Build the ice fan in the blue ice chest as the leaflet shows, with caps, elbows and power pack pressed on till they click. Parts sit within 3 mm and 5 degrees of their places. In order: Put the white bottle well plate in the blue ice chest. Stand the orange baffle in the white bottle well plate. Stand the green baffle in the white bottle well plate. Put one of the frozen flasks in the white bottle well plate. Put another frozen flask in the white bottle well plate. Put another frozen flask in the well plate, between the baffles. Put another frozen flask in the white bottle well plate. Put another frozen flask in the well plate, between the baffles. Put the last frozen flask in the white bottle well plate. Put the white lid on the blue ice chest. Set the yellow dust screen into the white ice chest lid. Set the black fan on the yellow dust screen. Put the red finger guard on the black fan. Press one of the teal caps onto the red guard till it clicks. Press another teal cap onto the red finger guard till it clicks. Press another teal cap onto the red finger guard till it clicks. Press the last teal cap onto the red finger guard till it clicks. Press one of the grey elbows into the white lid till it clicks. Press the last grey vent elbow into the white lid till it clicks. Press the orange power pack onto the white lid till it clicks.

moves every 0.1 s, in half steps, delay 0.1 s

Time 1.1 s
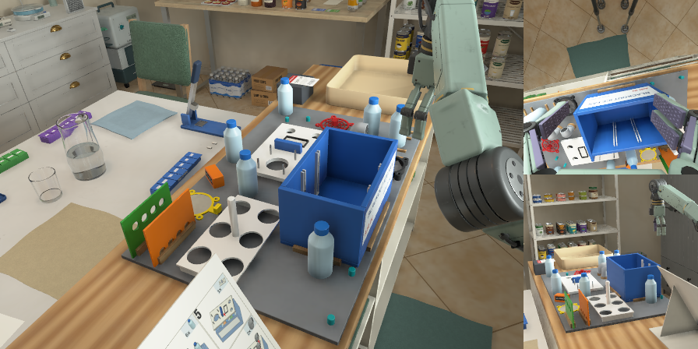C535 R578603438500600500436500423120e569585359

hold
R500494500
R500484500e500484500
R500476500e499474498
R500478500e499474498
R500490500
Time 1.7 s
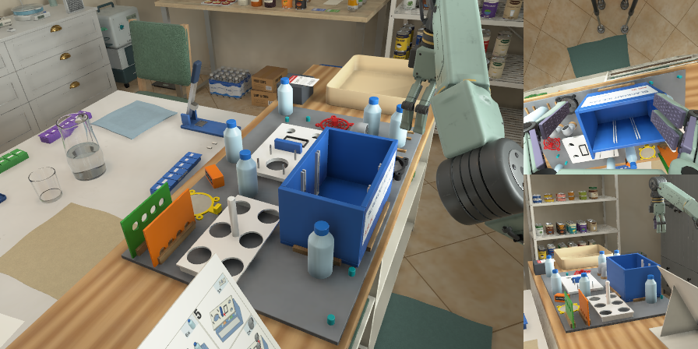C535 R578598438500600500436500423120e569581359

hold
R500500500
hold
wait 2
R500500500500498500500
R498500501501494502500
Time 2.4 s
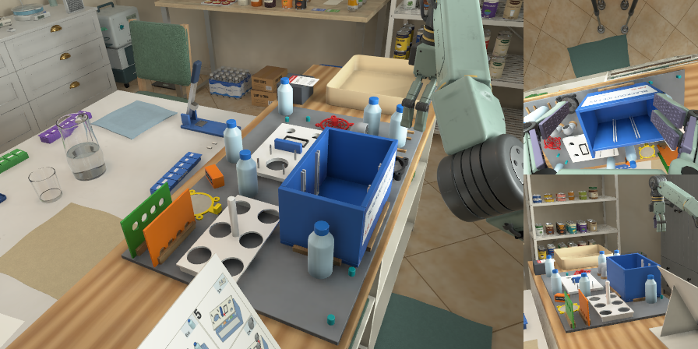C535 R578598438500600500437500422120e569580359

R497502503501488502500e499502498
R494502502503482503500e497504500
R491502505504474505500e497504500
R490502506505468506500e499504498
R489502509507464505500e497504497
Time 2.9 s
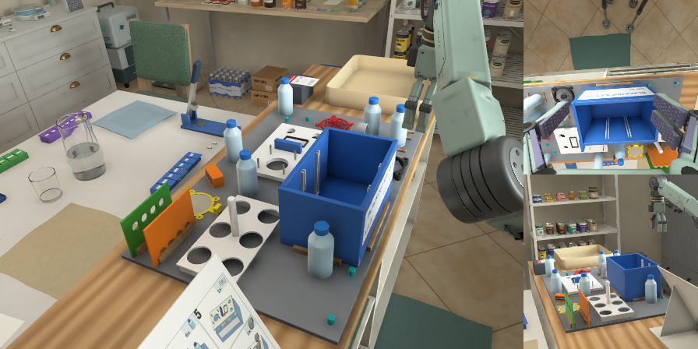C535 R576599439496600503453501412120e569581359

R487502509508458506500e499504496
R485502510511452506500e498504494
R484504512512448508500e498506494
R482502510514444507500e498506494
R481502511517440504500e498508494
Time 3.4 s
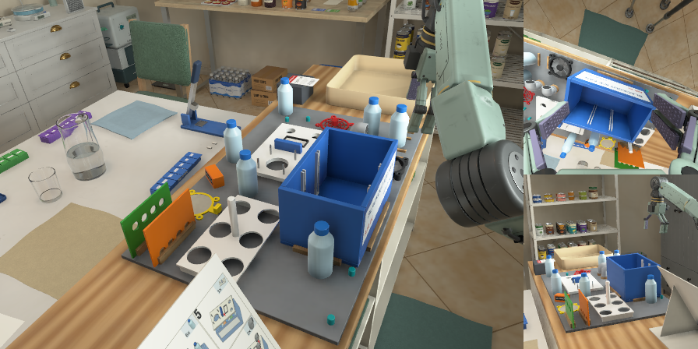C535 R571599442487599510501510401120e568582358

R479500513520438504500e498506494
R478500514522434504500e498506494
R478498514524432503500e498506494
R478496514525432502500e498506494
R478496514527432501500e496508493
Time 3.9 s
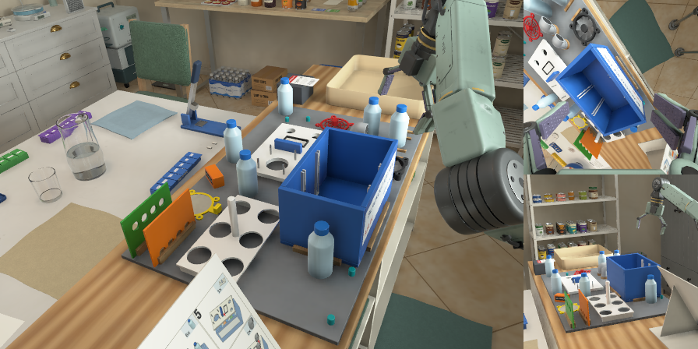C535 R566599446477596518552528419120e568584356

R478494514531430499500e496508493
R478492514533430498500e496508493
R478492514534432497500e496508493
R478492514537434497500e498510491
R478490511539436496500e498510491
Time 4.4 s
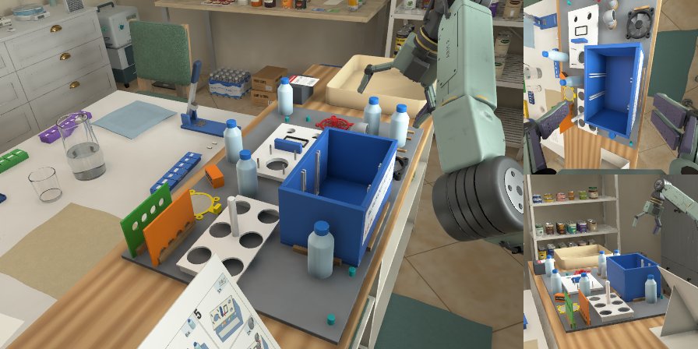C535 R560597449464589528587543477120e567586354

R481486511539438493500e498508494
R481486511539442493500e498506494
R481488511539446493500e498508494
R484488509537450491500e498508494
R487486509536454490500e498506494
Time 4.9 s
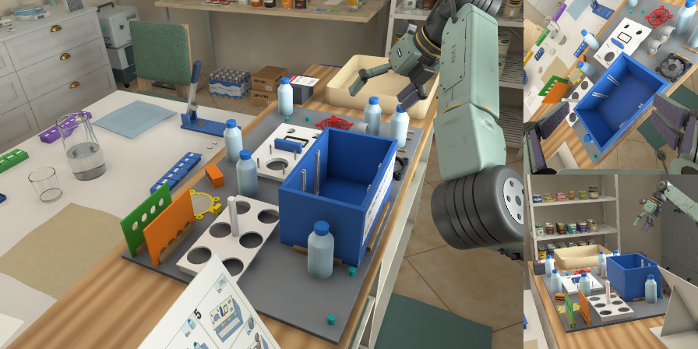C535 R555594452453581536586533538120e566588353

R487486509536458490500e499504493
R488488508533462492500e499506493
R490488506530466492500e499506496
R491488505528472492500e497506497
R493490504523476493500
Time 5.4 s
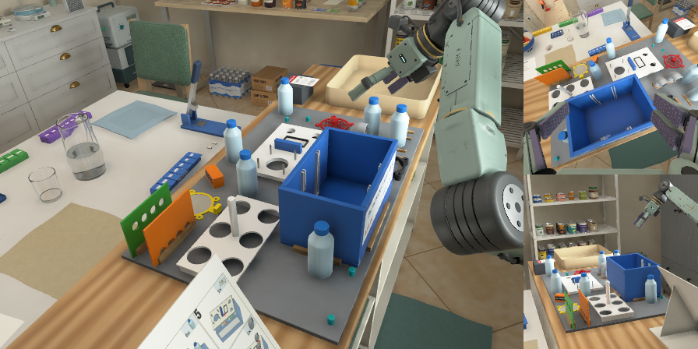C535 R552590454446573542569510572120e566589352

R493492504519480494500
R495494504516486497500
R497496503513490497500
R497498500509492498500
hold
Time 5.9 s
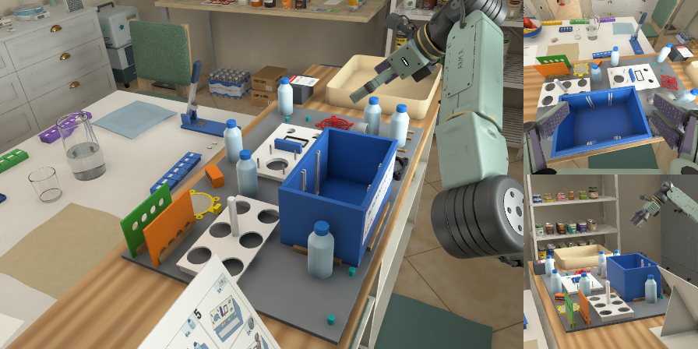C535 R551589455443569544559497581120e566589351

hold
hold
B503499502
B512495507
B525489513
B537484519
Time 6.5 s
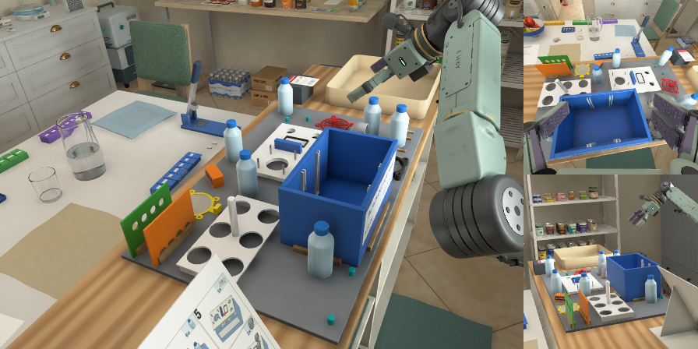C535 R545588457442569543556497583120e564589353

B547481525
B553479529
B558477531
R500500503 B559476532
B558477531
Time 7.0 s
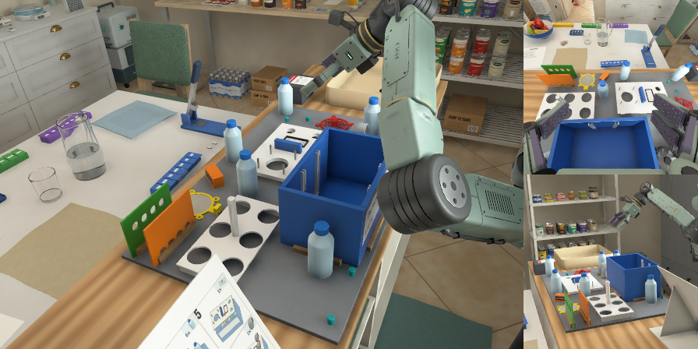C535 R520589468438569537548497588120e548589367

B555478530
B548480526
B538484521
B528489515
B516494509
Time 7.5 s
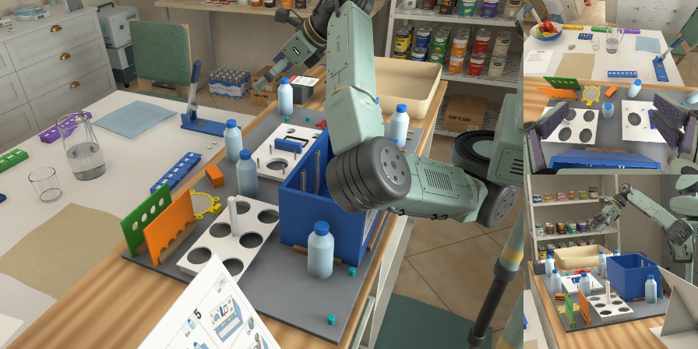C535 R497589476435569531540497592120e534589377

hold
hold
hold
hold
hold
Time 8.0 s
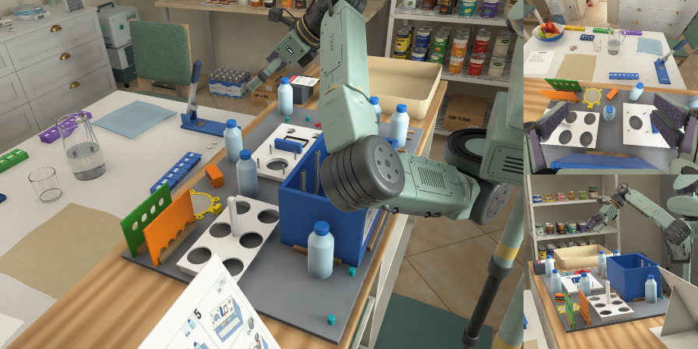C535 R496589475435569531540497592120e533589377

hold
hold
R494514485501500502460
R487528468499502503460
R481542453497502499460
R479550445494502494460
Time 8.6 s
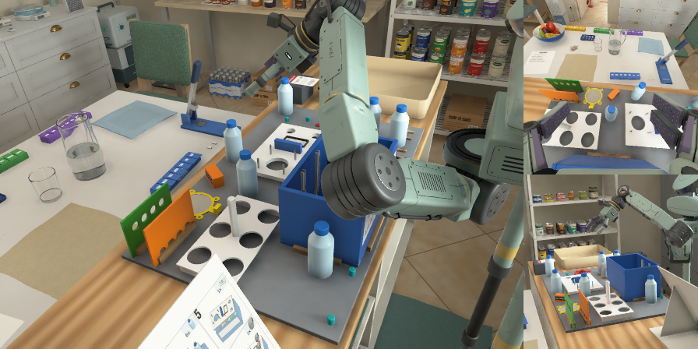C535 R494593471434569531540497591112e534594371

R480546450489500483460
R480536459485500472460
R481530465481502465460
R481532465483502464462
R479538457484502466500
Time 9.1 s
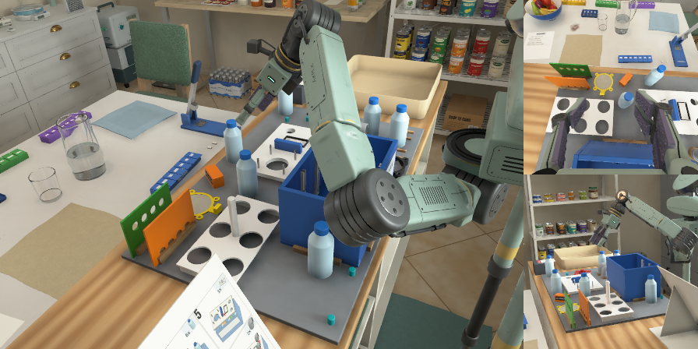C535 R488603459451584523542500591068e533598370

R476546447484502466500
R472556440482502467500e506498494
R468564433482502467500e507500492
R470566432483504468500e507498492
R472568436486504469500e504496495
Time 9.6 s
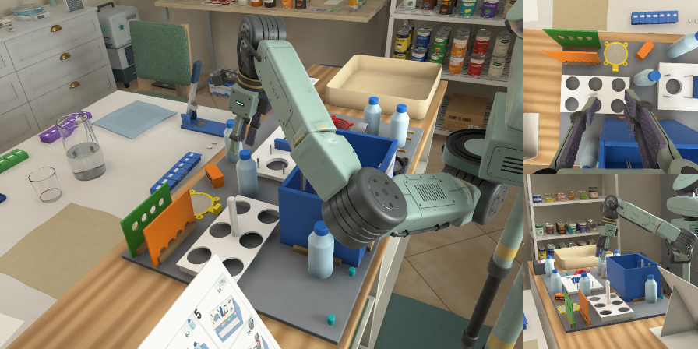C535 R481617444480598510544500590044e533599369

R475564445486502474500
R481556460490502481500
R488546477493502488500
R496532488e501502497
R500518496499500498500e505492497
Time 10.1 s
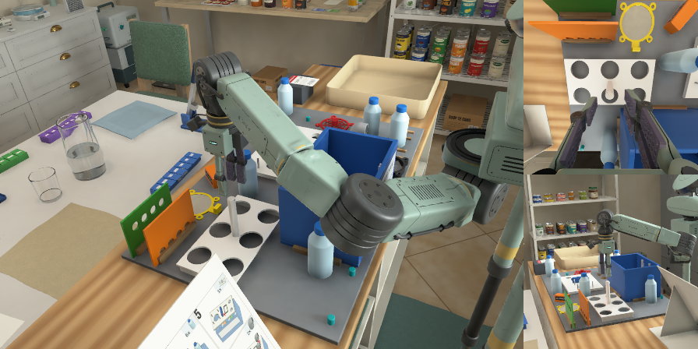C535 R476632433500600501546499589044e532602368

hold
R498500501
hold
R500504500
R499522503498500501500
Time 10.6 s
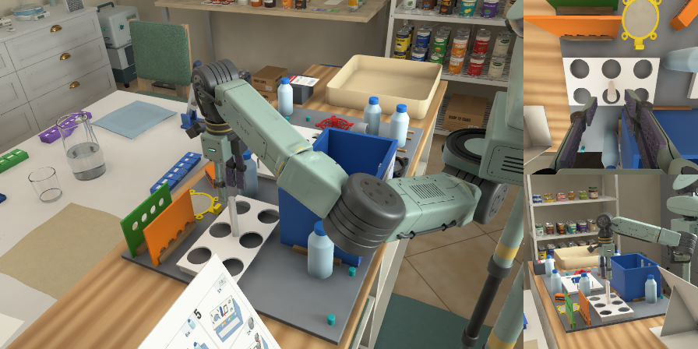C535 R476634433500600501546500589044e533601368

R498544505
R498566505
R500576500
R500572500
R500558500
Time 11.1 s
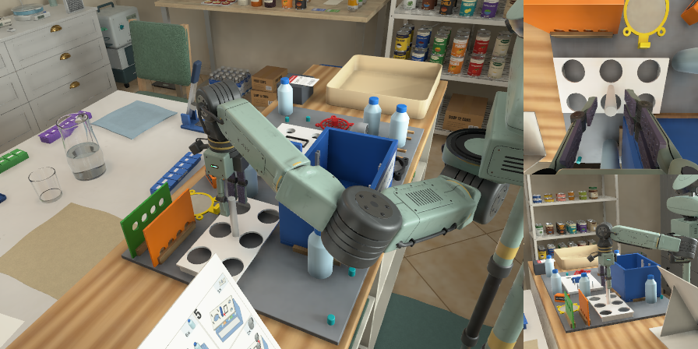C535 R476648433500600500546500589044e532608365

R500544500
R502528499
R500514500
hold
hold
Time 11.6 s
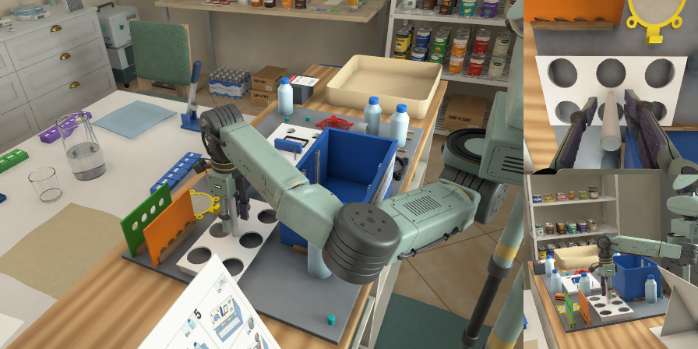C535 R476657434500600500546500589044e532611364

R500500500500500500464
hold
hold
hold
hold
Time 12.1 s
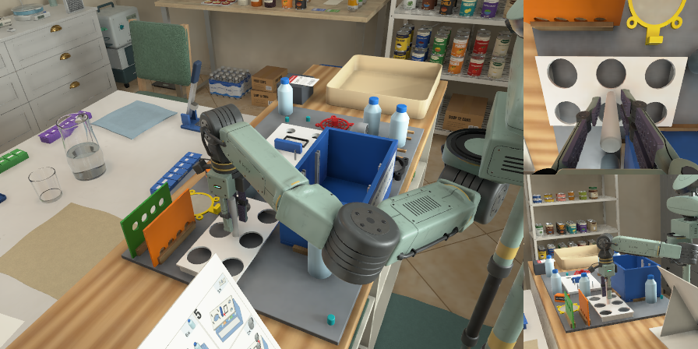C535 R476657433500600500546500589023e532611364

hold
hold
hold
hold
hold
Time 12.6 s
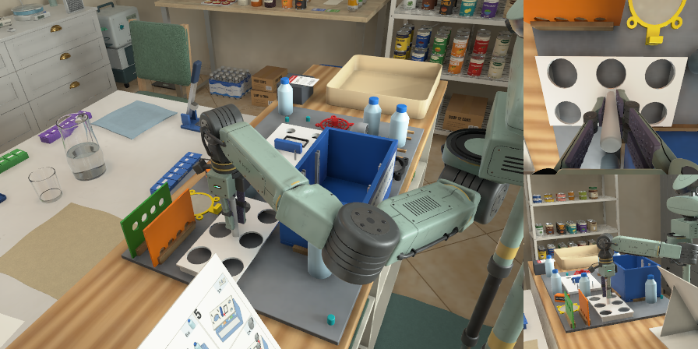C535 R476657433500600500545500589016e532611364

hold
hold
R500478500
R500456500
R500428500
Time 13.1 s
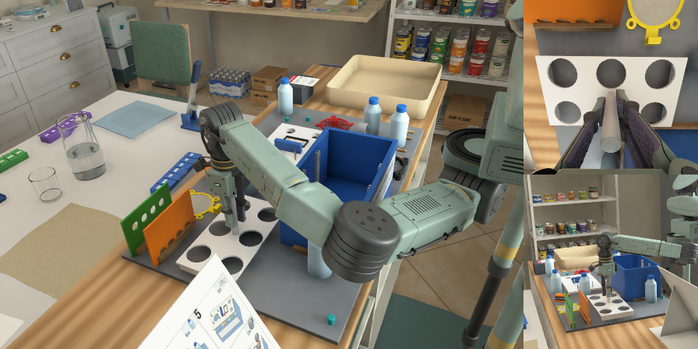C535 R476653434500600500546500589016e532609365

R500410500
R500394500
R500390500
R501388502
R505392502
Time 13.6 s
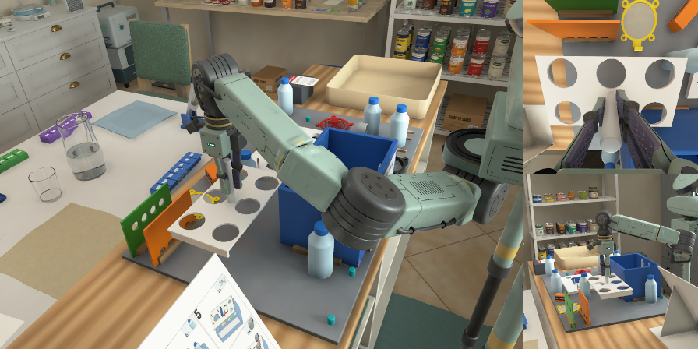C535 R476623434500600500546500589016e533596371

R530404509
R556422515
R583452523
R598480529
R606498531499500498500e520498478
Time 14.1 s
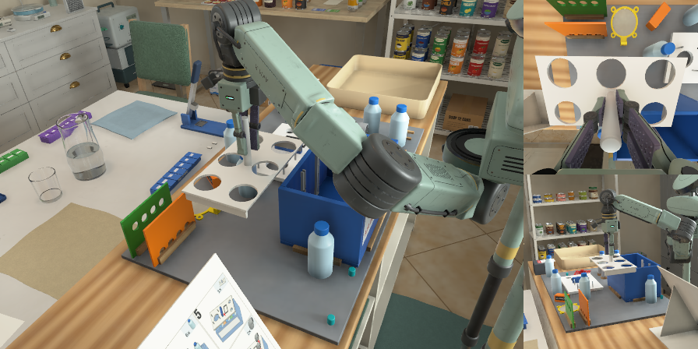C535 R492609438499600500546501589016e539586371

R608502532e511506483
R607502531e509504486
R607500531e505502493
R608500532e504498498
R608502532e499498503
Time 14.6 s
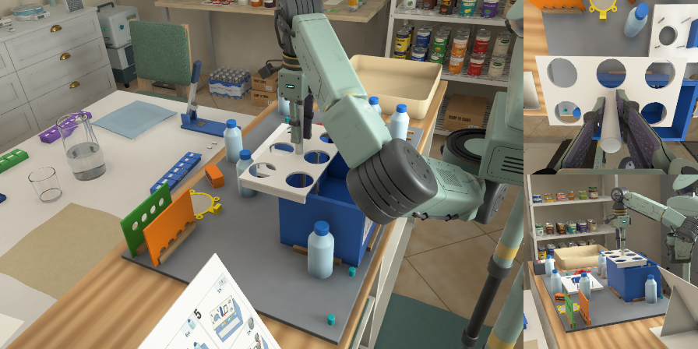C535 R520609447499600499546501589016e542586368

R601504532e499492507
R592510527e494496510
R565528519e493506504
R535544510e493514495
R514544504e493518492
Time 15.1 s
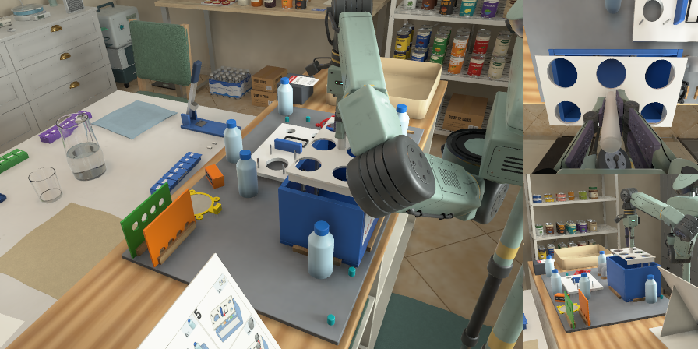C535 R540614452499600499546501589016e541586369

R504532503
R500518500
R500506500
hold
hold
R499500503
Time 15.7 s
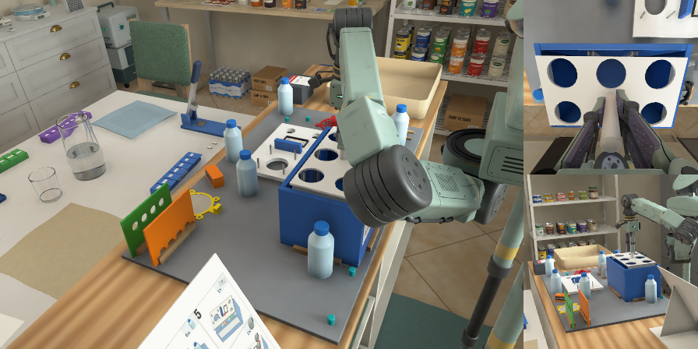C535 R541618453500600499546501589016e540589368

R498502505500498500500
R497504506
R497508504
R501510502
R502510499
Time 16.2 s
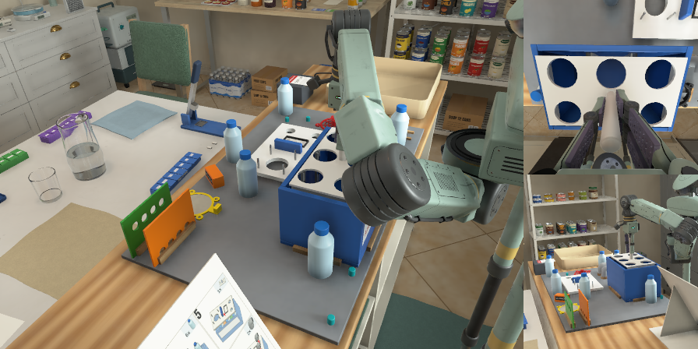C535 R540620454500600499545501589016e540589369

R500510500
R500512500
R500512500
R500510500
R500510500
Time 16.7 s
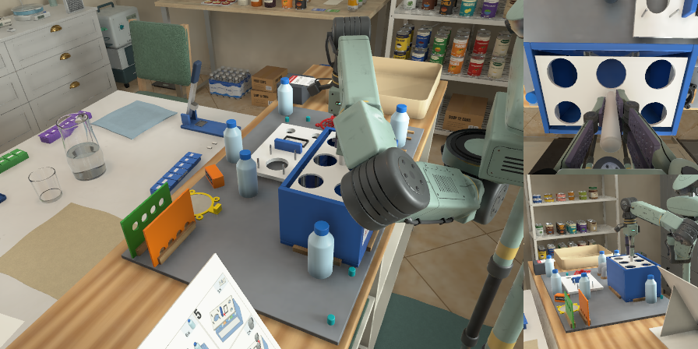C535 R540624454500600499545501589016e540590368

R500512500
R500512500
R500508500
R500504500
hold
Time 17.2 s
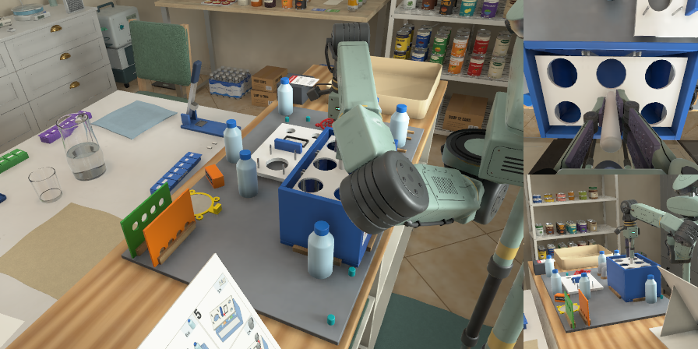C535 R540626454500600499545501589016e539591368

hold
R500516500
R500536500
R500556500
R500570500
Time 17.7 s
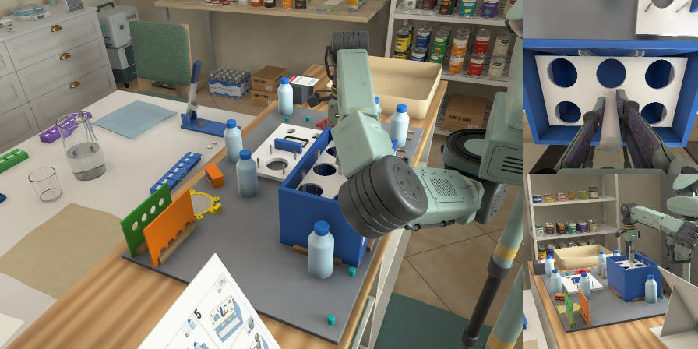C535 R540635454500600499545501589016e538594366

R500574500
R500572500
R500562500
R502548499
R501534497
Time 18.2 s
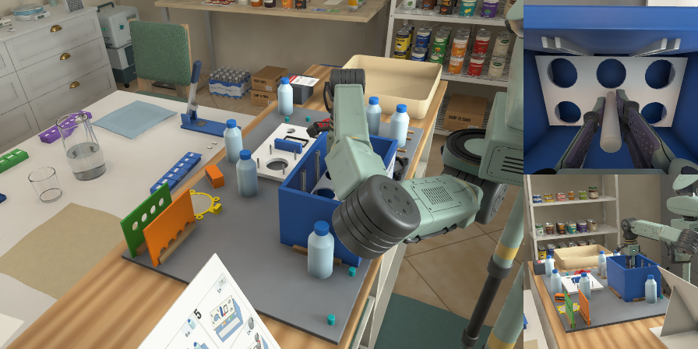C535 R540651454500600499545501589016e536600364

R500522500
R500510500
hold
hold
hold
R500500500500500500516
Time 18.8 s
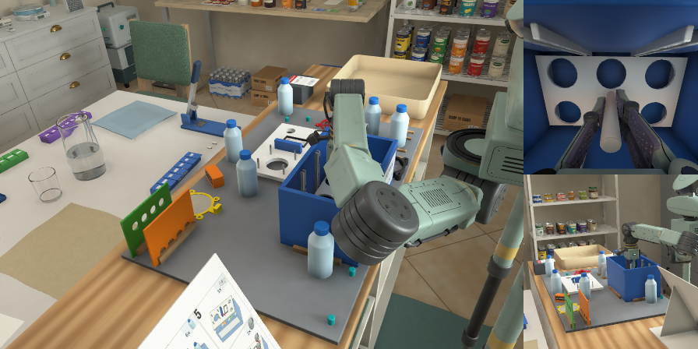C535 R540654454500600500545500589016e536601364

hold
hold
hold
hold
hold
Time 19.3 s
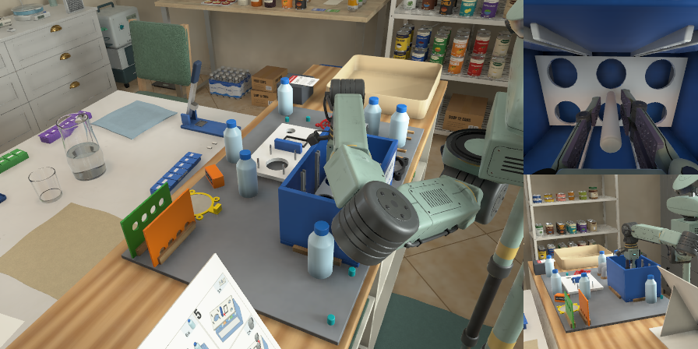C535 R540654454500600500545500589032e536601364

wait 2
R500480500
R500454500
R500428500
R498412501500502500500e505472513
R498400501498506501500
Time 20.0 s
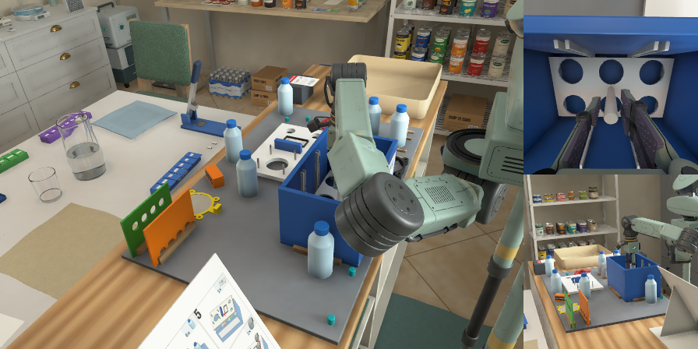C535 R540640454500600500545500589032e538597365

R496394500500512500500
R480404497499518498500
R459420495499524498496
R436454491498530501500
R422488490498536501500e480520509
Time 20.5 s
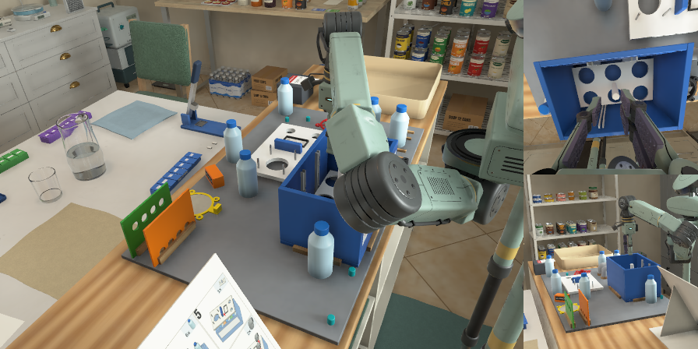C535 R530618452500600500563501577028e536593370

R417508490500538500500e489516501
R416514488500538500500e496508497
R414518488498538501500e497506499
R415518489499536503500e499500503
R415516489501536502500e496502505
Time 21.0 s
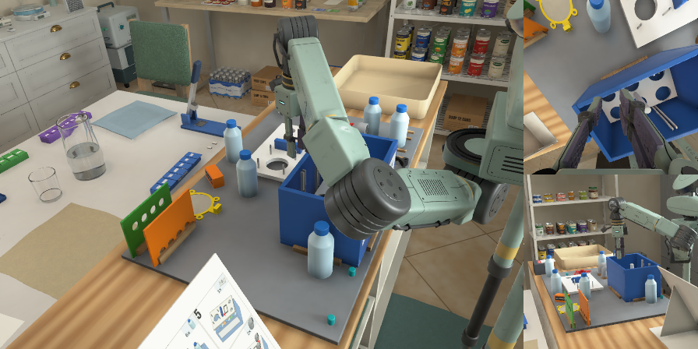C535 R510621450500600499584500555028e534595370

R416514488501538502500e489508508
R417516490501538502500e491500512
R415518489499538503500e490500515
R414516488499538503500
R416516488501536502500
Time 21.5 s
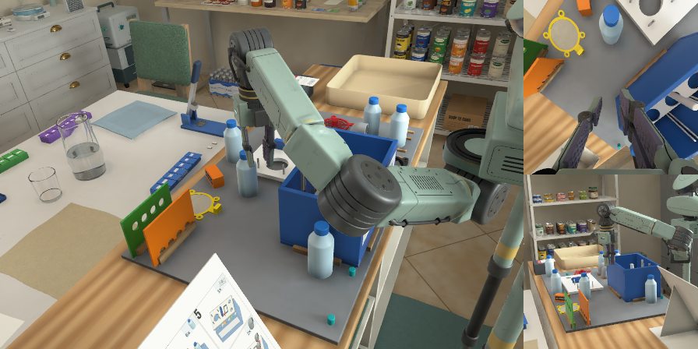C535 R488625447500600500597500523028e531597374

R416518488501536502500e478514526
R417518490498538501500e486496528
R415516489499538503500e483496532
R415516489499538503500
R415518489499538503500
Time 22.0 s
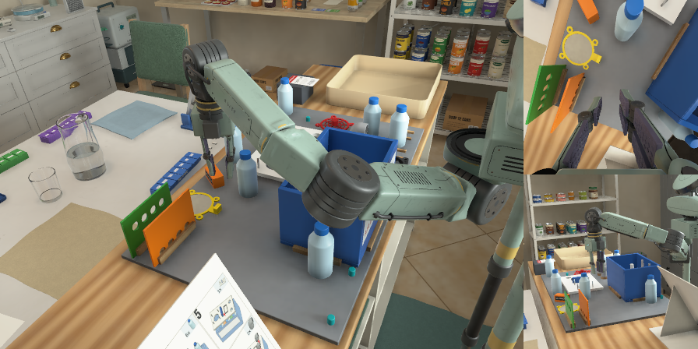C535 R467629444500600500599500490028e525599382

R415518489499538503500
R419518489501536502500
R426520490501532502500
R436526491499528503500
R449532494499524503500
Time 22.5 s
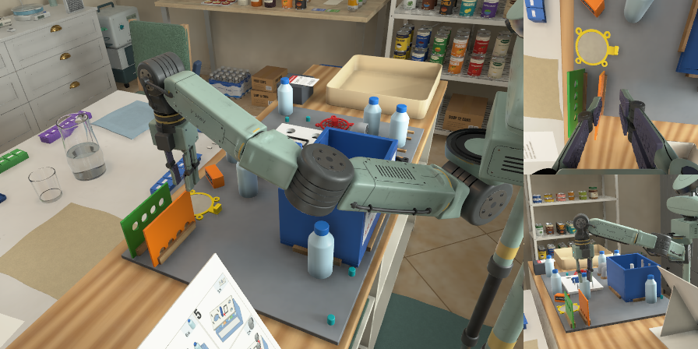C535 R446634441500600500591500458028e518603395

R466534496499516503500
R481532499498508501500
R493518499
hold
hold
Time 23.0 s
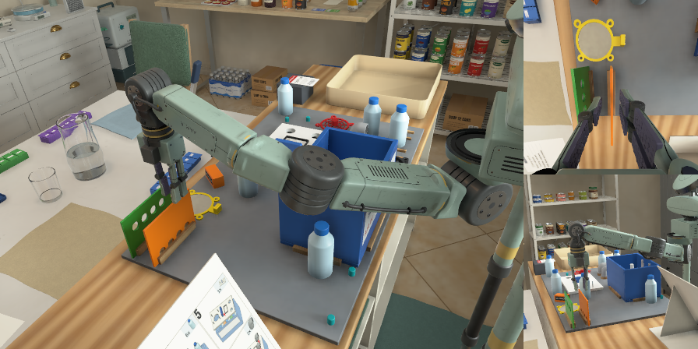C535 R442640440500600500588500453028e517606398

E502500
E519500
E548500
E579500
E598500
E597500
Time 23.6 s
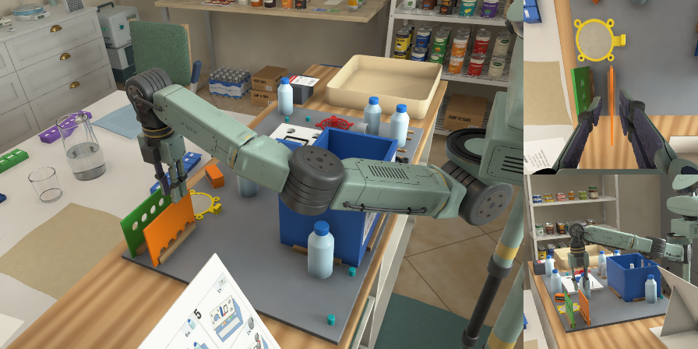C535 R442640440500600500588500453028e517606397

E574500
hold
hold
hold
hold
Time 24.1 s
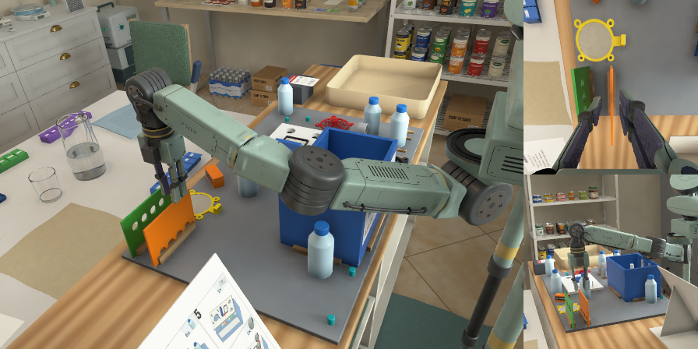C535 R442640440500600500588500453028e517606397

hold
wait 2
E491500
E468500
E435500
E406500
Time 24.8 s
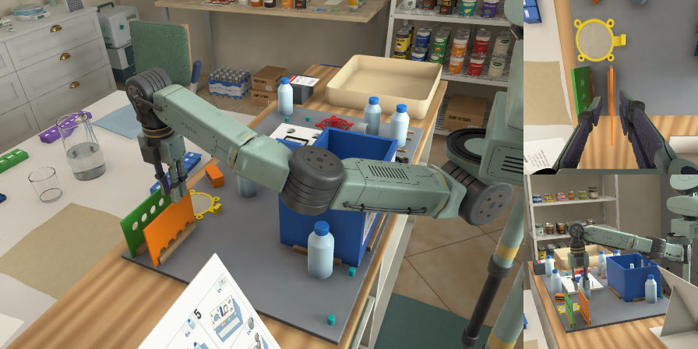C535 R442640440500600500588500453028e517606397

E391500
E398500
E423500
hold
hold
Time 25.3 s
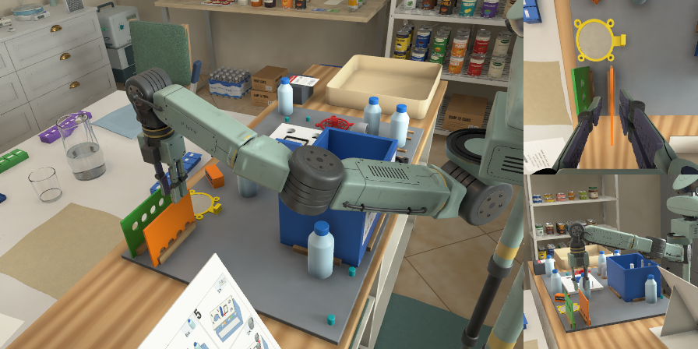C535 R442640440500600500588500453028e517606397

hold
hold
hold
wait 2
R504522502
R507546503501498502500
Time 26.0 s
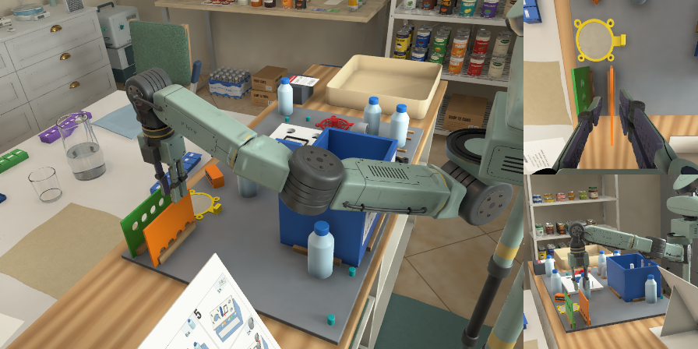C535 R443643441500600500588500453028e517606397

R504558502
R503554501500498500500
R500542500
R500530500
R500516500
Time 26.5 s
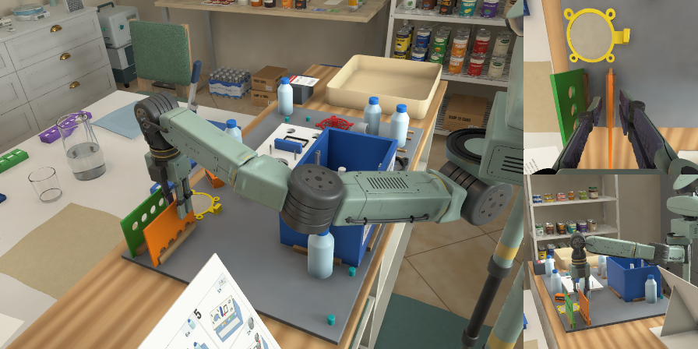C535 R443653441499600500589500454028e516612392

hold
hold
R500498500500500500472
hold
hold
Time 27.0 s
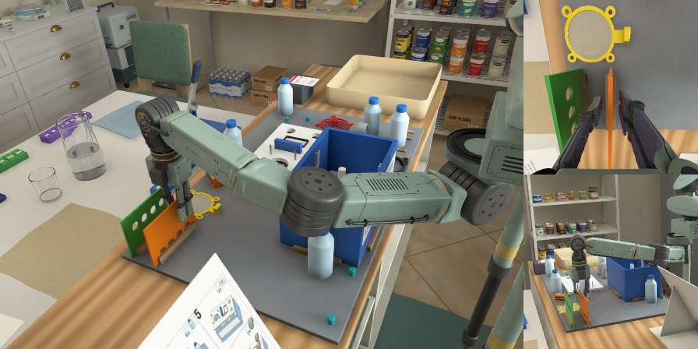C535 R443654441499600500589500454022e516613392

R500500500
hold
hold
hold
hold
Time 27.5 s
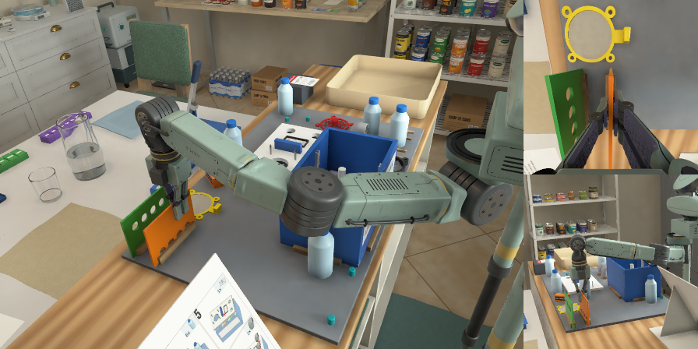C535 R443654441499600500589500454005e516613392

hold
hold
hold
hold
R500482500
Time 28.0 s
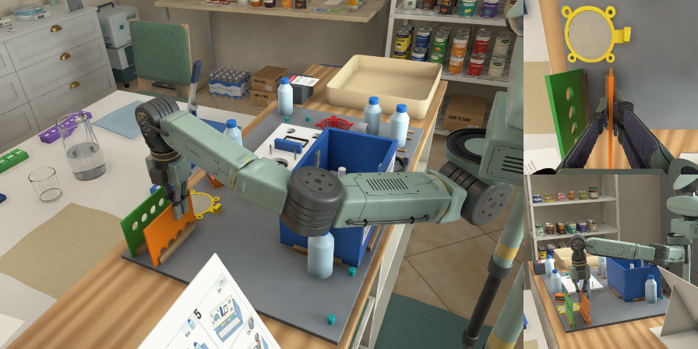C535 R443654441499600500589500454004e516613392

R500458500
R507432500500504500500
R517416501500508500500
R539412501500518500500
R560416501500526500500
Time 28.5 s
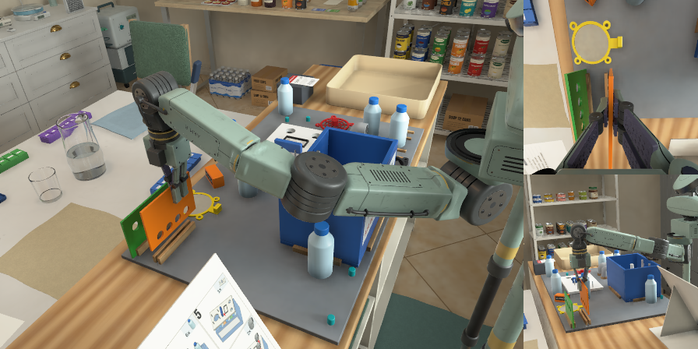C535 R447637441499600500586501449004e518604393

R575422502500532500500
R581426500499534498500
R583430499499536498500
R584434501499536498500
R587442501501538497500
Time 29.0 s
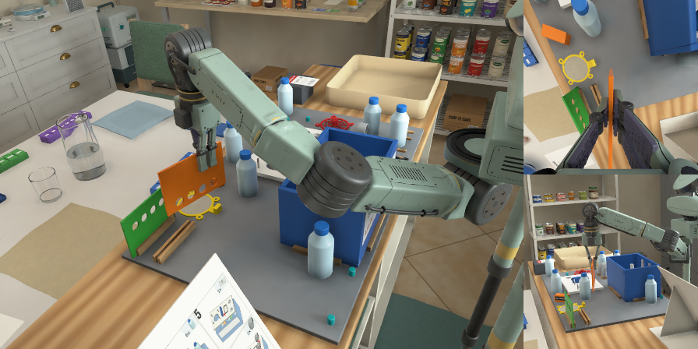C535 R467617441498600500566501425004e526595384

R588450500501538497500e533472469
R587460498499538498500e538468466
R586468497499538498500e538474466
R586478497500536500500e533488462
R586486497500536504500e529498460
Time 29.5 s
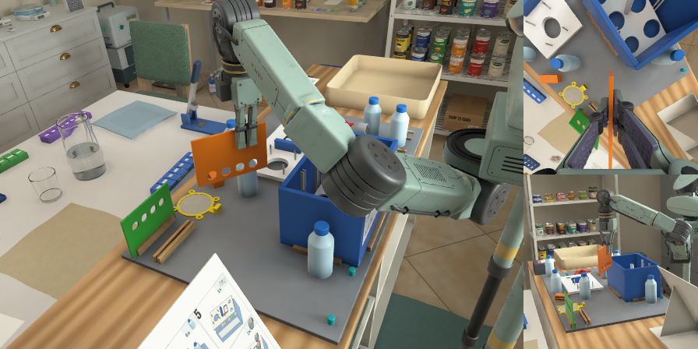C535 R493607441497600500534501406004e535589374

R586492497500536504500e525504462
R589496497499538503500e523508466
R584500498500538500500e521508470
R582500497499538498500e519506474
R582500497499538498500e518504476
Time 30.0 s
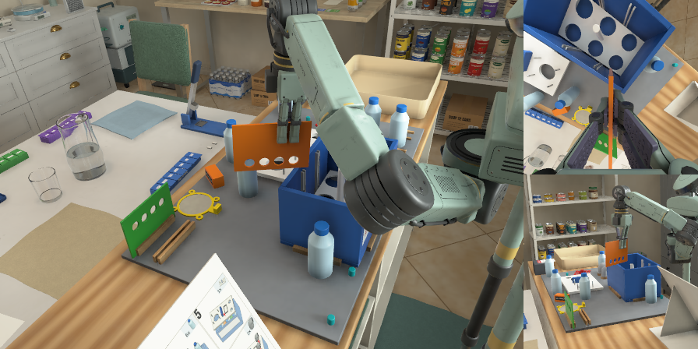C535 R513606440495600501504501400004e541590365

R582500497499538498500e517502479
R579502497499536498500e515502483
R576502496498536497500e513502487
R573504498498536497500e508504490
R564506499498534494500e504504495
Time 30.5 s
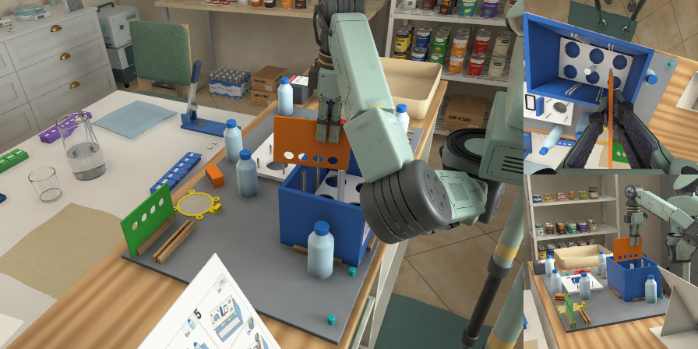C535 R535607440496600501468500405004e545591361

R552510500497528492500e500506496
R542512499498522494500e496508498
R526516500500514496500e493512497
R513520501e493514497
R504516502499502498500e496508498
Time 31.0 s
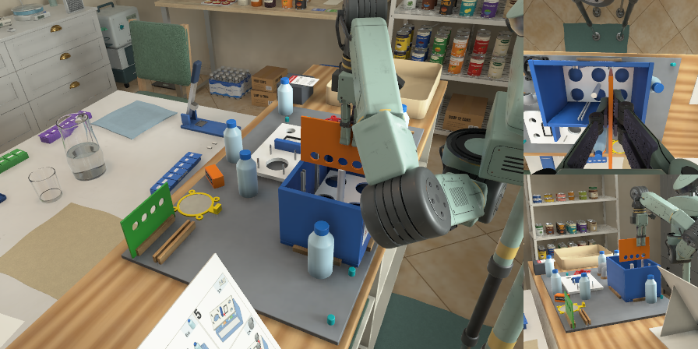C535 R543611439500600500455500411004e545593360

hold
hold
hold
R500500500500502500500
R500502500e511492495
R498504501e515492490
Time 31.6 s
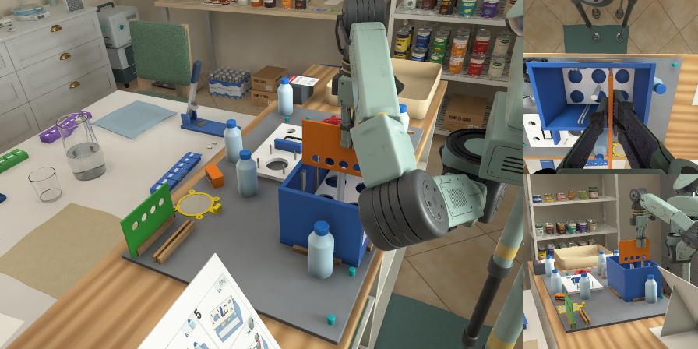C535 R543612440500600500454500411004e545593360

R498508501e513494491
R500510500e509500492
R500512500e509500492
R500510500e507500493
R500510500e505502492
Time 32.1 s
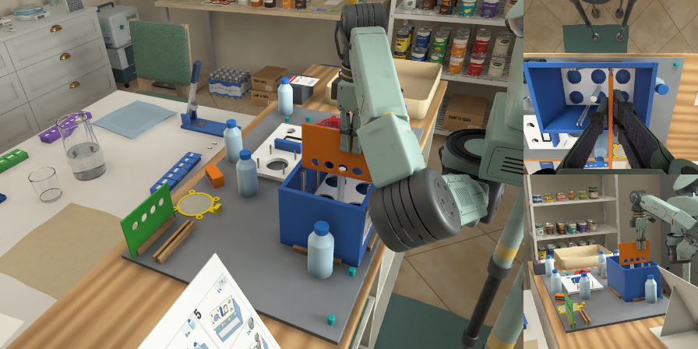C535 R542614440500600500454500411004e548592358

R500512500e503504493
R500512500
R500510500
R500510500
R500508500
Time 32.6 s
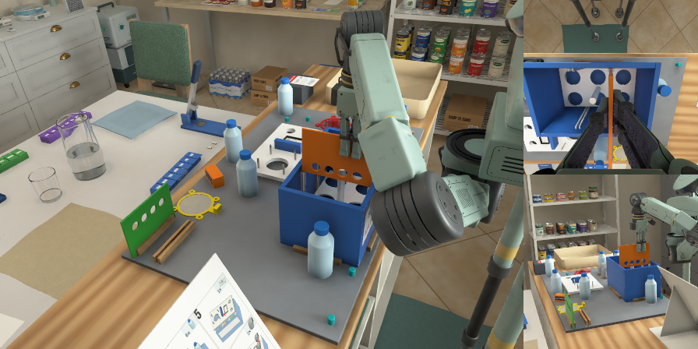C535 R542618440500600500454500411004e548593358

R500504500502502499500
hold
hold
R500514500
R500534500
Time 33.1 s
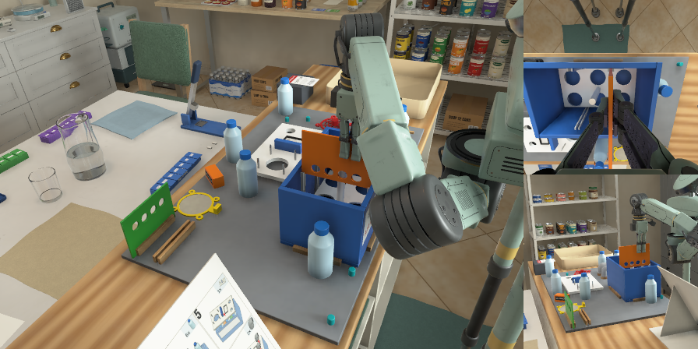C535 R542619440500600500454500411004e548594357

R500556500e499524487
R501568502
R501570502
R500570500
R500560500e500530488
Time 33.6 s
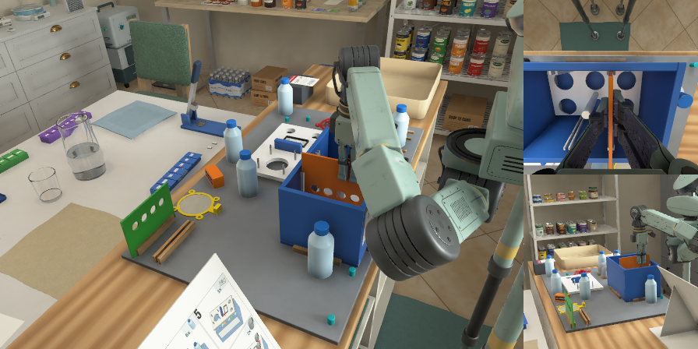C535 R542638440500600500454500411004e546603354

R500548500
R501532502
R500522500
hold
hold
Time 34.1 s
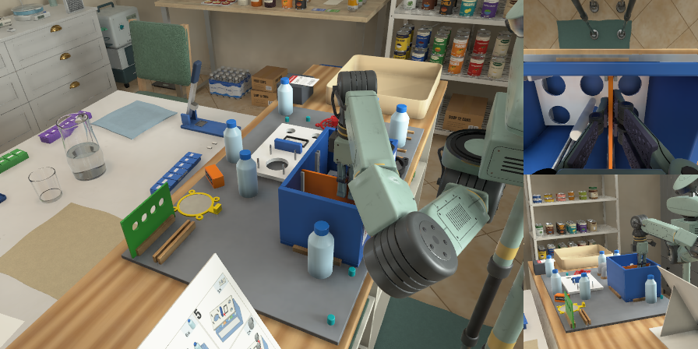C535 R542645440500600500454500411004e546607352

hold
R501500502500500500513
hold
R500500500
hold
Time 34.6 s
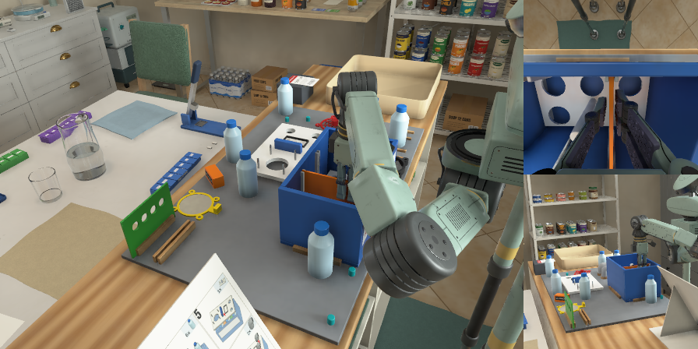C535 R542645440500600500454500411019e546606352

hold
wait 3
R500480500
R500456500
R500432500
R497416502e505454516
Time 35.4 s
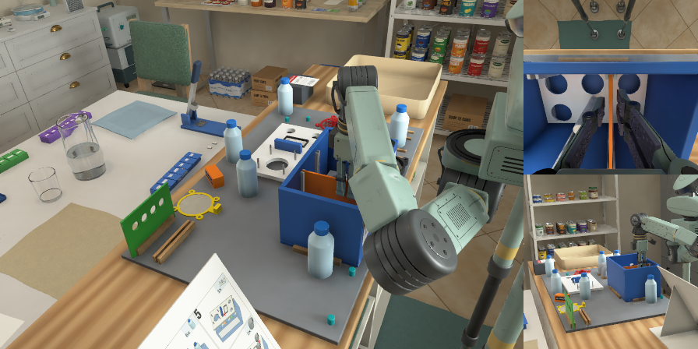C535 R542638440500600500454500411019e546603354

R483416514e499448527
R465428527e486452540
R443454544e467464552
R424478559e458472560
R420496564
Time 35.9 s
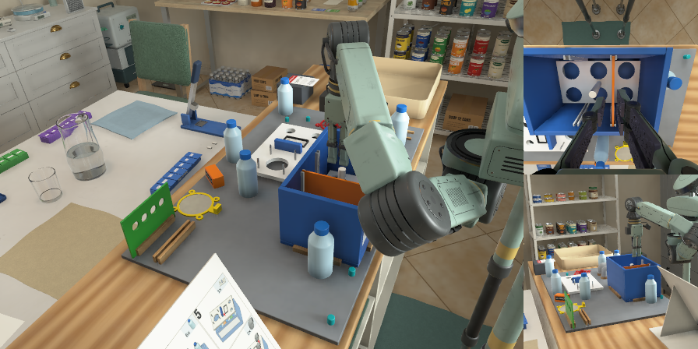C535 R533621447501600500454501411019e541592365

R422504560499500503500
R431510552
R443518544
R462524529
R476528518e490504511
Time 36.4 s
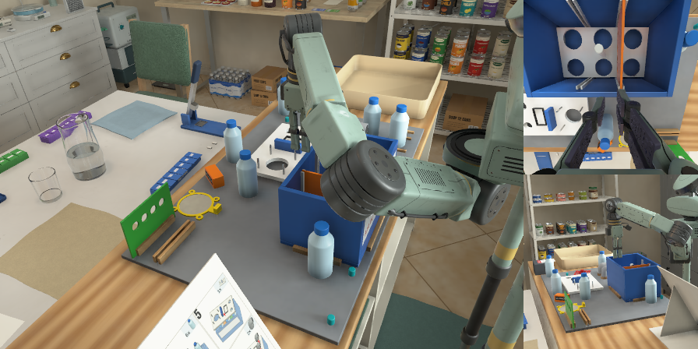C535 R516623460501600500454500411019e531592377

R488520508
hold
hold
hold
B501502504
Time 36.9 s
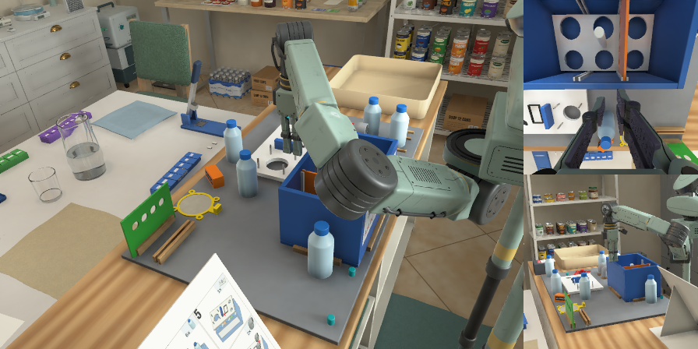C535 R514626462500600500454500411019e531592378

B504507517
B509513535
B513519551
B515522559
R500500500 B515523559
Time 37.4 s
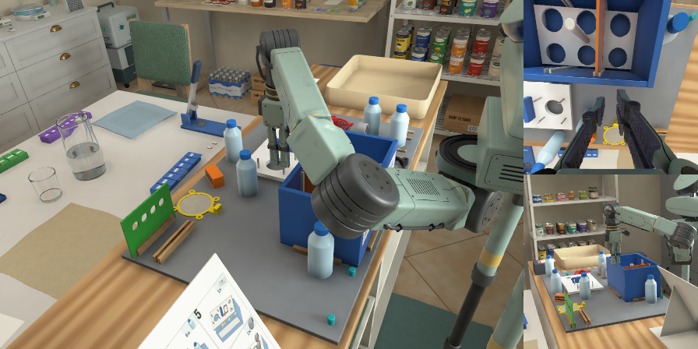C535 R500626443500600500464500407019e527592357

B513521554
B510515541
B505508523
hold
hold
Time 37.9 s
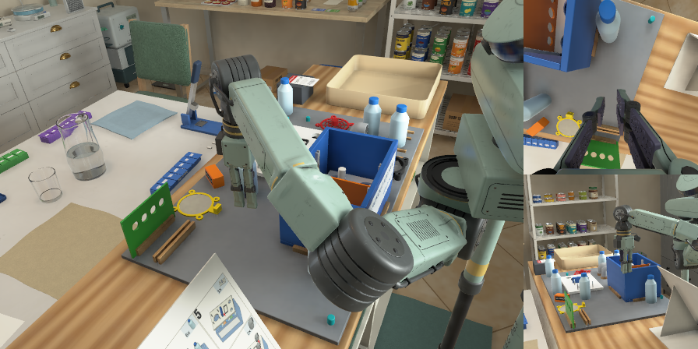C535 R487626414500600500478500402019e526592338

hold
hold
hold
hold
R489494506500492500509
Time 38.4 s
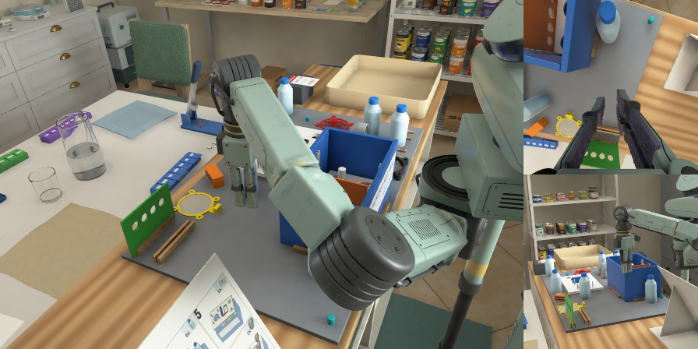C535 R487626415500600500478500402019e526592338

R475488514500484500500
R463490521500476500500
R452494526500468500500
R445494531500464500500
R443496531501462502500e460506545
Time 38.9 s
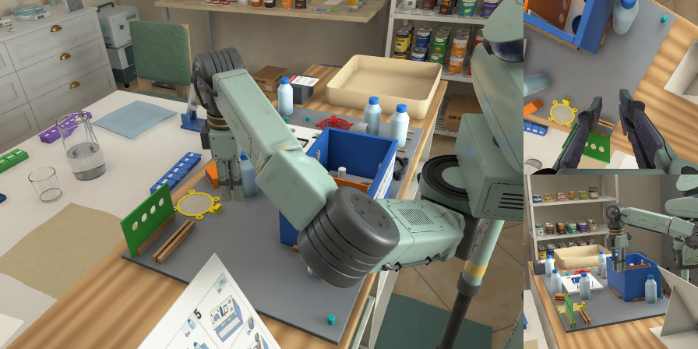C535 R477624421501600500502500400028e521587347

R443498531501462502500e459512543
R443502531500462500500
R443500533501462502500
R443500533501462502500
R443500531501462502500
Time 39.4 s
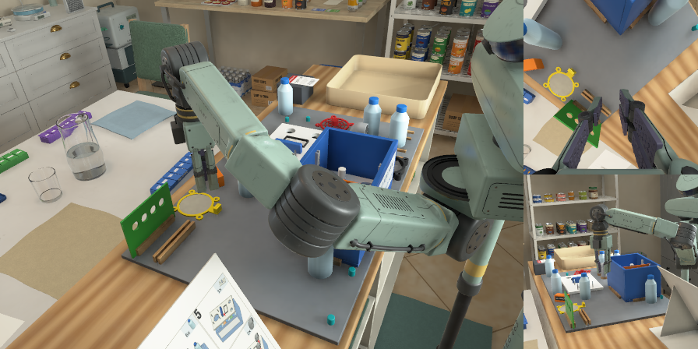C535 R460623430501600500539500408028e512588359

R441500532501462502500
R443500531501462502500
R443500531501462502500
R443502531501462502500
R441502532501462502500
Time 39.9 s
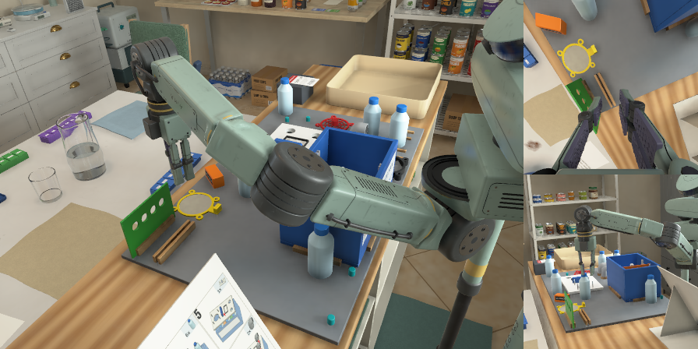C535 R445623438500600500569500427028e506588375

R445504531500462500500
R445508531500462500500
R450512529499468503500
R459514524499474503500
R468516517501478502500
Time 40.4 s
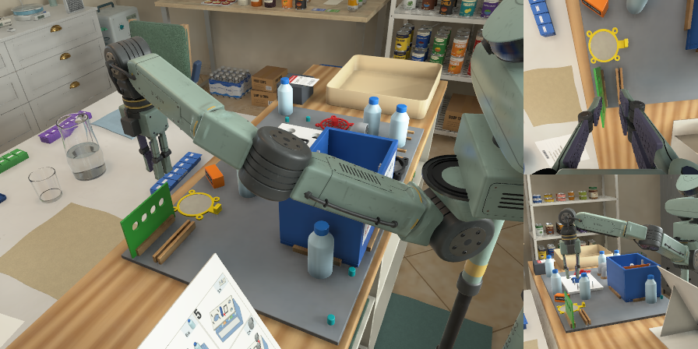C535 R433625445501600500586499449028e501592393

R477520512501484502500
R487516506
hold
hold
R500498500500500500500
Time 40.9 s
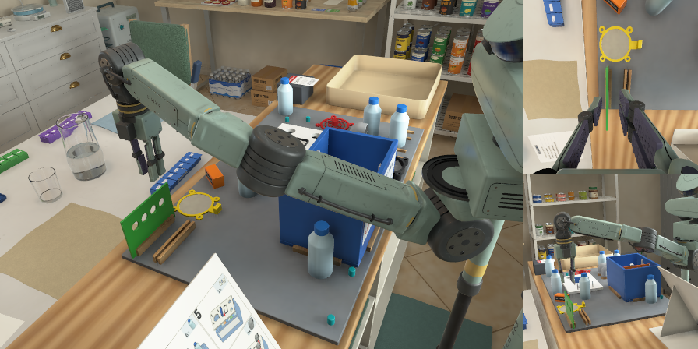C535 R430628447500600500589500455028e500594396

hold
R496512501
R490540503e498510492
R486566502e494516487
R490560501e494516487
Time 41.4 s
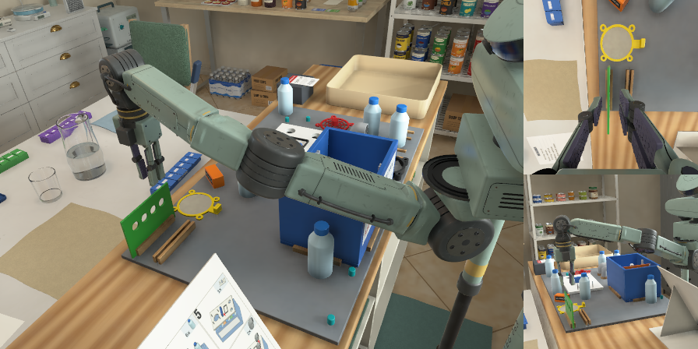C535 R428636447500600500589500455028e499595395

R496530501
hold
hold
R500500500
R500510500
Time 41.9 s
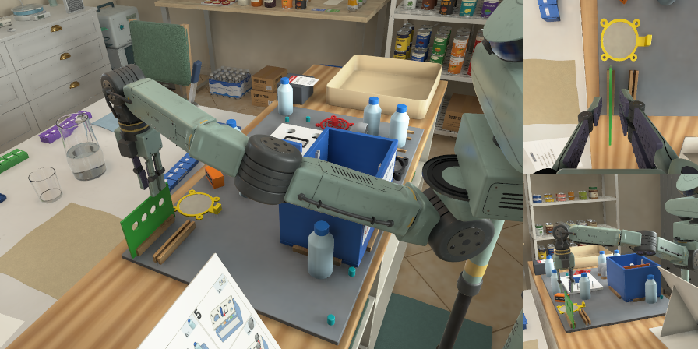C535 R428640447500600500589500455028e498597394

R503530503
R504548505
R501556504
R500550500
R500538500
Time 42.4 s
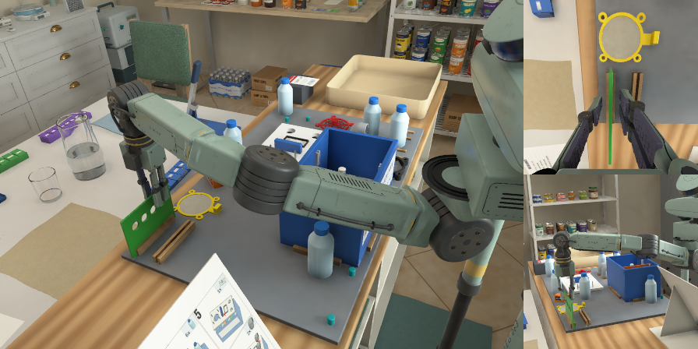C535 R428651448500600500589500455028e497601391

R500526500
hold
hold
R500498500500500500472
hold
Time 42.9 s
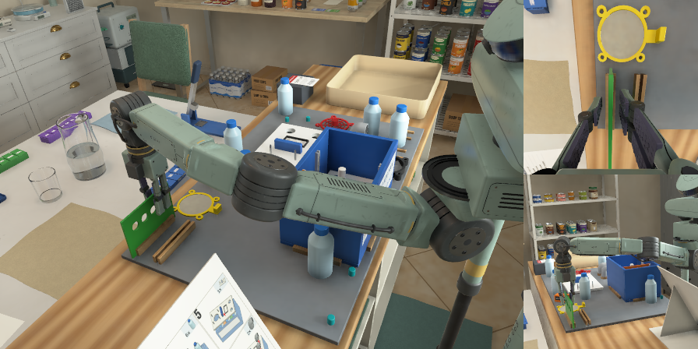C535 R428654448500600500589500455026e496602390

hold
hold
hold
hold
hold
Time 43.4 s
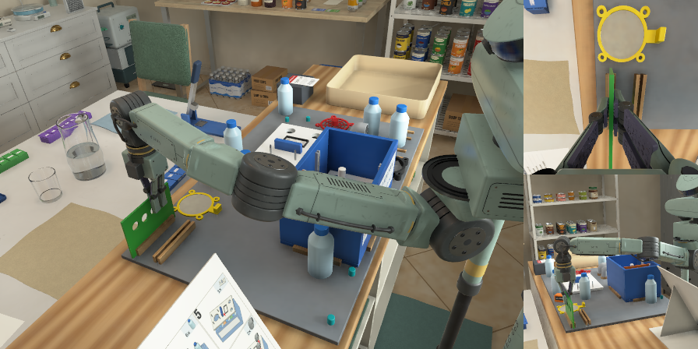C535 R428654448500600500589500455005e496602390

hold
hold
hold
hold
hold
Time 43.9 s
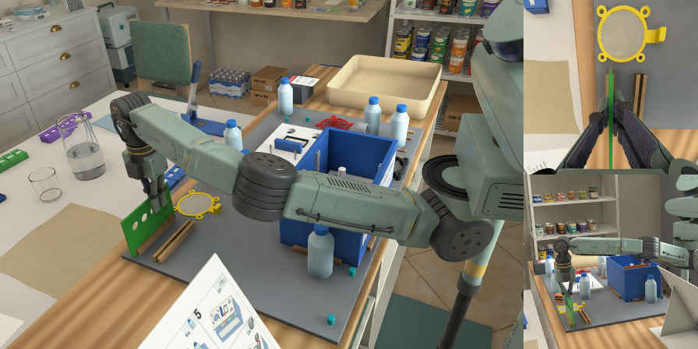C535 R428654448500600500589500455004e496602390

R500480500
R502458499
R507432502500498500500
R518416505500494500500
R539414510500482500500
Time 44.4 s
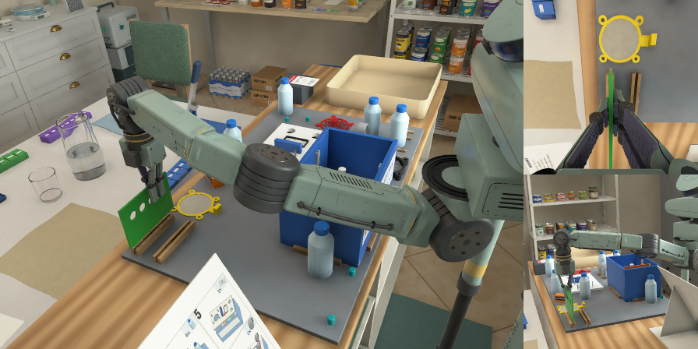C535 R430641449500600500590500457004e498597392

R562420516500474500500
R575424518500470500500e522458478
R582426520500466500500e517472475
R582430520499464498500e515478480
R581434518499466498500e513480487
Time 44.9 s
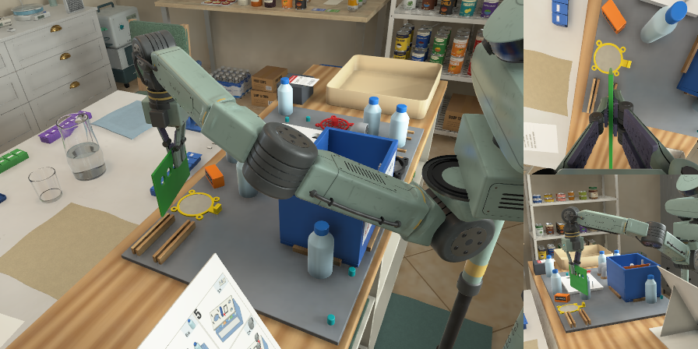C535 R449621453499600500599501484004e504587386

R586440518499464498500e515480487
R588448520499462498500e517478488
R590456519499462498500e511486488
R592466518499462498500e509490489
R589480515499462498500e503500489
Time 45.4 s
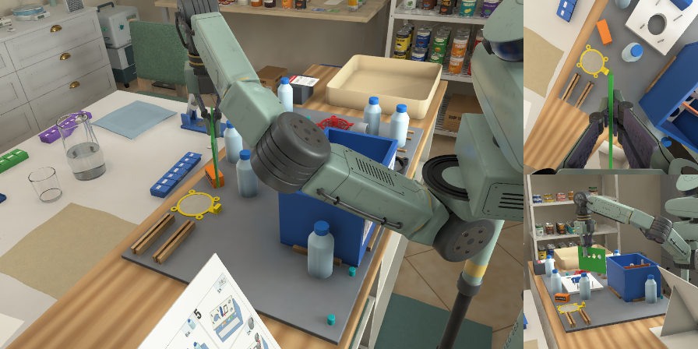C535 R475607458499600500598501521004e508582383

R590486517501464497500e505496490
R590494517501464497500e503498491
R592498516499462498500e503498495
R594500516499460498500e497504499
R593500514499462498500e497502503
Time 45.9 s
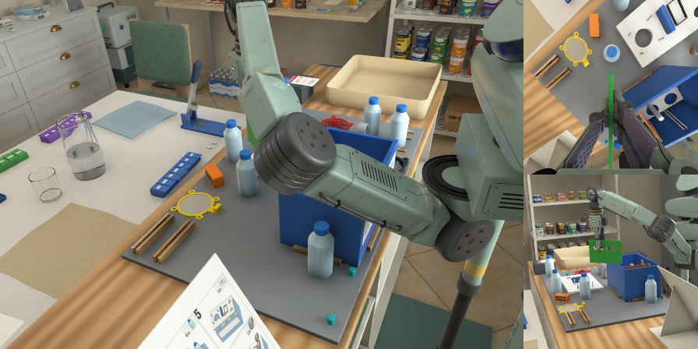C535 R496606462499600500587501549004e509581380

R595500513501462497500e496504508
R593500514501464497500e499500511
R593502514499462498500e497500518
R592502512499462498500e497496522
R588502511499466498500e494502525
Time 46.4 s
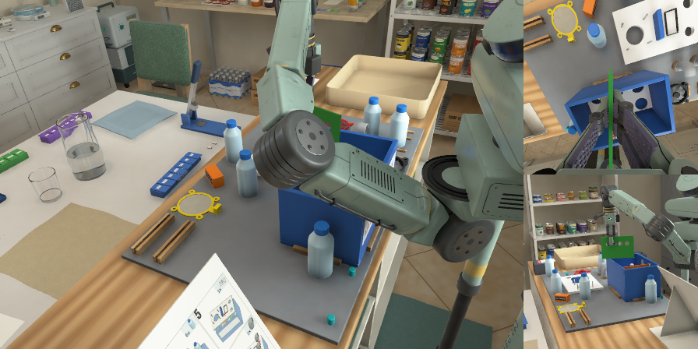C535 R523606466499600500562501578004e508581384

R581504509501468497500e497498524
R572510508499472498500e497500524
R559514506500476500500e495504523
R535520505500486500500e492510515
R516522503501494497500
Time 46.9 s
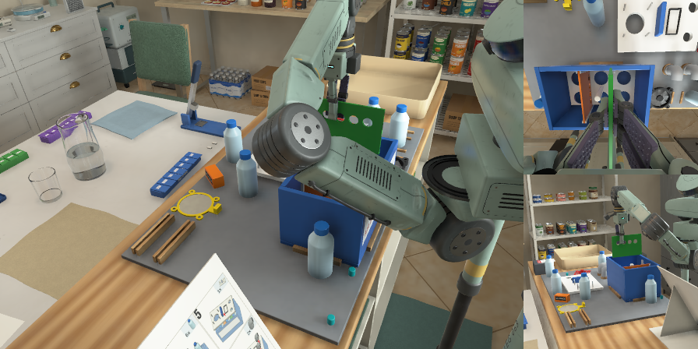C535 R538609467499600500546501589004e507581389

R504514501
hold
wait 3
R500500500
R500502500500502500500
R500506500
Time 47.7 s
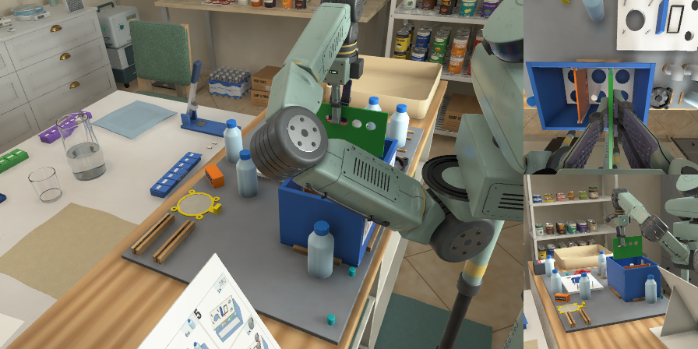C535 R538611467500600500545500589004e507582389

R500510500
R500512500
R500512500
R500500500
hold
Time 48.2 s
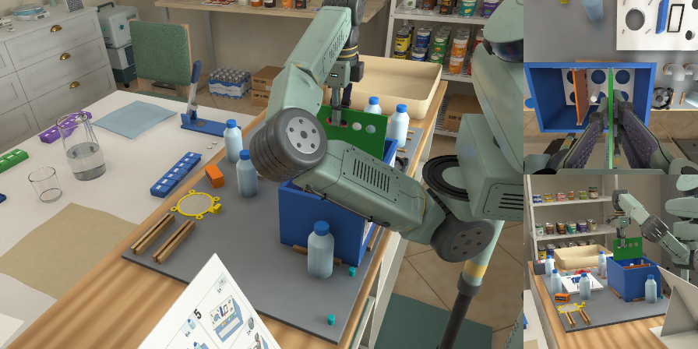C535 R539613467499600501546500589004e507582389

hold
R500500500
hold
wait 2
R500496500
R500494500
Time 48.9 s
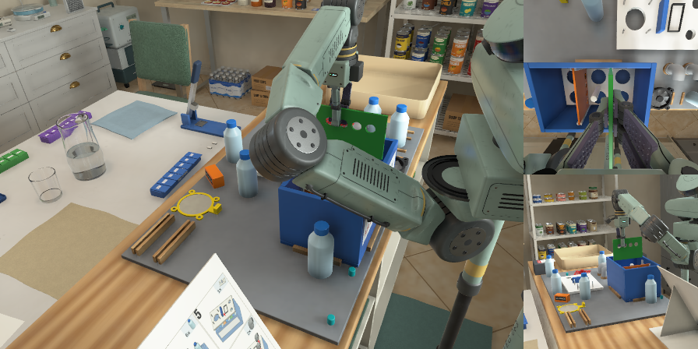C535 R538613468500600500546500589004e507582389

R502494499
hold
R502504499
R499510498
R499512498
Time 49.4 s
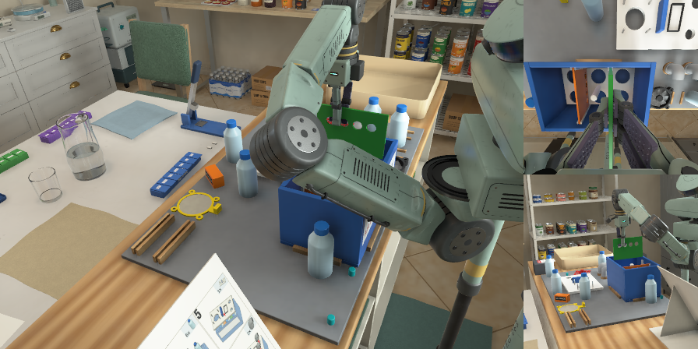C535 R539613467500600500546500589004e507582389

R500510500
R500510500
R500512500
R500512500
R500510500
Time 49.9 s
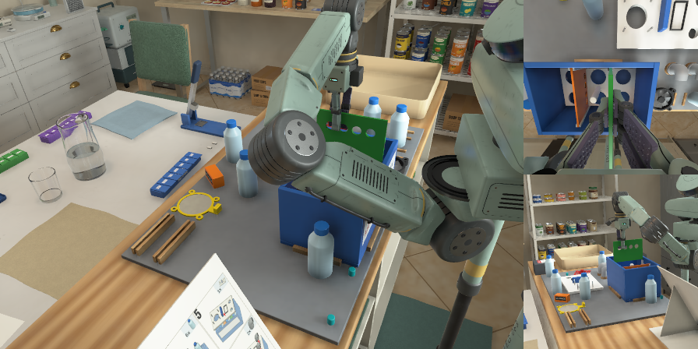C535 R539616467500600500546500589004e506584388

R500510500
R500508500
hold
hold
R500514500
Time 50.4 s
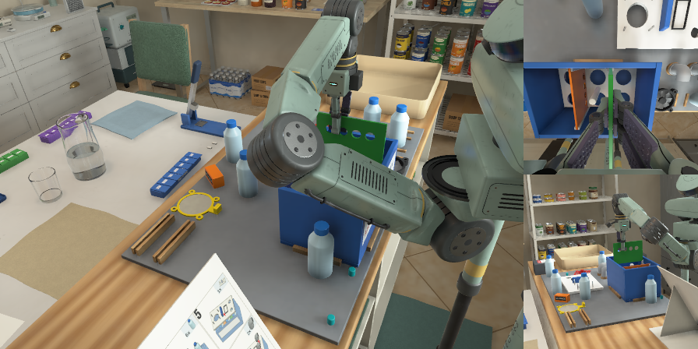C535 R539618467500600500546500589004e505584388

R500534500
R500556500
R500568500
R500572500e482532497
R500568500
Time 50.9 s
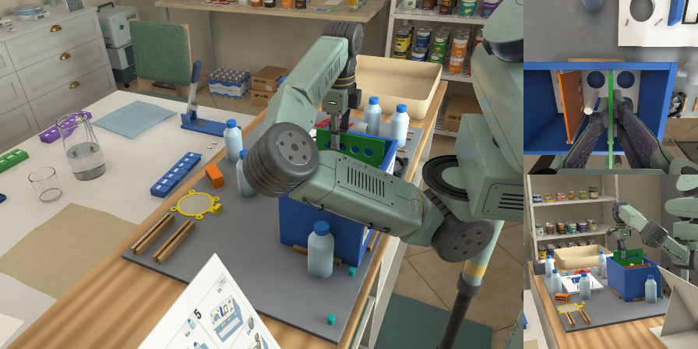C535 R539634467500600500546500589004e502590387

R500558500
R500546500
R500534500
R500522500
R500510500
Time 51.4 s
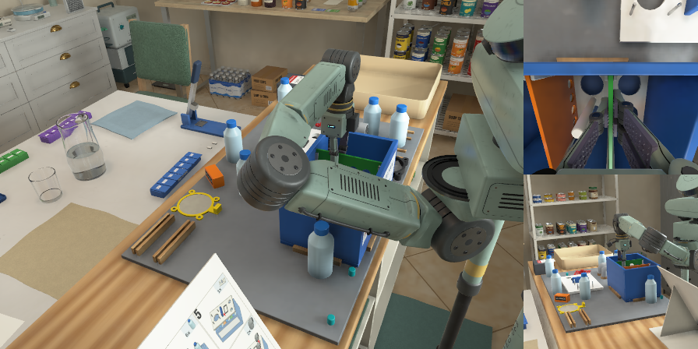C535 R539644467500600500546500589004e500594386

hold
hold
hold
R500500500500500500513
hold
hold
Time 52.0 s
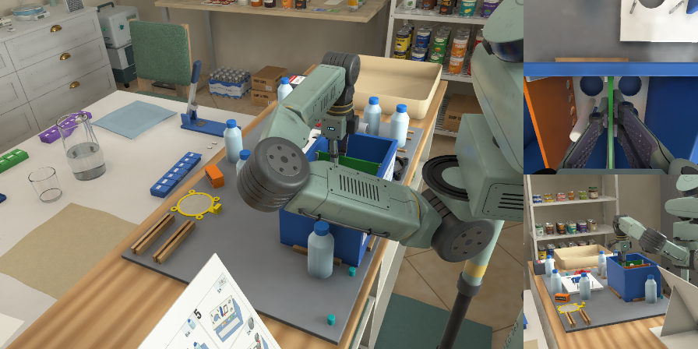C535 R539645467500600500546500589010e500594386

hold
hold
hold
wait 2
R500478500
R500452500
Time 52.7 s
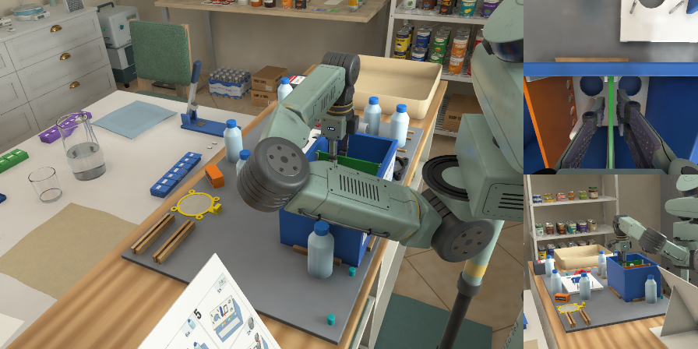C535 R539643467500600500546500589019e500593386

R498426501
R488414508e514472512
R463430527e507482523
R436460544e500494534
R419490556498500501500e493506538
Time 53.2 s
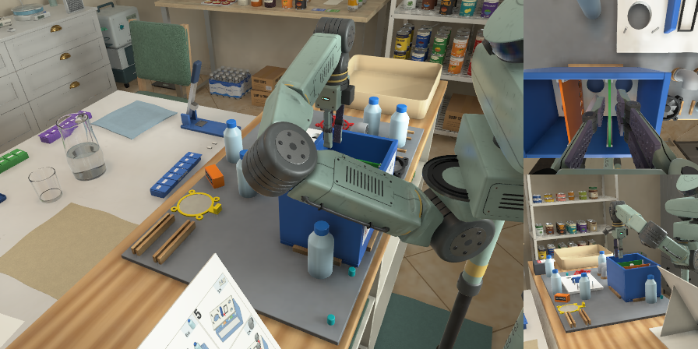C535 R529625474500600500546500589019e503588390

R416510557e490514541
R428526549e488520533
R442534540
R463538527
R480536515
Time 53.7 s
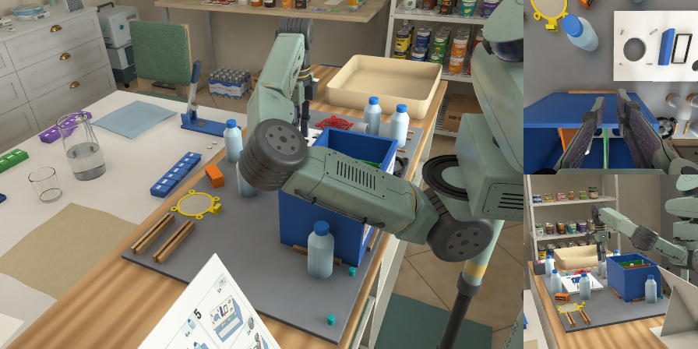C535 R514632484500600499546500589019e500593398

R491524505
hold
hold
hold
B500499500
B499496500
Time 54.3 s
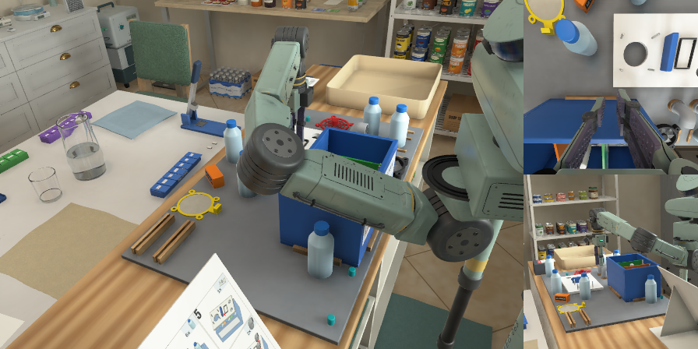C535 R514634484500600500546500589019e499594398

B498492500
B496487500
B495482500
B494478500
B494474500
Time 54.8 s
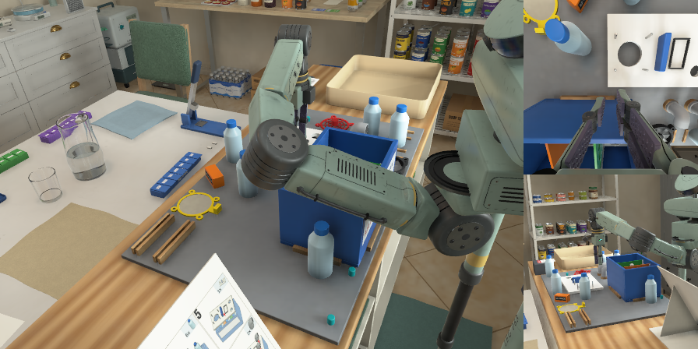C535 R517634490500600500546500589019e503594405

B493471500
B492468501
B490464501
B490462500
B489460500
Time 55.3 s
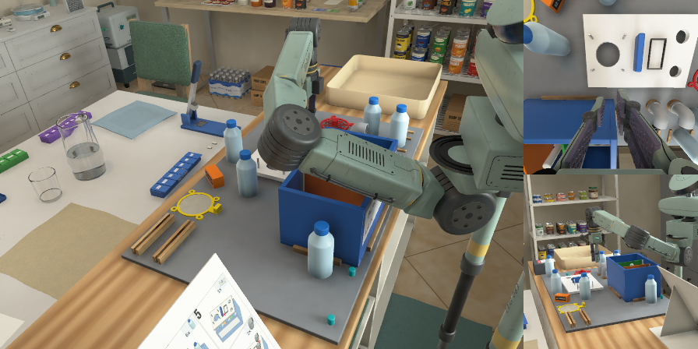C535 R524634505500600500546500589019e511594421

B489458500
B489456500
B489455500
B488455501
B488455501
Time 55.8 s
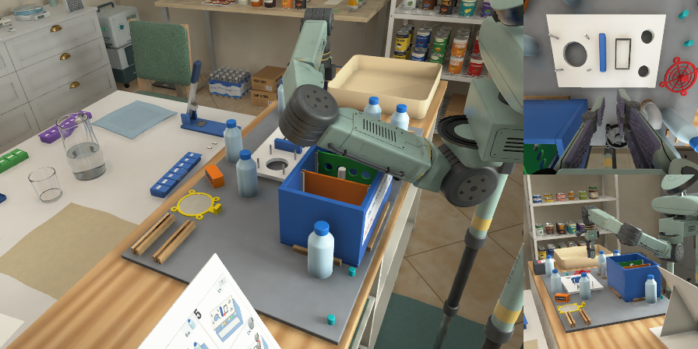C535 R535634527500600500546500589019e522594442

B489456500
B489456500
B489458500
B489460500
B490462500
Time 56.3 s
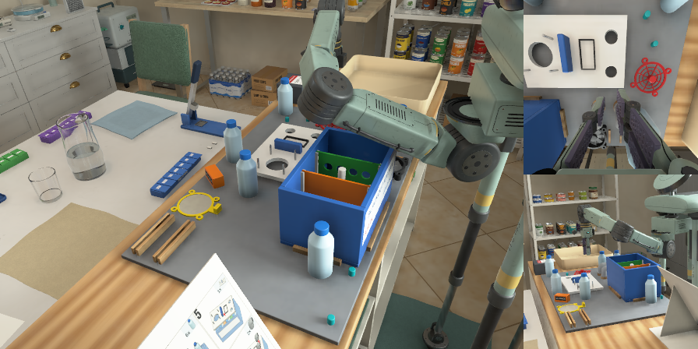C535 R545634548500600500546500589019e532594463

R501500502 B491465500
B492467501
B492471501
B493474500
B494479500
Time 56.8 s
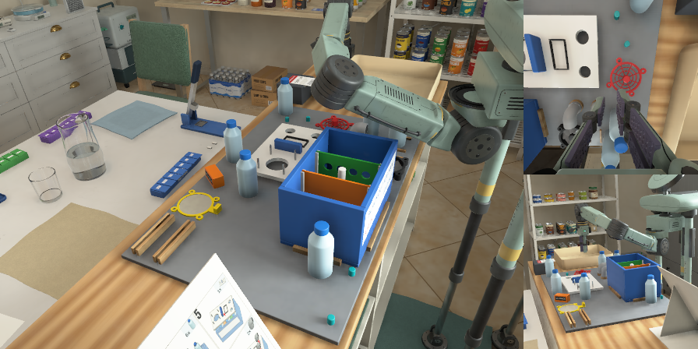C535 R553634564500600500546501589019e540594478

B496483500
B497487500
B498492500
B499496500
hold
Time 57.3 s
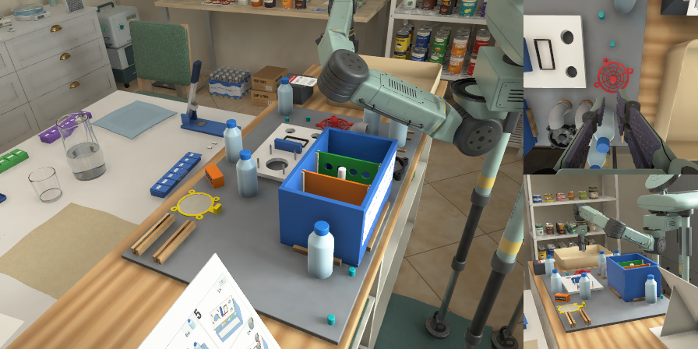C535 R557634571500600500546501589019e543594484

hold
R480500490500502500531
R457500476500504500500
R430500464500506500500
R413500457500508500500
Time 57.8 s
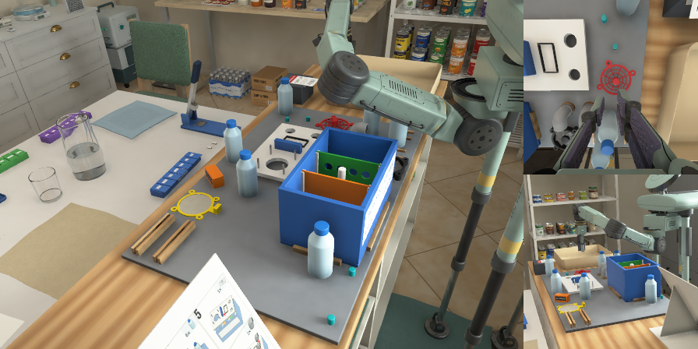C535 R551634567500600500547500588027e542596479

R404500451500508500500
R399500448500508500500
R397500447500508500500
R399500448500508500500
R399500448499508503500
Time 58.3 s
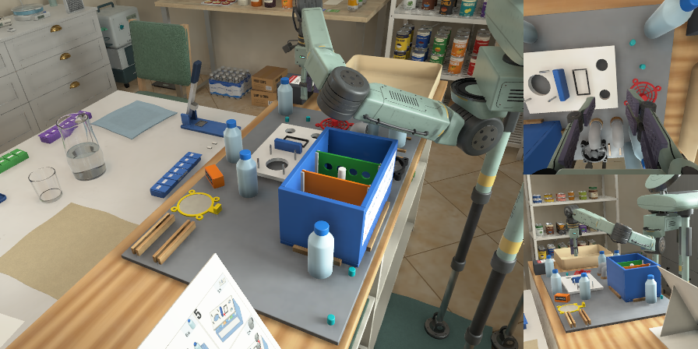C535 R525634554501600500554499584050e541601469

R399500446499508503500
R397502447501508502500e502500487
R397502449501508502500e504490494
R397500447501508502500e503492501
R400498450501510502500
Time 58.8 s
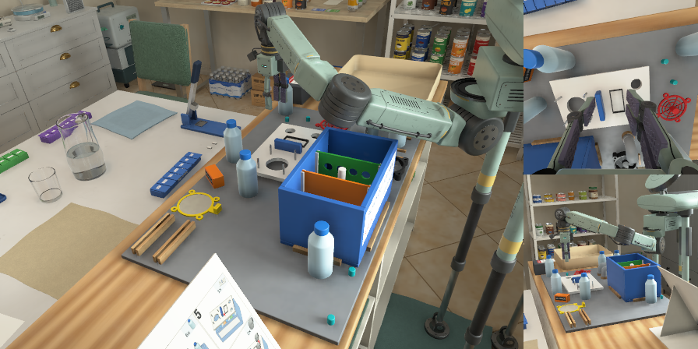C535 R497635540501600500560499580050e542601467

R402498452499508503500
R408500454499508503500
R418500461499508503500
R433500469
R451498478501504502500
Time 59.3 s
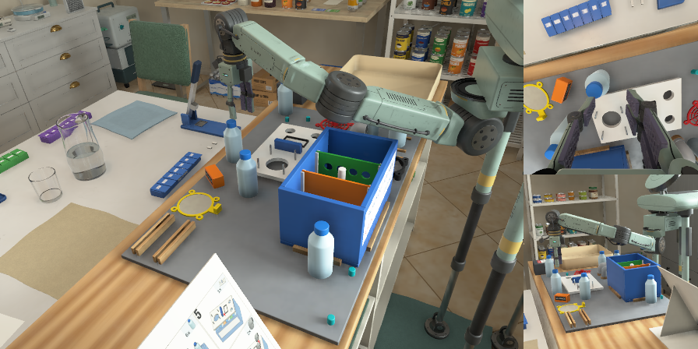C535 R474635528501600500566499575050e540602475

R465498484
R483500493
R494500500
hold
hold
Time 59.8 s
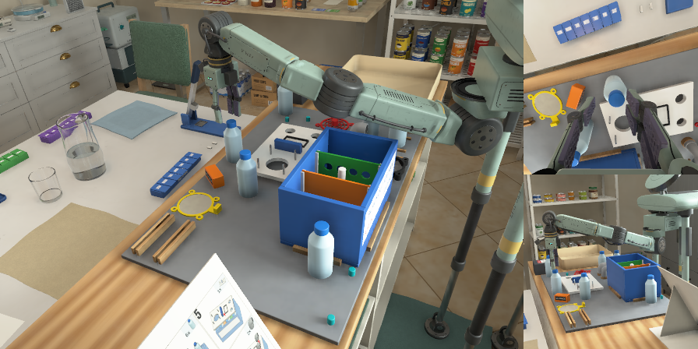C535 R467635525500600501567499574050e540602479

hold
hold
R510516505498500501500
R520530508
R514534506
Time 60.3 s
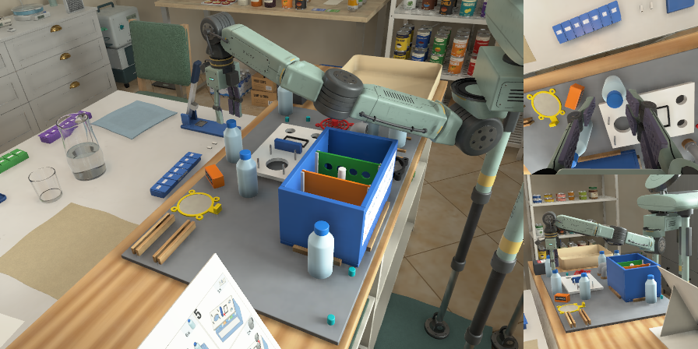C535 R469638526500600499567501574050e540604476

R505528503
R501516502
hold
hold
R500500500500500500468
hold
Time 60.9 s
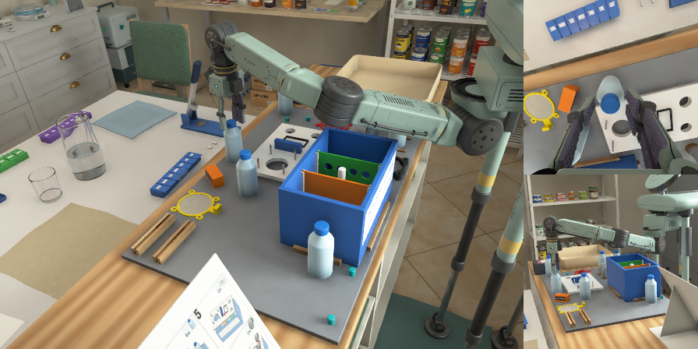C535 R470641526500600500567500575050e539605474

hold
hold
hold
hold
hold
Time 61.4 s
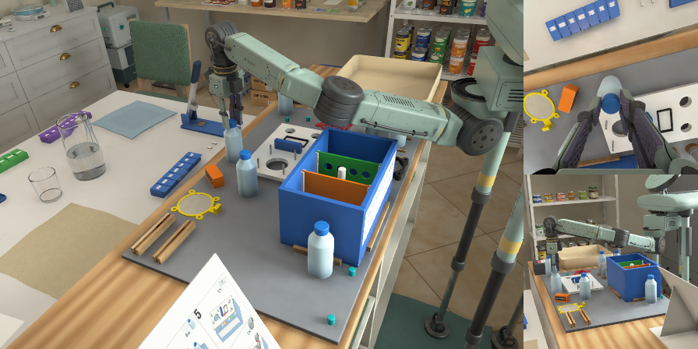C535 R470641526500600500567500575029e539605474

hold
hold
hold
hold
hold
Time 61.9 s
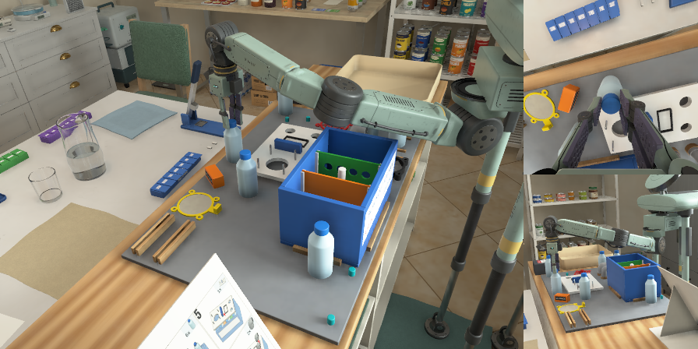C535 R470641526500600500567500575028e539605474

R500480500
R503458497
R521436487
R541426472
R558424458
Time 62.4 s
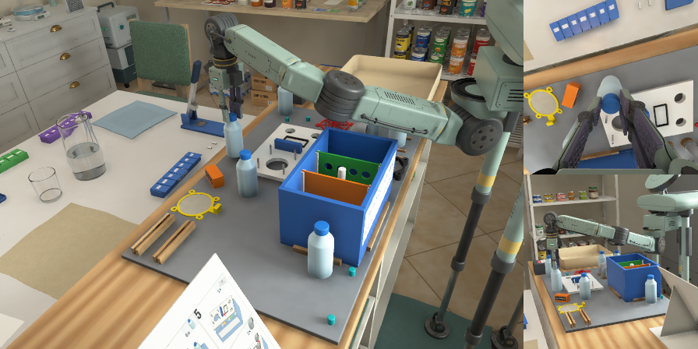C535 R473632525500600499567501574028e541600471

R568428451
R574430449
R576432448500500500500
R579438452501500508500
R581444453503500516500
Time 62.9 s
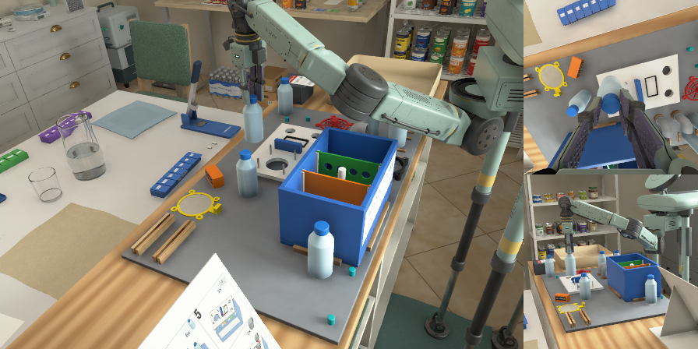C535 R491614512498600500567502574028e551591451

R587448455504502520500
R588450455504500524500e566488412
R589454457504500526500
R591456456504500526500
R595458455501500523500
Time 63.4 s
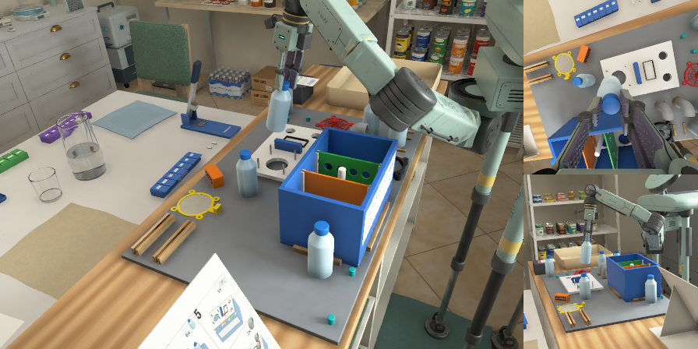C535 R514601500475597503565514574028e570587428

R593464455500500521500
R592474454497500518500
R594484451496498514500
R595496450495498512500
R594506451495498510500
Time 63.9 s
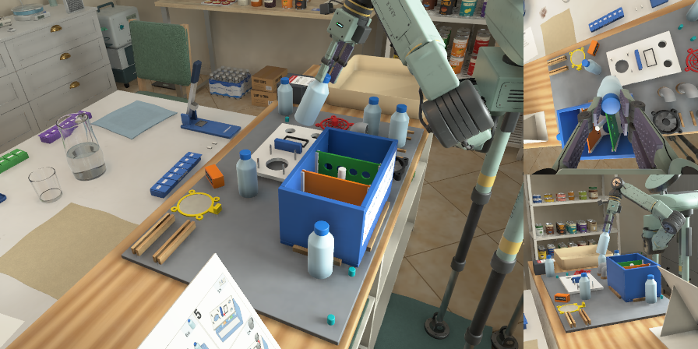C535 R542594487457590501561528574028e588589413

R573526453494498496500e555520461
R542544461495500478500e544512473
R503552476498500467500e513508489
R474552490501500464500e492500502
R459552496501500464500e476500510
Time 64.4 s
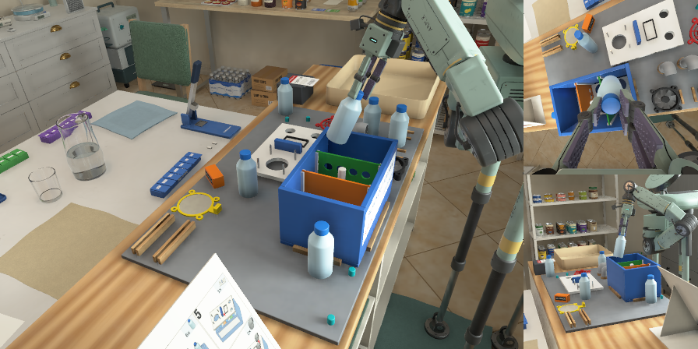C535 R549605478475597498565518574028e595592408

R457554497502500466500e475498512
R461562498503500470500e473508509
R470570497503500476500
R483570499500500487500
R494564500
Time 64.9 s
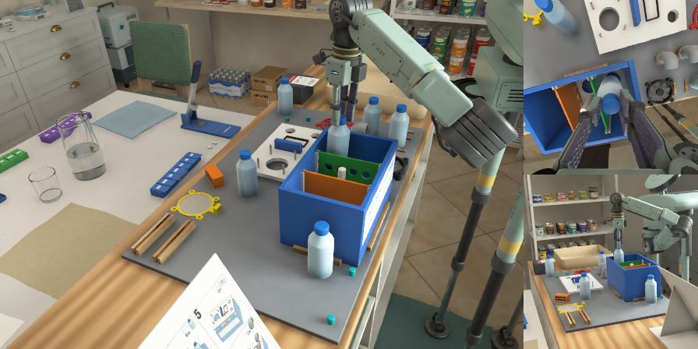C535 R541623478500600499567500574028e588596409

R500548500500500500500
R502532499
R500516500
hold
hold
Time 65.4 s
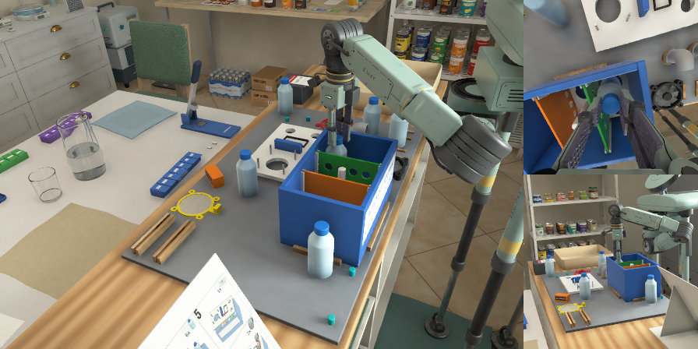C535 R540631478500600499567500574028e588600407

hold
hold
R503500503
R506502506
R506504506
R503506503
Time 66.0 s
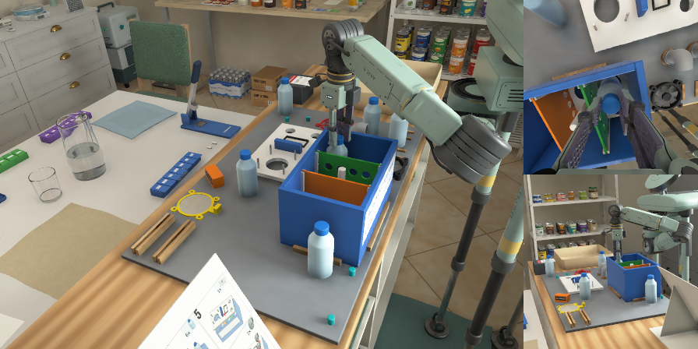C535 R541631479500600499567500574028e588600407

R502510499
R502510499
R500510500
R500510500
R500510500
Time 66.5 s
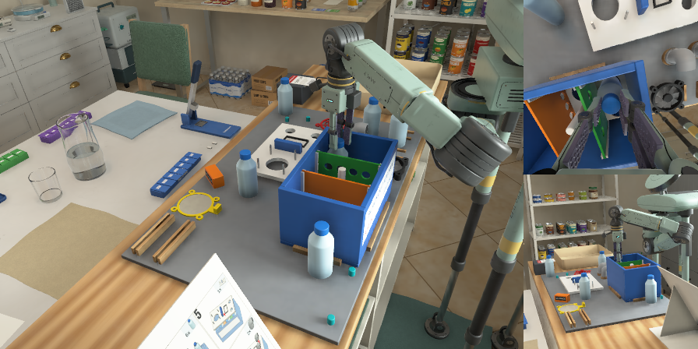C535 R542635479501600499567500574028e588601407

R500510500
R500510500
R500510500
R500510500
R500510500
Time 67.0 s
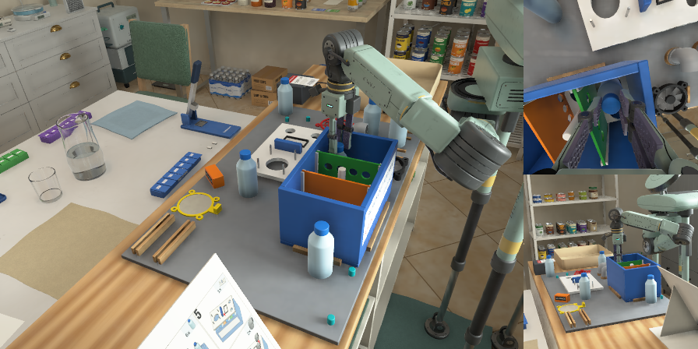C535 R542637479500600499567500574028e588603406

hold
hold
hold
R500500500500500500515
hold
hold
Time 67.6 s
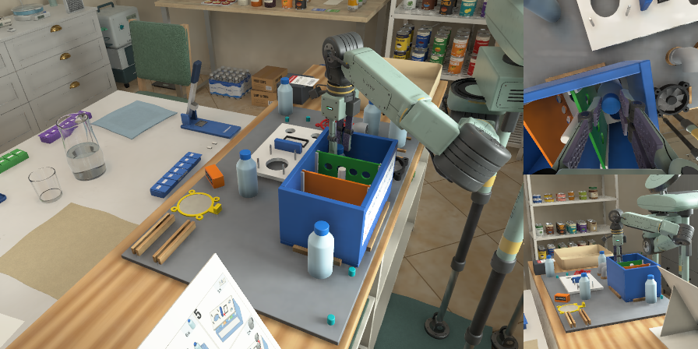C535 R542638479500600499567500574030e588603406

hold
hold
hold
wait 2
R500478500
R500454500
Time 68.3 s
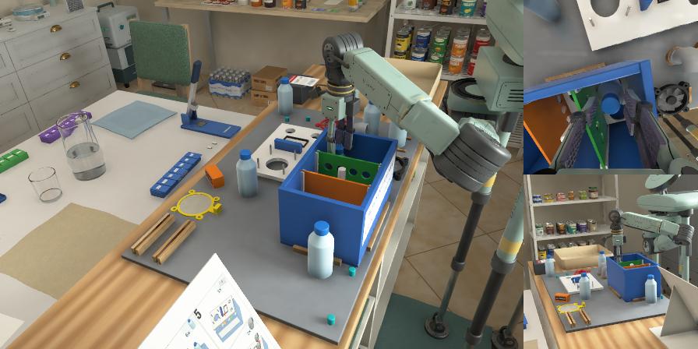C535 R542637479500600499567500574043e588602406

R499428504
R498416513
R489418539500502500500
R483432566500504500507
R478456589500506500500
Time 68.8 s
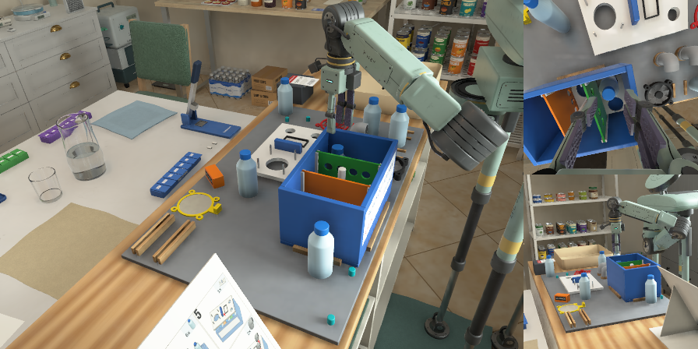C535 R540617486500600500568500573044e583591415

R476476602500506500500
R475492605500506500500
R474498607501506502500e431484579
R472500608501506502500e421504582
R473502605502506499500
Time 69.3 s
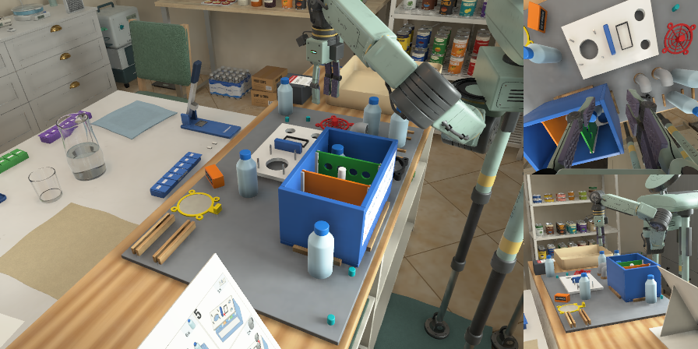C535 R534614511500600499572500569050e565584436

R474502607503506501500e436506590
R475502605501506502500e440514593
R473502605501506502500e449512596
R473504605501506502500
R475506605503506501500
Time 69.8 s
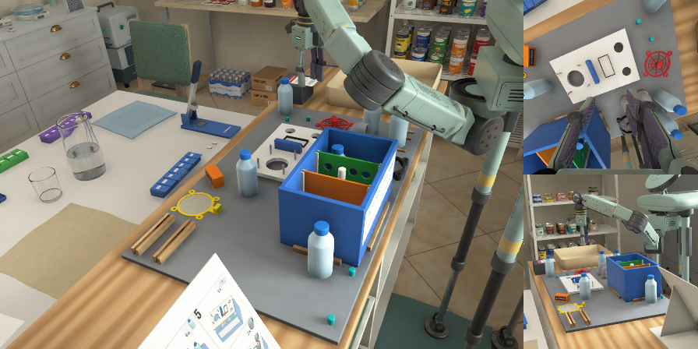C535 R526614541501600499576500565050e551585462

R475510605503506501500
R471514606501506502500
R471518606501508502500
R474522603
R474528603503506501500
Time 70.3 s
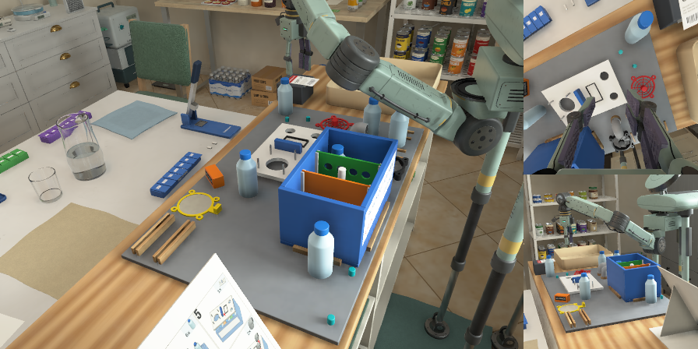C535 R519617569501600499580500561050e547587489

R474532603503506501500
R474536601501506502500
R476536594501506504500
R478540587501506504500
R480542569501504502500
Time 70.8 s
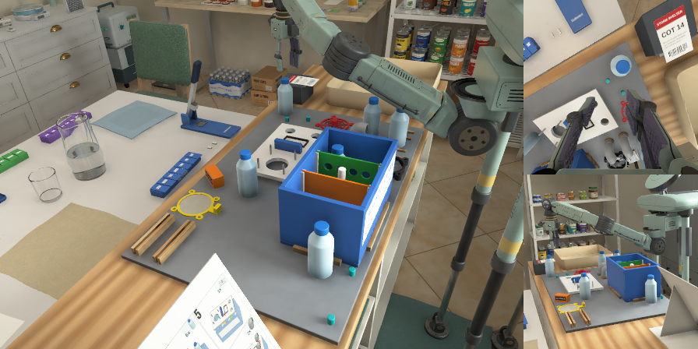C535 R513626595501600499583500556050e551594518

R484540554501504502500
R488536535
R493530517
R496518506
hold
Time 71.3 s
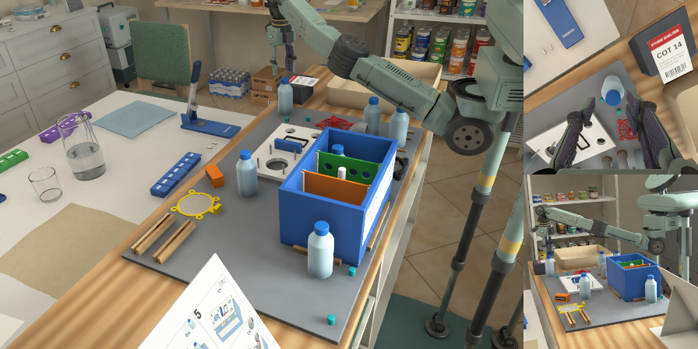C535 R511634603500600500584500555050e554599528

hold
hold
R508516498
R513532496
R511536496
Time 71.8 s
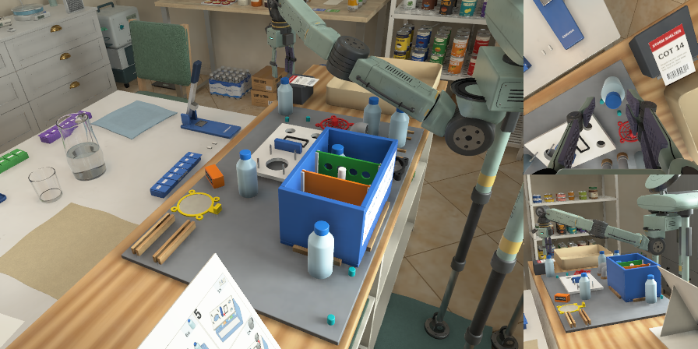C535 R512637603500600500584501555050e551600525

R506526498
R500512500
R500504500
hold
R500500500500500500467
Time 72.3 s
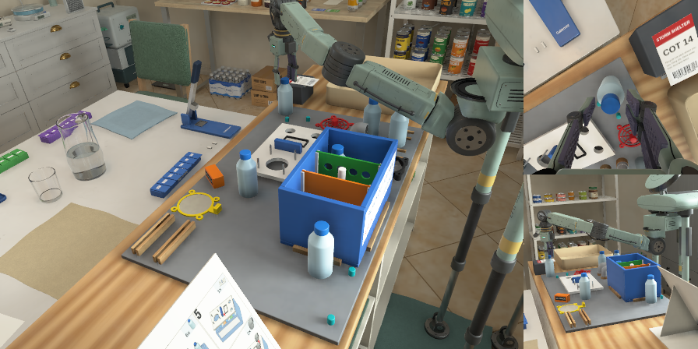C535 R513641602500600500584500555050e550602523

hold
hold
hold
hold
hold
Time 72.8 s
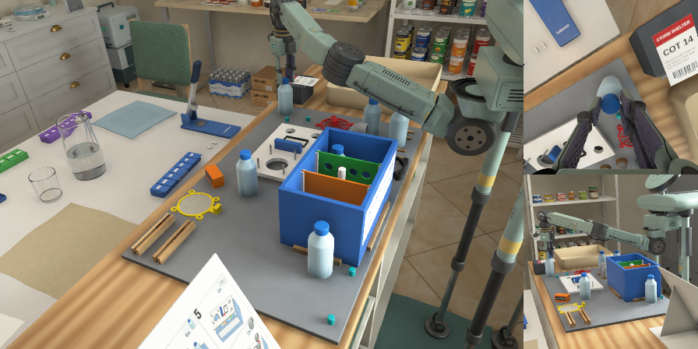C535 R513641602500600500584500555029e550602523

hold
hold
hold
hold
hold
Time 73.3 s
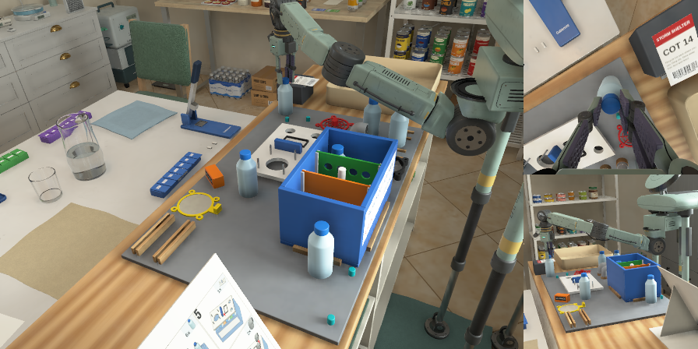C535 R513641602500600500584500555028e550602523

hold
R500478500
R501456497
R510438484
R517434463e500458462
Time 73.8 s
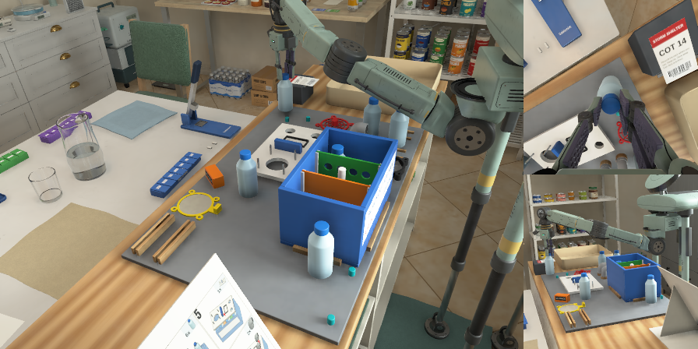C535 R514634601500600500584500555028e551598523

R526446437e485456421
R535462419501500497500e477464396
R538476421
R534478430
R527482447
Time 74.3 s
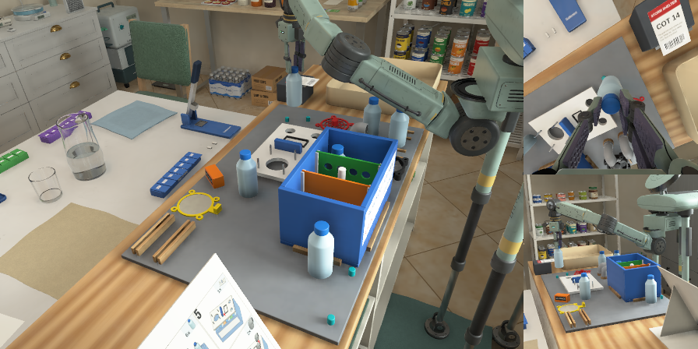C535 R522624583500600501584500555028e547589500

R519486462
R510494478
hold
hold
hold
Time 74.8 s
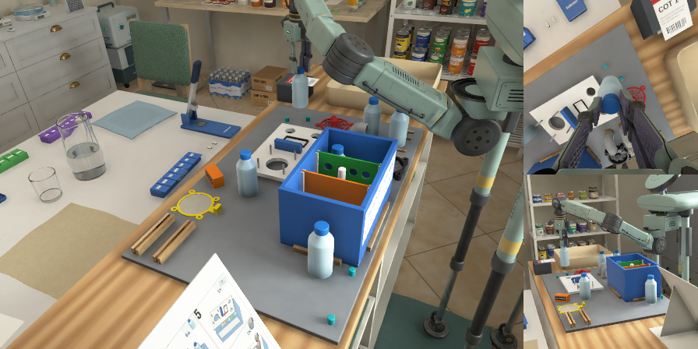C535 R524623578500600500584499555028e547588494

B500500503
B499500513
B497501527
B496502542
B495503552
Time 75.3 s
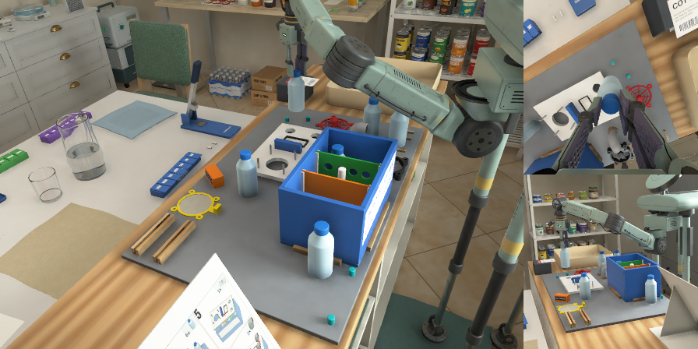C535 R518623566500600500580500560028e547588484

B494503562
R500498500 B493503569
B493503571
B493503573
B493503571
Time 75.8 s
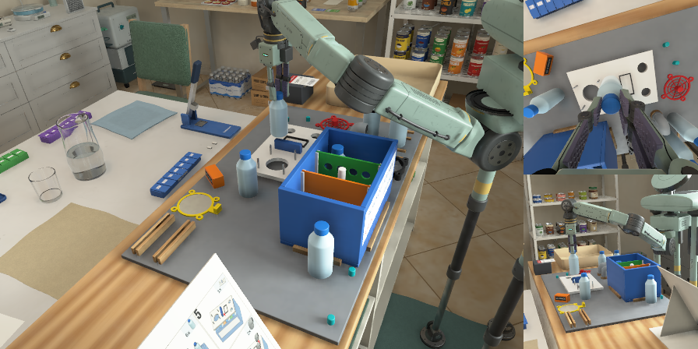C535 R503623520500600501562499578028e551588448

B493503565
B494502557
B496502545
B497501533
B498501518
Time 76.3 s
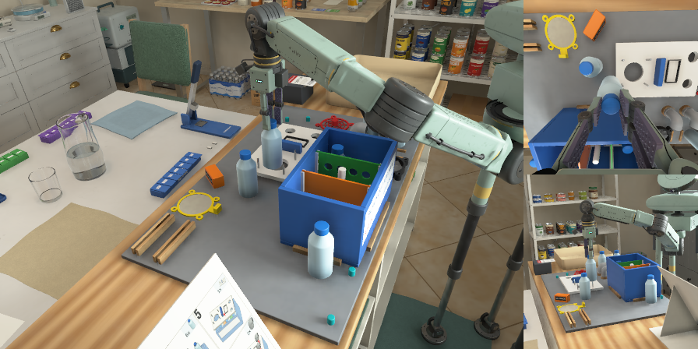C535 R499623484500600501546499589028e560588422

hold
hold
hold
hold
hold
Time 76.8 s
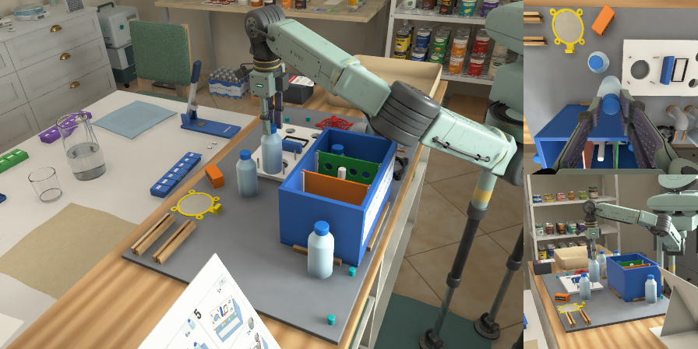C535 R499623482500600500545499589028e561588421

R500478500
R500456500
R504428501500500502500
R508416500501500506500
R524414495504500517500e528470486
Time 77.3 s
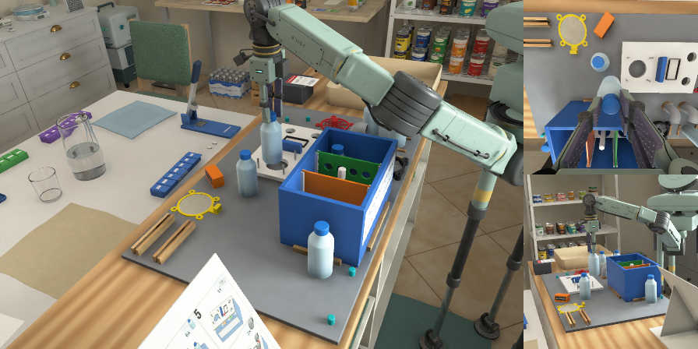C535 R500610482499600501545500589028e563583425

R541424490506500528500e539480445
R561436483507500532500e548486422
R580446483508500528500e550494419
R594466480504500517500e534514430
R601484477e524518444
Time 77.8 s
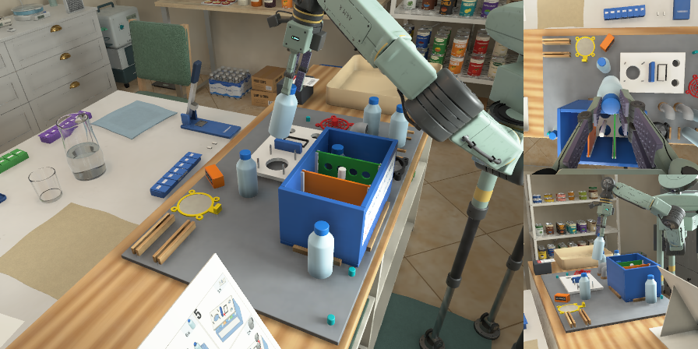C535 R518594478474596507544506589028e574580407

R604494475e529510451
R607498476499500494500
R609504477497500487500
R603514477496500481500
R590530481494500472500e527498477
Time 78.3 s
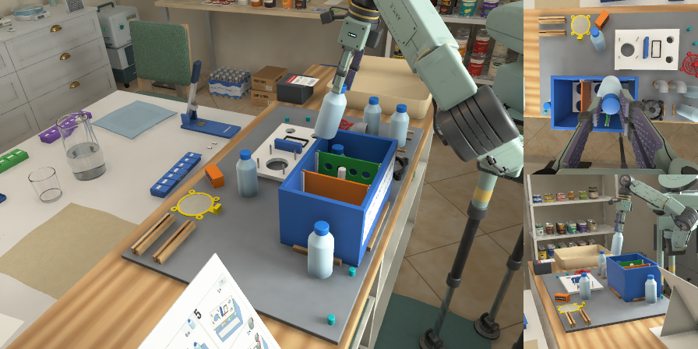C535 R545594472480598505545505589028e583582396

R578548482491500467500e518504481
R562570487492500472500e507518479
R545588491496500479500
R523594497
R509592498
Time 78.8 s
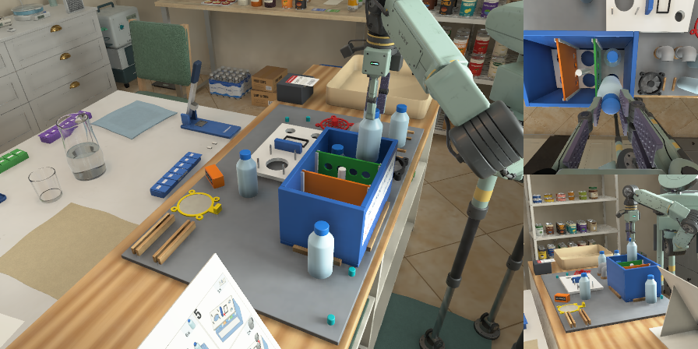C535 R560614469499600500545500589028e585588389

R502578500
R502566500
R500546500
R500530498
R500514500
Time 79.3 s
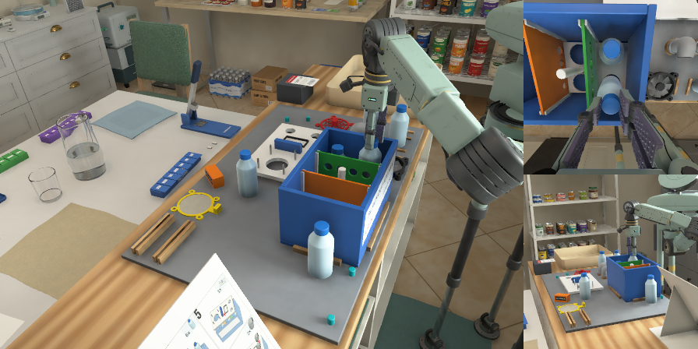C535 R560630469500600500545500589028e584594385

hold
R500498500
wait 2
R500500502498500500500
R501502504
R501506504498500500500
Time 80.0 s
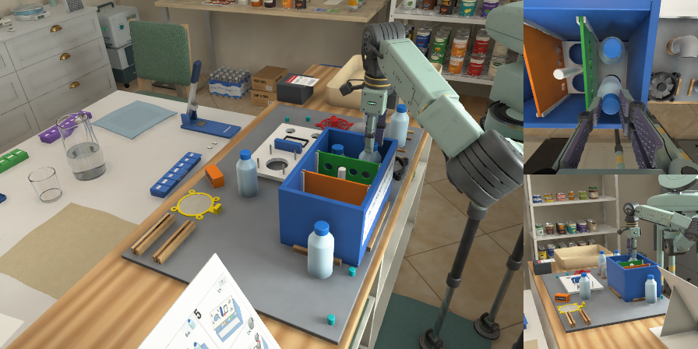C535 R560631469500600499545501589028e584594386

R500508502
R500510500
R500510500
R500510500
R500510500
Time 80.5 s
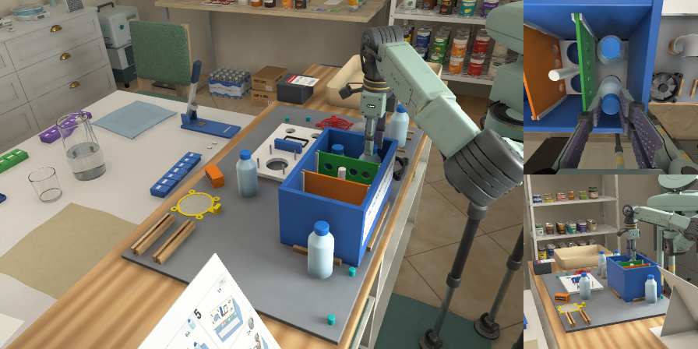C535 R560633469500600499545501589028e583595386

R500510500
R500510500
R500510500
R500510500
R500510498
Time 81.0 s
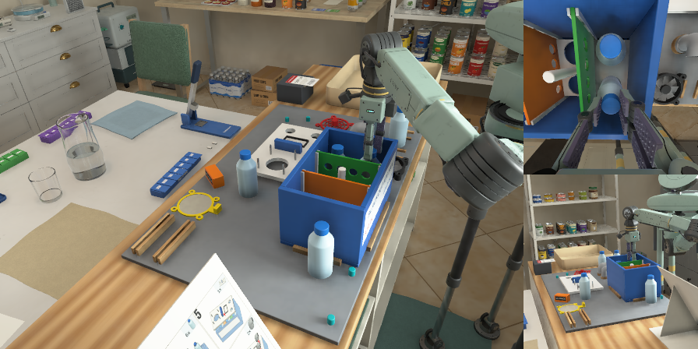C535 R560637469500600499545501589028e583596385

R500508498
R502504500
hold
hold
hold
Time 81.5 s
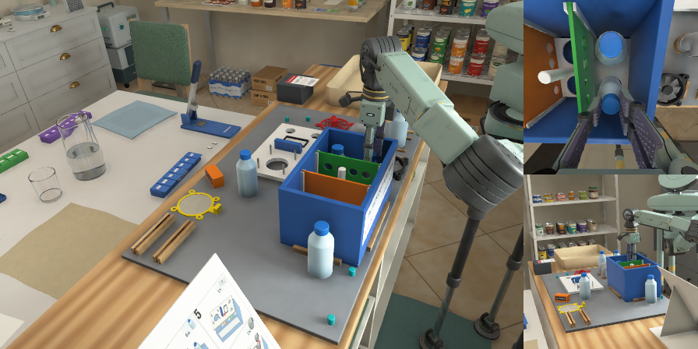C535 R560638469500600499545501589028e583597385

R500500500500500500515
hold
hold
hold
hold
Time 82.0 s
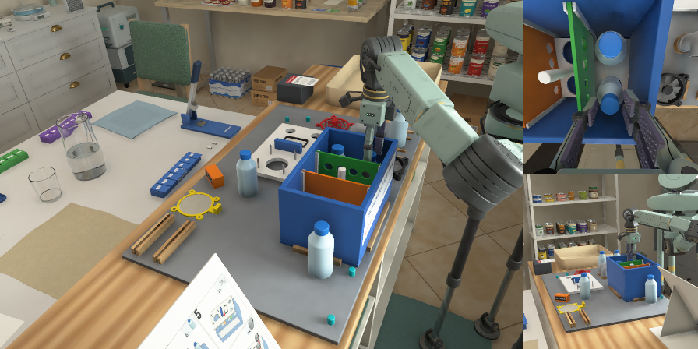C535 R560638469500600499545501589043e583597385

hold
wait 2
R500480500
R496456501
R481436504
R459430508500500498507e484478527
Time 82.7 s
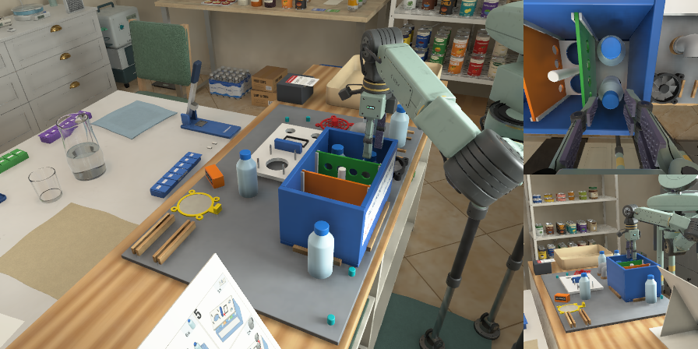C535 R559630470500600499545501589043e583593387

R430448511e468486536
R407474515
R392494517
R391504519500502502500
R389510519
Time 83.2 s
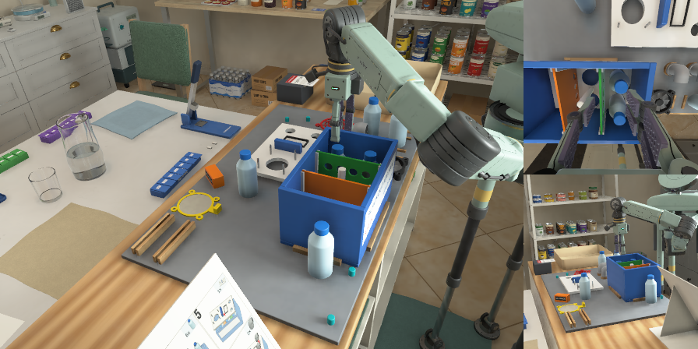C535 R532623474501600499546500589050e573591398

R392512517
R390512517
R391512519502500502500
R391512519
R394514518
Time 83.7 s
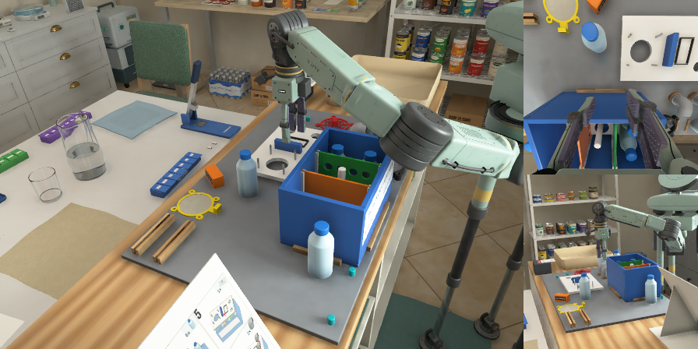C535 R504626479502600500546499589050e561594413

R396516518
R402520518
R417526515
R436530511
R460530506
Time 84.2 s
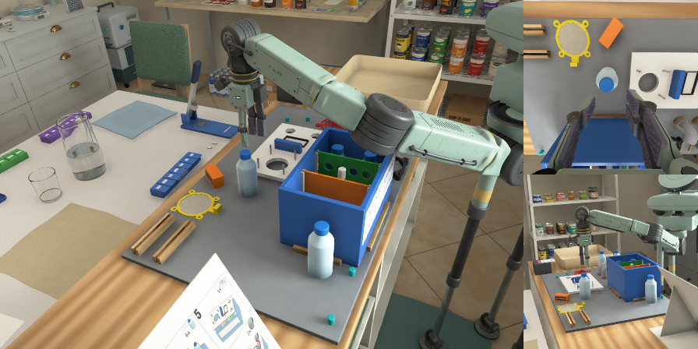C535 R484631482502600500546499589050e552598432

R477526503
R489518502
hold
hold
hold
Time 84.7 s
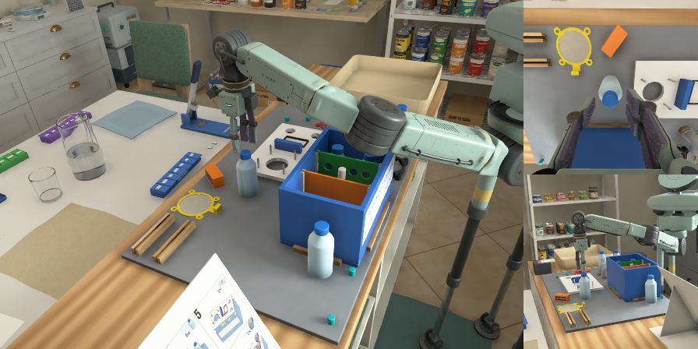C535 R481634483501600500546500589050e551600433

R505516497502500502500
R507532495
R505536495
R502528498
R502514500
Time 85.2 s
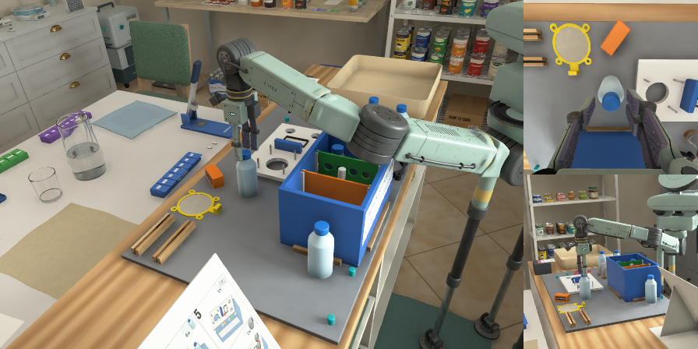C535 R482641482500600500546500589050e551603428

R500504500
hold
R500500500500500500467
hold
hold
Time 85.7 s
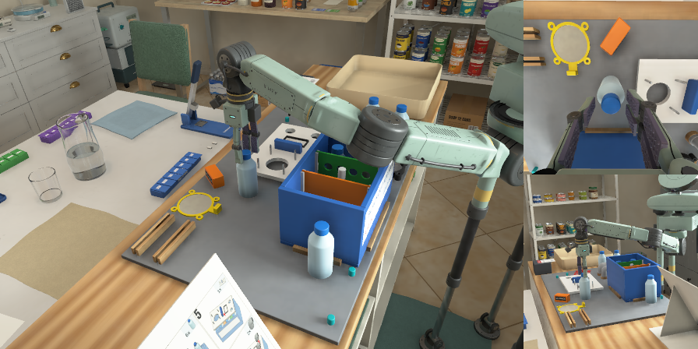C535 R482641482500600500546500589046e551603428

hold
hold
hold
hold
hold
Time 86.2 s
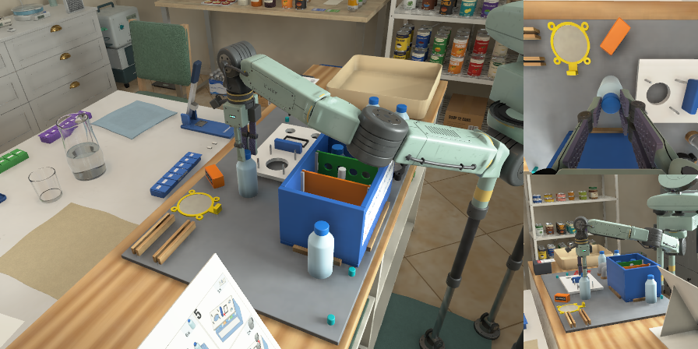C535 R482641482500600500546500589029e551603428

hold
hold
hold
hold
R500480500
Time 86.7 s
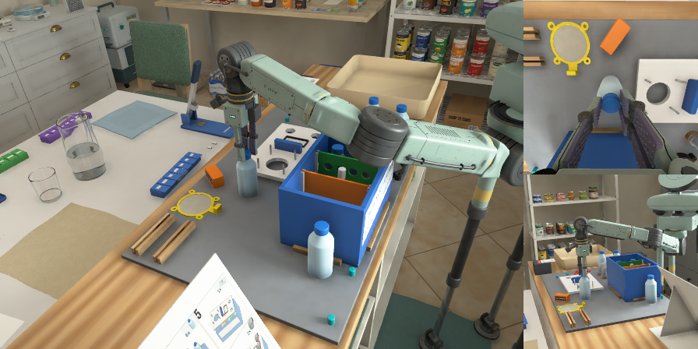C535 R482641482500600500546500589028e551603428

R502456498
R516428493
R532414484
R548408478
R557410472
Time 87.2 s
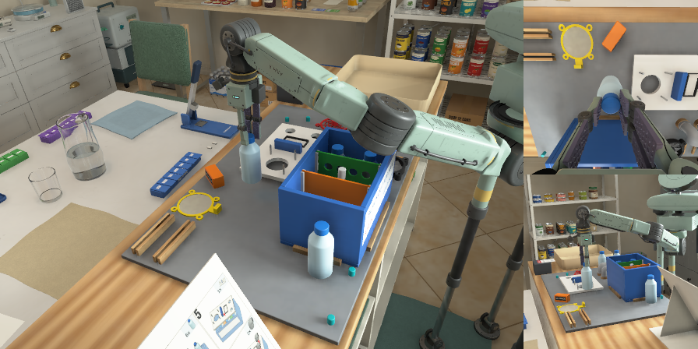C535 R490621478499600501546500589028e555594427

R564410469
R568412468502500502500
R576422470501500513500e550466437
R583434469504500521500
R589440466504500528500
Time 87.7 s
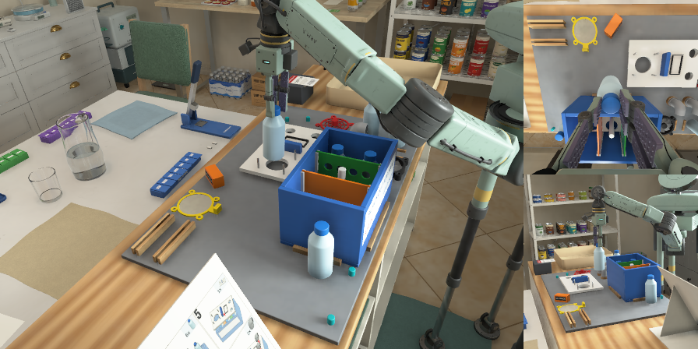C535 R509601470487599502546504589028e568584412

R593444467504500528500
R597452468503500525500
R593462467502500521500
R584484463499500506500
R565510465497500487500
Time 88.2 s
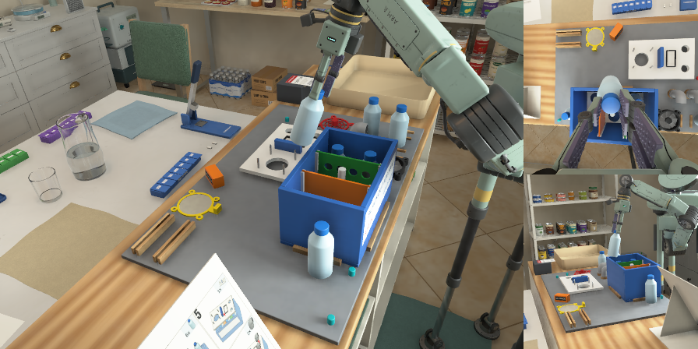C535 R533592461472596503545510589028e588581393

R528534475496500471500
R493552486497500465500
R477572495497500467500e455532511
R478588497498500473500
R486594499499500485500
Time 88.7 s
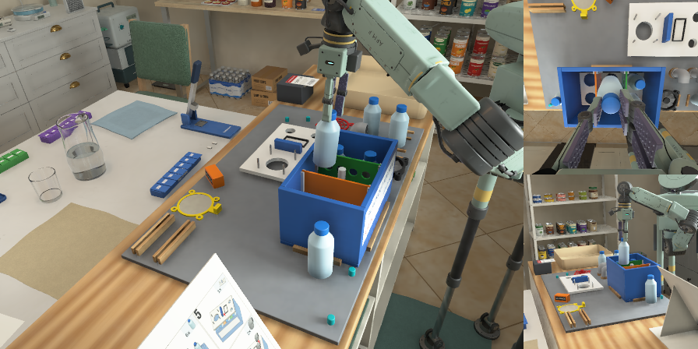C535 R531610458499600500546500589028e581587393

R496596499
R500582500
R502568500
R500550500
R500534500
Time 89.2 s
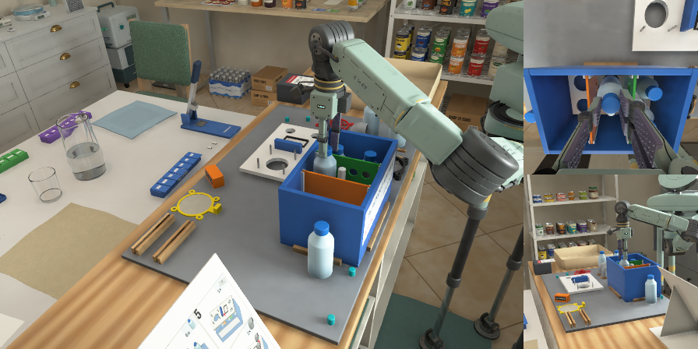C535 R531629458499600501546500589028e580597387

R500516500
hold
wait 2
R502500500
R502502500
R502506500
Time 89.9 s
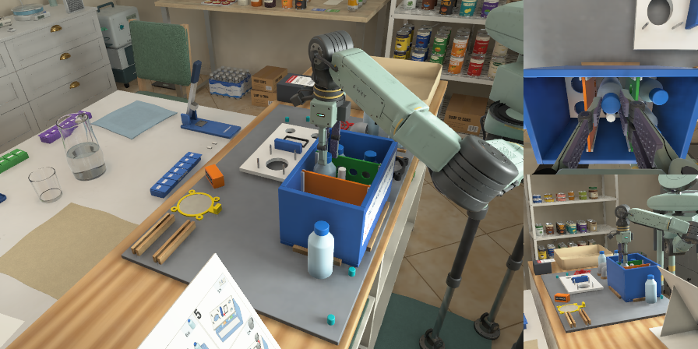C535 R531631458499600501546500589028e580598387

R500508500
R500510500
R500510500
R500510500
R500510500
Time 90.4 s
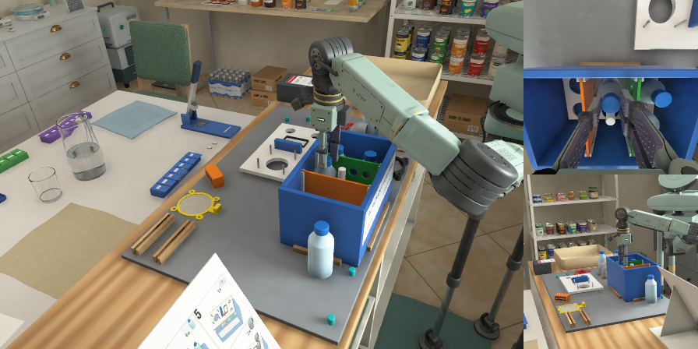C535 R531634458499600501546500589028e580599386

R500510500
R500510500
R502510500
R502510500
R500508500
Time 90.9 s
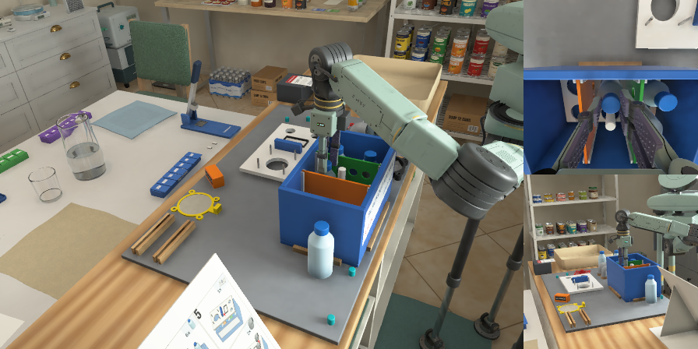C535 R532637458499600501546500589028e580601385

R500506500
hold
hold
R500498500500500500515
R500500500
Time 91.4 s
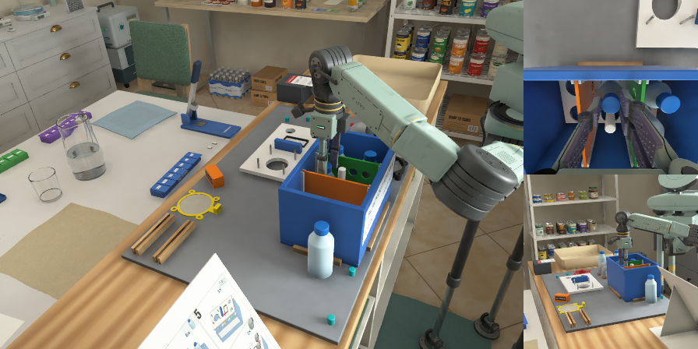C535 R531638458499600501546500589030e580601385

hold
hold
hold
hold
R500480500
R498456498
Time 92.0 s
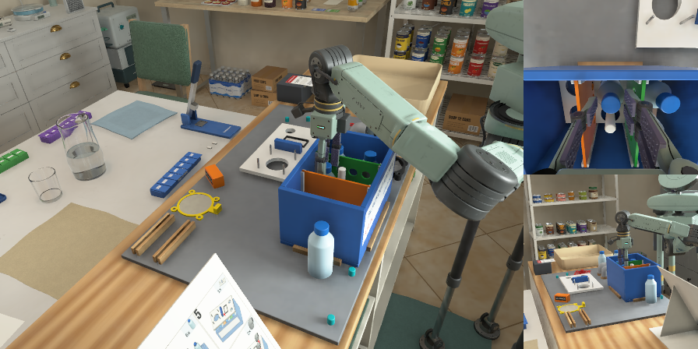C535 R532638458499600501546500589043e580600385

R498438491500506500500
R498434483500514500507
R497454469500524500500
R493472456500532500500e515500489
R492488451498536500500e522498484
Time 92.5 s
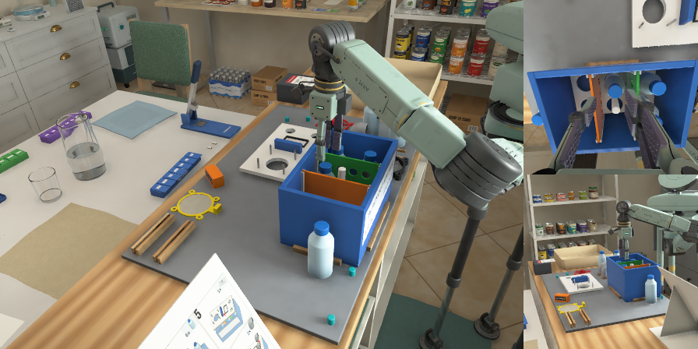C535 R531624453499600501557500582050e582597385

R492494453498538500500e522500484
R492496451498538500500e524498483
R492498451500536500500e526496483
R492498451500536500500e524498485
R492498451500536500500e524500485
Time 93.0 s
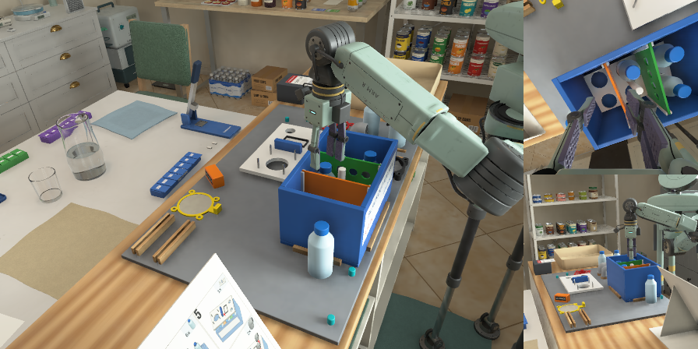C535 R529623440500600501581500558050e589597381

R492500453500536500500e523496487
R492500451498536500500e519502488
R492500451498536500500e519500490
R492502451500536500500e523498489
R492502453500536502500e519500490
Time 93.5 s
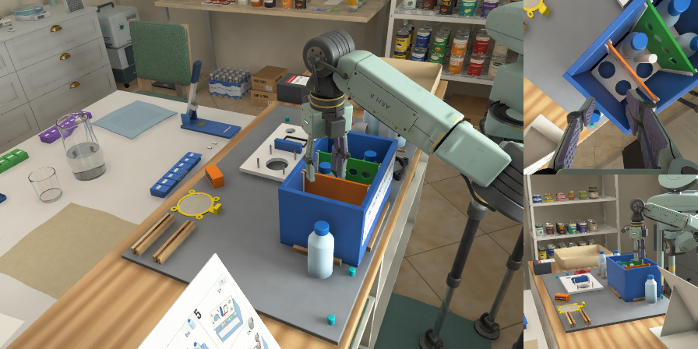C535 R526622427500600500596499528050e594596378

R492504453500536502500e521498490
R492506451500538500500e520494492
R492506451498536500500e516502491
R494512454498534500500e508514490
R493518458500532500500e512510490
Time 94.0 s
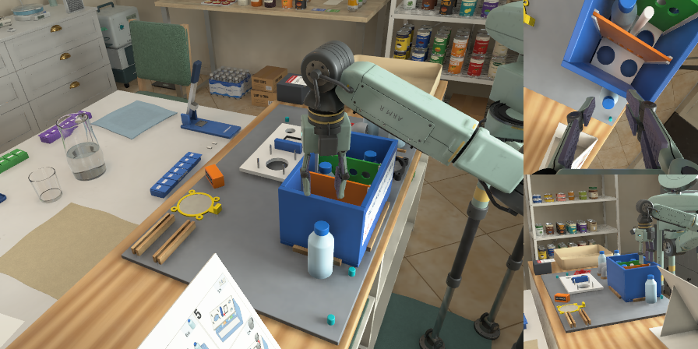C535 R524624415500600500600500495050e598598375

R494532470500524500500e518500492
R498542483500514500500e514506491
R499542494
R498532498500502500500
R500518500
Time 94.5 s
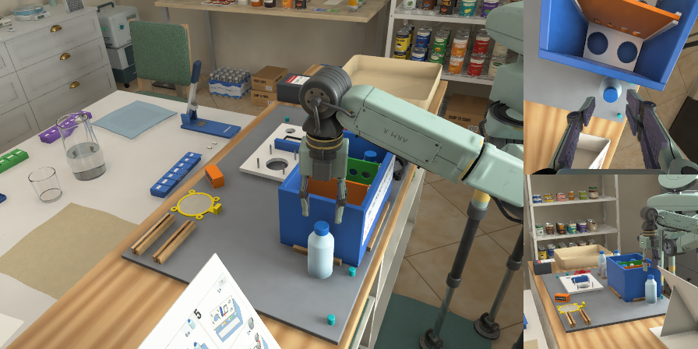C535 R523634409500600500598500479050e601600373

hold
hold
hold
R500518500500500502500
R500534500
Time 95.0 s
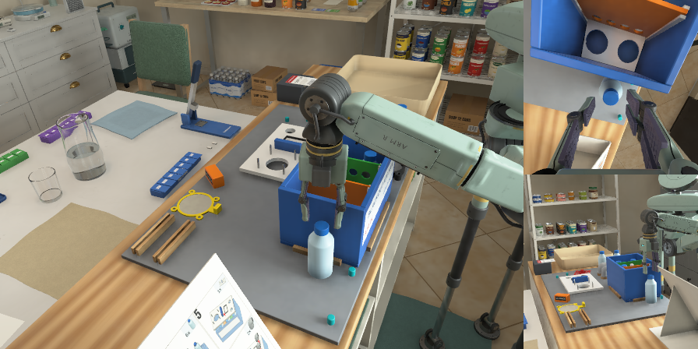C535 R524635409500600500598500479050e602601372

R500536500
R500526500
hold
R500504500
hold
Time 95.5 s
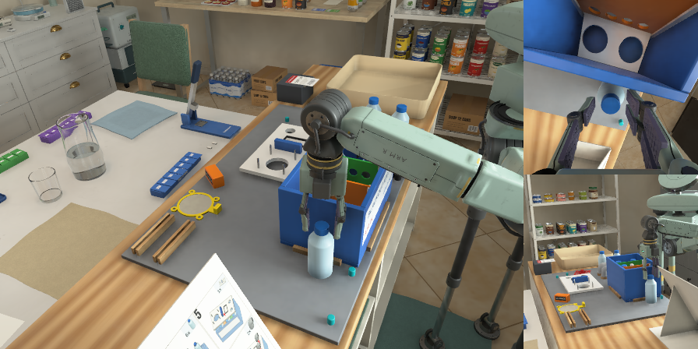C535 R524641409500600500598500479050e602604371

R498500500500500502467
hold
R500500500500500500500
hold
hold
hold
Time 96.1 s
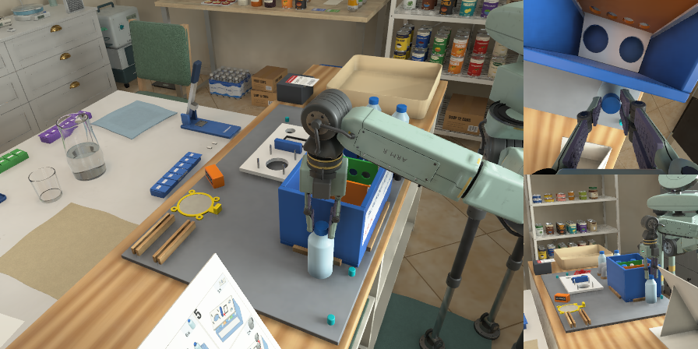C535 R523641409499600500598501479029e602604371

hold
hold
hold
hold
hold
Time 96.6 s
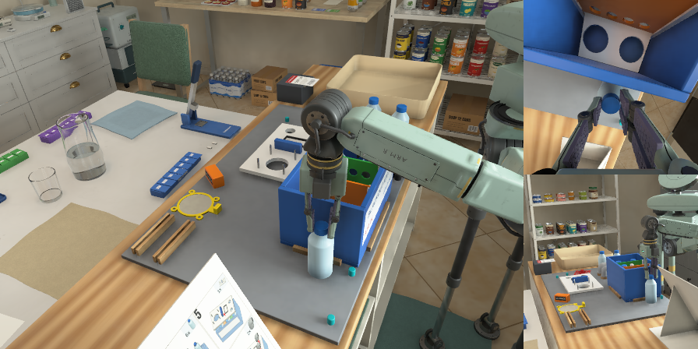C535 R523641409499600500598501479028e602604371

hold
R500480500
R500456500
R500426502
R502408500
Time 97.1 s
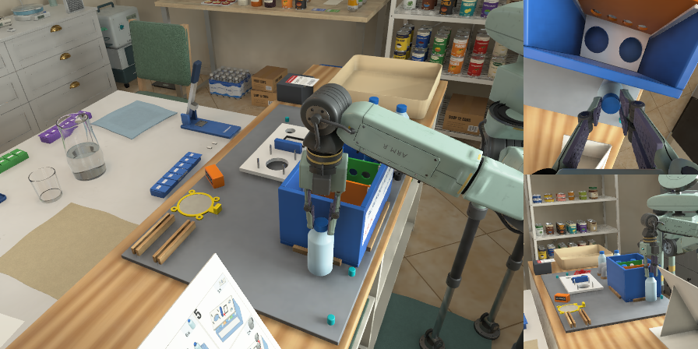C535 R523633409499600500598501479028e602600373

R500394500
R502390500
R507390504496500507500
R517396508493500515500
R529412517491498525500
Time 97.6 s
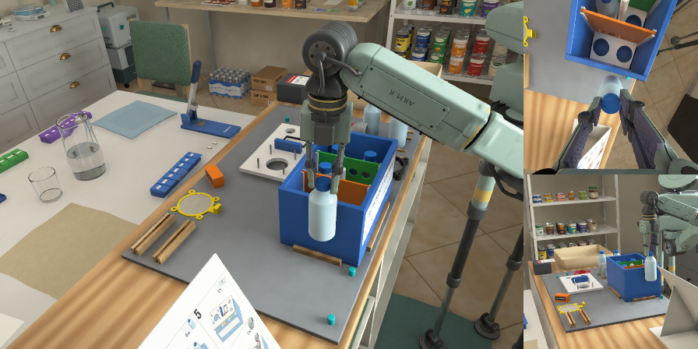C535 R524607409496600499598504479028e602586380

R535434528490496528500
R528454557496488528500
R516472587504478519500
R497490606510472508500
R485504605513472499500e448484534
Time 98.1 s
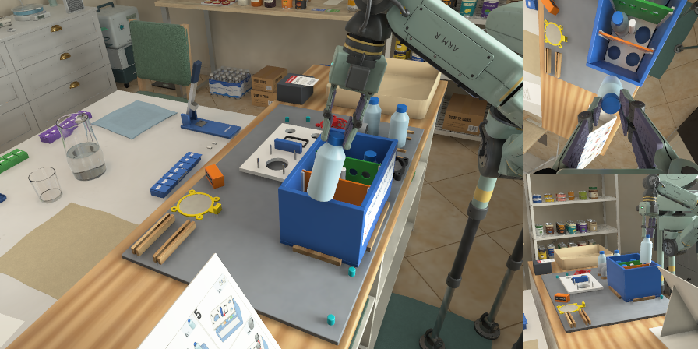C535 R531594424475597493597524490028e609578383

R471526578514480485500e425502533
R460548542510488473500e424512530
R457568517507494469500
R466582505504498474500
R482592498503500486500
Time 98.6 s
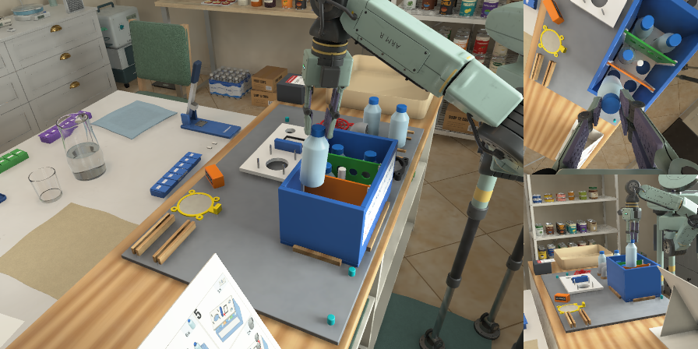C535 R522605438495600499600505505028e590582389

R495594497
R500582498
R500568498
R500548500
R500532500
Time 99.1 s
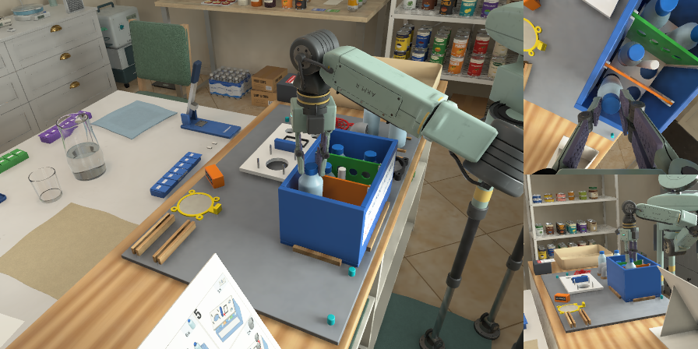C535 R521627438499600500600501505028e589591383

R500516500
hold
hold
hold
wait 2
R502500500502500498500
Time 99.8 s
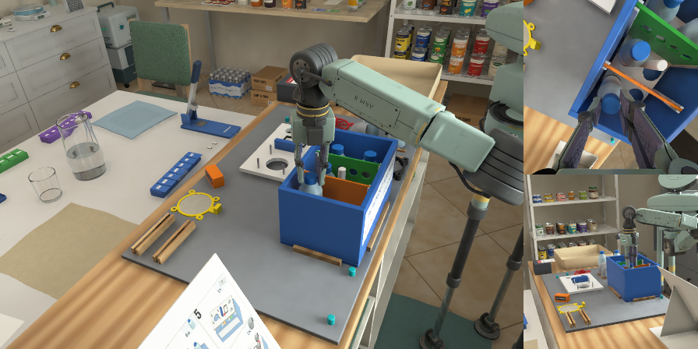C535 R521631438499600500600501505028e589592383

R502502498
R500506498502500498500
R500508500
R500510500
R500510500
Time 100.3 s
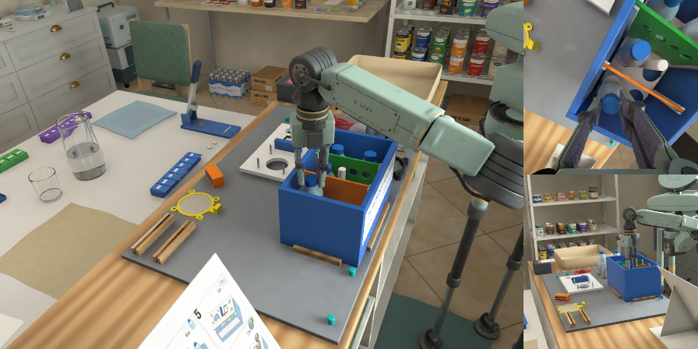C535 R521633438500600501600500505028e589594382

R500510500
R500510500
R500510500
R502510500
R502512500
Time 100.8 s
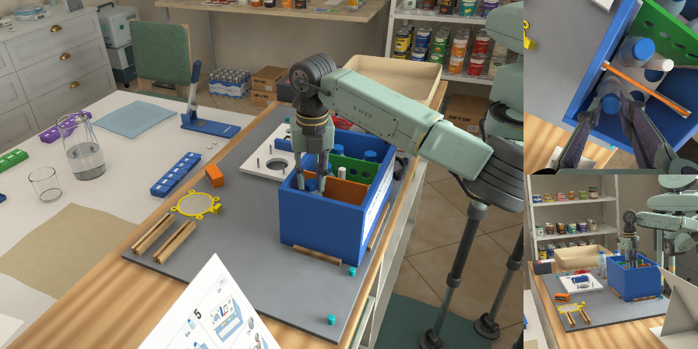C535 R521636438500600501600500505028e589595381

R500510500502500500500
R500510500
hold
hold
hold
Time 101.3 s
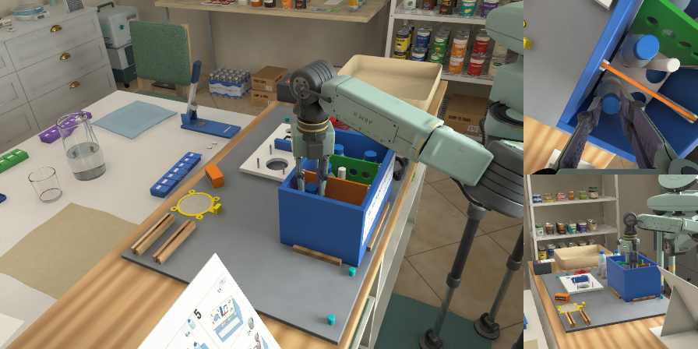C535 R521638438499600502600501505028e590596381

hold
hold
R500498502
hold
hold
R500500500500500500515
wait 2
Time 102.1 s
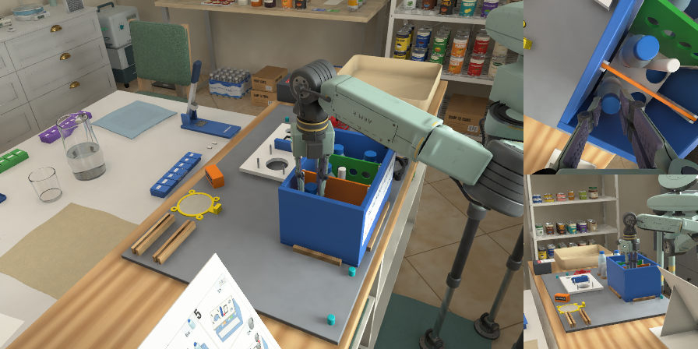C535 R521638438499600502600501505031e589596381

hold
R500500500
hold
hold
R500476500
R500450500
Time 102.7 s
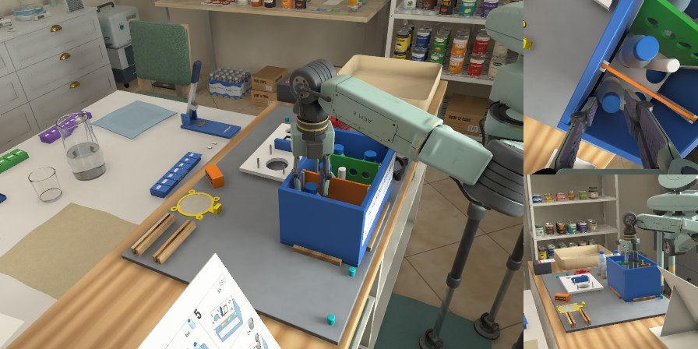C535 R521637438500600502600500505043e589596381

R502420502
R507408508500498500500
R526418532500496500500
R546444561498494500507
R562474583498494500500e490486516
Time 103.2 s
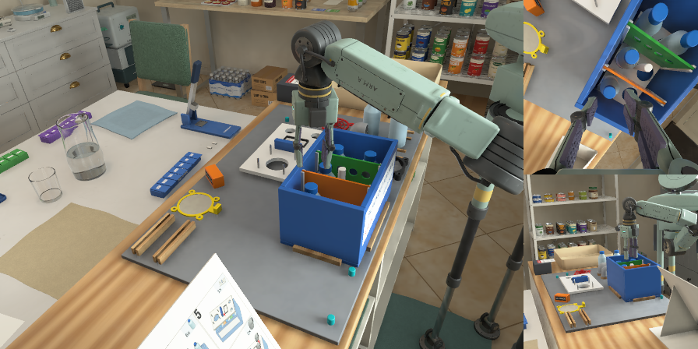C535 R524618442499600502600501507043e590585387

R569498589500494498500e485498511
R569514589500494498500e477506511
R568514591500494498500e469506518
R570514593500492498500e470500526
R568514591500492498500e460504532
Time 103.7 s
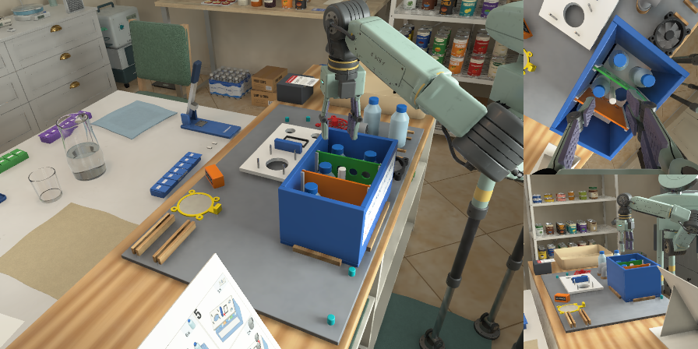C535 R542618466499600501599501513050e584585392

R571514589500494498500e446512539
R568512591502494498500e447508548
R570514591500494500500e446504558
R570514591500494500500e446502568
R570514593500494498500e442506577
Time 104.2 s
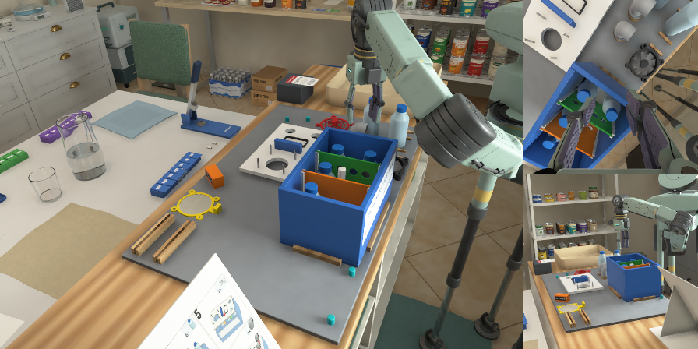C535 R561621490499600500598501519050e571586406

R570512593502492498500e442510588
R568512591502492498500e449508595
R568514591500494498500e453508604
R570514593500494498500e456512615
R568512591500494500500e469508614
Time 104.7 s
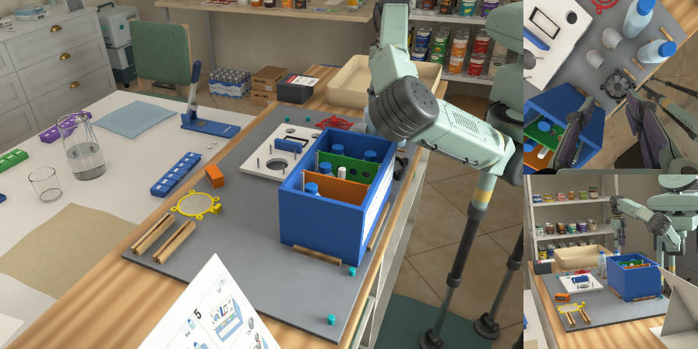C535 R579625514500600500597500525050e557588433

R569512589502494500500e479508616
R564514583502494500500e489508608
R552524571500494498500e492514592
R538530553e490528574
R522532531502498498500e488532545
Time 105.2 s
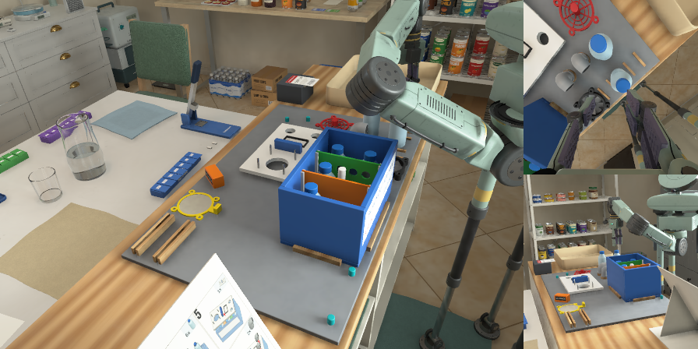C535 R595629535500600499595500530050e554591460

R511530515e492522519
R503518505e497508503
Re500502500
hold
hold
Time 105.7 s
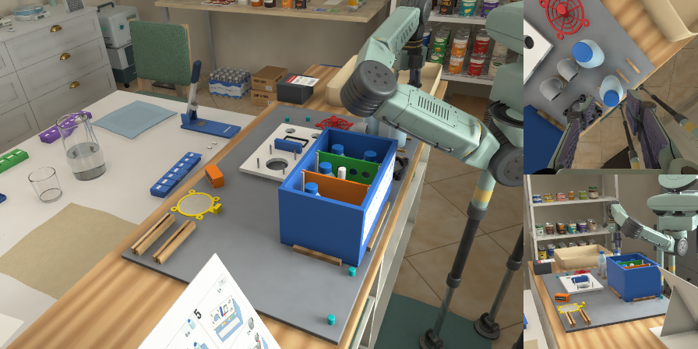C535 R598634538500600500595500531050e553594462

R503516497
R505534495
R505536497
R500524498
R500512500
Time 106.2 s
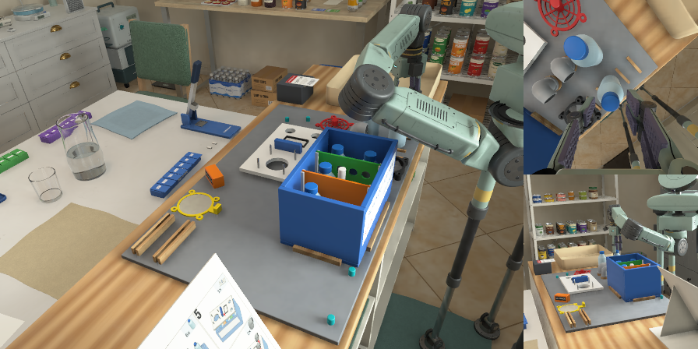C535 R598641538500600500595500531050e552596462

R500504500
hold
R500500500500500500467
hold
hold
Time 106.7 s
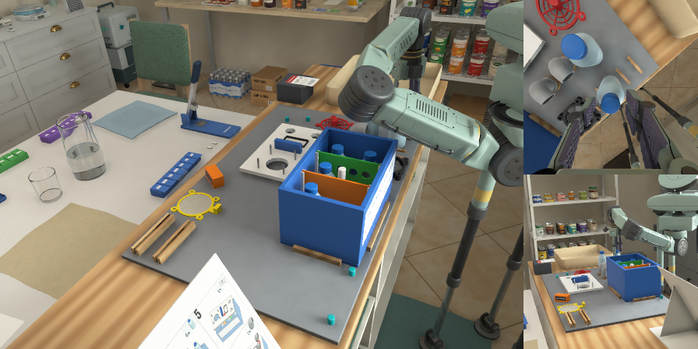C535 R598641538500600500595500531042e552596462

hold
hold
hold
hold
hold
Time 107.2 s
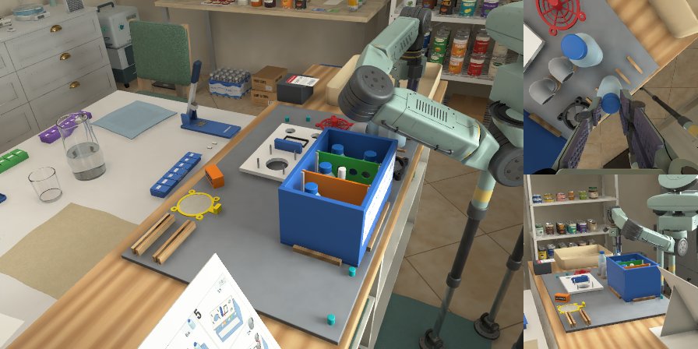C535 R598641538500600500595500531029e552596462

hold
hold
hold
hold
R500480500
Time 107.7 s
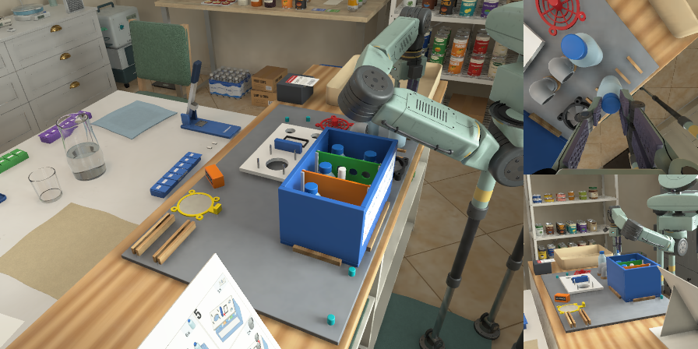C535 R598641538500600500595500531028e552596462

R498458498
R494432490500496500500
R489416477500492502500e512470482
R480412461500490502500
R471414447500486500500
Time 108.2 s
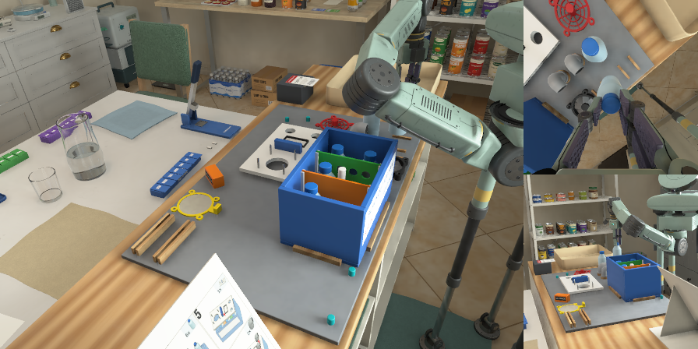C535 R596624533500600500594500535028e554590457

R465418435500484500500
R464420431500484500500
R468424432502484502500
R469424426505484505500e514488434
R481434420514486513500
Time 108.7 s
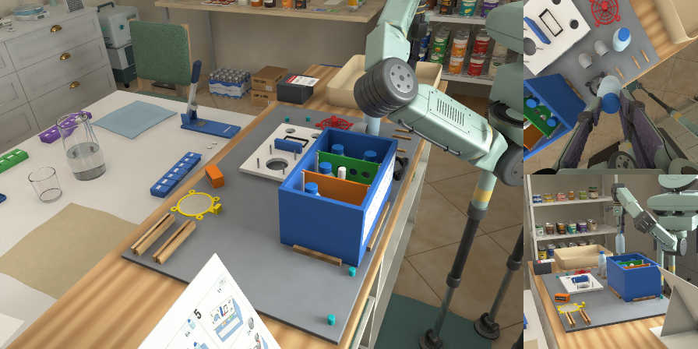C535 R587603515498600503588500548028e558585440

R486444413519484518500
R484458404517482518500e539494388
R475470400511480515500e553496377
R462486402504476511500e565496379
R452494402499474506500e574498387
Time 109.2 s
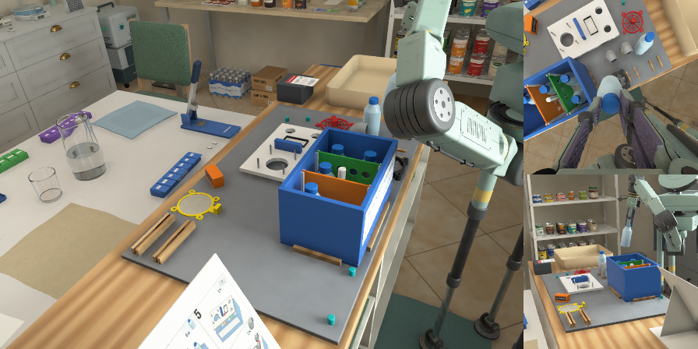C535 R580593487482598513576505565028e569584410

R449498405495474503500e579498399
R447500405495474503500e585498410
R447500405495474503500e586498423
R443500404494474501500e584500434
R442502410495476497500e574498453
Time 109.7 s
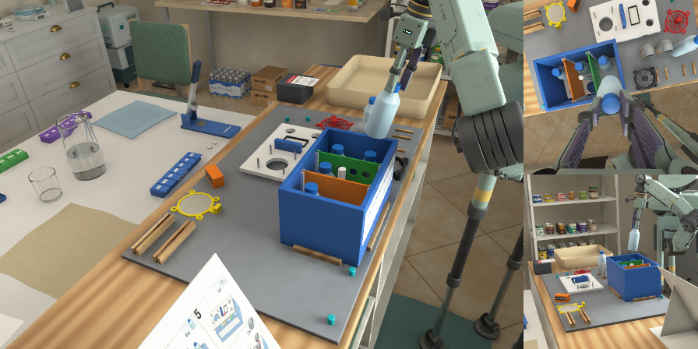C535 R567593465479598505560509579028e590584388

R439508413495478493500e561500464
R437526431496482483500e531502480
R436548453497486475500e502508492
R448574476499490475500e483520494
R469590491500494482500e480534488
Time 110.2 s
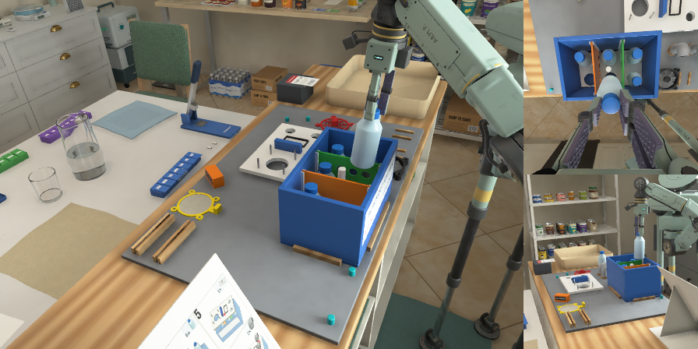C535 R551606449497600500548501588028e597586382

R486598499500496490500
R496594501501496496500
R500580502500496500500
R502564500
R502544500500498500500
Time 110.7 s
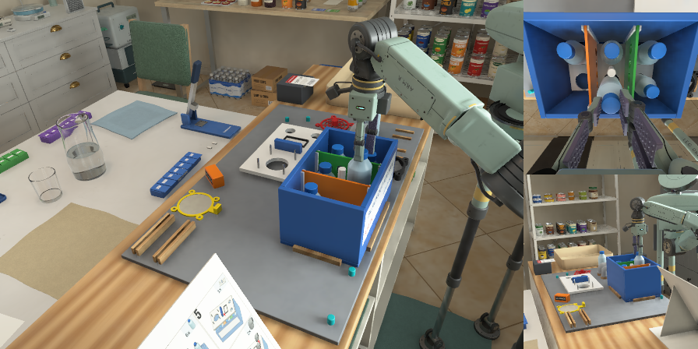C535 R550628448500600500546500589028e595596377

R500530500
R500514502
R500504500
hold
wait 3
R500500502500500498500
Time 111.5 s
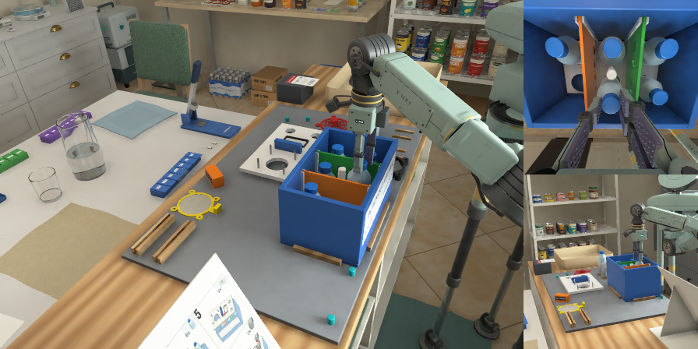C535 R550631449500600500545500589028e596598376

R500502502
R500506502
R500508500
R500510500
R500510500
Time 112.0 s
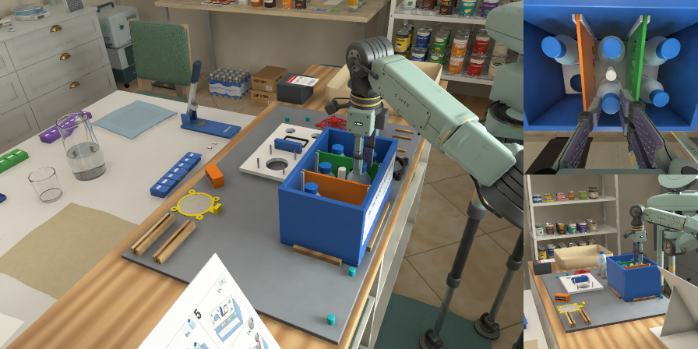C535 R550633449501600500545499589028e595599376

R502510500
R502510500
R500510500
R500510500
R500510500
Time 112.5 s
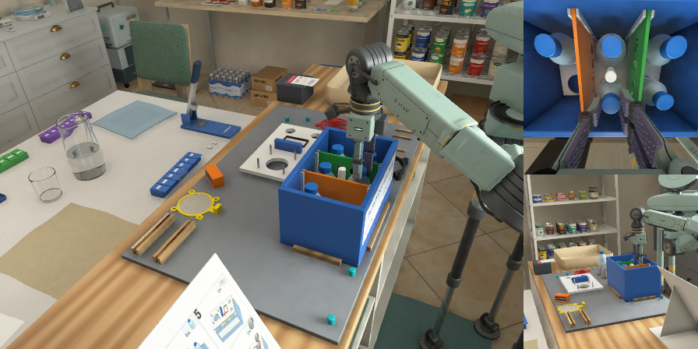C535 R550636449501600500545499589028e595601375

R500510500
R500510500
R500508500
hold
hold
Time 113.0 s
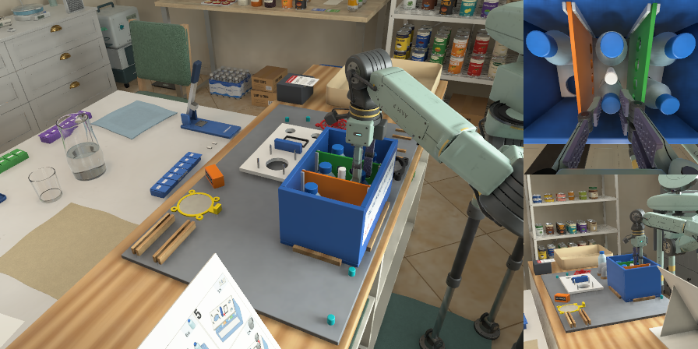C535 R550638449501600500545499589028e595602375

hold
R500500500500500500515
hold
hold
hold
hold
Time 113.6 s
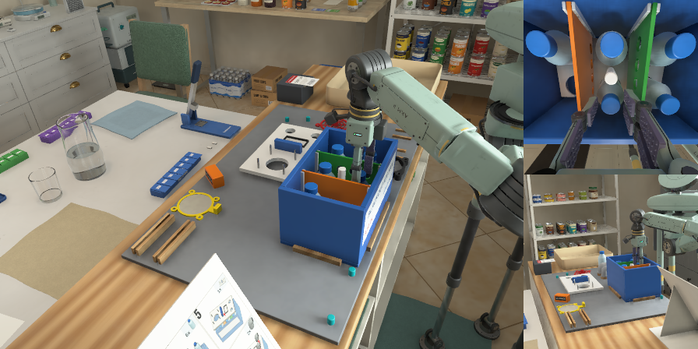C535 R550638449501600500545499589043e595602375

hold
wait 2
R500480500
R502456502
R504432511
R507422524500500500507
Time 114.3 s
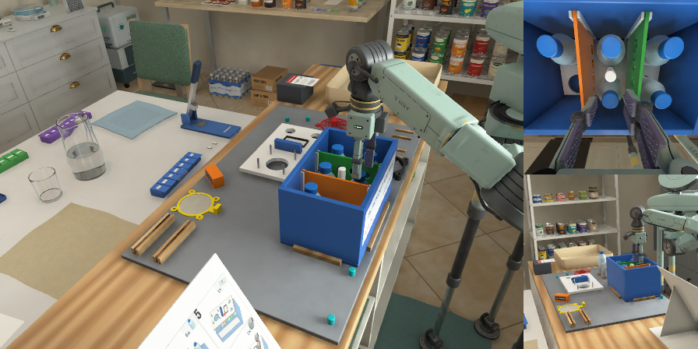C535 R550630450501600500545499589043e595598377

R515438554
R525464583
R530486599
R531496603e445476558
R531502603e427496564
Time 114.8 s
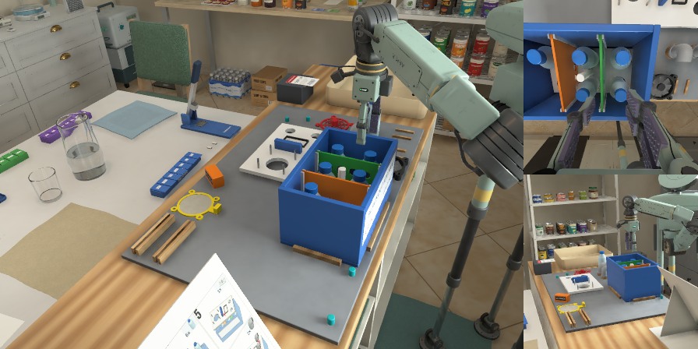C535 R557621473501600500545500589050e586586390

R529504602e417508570
R531504603e428500576
R531506601e433502584
R529508601e431512591
R528510604e436512599
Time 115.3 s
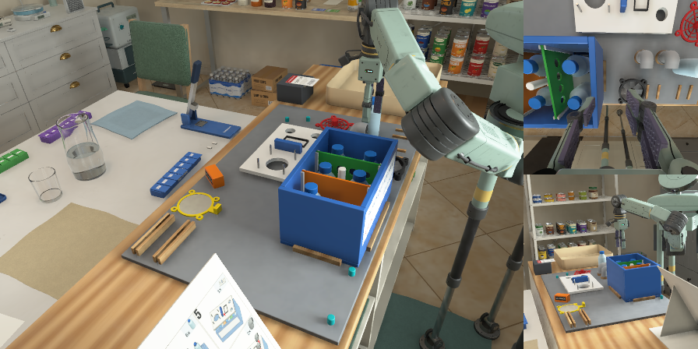C535 R565622500501600500545500589050e567587411

R529512601502502500500e445512601
R529512601e455510603
R529512601e468504601
R529510601e472512609
R531510603e480510610
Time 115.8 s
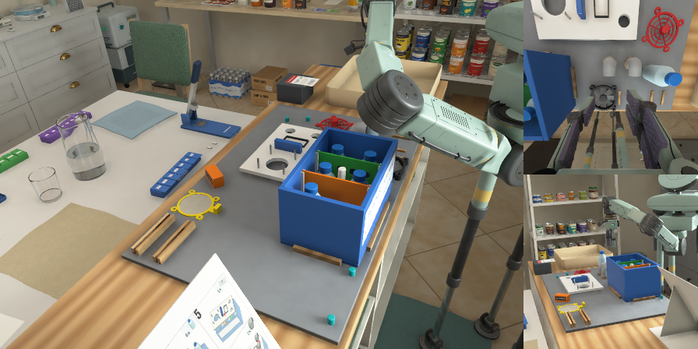C535 R572625525501600500546500589050e556589440

R529512601e494500603
R526512596e504492593
R524514587e501510590
R519522572e495530579
R515530554e495530558
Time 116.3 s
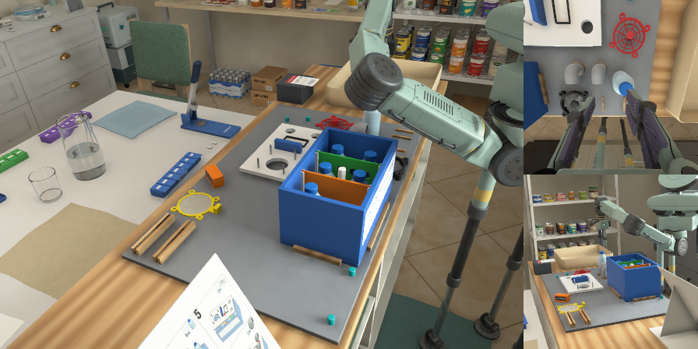C535 R580629549501600500546500589050e555591465

R508532530e496520530
R503526513
R501516504
hold
hold
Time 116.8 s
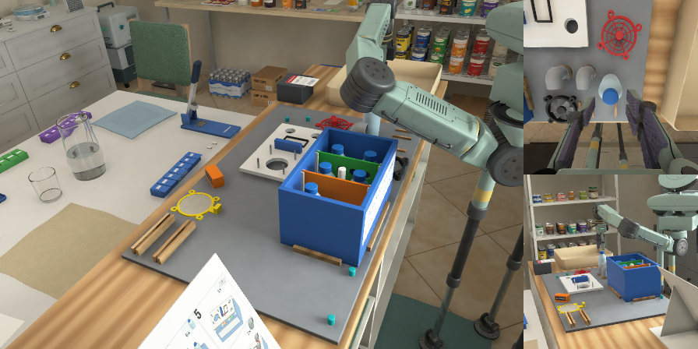C535 R581634553501600500546499589050e554594469

hold
hold
R498518500498500502500
R500534500
R500536500
R500524500
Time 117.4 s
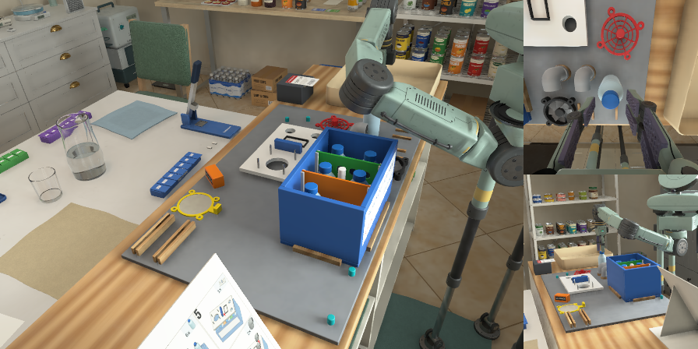C535 R581640553500600499546501589050e553596469

R500514500
hold
hold
R500498498500500500467
hold
R500500500
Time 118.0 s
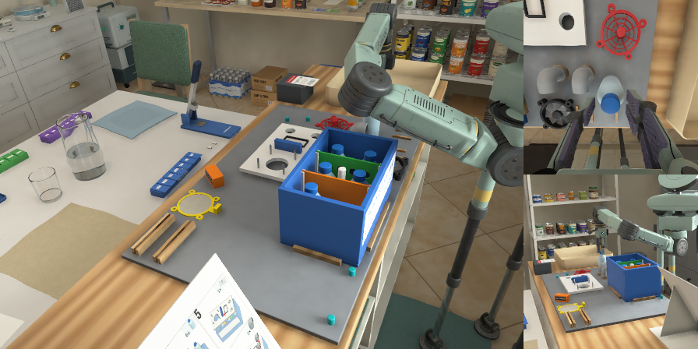C535 R581641553500600500546500589049e553597469

hold
hold
hold
hold
hold
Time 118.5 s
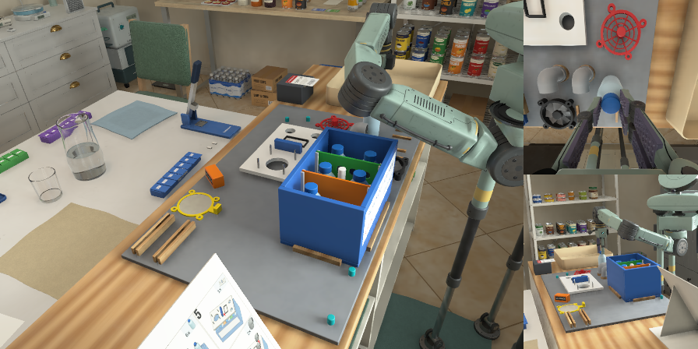C535 R581641553500600500546500589029e553597469

hold
hold
hold
hold
R500480500
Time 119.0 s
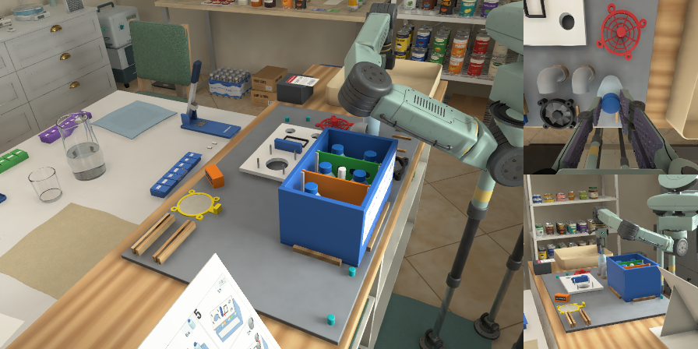C535 R581641553500600500546500589028e553597469

R498456500
R499426496
R498406489
R491398474e517462487
R485402458
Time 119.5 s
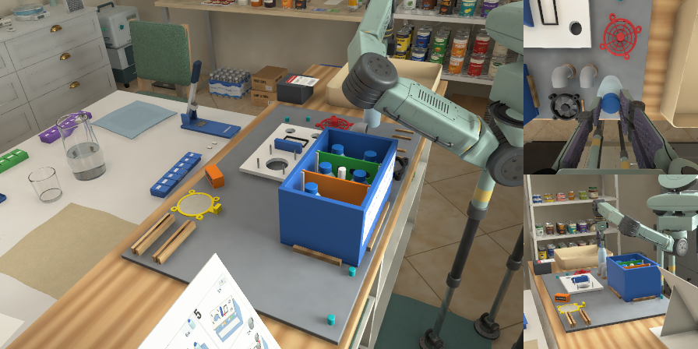C535 R580625552500600500546500589028e557589468

R479414436
R475428419
R469448405
R468462401
R469470399500500502500
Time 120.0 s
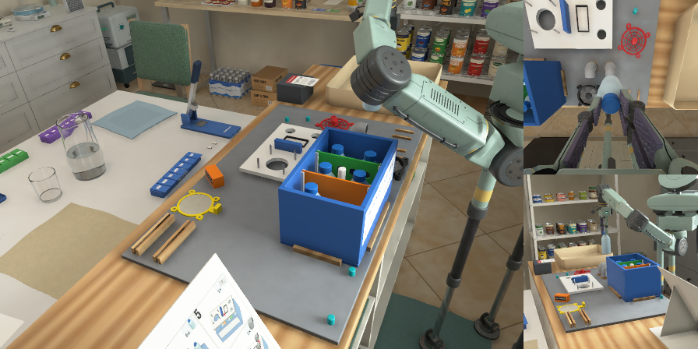C535 R574606532500600500546500589028e557584450

R474472396503500505500e510500400
R478472393506500510500e520498390
R482474394506500511500e531496388
R483474392505500513500e543496387
R485474392505500513500e553496387
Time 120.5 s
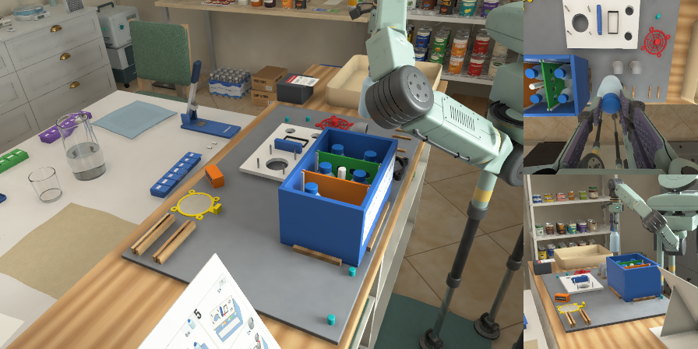C535 R568599504492600505546499589028e564584421

R485474390505500515500e563496389
R485476390502500517500e572496395
R483478390498498518500e582496403
R481482391495498515500e591496411
R475484390491498512500e593498422
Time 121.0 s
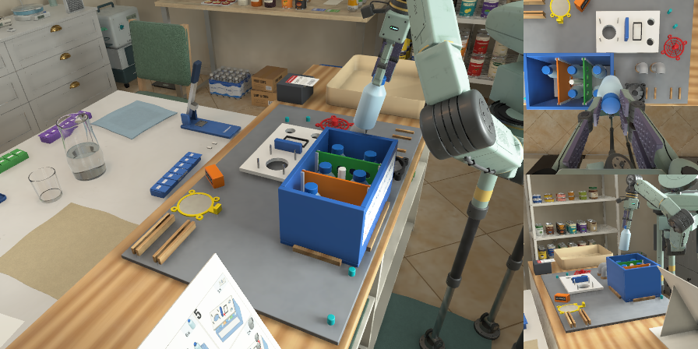C535 R563592472477597507545505589028e583584394

R470488391490498510500e590500434
R466494392489498506500e586500445
R462498393489498502500e577502455
R455510398491498494500e560504468
R448522409493498486500e539504482
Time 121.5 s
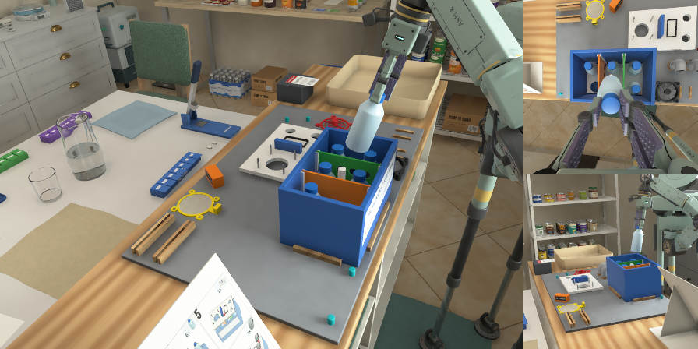C535 R555591447473596499544513589028e604584380

R441538422497500475500e514504493
R440554438501500469500e492504500
R448574456502500470500e479518495
R463588472503500478500
R481598486503500488500
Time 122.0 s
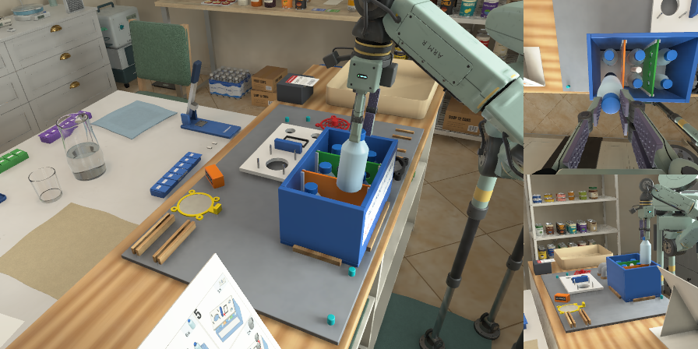C535 R541605429497600498546503589028e602589378

R493596496
R500586500
R500568502
R500550502
R500532500
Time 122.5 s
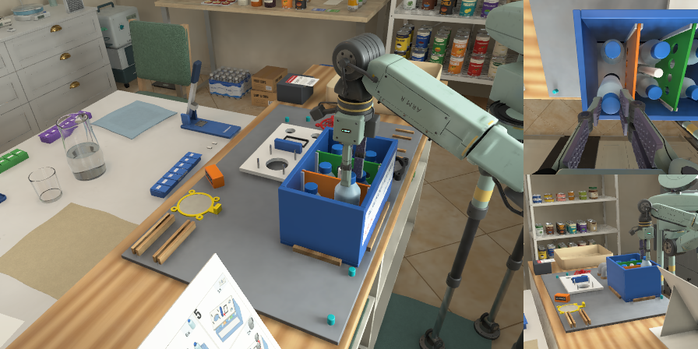C535 R539627428500600499546501589028e603599373

R500516500
hold
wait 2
R502498500
R502500500
R502504500
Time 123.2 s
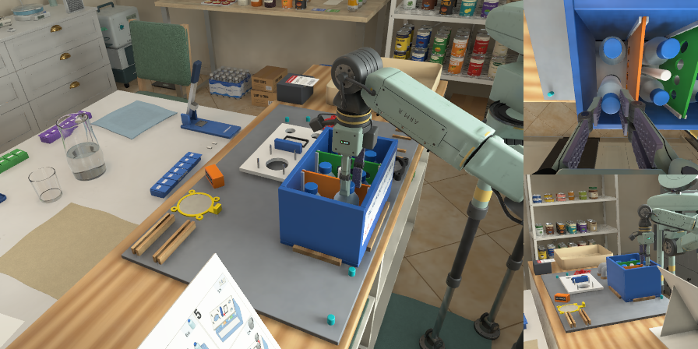C535 R539631428500600499546501589028e603600372

R502508500
R500510500
R500510500
R500510500
R500510500
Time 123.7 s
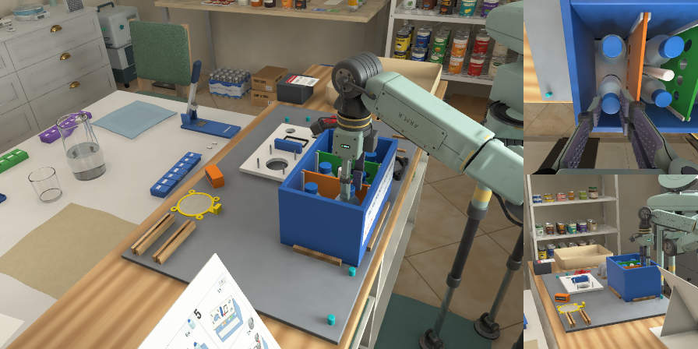C535 R540634428500600499546501589028e603601371

R500510500e506496499
R500510500e510490500
R500510500e508492500
R500510500e508494500
R500510500e508494500
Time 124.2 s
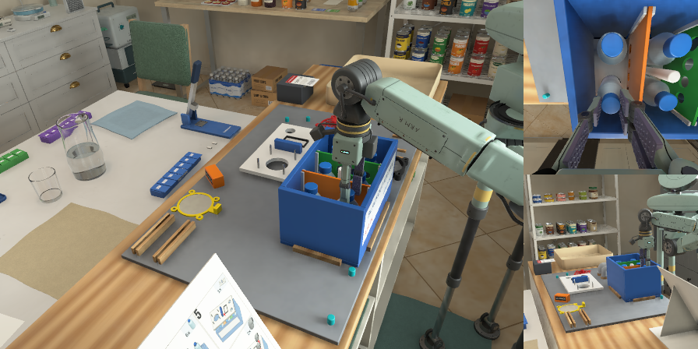C535 R540637428500600499546501589028e605600371

R502508500e506496499
Re504494501
R500500500
hold
hold
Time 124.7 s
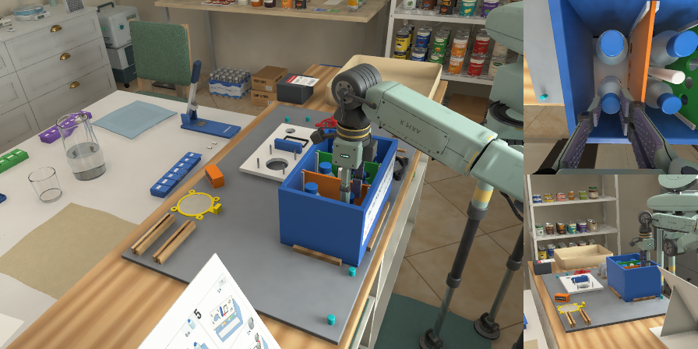C535 R540638428500600499546501589028e606599371

R500500500500500500515
hold
hold
hold
hold
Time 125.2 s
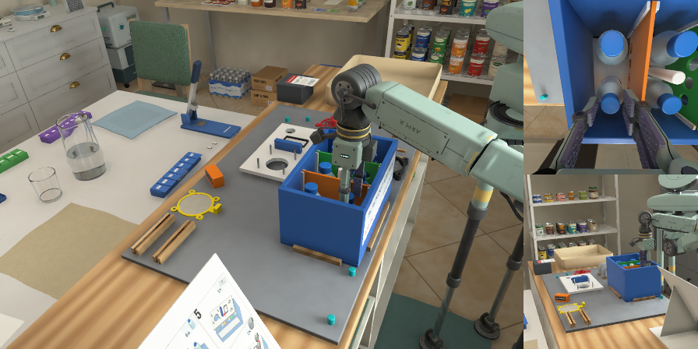C535 R540638428500600499546501589043e606599371

hold
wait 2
R500478500
R500454502
R497428512
R493418523500500500495
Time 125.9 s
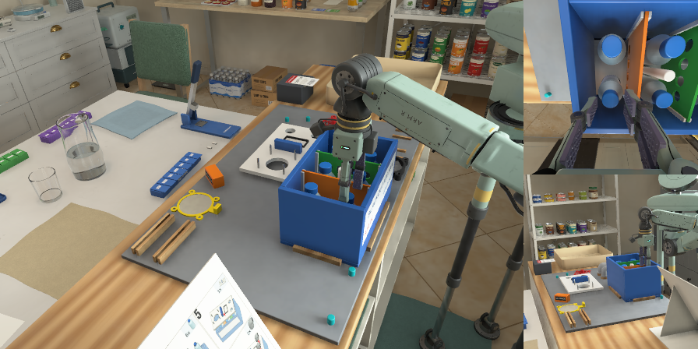C535 R539627430500600499546501589043e605595374

R485424548
R480438573
R473464594
R472488602e425484555
R469506604e417506552
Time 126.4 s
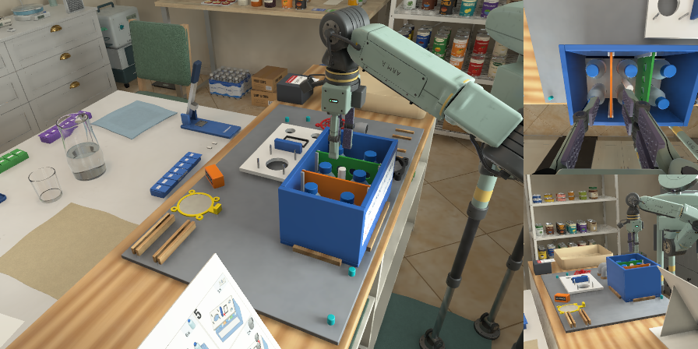C535 R533616451500600499546501589038e591585387

R469516604502500500500e422504557
R471524604e432502559
R472528600e426522560
R473536596e428528560
R471544596
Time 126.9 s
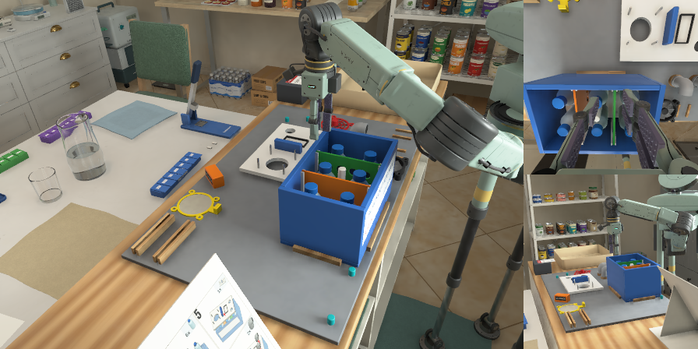C535 R526623476500600499546501589038e571588403

R473546596
R473546594
R474546593
R471548594
R473548594
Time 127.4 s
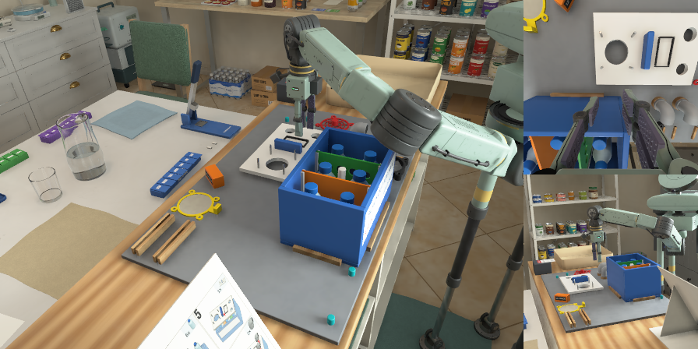C535 R519635501501600499546501589038e558592422

R474548593
R475550589
R474552580
R480550565
R485546548502500500500
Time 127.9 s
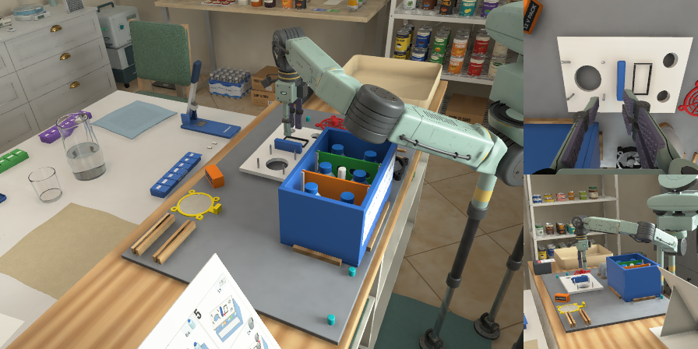C535 R513648523501600499546501589038e551598442

R490538528
R493530513
R497516503
hold
R500500500
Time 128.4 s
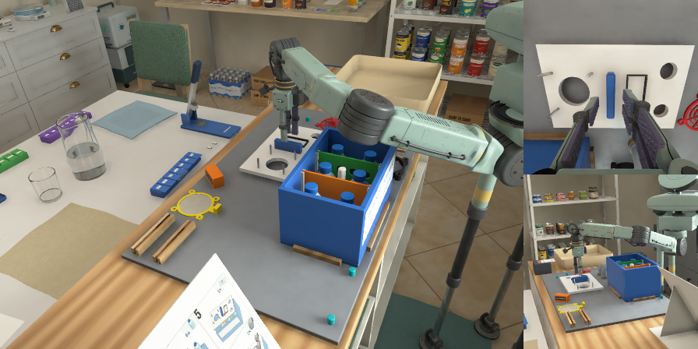C535 R512654527500600500545500589038e549602446

hold
R500504500
R502518500502500500500
R502534500
R500542500502500500500
R500538500
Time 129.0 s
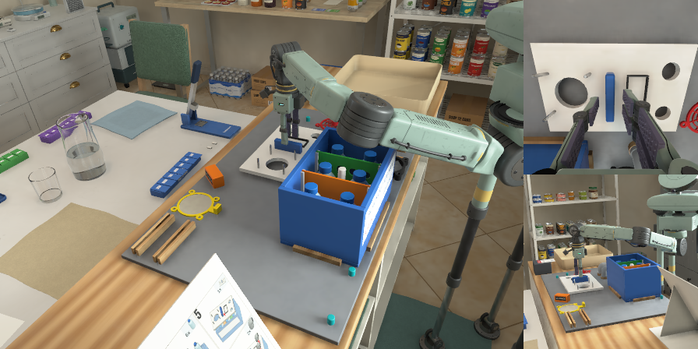C535 R512659527500600501546499589038e548604444

R500530500
R500520500
R500512500
hold
hold
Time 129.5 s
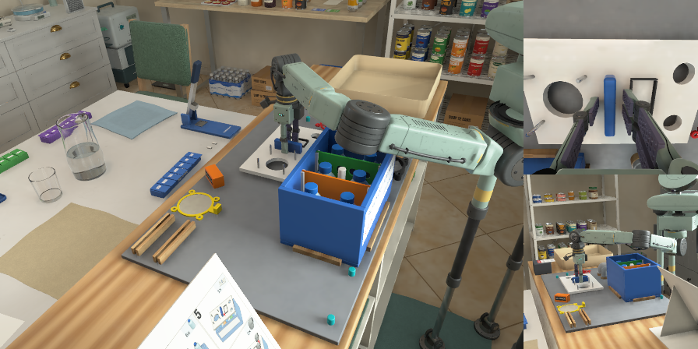C535 R512665527500600501546499589038e548606444

R500500500500500500468
hold
hold
hold
hold
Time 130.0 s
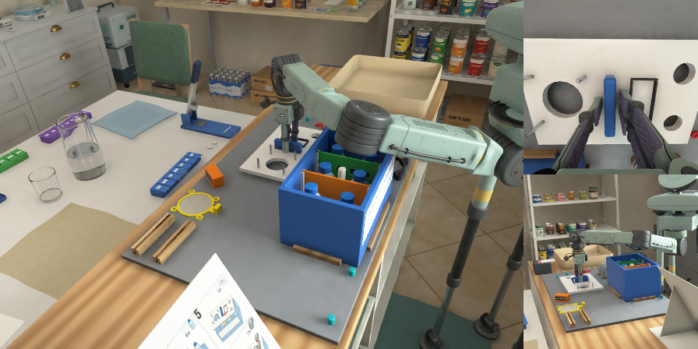C535 R512665527500600501546499589018e548606444

hold
hold
hold
hold
hold
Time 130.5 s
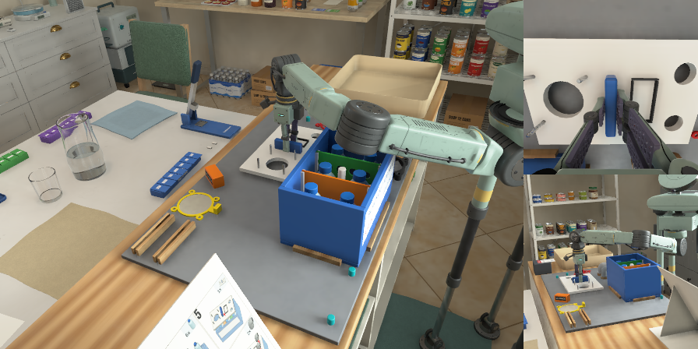C535 R512665527500600501545499589016e548606444

hold
hold
R500480500
R500454500
R500422500
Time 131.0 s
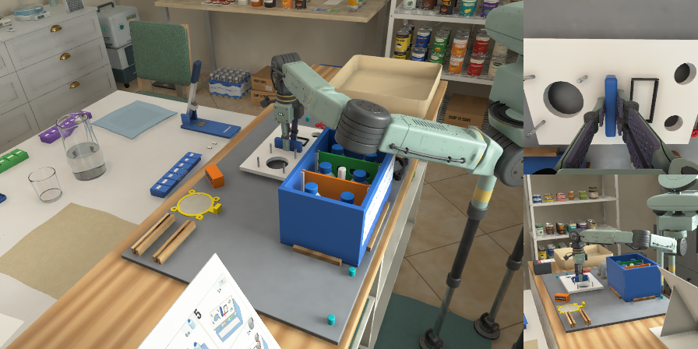C535 R512661527500600501546499589015e548605444

R500400502
R500388500
R502388498
R505386489
R509394475
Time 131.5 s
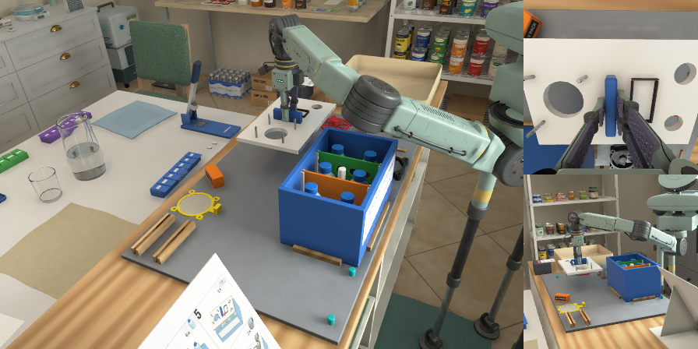C535 R512631526500600501546499589015e553593448

R520414447
R530440419
R536462399
R538474394e530490398
R537484396
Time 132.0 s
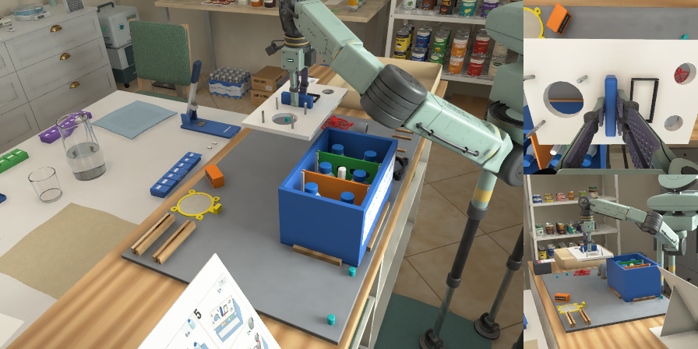C535 R520618506499600502546499589015e560585428

R539490394
R539494394
R540496390
R540498392
R538500392
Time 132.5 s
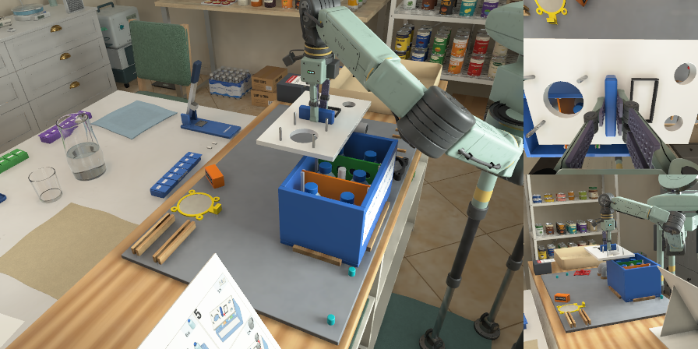C535 R530617478499600501546499589015e573586403

R537500395
R536502401
R530506417e546530438
R525512434
R515520460
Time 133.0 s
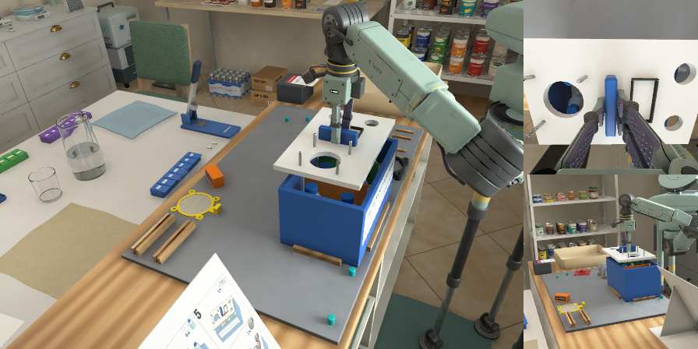C535 R539618454499600501546499589015e586593385

R508524481
R503516495
hold
hold
hold
R498498500498500500500
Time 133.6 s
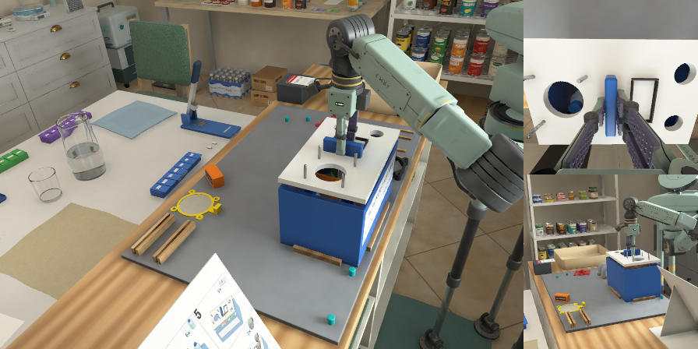C535 R540622452500600501546499589015e588595383

R498500500497500497500
R498502498497500497500
R498506498
R500506502
R499504506
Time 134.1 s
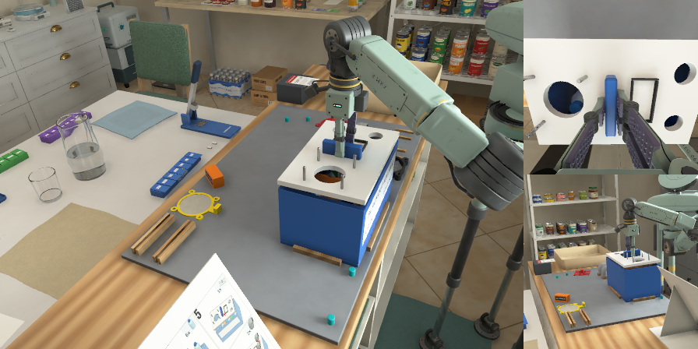C535 R539623452501600499545500589015e587595383

R499502506
R500504502502500500500
R500506500503500503500
R500506498503500503500
R500506498
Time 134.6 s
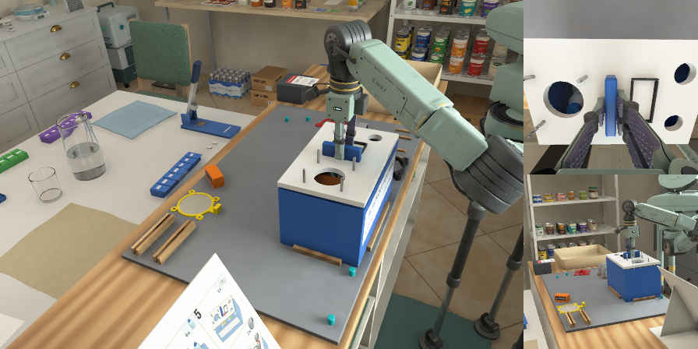C535 R539625452500600500546500589015e587596382

R500502500502500500500
hold
hold
R500500500500500500514
hold
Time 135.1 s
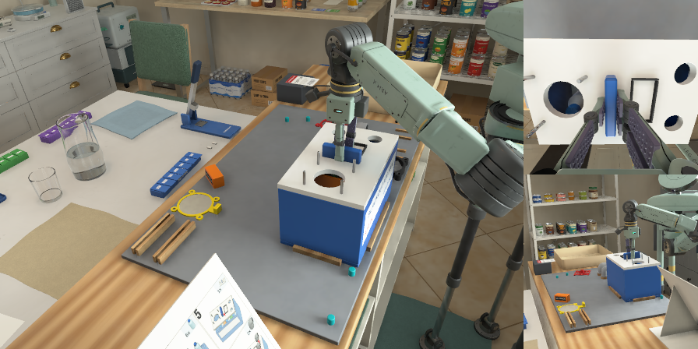C535 R539626452500600501546499589017e587597382

hold
hold
hold
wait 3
R500480500
R500456500
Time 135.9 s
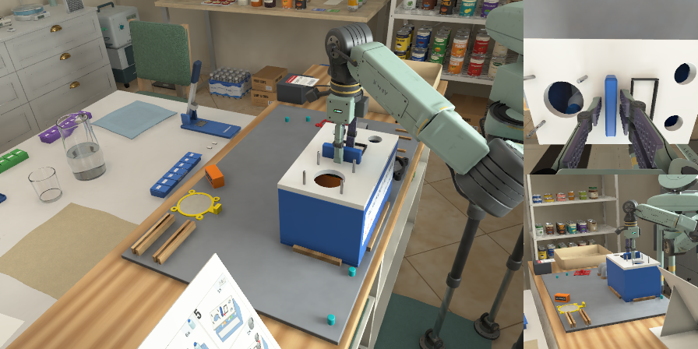C535 R539626452500600501546499589030e587596382

R498430502
R492416500
R473416502499500504500
R452428506
R426474509
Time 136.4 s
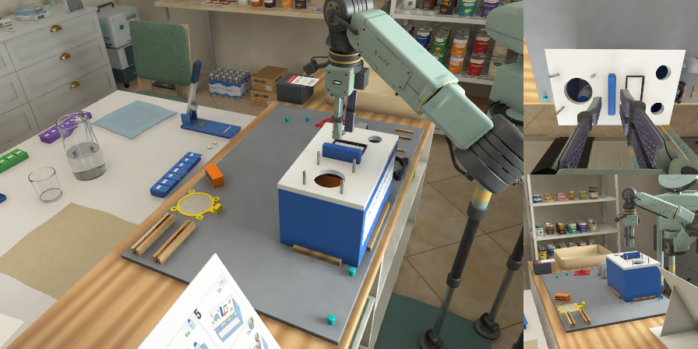C535 R535606452499600501546500589030e585586390

R410518509498500498500
R408546507
R417554506
R431558506
R448556505
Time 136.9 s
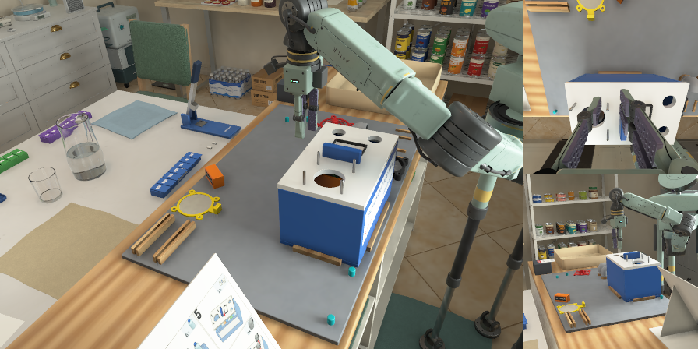C535 R514612454501600500546499589030e573590399

R467550503
R483538502
R494522501
hold
hold
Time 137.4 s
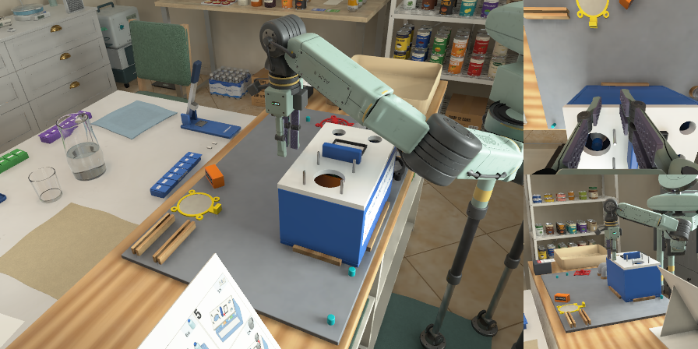C535 R508622455500600500546500589030e571594399

hold
B500497500
B500490499
B500481499
R499502504 B500476499
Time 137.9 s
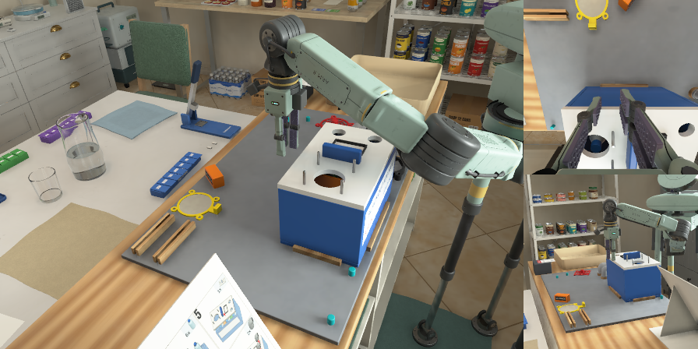C535 R507622458500600501546500589030e569594402

B501477500
B501484500
hold
hold
hold
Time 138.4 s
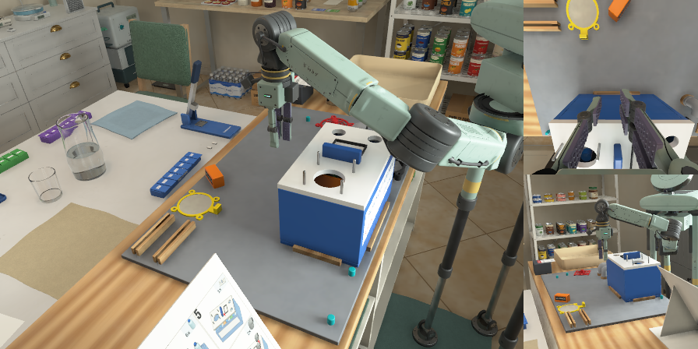C535 R504622465500600500546500589030e567594409

hold
hold
hold
hold
R494502501500492500503
R486504499500484500500
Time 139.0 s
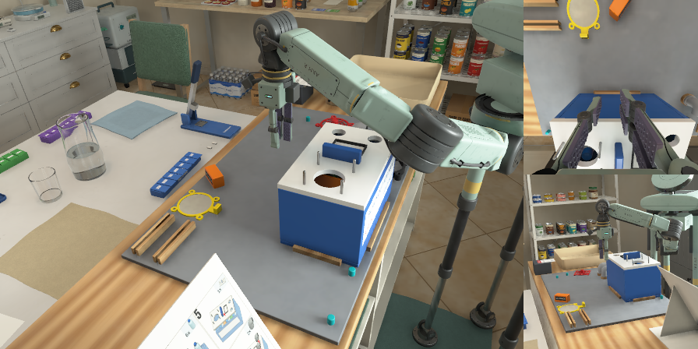C535 R504622465500600500544500590030e567594409

R478506497500476500500
R474508498500470500500
R472510498500464500500
R469510500500464500500
R468510497500464500500
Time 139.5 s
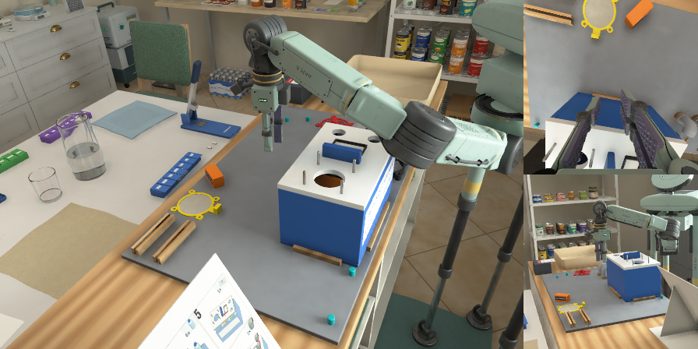C535 R498624465500600500521500598033e564594413

R468510497500462500500
R468510497500462502500
R469508500500462502500
R469508500500464500500
R468510497500462500500
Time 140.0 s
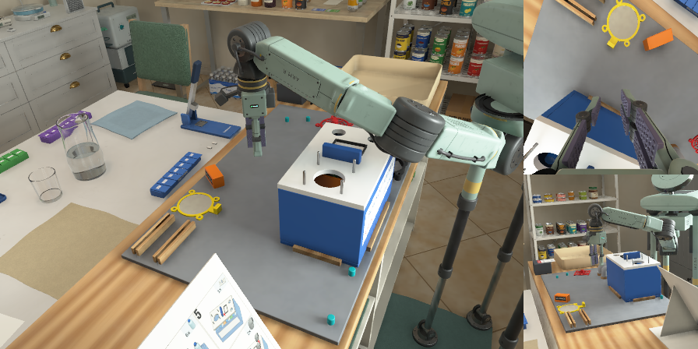C535 R489627464500600500483500599033e561593418

R468512497500462500500
R468512497500462502500
R467512499500464502500
R470512498500464500500
R470512498500464500500
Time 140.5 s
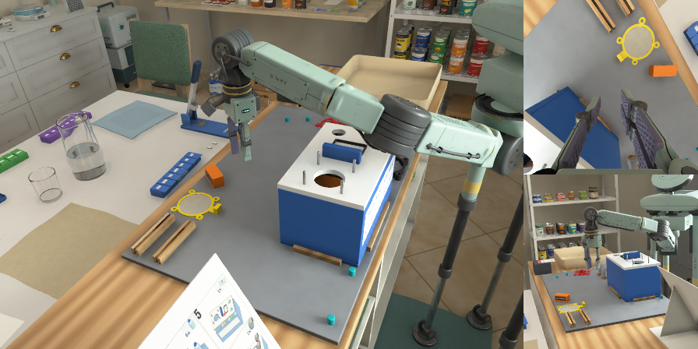C535 R481630464500600500454500589033e557595424

R468512497500462500500
R467514499500462502500
R469516500498464502500
R470516498498464500500
R470518498500464500500
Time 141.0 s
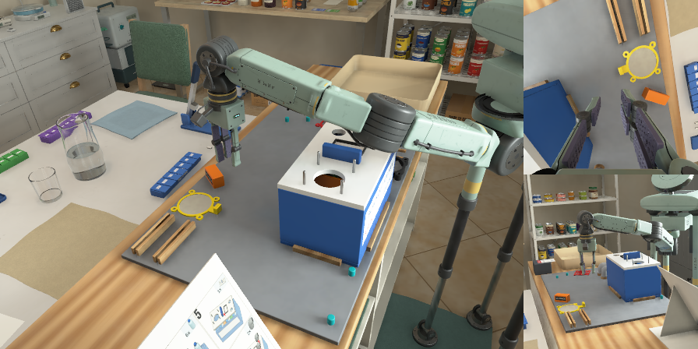C535 R473633463500600500427500568033e553597431

R474522498500468500500
R480522500500474502500
R484522499500480502500
R488522499500484500500
R492516500
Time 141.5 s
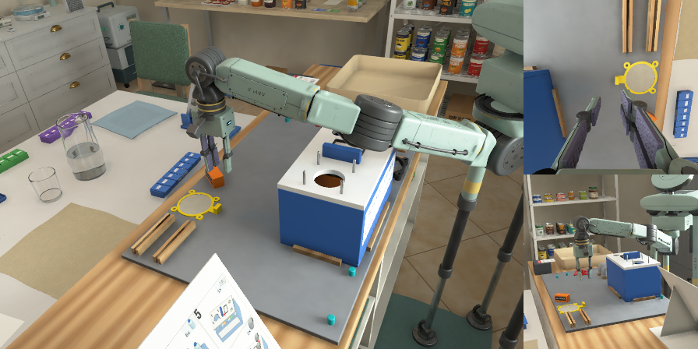C535 R467639463500600500412500547033e550600435

hold
hold
R502498498
hold
hold
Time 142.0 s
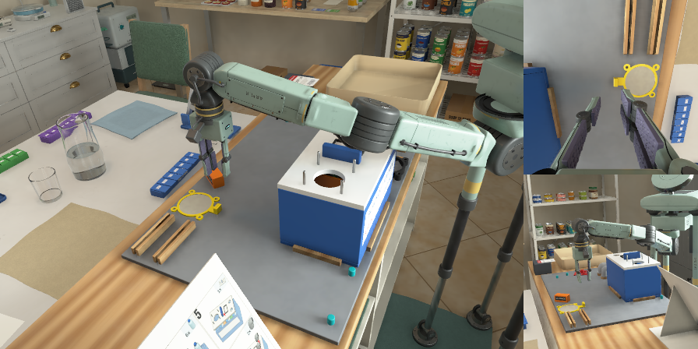C535 R466640463500600500411500545033e550601435

hold
R498506502
R494520507e502500502
R492538510500502500500e499498504
R490552510500504500500e499496506
R488564508e500496508
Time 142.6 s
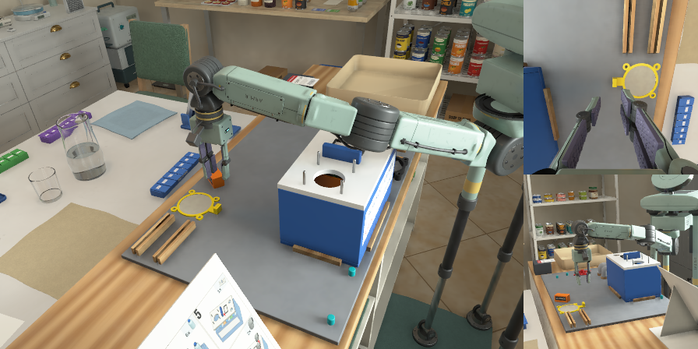C535 R465646464500600500411500546033e549600436

R487568501e500496508
R489560496500498500500e502496509
R492550490e501498504
R494534490500498502500e502496500
R497518495e502496498
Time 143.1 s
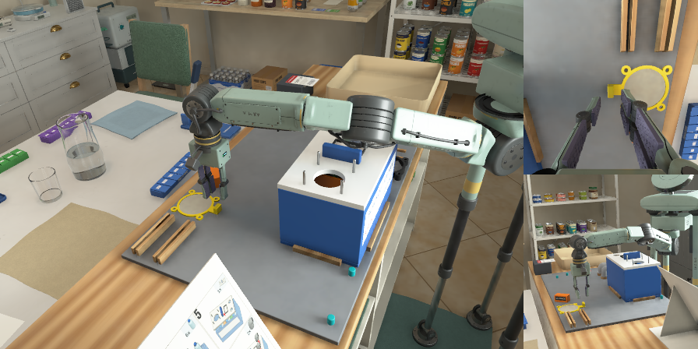C535 R463661463501600500411501546033e549600438

Re502496500
hold
hold
hold
R498518498
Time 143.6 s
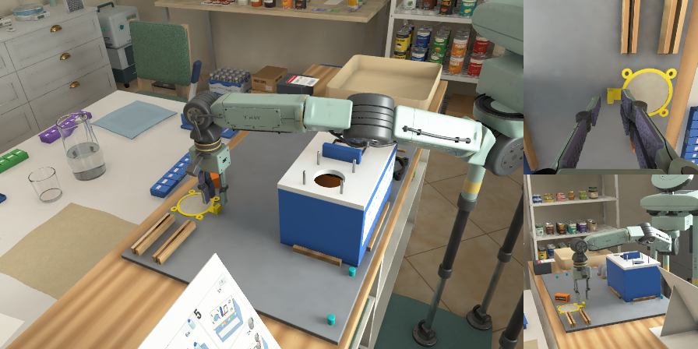C535 R462663463500600500411500546033e549599438

R498536498e495526485
R498540498
R500528498
R502514500
hold
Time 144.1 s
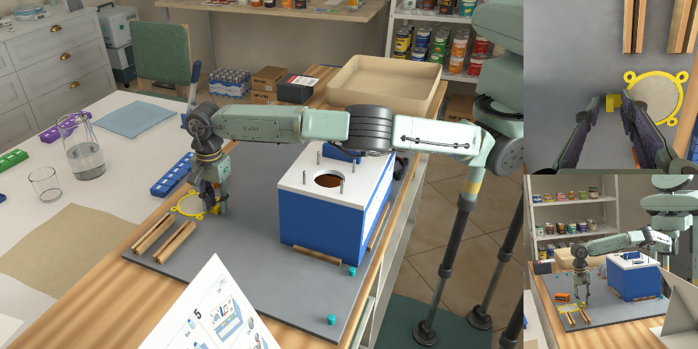C535 R462670463500600500411500546033e548604436

hold
R498500500500498500474
hold
R500500500
hold
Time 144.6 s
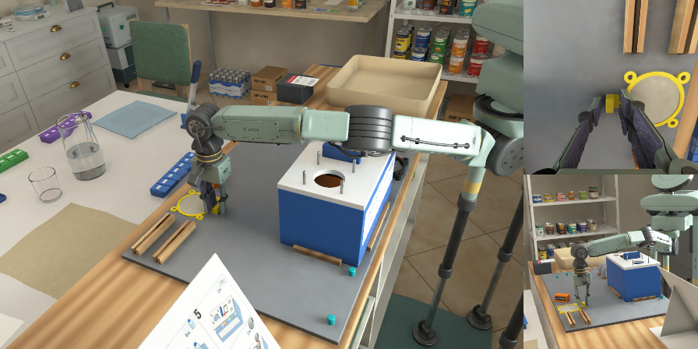C535 R462670463500600500411500545020e548604436

hold
hold
hold
hold
hold
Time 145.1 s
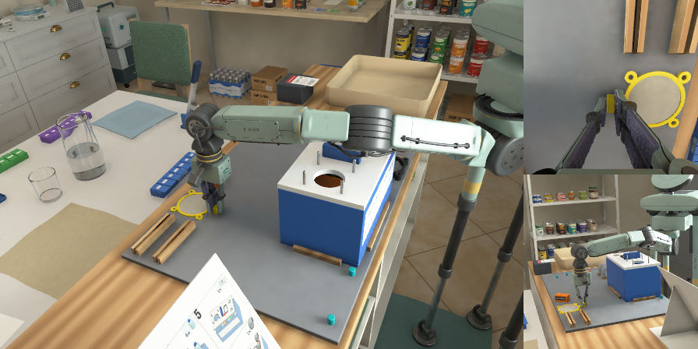C535 R462670463500600500411500545011e548604436

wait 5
R500500498
hold
hold
hold
R500480500
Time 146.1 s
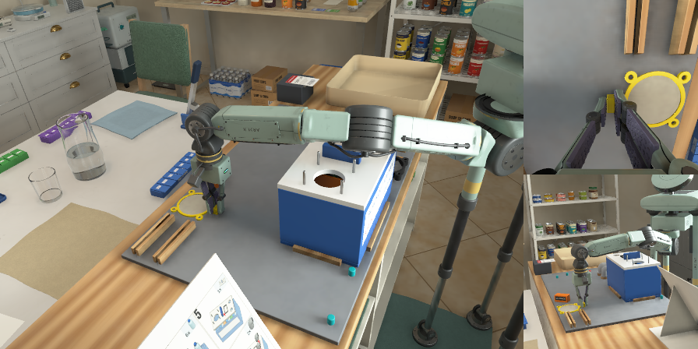C535 R462670462500600500411500545011e548604436

R502458498
R520434492e517474479
R541424482e529468451
R559420472e542468429
R572422468e546478420
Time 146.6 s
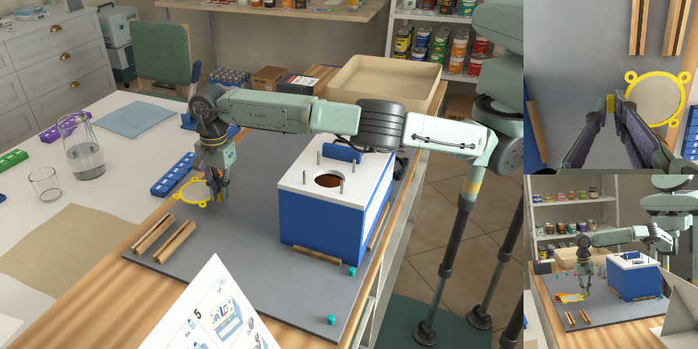C535 R470654459499600499411500545011e554597427

R579426466e548490418
R579428464e551488427
R579430464e554480440
R579428466e553484446
R581430466e556482451
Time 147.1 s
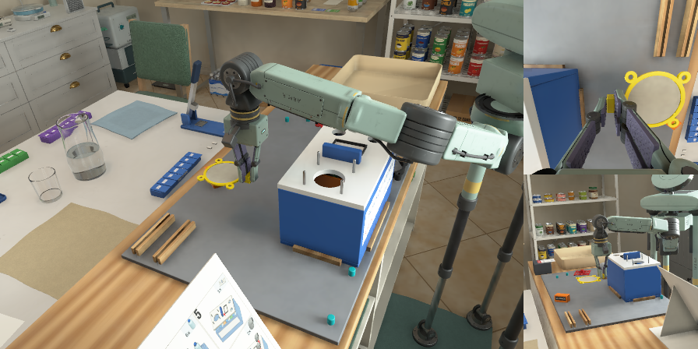C535 R490634450499600499411499545011e569592409

R581430464
R584430463500502498500
R586432461
R590442460
R595450459
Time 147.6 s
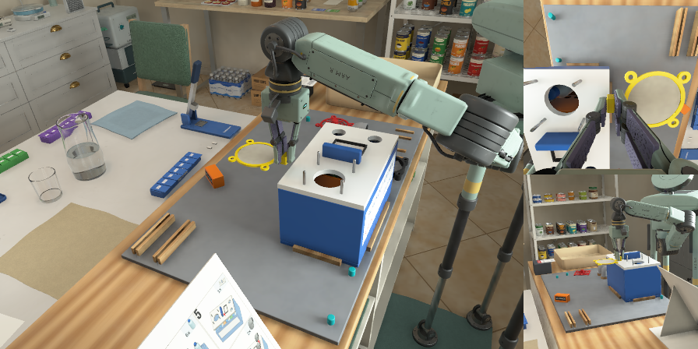C535 R512617440499600499411499546011e587584398

R597462457
R599474456
R599488456e585512457
R594500461
R579508468
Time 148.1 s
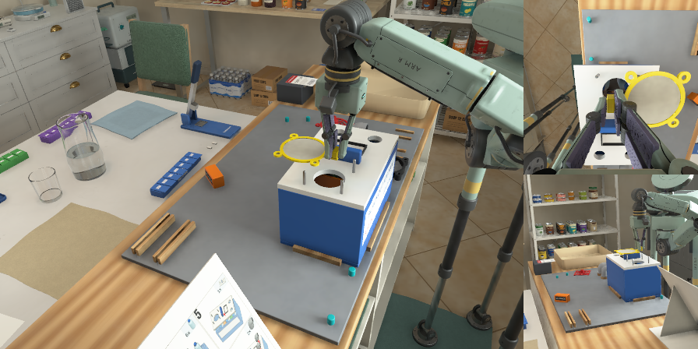C535 R538611430498600499411499546011e610584387

R561514472
R536522483
R514526493
R502518500
hold
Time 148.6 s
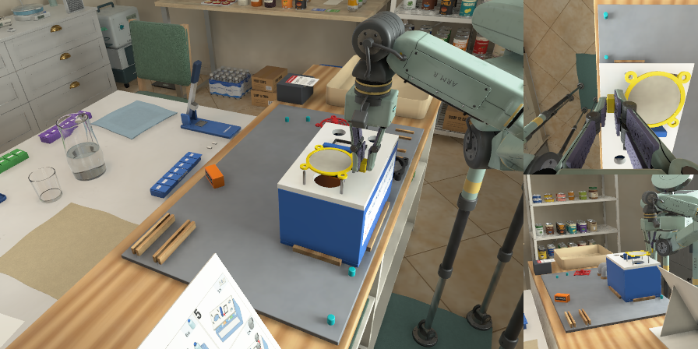C535 R546616426500600500411500546011e619588383

hold
R500500500
hold
R498502498500500498500
R498504498
R498508498
R500510500
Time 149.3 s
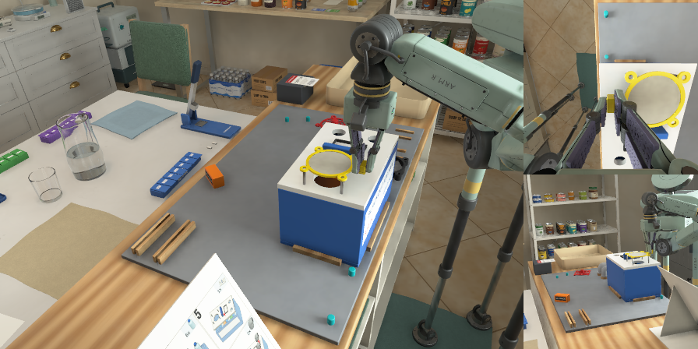C535 R546617426501600500411501546011e618589383

R500512500
R500512500
R500512500
R500512500
R500512500
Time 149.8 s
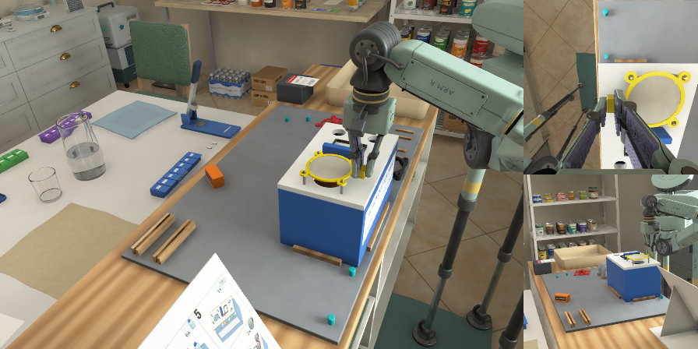C535 R546620426501600500411501546011e618590382

R500510500
R500510500
R500512500
R500512500
R500512500
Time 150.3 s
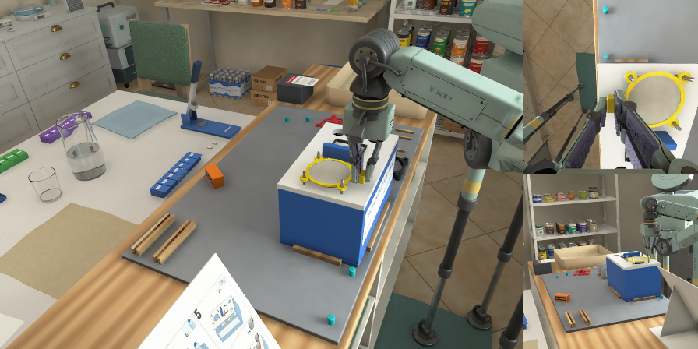C535 R546623426500600500411500546011e619591381

R500512500
R500512500
R500508500
R500504500
hold
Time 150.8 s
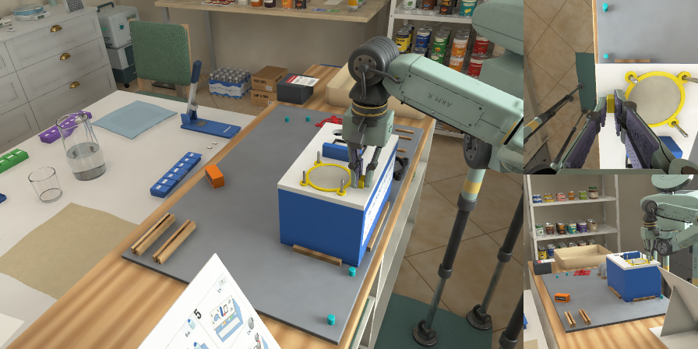C535 R546626426501600500411501546011e619592381

hold
R500500500500500500515
hold
hold
hold
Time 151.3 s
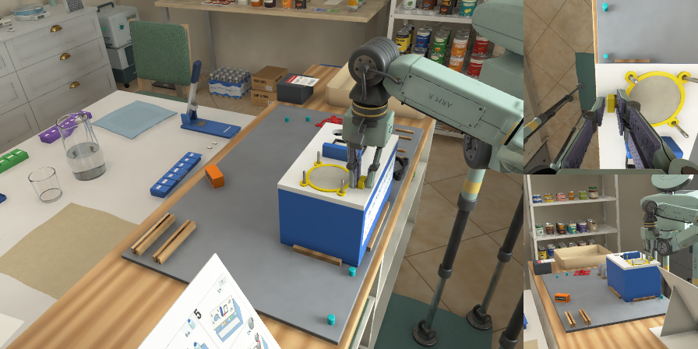C535 R546626426500600500411500546026e619592381

hold
hold
R500480500
R500458500
R501436506
R500426518
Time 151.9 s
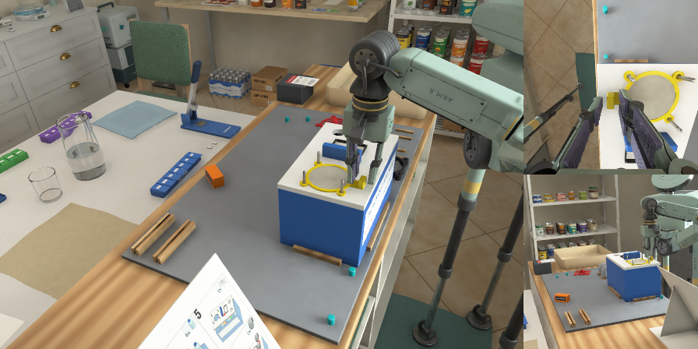C535 R546620426500600500411500546026e619588383

R499442551
R501468582e465466529
R499488598e448486522
R499500598502500500500e439498520
R500510584e444504514
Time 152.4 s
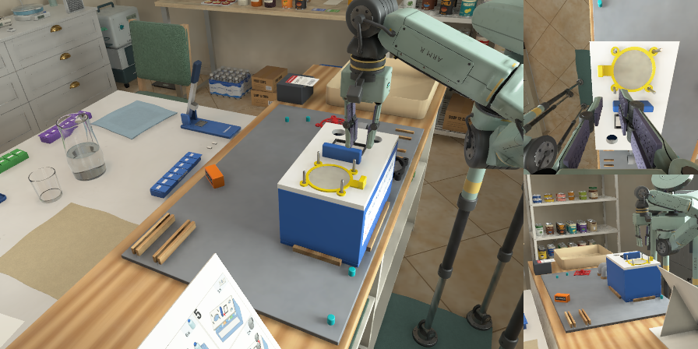C535 R546609446500600500411500546026e608582390

R502516566e445514509
R501522545e458518503
R499526524
R500518510
R502506502
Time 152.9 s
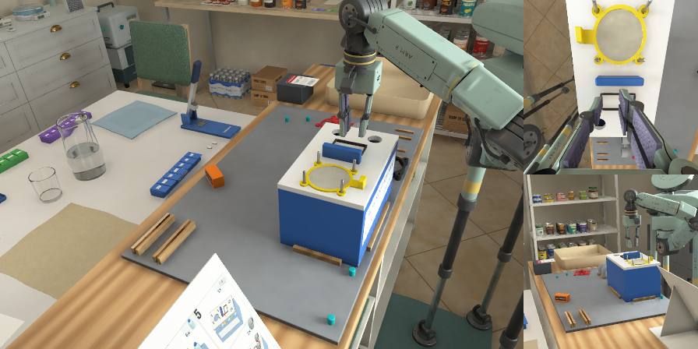C535 R546614457500600500411500546026e599584391

hold
R500500500
B499501500
B493505500
B481513500
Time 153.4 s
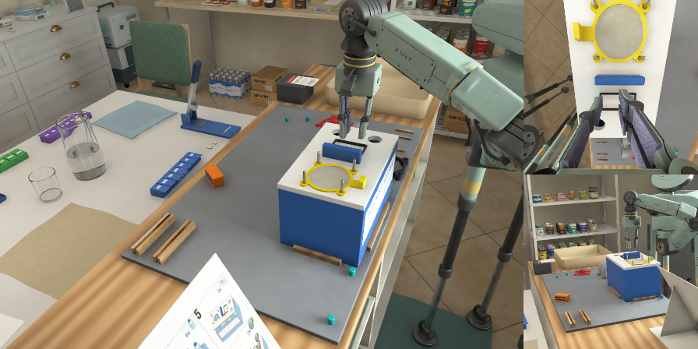C535 R546615457500600501411500546026e601584390

B468521500
B458528501
B453531501
B452532500
B457528500
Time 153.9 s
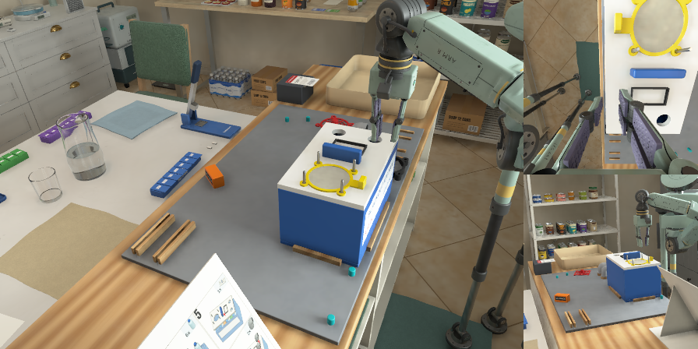C535 R569615450500600501411500546026e626584383

B467522500
B479515500
hold
hold
hold
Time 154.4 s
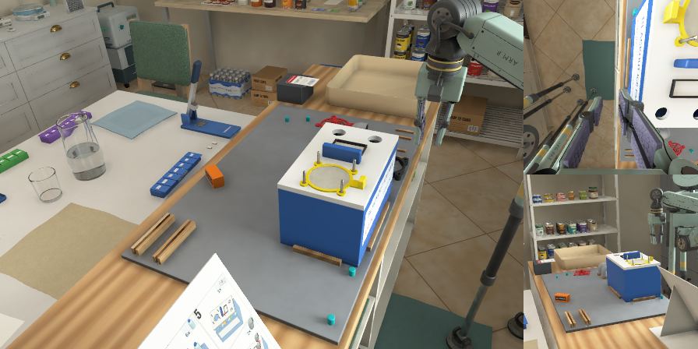C535 R584614446500600501411499546026e637584380

hold
hold
hold
hold
hold
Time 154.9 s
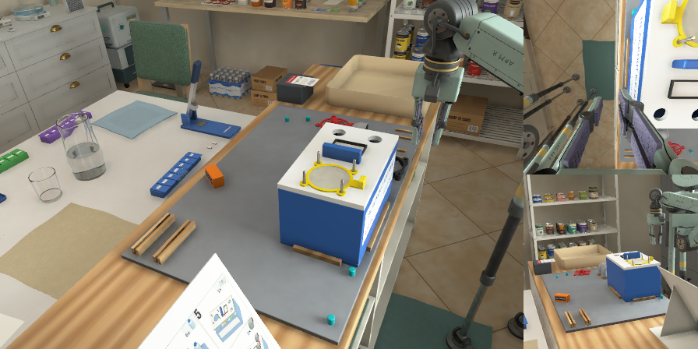C535 R583615446500600501411500546026e637584380

R500500520500500500540
R500500545500500500540e464500517
R501500570500500500540e443502528
R500502586500502500540e426504539
R500506596500502500540e423500551
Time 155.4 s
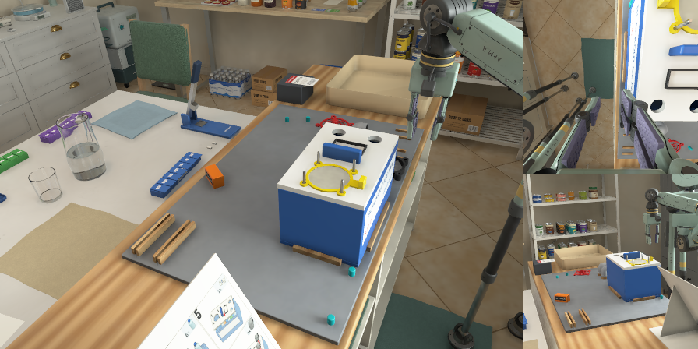C535 R583615459500600500411500546046e626584386

R500512602500502500540e418506558
R500526602500500500540e419512560
R500540596500500500540e434506557
R500558586502500500540e438520552
R500570574502500500536e437538544
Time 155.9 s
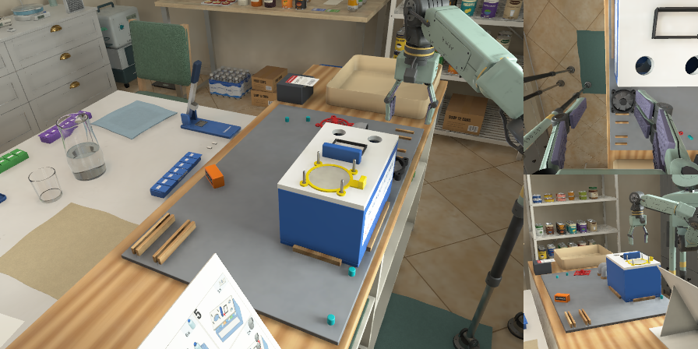C535 R583621483500600499411501547086e607586401

R501584564502502500500e447540536
R499590553e461532528
R500594545e468530524
R501596543e470530524
R500592537e473530523
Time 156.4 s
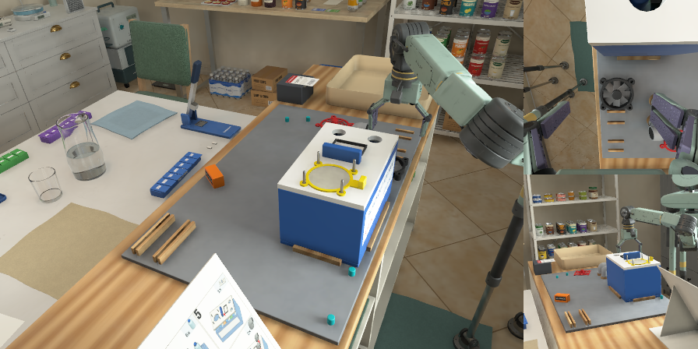C535 R584644498500600500412501547118e595595410

R500586531e475528521
R499572522e478528516
R501560515
R500546508
R500534502
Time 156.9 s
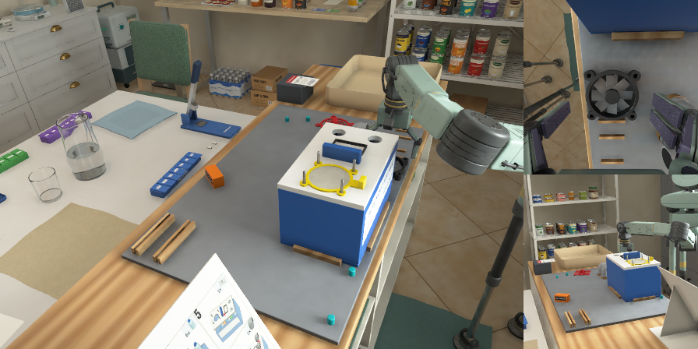C535 R584664505500600500412500547118e590602415

R500516500
hold
R498500500
hold
R500500500
hold
R500506500
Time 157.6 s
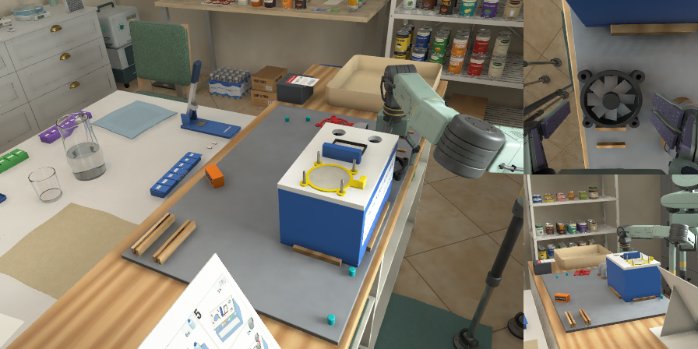C535 R584668505500600500412500547118e590603415

R498520500
R498526500
R500522500
R500514500
hold
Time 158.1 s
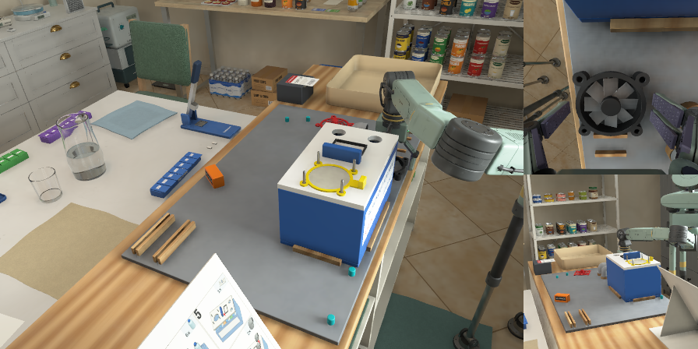C535 R583673505500600500412500547118e589605415

hold
R500500500500500500476
hold
hold
hold
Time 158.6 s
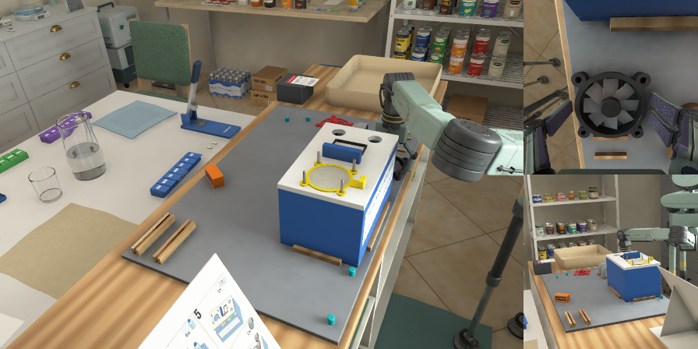C535 R583673505500600500412500547105e589605415

hold
hold
hold
R500500500500500500493
R500500500500500500504
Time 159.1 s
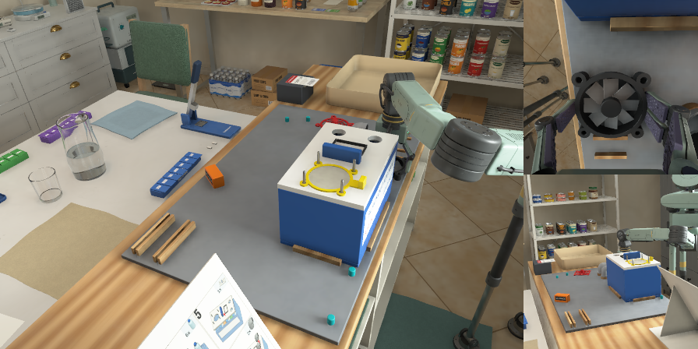C535 R583673505500600500412500547099e589605415

hold
hold
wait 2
R500478500
R500454500500502500500
R500426500500506502500
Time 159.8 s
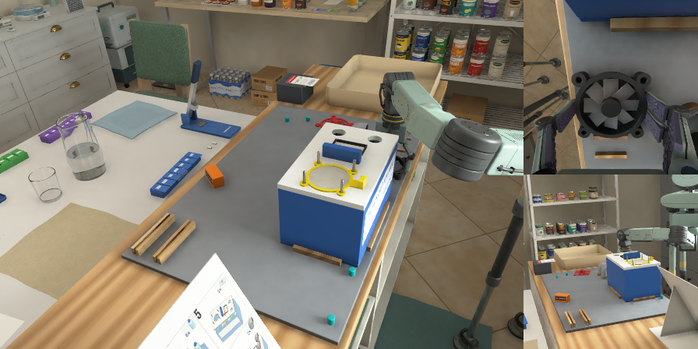C535 R583670505500600500412500547099e590603415

R500404500500510500500e514468501
R500390500500512500500e514466503
R498390498500512500500e515464507
R493388492498514500500e515464505
R487392483498518500500
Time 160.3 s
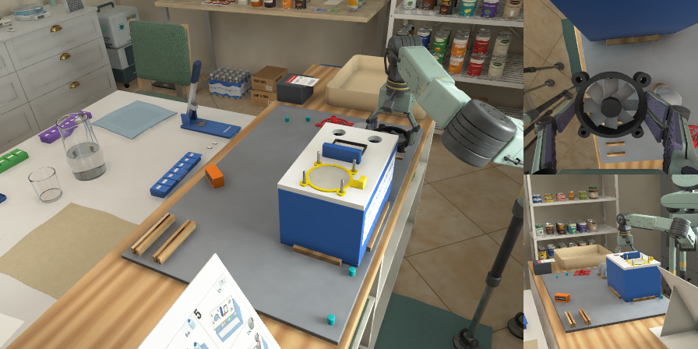C535 R583643504499600501417499556099e594593415

R473406463500526500500
R458424446500534500500
R449438434500538500500
R449450434498538500500
R449458432498540500500e500520480
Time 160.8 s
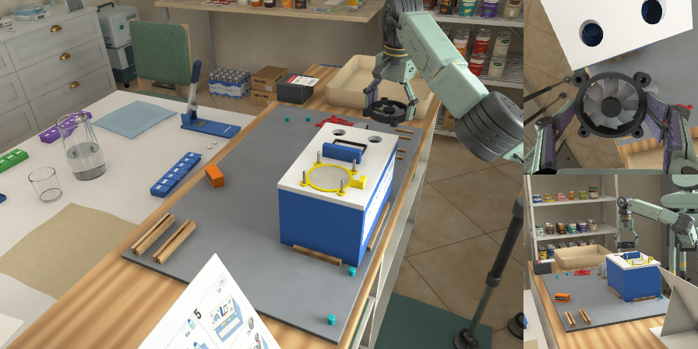C535 R574621492500600501436499577099e597593410

R449462434498540502500e509506477
R447472431500538502500e520492474
R449480432500538502500e517496477
R449490432498538500500e513506478
R449496434498540500500e515502479
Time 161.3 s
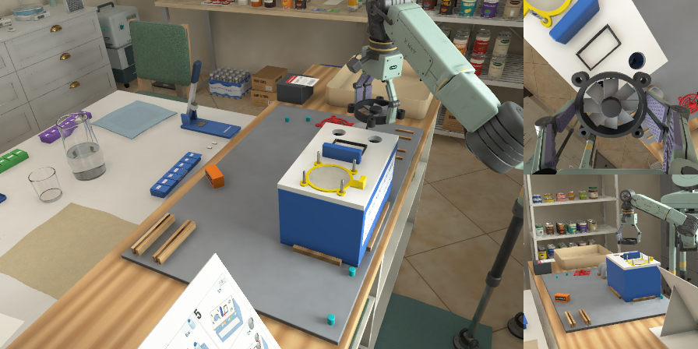C535 R560613474500600501467499595099e600594403

R449498434500540502500e517496479
R449498432500540502500e516496481
R449500434500538502500e513496486
R447500431500538502500e510496490
R449500434500540502500e508496493
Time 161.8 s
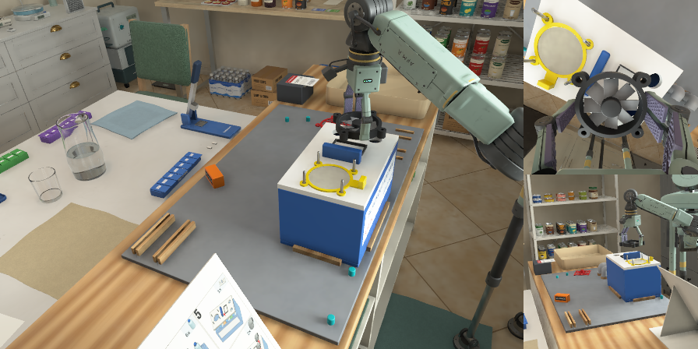C535 R546613456500600501503499600099e604593399

R451500434498540500500e507496497
R453500435498538500500e502496500
R454502439500536502500e498500502
R460508446500532502500e496506501
R468514458500524502500
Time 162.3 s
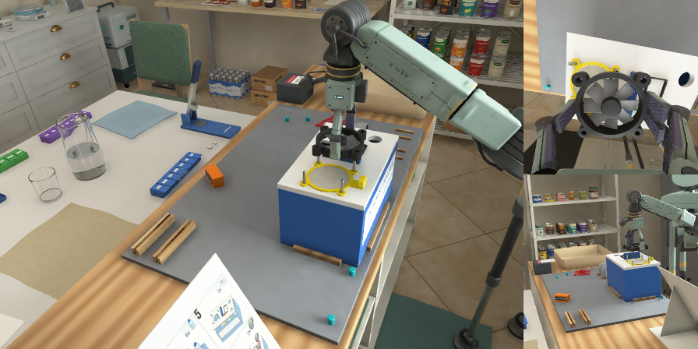C535 R534614439501600501537499593099e604594399

R480520477500516502500
R490524490
R497518495498502500500
hold
hold
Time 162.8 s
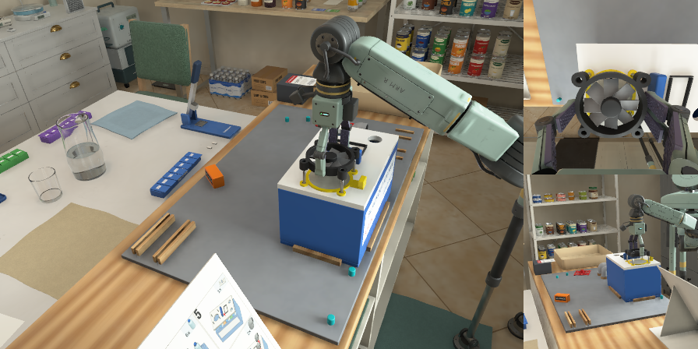C535 R530618434500600500546500589099e603596398

hold
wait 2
R502500502
R502504502
R502508502
R500510500
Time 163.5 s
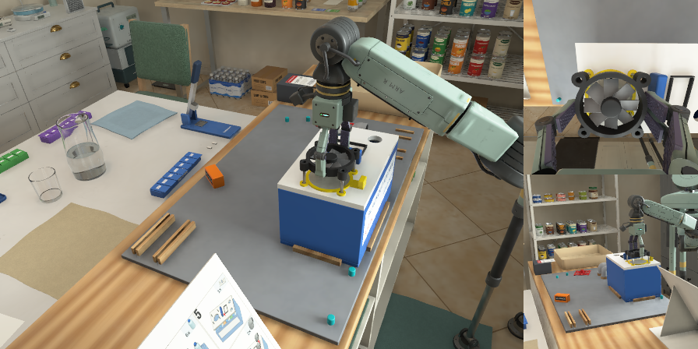C535 R530619434500600500546500589099e603596398

R500510500
R500510500
R500512500
R500512500
R500512500
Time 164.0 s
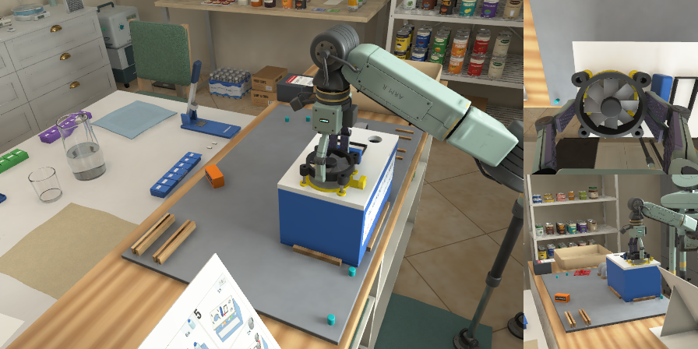C535 R530623434500600500546500589099e603598396

R500510502
R500510502
R500510500
R500512500
R500512500e505500495
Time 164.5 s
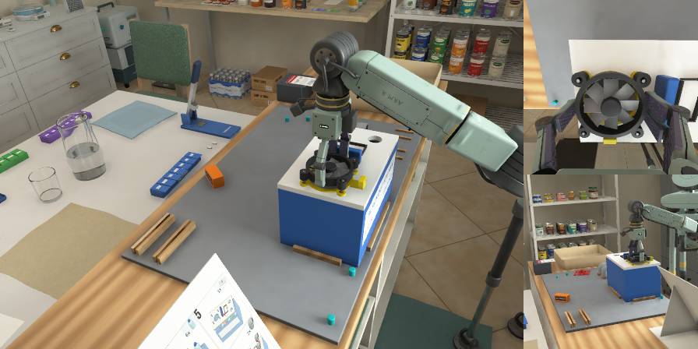C535 R530625434500600500546500589099e603599395

R500510500e505494497
R502508500
hold
R500502500
hold
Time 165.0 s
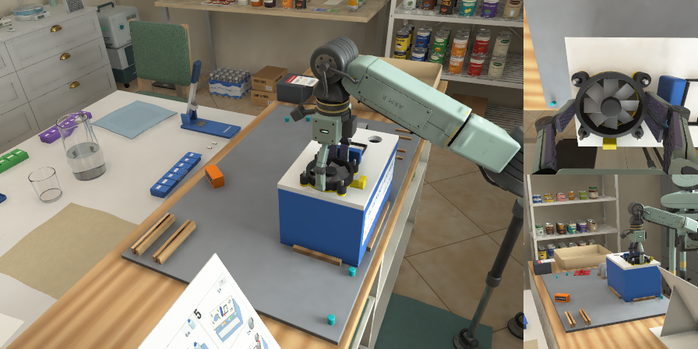C535 R530627434500600500546500589099e604599395

hold
R500500500500500500510
hold
hold
hold
hold
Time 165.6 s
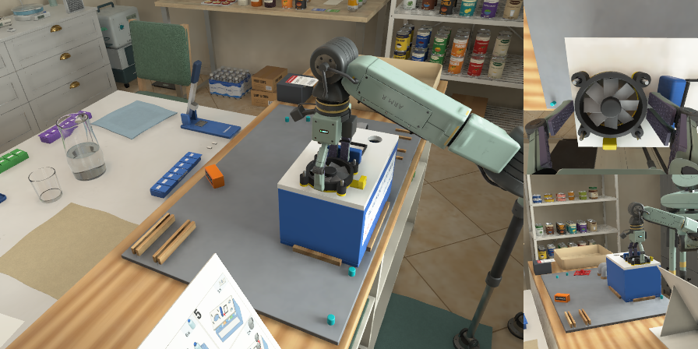C535 R530627434500600500546500589109e604599395

hold
R500476500
R500450502
R501422513500502500500
R505412526500506500500
R510420555499508504500
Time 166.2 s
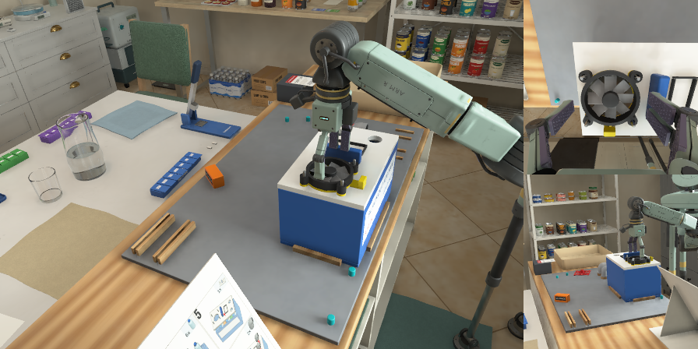C535 R530615436500600500547500589110e603592401

R517442583499512506460
R520464605501514506460
R519486611501514504460
R519500612500514500460
R519506612501514496460
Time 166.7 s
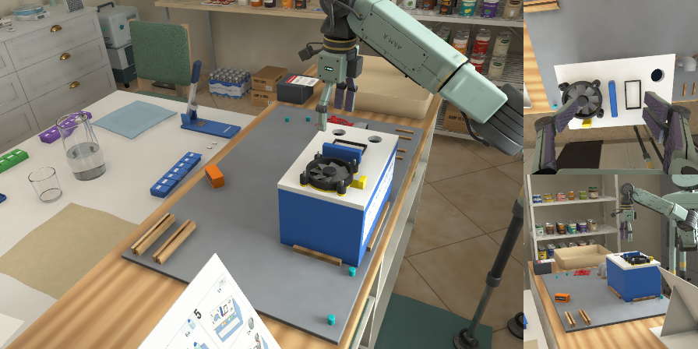C535 R535604460496600500556502583092e599586413

R519512612501516494460
R519520612499516494464
R519530611499514496500
R519538609500514500500
R519544602502514500500
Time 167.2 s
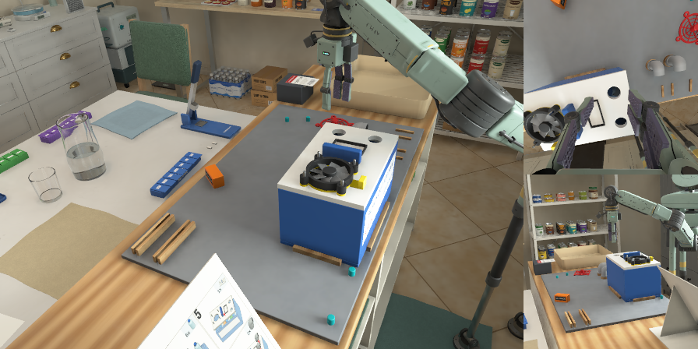C535 R540610490501600499567500574046e592588429

R517550600502514500500
R517554600502512500500
R517556600502512500500
R516554598502512500500
R518554598500514500500
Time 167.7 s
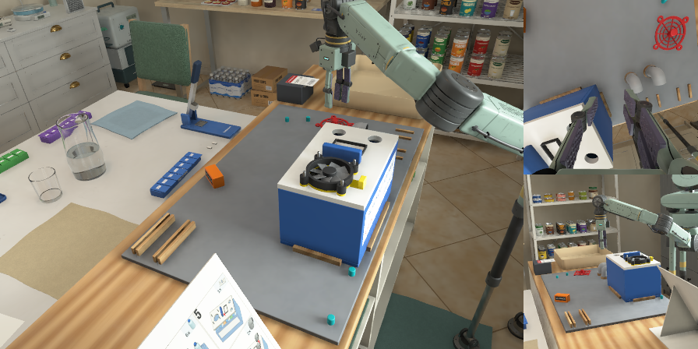C535 R545624517500600500575500566042e586593444

R518556598500514500500
R518556598502514500500
R516556598502512500500
R517556600502512500500
R517558600502514502500
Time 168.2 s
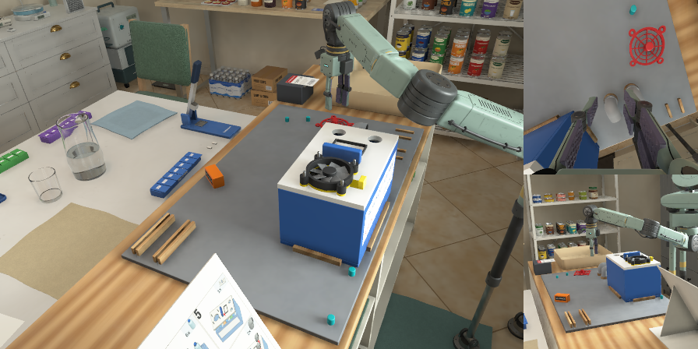C535 R549638543501600500583499556042e584601465

R518556598502514502500
R517558594502512500500
R516558587500512500500
R509554570500510502500
R509550553502506502500
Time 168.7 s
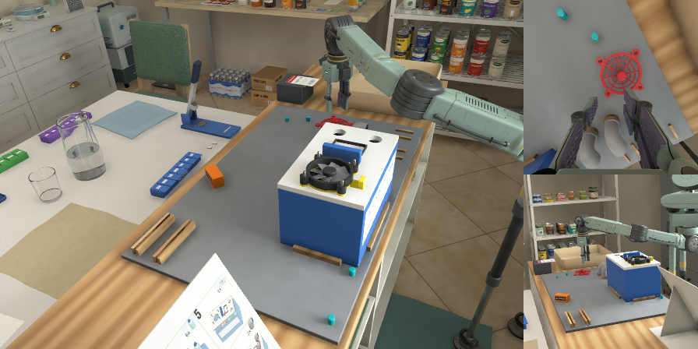C535 R554654567501600499589500546042e588609487

R505542534502504500500
R502534517
R501516506
hold
hold
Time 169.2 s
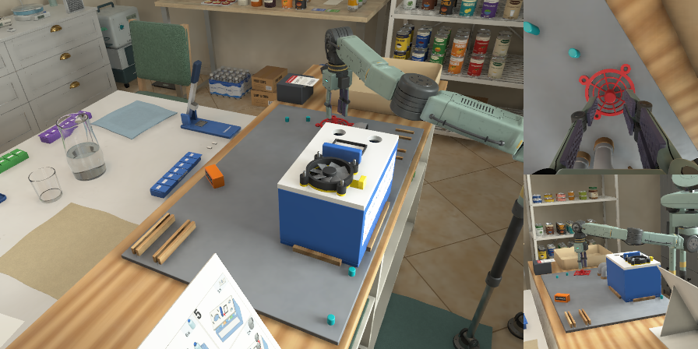C535 R555662574500600500590500544042e589613491

R498500500
hold
R500512500
R500530500
R498538500
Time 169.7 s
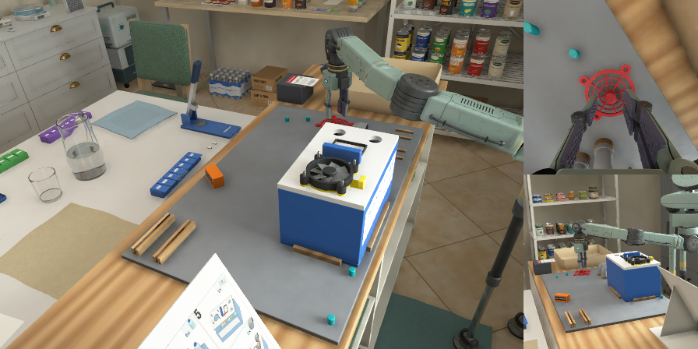C535 R555665574500600500590500544042e588614490

R498532500
R500522498
hold
hold
hold
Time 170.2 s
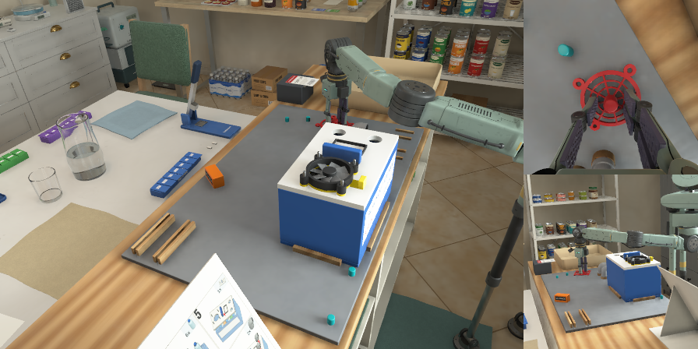C535 R554670573500600500590500544042e587617489

R500498502500500500472
hold
R500500500
hold
hold
hold
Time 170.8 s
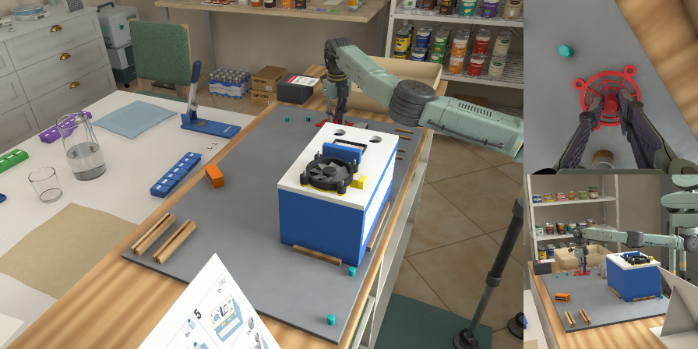C535 R554670573500600500590500544021e588617490

hold
R500500500500500500493
hold
hold
hold
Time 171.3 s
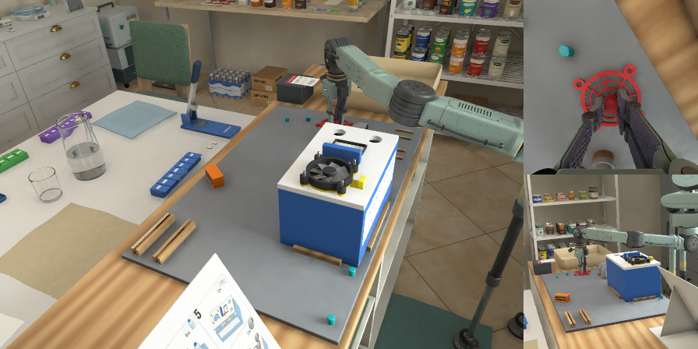C535 R554670573500600500590500544020e588617490

hold
R500480500
R498456498
R496430481
R494418460500498500500
R489412438500494500500
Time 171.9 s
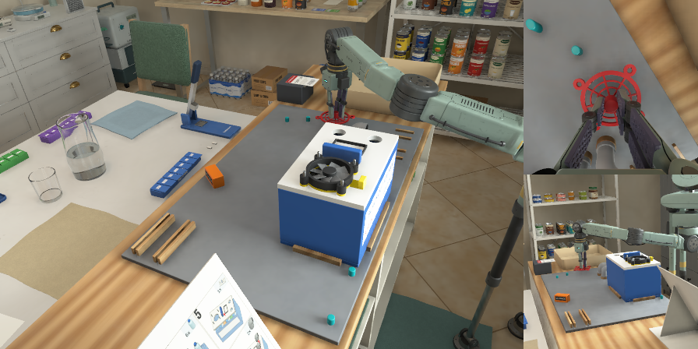C535 R554657569500600500590500544020e588610487

R487414428500494500500
R486416421500494500500
R487418419498494498500
R485418419498492498500
R486422421498494500500
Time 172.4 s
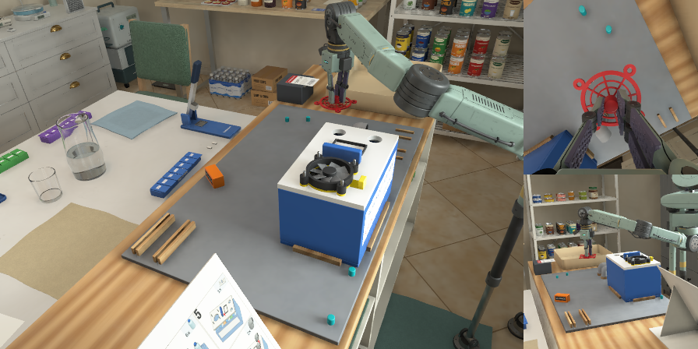C535 R550635549500600501587500550020e586598469

R487424419500494500500
R485424417500494500500
R485432411498492500500
R483444406498492500500
R483454400500492498500
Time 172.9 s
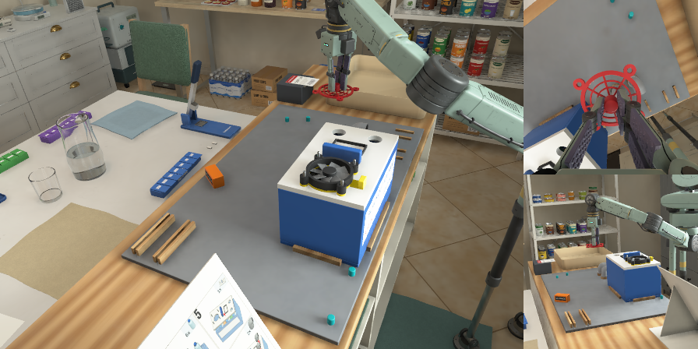C535 R546616526499600501584500555020e588589453

R482464394500492498500
R481478391498492500500
R481490389498492500500
R479496387498492500500
R479498389500492500500
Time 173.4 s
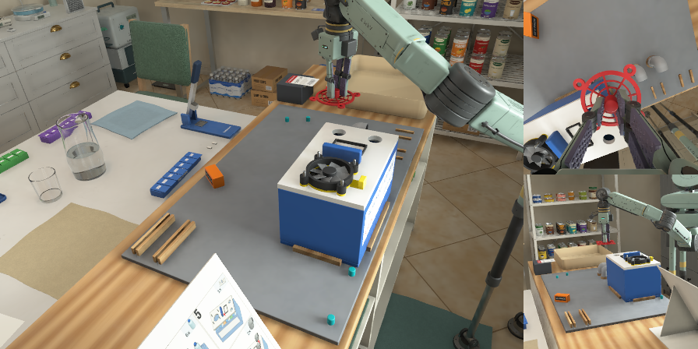C535 R541610494500600501579500561020e591587431

R481500389500492500500
R481500388498492500500
R481500389498492500500
R479500389498490500500
R480500385500490500500
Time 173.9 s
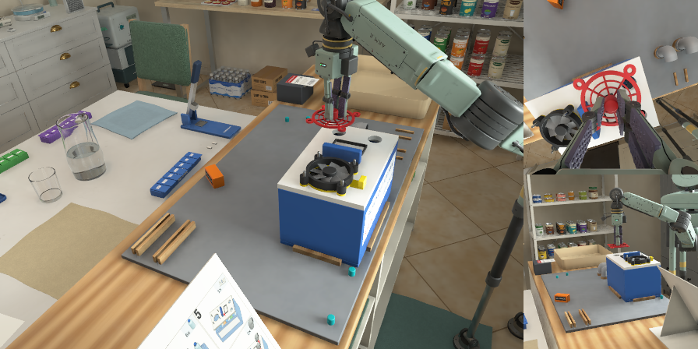C535 R536610467499600500574500567020e597589413

R481500388500492500500
R483502392500492500500
R482506402498492500500
R484510415498494500500
R488514432498496500500
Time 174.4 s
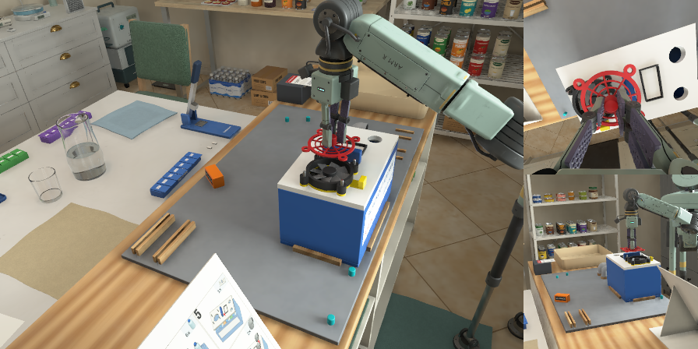C535 R531612440500600501569500572020e603591402

R493520458500496500500
R496522481500498500500
R499516496
hold
hold
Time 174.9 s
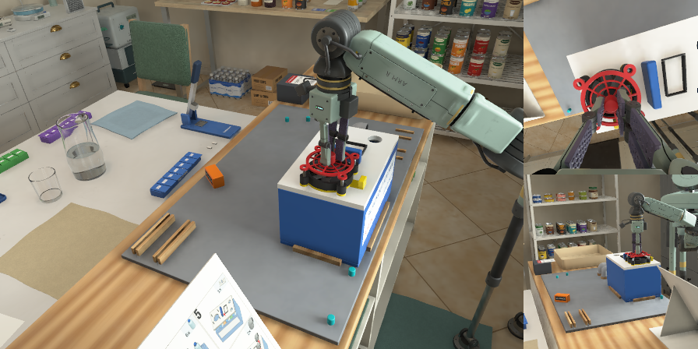C535 R530616434500600500568500573020e604593399

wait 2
R500502500
R500506500
R500510500
R500512500
R500512500
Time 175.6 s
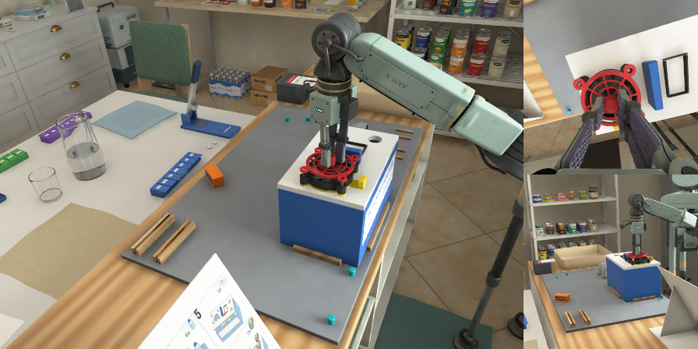C535 R530617434500600500568500573020e604594398

R500512500
R500512500
R500508500
hold
hold
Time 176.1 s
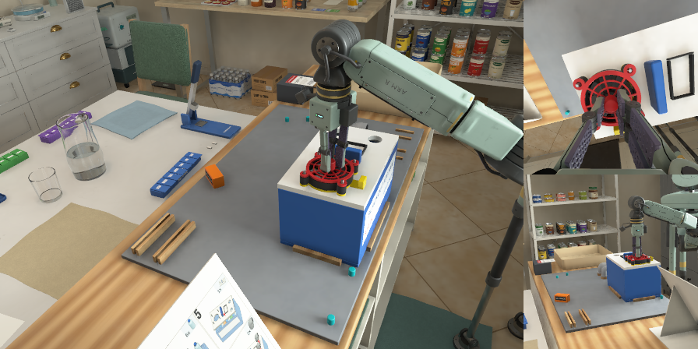C535 R530620434500600500568500573020e604595397

R500500500500500500516
hold
hold
hold
hold
hold
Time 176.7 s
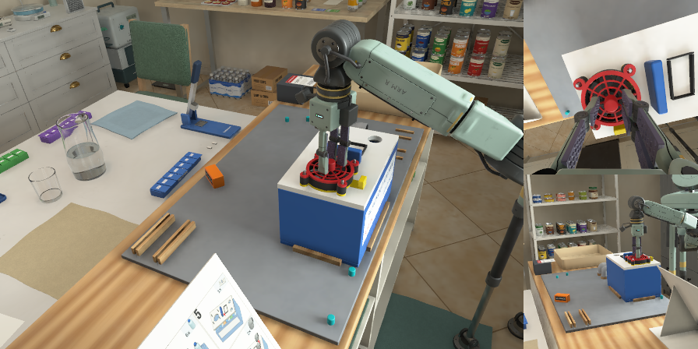C535 R530620434500600500568500573036e604595397

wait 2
R500478500
R498452498500500502500
R500426492498500508500
R501418478497500514496
R498430451496498520500
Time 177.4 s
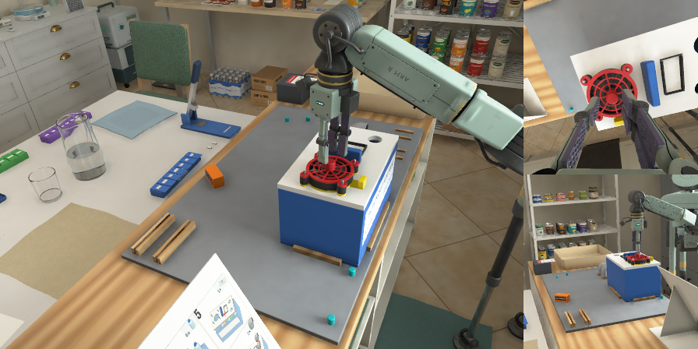C535 R530606432495600499568504573035e606588400

R496456423496498520500
R493500408499500504500
R490538406501500486500
R488568415502500480500
R490582424504500482500
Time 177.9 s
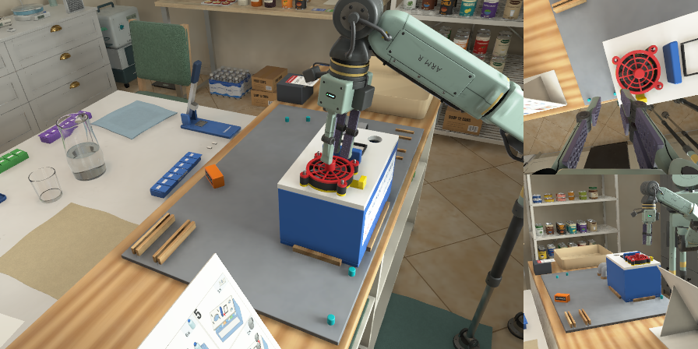C535 R529606412494600499568505574032e609590395

R494586433502500490500
R496590436
R495592438
R493594439500498500500
R494592441
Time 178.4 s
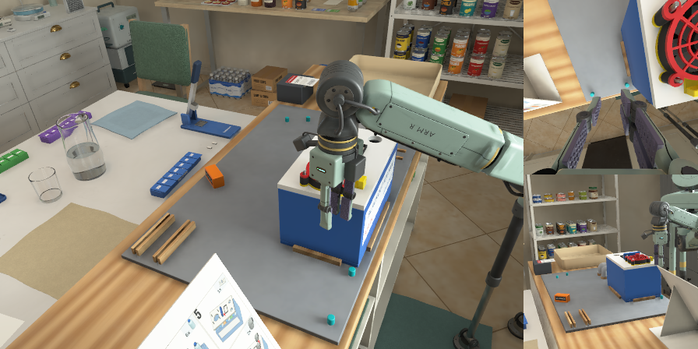C535 R527630394500600500568500574032e611603386

R495592440
R496592444
R495586450
R496576460
R499566469
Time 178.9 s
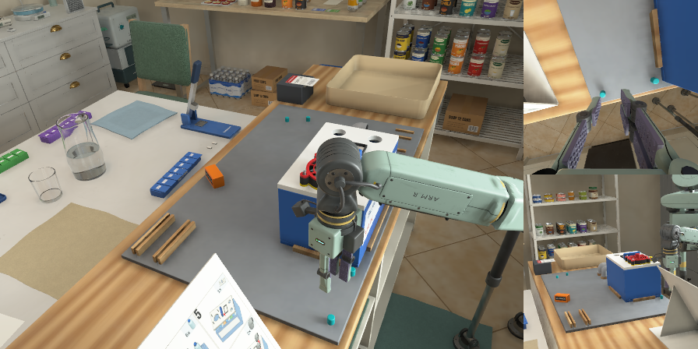C535 R525654379500600501567499574032e613615380

R499548484
R498532491
R498518498
hold
hold
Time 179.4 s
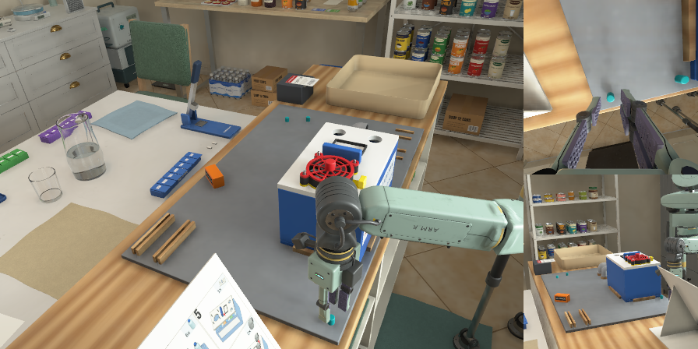C535 R525664376500600501567499574032e614619379

hold
hold
R502516498
R503532497
R503538497
R500528500
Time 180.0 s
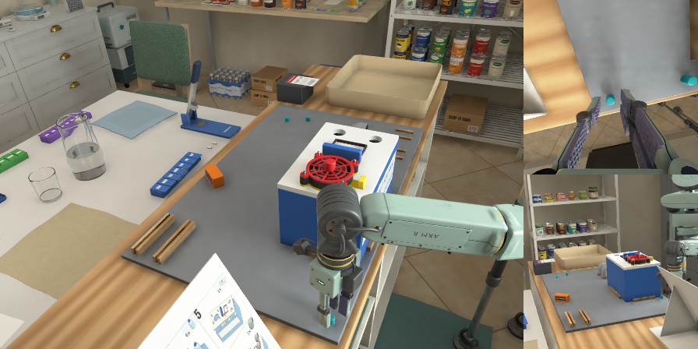C535 R526670376500600501567499574032e615621377

R500514500
hold
hold
R500500500500500500468
hold
hold
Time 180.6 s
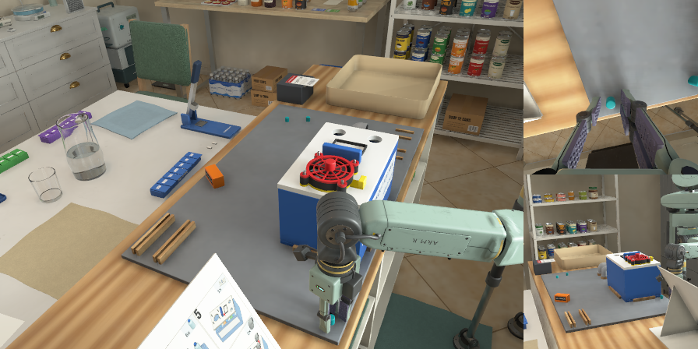C535 R526671376500600500567500574030e615622377

hold
hold
hold
hold
hold
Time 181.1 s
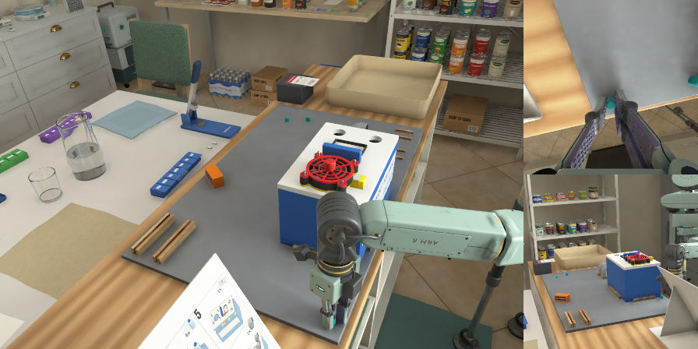C535 R526671376500600500567500574013e615622377

hold
hold
hold
hold
R500480500
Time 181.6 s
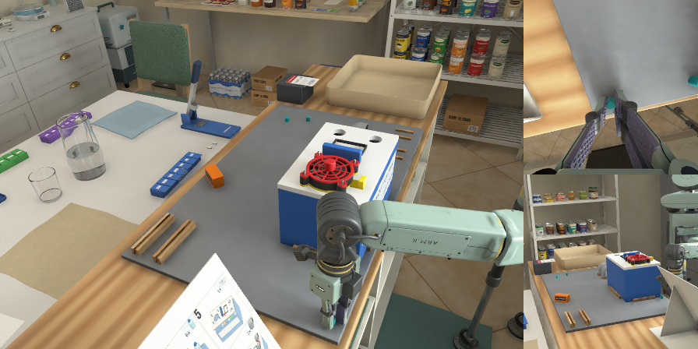C535 R526671376500600500567500574012e615622377

R502458502
R503432513
R505420526
R508408541
R510406549
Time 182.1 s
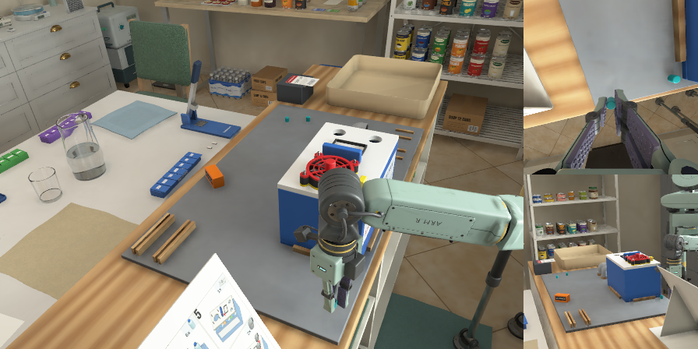C535 R526656379500600500567500574012e615613379

R511408554e502438521
R512408556
R512408558500500500500
R512412558
R513414564
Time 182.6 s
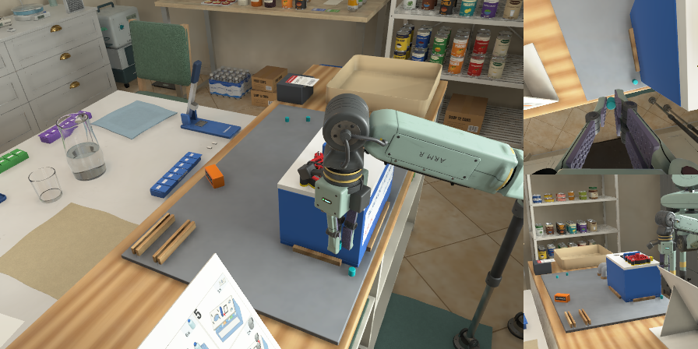C535 R529631394499600500567500574012e614598385

R514420568
R515436573
R516454577
R515478571
R512496560
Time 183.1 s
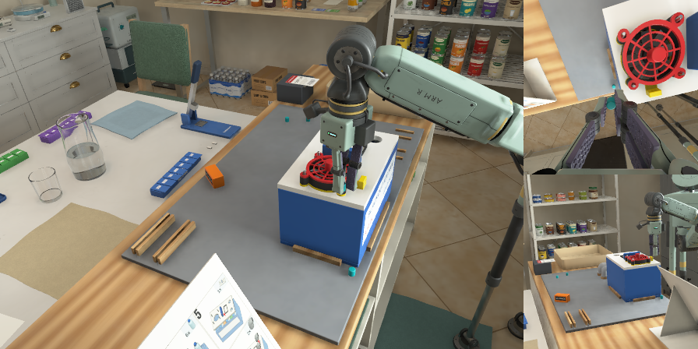C535 R533614413500600500567500574012e613590392

R508512539
R504518521
R501514506
hold
R500500500
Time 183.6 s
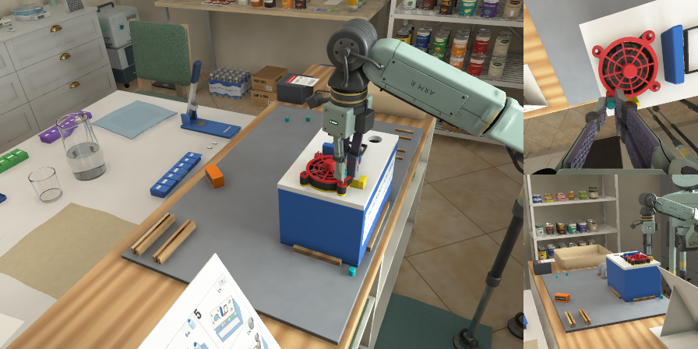C535 R535616420500600500567500574012e613591391

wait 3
R500500498
R498502498
R498506498
R498510498
R500512500
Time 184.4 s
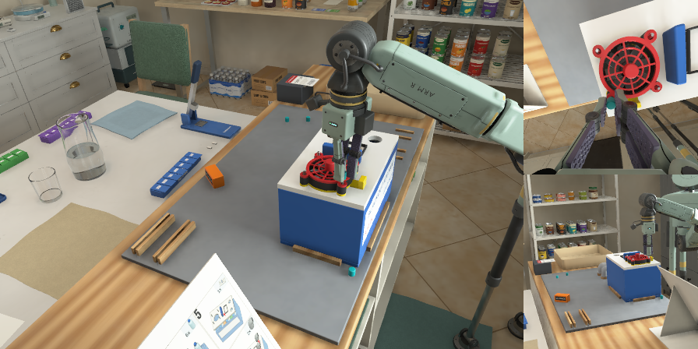C535 R535617420500600500567500574012e613591391

R500512500
R500512500
R500512500
R500512500
R500514500
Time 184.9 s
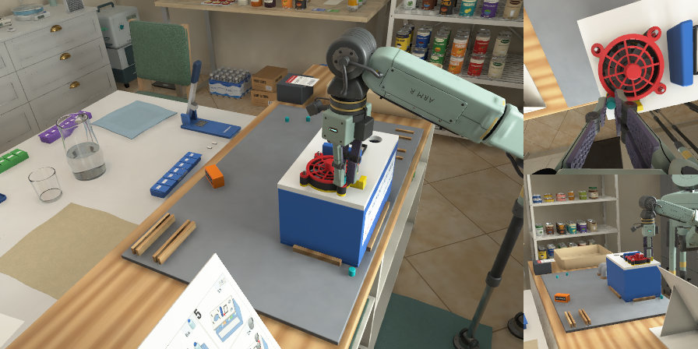C535 R535620420499600500567500574012e613592390

R500520500
R500524500
R500528500
R498532500
R498502500500500498500
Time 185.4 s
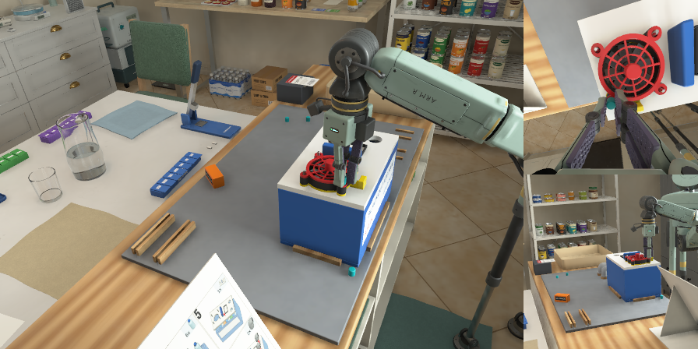C535 R535620420498600500567501574012e613593389

hold
hold
hold
hold
hold
R500502502500500498500
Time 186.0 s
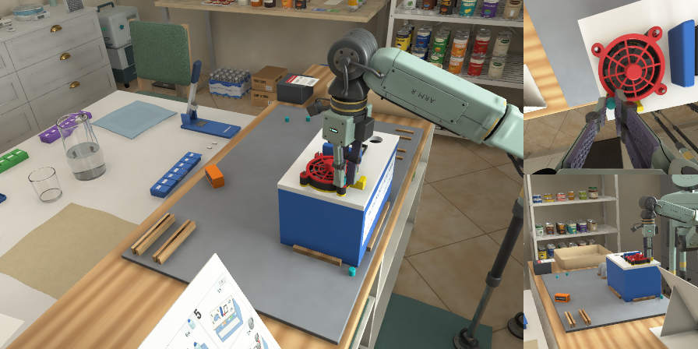C535 R535620420499600500567501574012e613592390

R500500502
hold
hold
R500500500502500498516
hold
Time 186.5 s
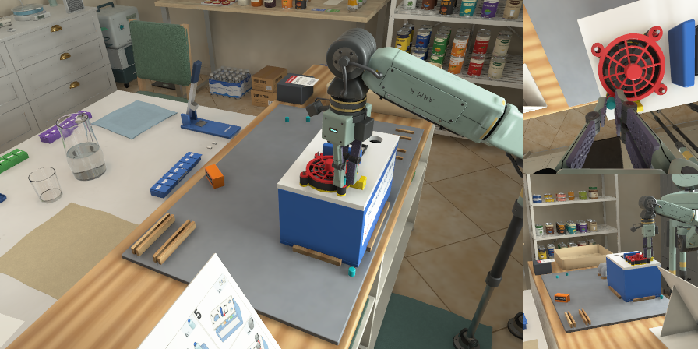C535 R535620420500600500567501574013e613592390

hold
R500500500
hold
hold
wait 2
R500478500
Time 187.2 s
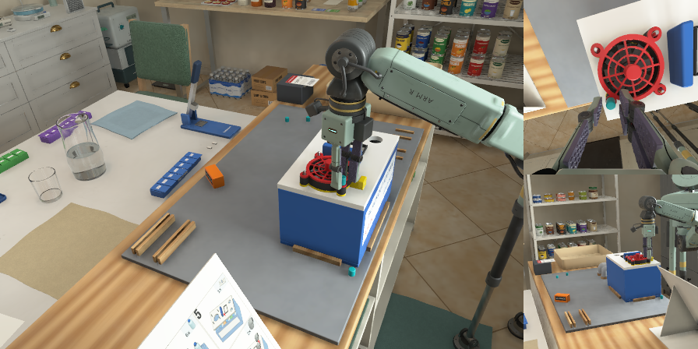C535 R535620420500600500567500574028e613592390

R500460500500498500500
R503466495502486500500
R505486487504472501504
R504500482506464499500
R504502482506462499500
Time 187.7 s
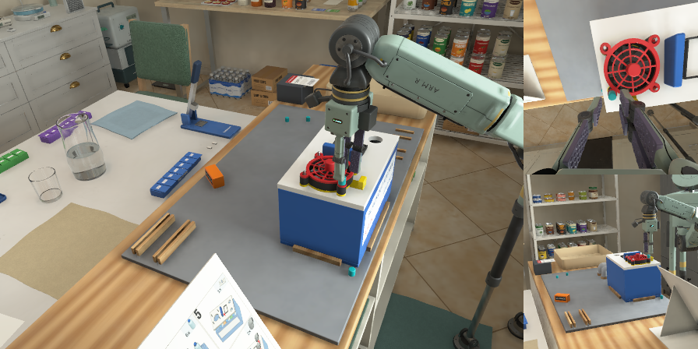C535 R535614418500600503554498584032e614590391

R506500483506462499500
R506500483506462499500
R506500483507462497500
R506500483505462497500
R505500485505462497500
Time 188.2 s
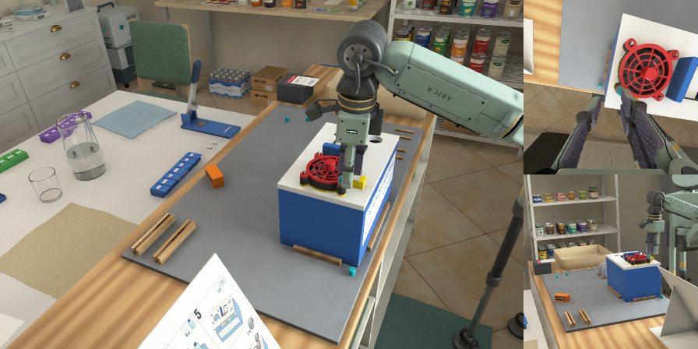C535 R537614413499600508521492597032e617589388

R506500483507462497500
R504500482507462495500
R506502483507462495500
R506502483505464495500
R506504483505462495500
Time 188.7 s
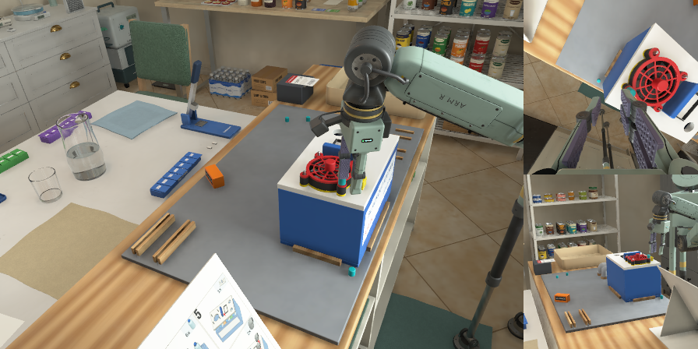C535 R538614409499599514486486598032e621589386

R505504485507464495500
R506506483508464493500
R506508483508462493500
R504510482506462493500
R504514482506464493500
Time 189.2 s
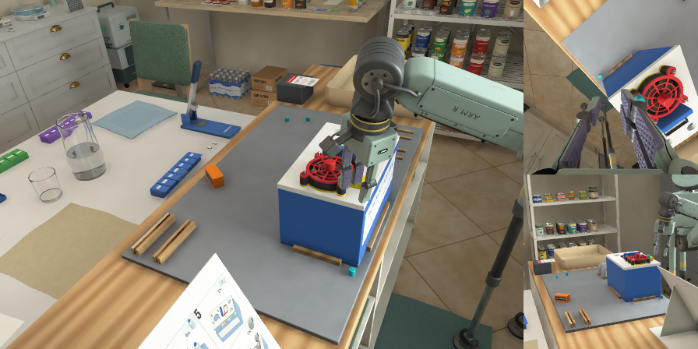C535 R539616404499598520452482586032e624590384

R506516483506464491500
R505526485506462491500
R505534487508464491500
R502548490508464491500
R501560494506464491500
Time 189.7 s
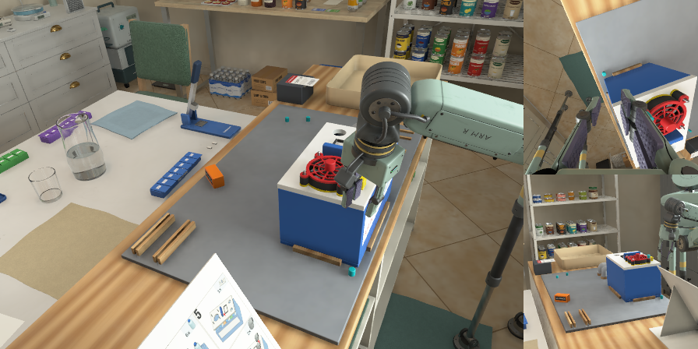C535 R541624401499597525425482564032e627592380

R500564498506464491500
R500568498506462489500
R500568498506464489500
R500568498506464489500
R500568500506464489500
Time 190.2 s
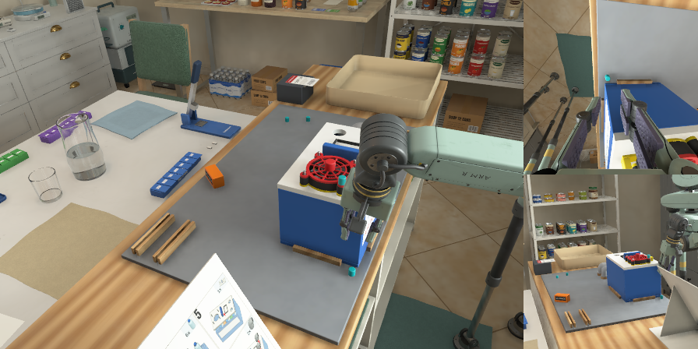C535 R541642400499595530407488535032e630599375

R500568500506464489500
R500564498506466489500
R500560498506468489500
R500554500506472491500
R500544500504478491500
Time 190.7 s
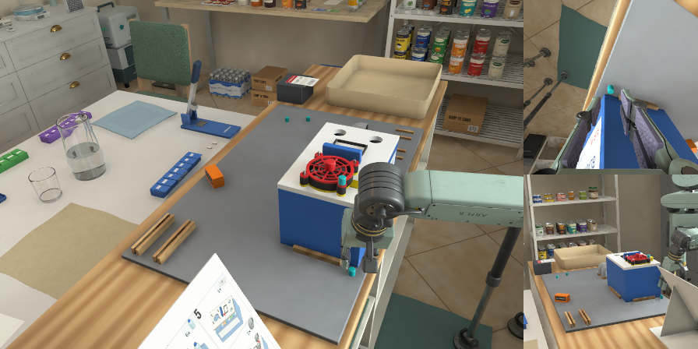C535 R541659400498593536400497504032e632605372

R500530500504484493500
R500522500503488497500
R500512498
R500504498500498500500
R500500500
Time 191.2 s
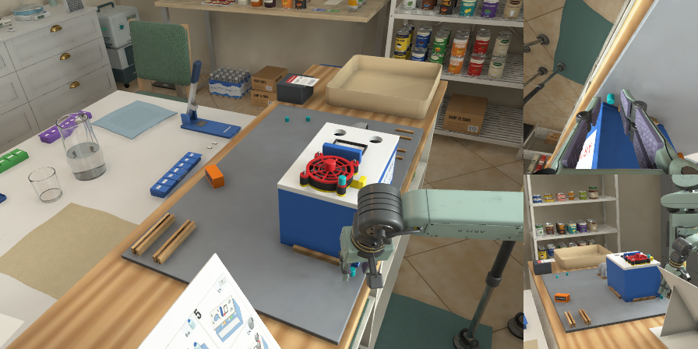C535 R541664400498593537400500495032e632607371

hold
R500500502
R499508514
R498518528
R499524524
R500522510
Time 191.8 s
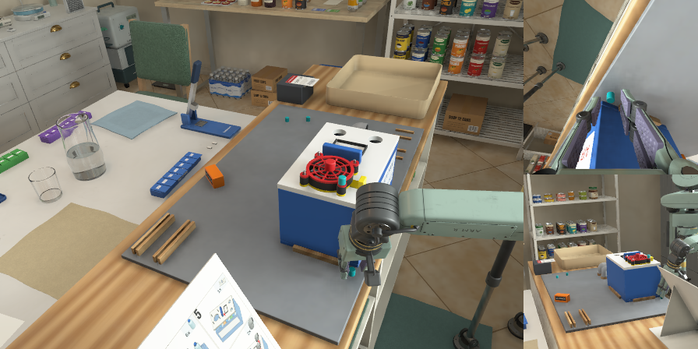C535 R541668404499593537400500495032e631608371

R500514502
hold
R500500500
R500500500500500500468
hold
hold
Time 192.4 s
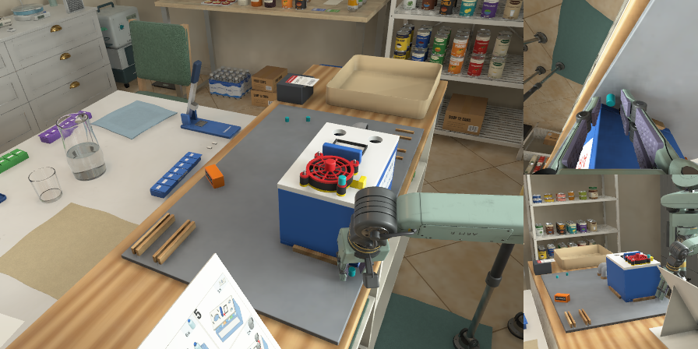C535 R540669404498593537400500495030e631609371

hold
hold
hold
hold
hold
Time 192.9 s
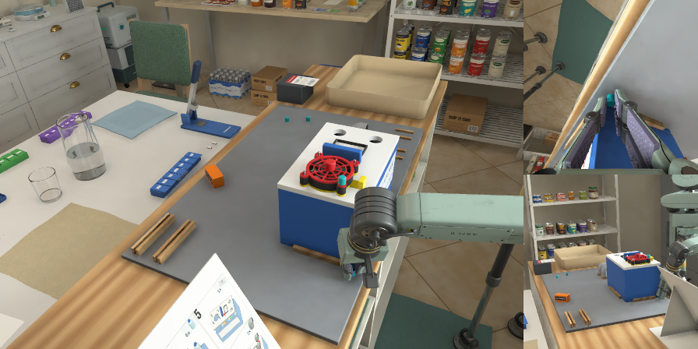C535 R540669404498593537400500495012e631609371

hold
hold
hold
hold
R500458490
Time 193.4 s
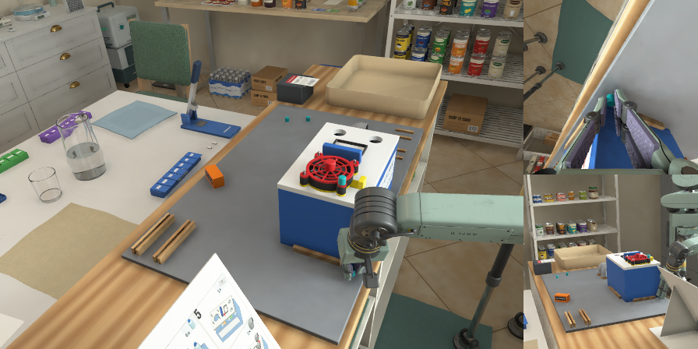C535 R540669404498593537400500495012e631609371

R501418484500502500500
R501398486
R501402496500504500500
R500400500500506498500
R498396502500506498500
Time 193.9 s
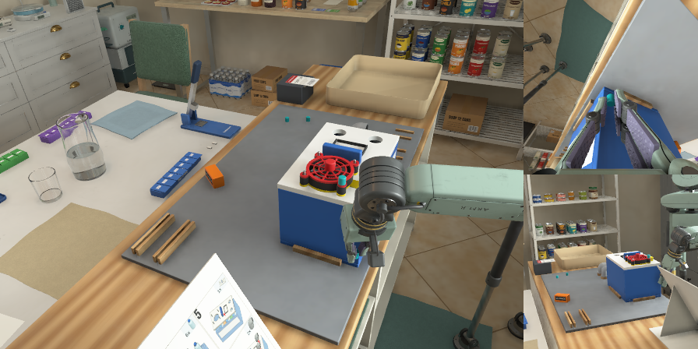C535 R541648402499593537400500497012e631599375

R494394507498506500500
R488398516498506500500
R476406527500508500500
R461416541500510500500
R447436556500512500500
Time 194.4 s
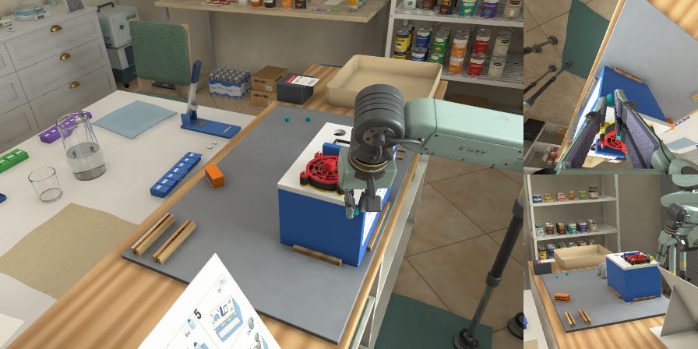C535 R537620406502593537400500503012e620589386

R438456568500516500500
R433476572500516500500
R436492568500516500500
R452500551500512500500
R465504537500508500500
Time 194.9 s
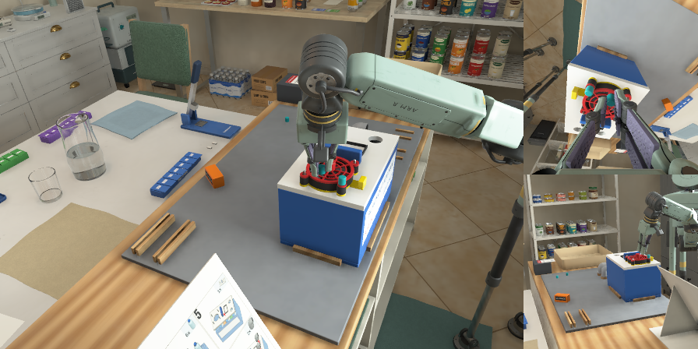C535 R521612423507593537402501517012e598591409

R472504527500506502500e468498565
R482508519e486490538
R492512509
R498516502
R498508498500500500500
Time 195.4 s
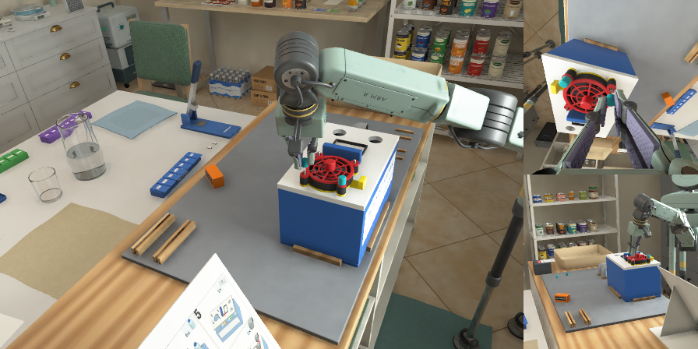C535 R516614428508593536402500521012e595590416

hold
hold
hold
R500502500
R500504502
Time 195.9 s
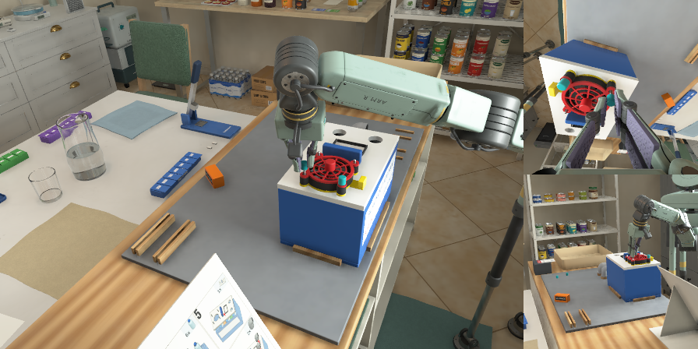C535 R516615428508593536402500521012e595590416

R500508502
R500510502
R500512500
R500512500
R500512498
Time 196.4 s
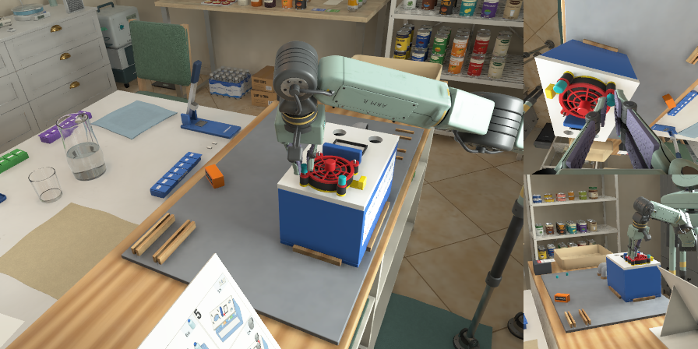C535 R516617428508593536402501521012e596590414

R500512500
R500512500
R500516500
R500520500
R498526500
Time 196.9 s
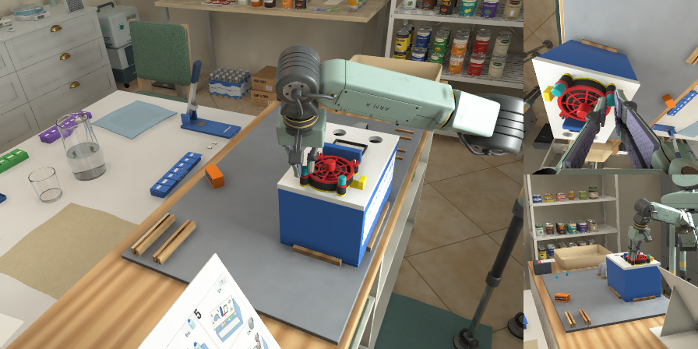C535 R516618428507593537402499521012e597590411

R498530500
R498534502
R498502500498500498500
hold
hold
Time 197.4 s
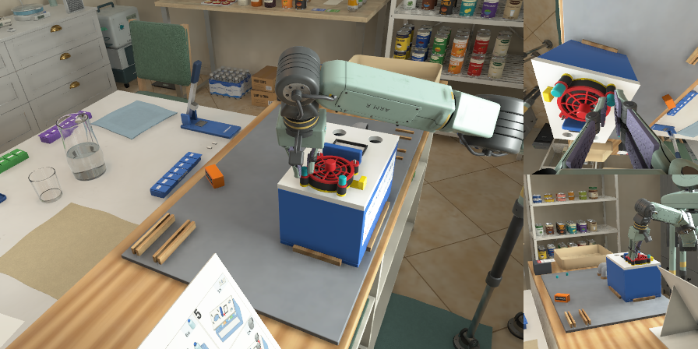C535 R516618428508593537402500521012e597591412

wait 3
R500500502
hold
hold
R500500502500500498516
hold
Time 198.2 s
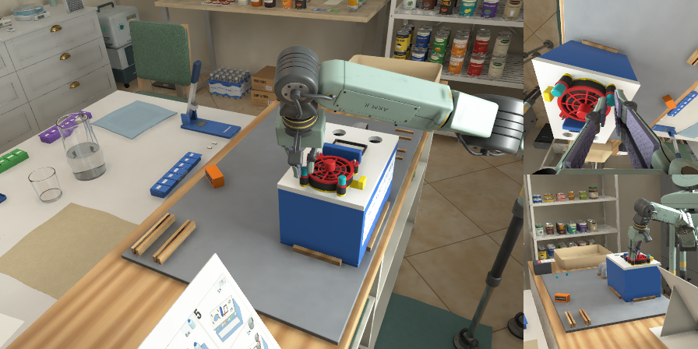C535 R516618428508593536402500521012e596591413

R500500500500500500500
hold
hold
hold
hold
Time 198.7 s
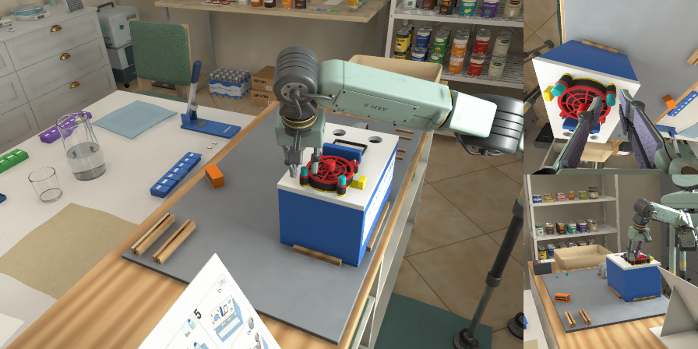C535 R516618428508593536402500521028e596591413

hold
R502480502498500502500
R500462508493500503500
R502456527485500505500
R504466546476500507500
R505480554468500507500e517470508
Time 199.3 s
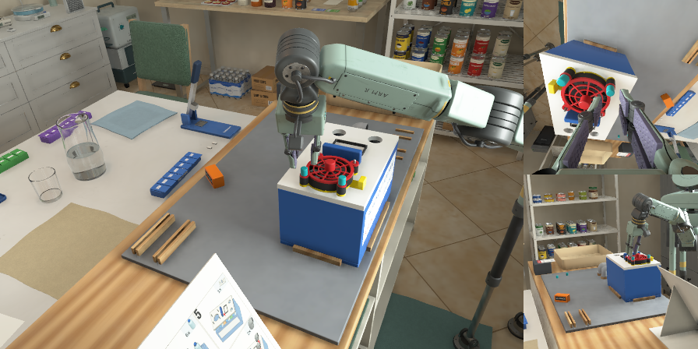C535 R516611432506595529402500521028e598585418

R504492556468500507500e507484506
R501506551472500506500e501494506
R501514543476500505500e498496510
R501522531483500502500e499500506
R502526517489500502500
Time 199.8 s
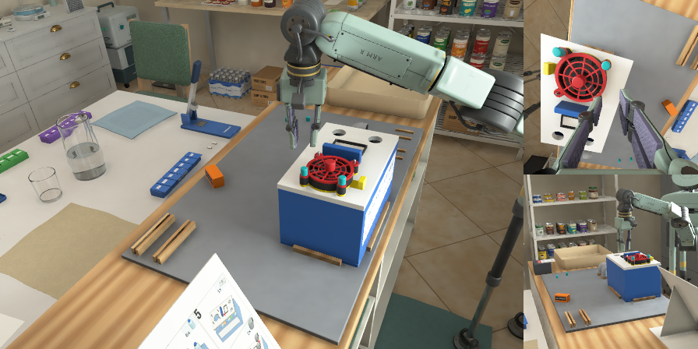C535 R517612446500600503402500521028e598583420

R503520507494500501500
R500508502498500500500
hold
hold
hold
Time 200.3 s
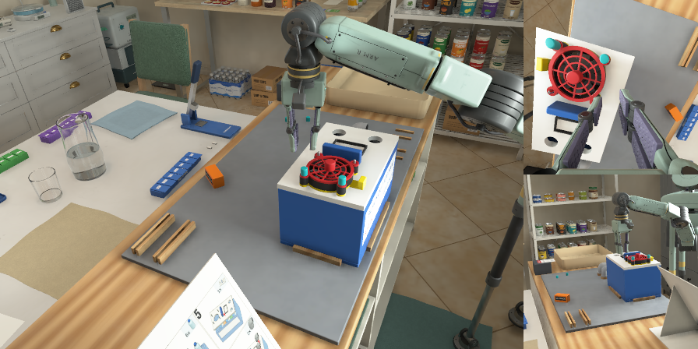C535 R517615447500600500402500521028e598583419

B499496497
B498490492
B496483486
B495477481
B493470476
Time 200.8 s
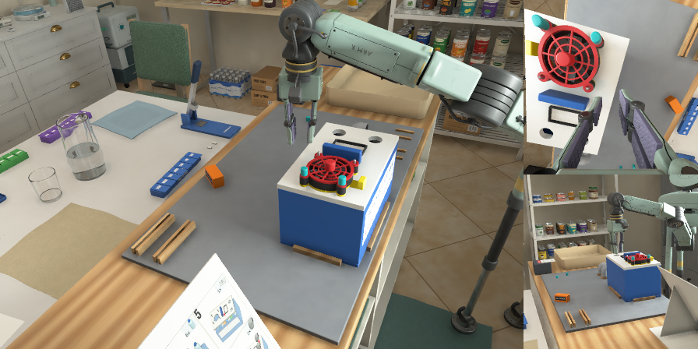C535 R516615464500600500403500526028e596583430

B492466472
B490462469
B490460467
B490459467
B490459466
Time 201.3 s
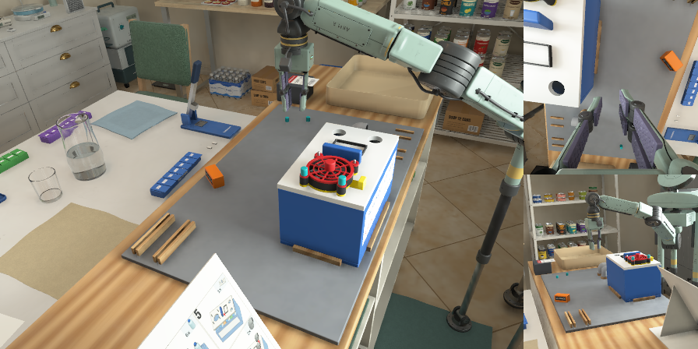C535 R516615504500600500407500536028e592583465

B490461468
B491465470
B492470474
B494474478
B496480484
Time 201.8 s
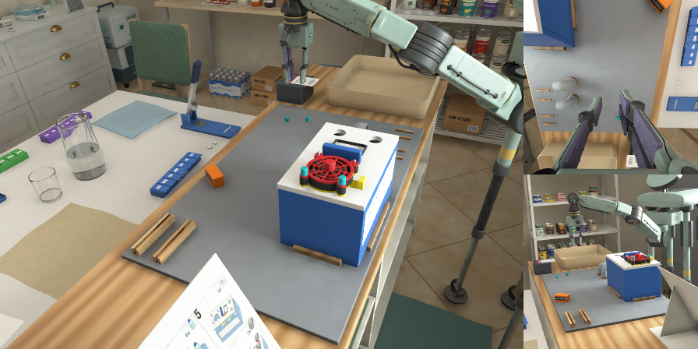C535 R520615544500600500411500545028e591583497

B497487490
R500500496 B498494495
hold
hold
hold
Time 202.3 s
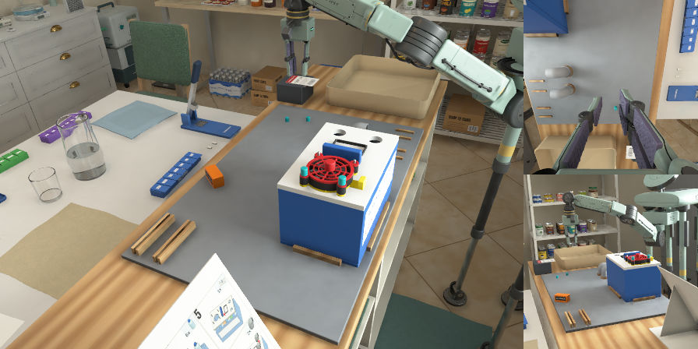C535 R521615551500600500412500547028e592583503

hold
R505516514500502500504e494512494
R510536527500506500500e487524489
R515558543500510500500e485528489
R517570553500512500500
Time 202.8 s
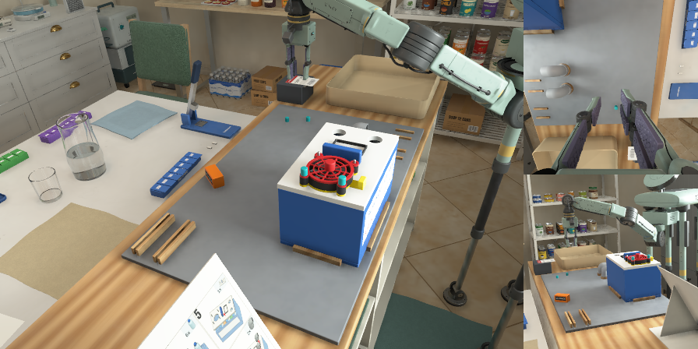C535 R523622556500600500414500550032e590587501

R522580563500514500500
R522584563500514500500
R522586565502514500500
R522584563502514500500
R522582559500514500500
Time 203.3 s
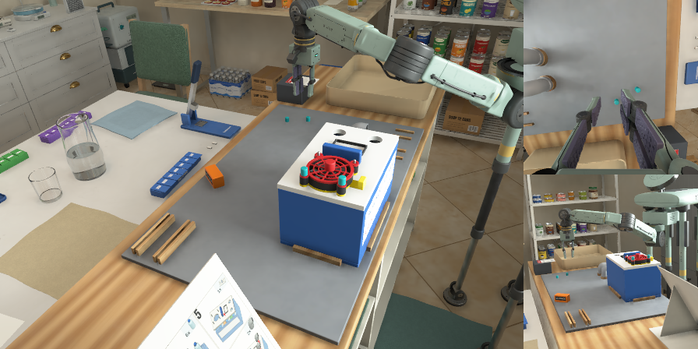C535 R529644573500600500421500561032e585595504

R519580555500512500500
R515574543502510500500
R510560529502506500500
R507546518500504500500
R503534510
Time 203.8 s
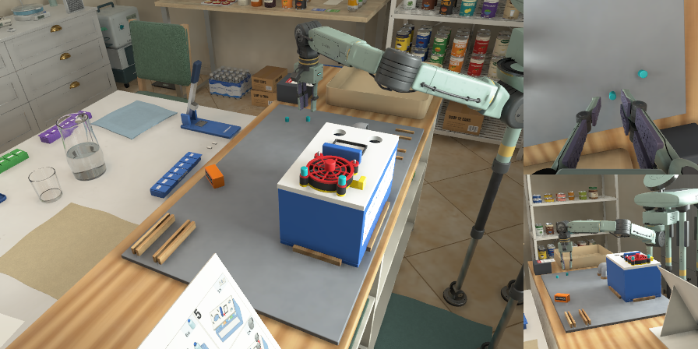C535 R532662583500600500426500567032e581602508

R500516504
R500506500502502500500
R502500500
hold
R500502500
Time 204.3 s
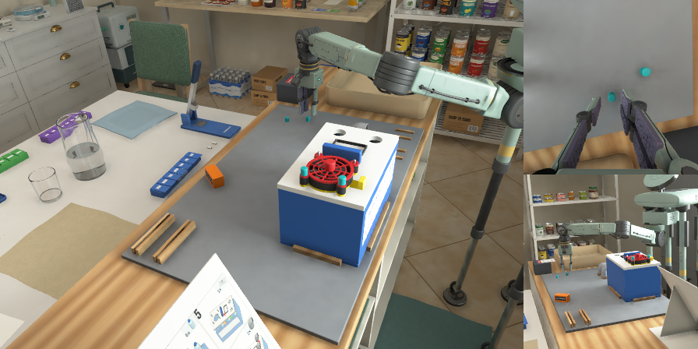C535 R533664584500600500427500568032e581603507

R498516502
R496532502
R498534502
R500526500
R500514500
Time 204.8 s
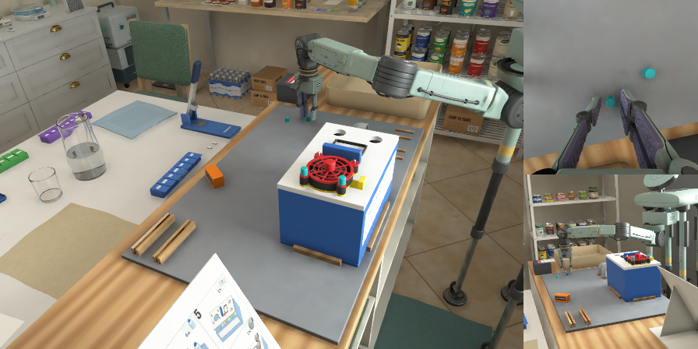C535 R532670584500600500427500568032e580606508

hold
hold
R500498500500500500468
hold
hold
hold
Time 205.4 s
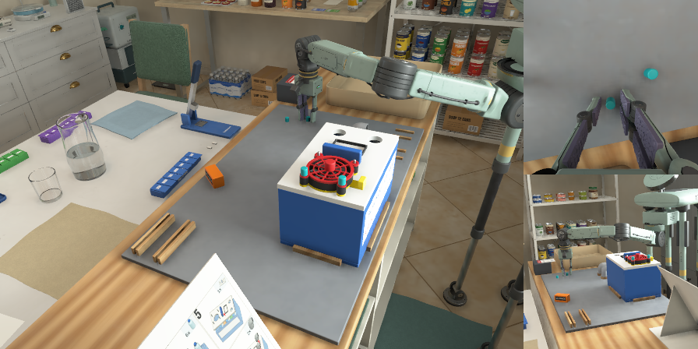C535 R532671584500600500427500568025e580607507

hold
hold
hold
hold
hold
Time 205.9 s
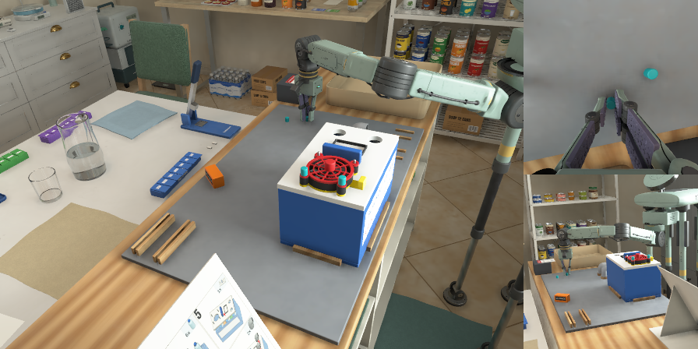C535 R532671584500600500427500568012e580607507

hold
hold
hold
R500480500
R500456496
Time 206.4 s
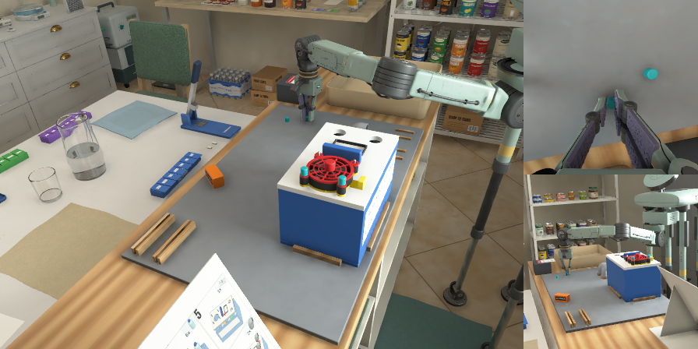C535 R532670584500600500427500568012e580606507

R498436472500508502500
R499430444500516500500
R497430420500522500500
R496436408498524498500
R494442402498526498500
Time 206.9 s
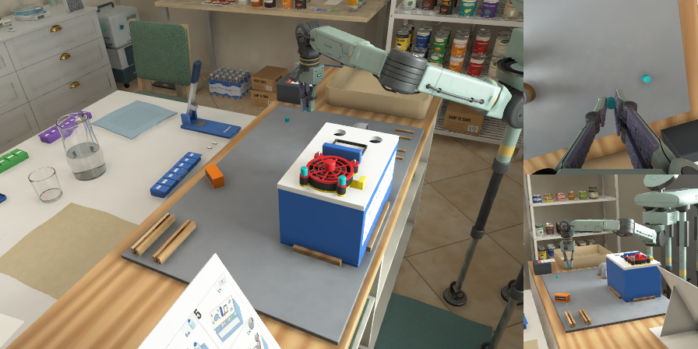C535 R532654571499600500435499576012e585598496

R494444402500528498500
R494446400500528500500
R496446400500526500500
R496446398498528500500
R496446398498528498500
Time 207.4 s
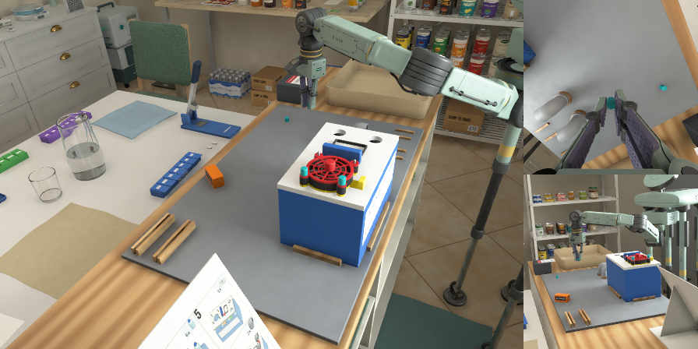C535 R530638545499600501456499590012e593593479

R494446402498528498500
R494446402500526500500
R494446400500526500500
R496448400500528500500
R496450398498530500500
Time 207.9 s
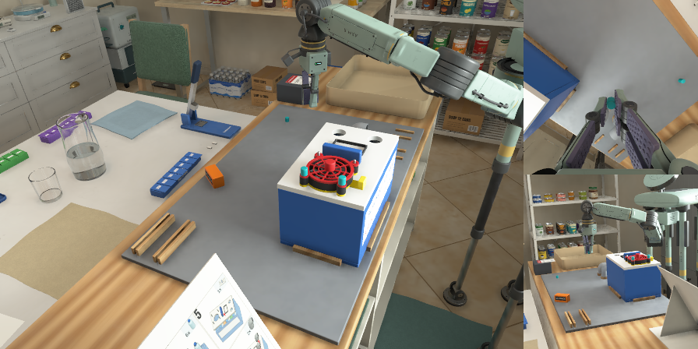C535 R529624518500600501480499598012e601590469

R496454396498528500500
R493460392498528500500
R493468392498530500500
R493476390498532500500
R495482386500532500500
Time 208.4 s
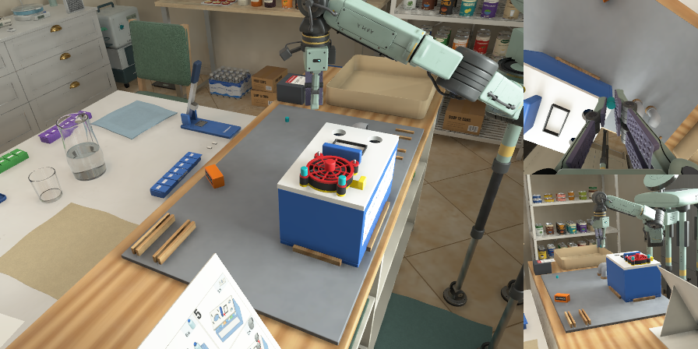C535 R527613487500600500510500599012e606589463

R495492388500530500500
R493498390498530500500
R493502390498530500500
R494506394498530500500
R495512410498526500500
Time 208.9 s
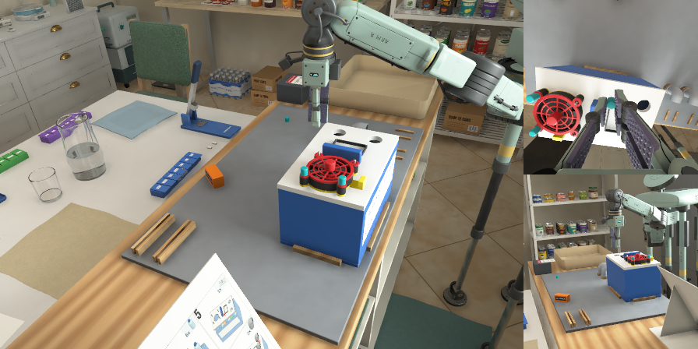C535 R526611460500600501534499594012e607591461

R496516430498520500500
R498520460498512500500
R499522482
R500516494
hold
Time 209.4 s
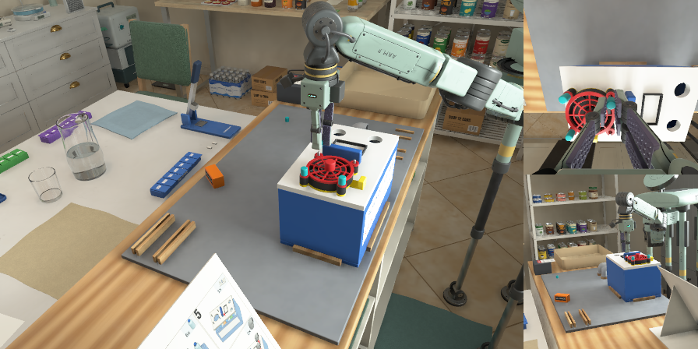C535 R526616447500600500546500589012e607593459

hold
hold
R498502502
R496504502500502500500
R498506502
R500508500
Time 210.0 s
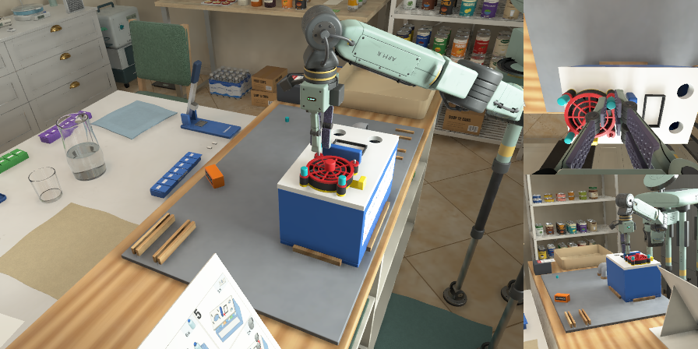C535 R525617448500600500546500589012e607593459

R500512500
R500512500
R500512502
R498514502
R498512502
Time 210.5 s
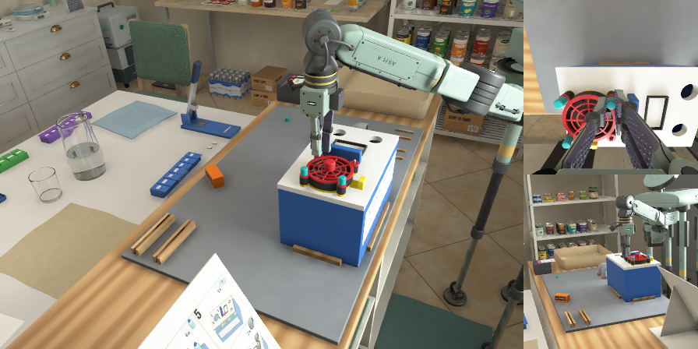C535 R526619447500600500546500589012e608595457

R498516500
R498522500502500500500
R498526500
R496532500
R496534502
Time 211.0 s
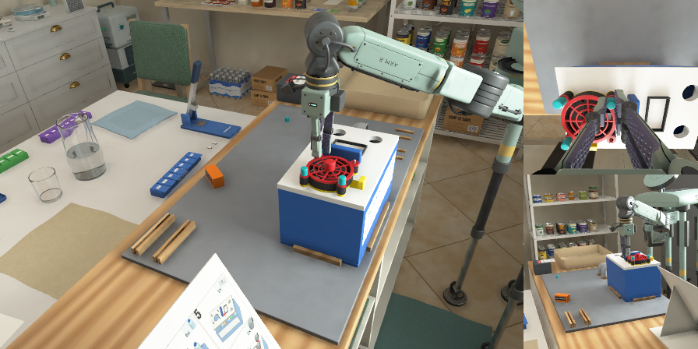C535 R526620447499600500546501589012e608595456

R496504500500500498500
hold
hold
hold
R498504500502500500500
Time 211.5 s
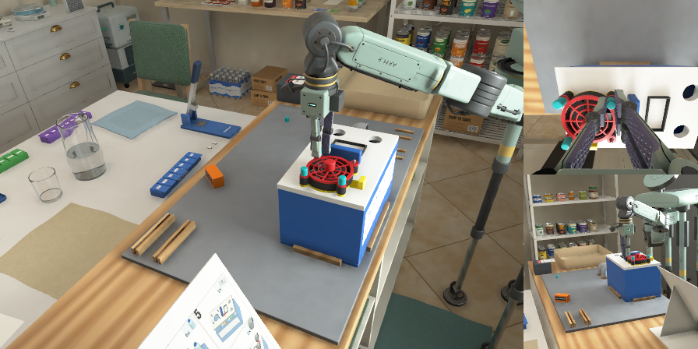C535 R526620447500600499546501589012e608595456

hold
R498502502
hold
hold
R498500500
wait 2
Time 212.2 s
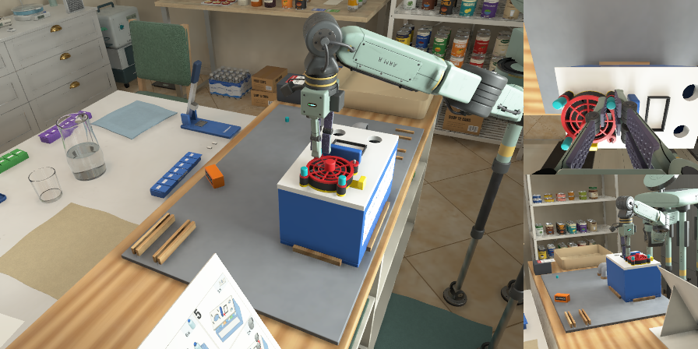C535 R526620447500600500546500589012e608595457

R498500502500500500516
hold
hold
hold
hold
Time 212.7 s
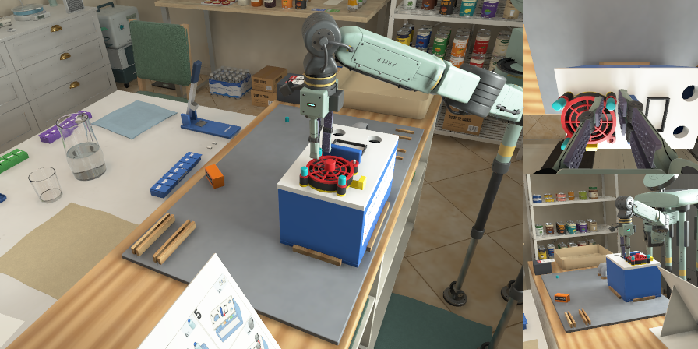C535 R525620448500600500546500589028e608595457

hold
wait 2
R500478500
R500454506498500504500
R500434530495500512500
R497438556493500516504
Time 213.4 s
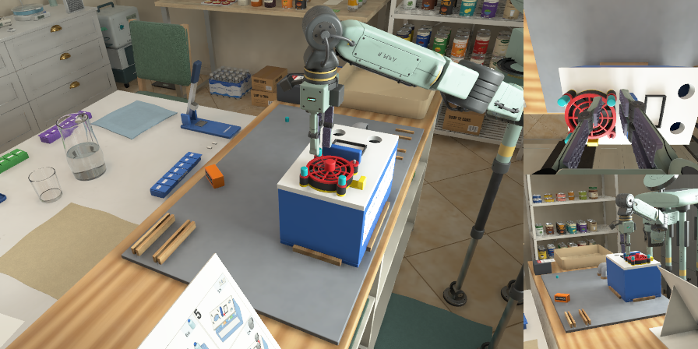C535 R525612450496600498546503589028e608591459

R493466583498500506500
R488502603504500494500
R487532611505500488500
R488542607505500488500
R490544607
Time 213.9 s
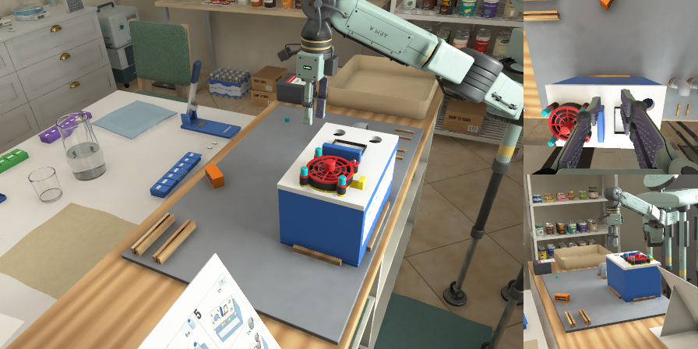C535 R523612476499600499546501589032e604590464

R490544607
R490542605
R490542605
R490544605
R490546605
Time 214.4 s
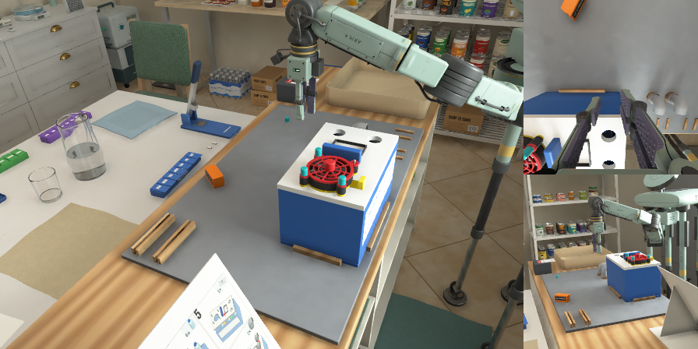C535 R521623501500600500546500589032e598594469

R490544607
R490542605
R490544607
R490544607
R490544605
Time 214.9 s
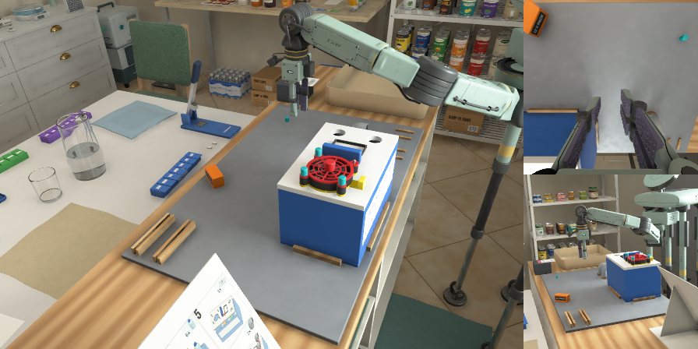C535 R518635532500600500546500589032e589599482

R490544607
R490544605
R492544605
R492542605
R490542605
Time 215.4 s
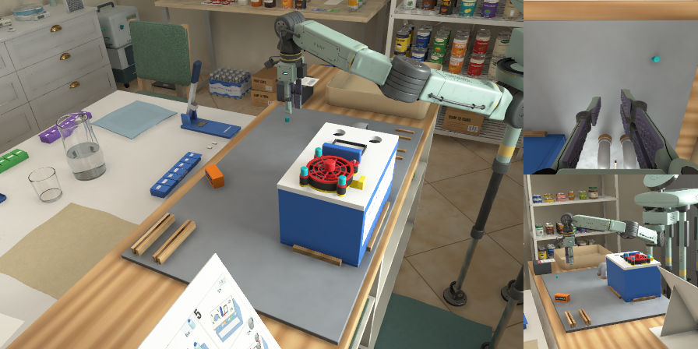C535 R516646557500600500546500589032e582604501

R490546603
R490548593500500500500
R493548579
R496546558
R496540536
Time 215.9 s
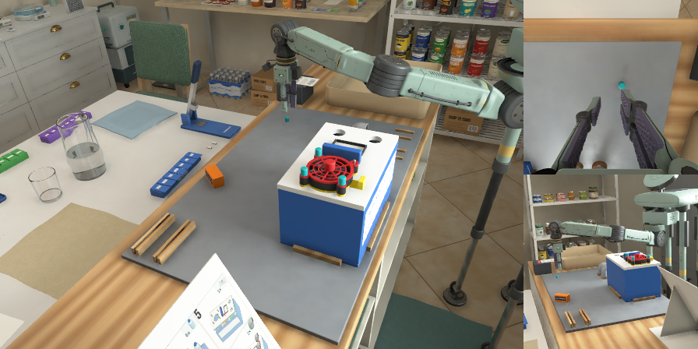C535 R513658581501600500546500589032e579612522

R497530520
R498518506
R500506502
hold
hold
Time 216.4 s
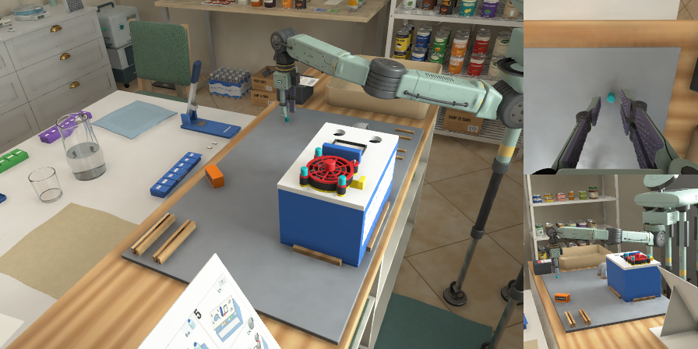C535 R513664585500600500546500589032e579614524

R502516500
R504534500
R502536500
R500526500
R500512500
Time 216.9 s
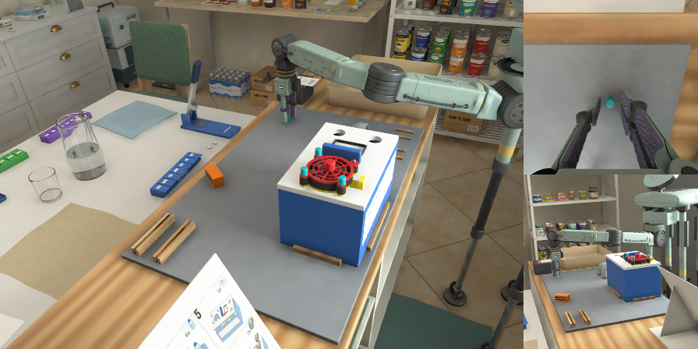C535 R514670585500600500546500589032e578617522

hold
hold
R500500500500500500468
hold
hold
hold
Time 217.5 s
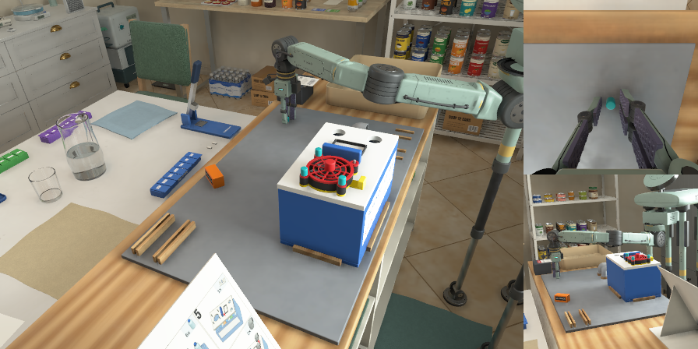C535 R514671585500600500546500589018e578617522

hold
hold
hold
hold
hold
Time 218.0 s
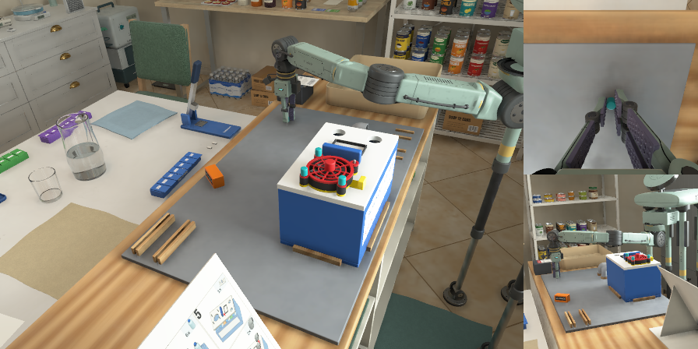C535 R514671585500600500546500589012e578617522

hold
hold
hold
R500478500
R502456496
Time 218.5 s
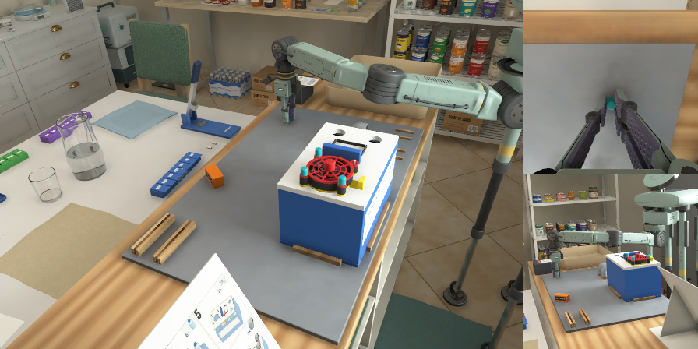C535 R514671585500600500546500589012e578616522

R506436474
R511432445
R515432421
R520438407
R520446401
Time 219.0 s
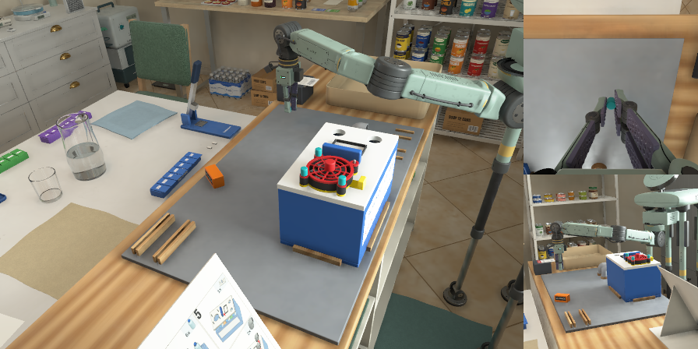C535 R517652570499600500546500589012e580607507

R520448399
R520448399
R522448398
R522450400
R522450398
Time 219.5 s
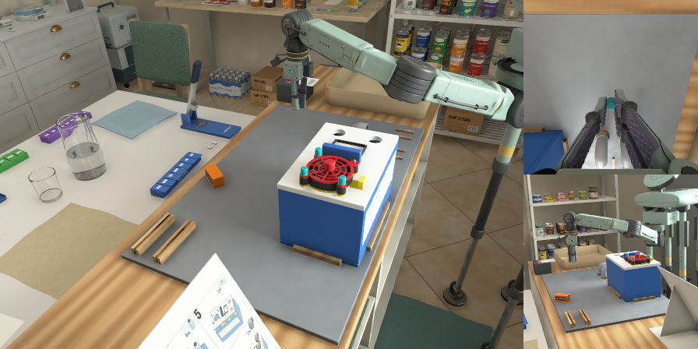C535 R522640546500600500546500589012e588599485

R520448399
R520448399
R520450399
R520450399
R522450398
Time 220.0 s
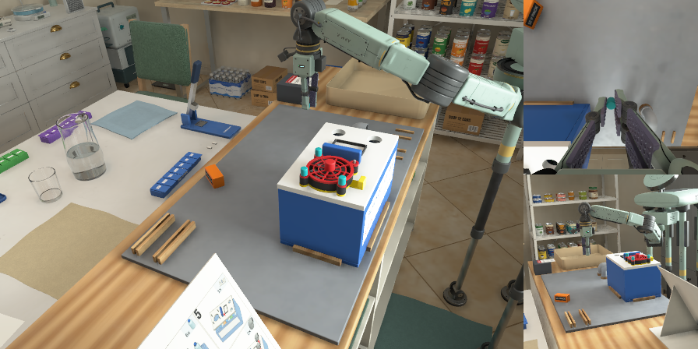C535 R527626519500600500546500589012e599593469

R520452401
R520456397
R522462396
R522468394
R521474390
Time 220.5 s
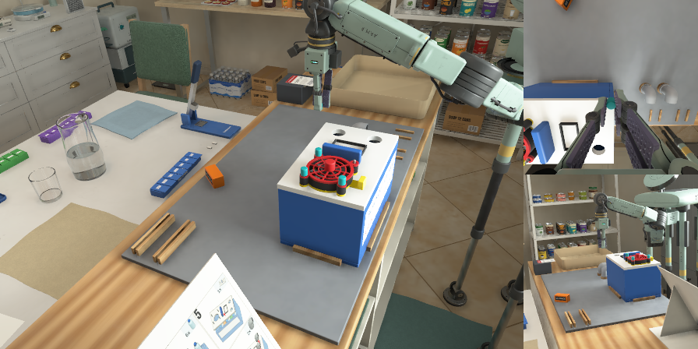C535 R534614489500600500546500589012e610590458

R521484390
R523490388
R523496390
R523500388
R522504392
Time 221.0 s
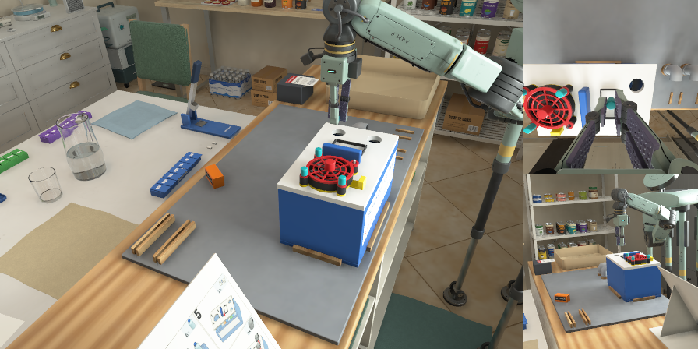C535 R540611459500600501546499589012e620591449

R520506399
R517510413
R514514433
R509520457
R505524480
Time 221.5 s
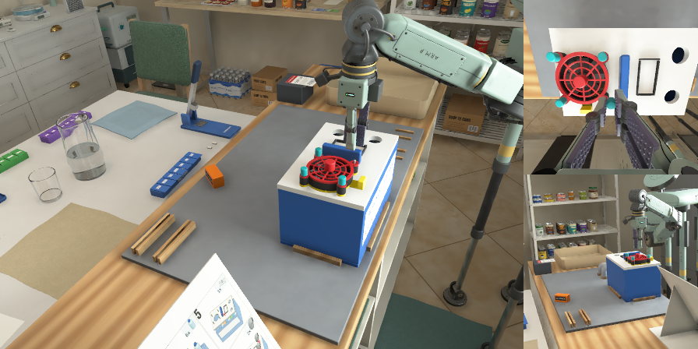C535 R544614439500600500546500589012e625593445

hold
R500504500
hold
hold
R498502502502500502500
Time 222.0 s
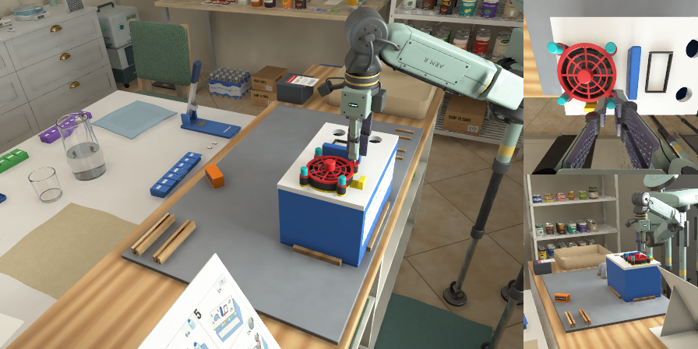C535 R544616438500600500546500589012e625594444

R498502502504500506500
R498504502505500510500
R498508500
R498510500502500502500
R498512500
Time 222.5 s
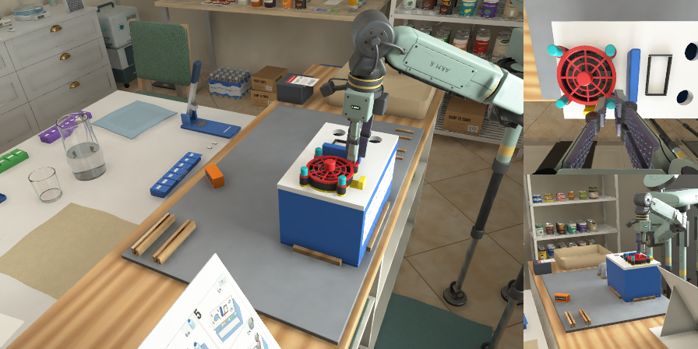C535 R543618439495600503546500589012e628596441

R500512500
R500516500
R500520500
R500526500
R500530500
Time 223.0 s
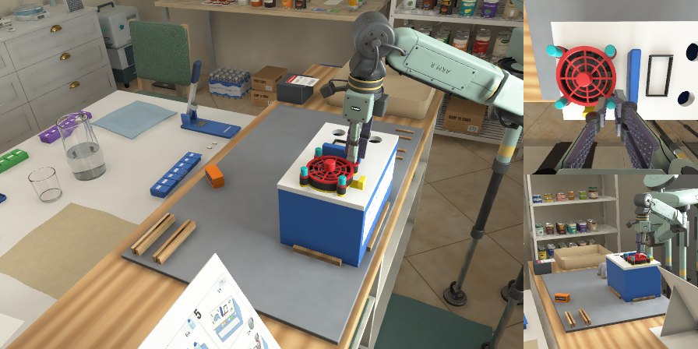C535 R544618439494600502546501589012e628596441

R498502498500500500500
R498502498502500498500
hold
hold
hold
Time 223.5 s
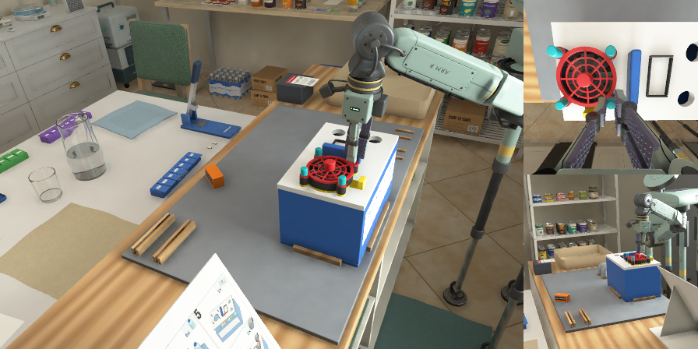C535 R543618439495600503546500589012e628596441

hold
R502502500
R502500500
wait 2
R500502500
R500508500
R500512500
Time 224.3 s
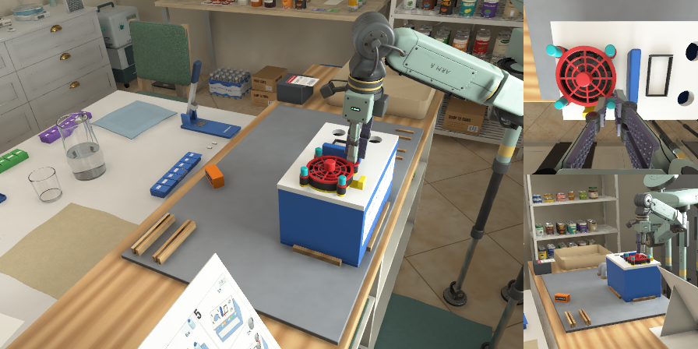C535 R544618439495600503546500589012e628596441

R500518500
R500522500
R500526500
R500532500
R498536500
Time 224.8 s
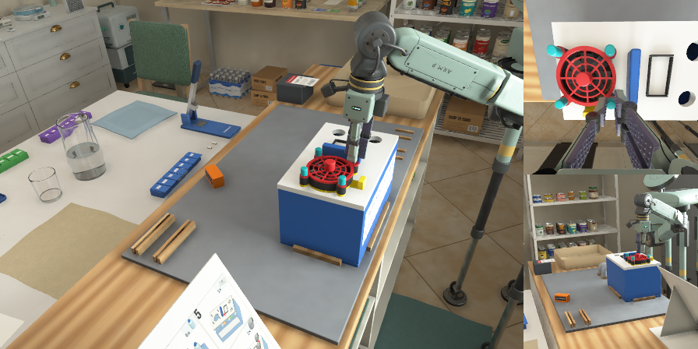C535 R544618439493600502546501589012e629596440

R498542498
R498546498
R496504498500500498500
R498504498502500496500
hold
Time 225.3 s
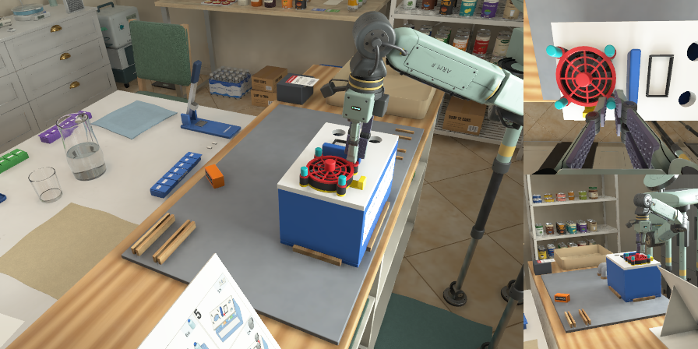C535 R543618439494600502546501589012e628596441

hold
hold
hold
R500502500502498498500
hold
hold
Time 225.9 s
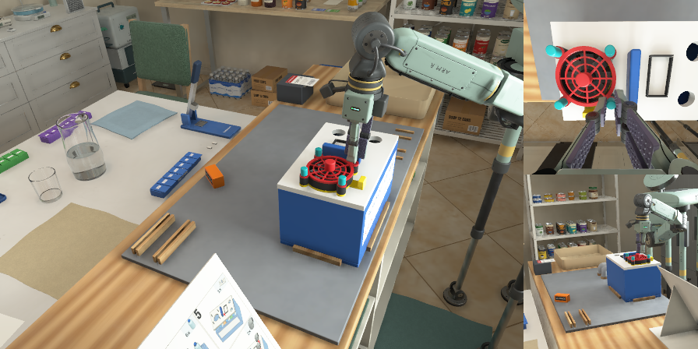C535 R543618439495600503546499589012e628596441

R500510500
R500516498
R500524498
R500530498
R500534498
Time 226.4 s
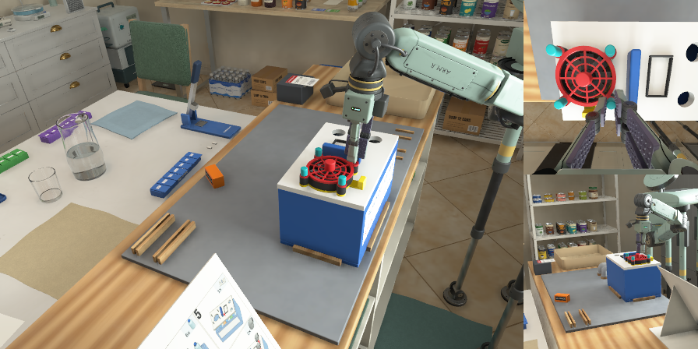C535 R544618439494600503546500589012e628596441

R500538498
R500540498
R498536498
R498520498
R498504498
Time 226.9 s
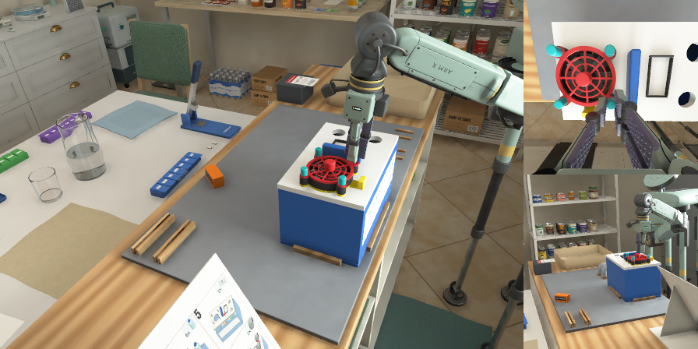C535 R544618439494600502546501589012e628596441

R500500498
R500498498
hold
hold
R498496500
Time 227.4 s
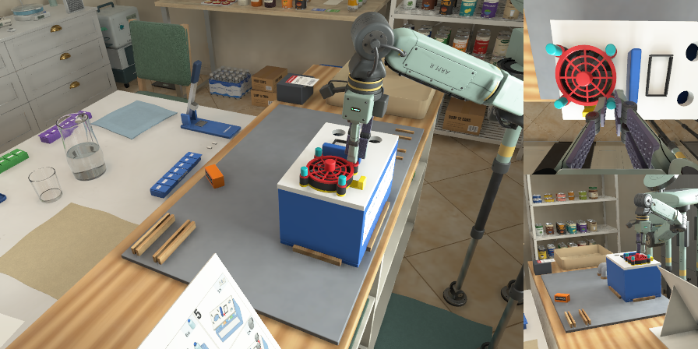C535 R544618438496600503546499589012e628596441

R500494500
R500492500498500498500
R500492498496500496500
hold
hold
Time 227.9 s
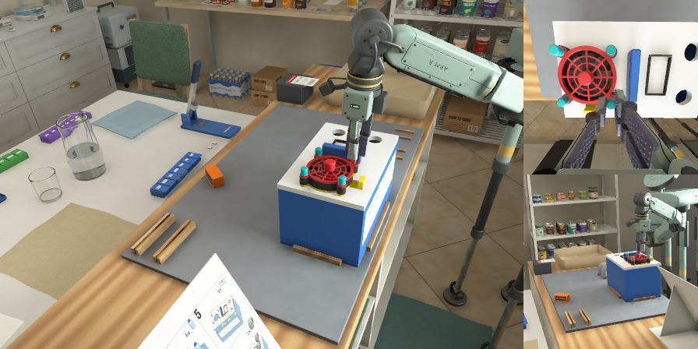C535 R543616438497600501546500589012e626594443

hold
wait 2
R502502500
R502506500
R502508500
R500510500
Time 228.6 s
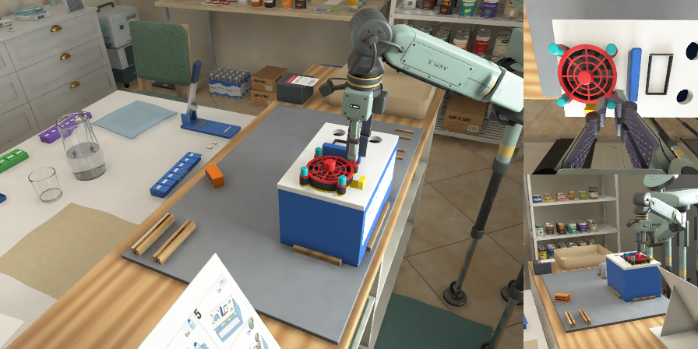C535 R544617438497600501546500589012e627595442

R500512502
R500512502
R500512500
R500514500
R500512500
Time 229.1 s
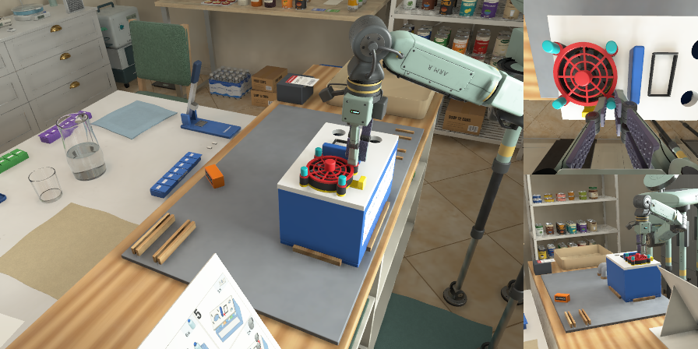C535 R544620438497600501545500589012e628596441

R500516500
R498522500
R498526500
R498532500
R498504498500500500500
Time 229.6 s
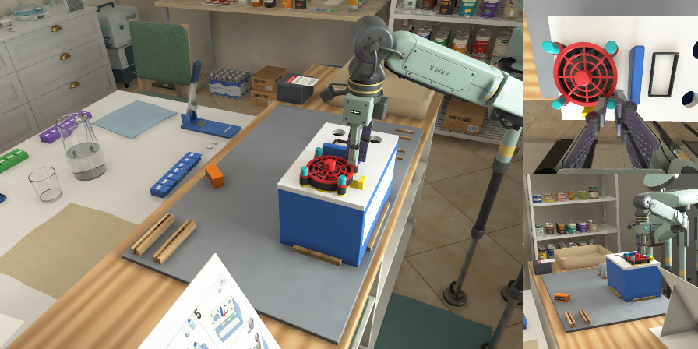C535 R544620438496600501545501589012e628596441

R498502500502500498500
hold
hold
hold
hold
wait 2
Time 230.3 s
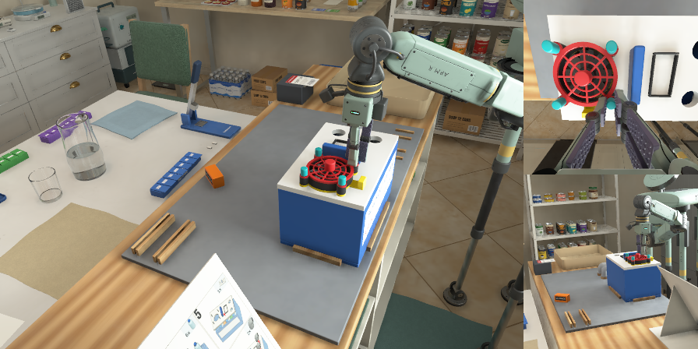C535 R544620438497600501545500589012e628596441

R500500502
hold
hold
R500500502500502498516
hold
R498500500500500500500
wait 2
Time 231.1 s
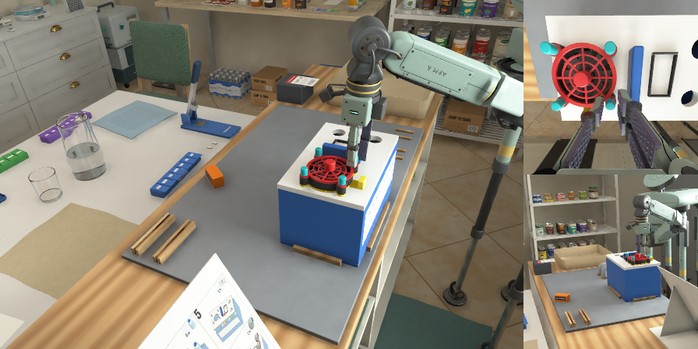C535 R544620438497600501546500589028e628596441

hold
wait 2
R500478502
R502452504
R505430516494500508500
R508420530489500517530
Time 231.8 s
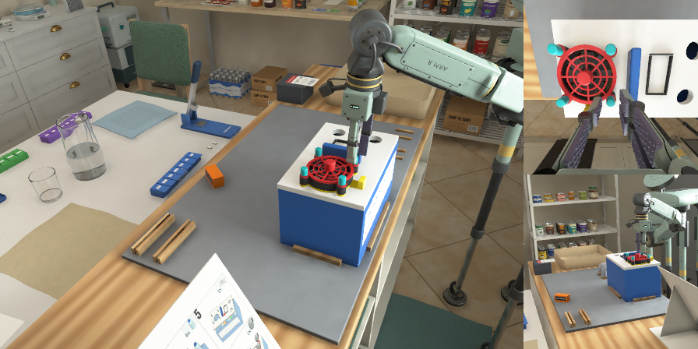C535 R544614439497600501546501589028e627592444

R514430557489500519500
R515452583493500516500
R516480601498498506500
R519502609504498494500
R517522609509500483500
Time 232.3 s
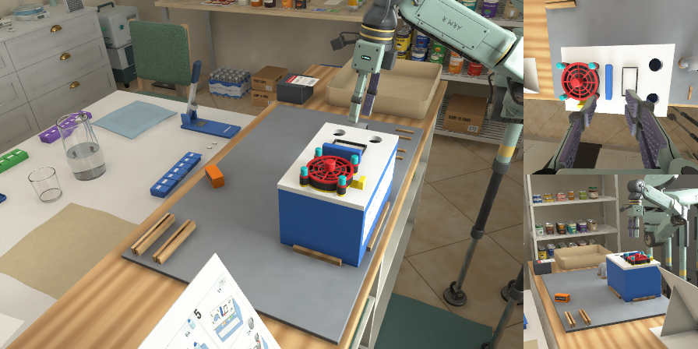C535 R548601461486599495544511589058e633585445

R514532605511500477500
R514542605509500481500
R514548603505500490500
R516554599
R518556597502500496500
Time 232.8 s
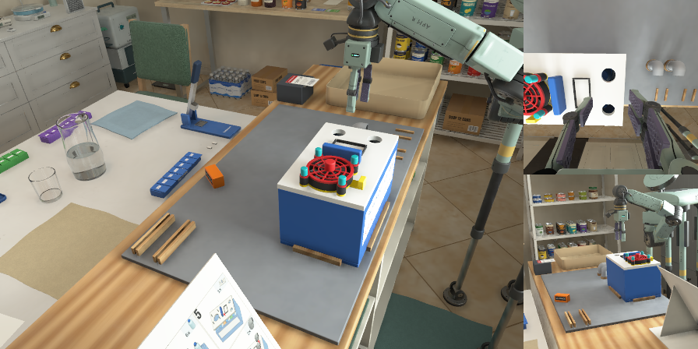C535 R552611486498600500545501589058e626586448

R516556595
R516558595
R516560591
R515566587e459528511
R511570575e450546507
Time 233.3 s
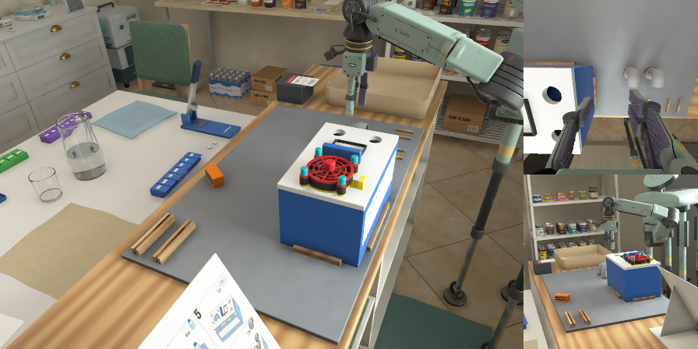C535 R556626511499600500545501589058e618590451

R510576564e456544507
R507574544
R506564526
R503550512
R500536506500500498500
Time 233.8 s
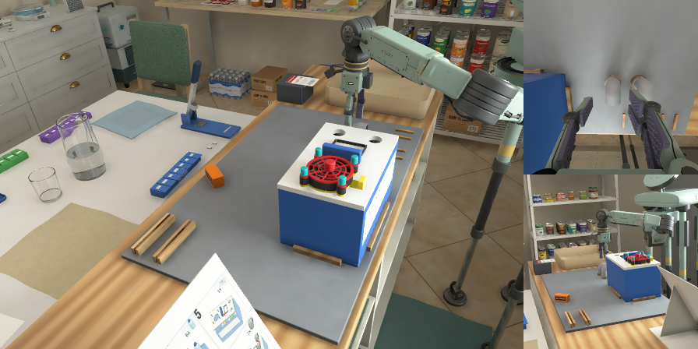C535 R558646524500600500545500589058e611598452

R500516502
hold
hold
hold
R502526498500500502500
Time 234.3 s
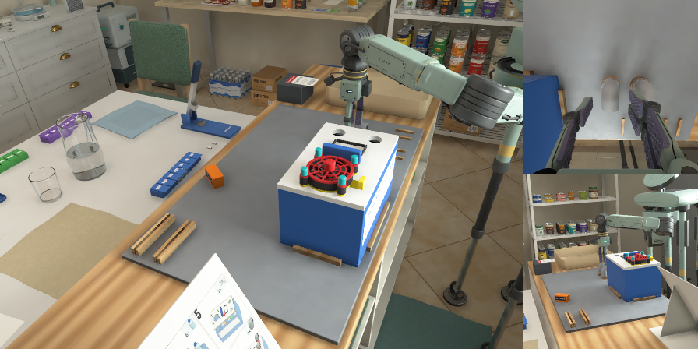C535 R558648524500600500545500589058e610599452

R504552496500502502500
R502562496
R500560498
R500548500
R500532500
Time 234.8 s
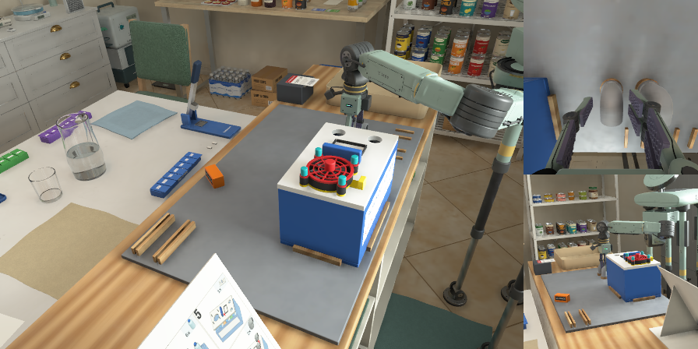C535 R559663524500600500546500589058e610605449

R500514502
hold
R500500500
R500500498500500500466
hold
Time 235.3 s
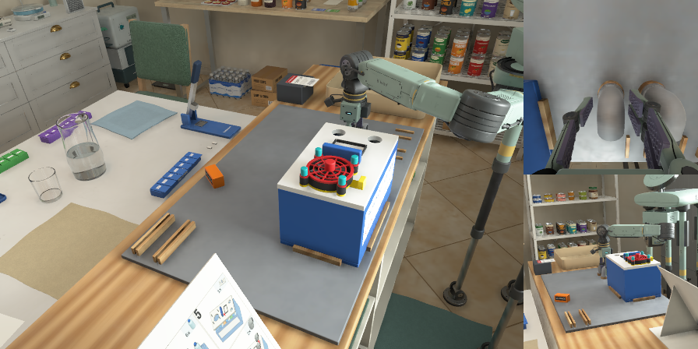C535 R559665524500600500546500589058e610606449

R500500500
hold
hold
hold
hold
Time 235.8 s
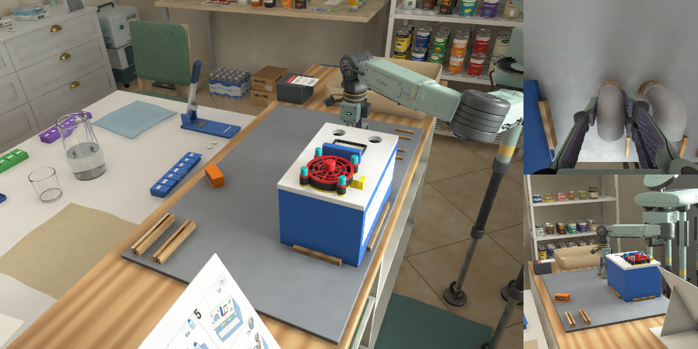C535 R559665524500600500546500589036e610606449

hold
hold
hold
hold
hold
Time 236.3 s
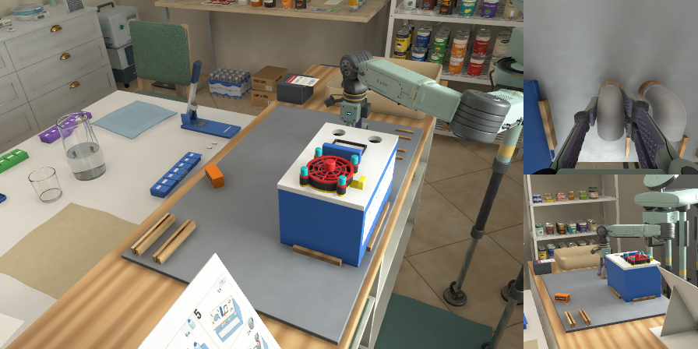C535 R559665524500600500546500589036e610606449

R500480500
R500456500500498500500
R500428496500492502500
R498412492500484500500
R495410484500474500500
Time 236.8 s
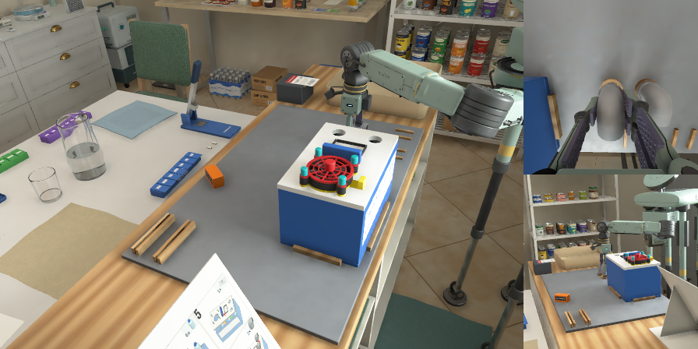C535 R559654523499600500542500591035e612599450

R491418477500466500500
R488432469500464498500
R488442467500462498500e516476503
R488450467500462500500e506498498
R486456467498462500500e502502498
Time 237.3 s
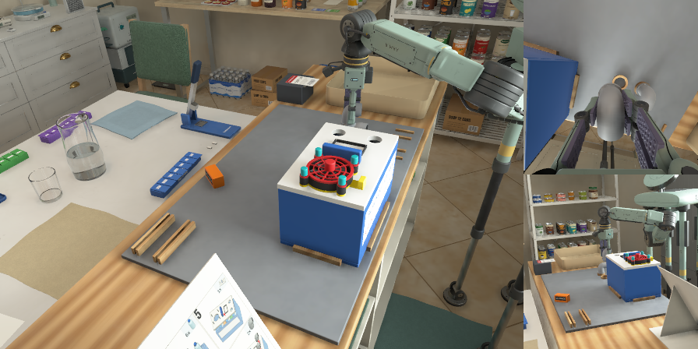C535 R556634516500600500512500599035e616592451

R486460465498462500500e506490502
R486462467500462500500
R488464467500462500500
R486466465500462500500
R486468467498462500500
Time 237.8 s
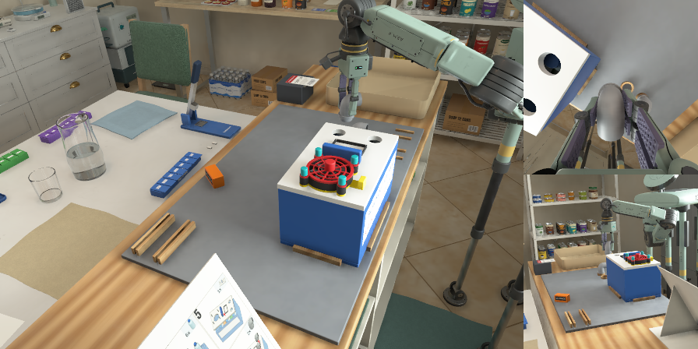C535 R553623507500600500476500597035e619588451

R486470467498462500500
R486472465500462500500e500500500
R486476465500462500500e494510496
R486480465500462500500e498502500
R486484465498462500500
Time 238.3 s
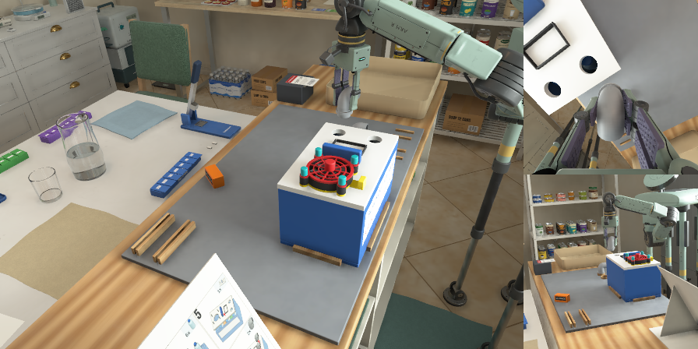C535 R549616498500600500444500583035e620586452

R486488465498462500500
R484494465500462500500
R486500467500464500500
R486504467500466502500
R488508473498472502500
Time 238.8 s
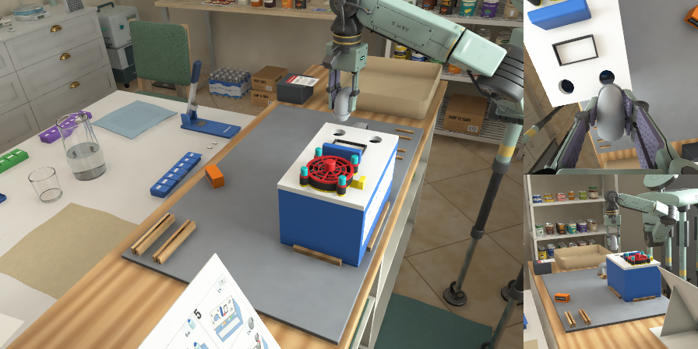C535 R545614488500600500419501559035e622584452

R491512479498478500500
R495520488500486500500
R498524494
R500516498500498500500
R500506500
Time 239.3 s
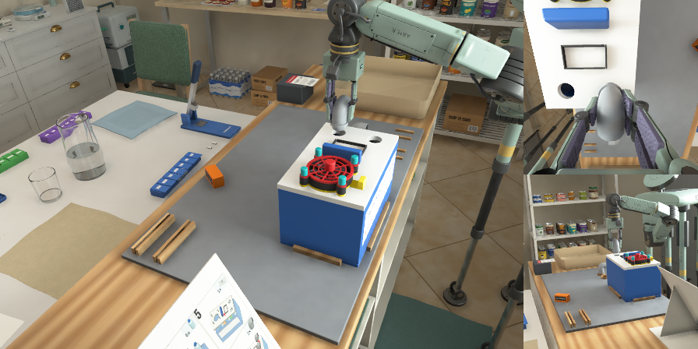C535 R543619484500600499412500547035e622585451

hold
hold
hold
R500502500500502500500
R500504502
R500508502
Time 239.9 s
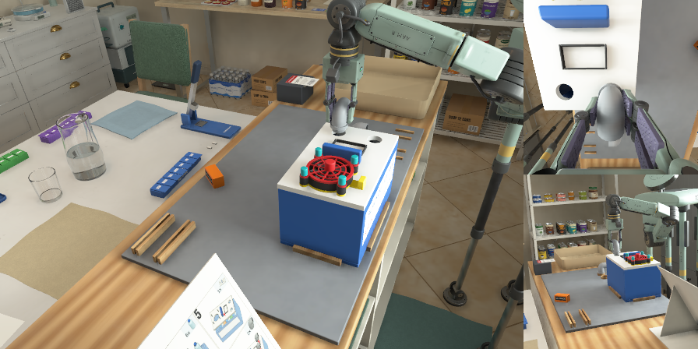C535 R543619485500600499412501547035e622586451

R500510500
R500510500
R500510500
R500512500
R500512500
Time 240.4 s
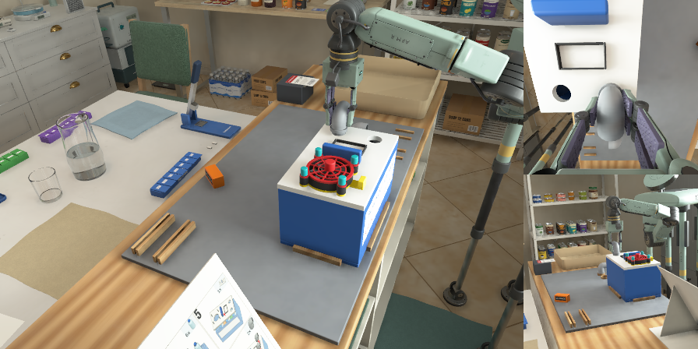C535 R543622485500600499412500547035e622587450

R500512500
R500512500
R500514500
R500518500
R500524500
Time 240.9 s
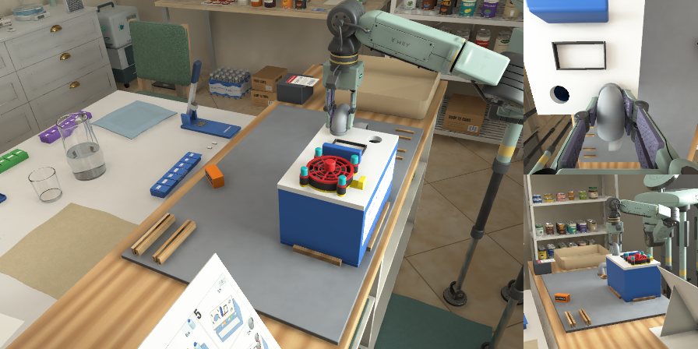C535 R543623485500600499412500547035e622587450

R500528500
R500532500
R498502500
hold
hold
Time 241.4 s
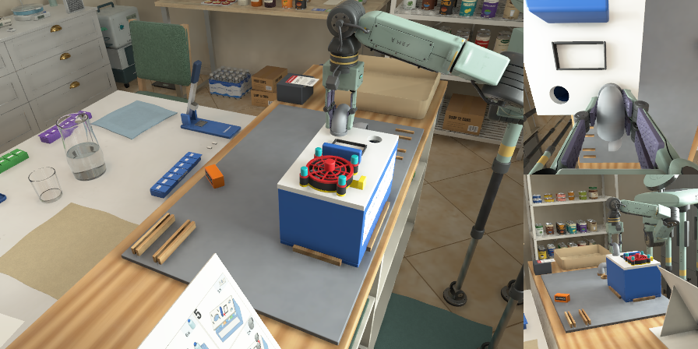C535 R543624485500600499412500547035e623587450

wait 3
R500500500
hold
R500498500
hold
hold
R500498500500500500514
hold
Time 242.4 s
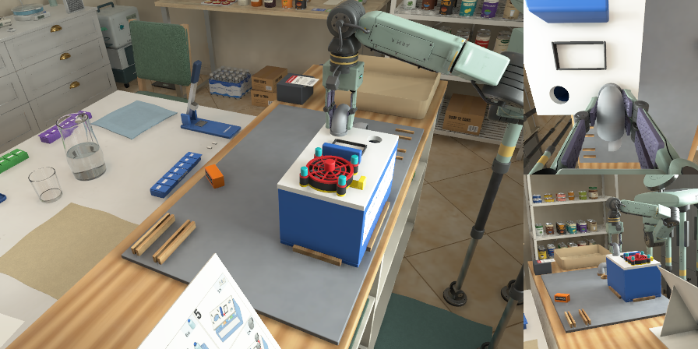C535 R543624485500600499412500547036e623587450

hold
hold
hold
hold
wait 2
R500480500500500500508
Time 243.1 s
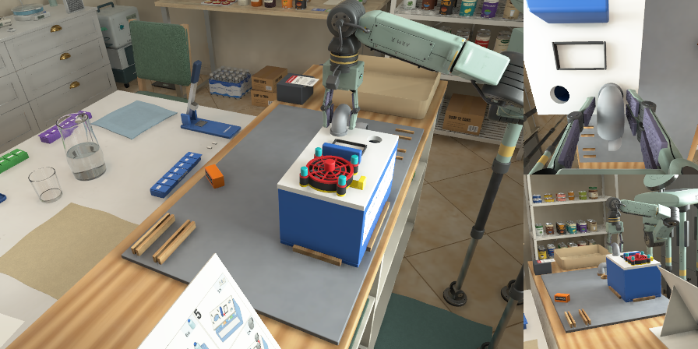C535 R543623485500600499412500547050e623587450

R500456502500502500500
R502436508500506500500
R507432516500512500500
R514454529500524498500
R519480543500534498500
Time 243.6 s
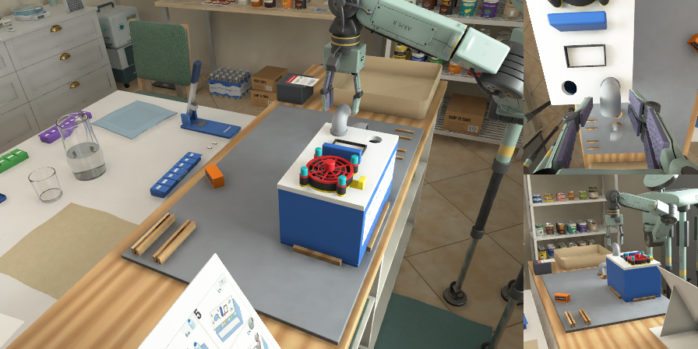C535 R544610487500600499415500552058e622582454

R519496549500538500500
R519502549500538500500
R521506547500536500500
R521512549500536498500
R519520549502538498500
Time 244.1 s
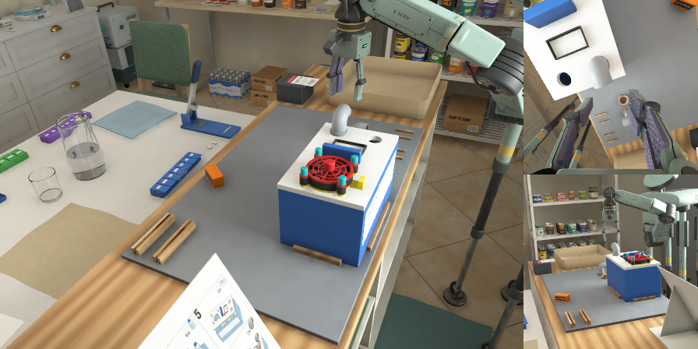C535 R550610500500600499437501578058e620582455

R519524549502538498500
R521528547500538500500
R521532549500538500500
R519536549502538500500
R519536547502536498500
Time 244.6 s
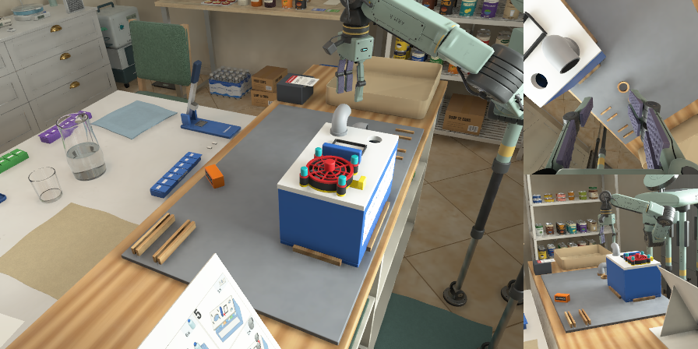C535 R555617513500600499468501595058e616587455

R521540547500538500500
R519542549500538500500
R519544549502538500500
R519544547502536498500
R521546547500536500500
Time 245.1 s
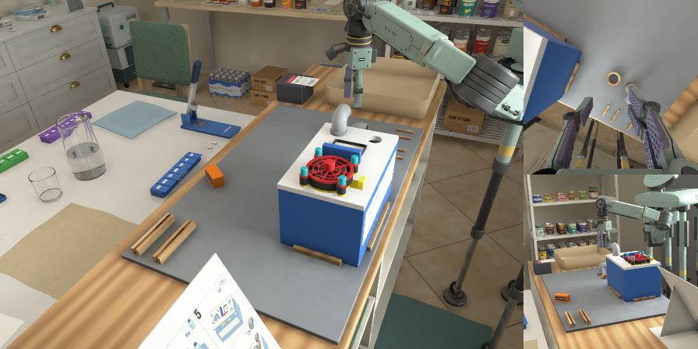C535 R560628525500600499503501600058e610593456

R521546547500538500500
R519546545502536500500e469536510
R517548541502534498500e469534512
R514550537500530500500e475530512
R512546529500524500500
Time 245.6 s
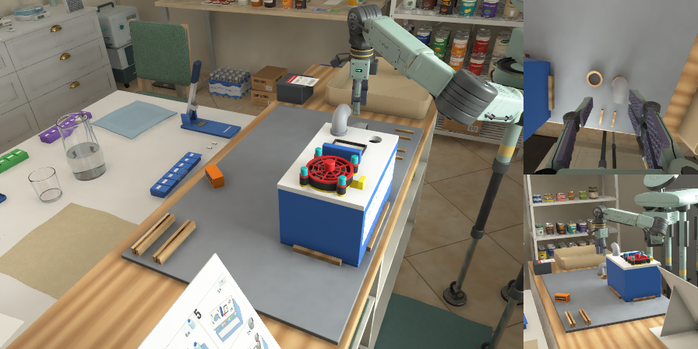C535 R565642538500600499538501593058e602601459

R507538520502516500500
R505530510502510500500
R502518504500504500500
hold
hold
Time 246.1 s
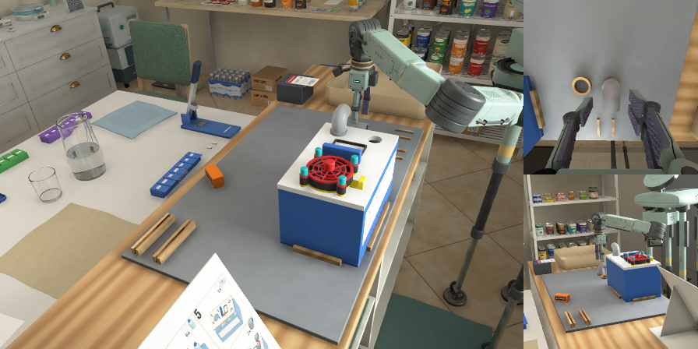C535 R567649541500600499545500589058e600604459

hold
R502524498502500500500
R506548498
R504560496
R502558500
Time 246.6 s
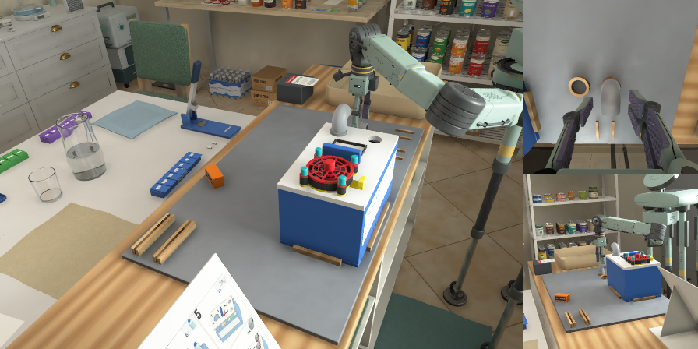C535 R567655541500600500545500589058e600608457

R500548500
R500532500
R500516500
hold
hold
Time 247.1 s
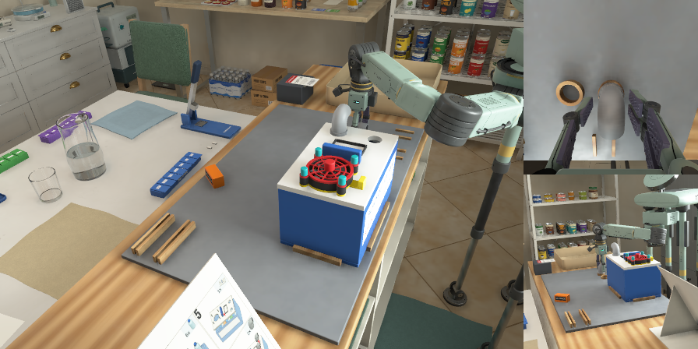C535 R567664541500600500545500589058e600612457

R500498500500500500466
hold
hold
hold
hold
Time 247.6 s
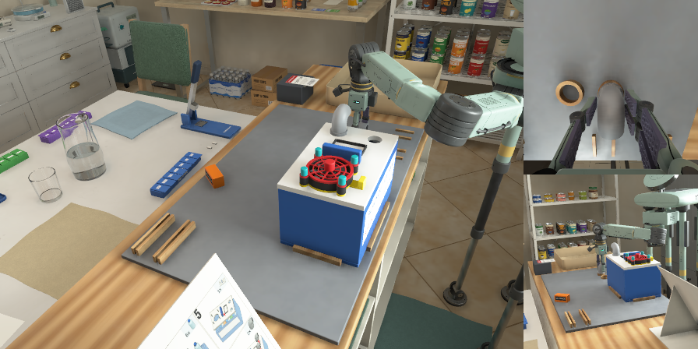C535 R567664541500600500545500589037e600612457

hold
hold
hold
hold
hold
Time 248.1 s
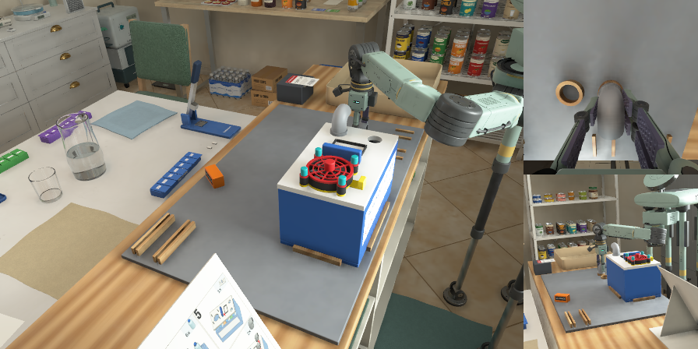C535 R567664541500600500545500589036e600612457

hold
hold
R500480500
R500458498
R499436488500492500500
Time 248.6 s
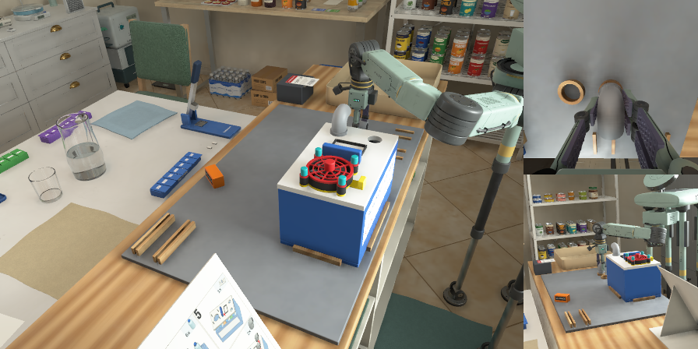C535 R567658540500600500545500589035e600610457

R499422476500482500500
R500426462500472500500
R499436452500466500500
R499444446500462500500
R498448442500462500500e539478476
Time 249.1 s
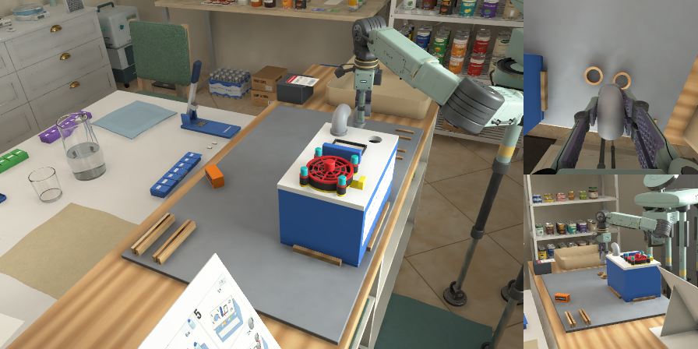C535 R567642530500600501521499598035e609600452

R499450444498462500500
R497452444498462500500
R497454446500462500500
R497452444500462500500
R499454444500462498500
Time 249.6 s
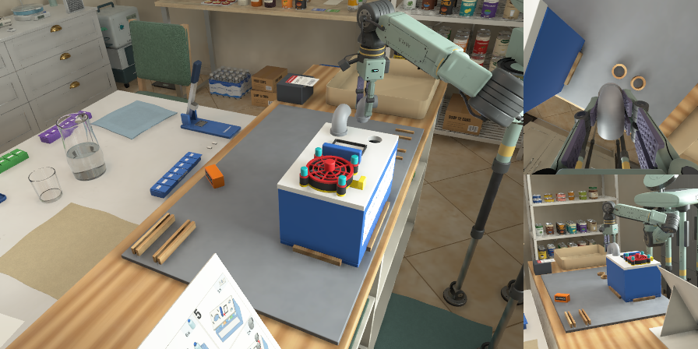C535 R567629515499600501486499599035e620594447

R497456444498462500500
R497460444498462500500
R497462444500462500500
R496466442500462500500
R497470444500462500500
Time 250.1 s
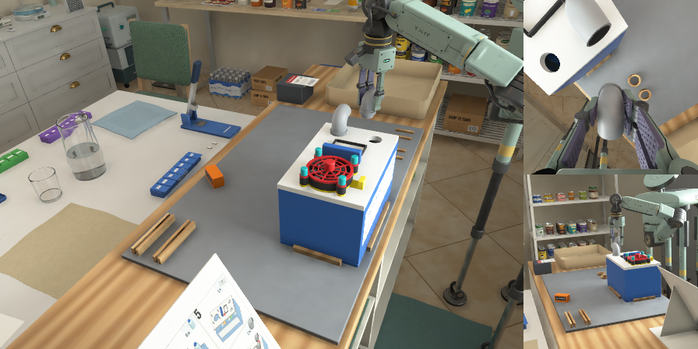C535 R566617499499600500450499586035e630588444

R497476444500462500500
R497482444498462500500
R494488442498462500500
R495496444500464500500e521500491
R497500444500464500500e511516485
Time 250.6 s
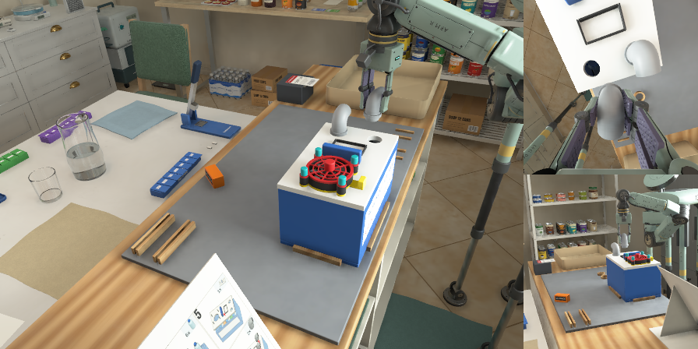C535 R565614485499600500426499567035e638585443

R497504448500466500500e505526482
R495510458500472500500e507520486
R498514466498476500500e509510491
R499520478498484500500e510506493
R499522490
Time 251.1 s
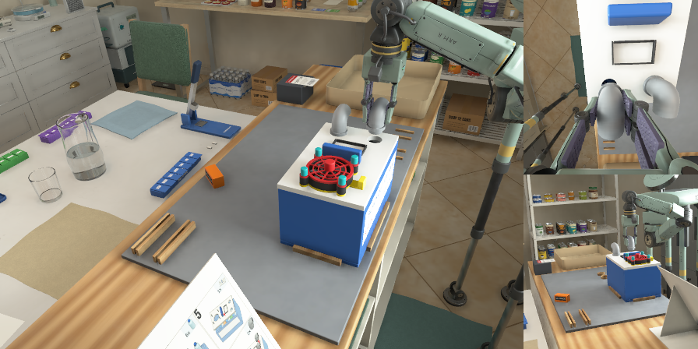C535 R564617475499600500411499546035e640590439

R500516496500498500500
hold
hold
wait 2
R498502500502500498500
R498506500
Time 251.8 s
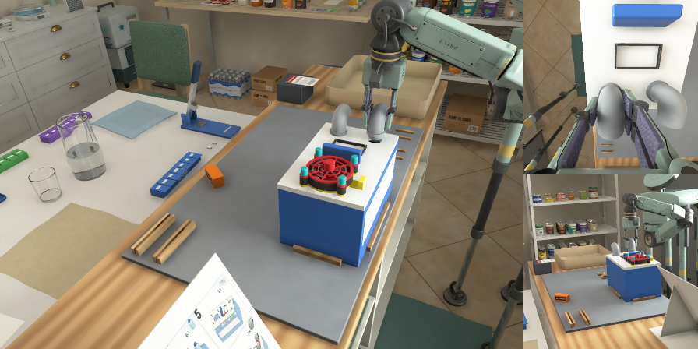C535 R564619474500600500411500546035e640591439

R498510500
R500512502
R500512500
R500510500
R500512500
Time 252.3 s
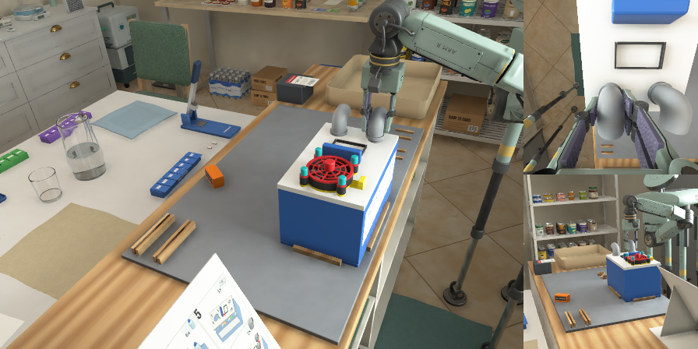C535 R564622474500600501411500546035e640592438

R500512500
R500512500
R500514500
R500518500
R498524500
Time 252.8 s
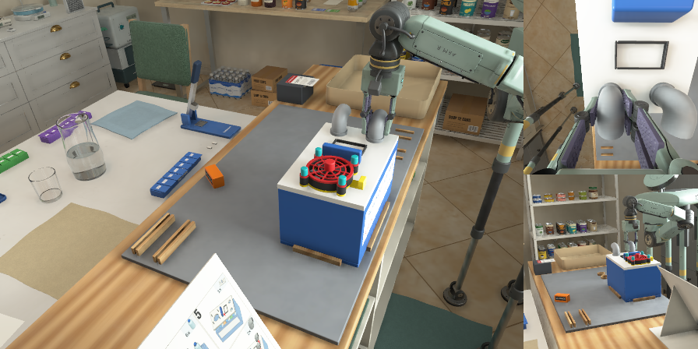C535 R564623474499600500411499546035e641592437

R498528500502500498500
R498502500500500500500
R498502500502500498500
hold
hold
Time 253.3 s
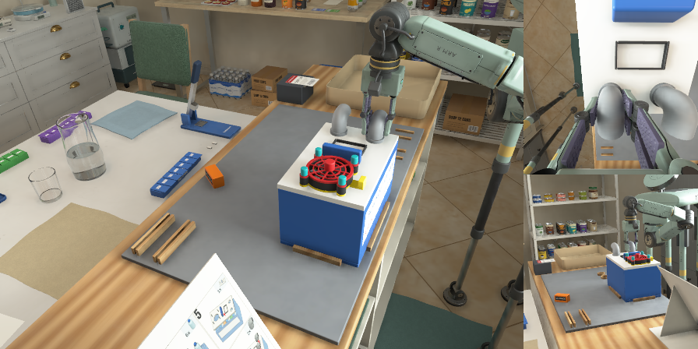C535 R564623474500600500411500546035e641592438

hold
hold
hold
R498498500
hold
hold
R500500500500500500500
hold
hold
hold
R500500500500500500514
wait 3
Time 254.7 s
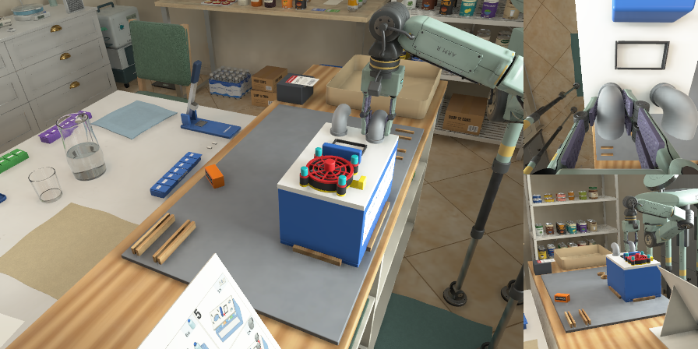C535 R564623474500600500411500546047e641592437

hold
hold
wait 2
R500480500
R498456500
R500432502500500502500
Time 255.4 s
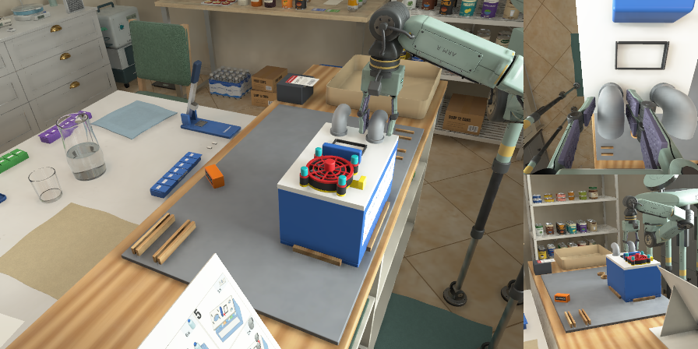C535 R564619474500600500411500545050e640590439

R500418504498500506500e491474519
R501420514493500516500e495484512
R500430532491500523500e490496507
R496450562495500516500e477492515
R491474587500500504500e462480528
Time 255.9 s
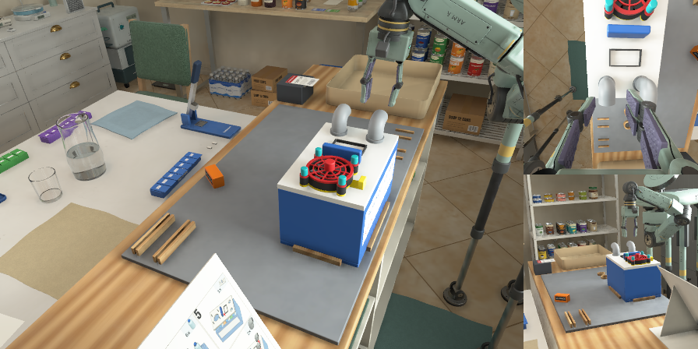C535 R564600481487599497412490546050e637586443

R488490601504500498500e450480537
R488496605506502496500e442486540
R488500603e444488541
R488502601504500498500
R488504599504500498500
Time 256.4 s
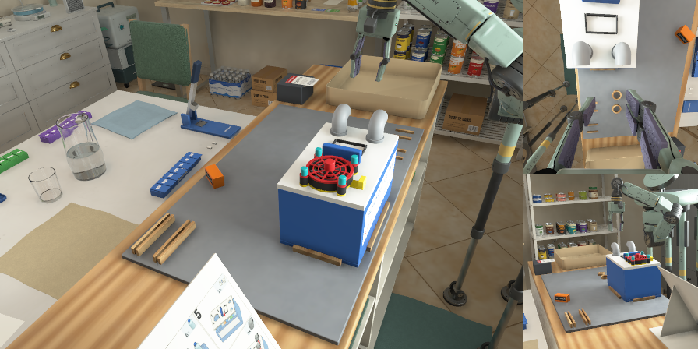C535 R560599508490599499412491546050e624581453

R488506595504500496500
R489510581504500492500e453496545
R490516569501500488500e451502545
R493522547499500488500e462508532
R496524528499500490500
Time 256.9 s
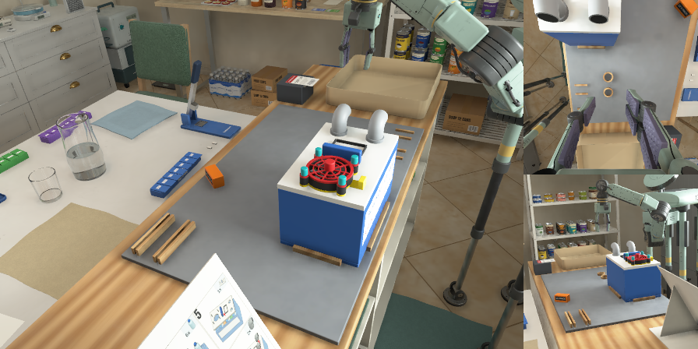C535 R558601527497600500411497546050e612579466

R499516510
hold
R500500500
hold
hold
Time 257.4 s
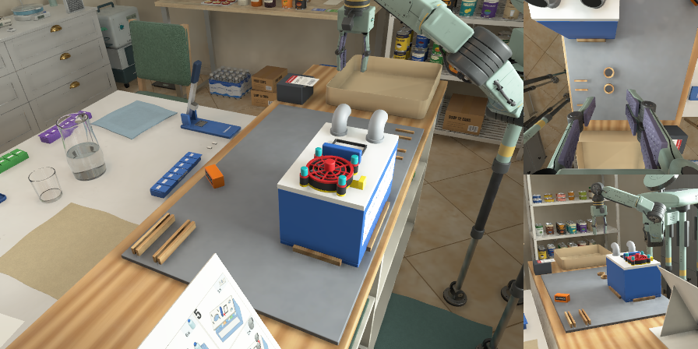C535 R557604530500600500411500546050e610580466

B501502500
B503505500
B506508500
R500500498500500498500 B509512500
B511515500
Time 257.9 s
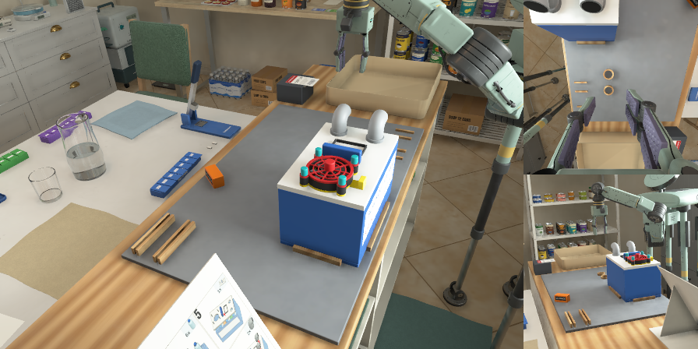C535 R555604526501600500411500546050e608580463

B514519500
B516522500
B517524500
B519527501
B522530501
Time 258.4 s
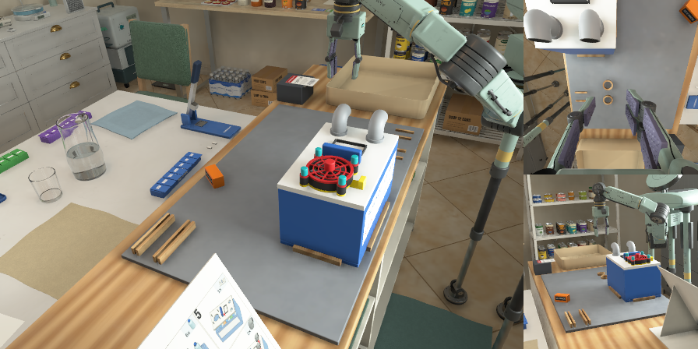C535 R548604514501600500411501546050e600580451

B524534500
B526536500
B527537500
B528539501
B530541501
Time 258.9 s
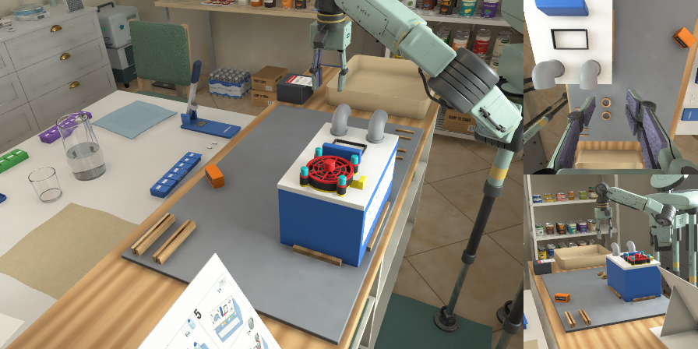C535 R533604492501600500411501546050e587580431

B530542501
B531543500
B532544500
B533546500
B533546500
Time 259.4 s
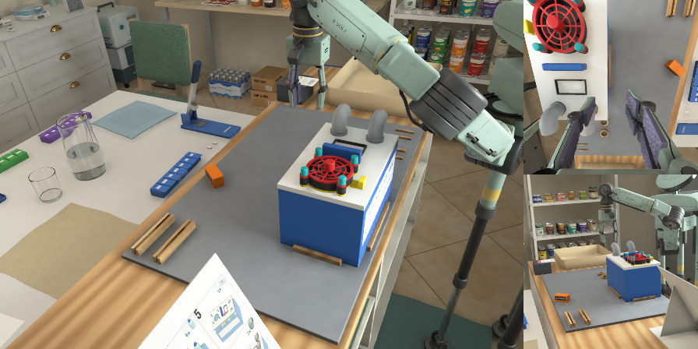C535 R518604470501600500411501545050e572580407

R500500500 B533546500
B533545501
B532545501
B533546501
B532544500
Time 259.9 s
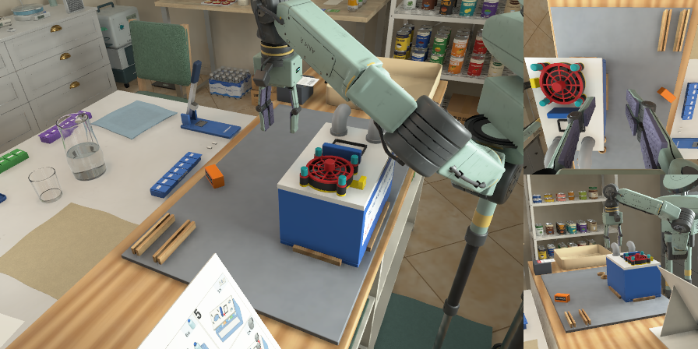C535 R502604444501600500411501545050e555580381

B531543500
B530542500
B529541501
B528539501
B527537500
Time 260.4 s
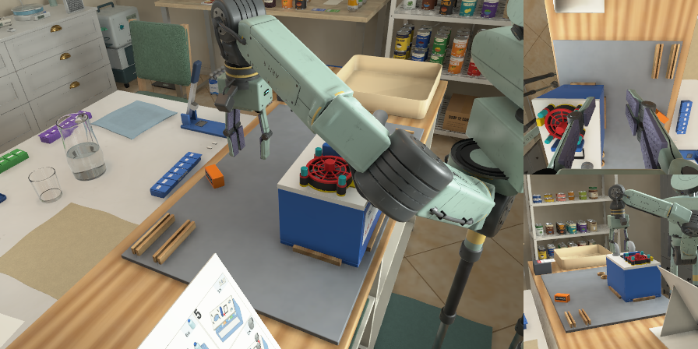C535 R487604421501600500411501545050e540580359

B525534500
B523532500
B521529500
B519526500
B516523501
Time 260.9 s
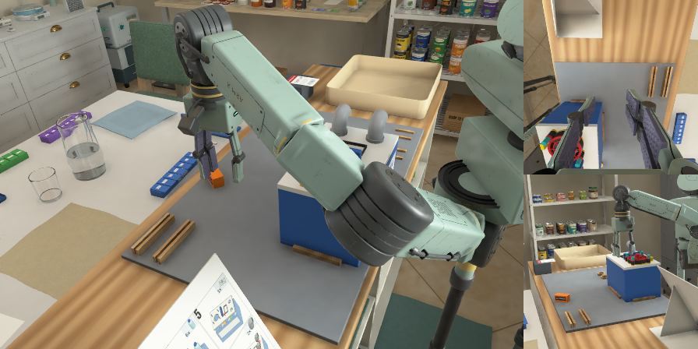C535 R476604404501600500411501545050e529580342

B514520501
B513517500
B510514500
B508511500
B505507500
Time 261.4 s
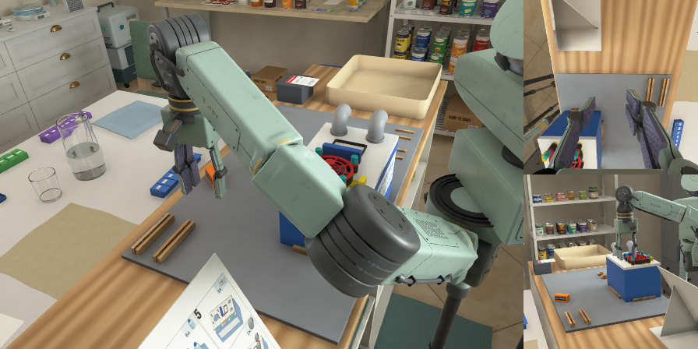C535 R470604395501600500411501545050e524580333

hold
hold
hold
hold
hold
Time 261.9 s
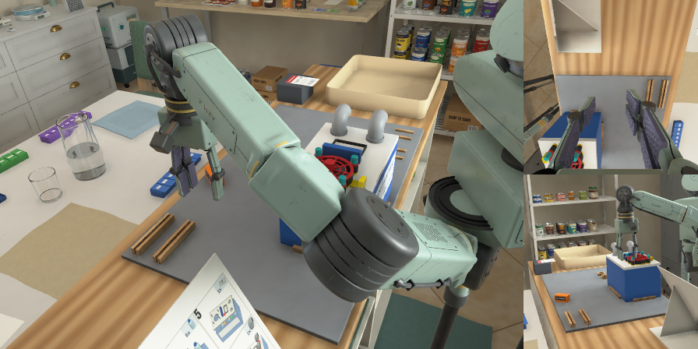C535 R470604395501600500411501545050e523580332

R499500512500508500504
R497500528500516500500
R496500544500524502500
R497500552500530504500
R497500558500536502500
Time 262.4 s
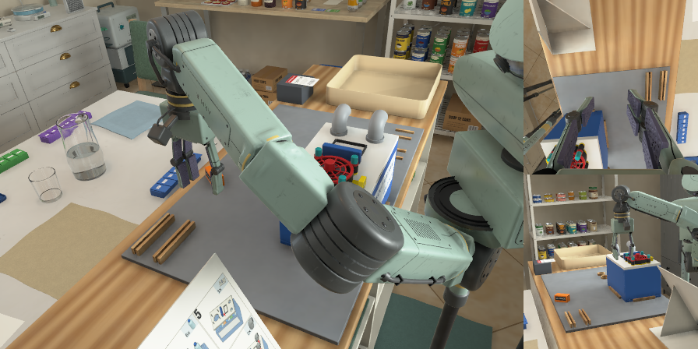C535 R469604404499600500421499562054e519580337

R495502562500538502500
R493502562500536500500
R495504562500536500500
R495506562500536500500
R493510564500538498500
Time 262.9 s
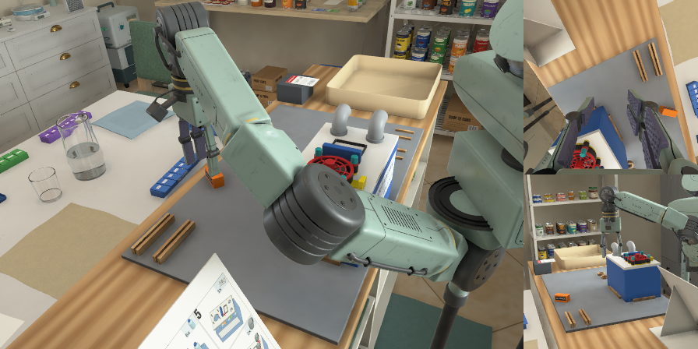C535 R468605419500600500444500583054e511582349

R493514562500538498500
R495516562502538500500
R495518562502536502500
R495522562500536502500
R495528560500536500500
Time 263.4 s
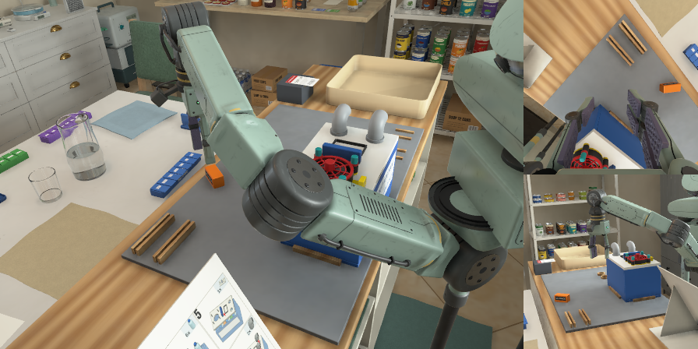C535 R466609436500600500475500597054e504585363

R495530562502538500500
R493534562502538500500
R495538562500538502500
R495542562500536502500
R495544562500536500500
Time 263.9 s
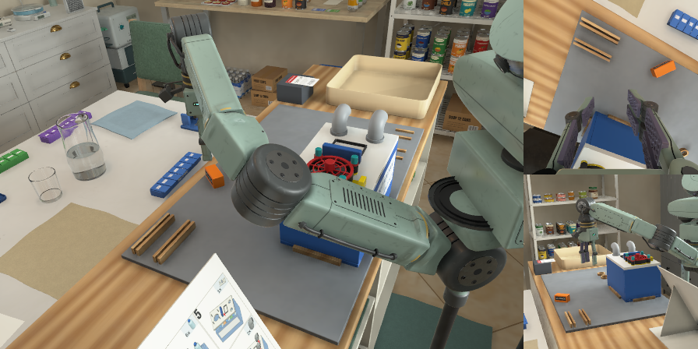C535 R465619452500600500509500600054e499591376

R495544562502538500500
R495544562502538502500
R495542560500536502500
R493542560500536500500
R495544562502538500500
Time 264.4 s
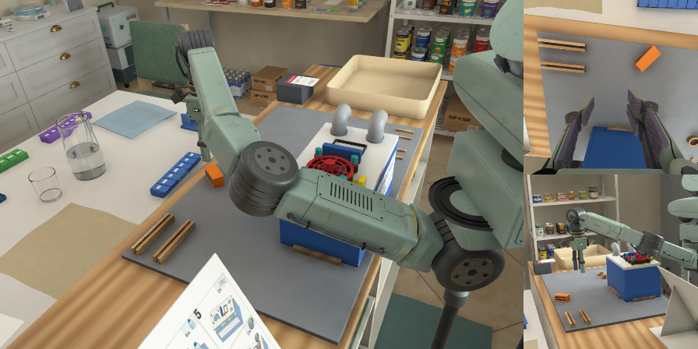C535 R463630469501600499543500590054e496598390

R495544562502538502500
R495542562500536502500
R495542562500536500500
R495546562500538500500
R495546560502538502500
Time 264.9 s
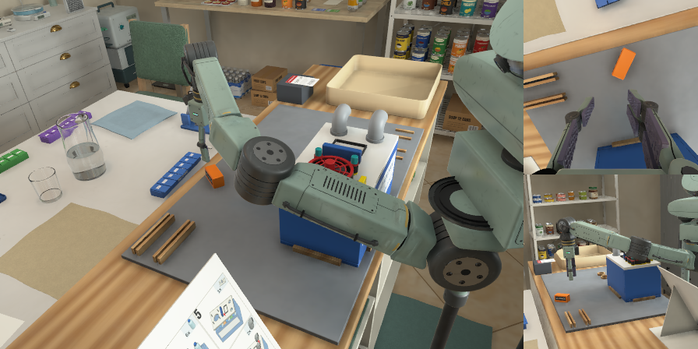C535 R462643487501600499573500568054e497605406

R495548558502536502500
R495548556502532502500
R497550548500528502500
R496544536500522502500
R497538524500516500500
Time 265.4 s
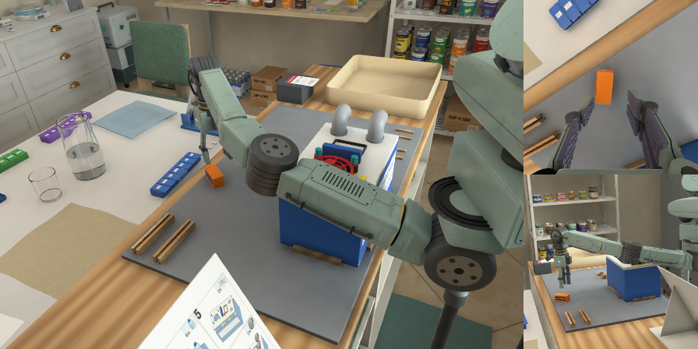C535 R461655499500600499588500548054e500612420

R499528514502510500500
R500516506
R500506500
hold
hold
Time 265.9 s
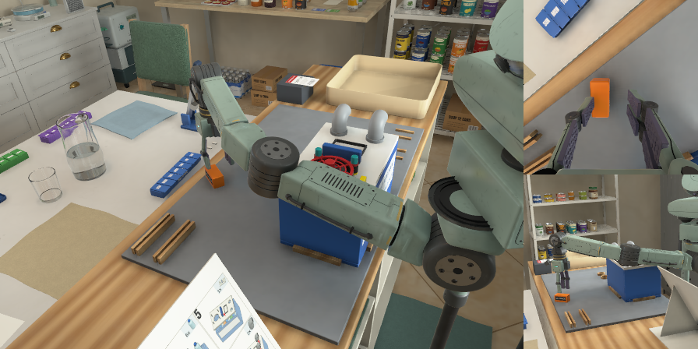C535 R461659501500600500590500544054e500614420

hold
hold
R485510491
R475520481
R477532481
R489538491
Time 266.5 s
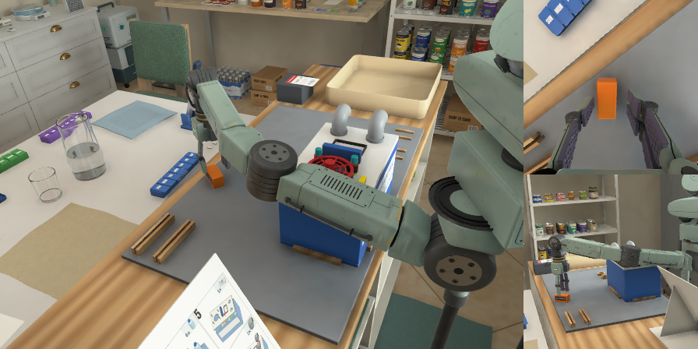C535 R457664497500600500590500544054e499616418

R498534498
R498526500
R500512500
hold
hold
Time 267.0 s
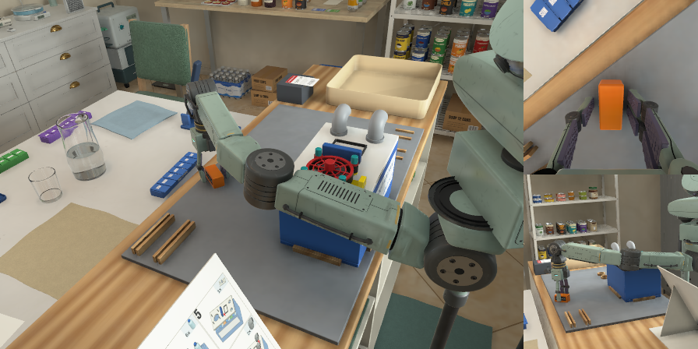C535 R457668498500600500590500544054e498618417

R500500500500500500468
hold
hold
hold
hold
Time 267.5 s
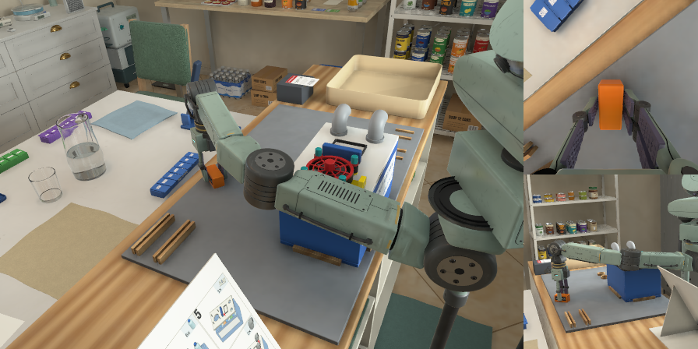C535 R457668498500600500590500544034e498618417

hold
hold
hold
hold
hold
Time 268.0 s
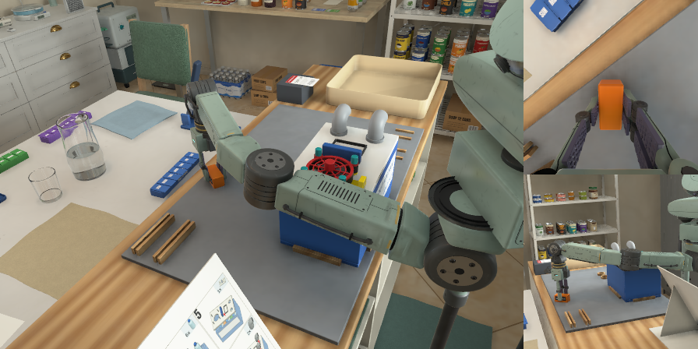C535 R457668498500600500590500544033e498618417

hold
hold
R500480500
R504458498
R522434493500496500500
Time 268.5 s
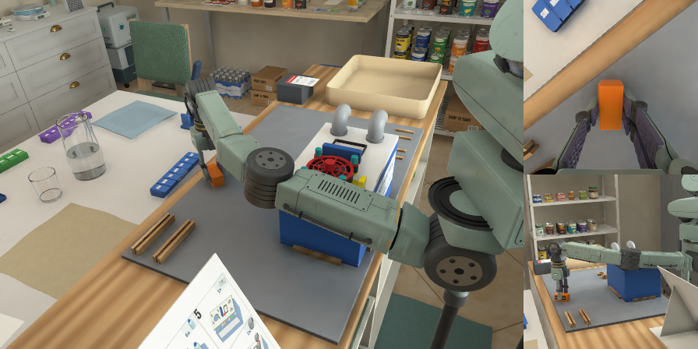C535 R458663497500600500590500544033e498616418

R543424486500490500500
R565422477498486500500
R579428472498484500500e492466452
R585432470500484498500
R587436469500482498500
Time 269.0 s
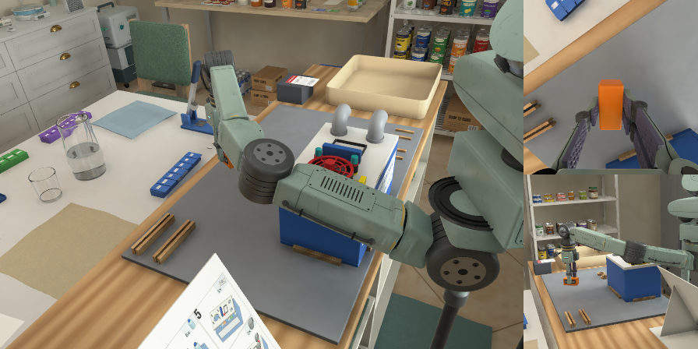C535 R474645491499600500584501555033e496607406

R589436469500482498500
R593434469500482498500
R591434469498482498500
R591436469498482498500
R593438469500482498500
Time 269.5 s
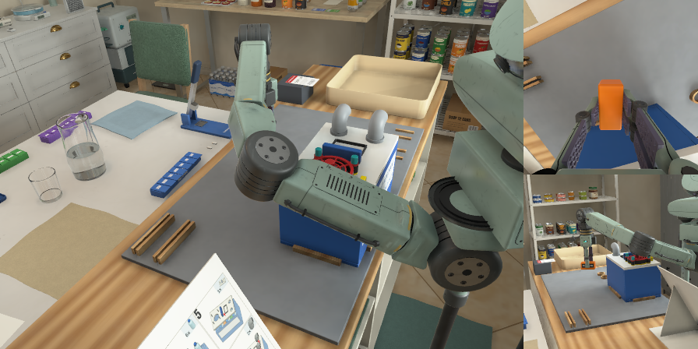C535 R498629483499600500574501568033e498596398

R592442467500482498500
R596450467500480498500
R598458467500480498500e515468483
R602468465500480498500
R602478465498480498500e513474487
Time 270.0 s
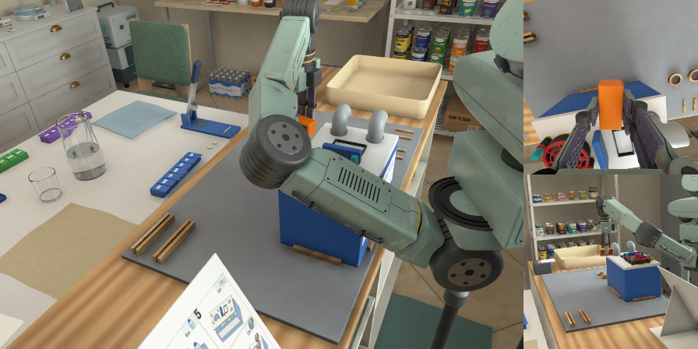C535 R523617474499600501561500579033e502586392

R602490465498480498500e502494502
R599500469500480498500e500500506
R583508474500484498500e500502506
R563514479500486498500e493516514
R539520486e489524515
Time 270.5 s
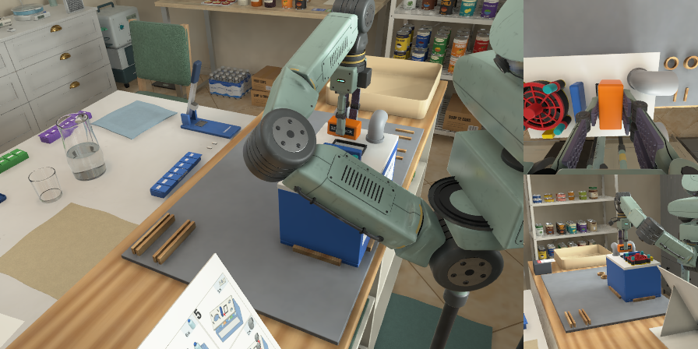C535 R547618466499600500547500589033e503585393

R518524495
R506514500500498498500
hold
hold
hold
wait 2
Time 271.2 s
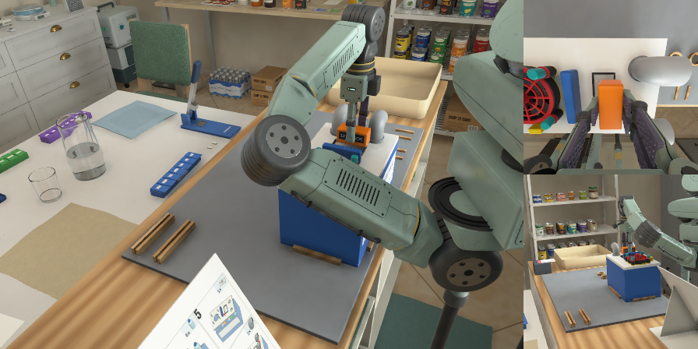C535 R548620466500600500546500589033e502588393

hold
R500498502
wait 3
R489500491
R481500481
R485500485
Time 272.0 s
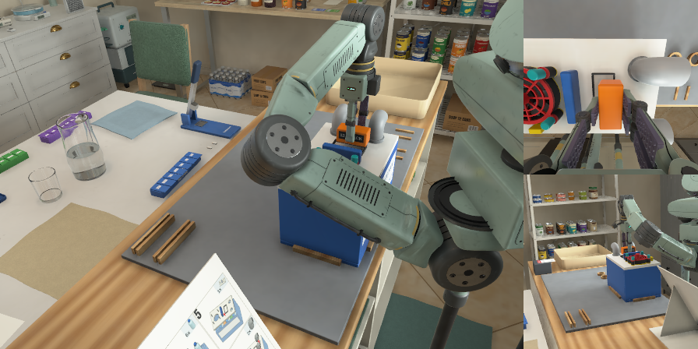C535 R547620465500600500546500589033e501588391

R494498494
hold
hold
R500500500498500500500
R500502502488500501500
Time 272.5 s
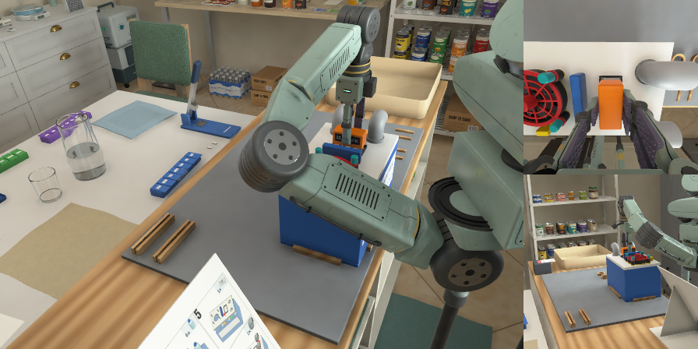C535 R545620463500600500546500589033e501589391

R502502502480500501500
R502506504484500501500
R500508502
R498506502
R498504506502500500500
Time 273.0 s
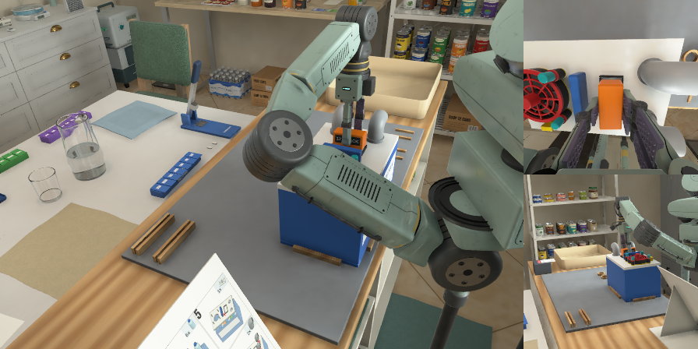C535 R545622464500599490546509588033e502587395

R498506504508500500500
R500508498514500499500
R500506494514500499500
R500506496510500499500
R500508498
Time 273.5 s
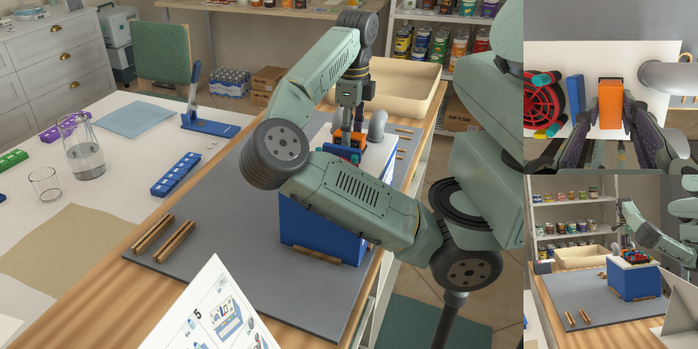C535 R545624464500600498546501589033e500589391

R500512498
R500516500
R500522500
R500526500
R498500500500500500500
hold
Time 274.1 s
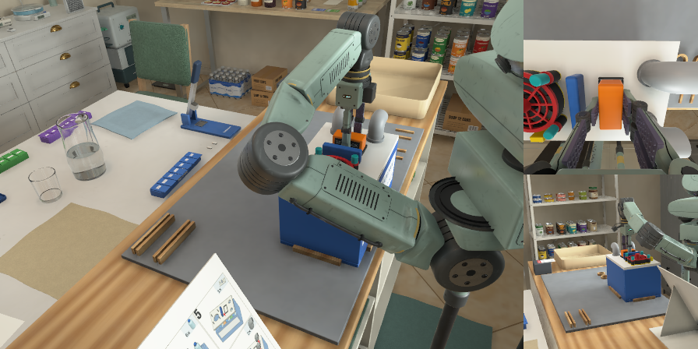C535 R545624464500600500546500589033e500589390

hold
R500500500
hold
hold
R500500500498502500500
R500498500
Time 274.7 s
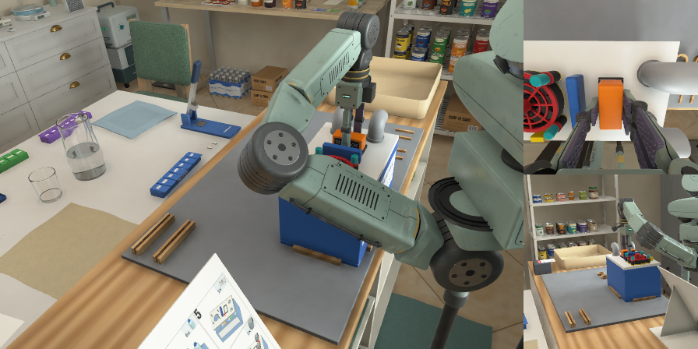C535 R545624464500600500546500589033e500589390

R500498500500500500500
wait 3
R500500500
R500504500
R500508500
R500512500
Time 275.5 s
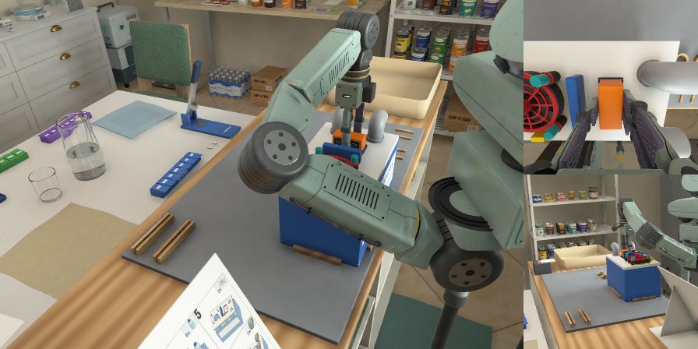C535 R545624464500600500546500589033e500589390

R500518500
R500522500
R500528500
R500532500
R500536500
R498500502500500500500
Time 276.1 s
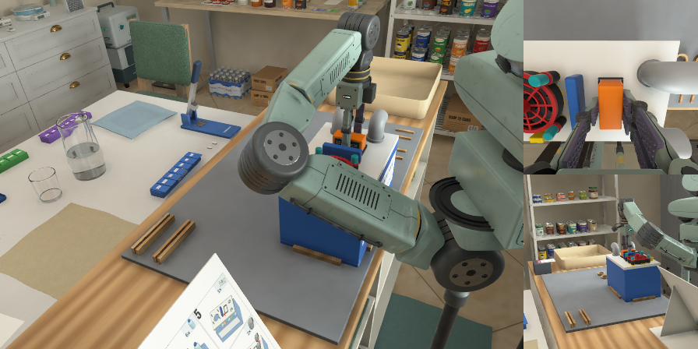C535 R545624464499600501546500589033e500589390

R498500500
hold
hold
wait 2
R500500500498500500500
R500498500
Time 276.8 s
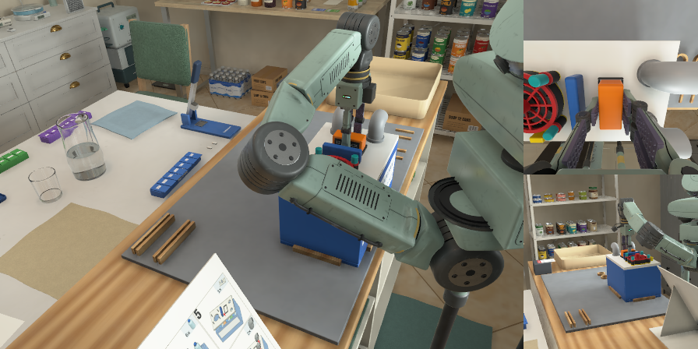C535 R545624464500600500546500589033e500589390

hold
hold
R500500500498500500515
hold
hold
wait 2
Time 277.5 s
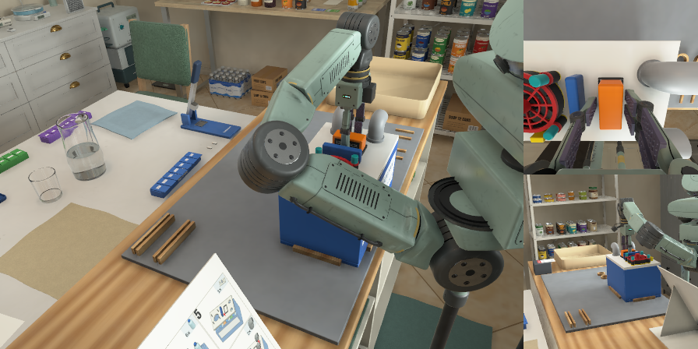C535 R545624464500600500546500589048e501589390

hold
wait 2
R500478500
R500454498502500500500
R504436496512500503500
R504428494524500509532e508480470
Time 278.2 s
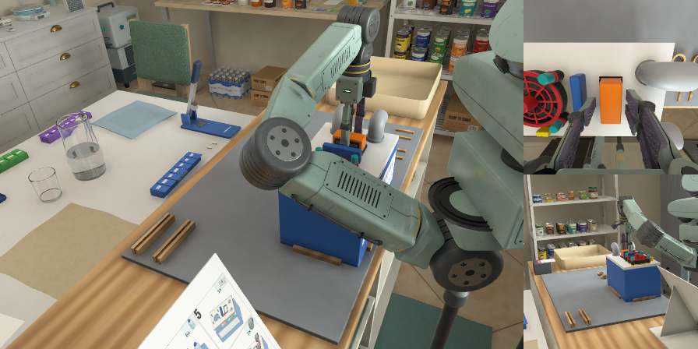C535 R546616464499600503546498589048e502585389

R505428490533500512500e506484460
R507436488537500514500e504490456
R509448489535500514500
R507458490535500512500
R508460492535500512500
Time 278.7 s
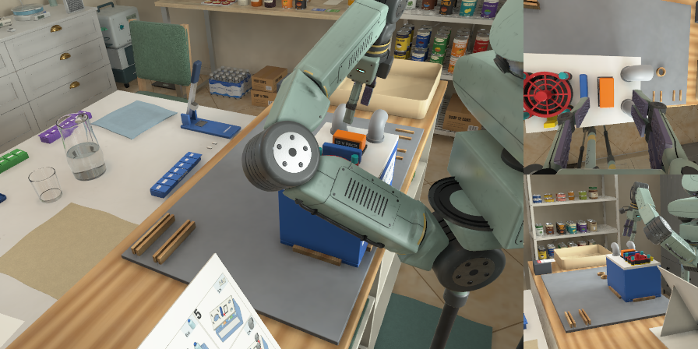C535 R547601461488594531547478585076e503583378

R507458490531500510500
R509450489520500507500
R510444491510500503500e510486497
R508454494508500504500
R506470494508500504500
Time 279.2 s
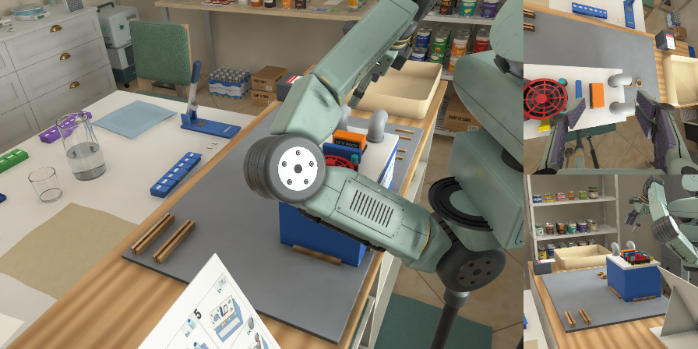C535 R550588458482585550549464579080e505581373

R502486496506500502500
hold
hold
hold
hold
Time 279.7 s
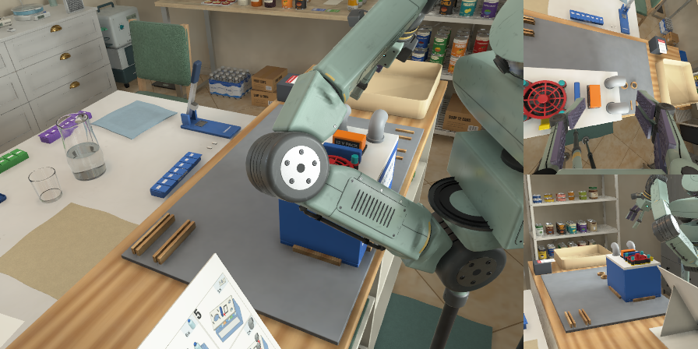C535 R550585458481583553550462578080e505581372

hold
hold
hold
hold
hold
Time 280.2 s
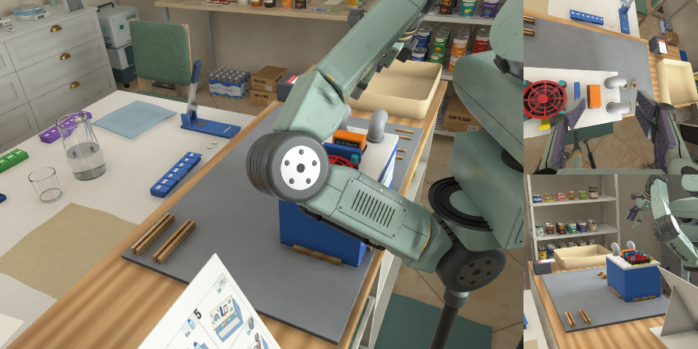C535 R550585458481583553550462578080e505581372

done
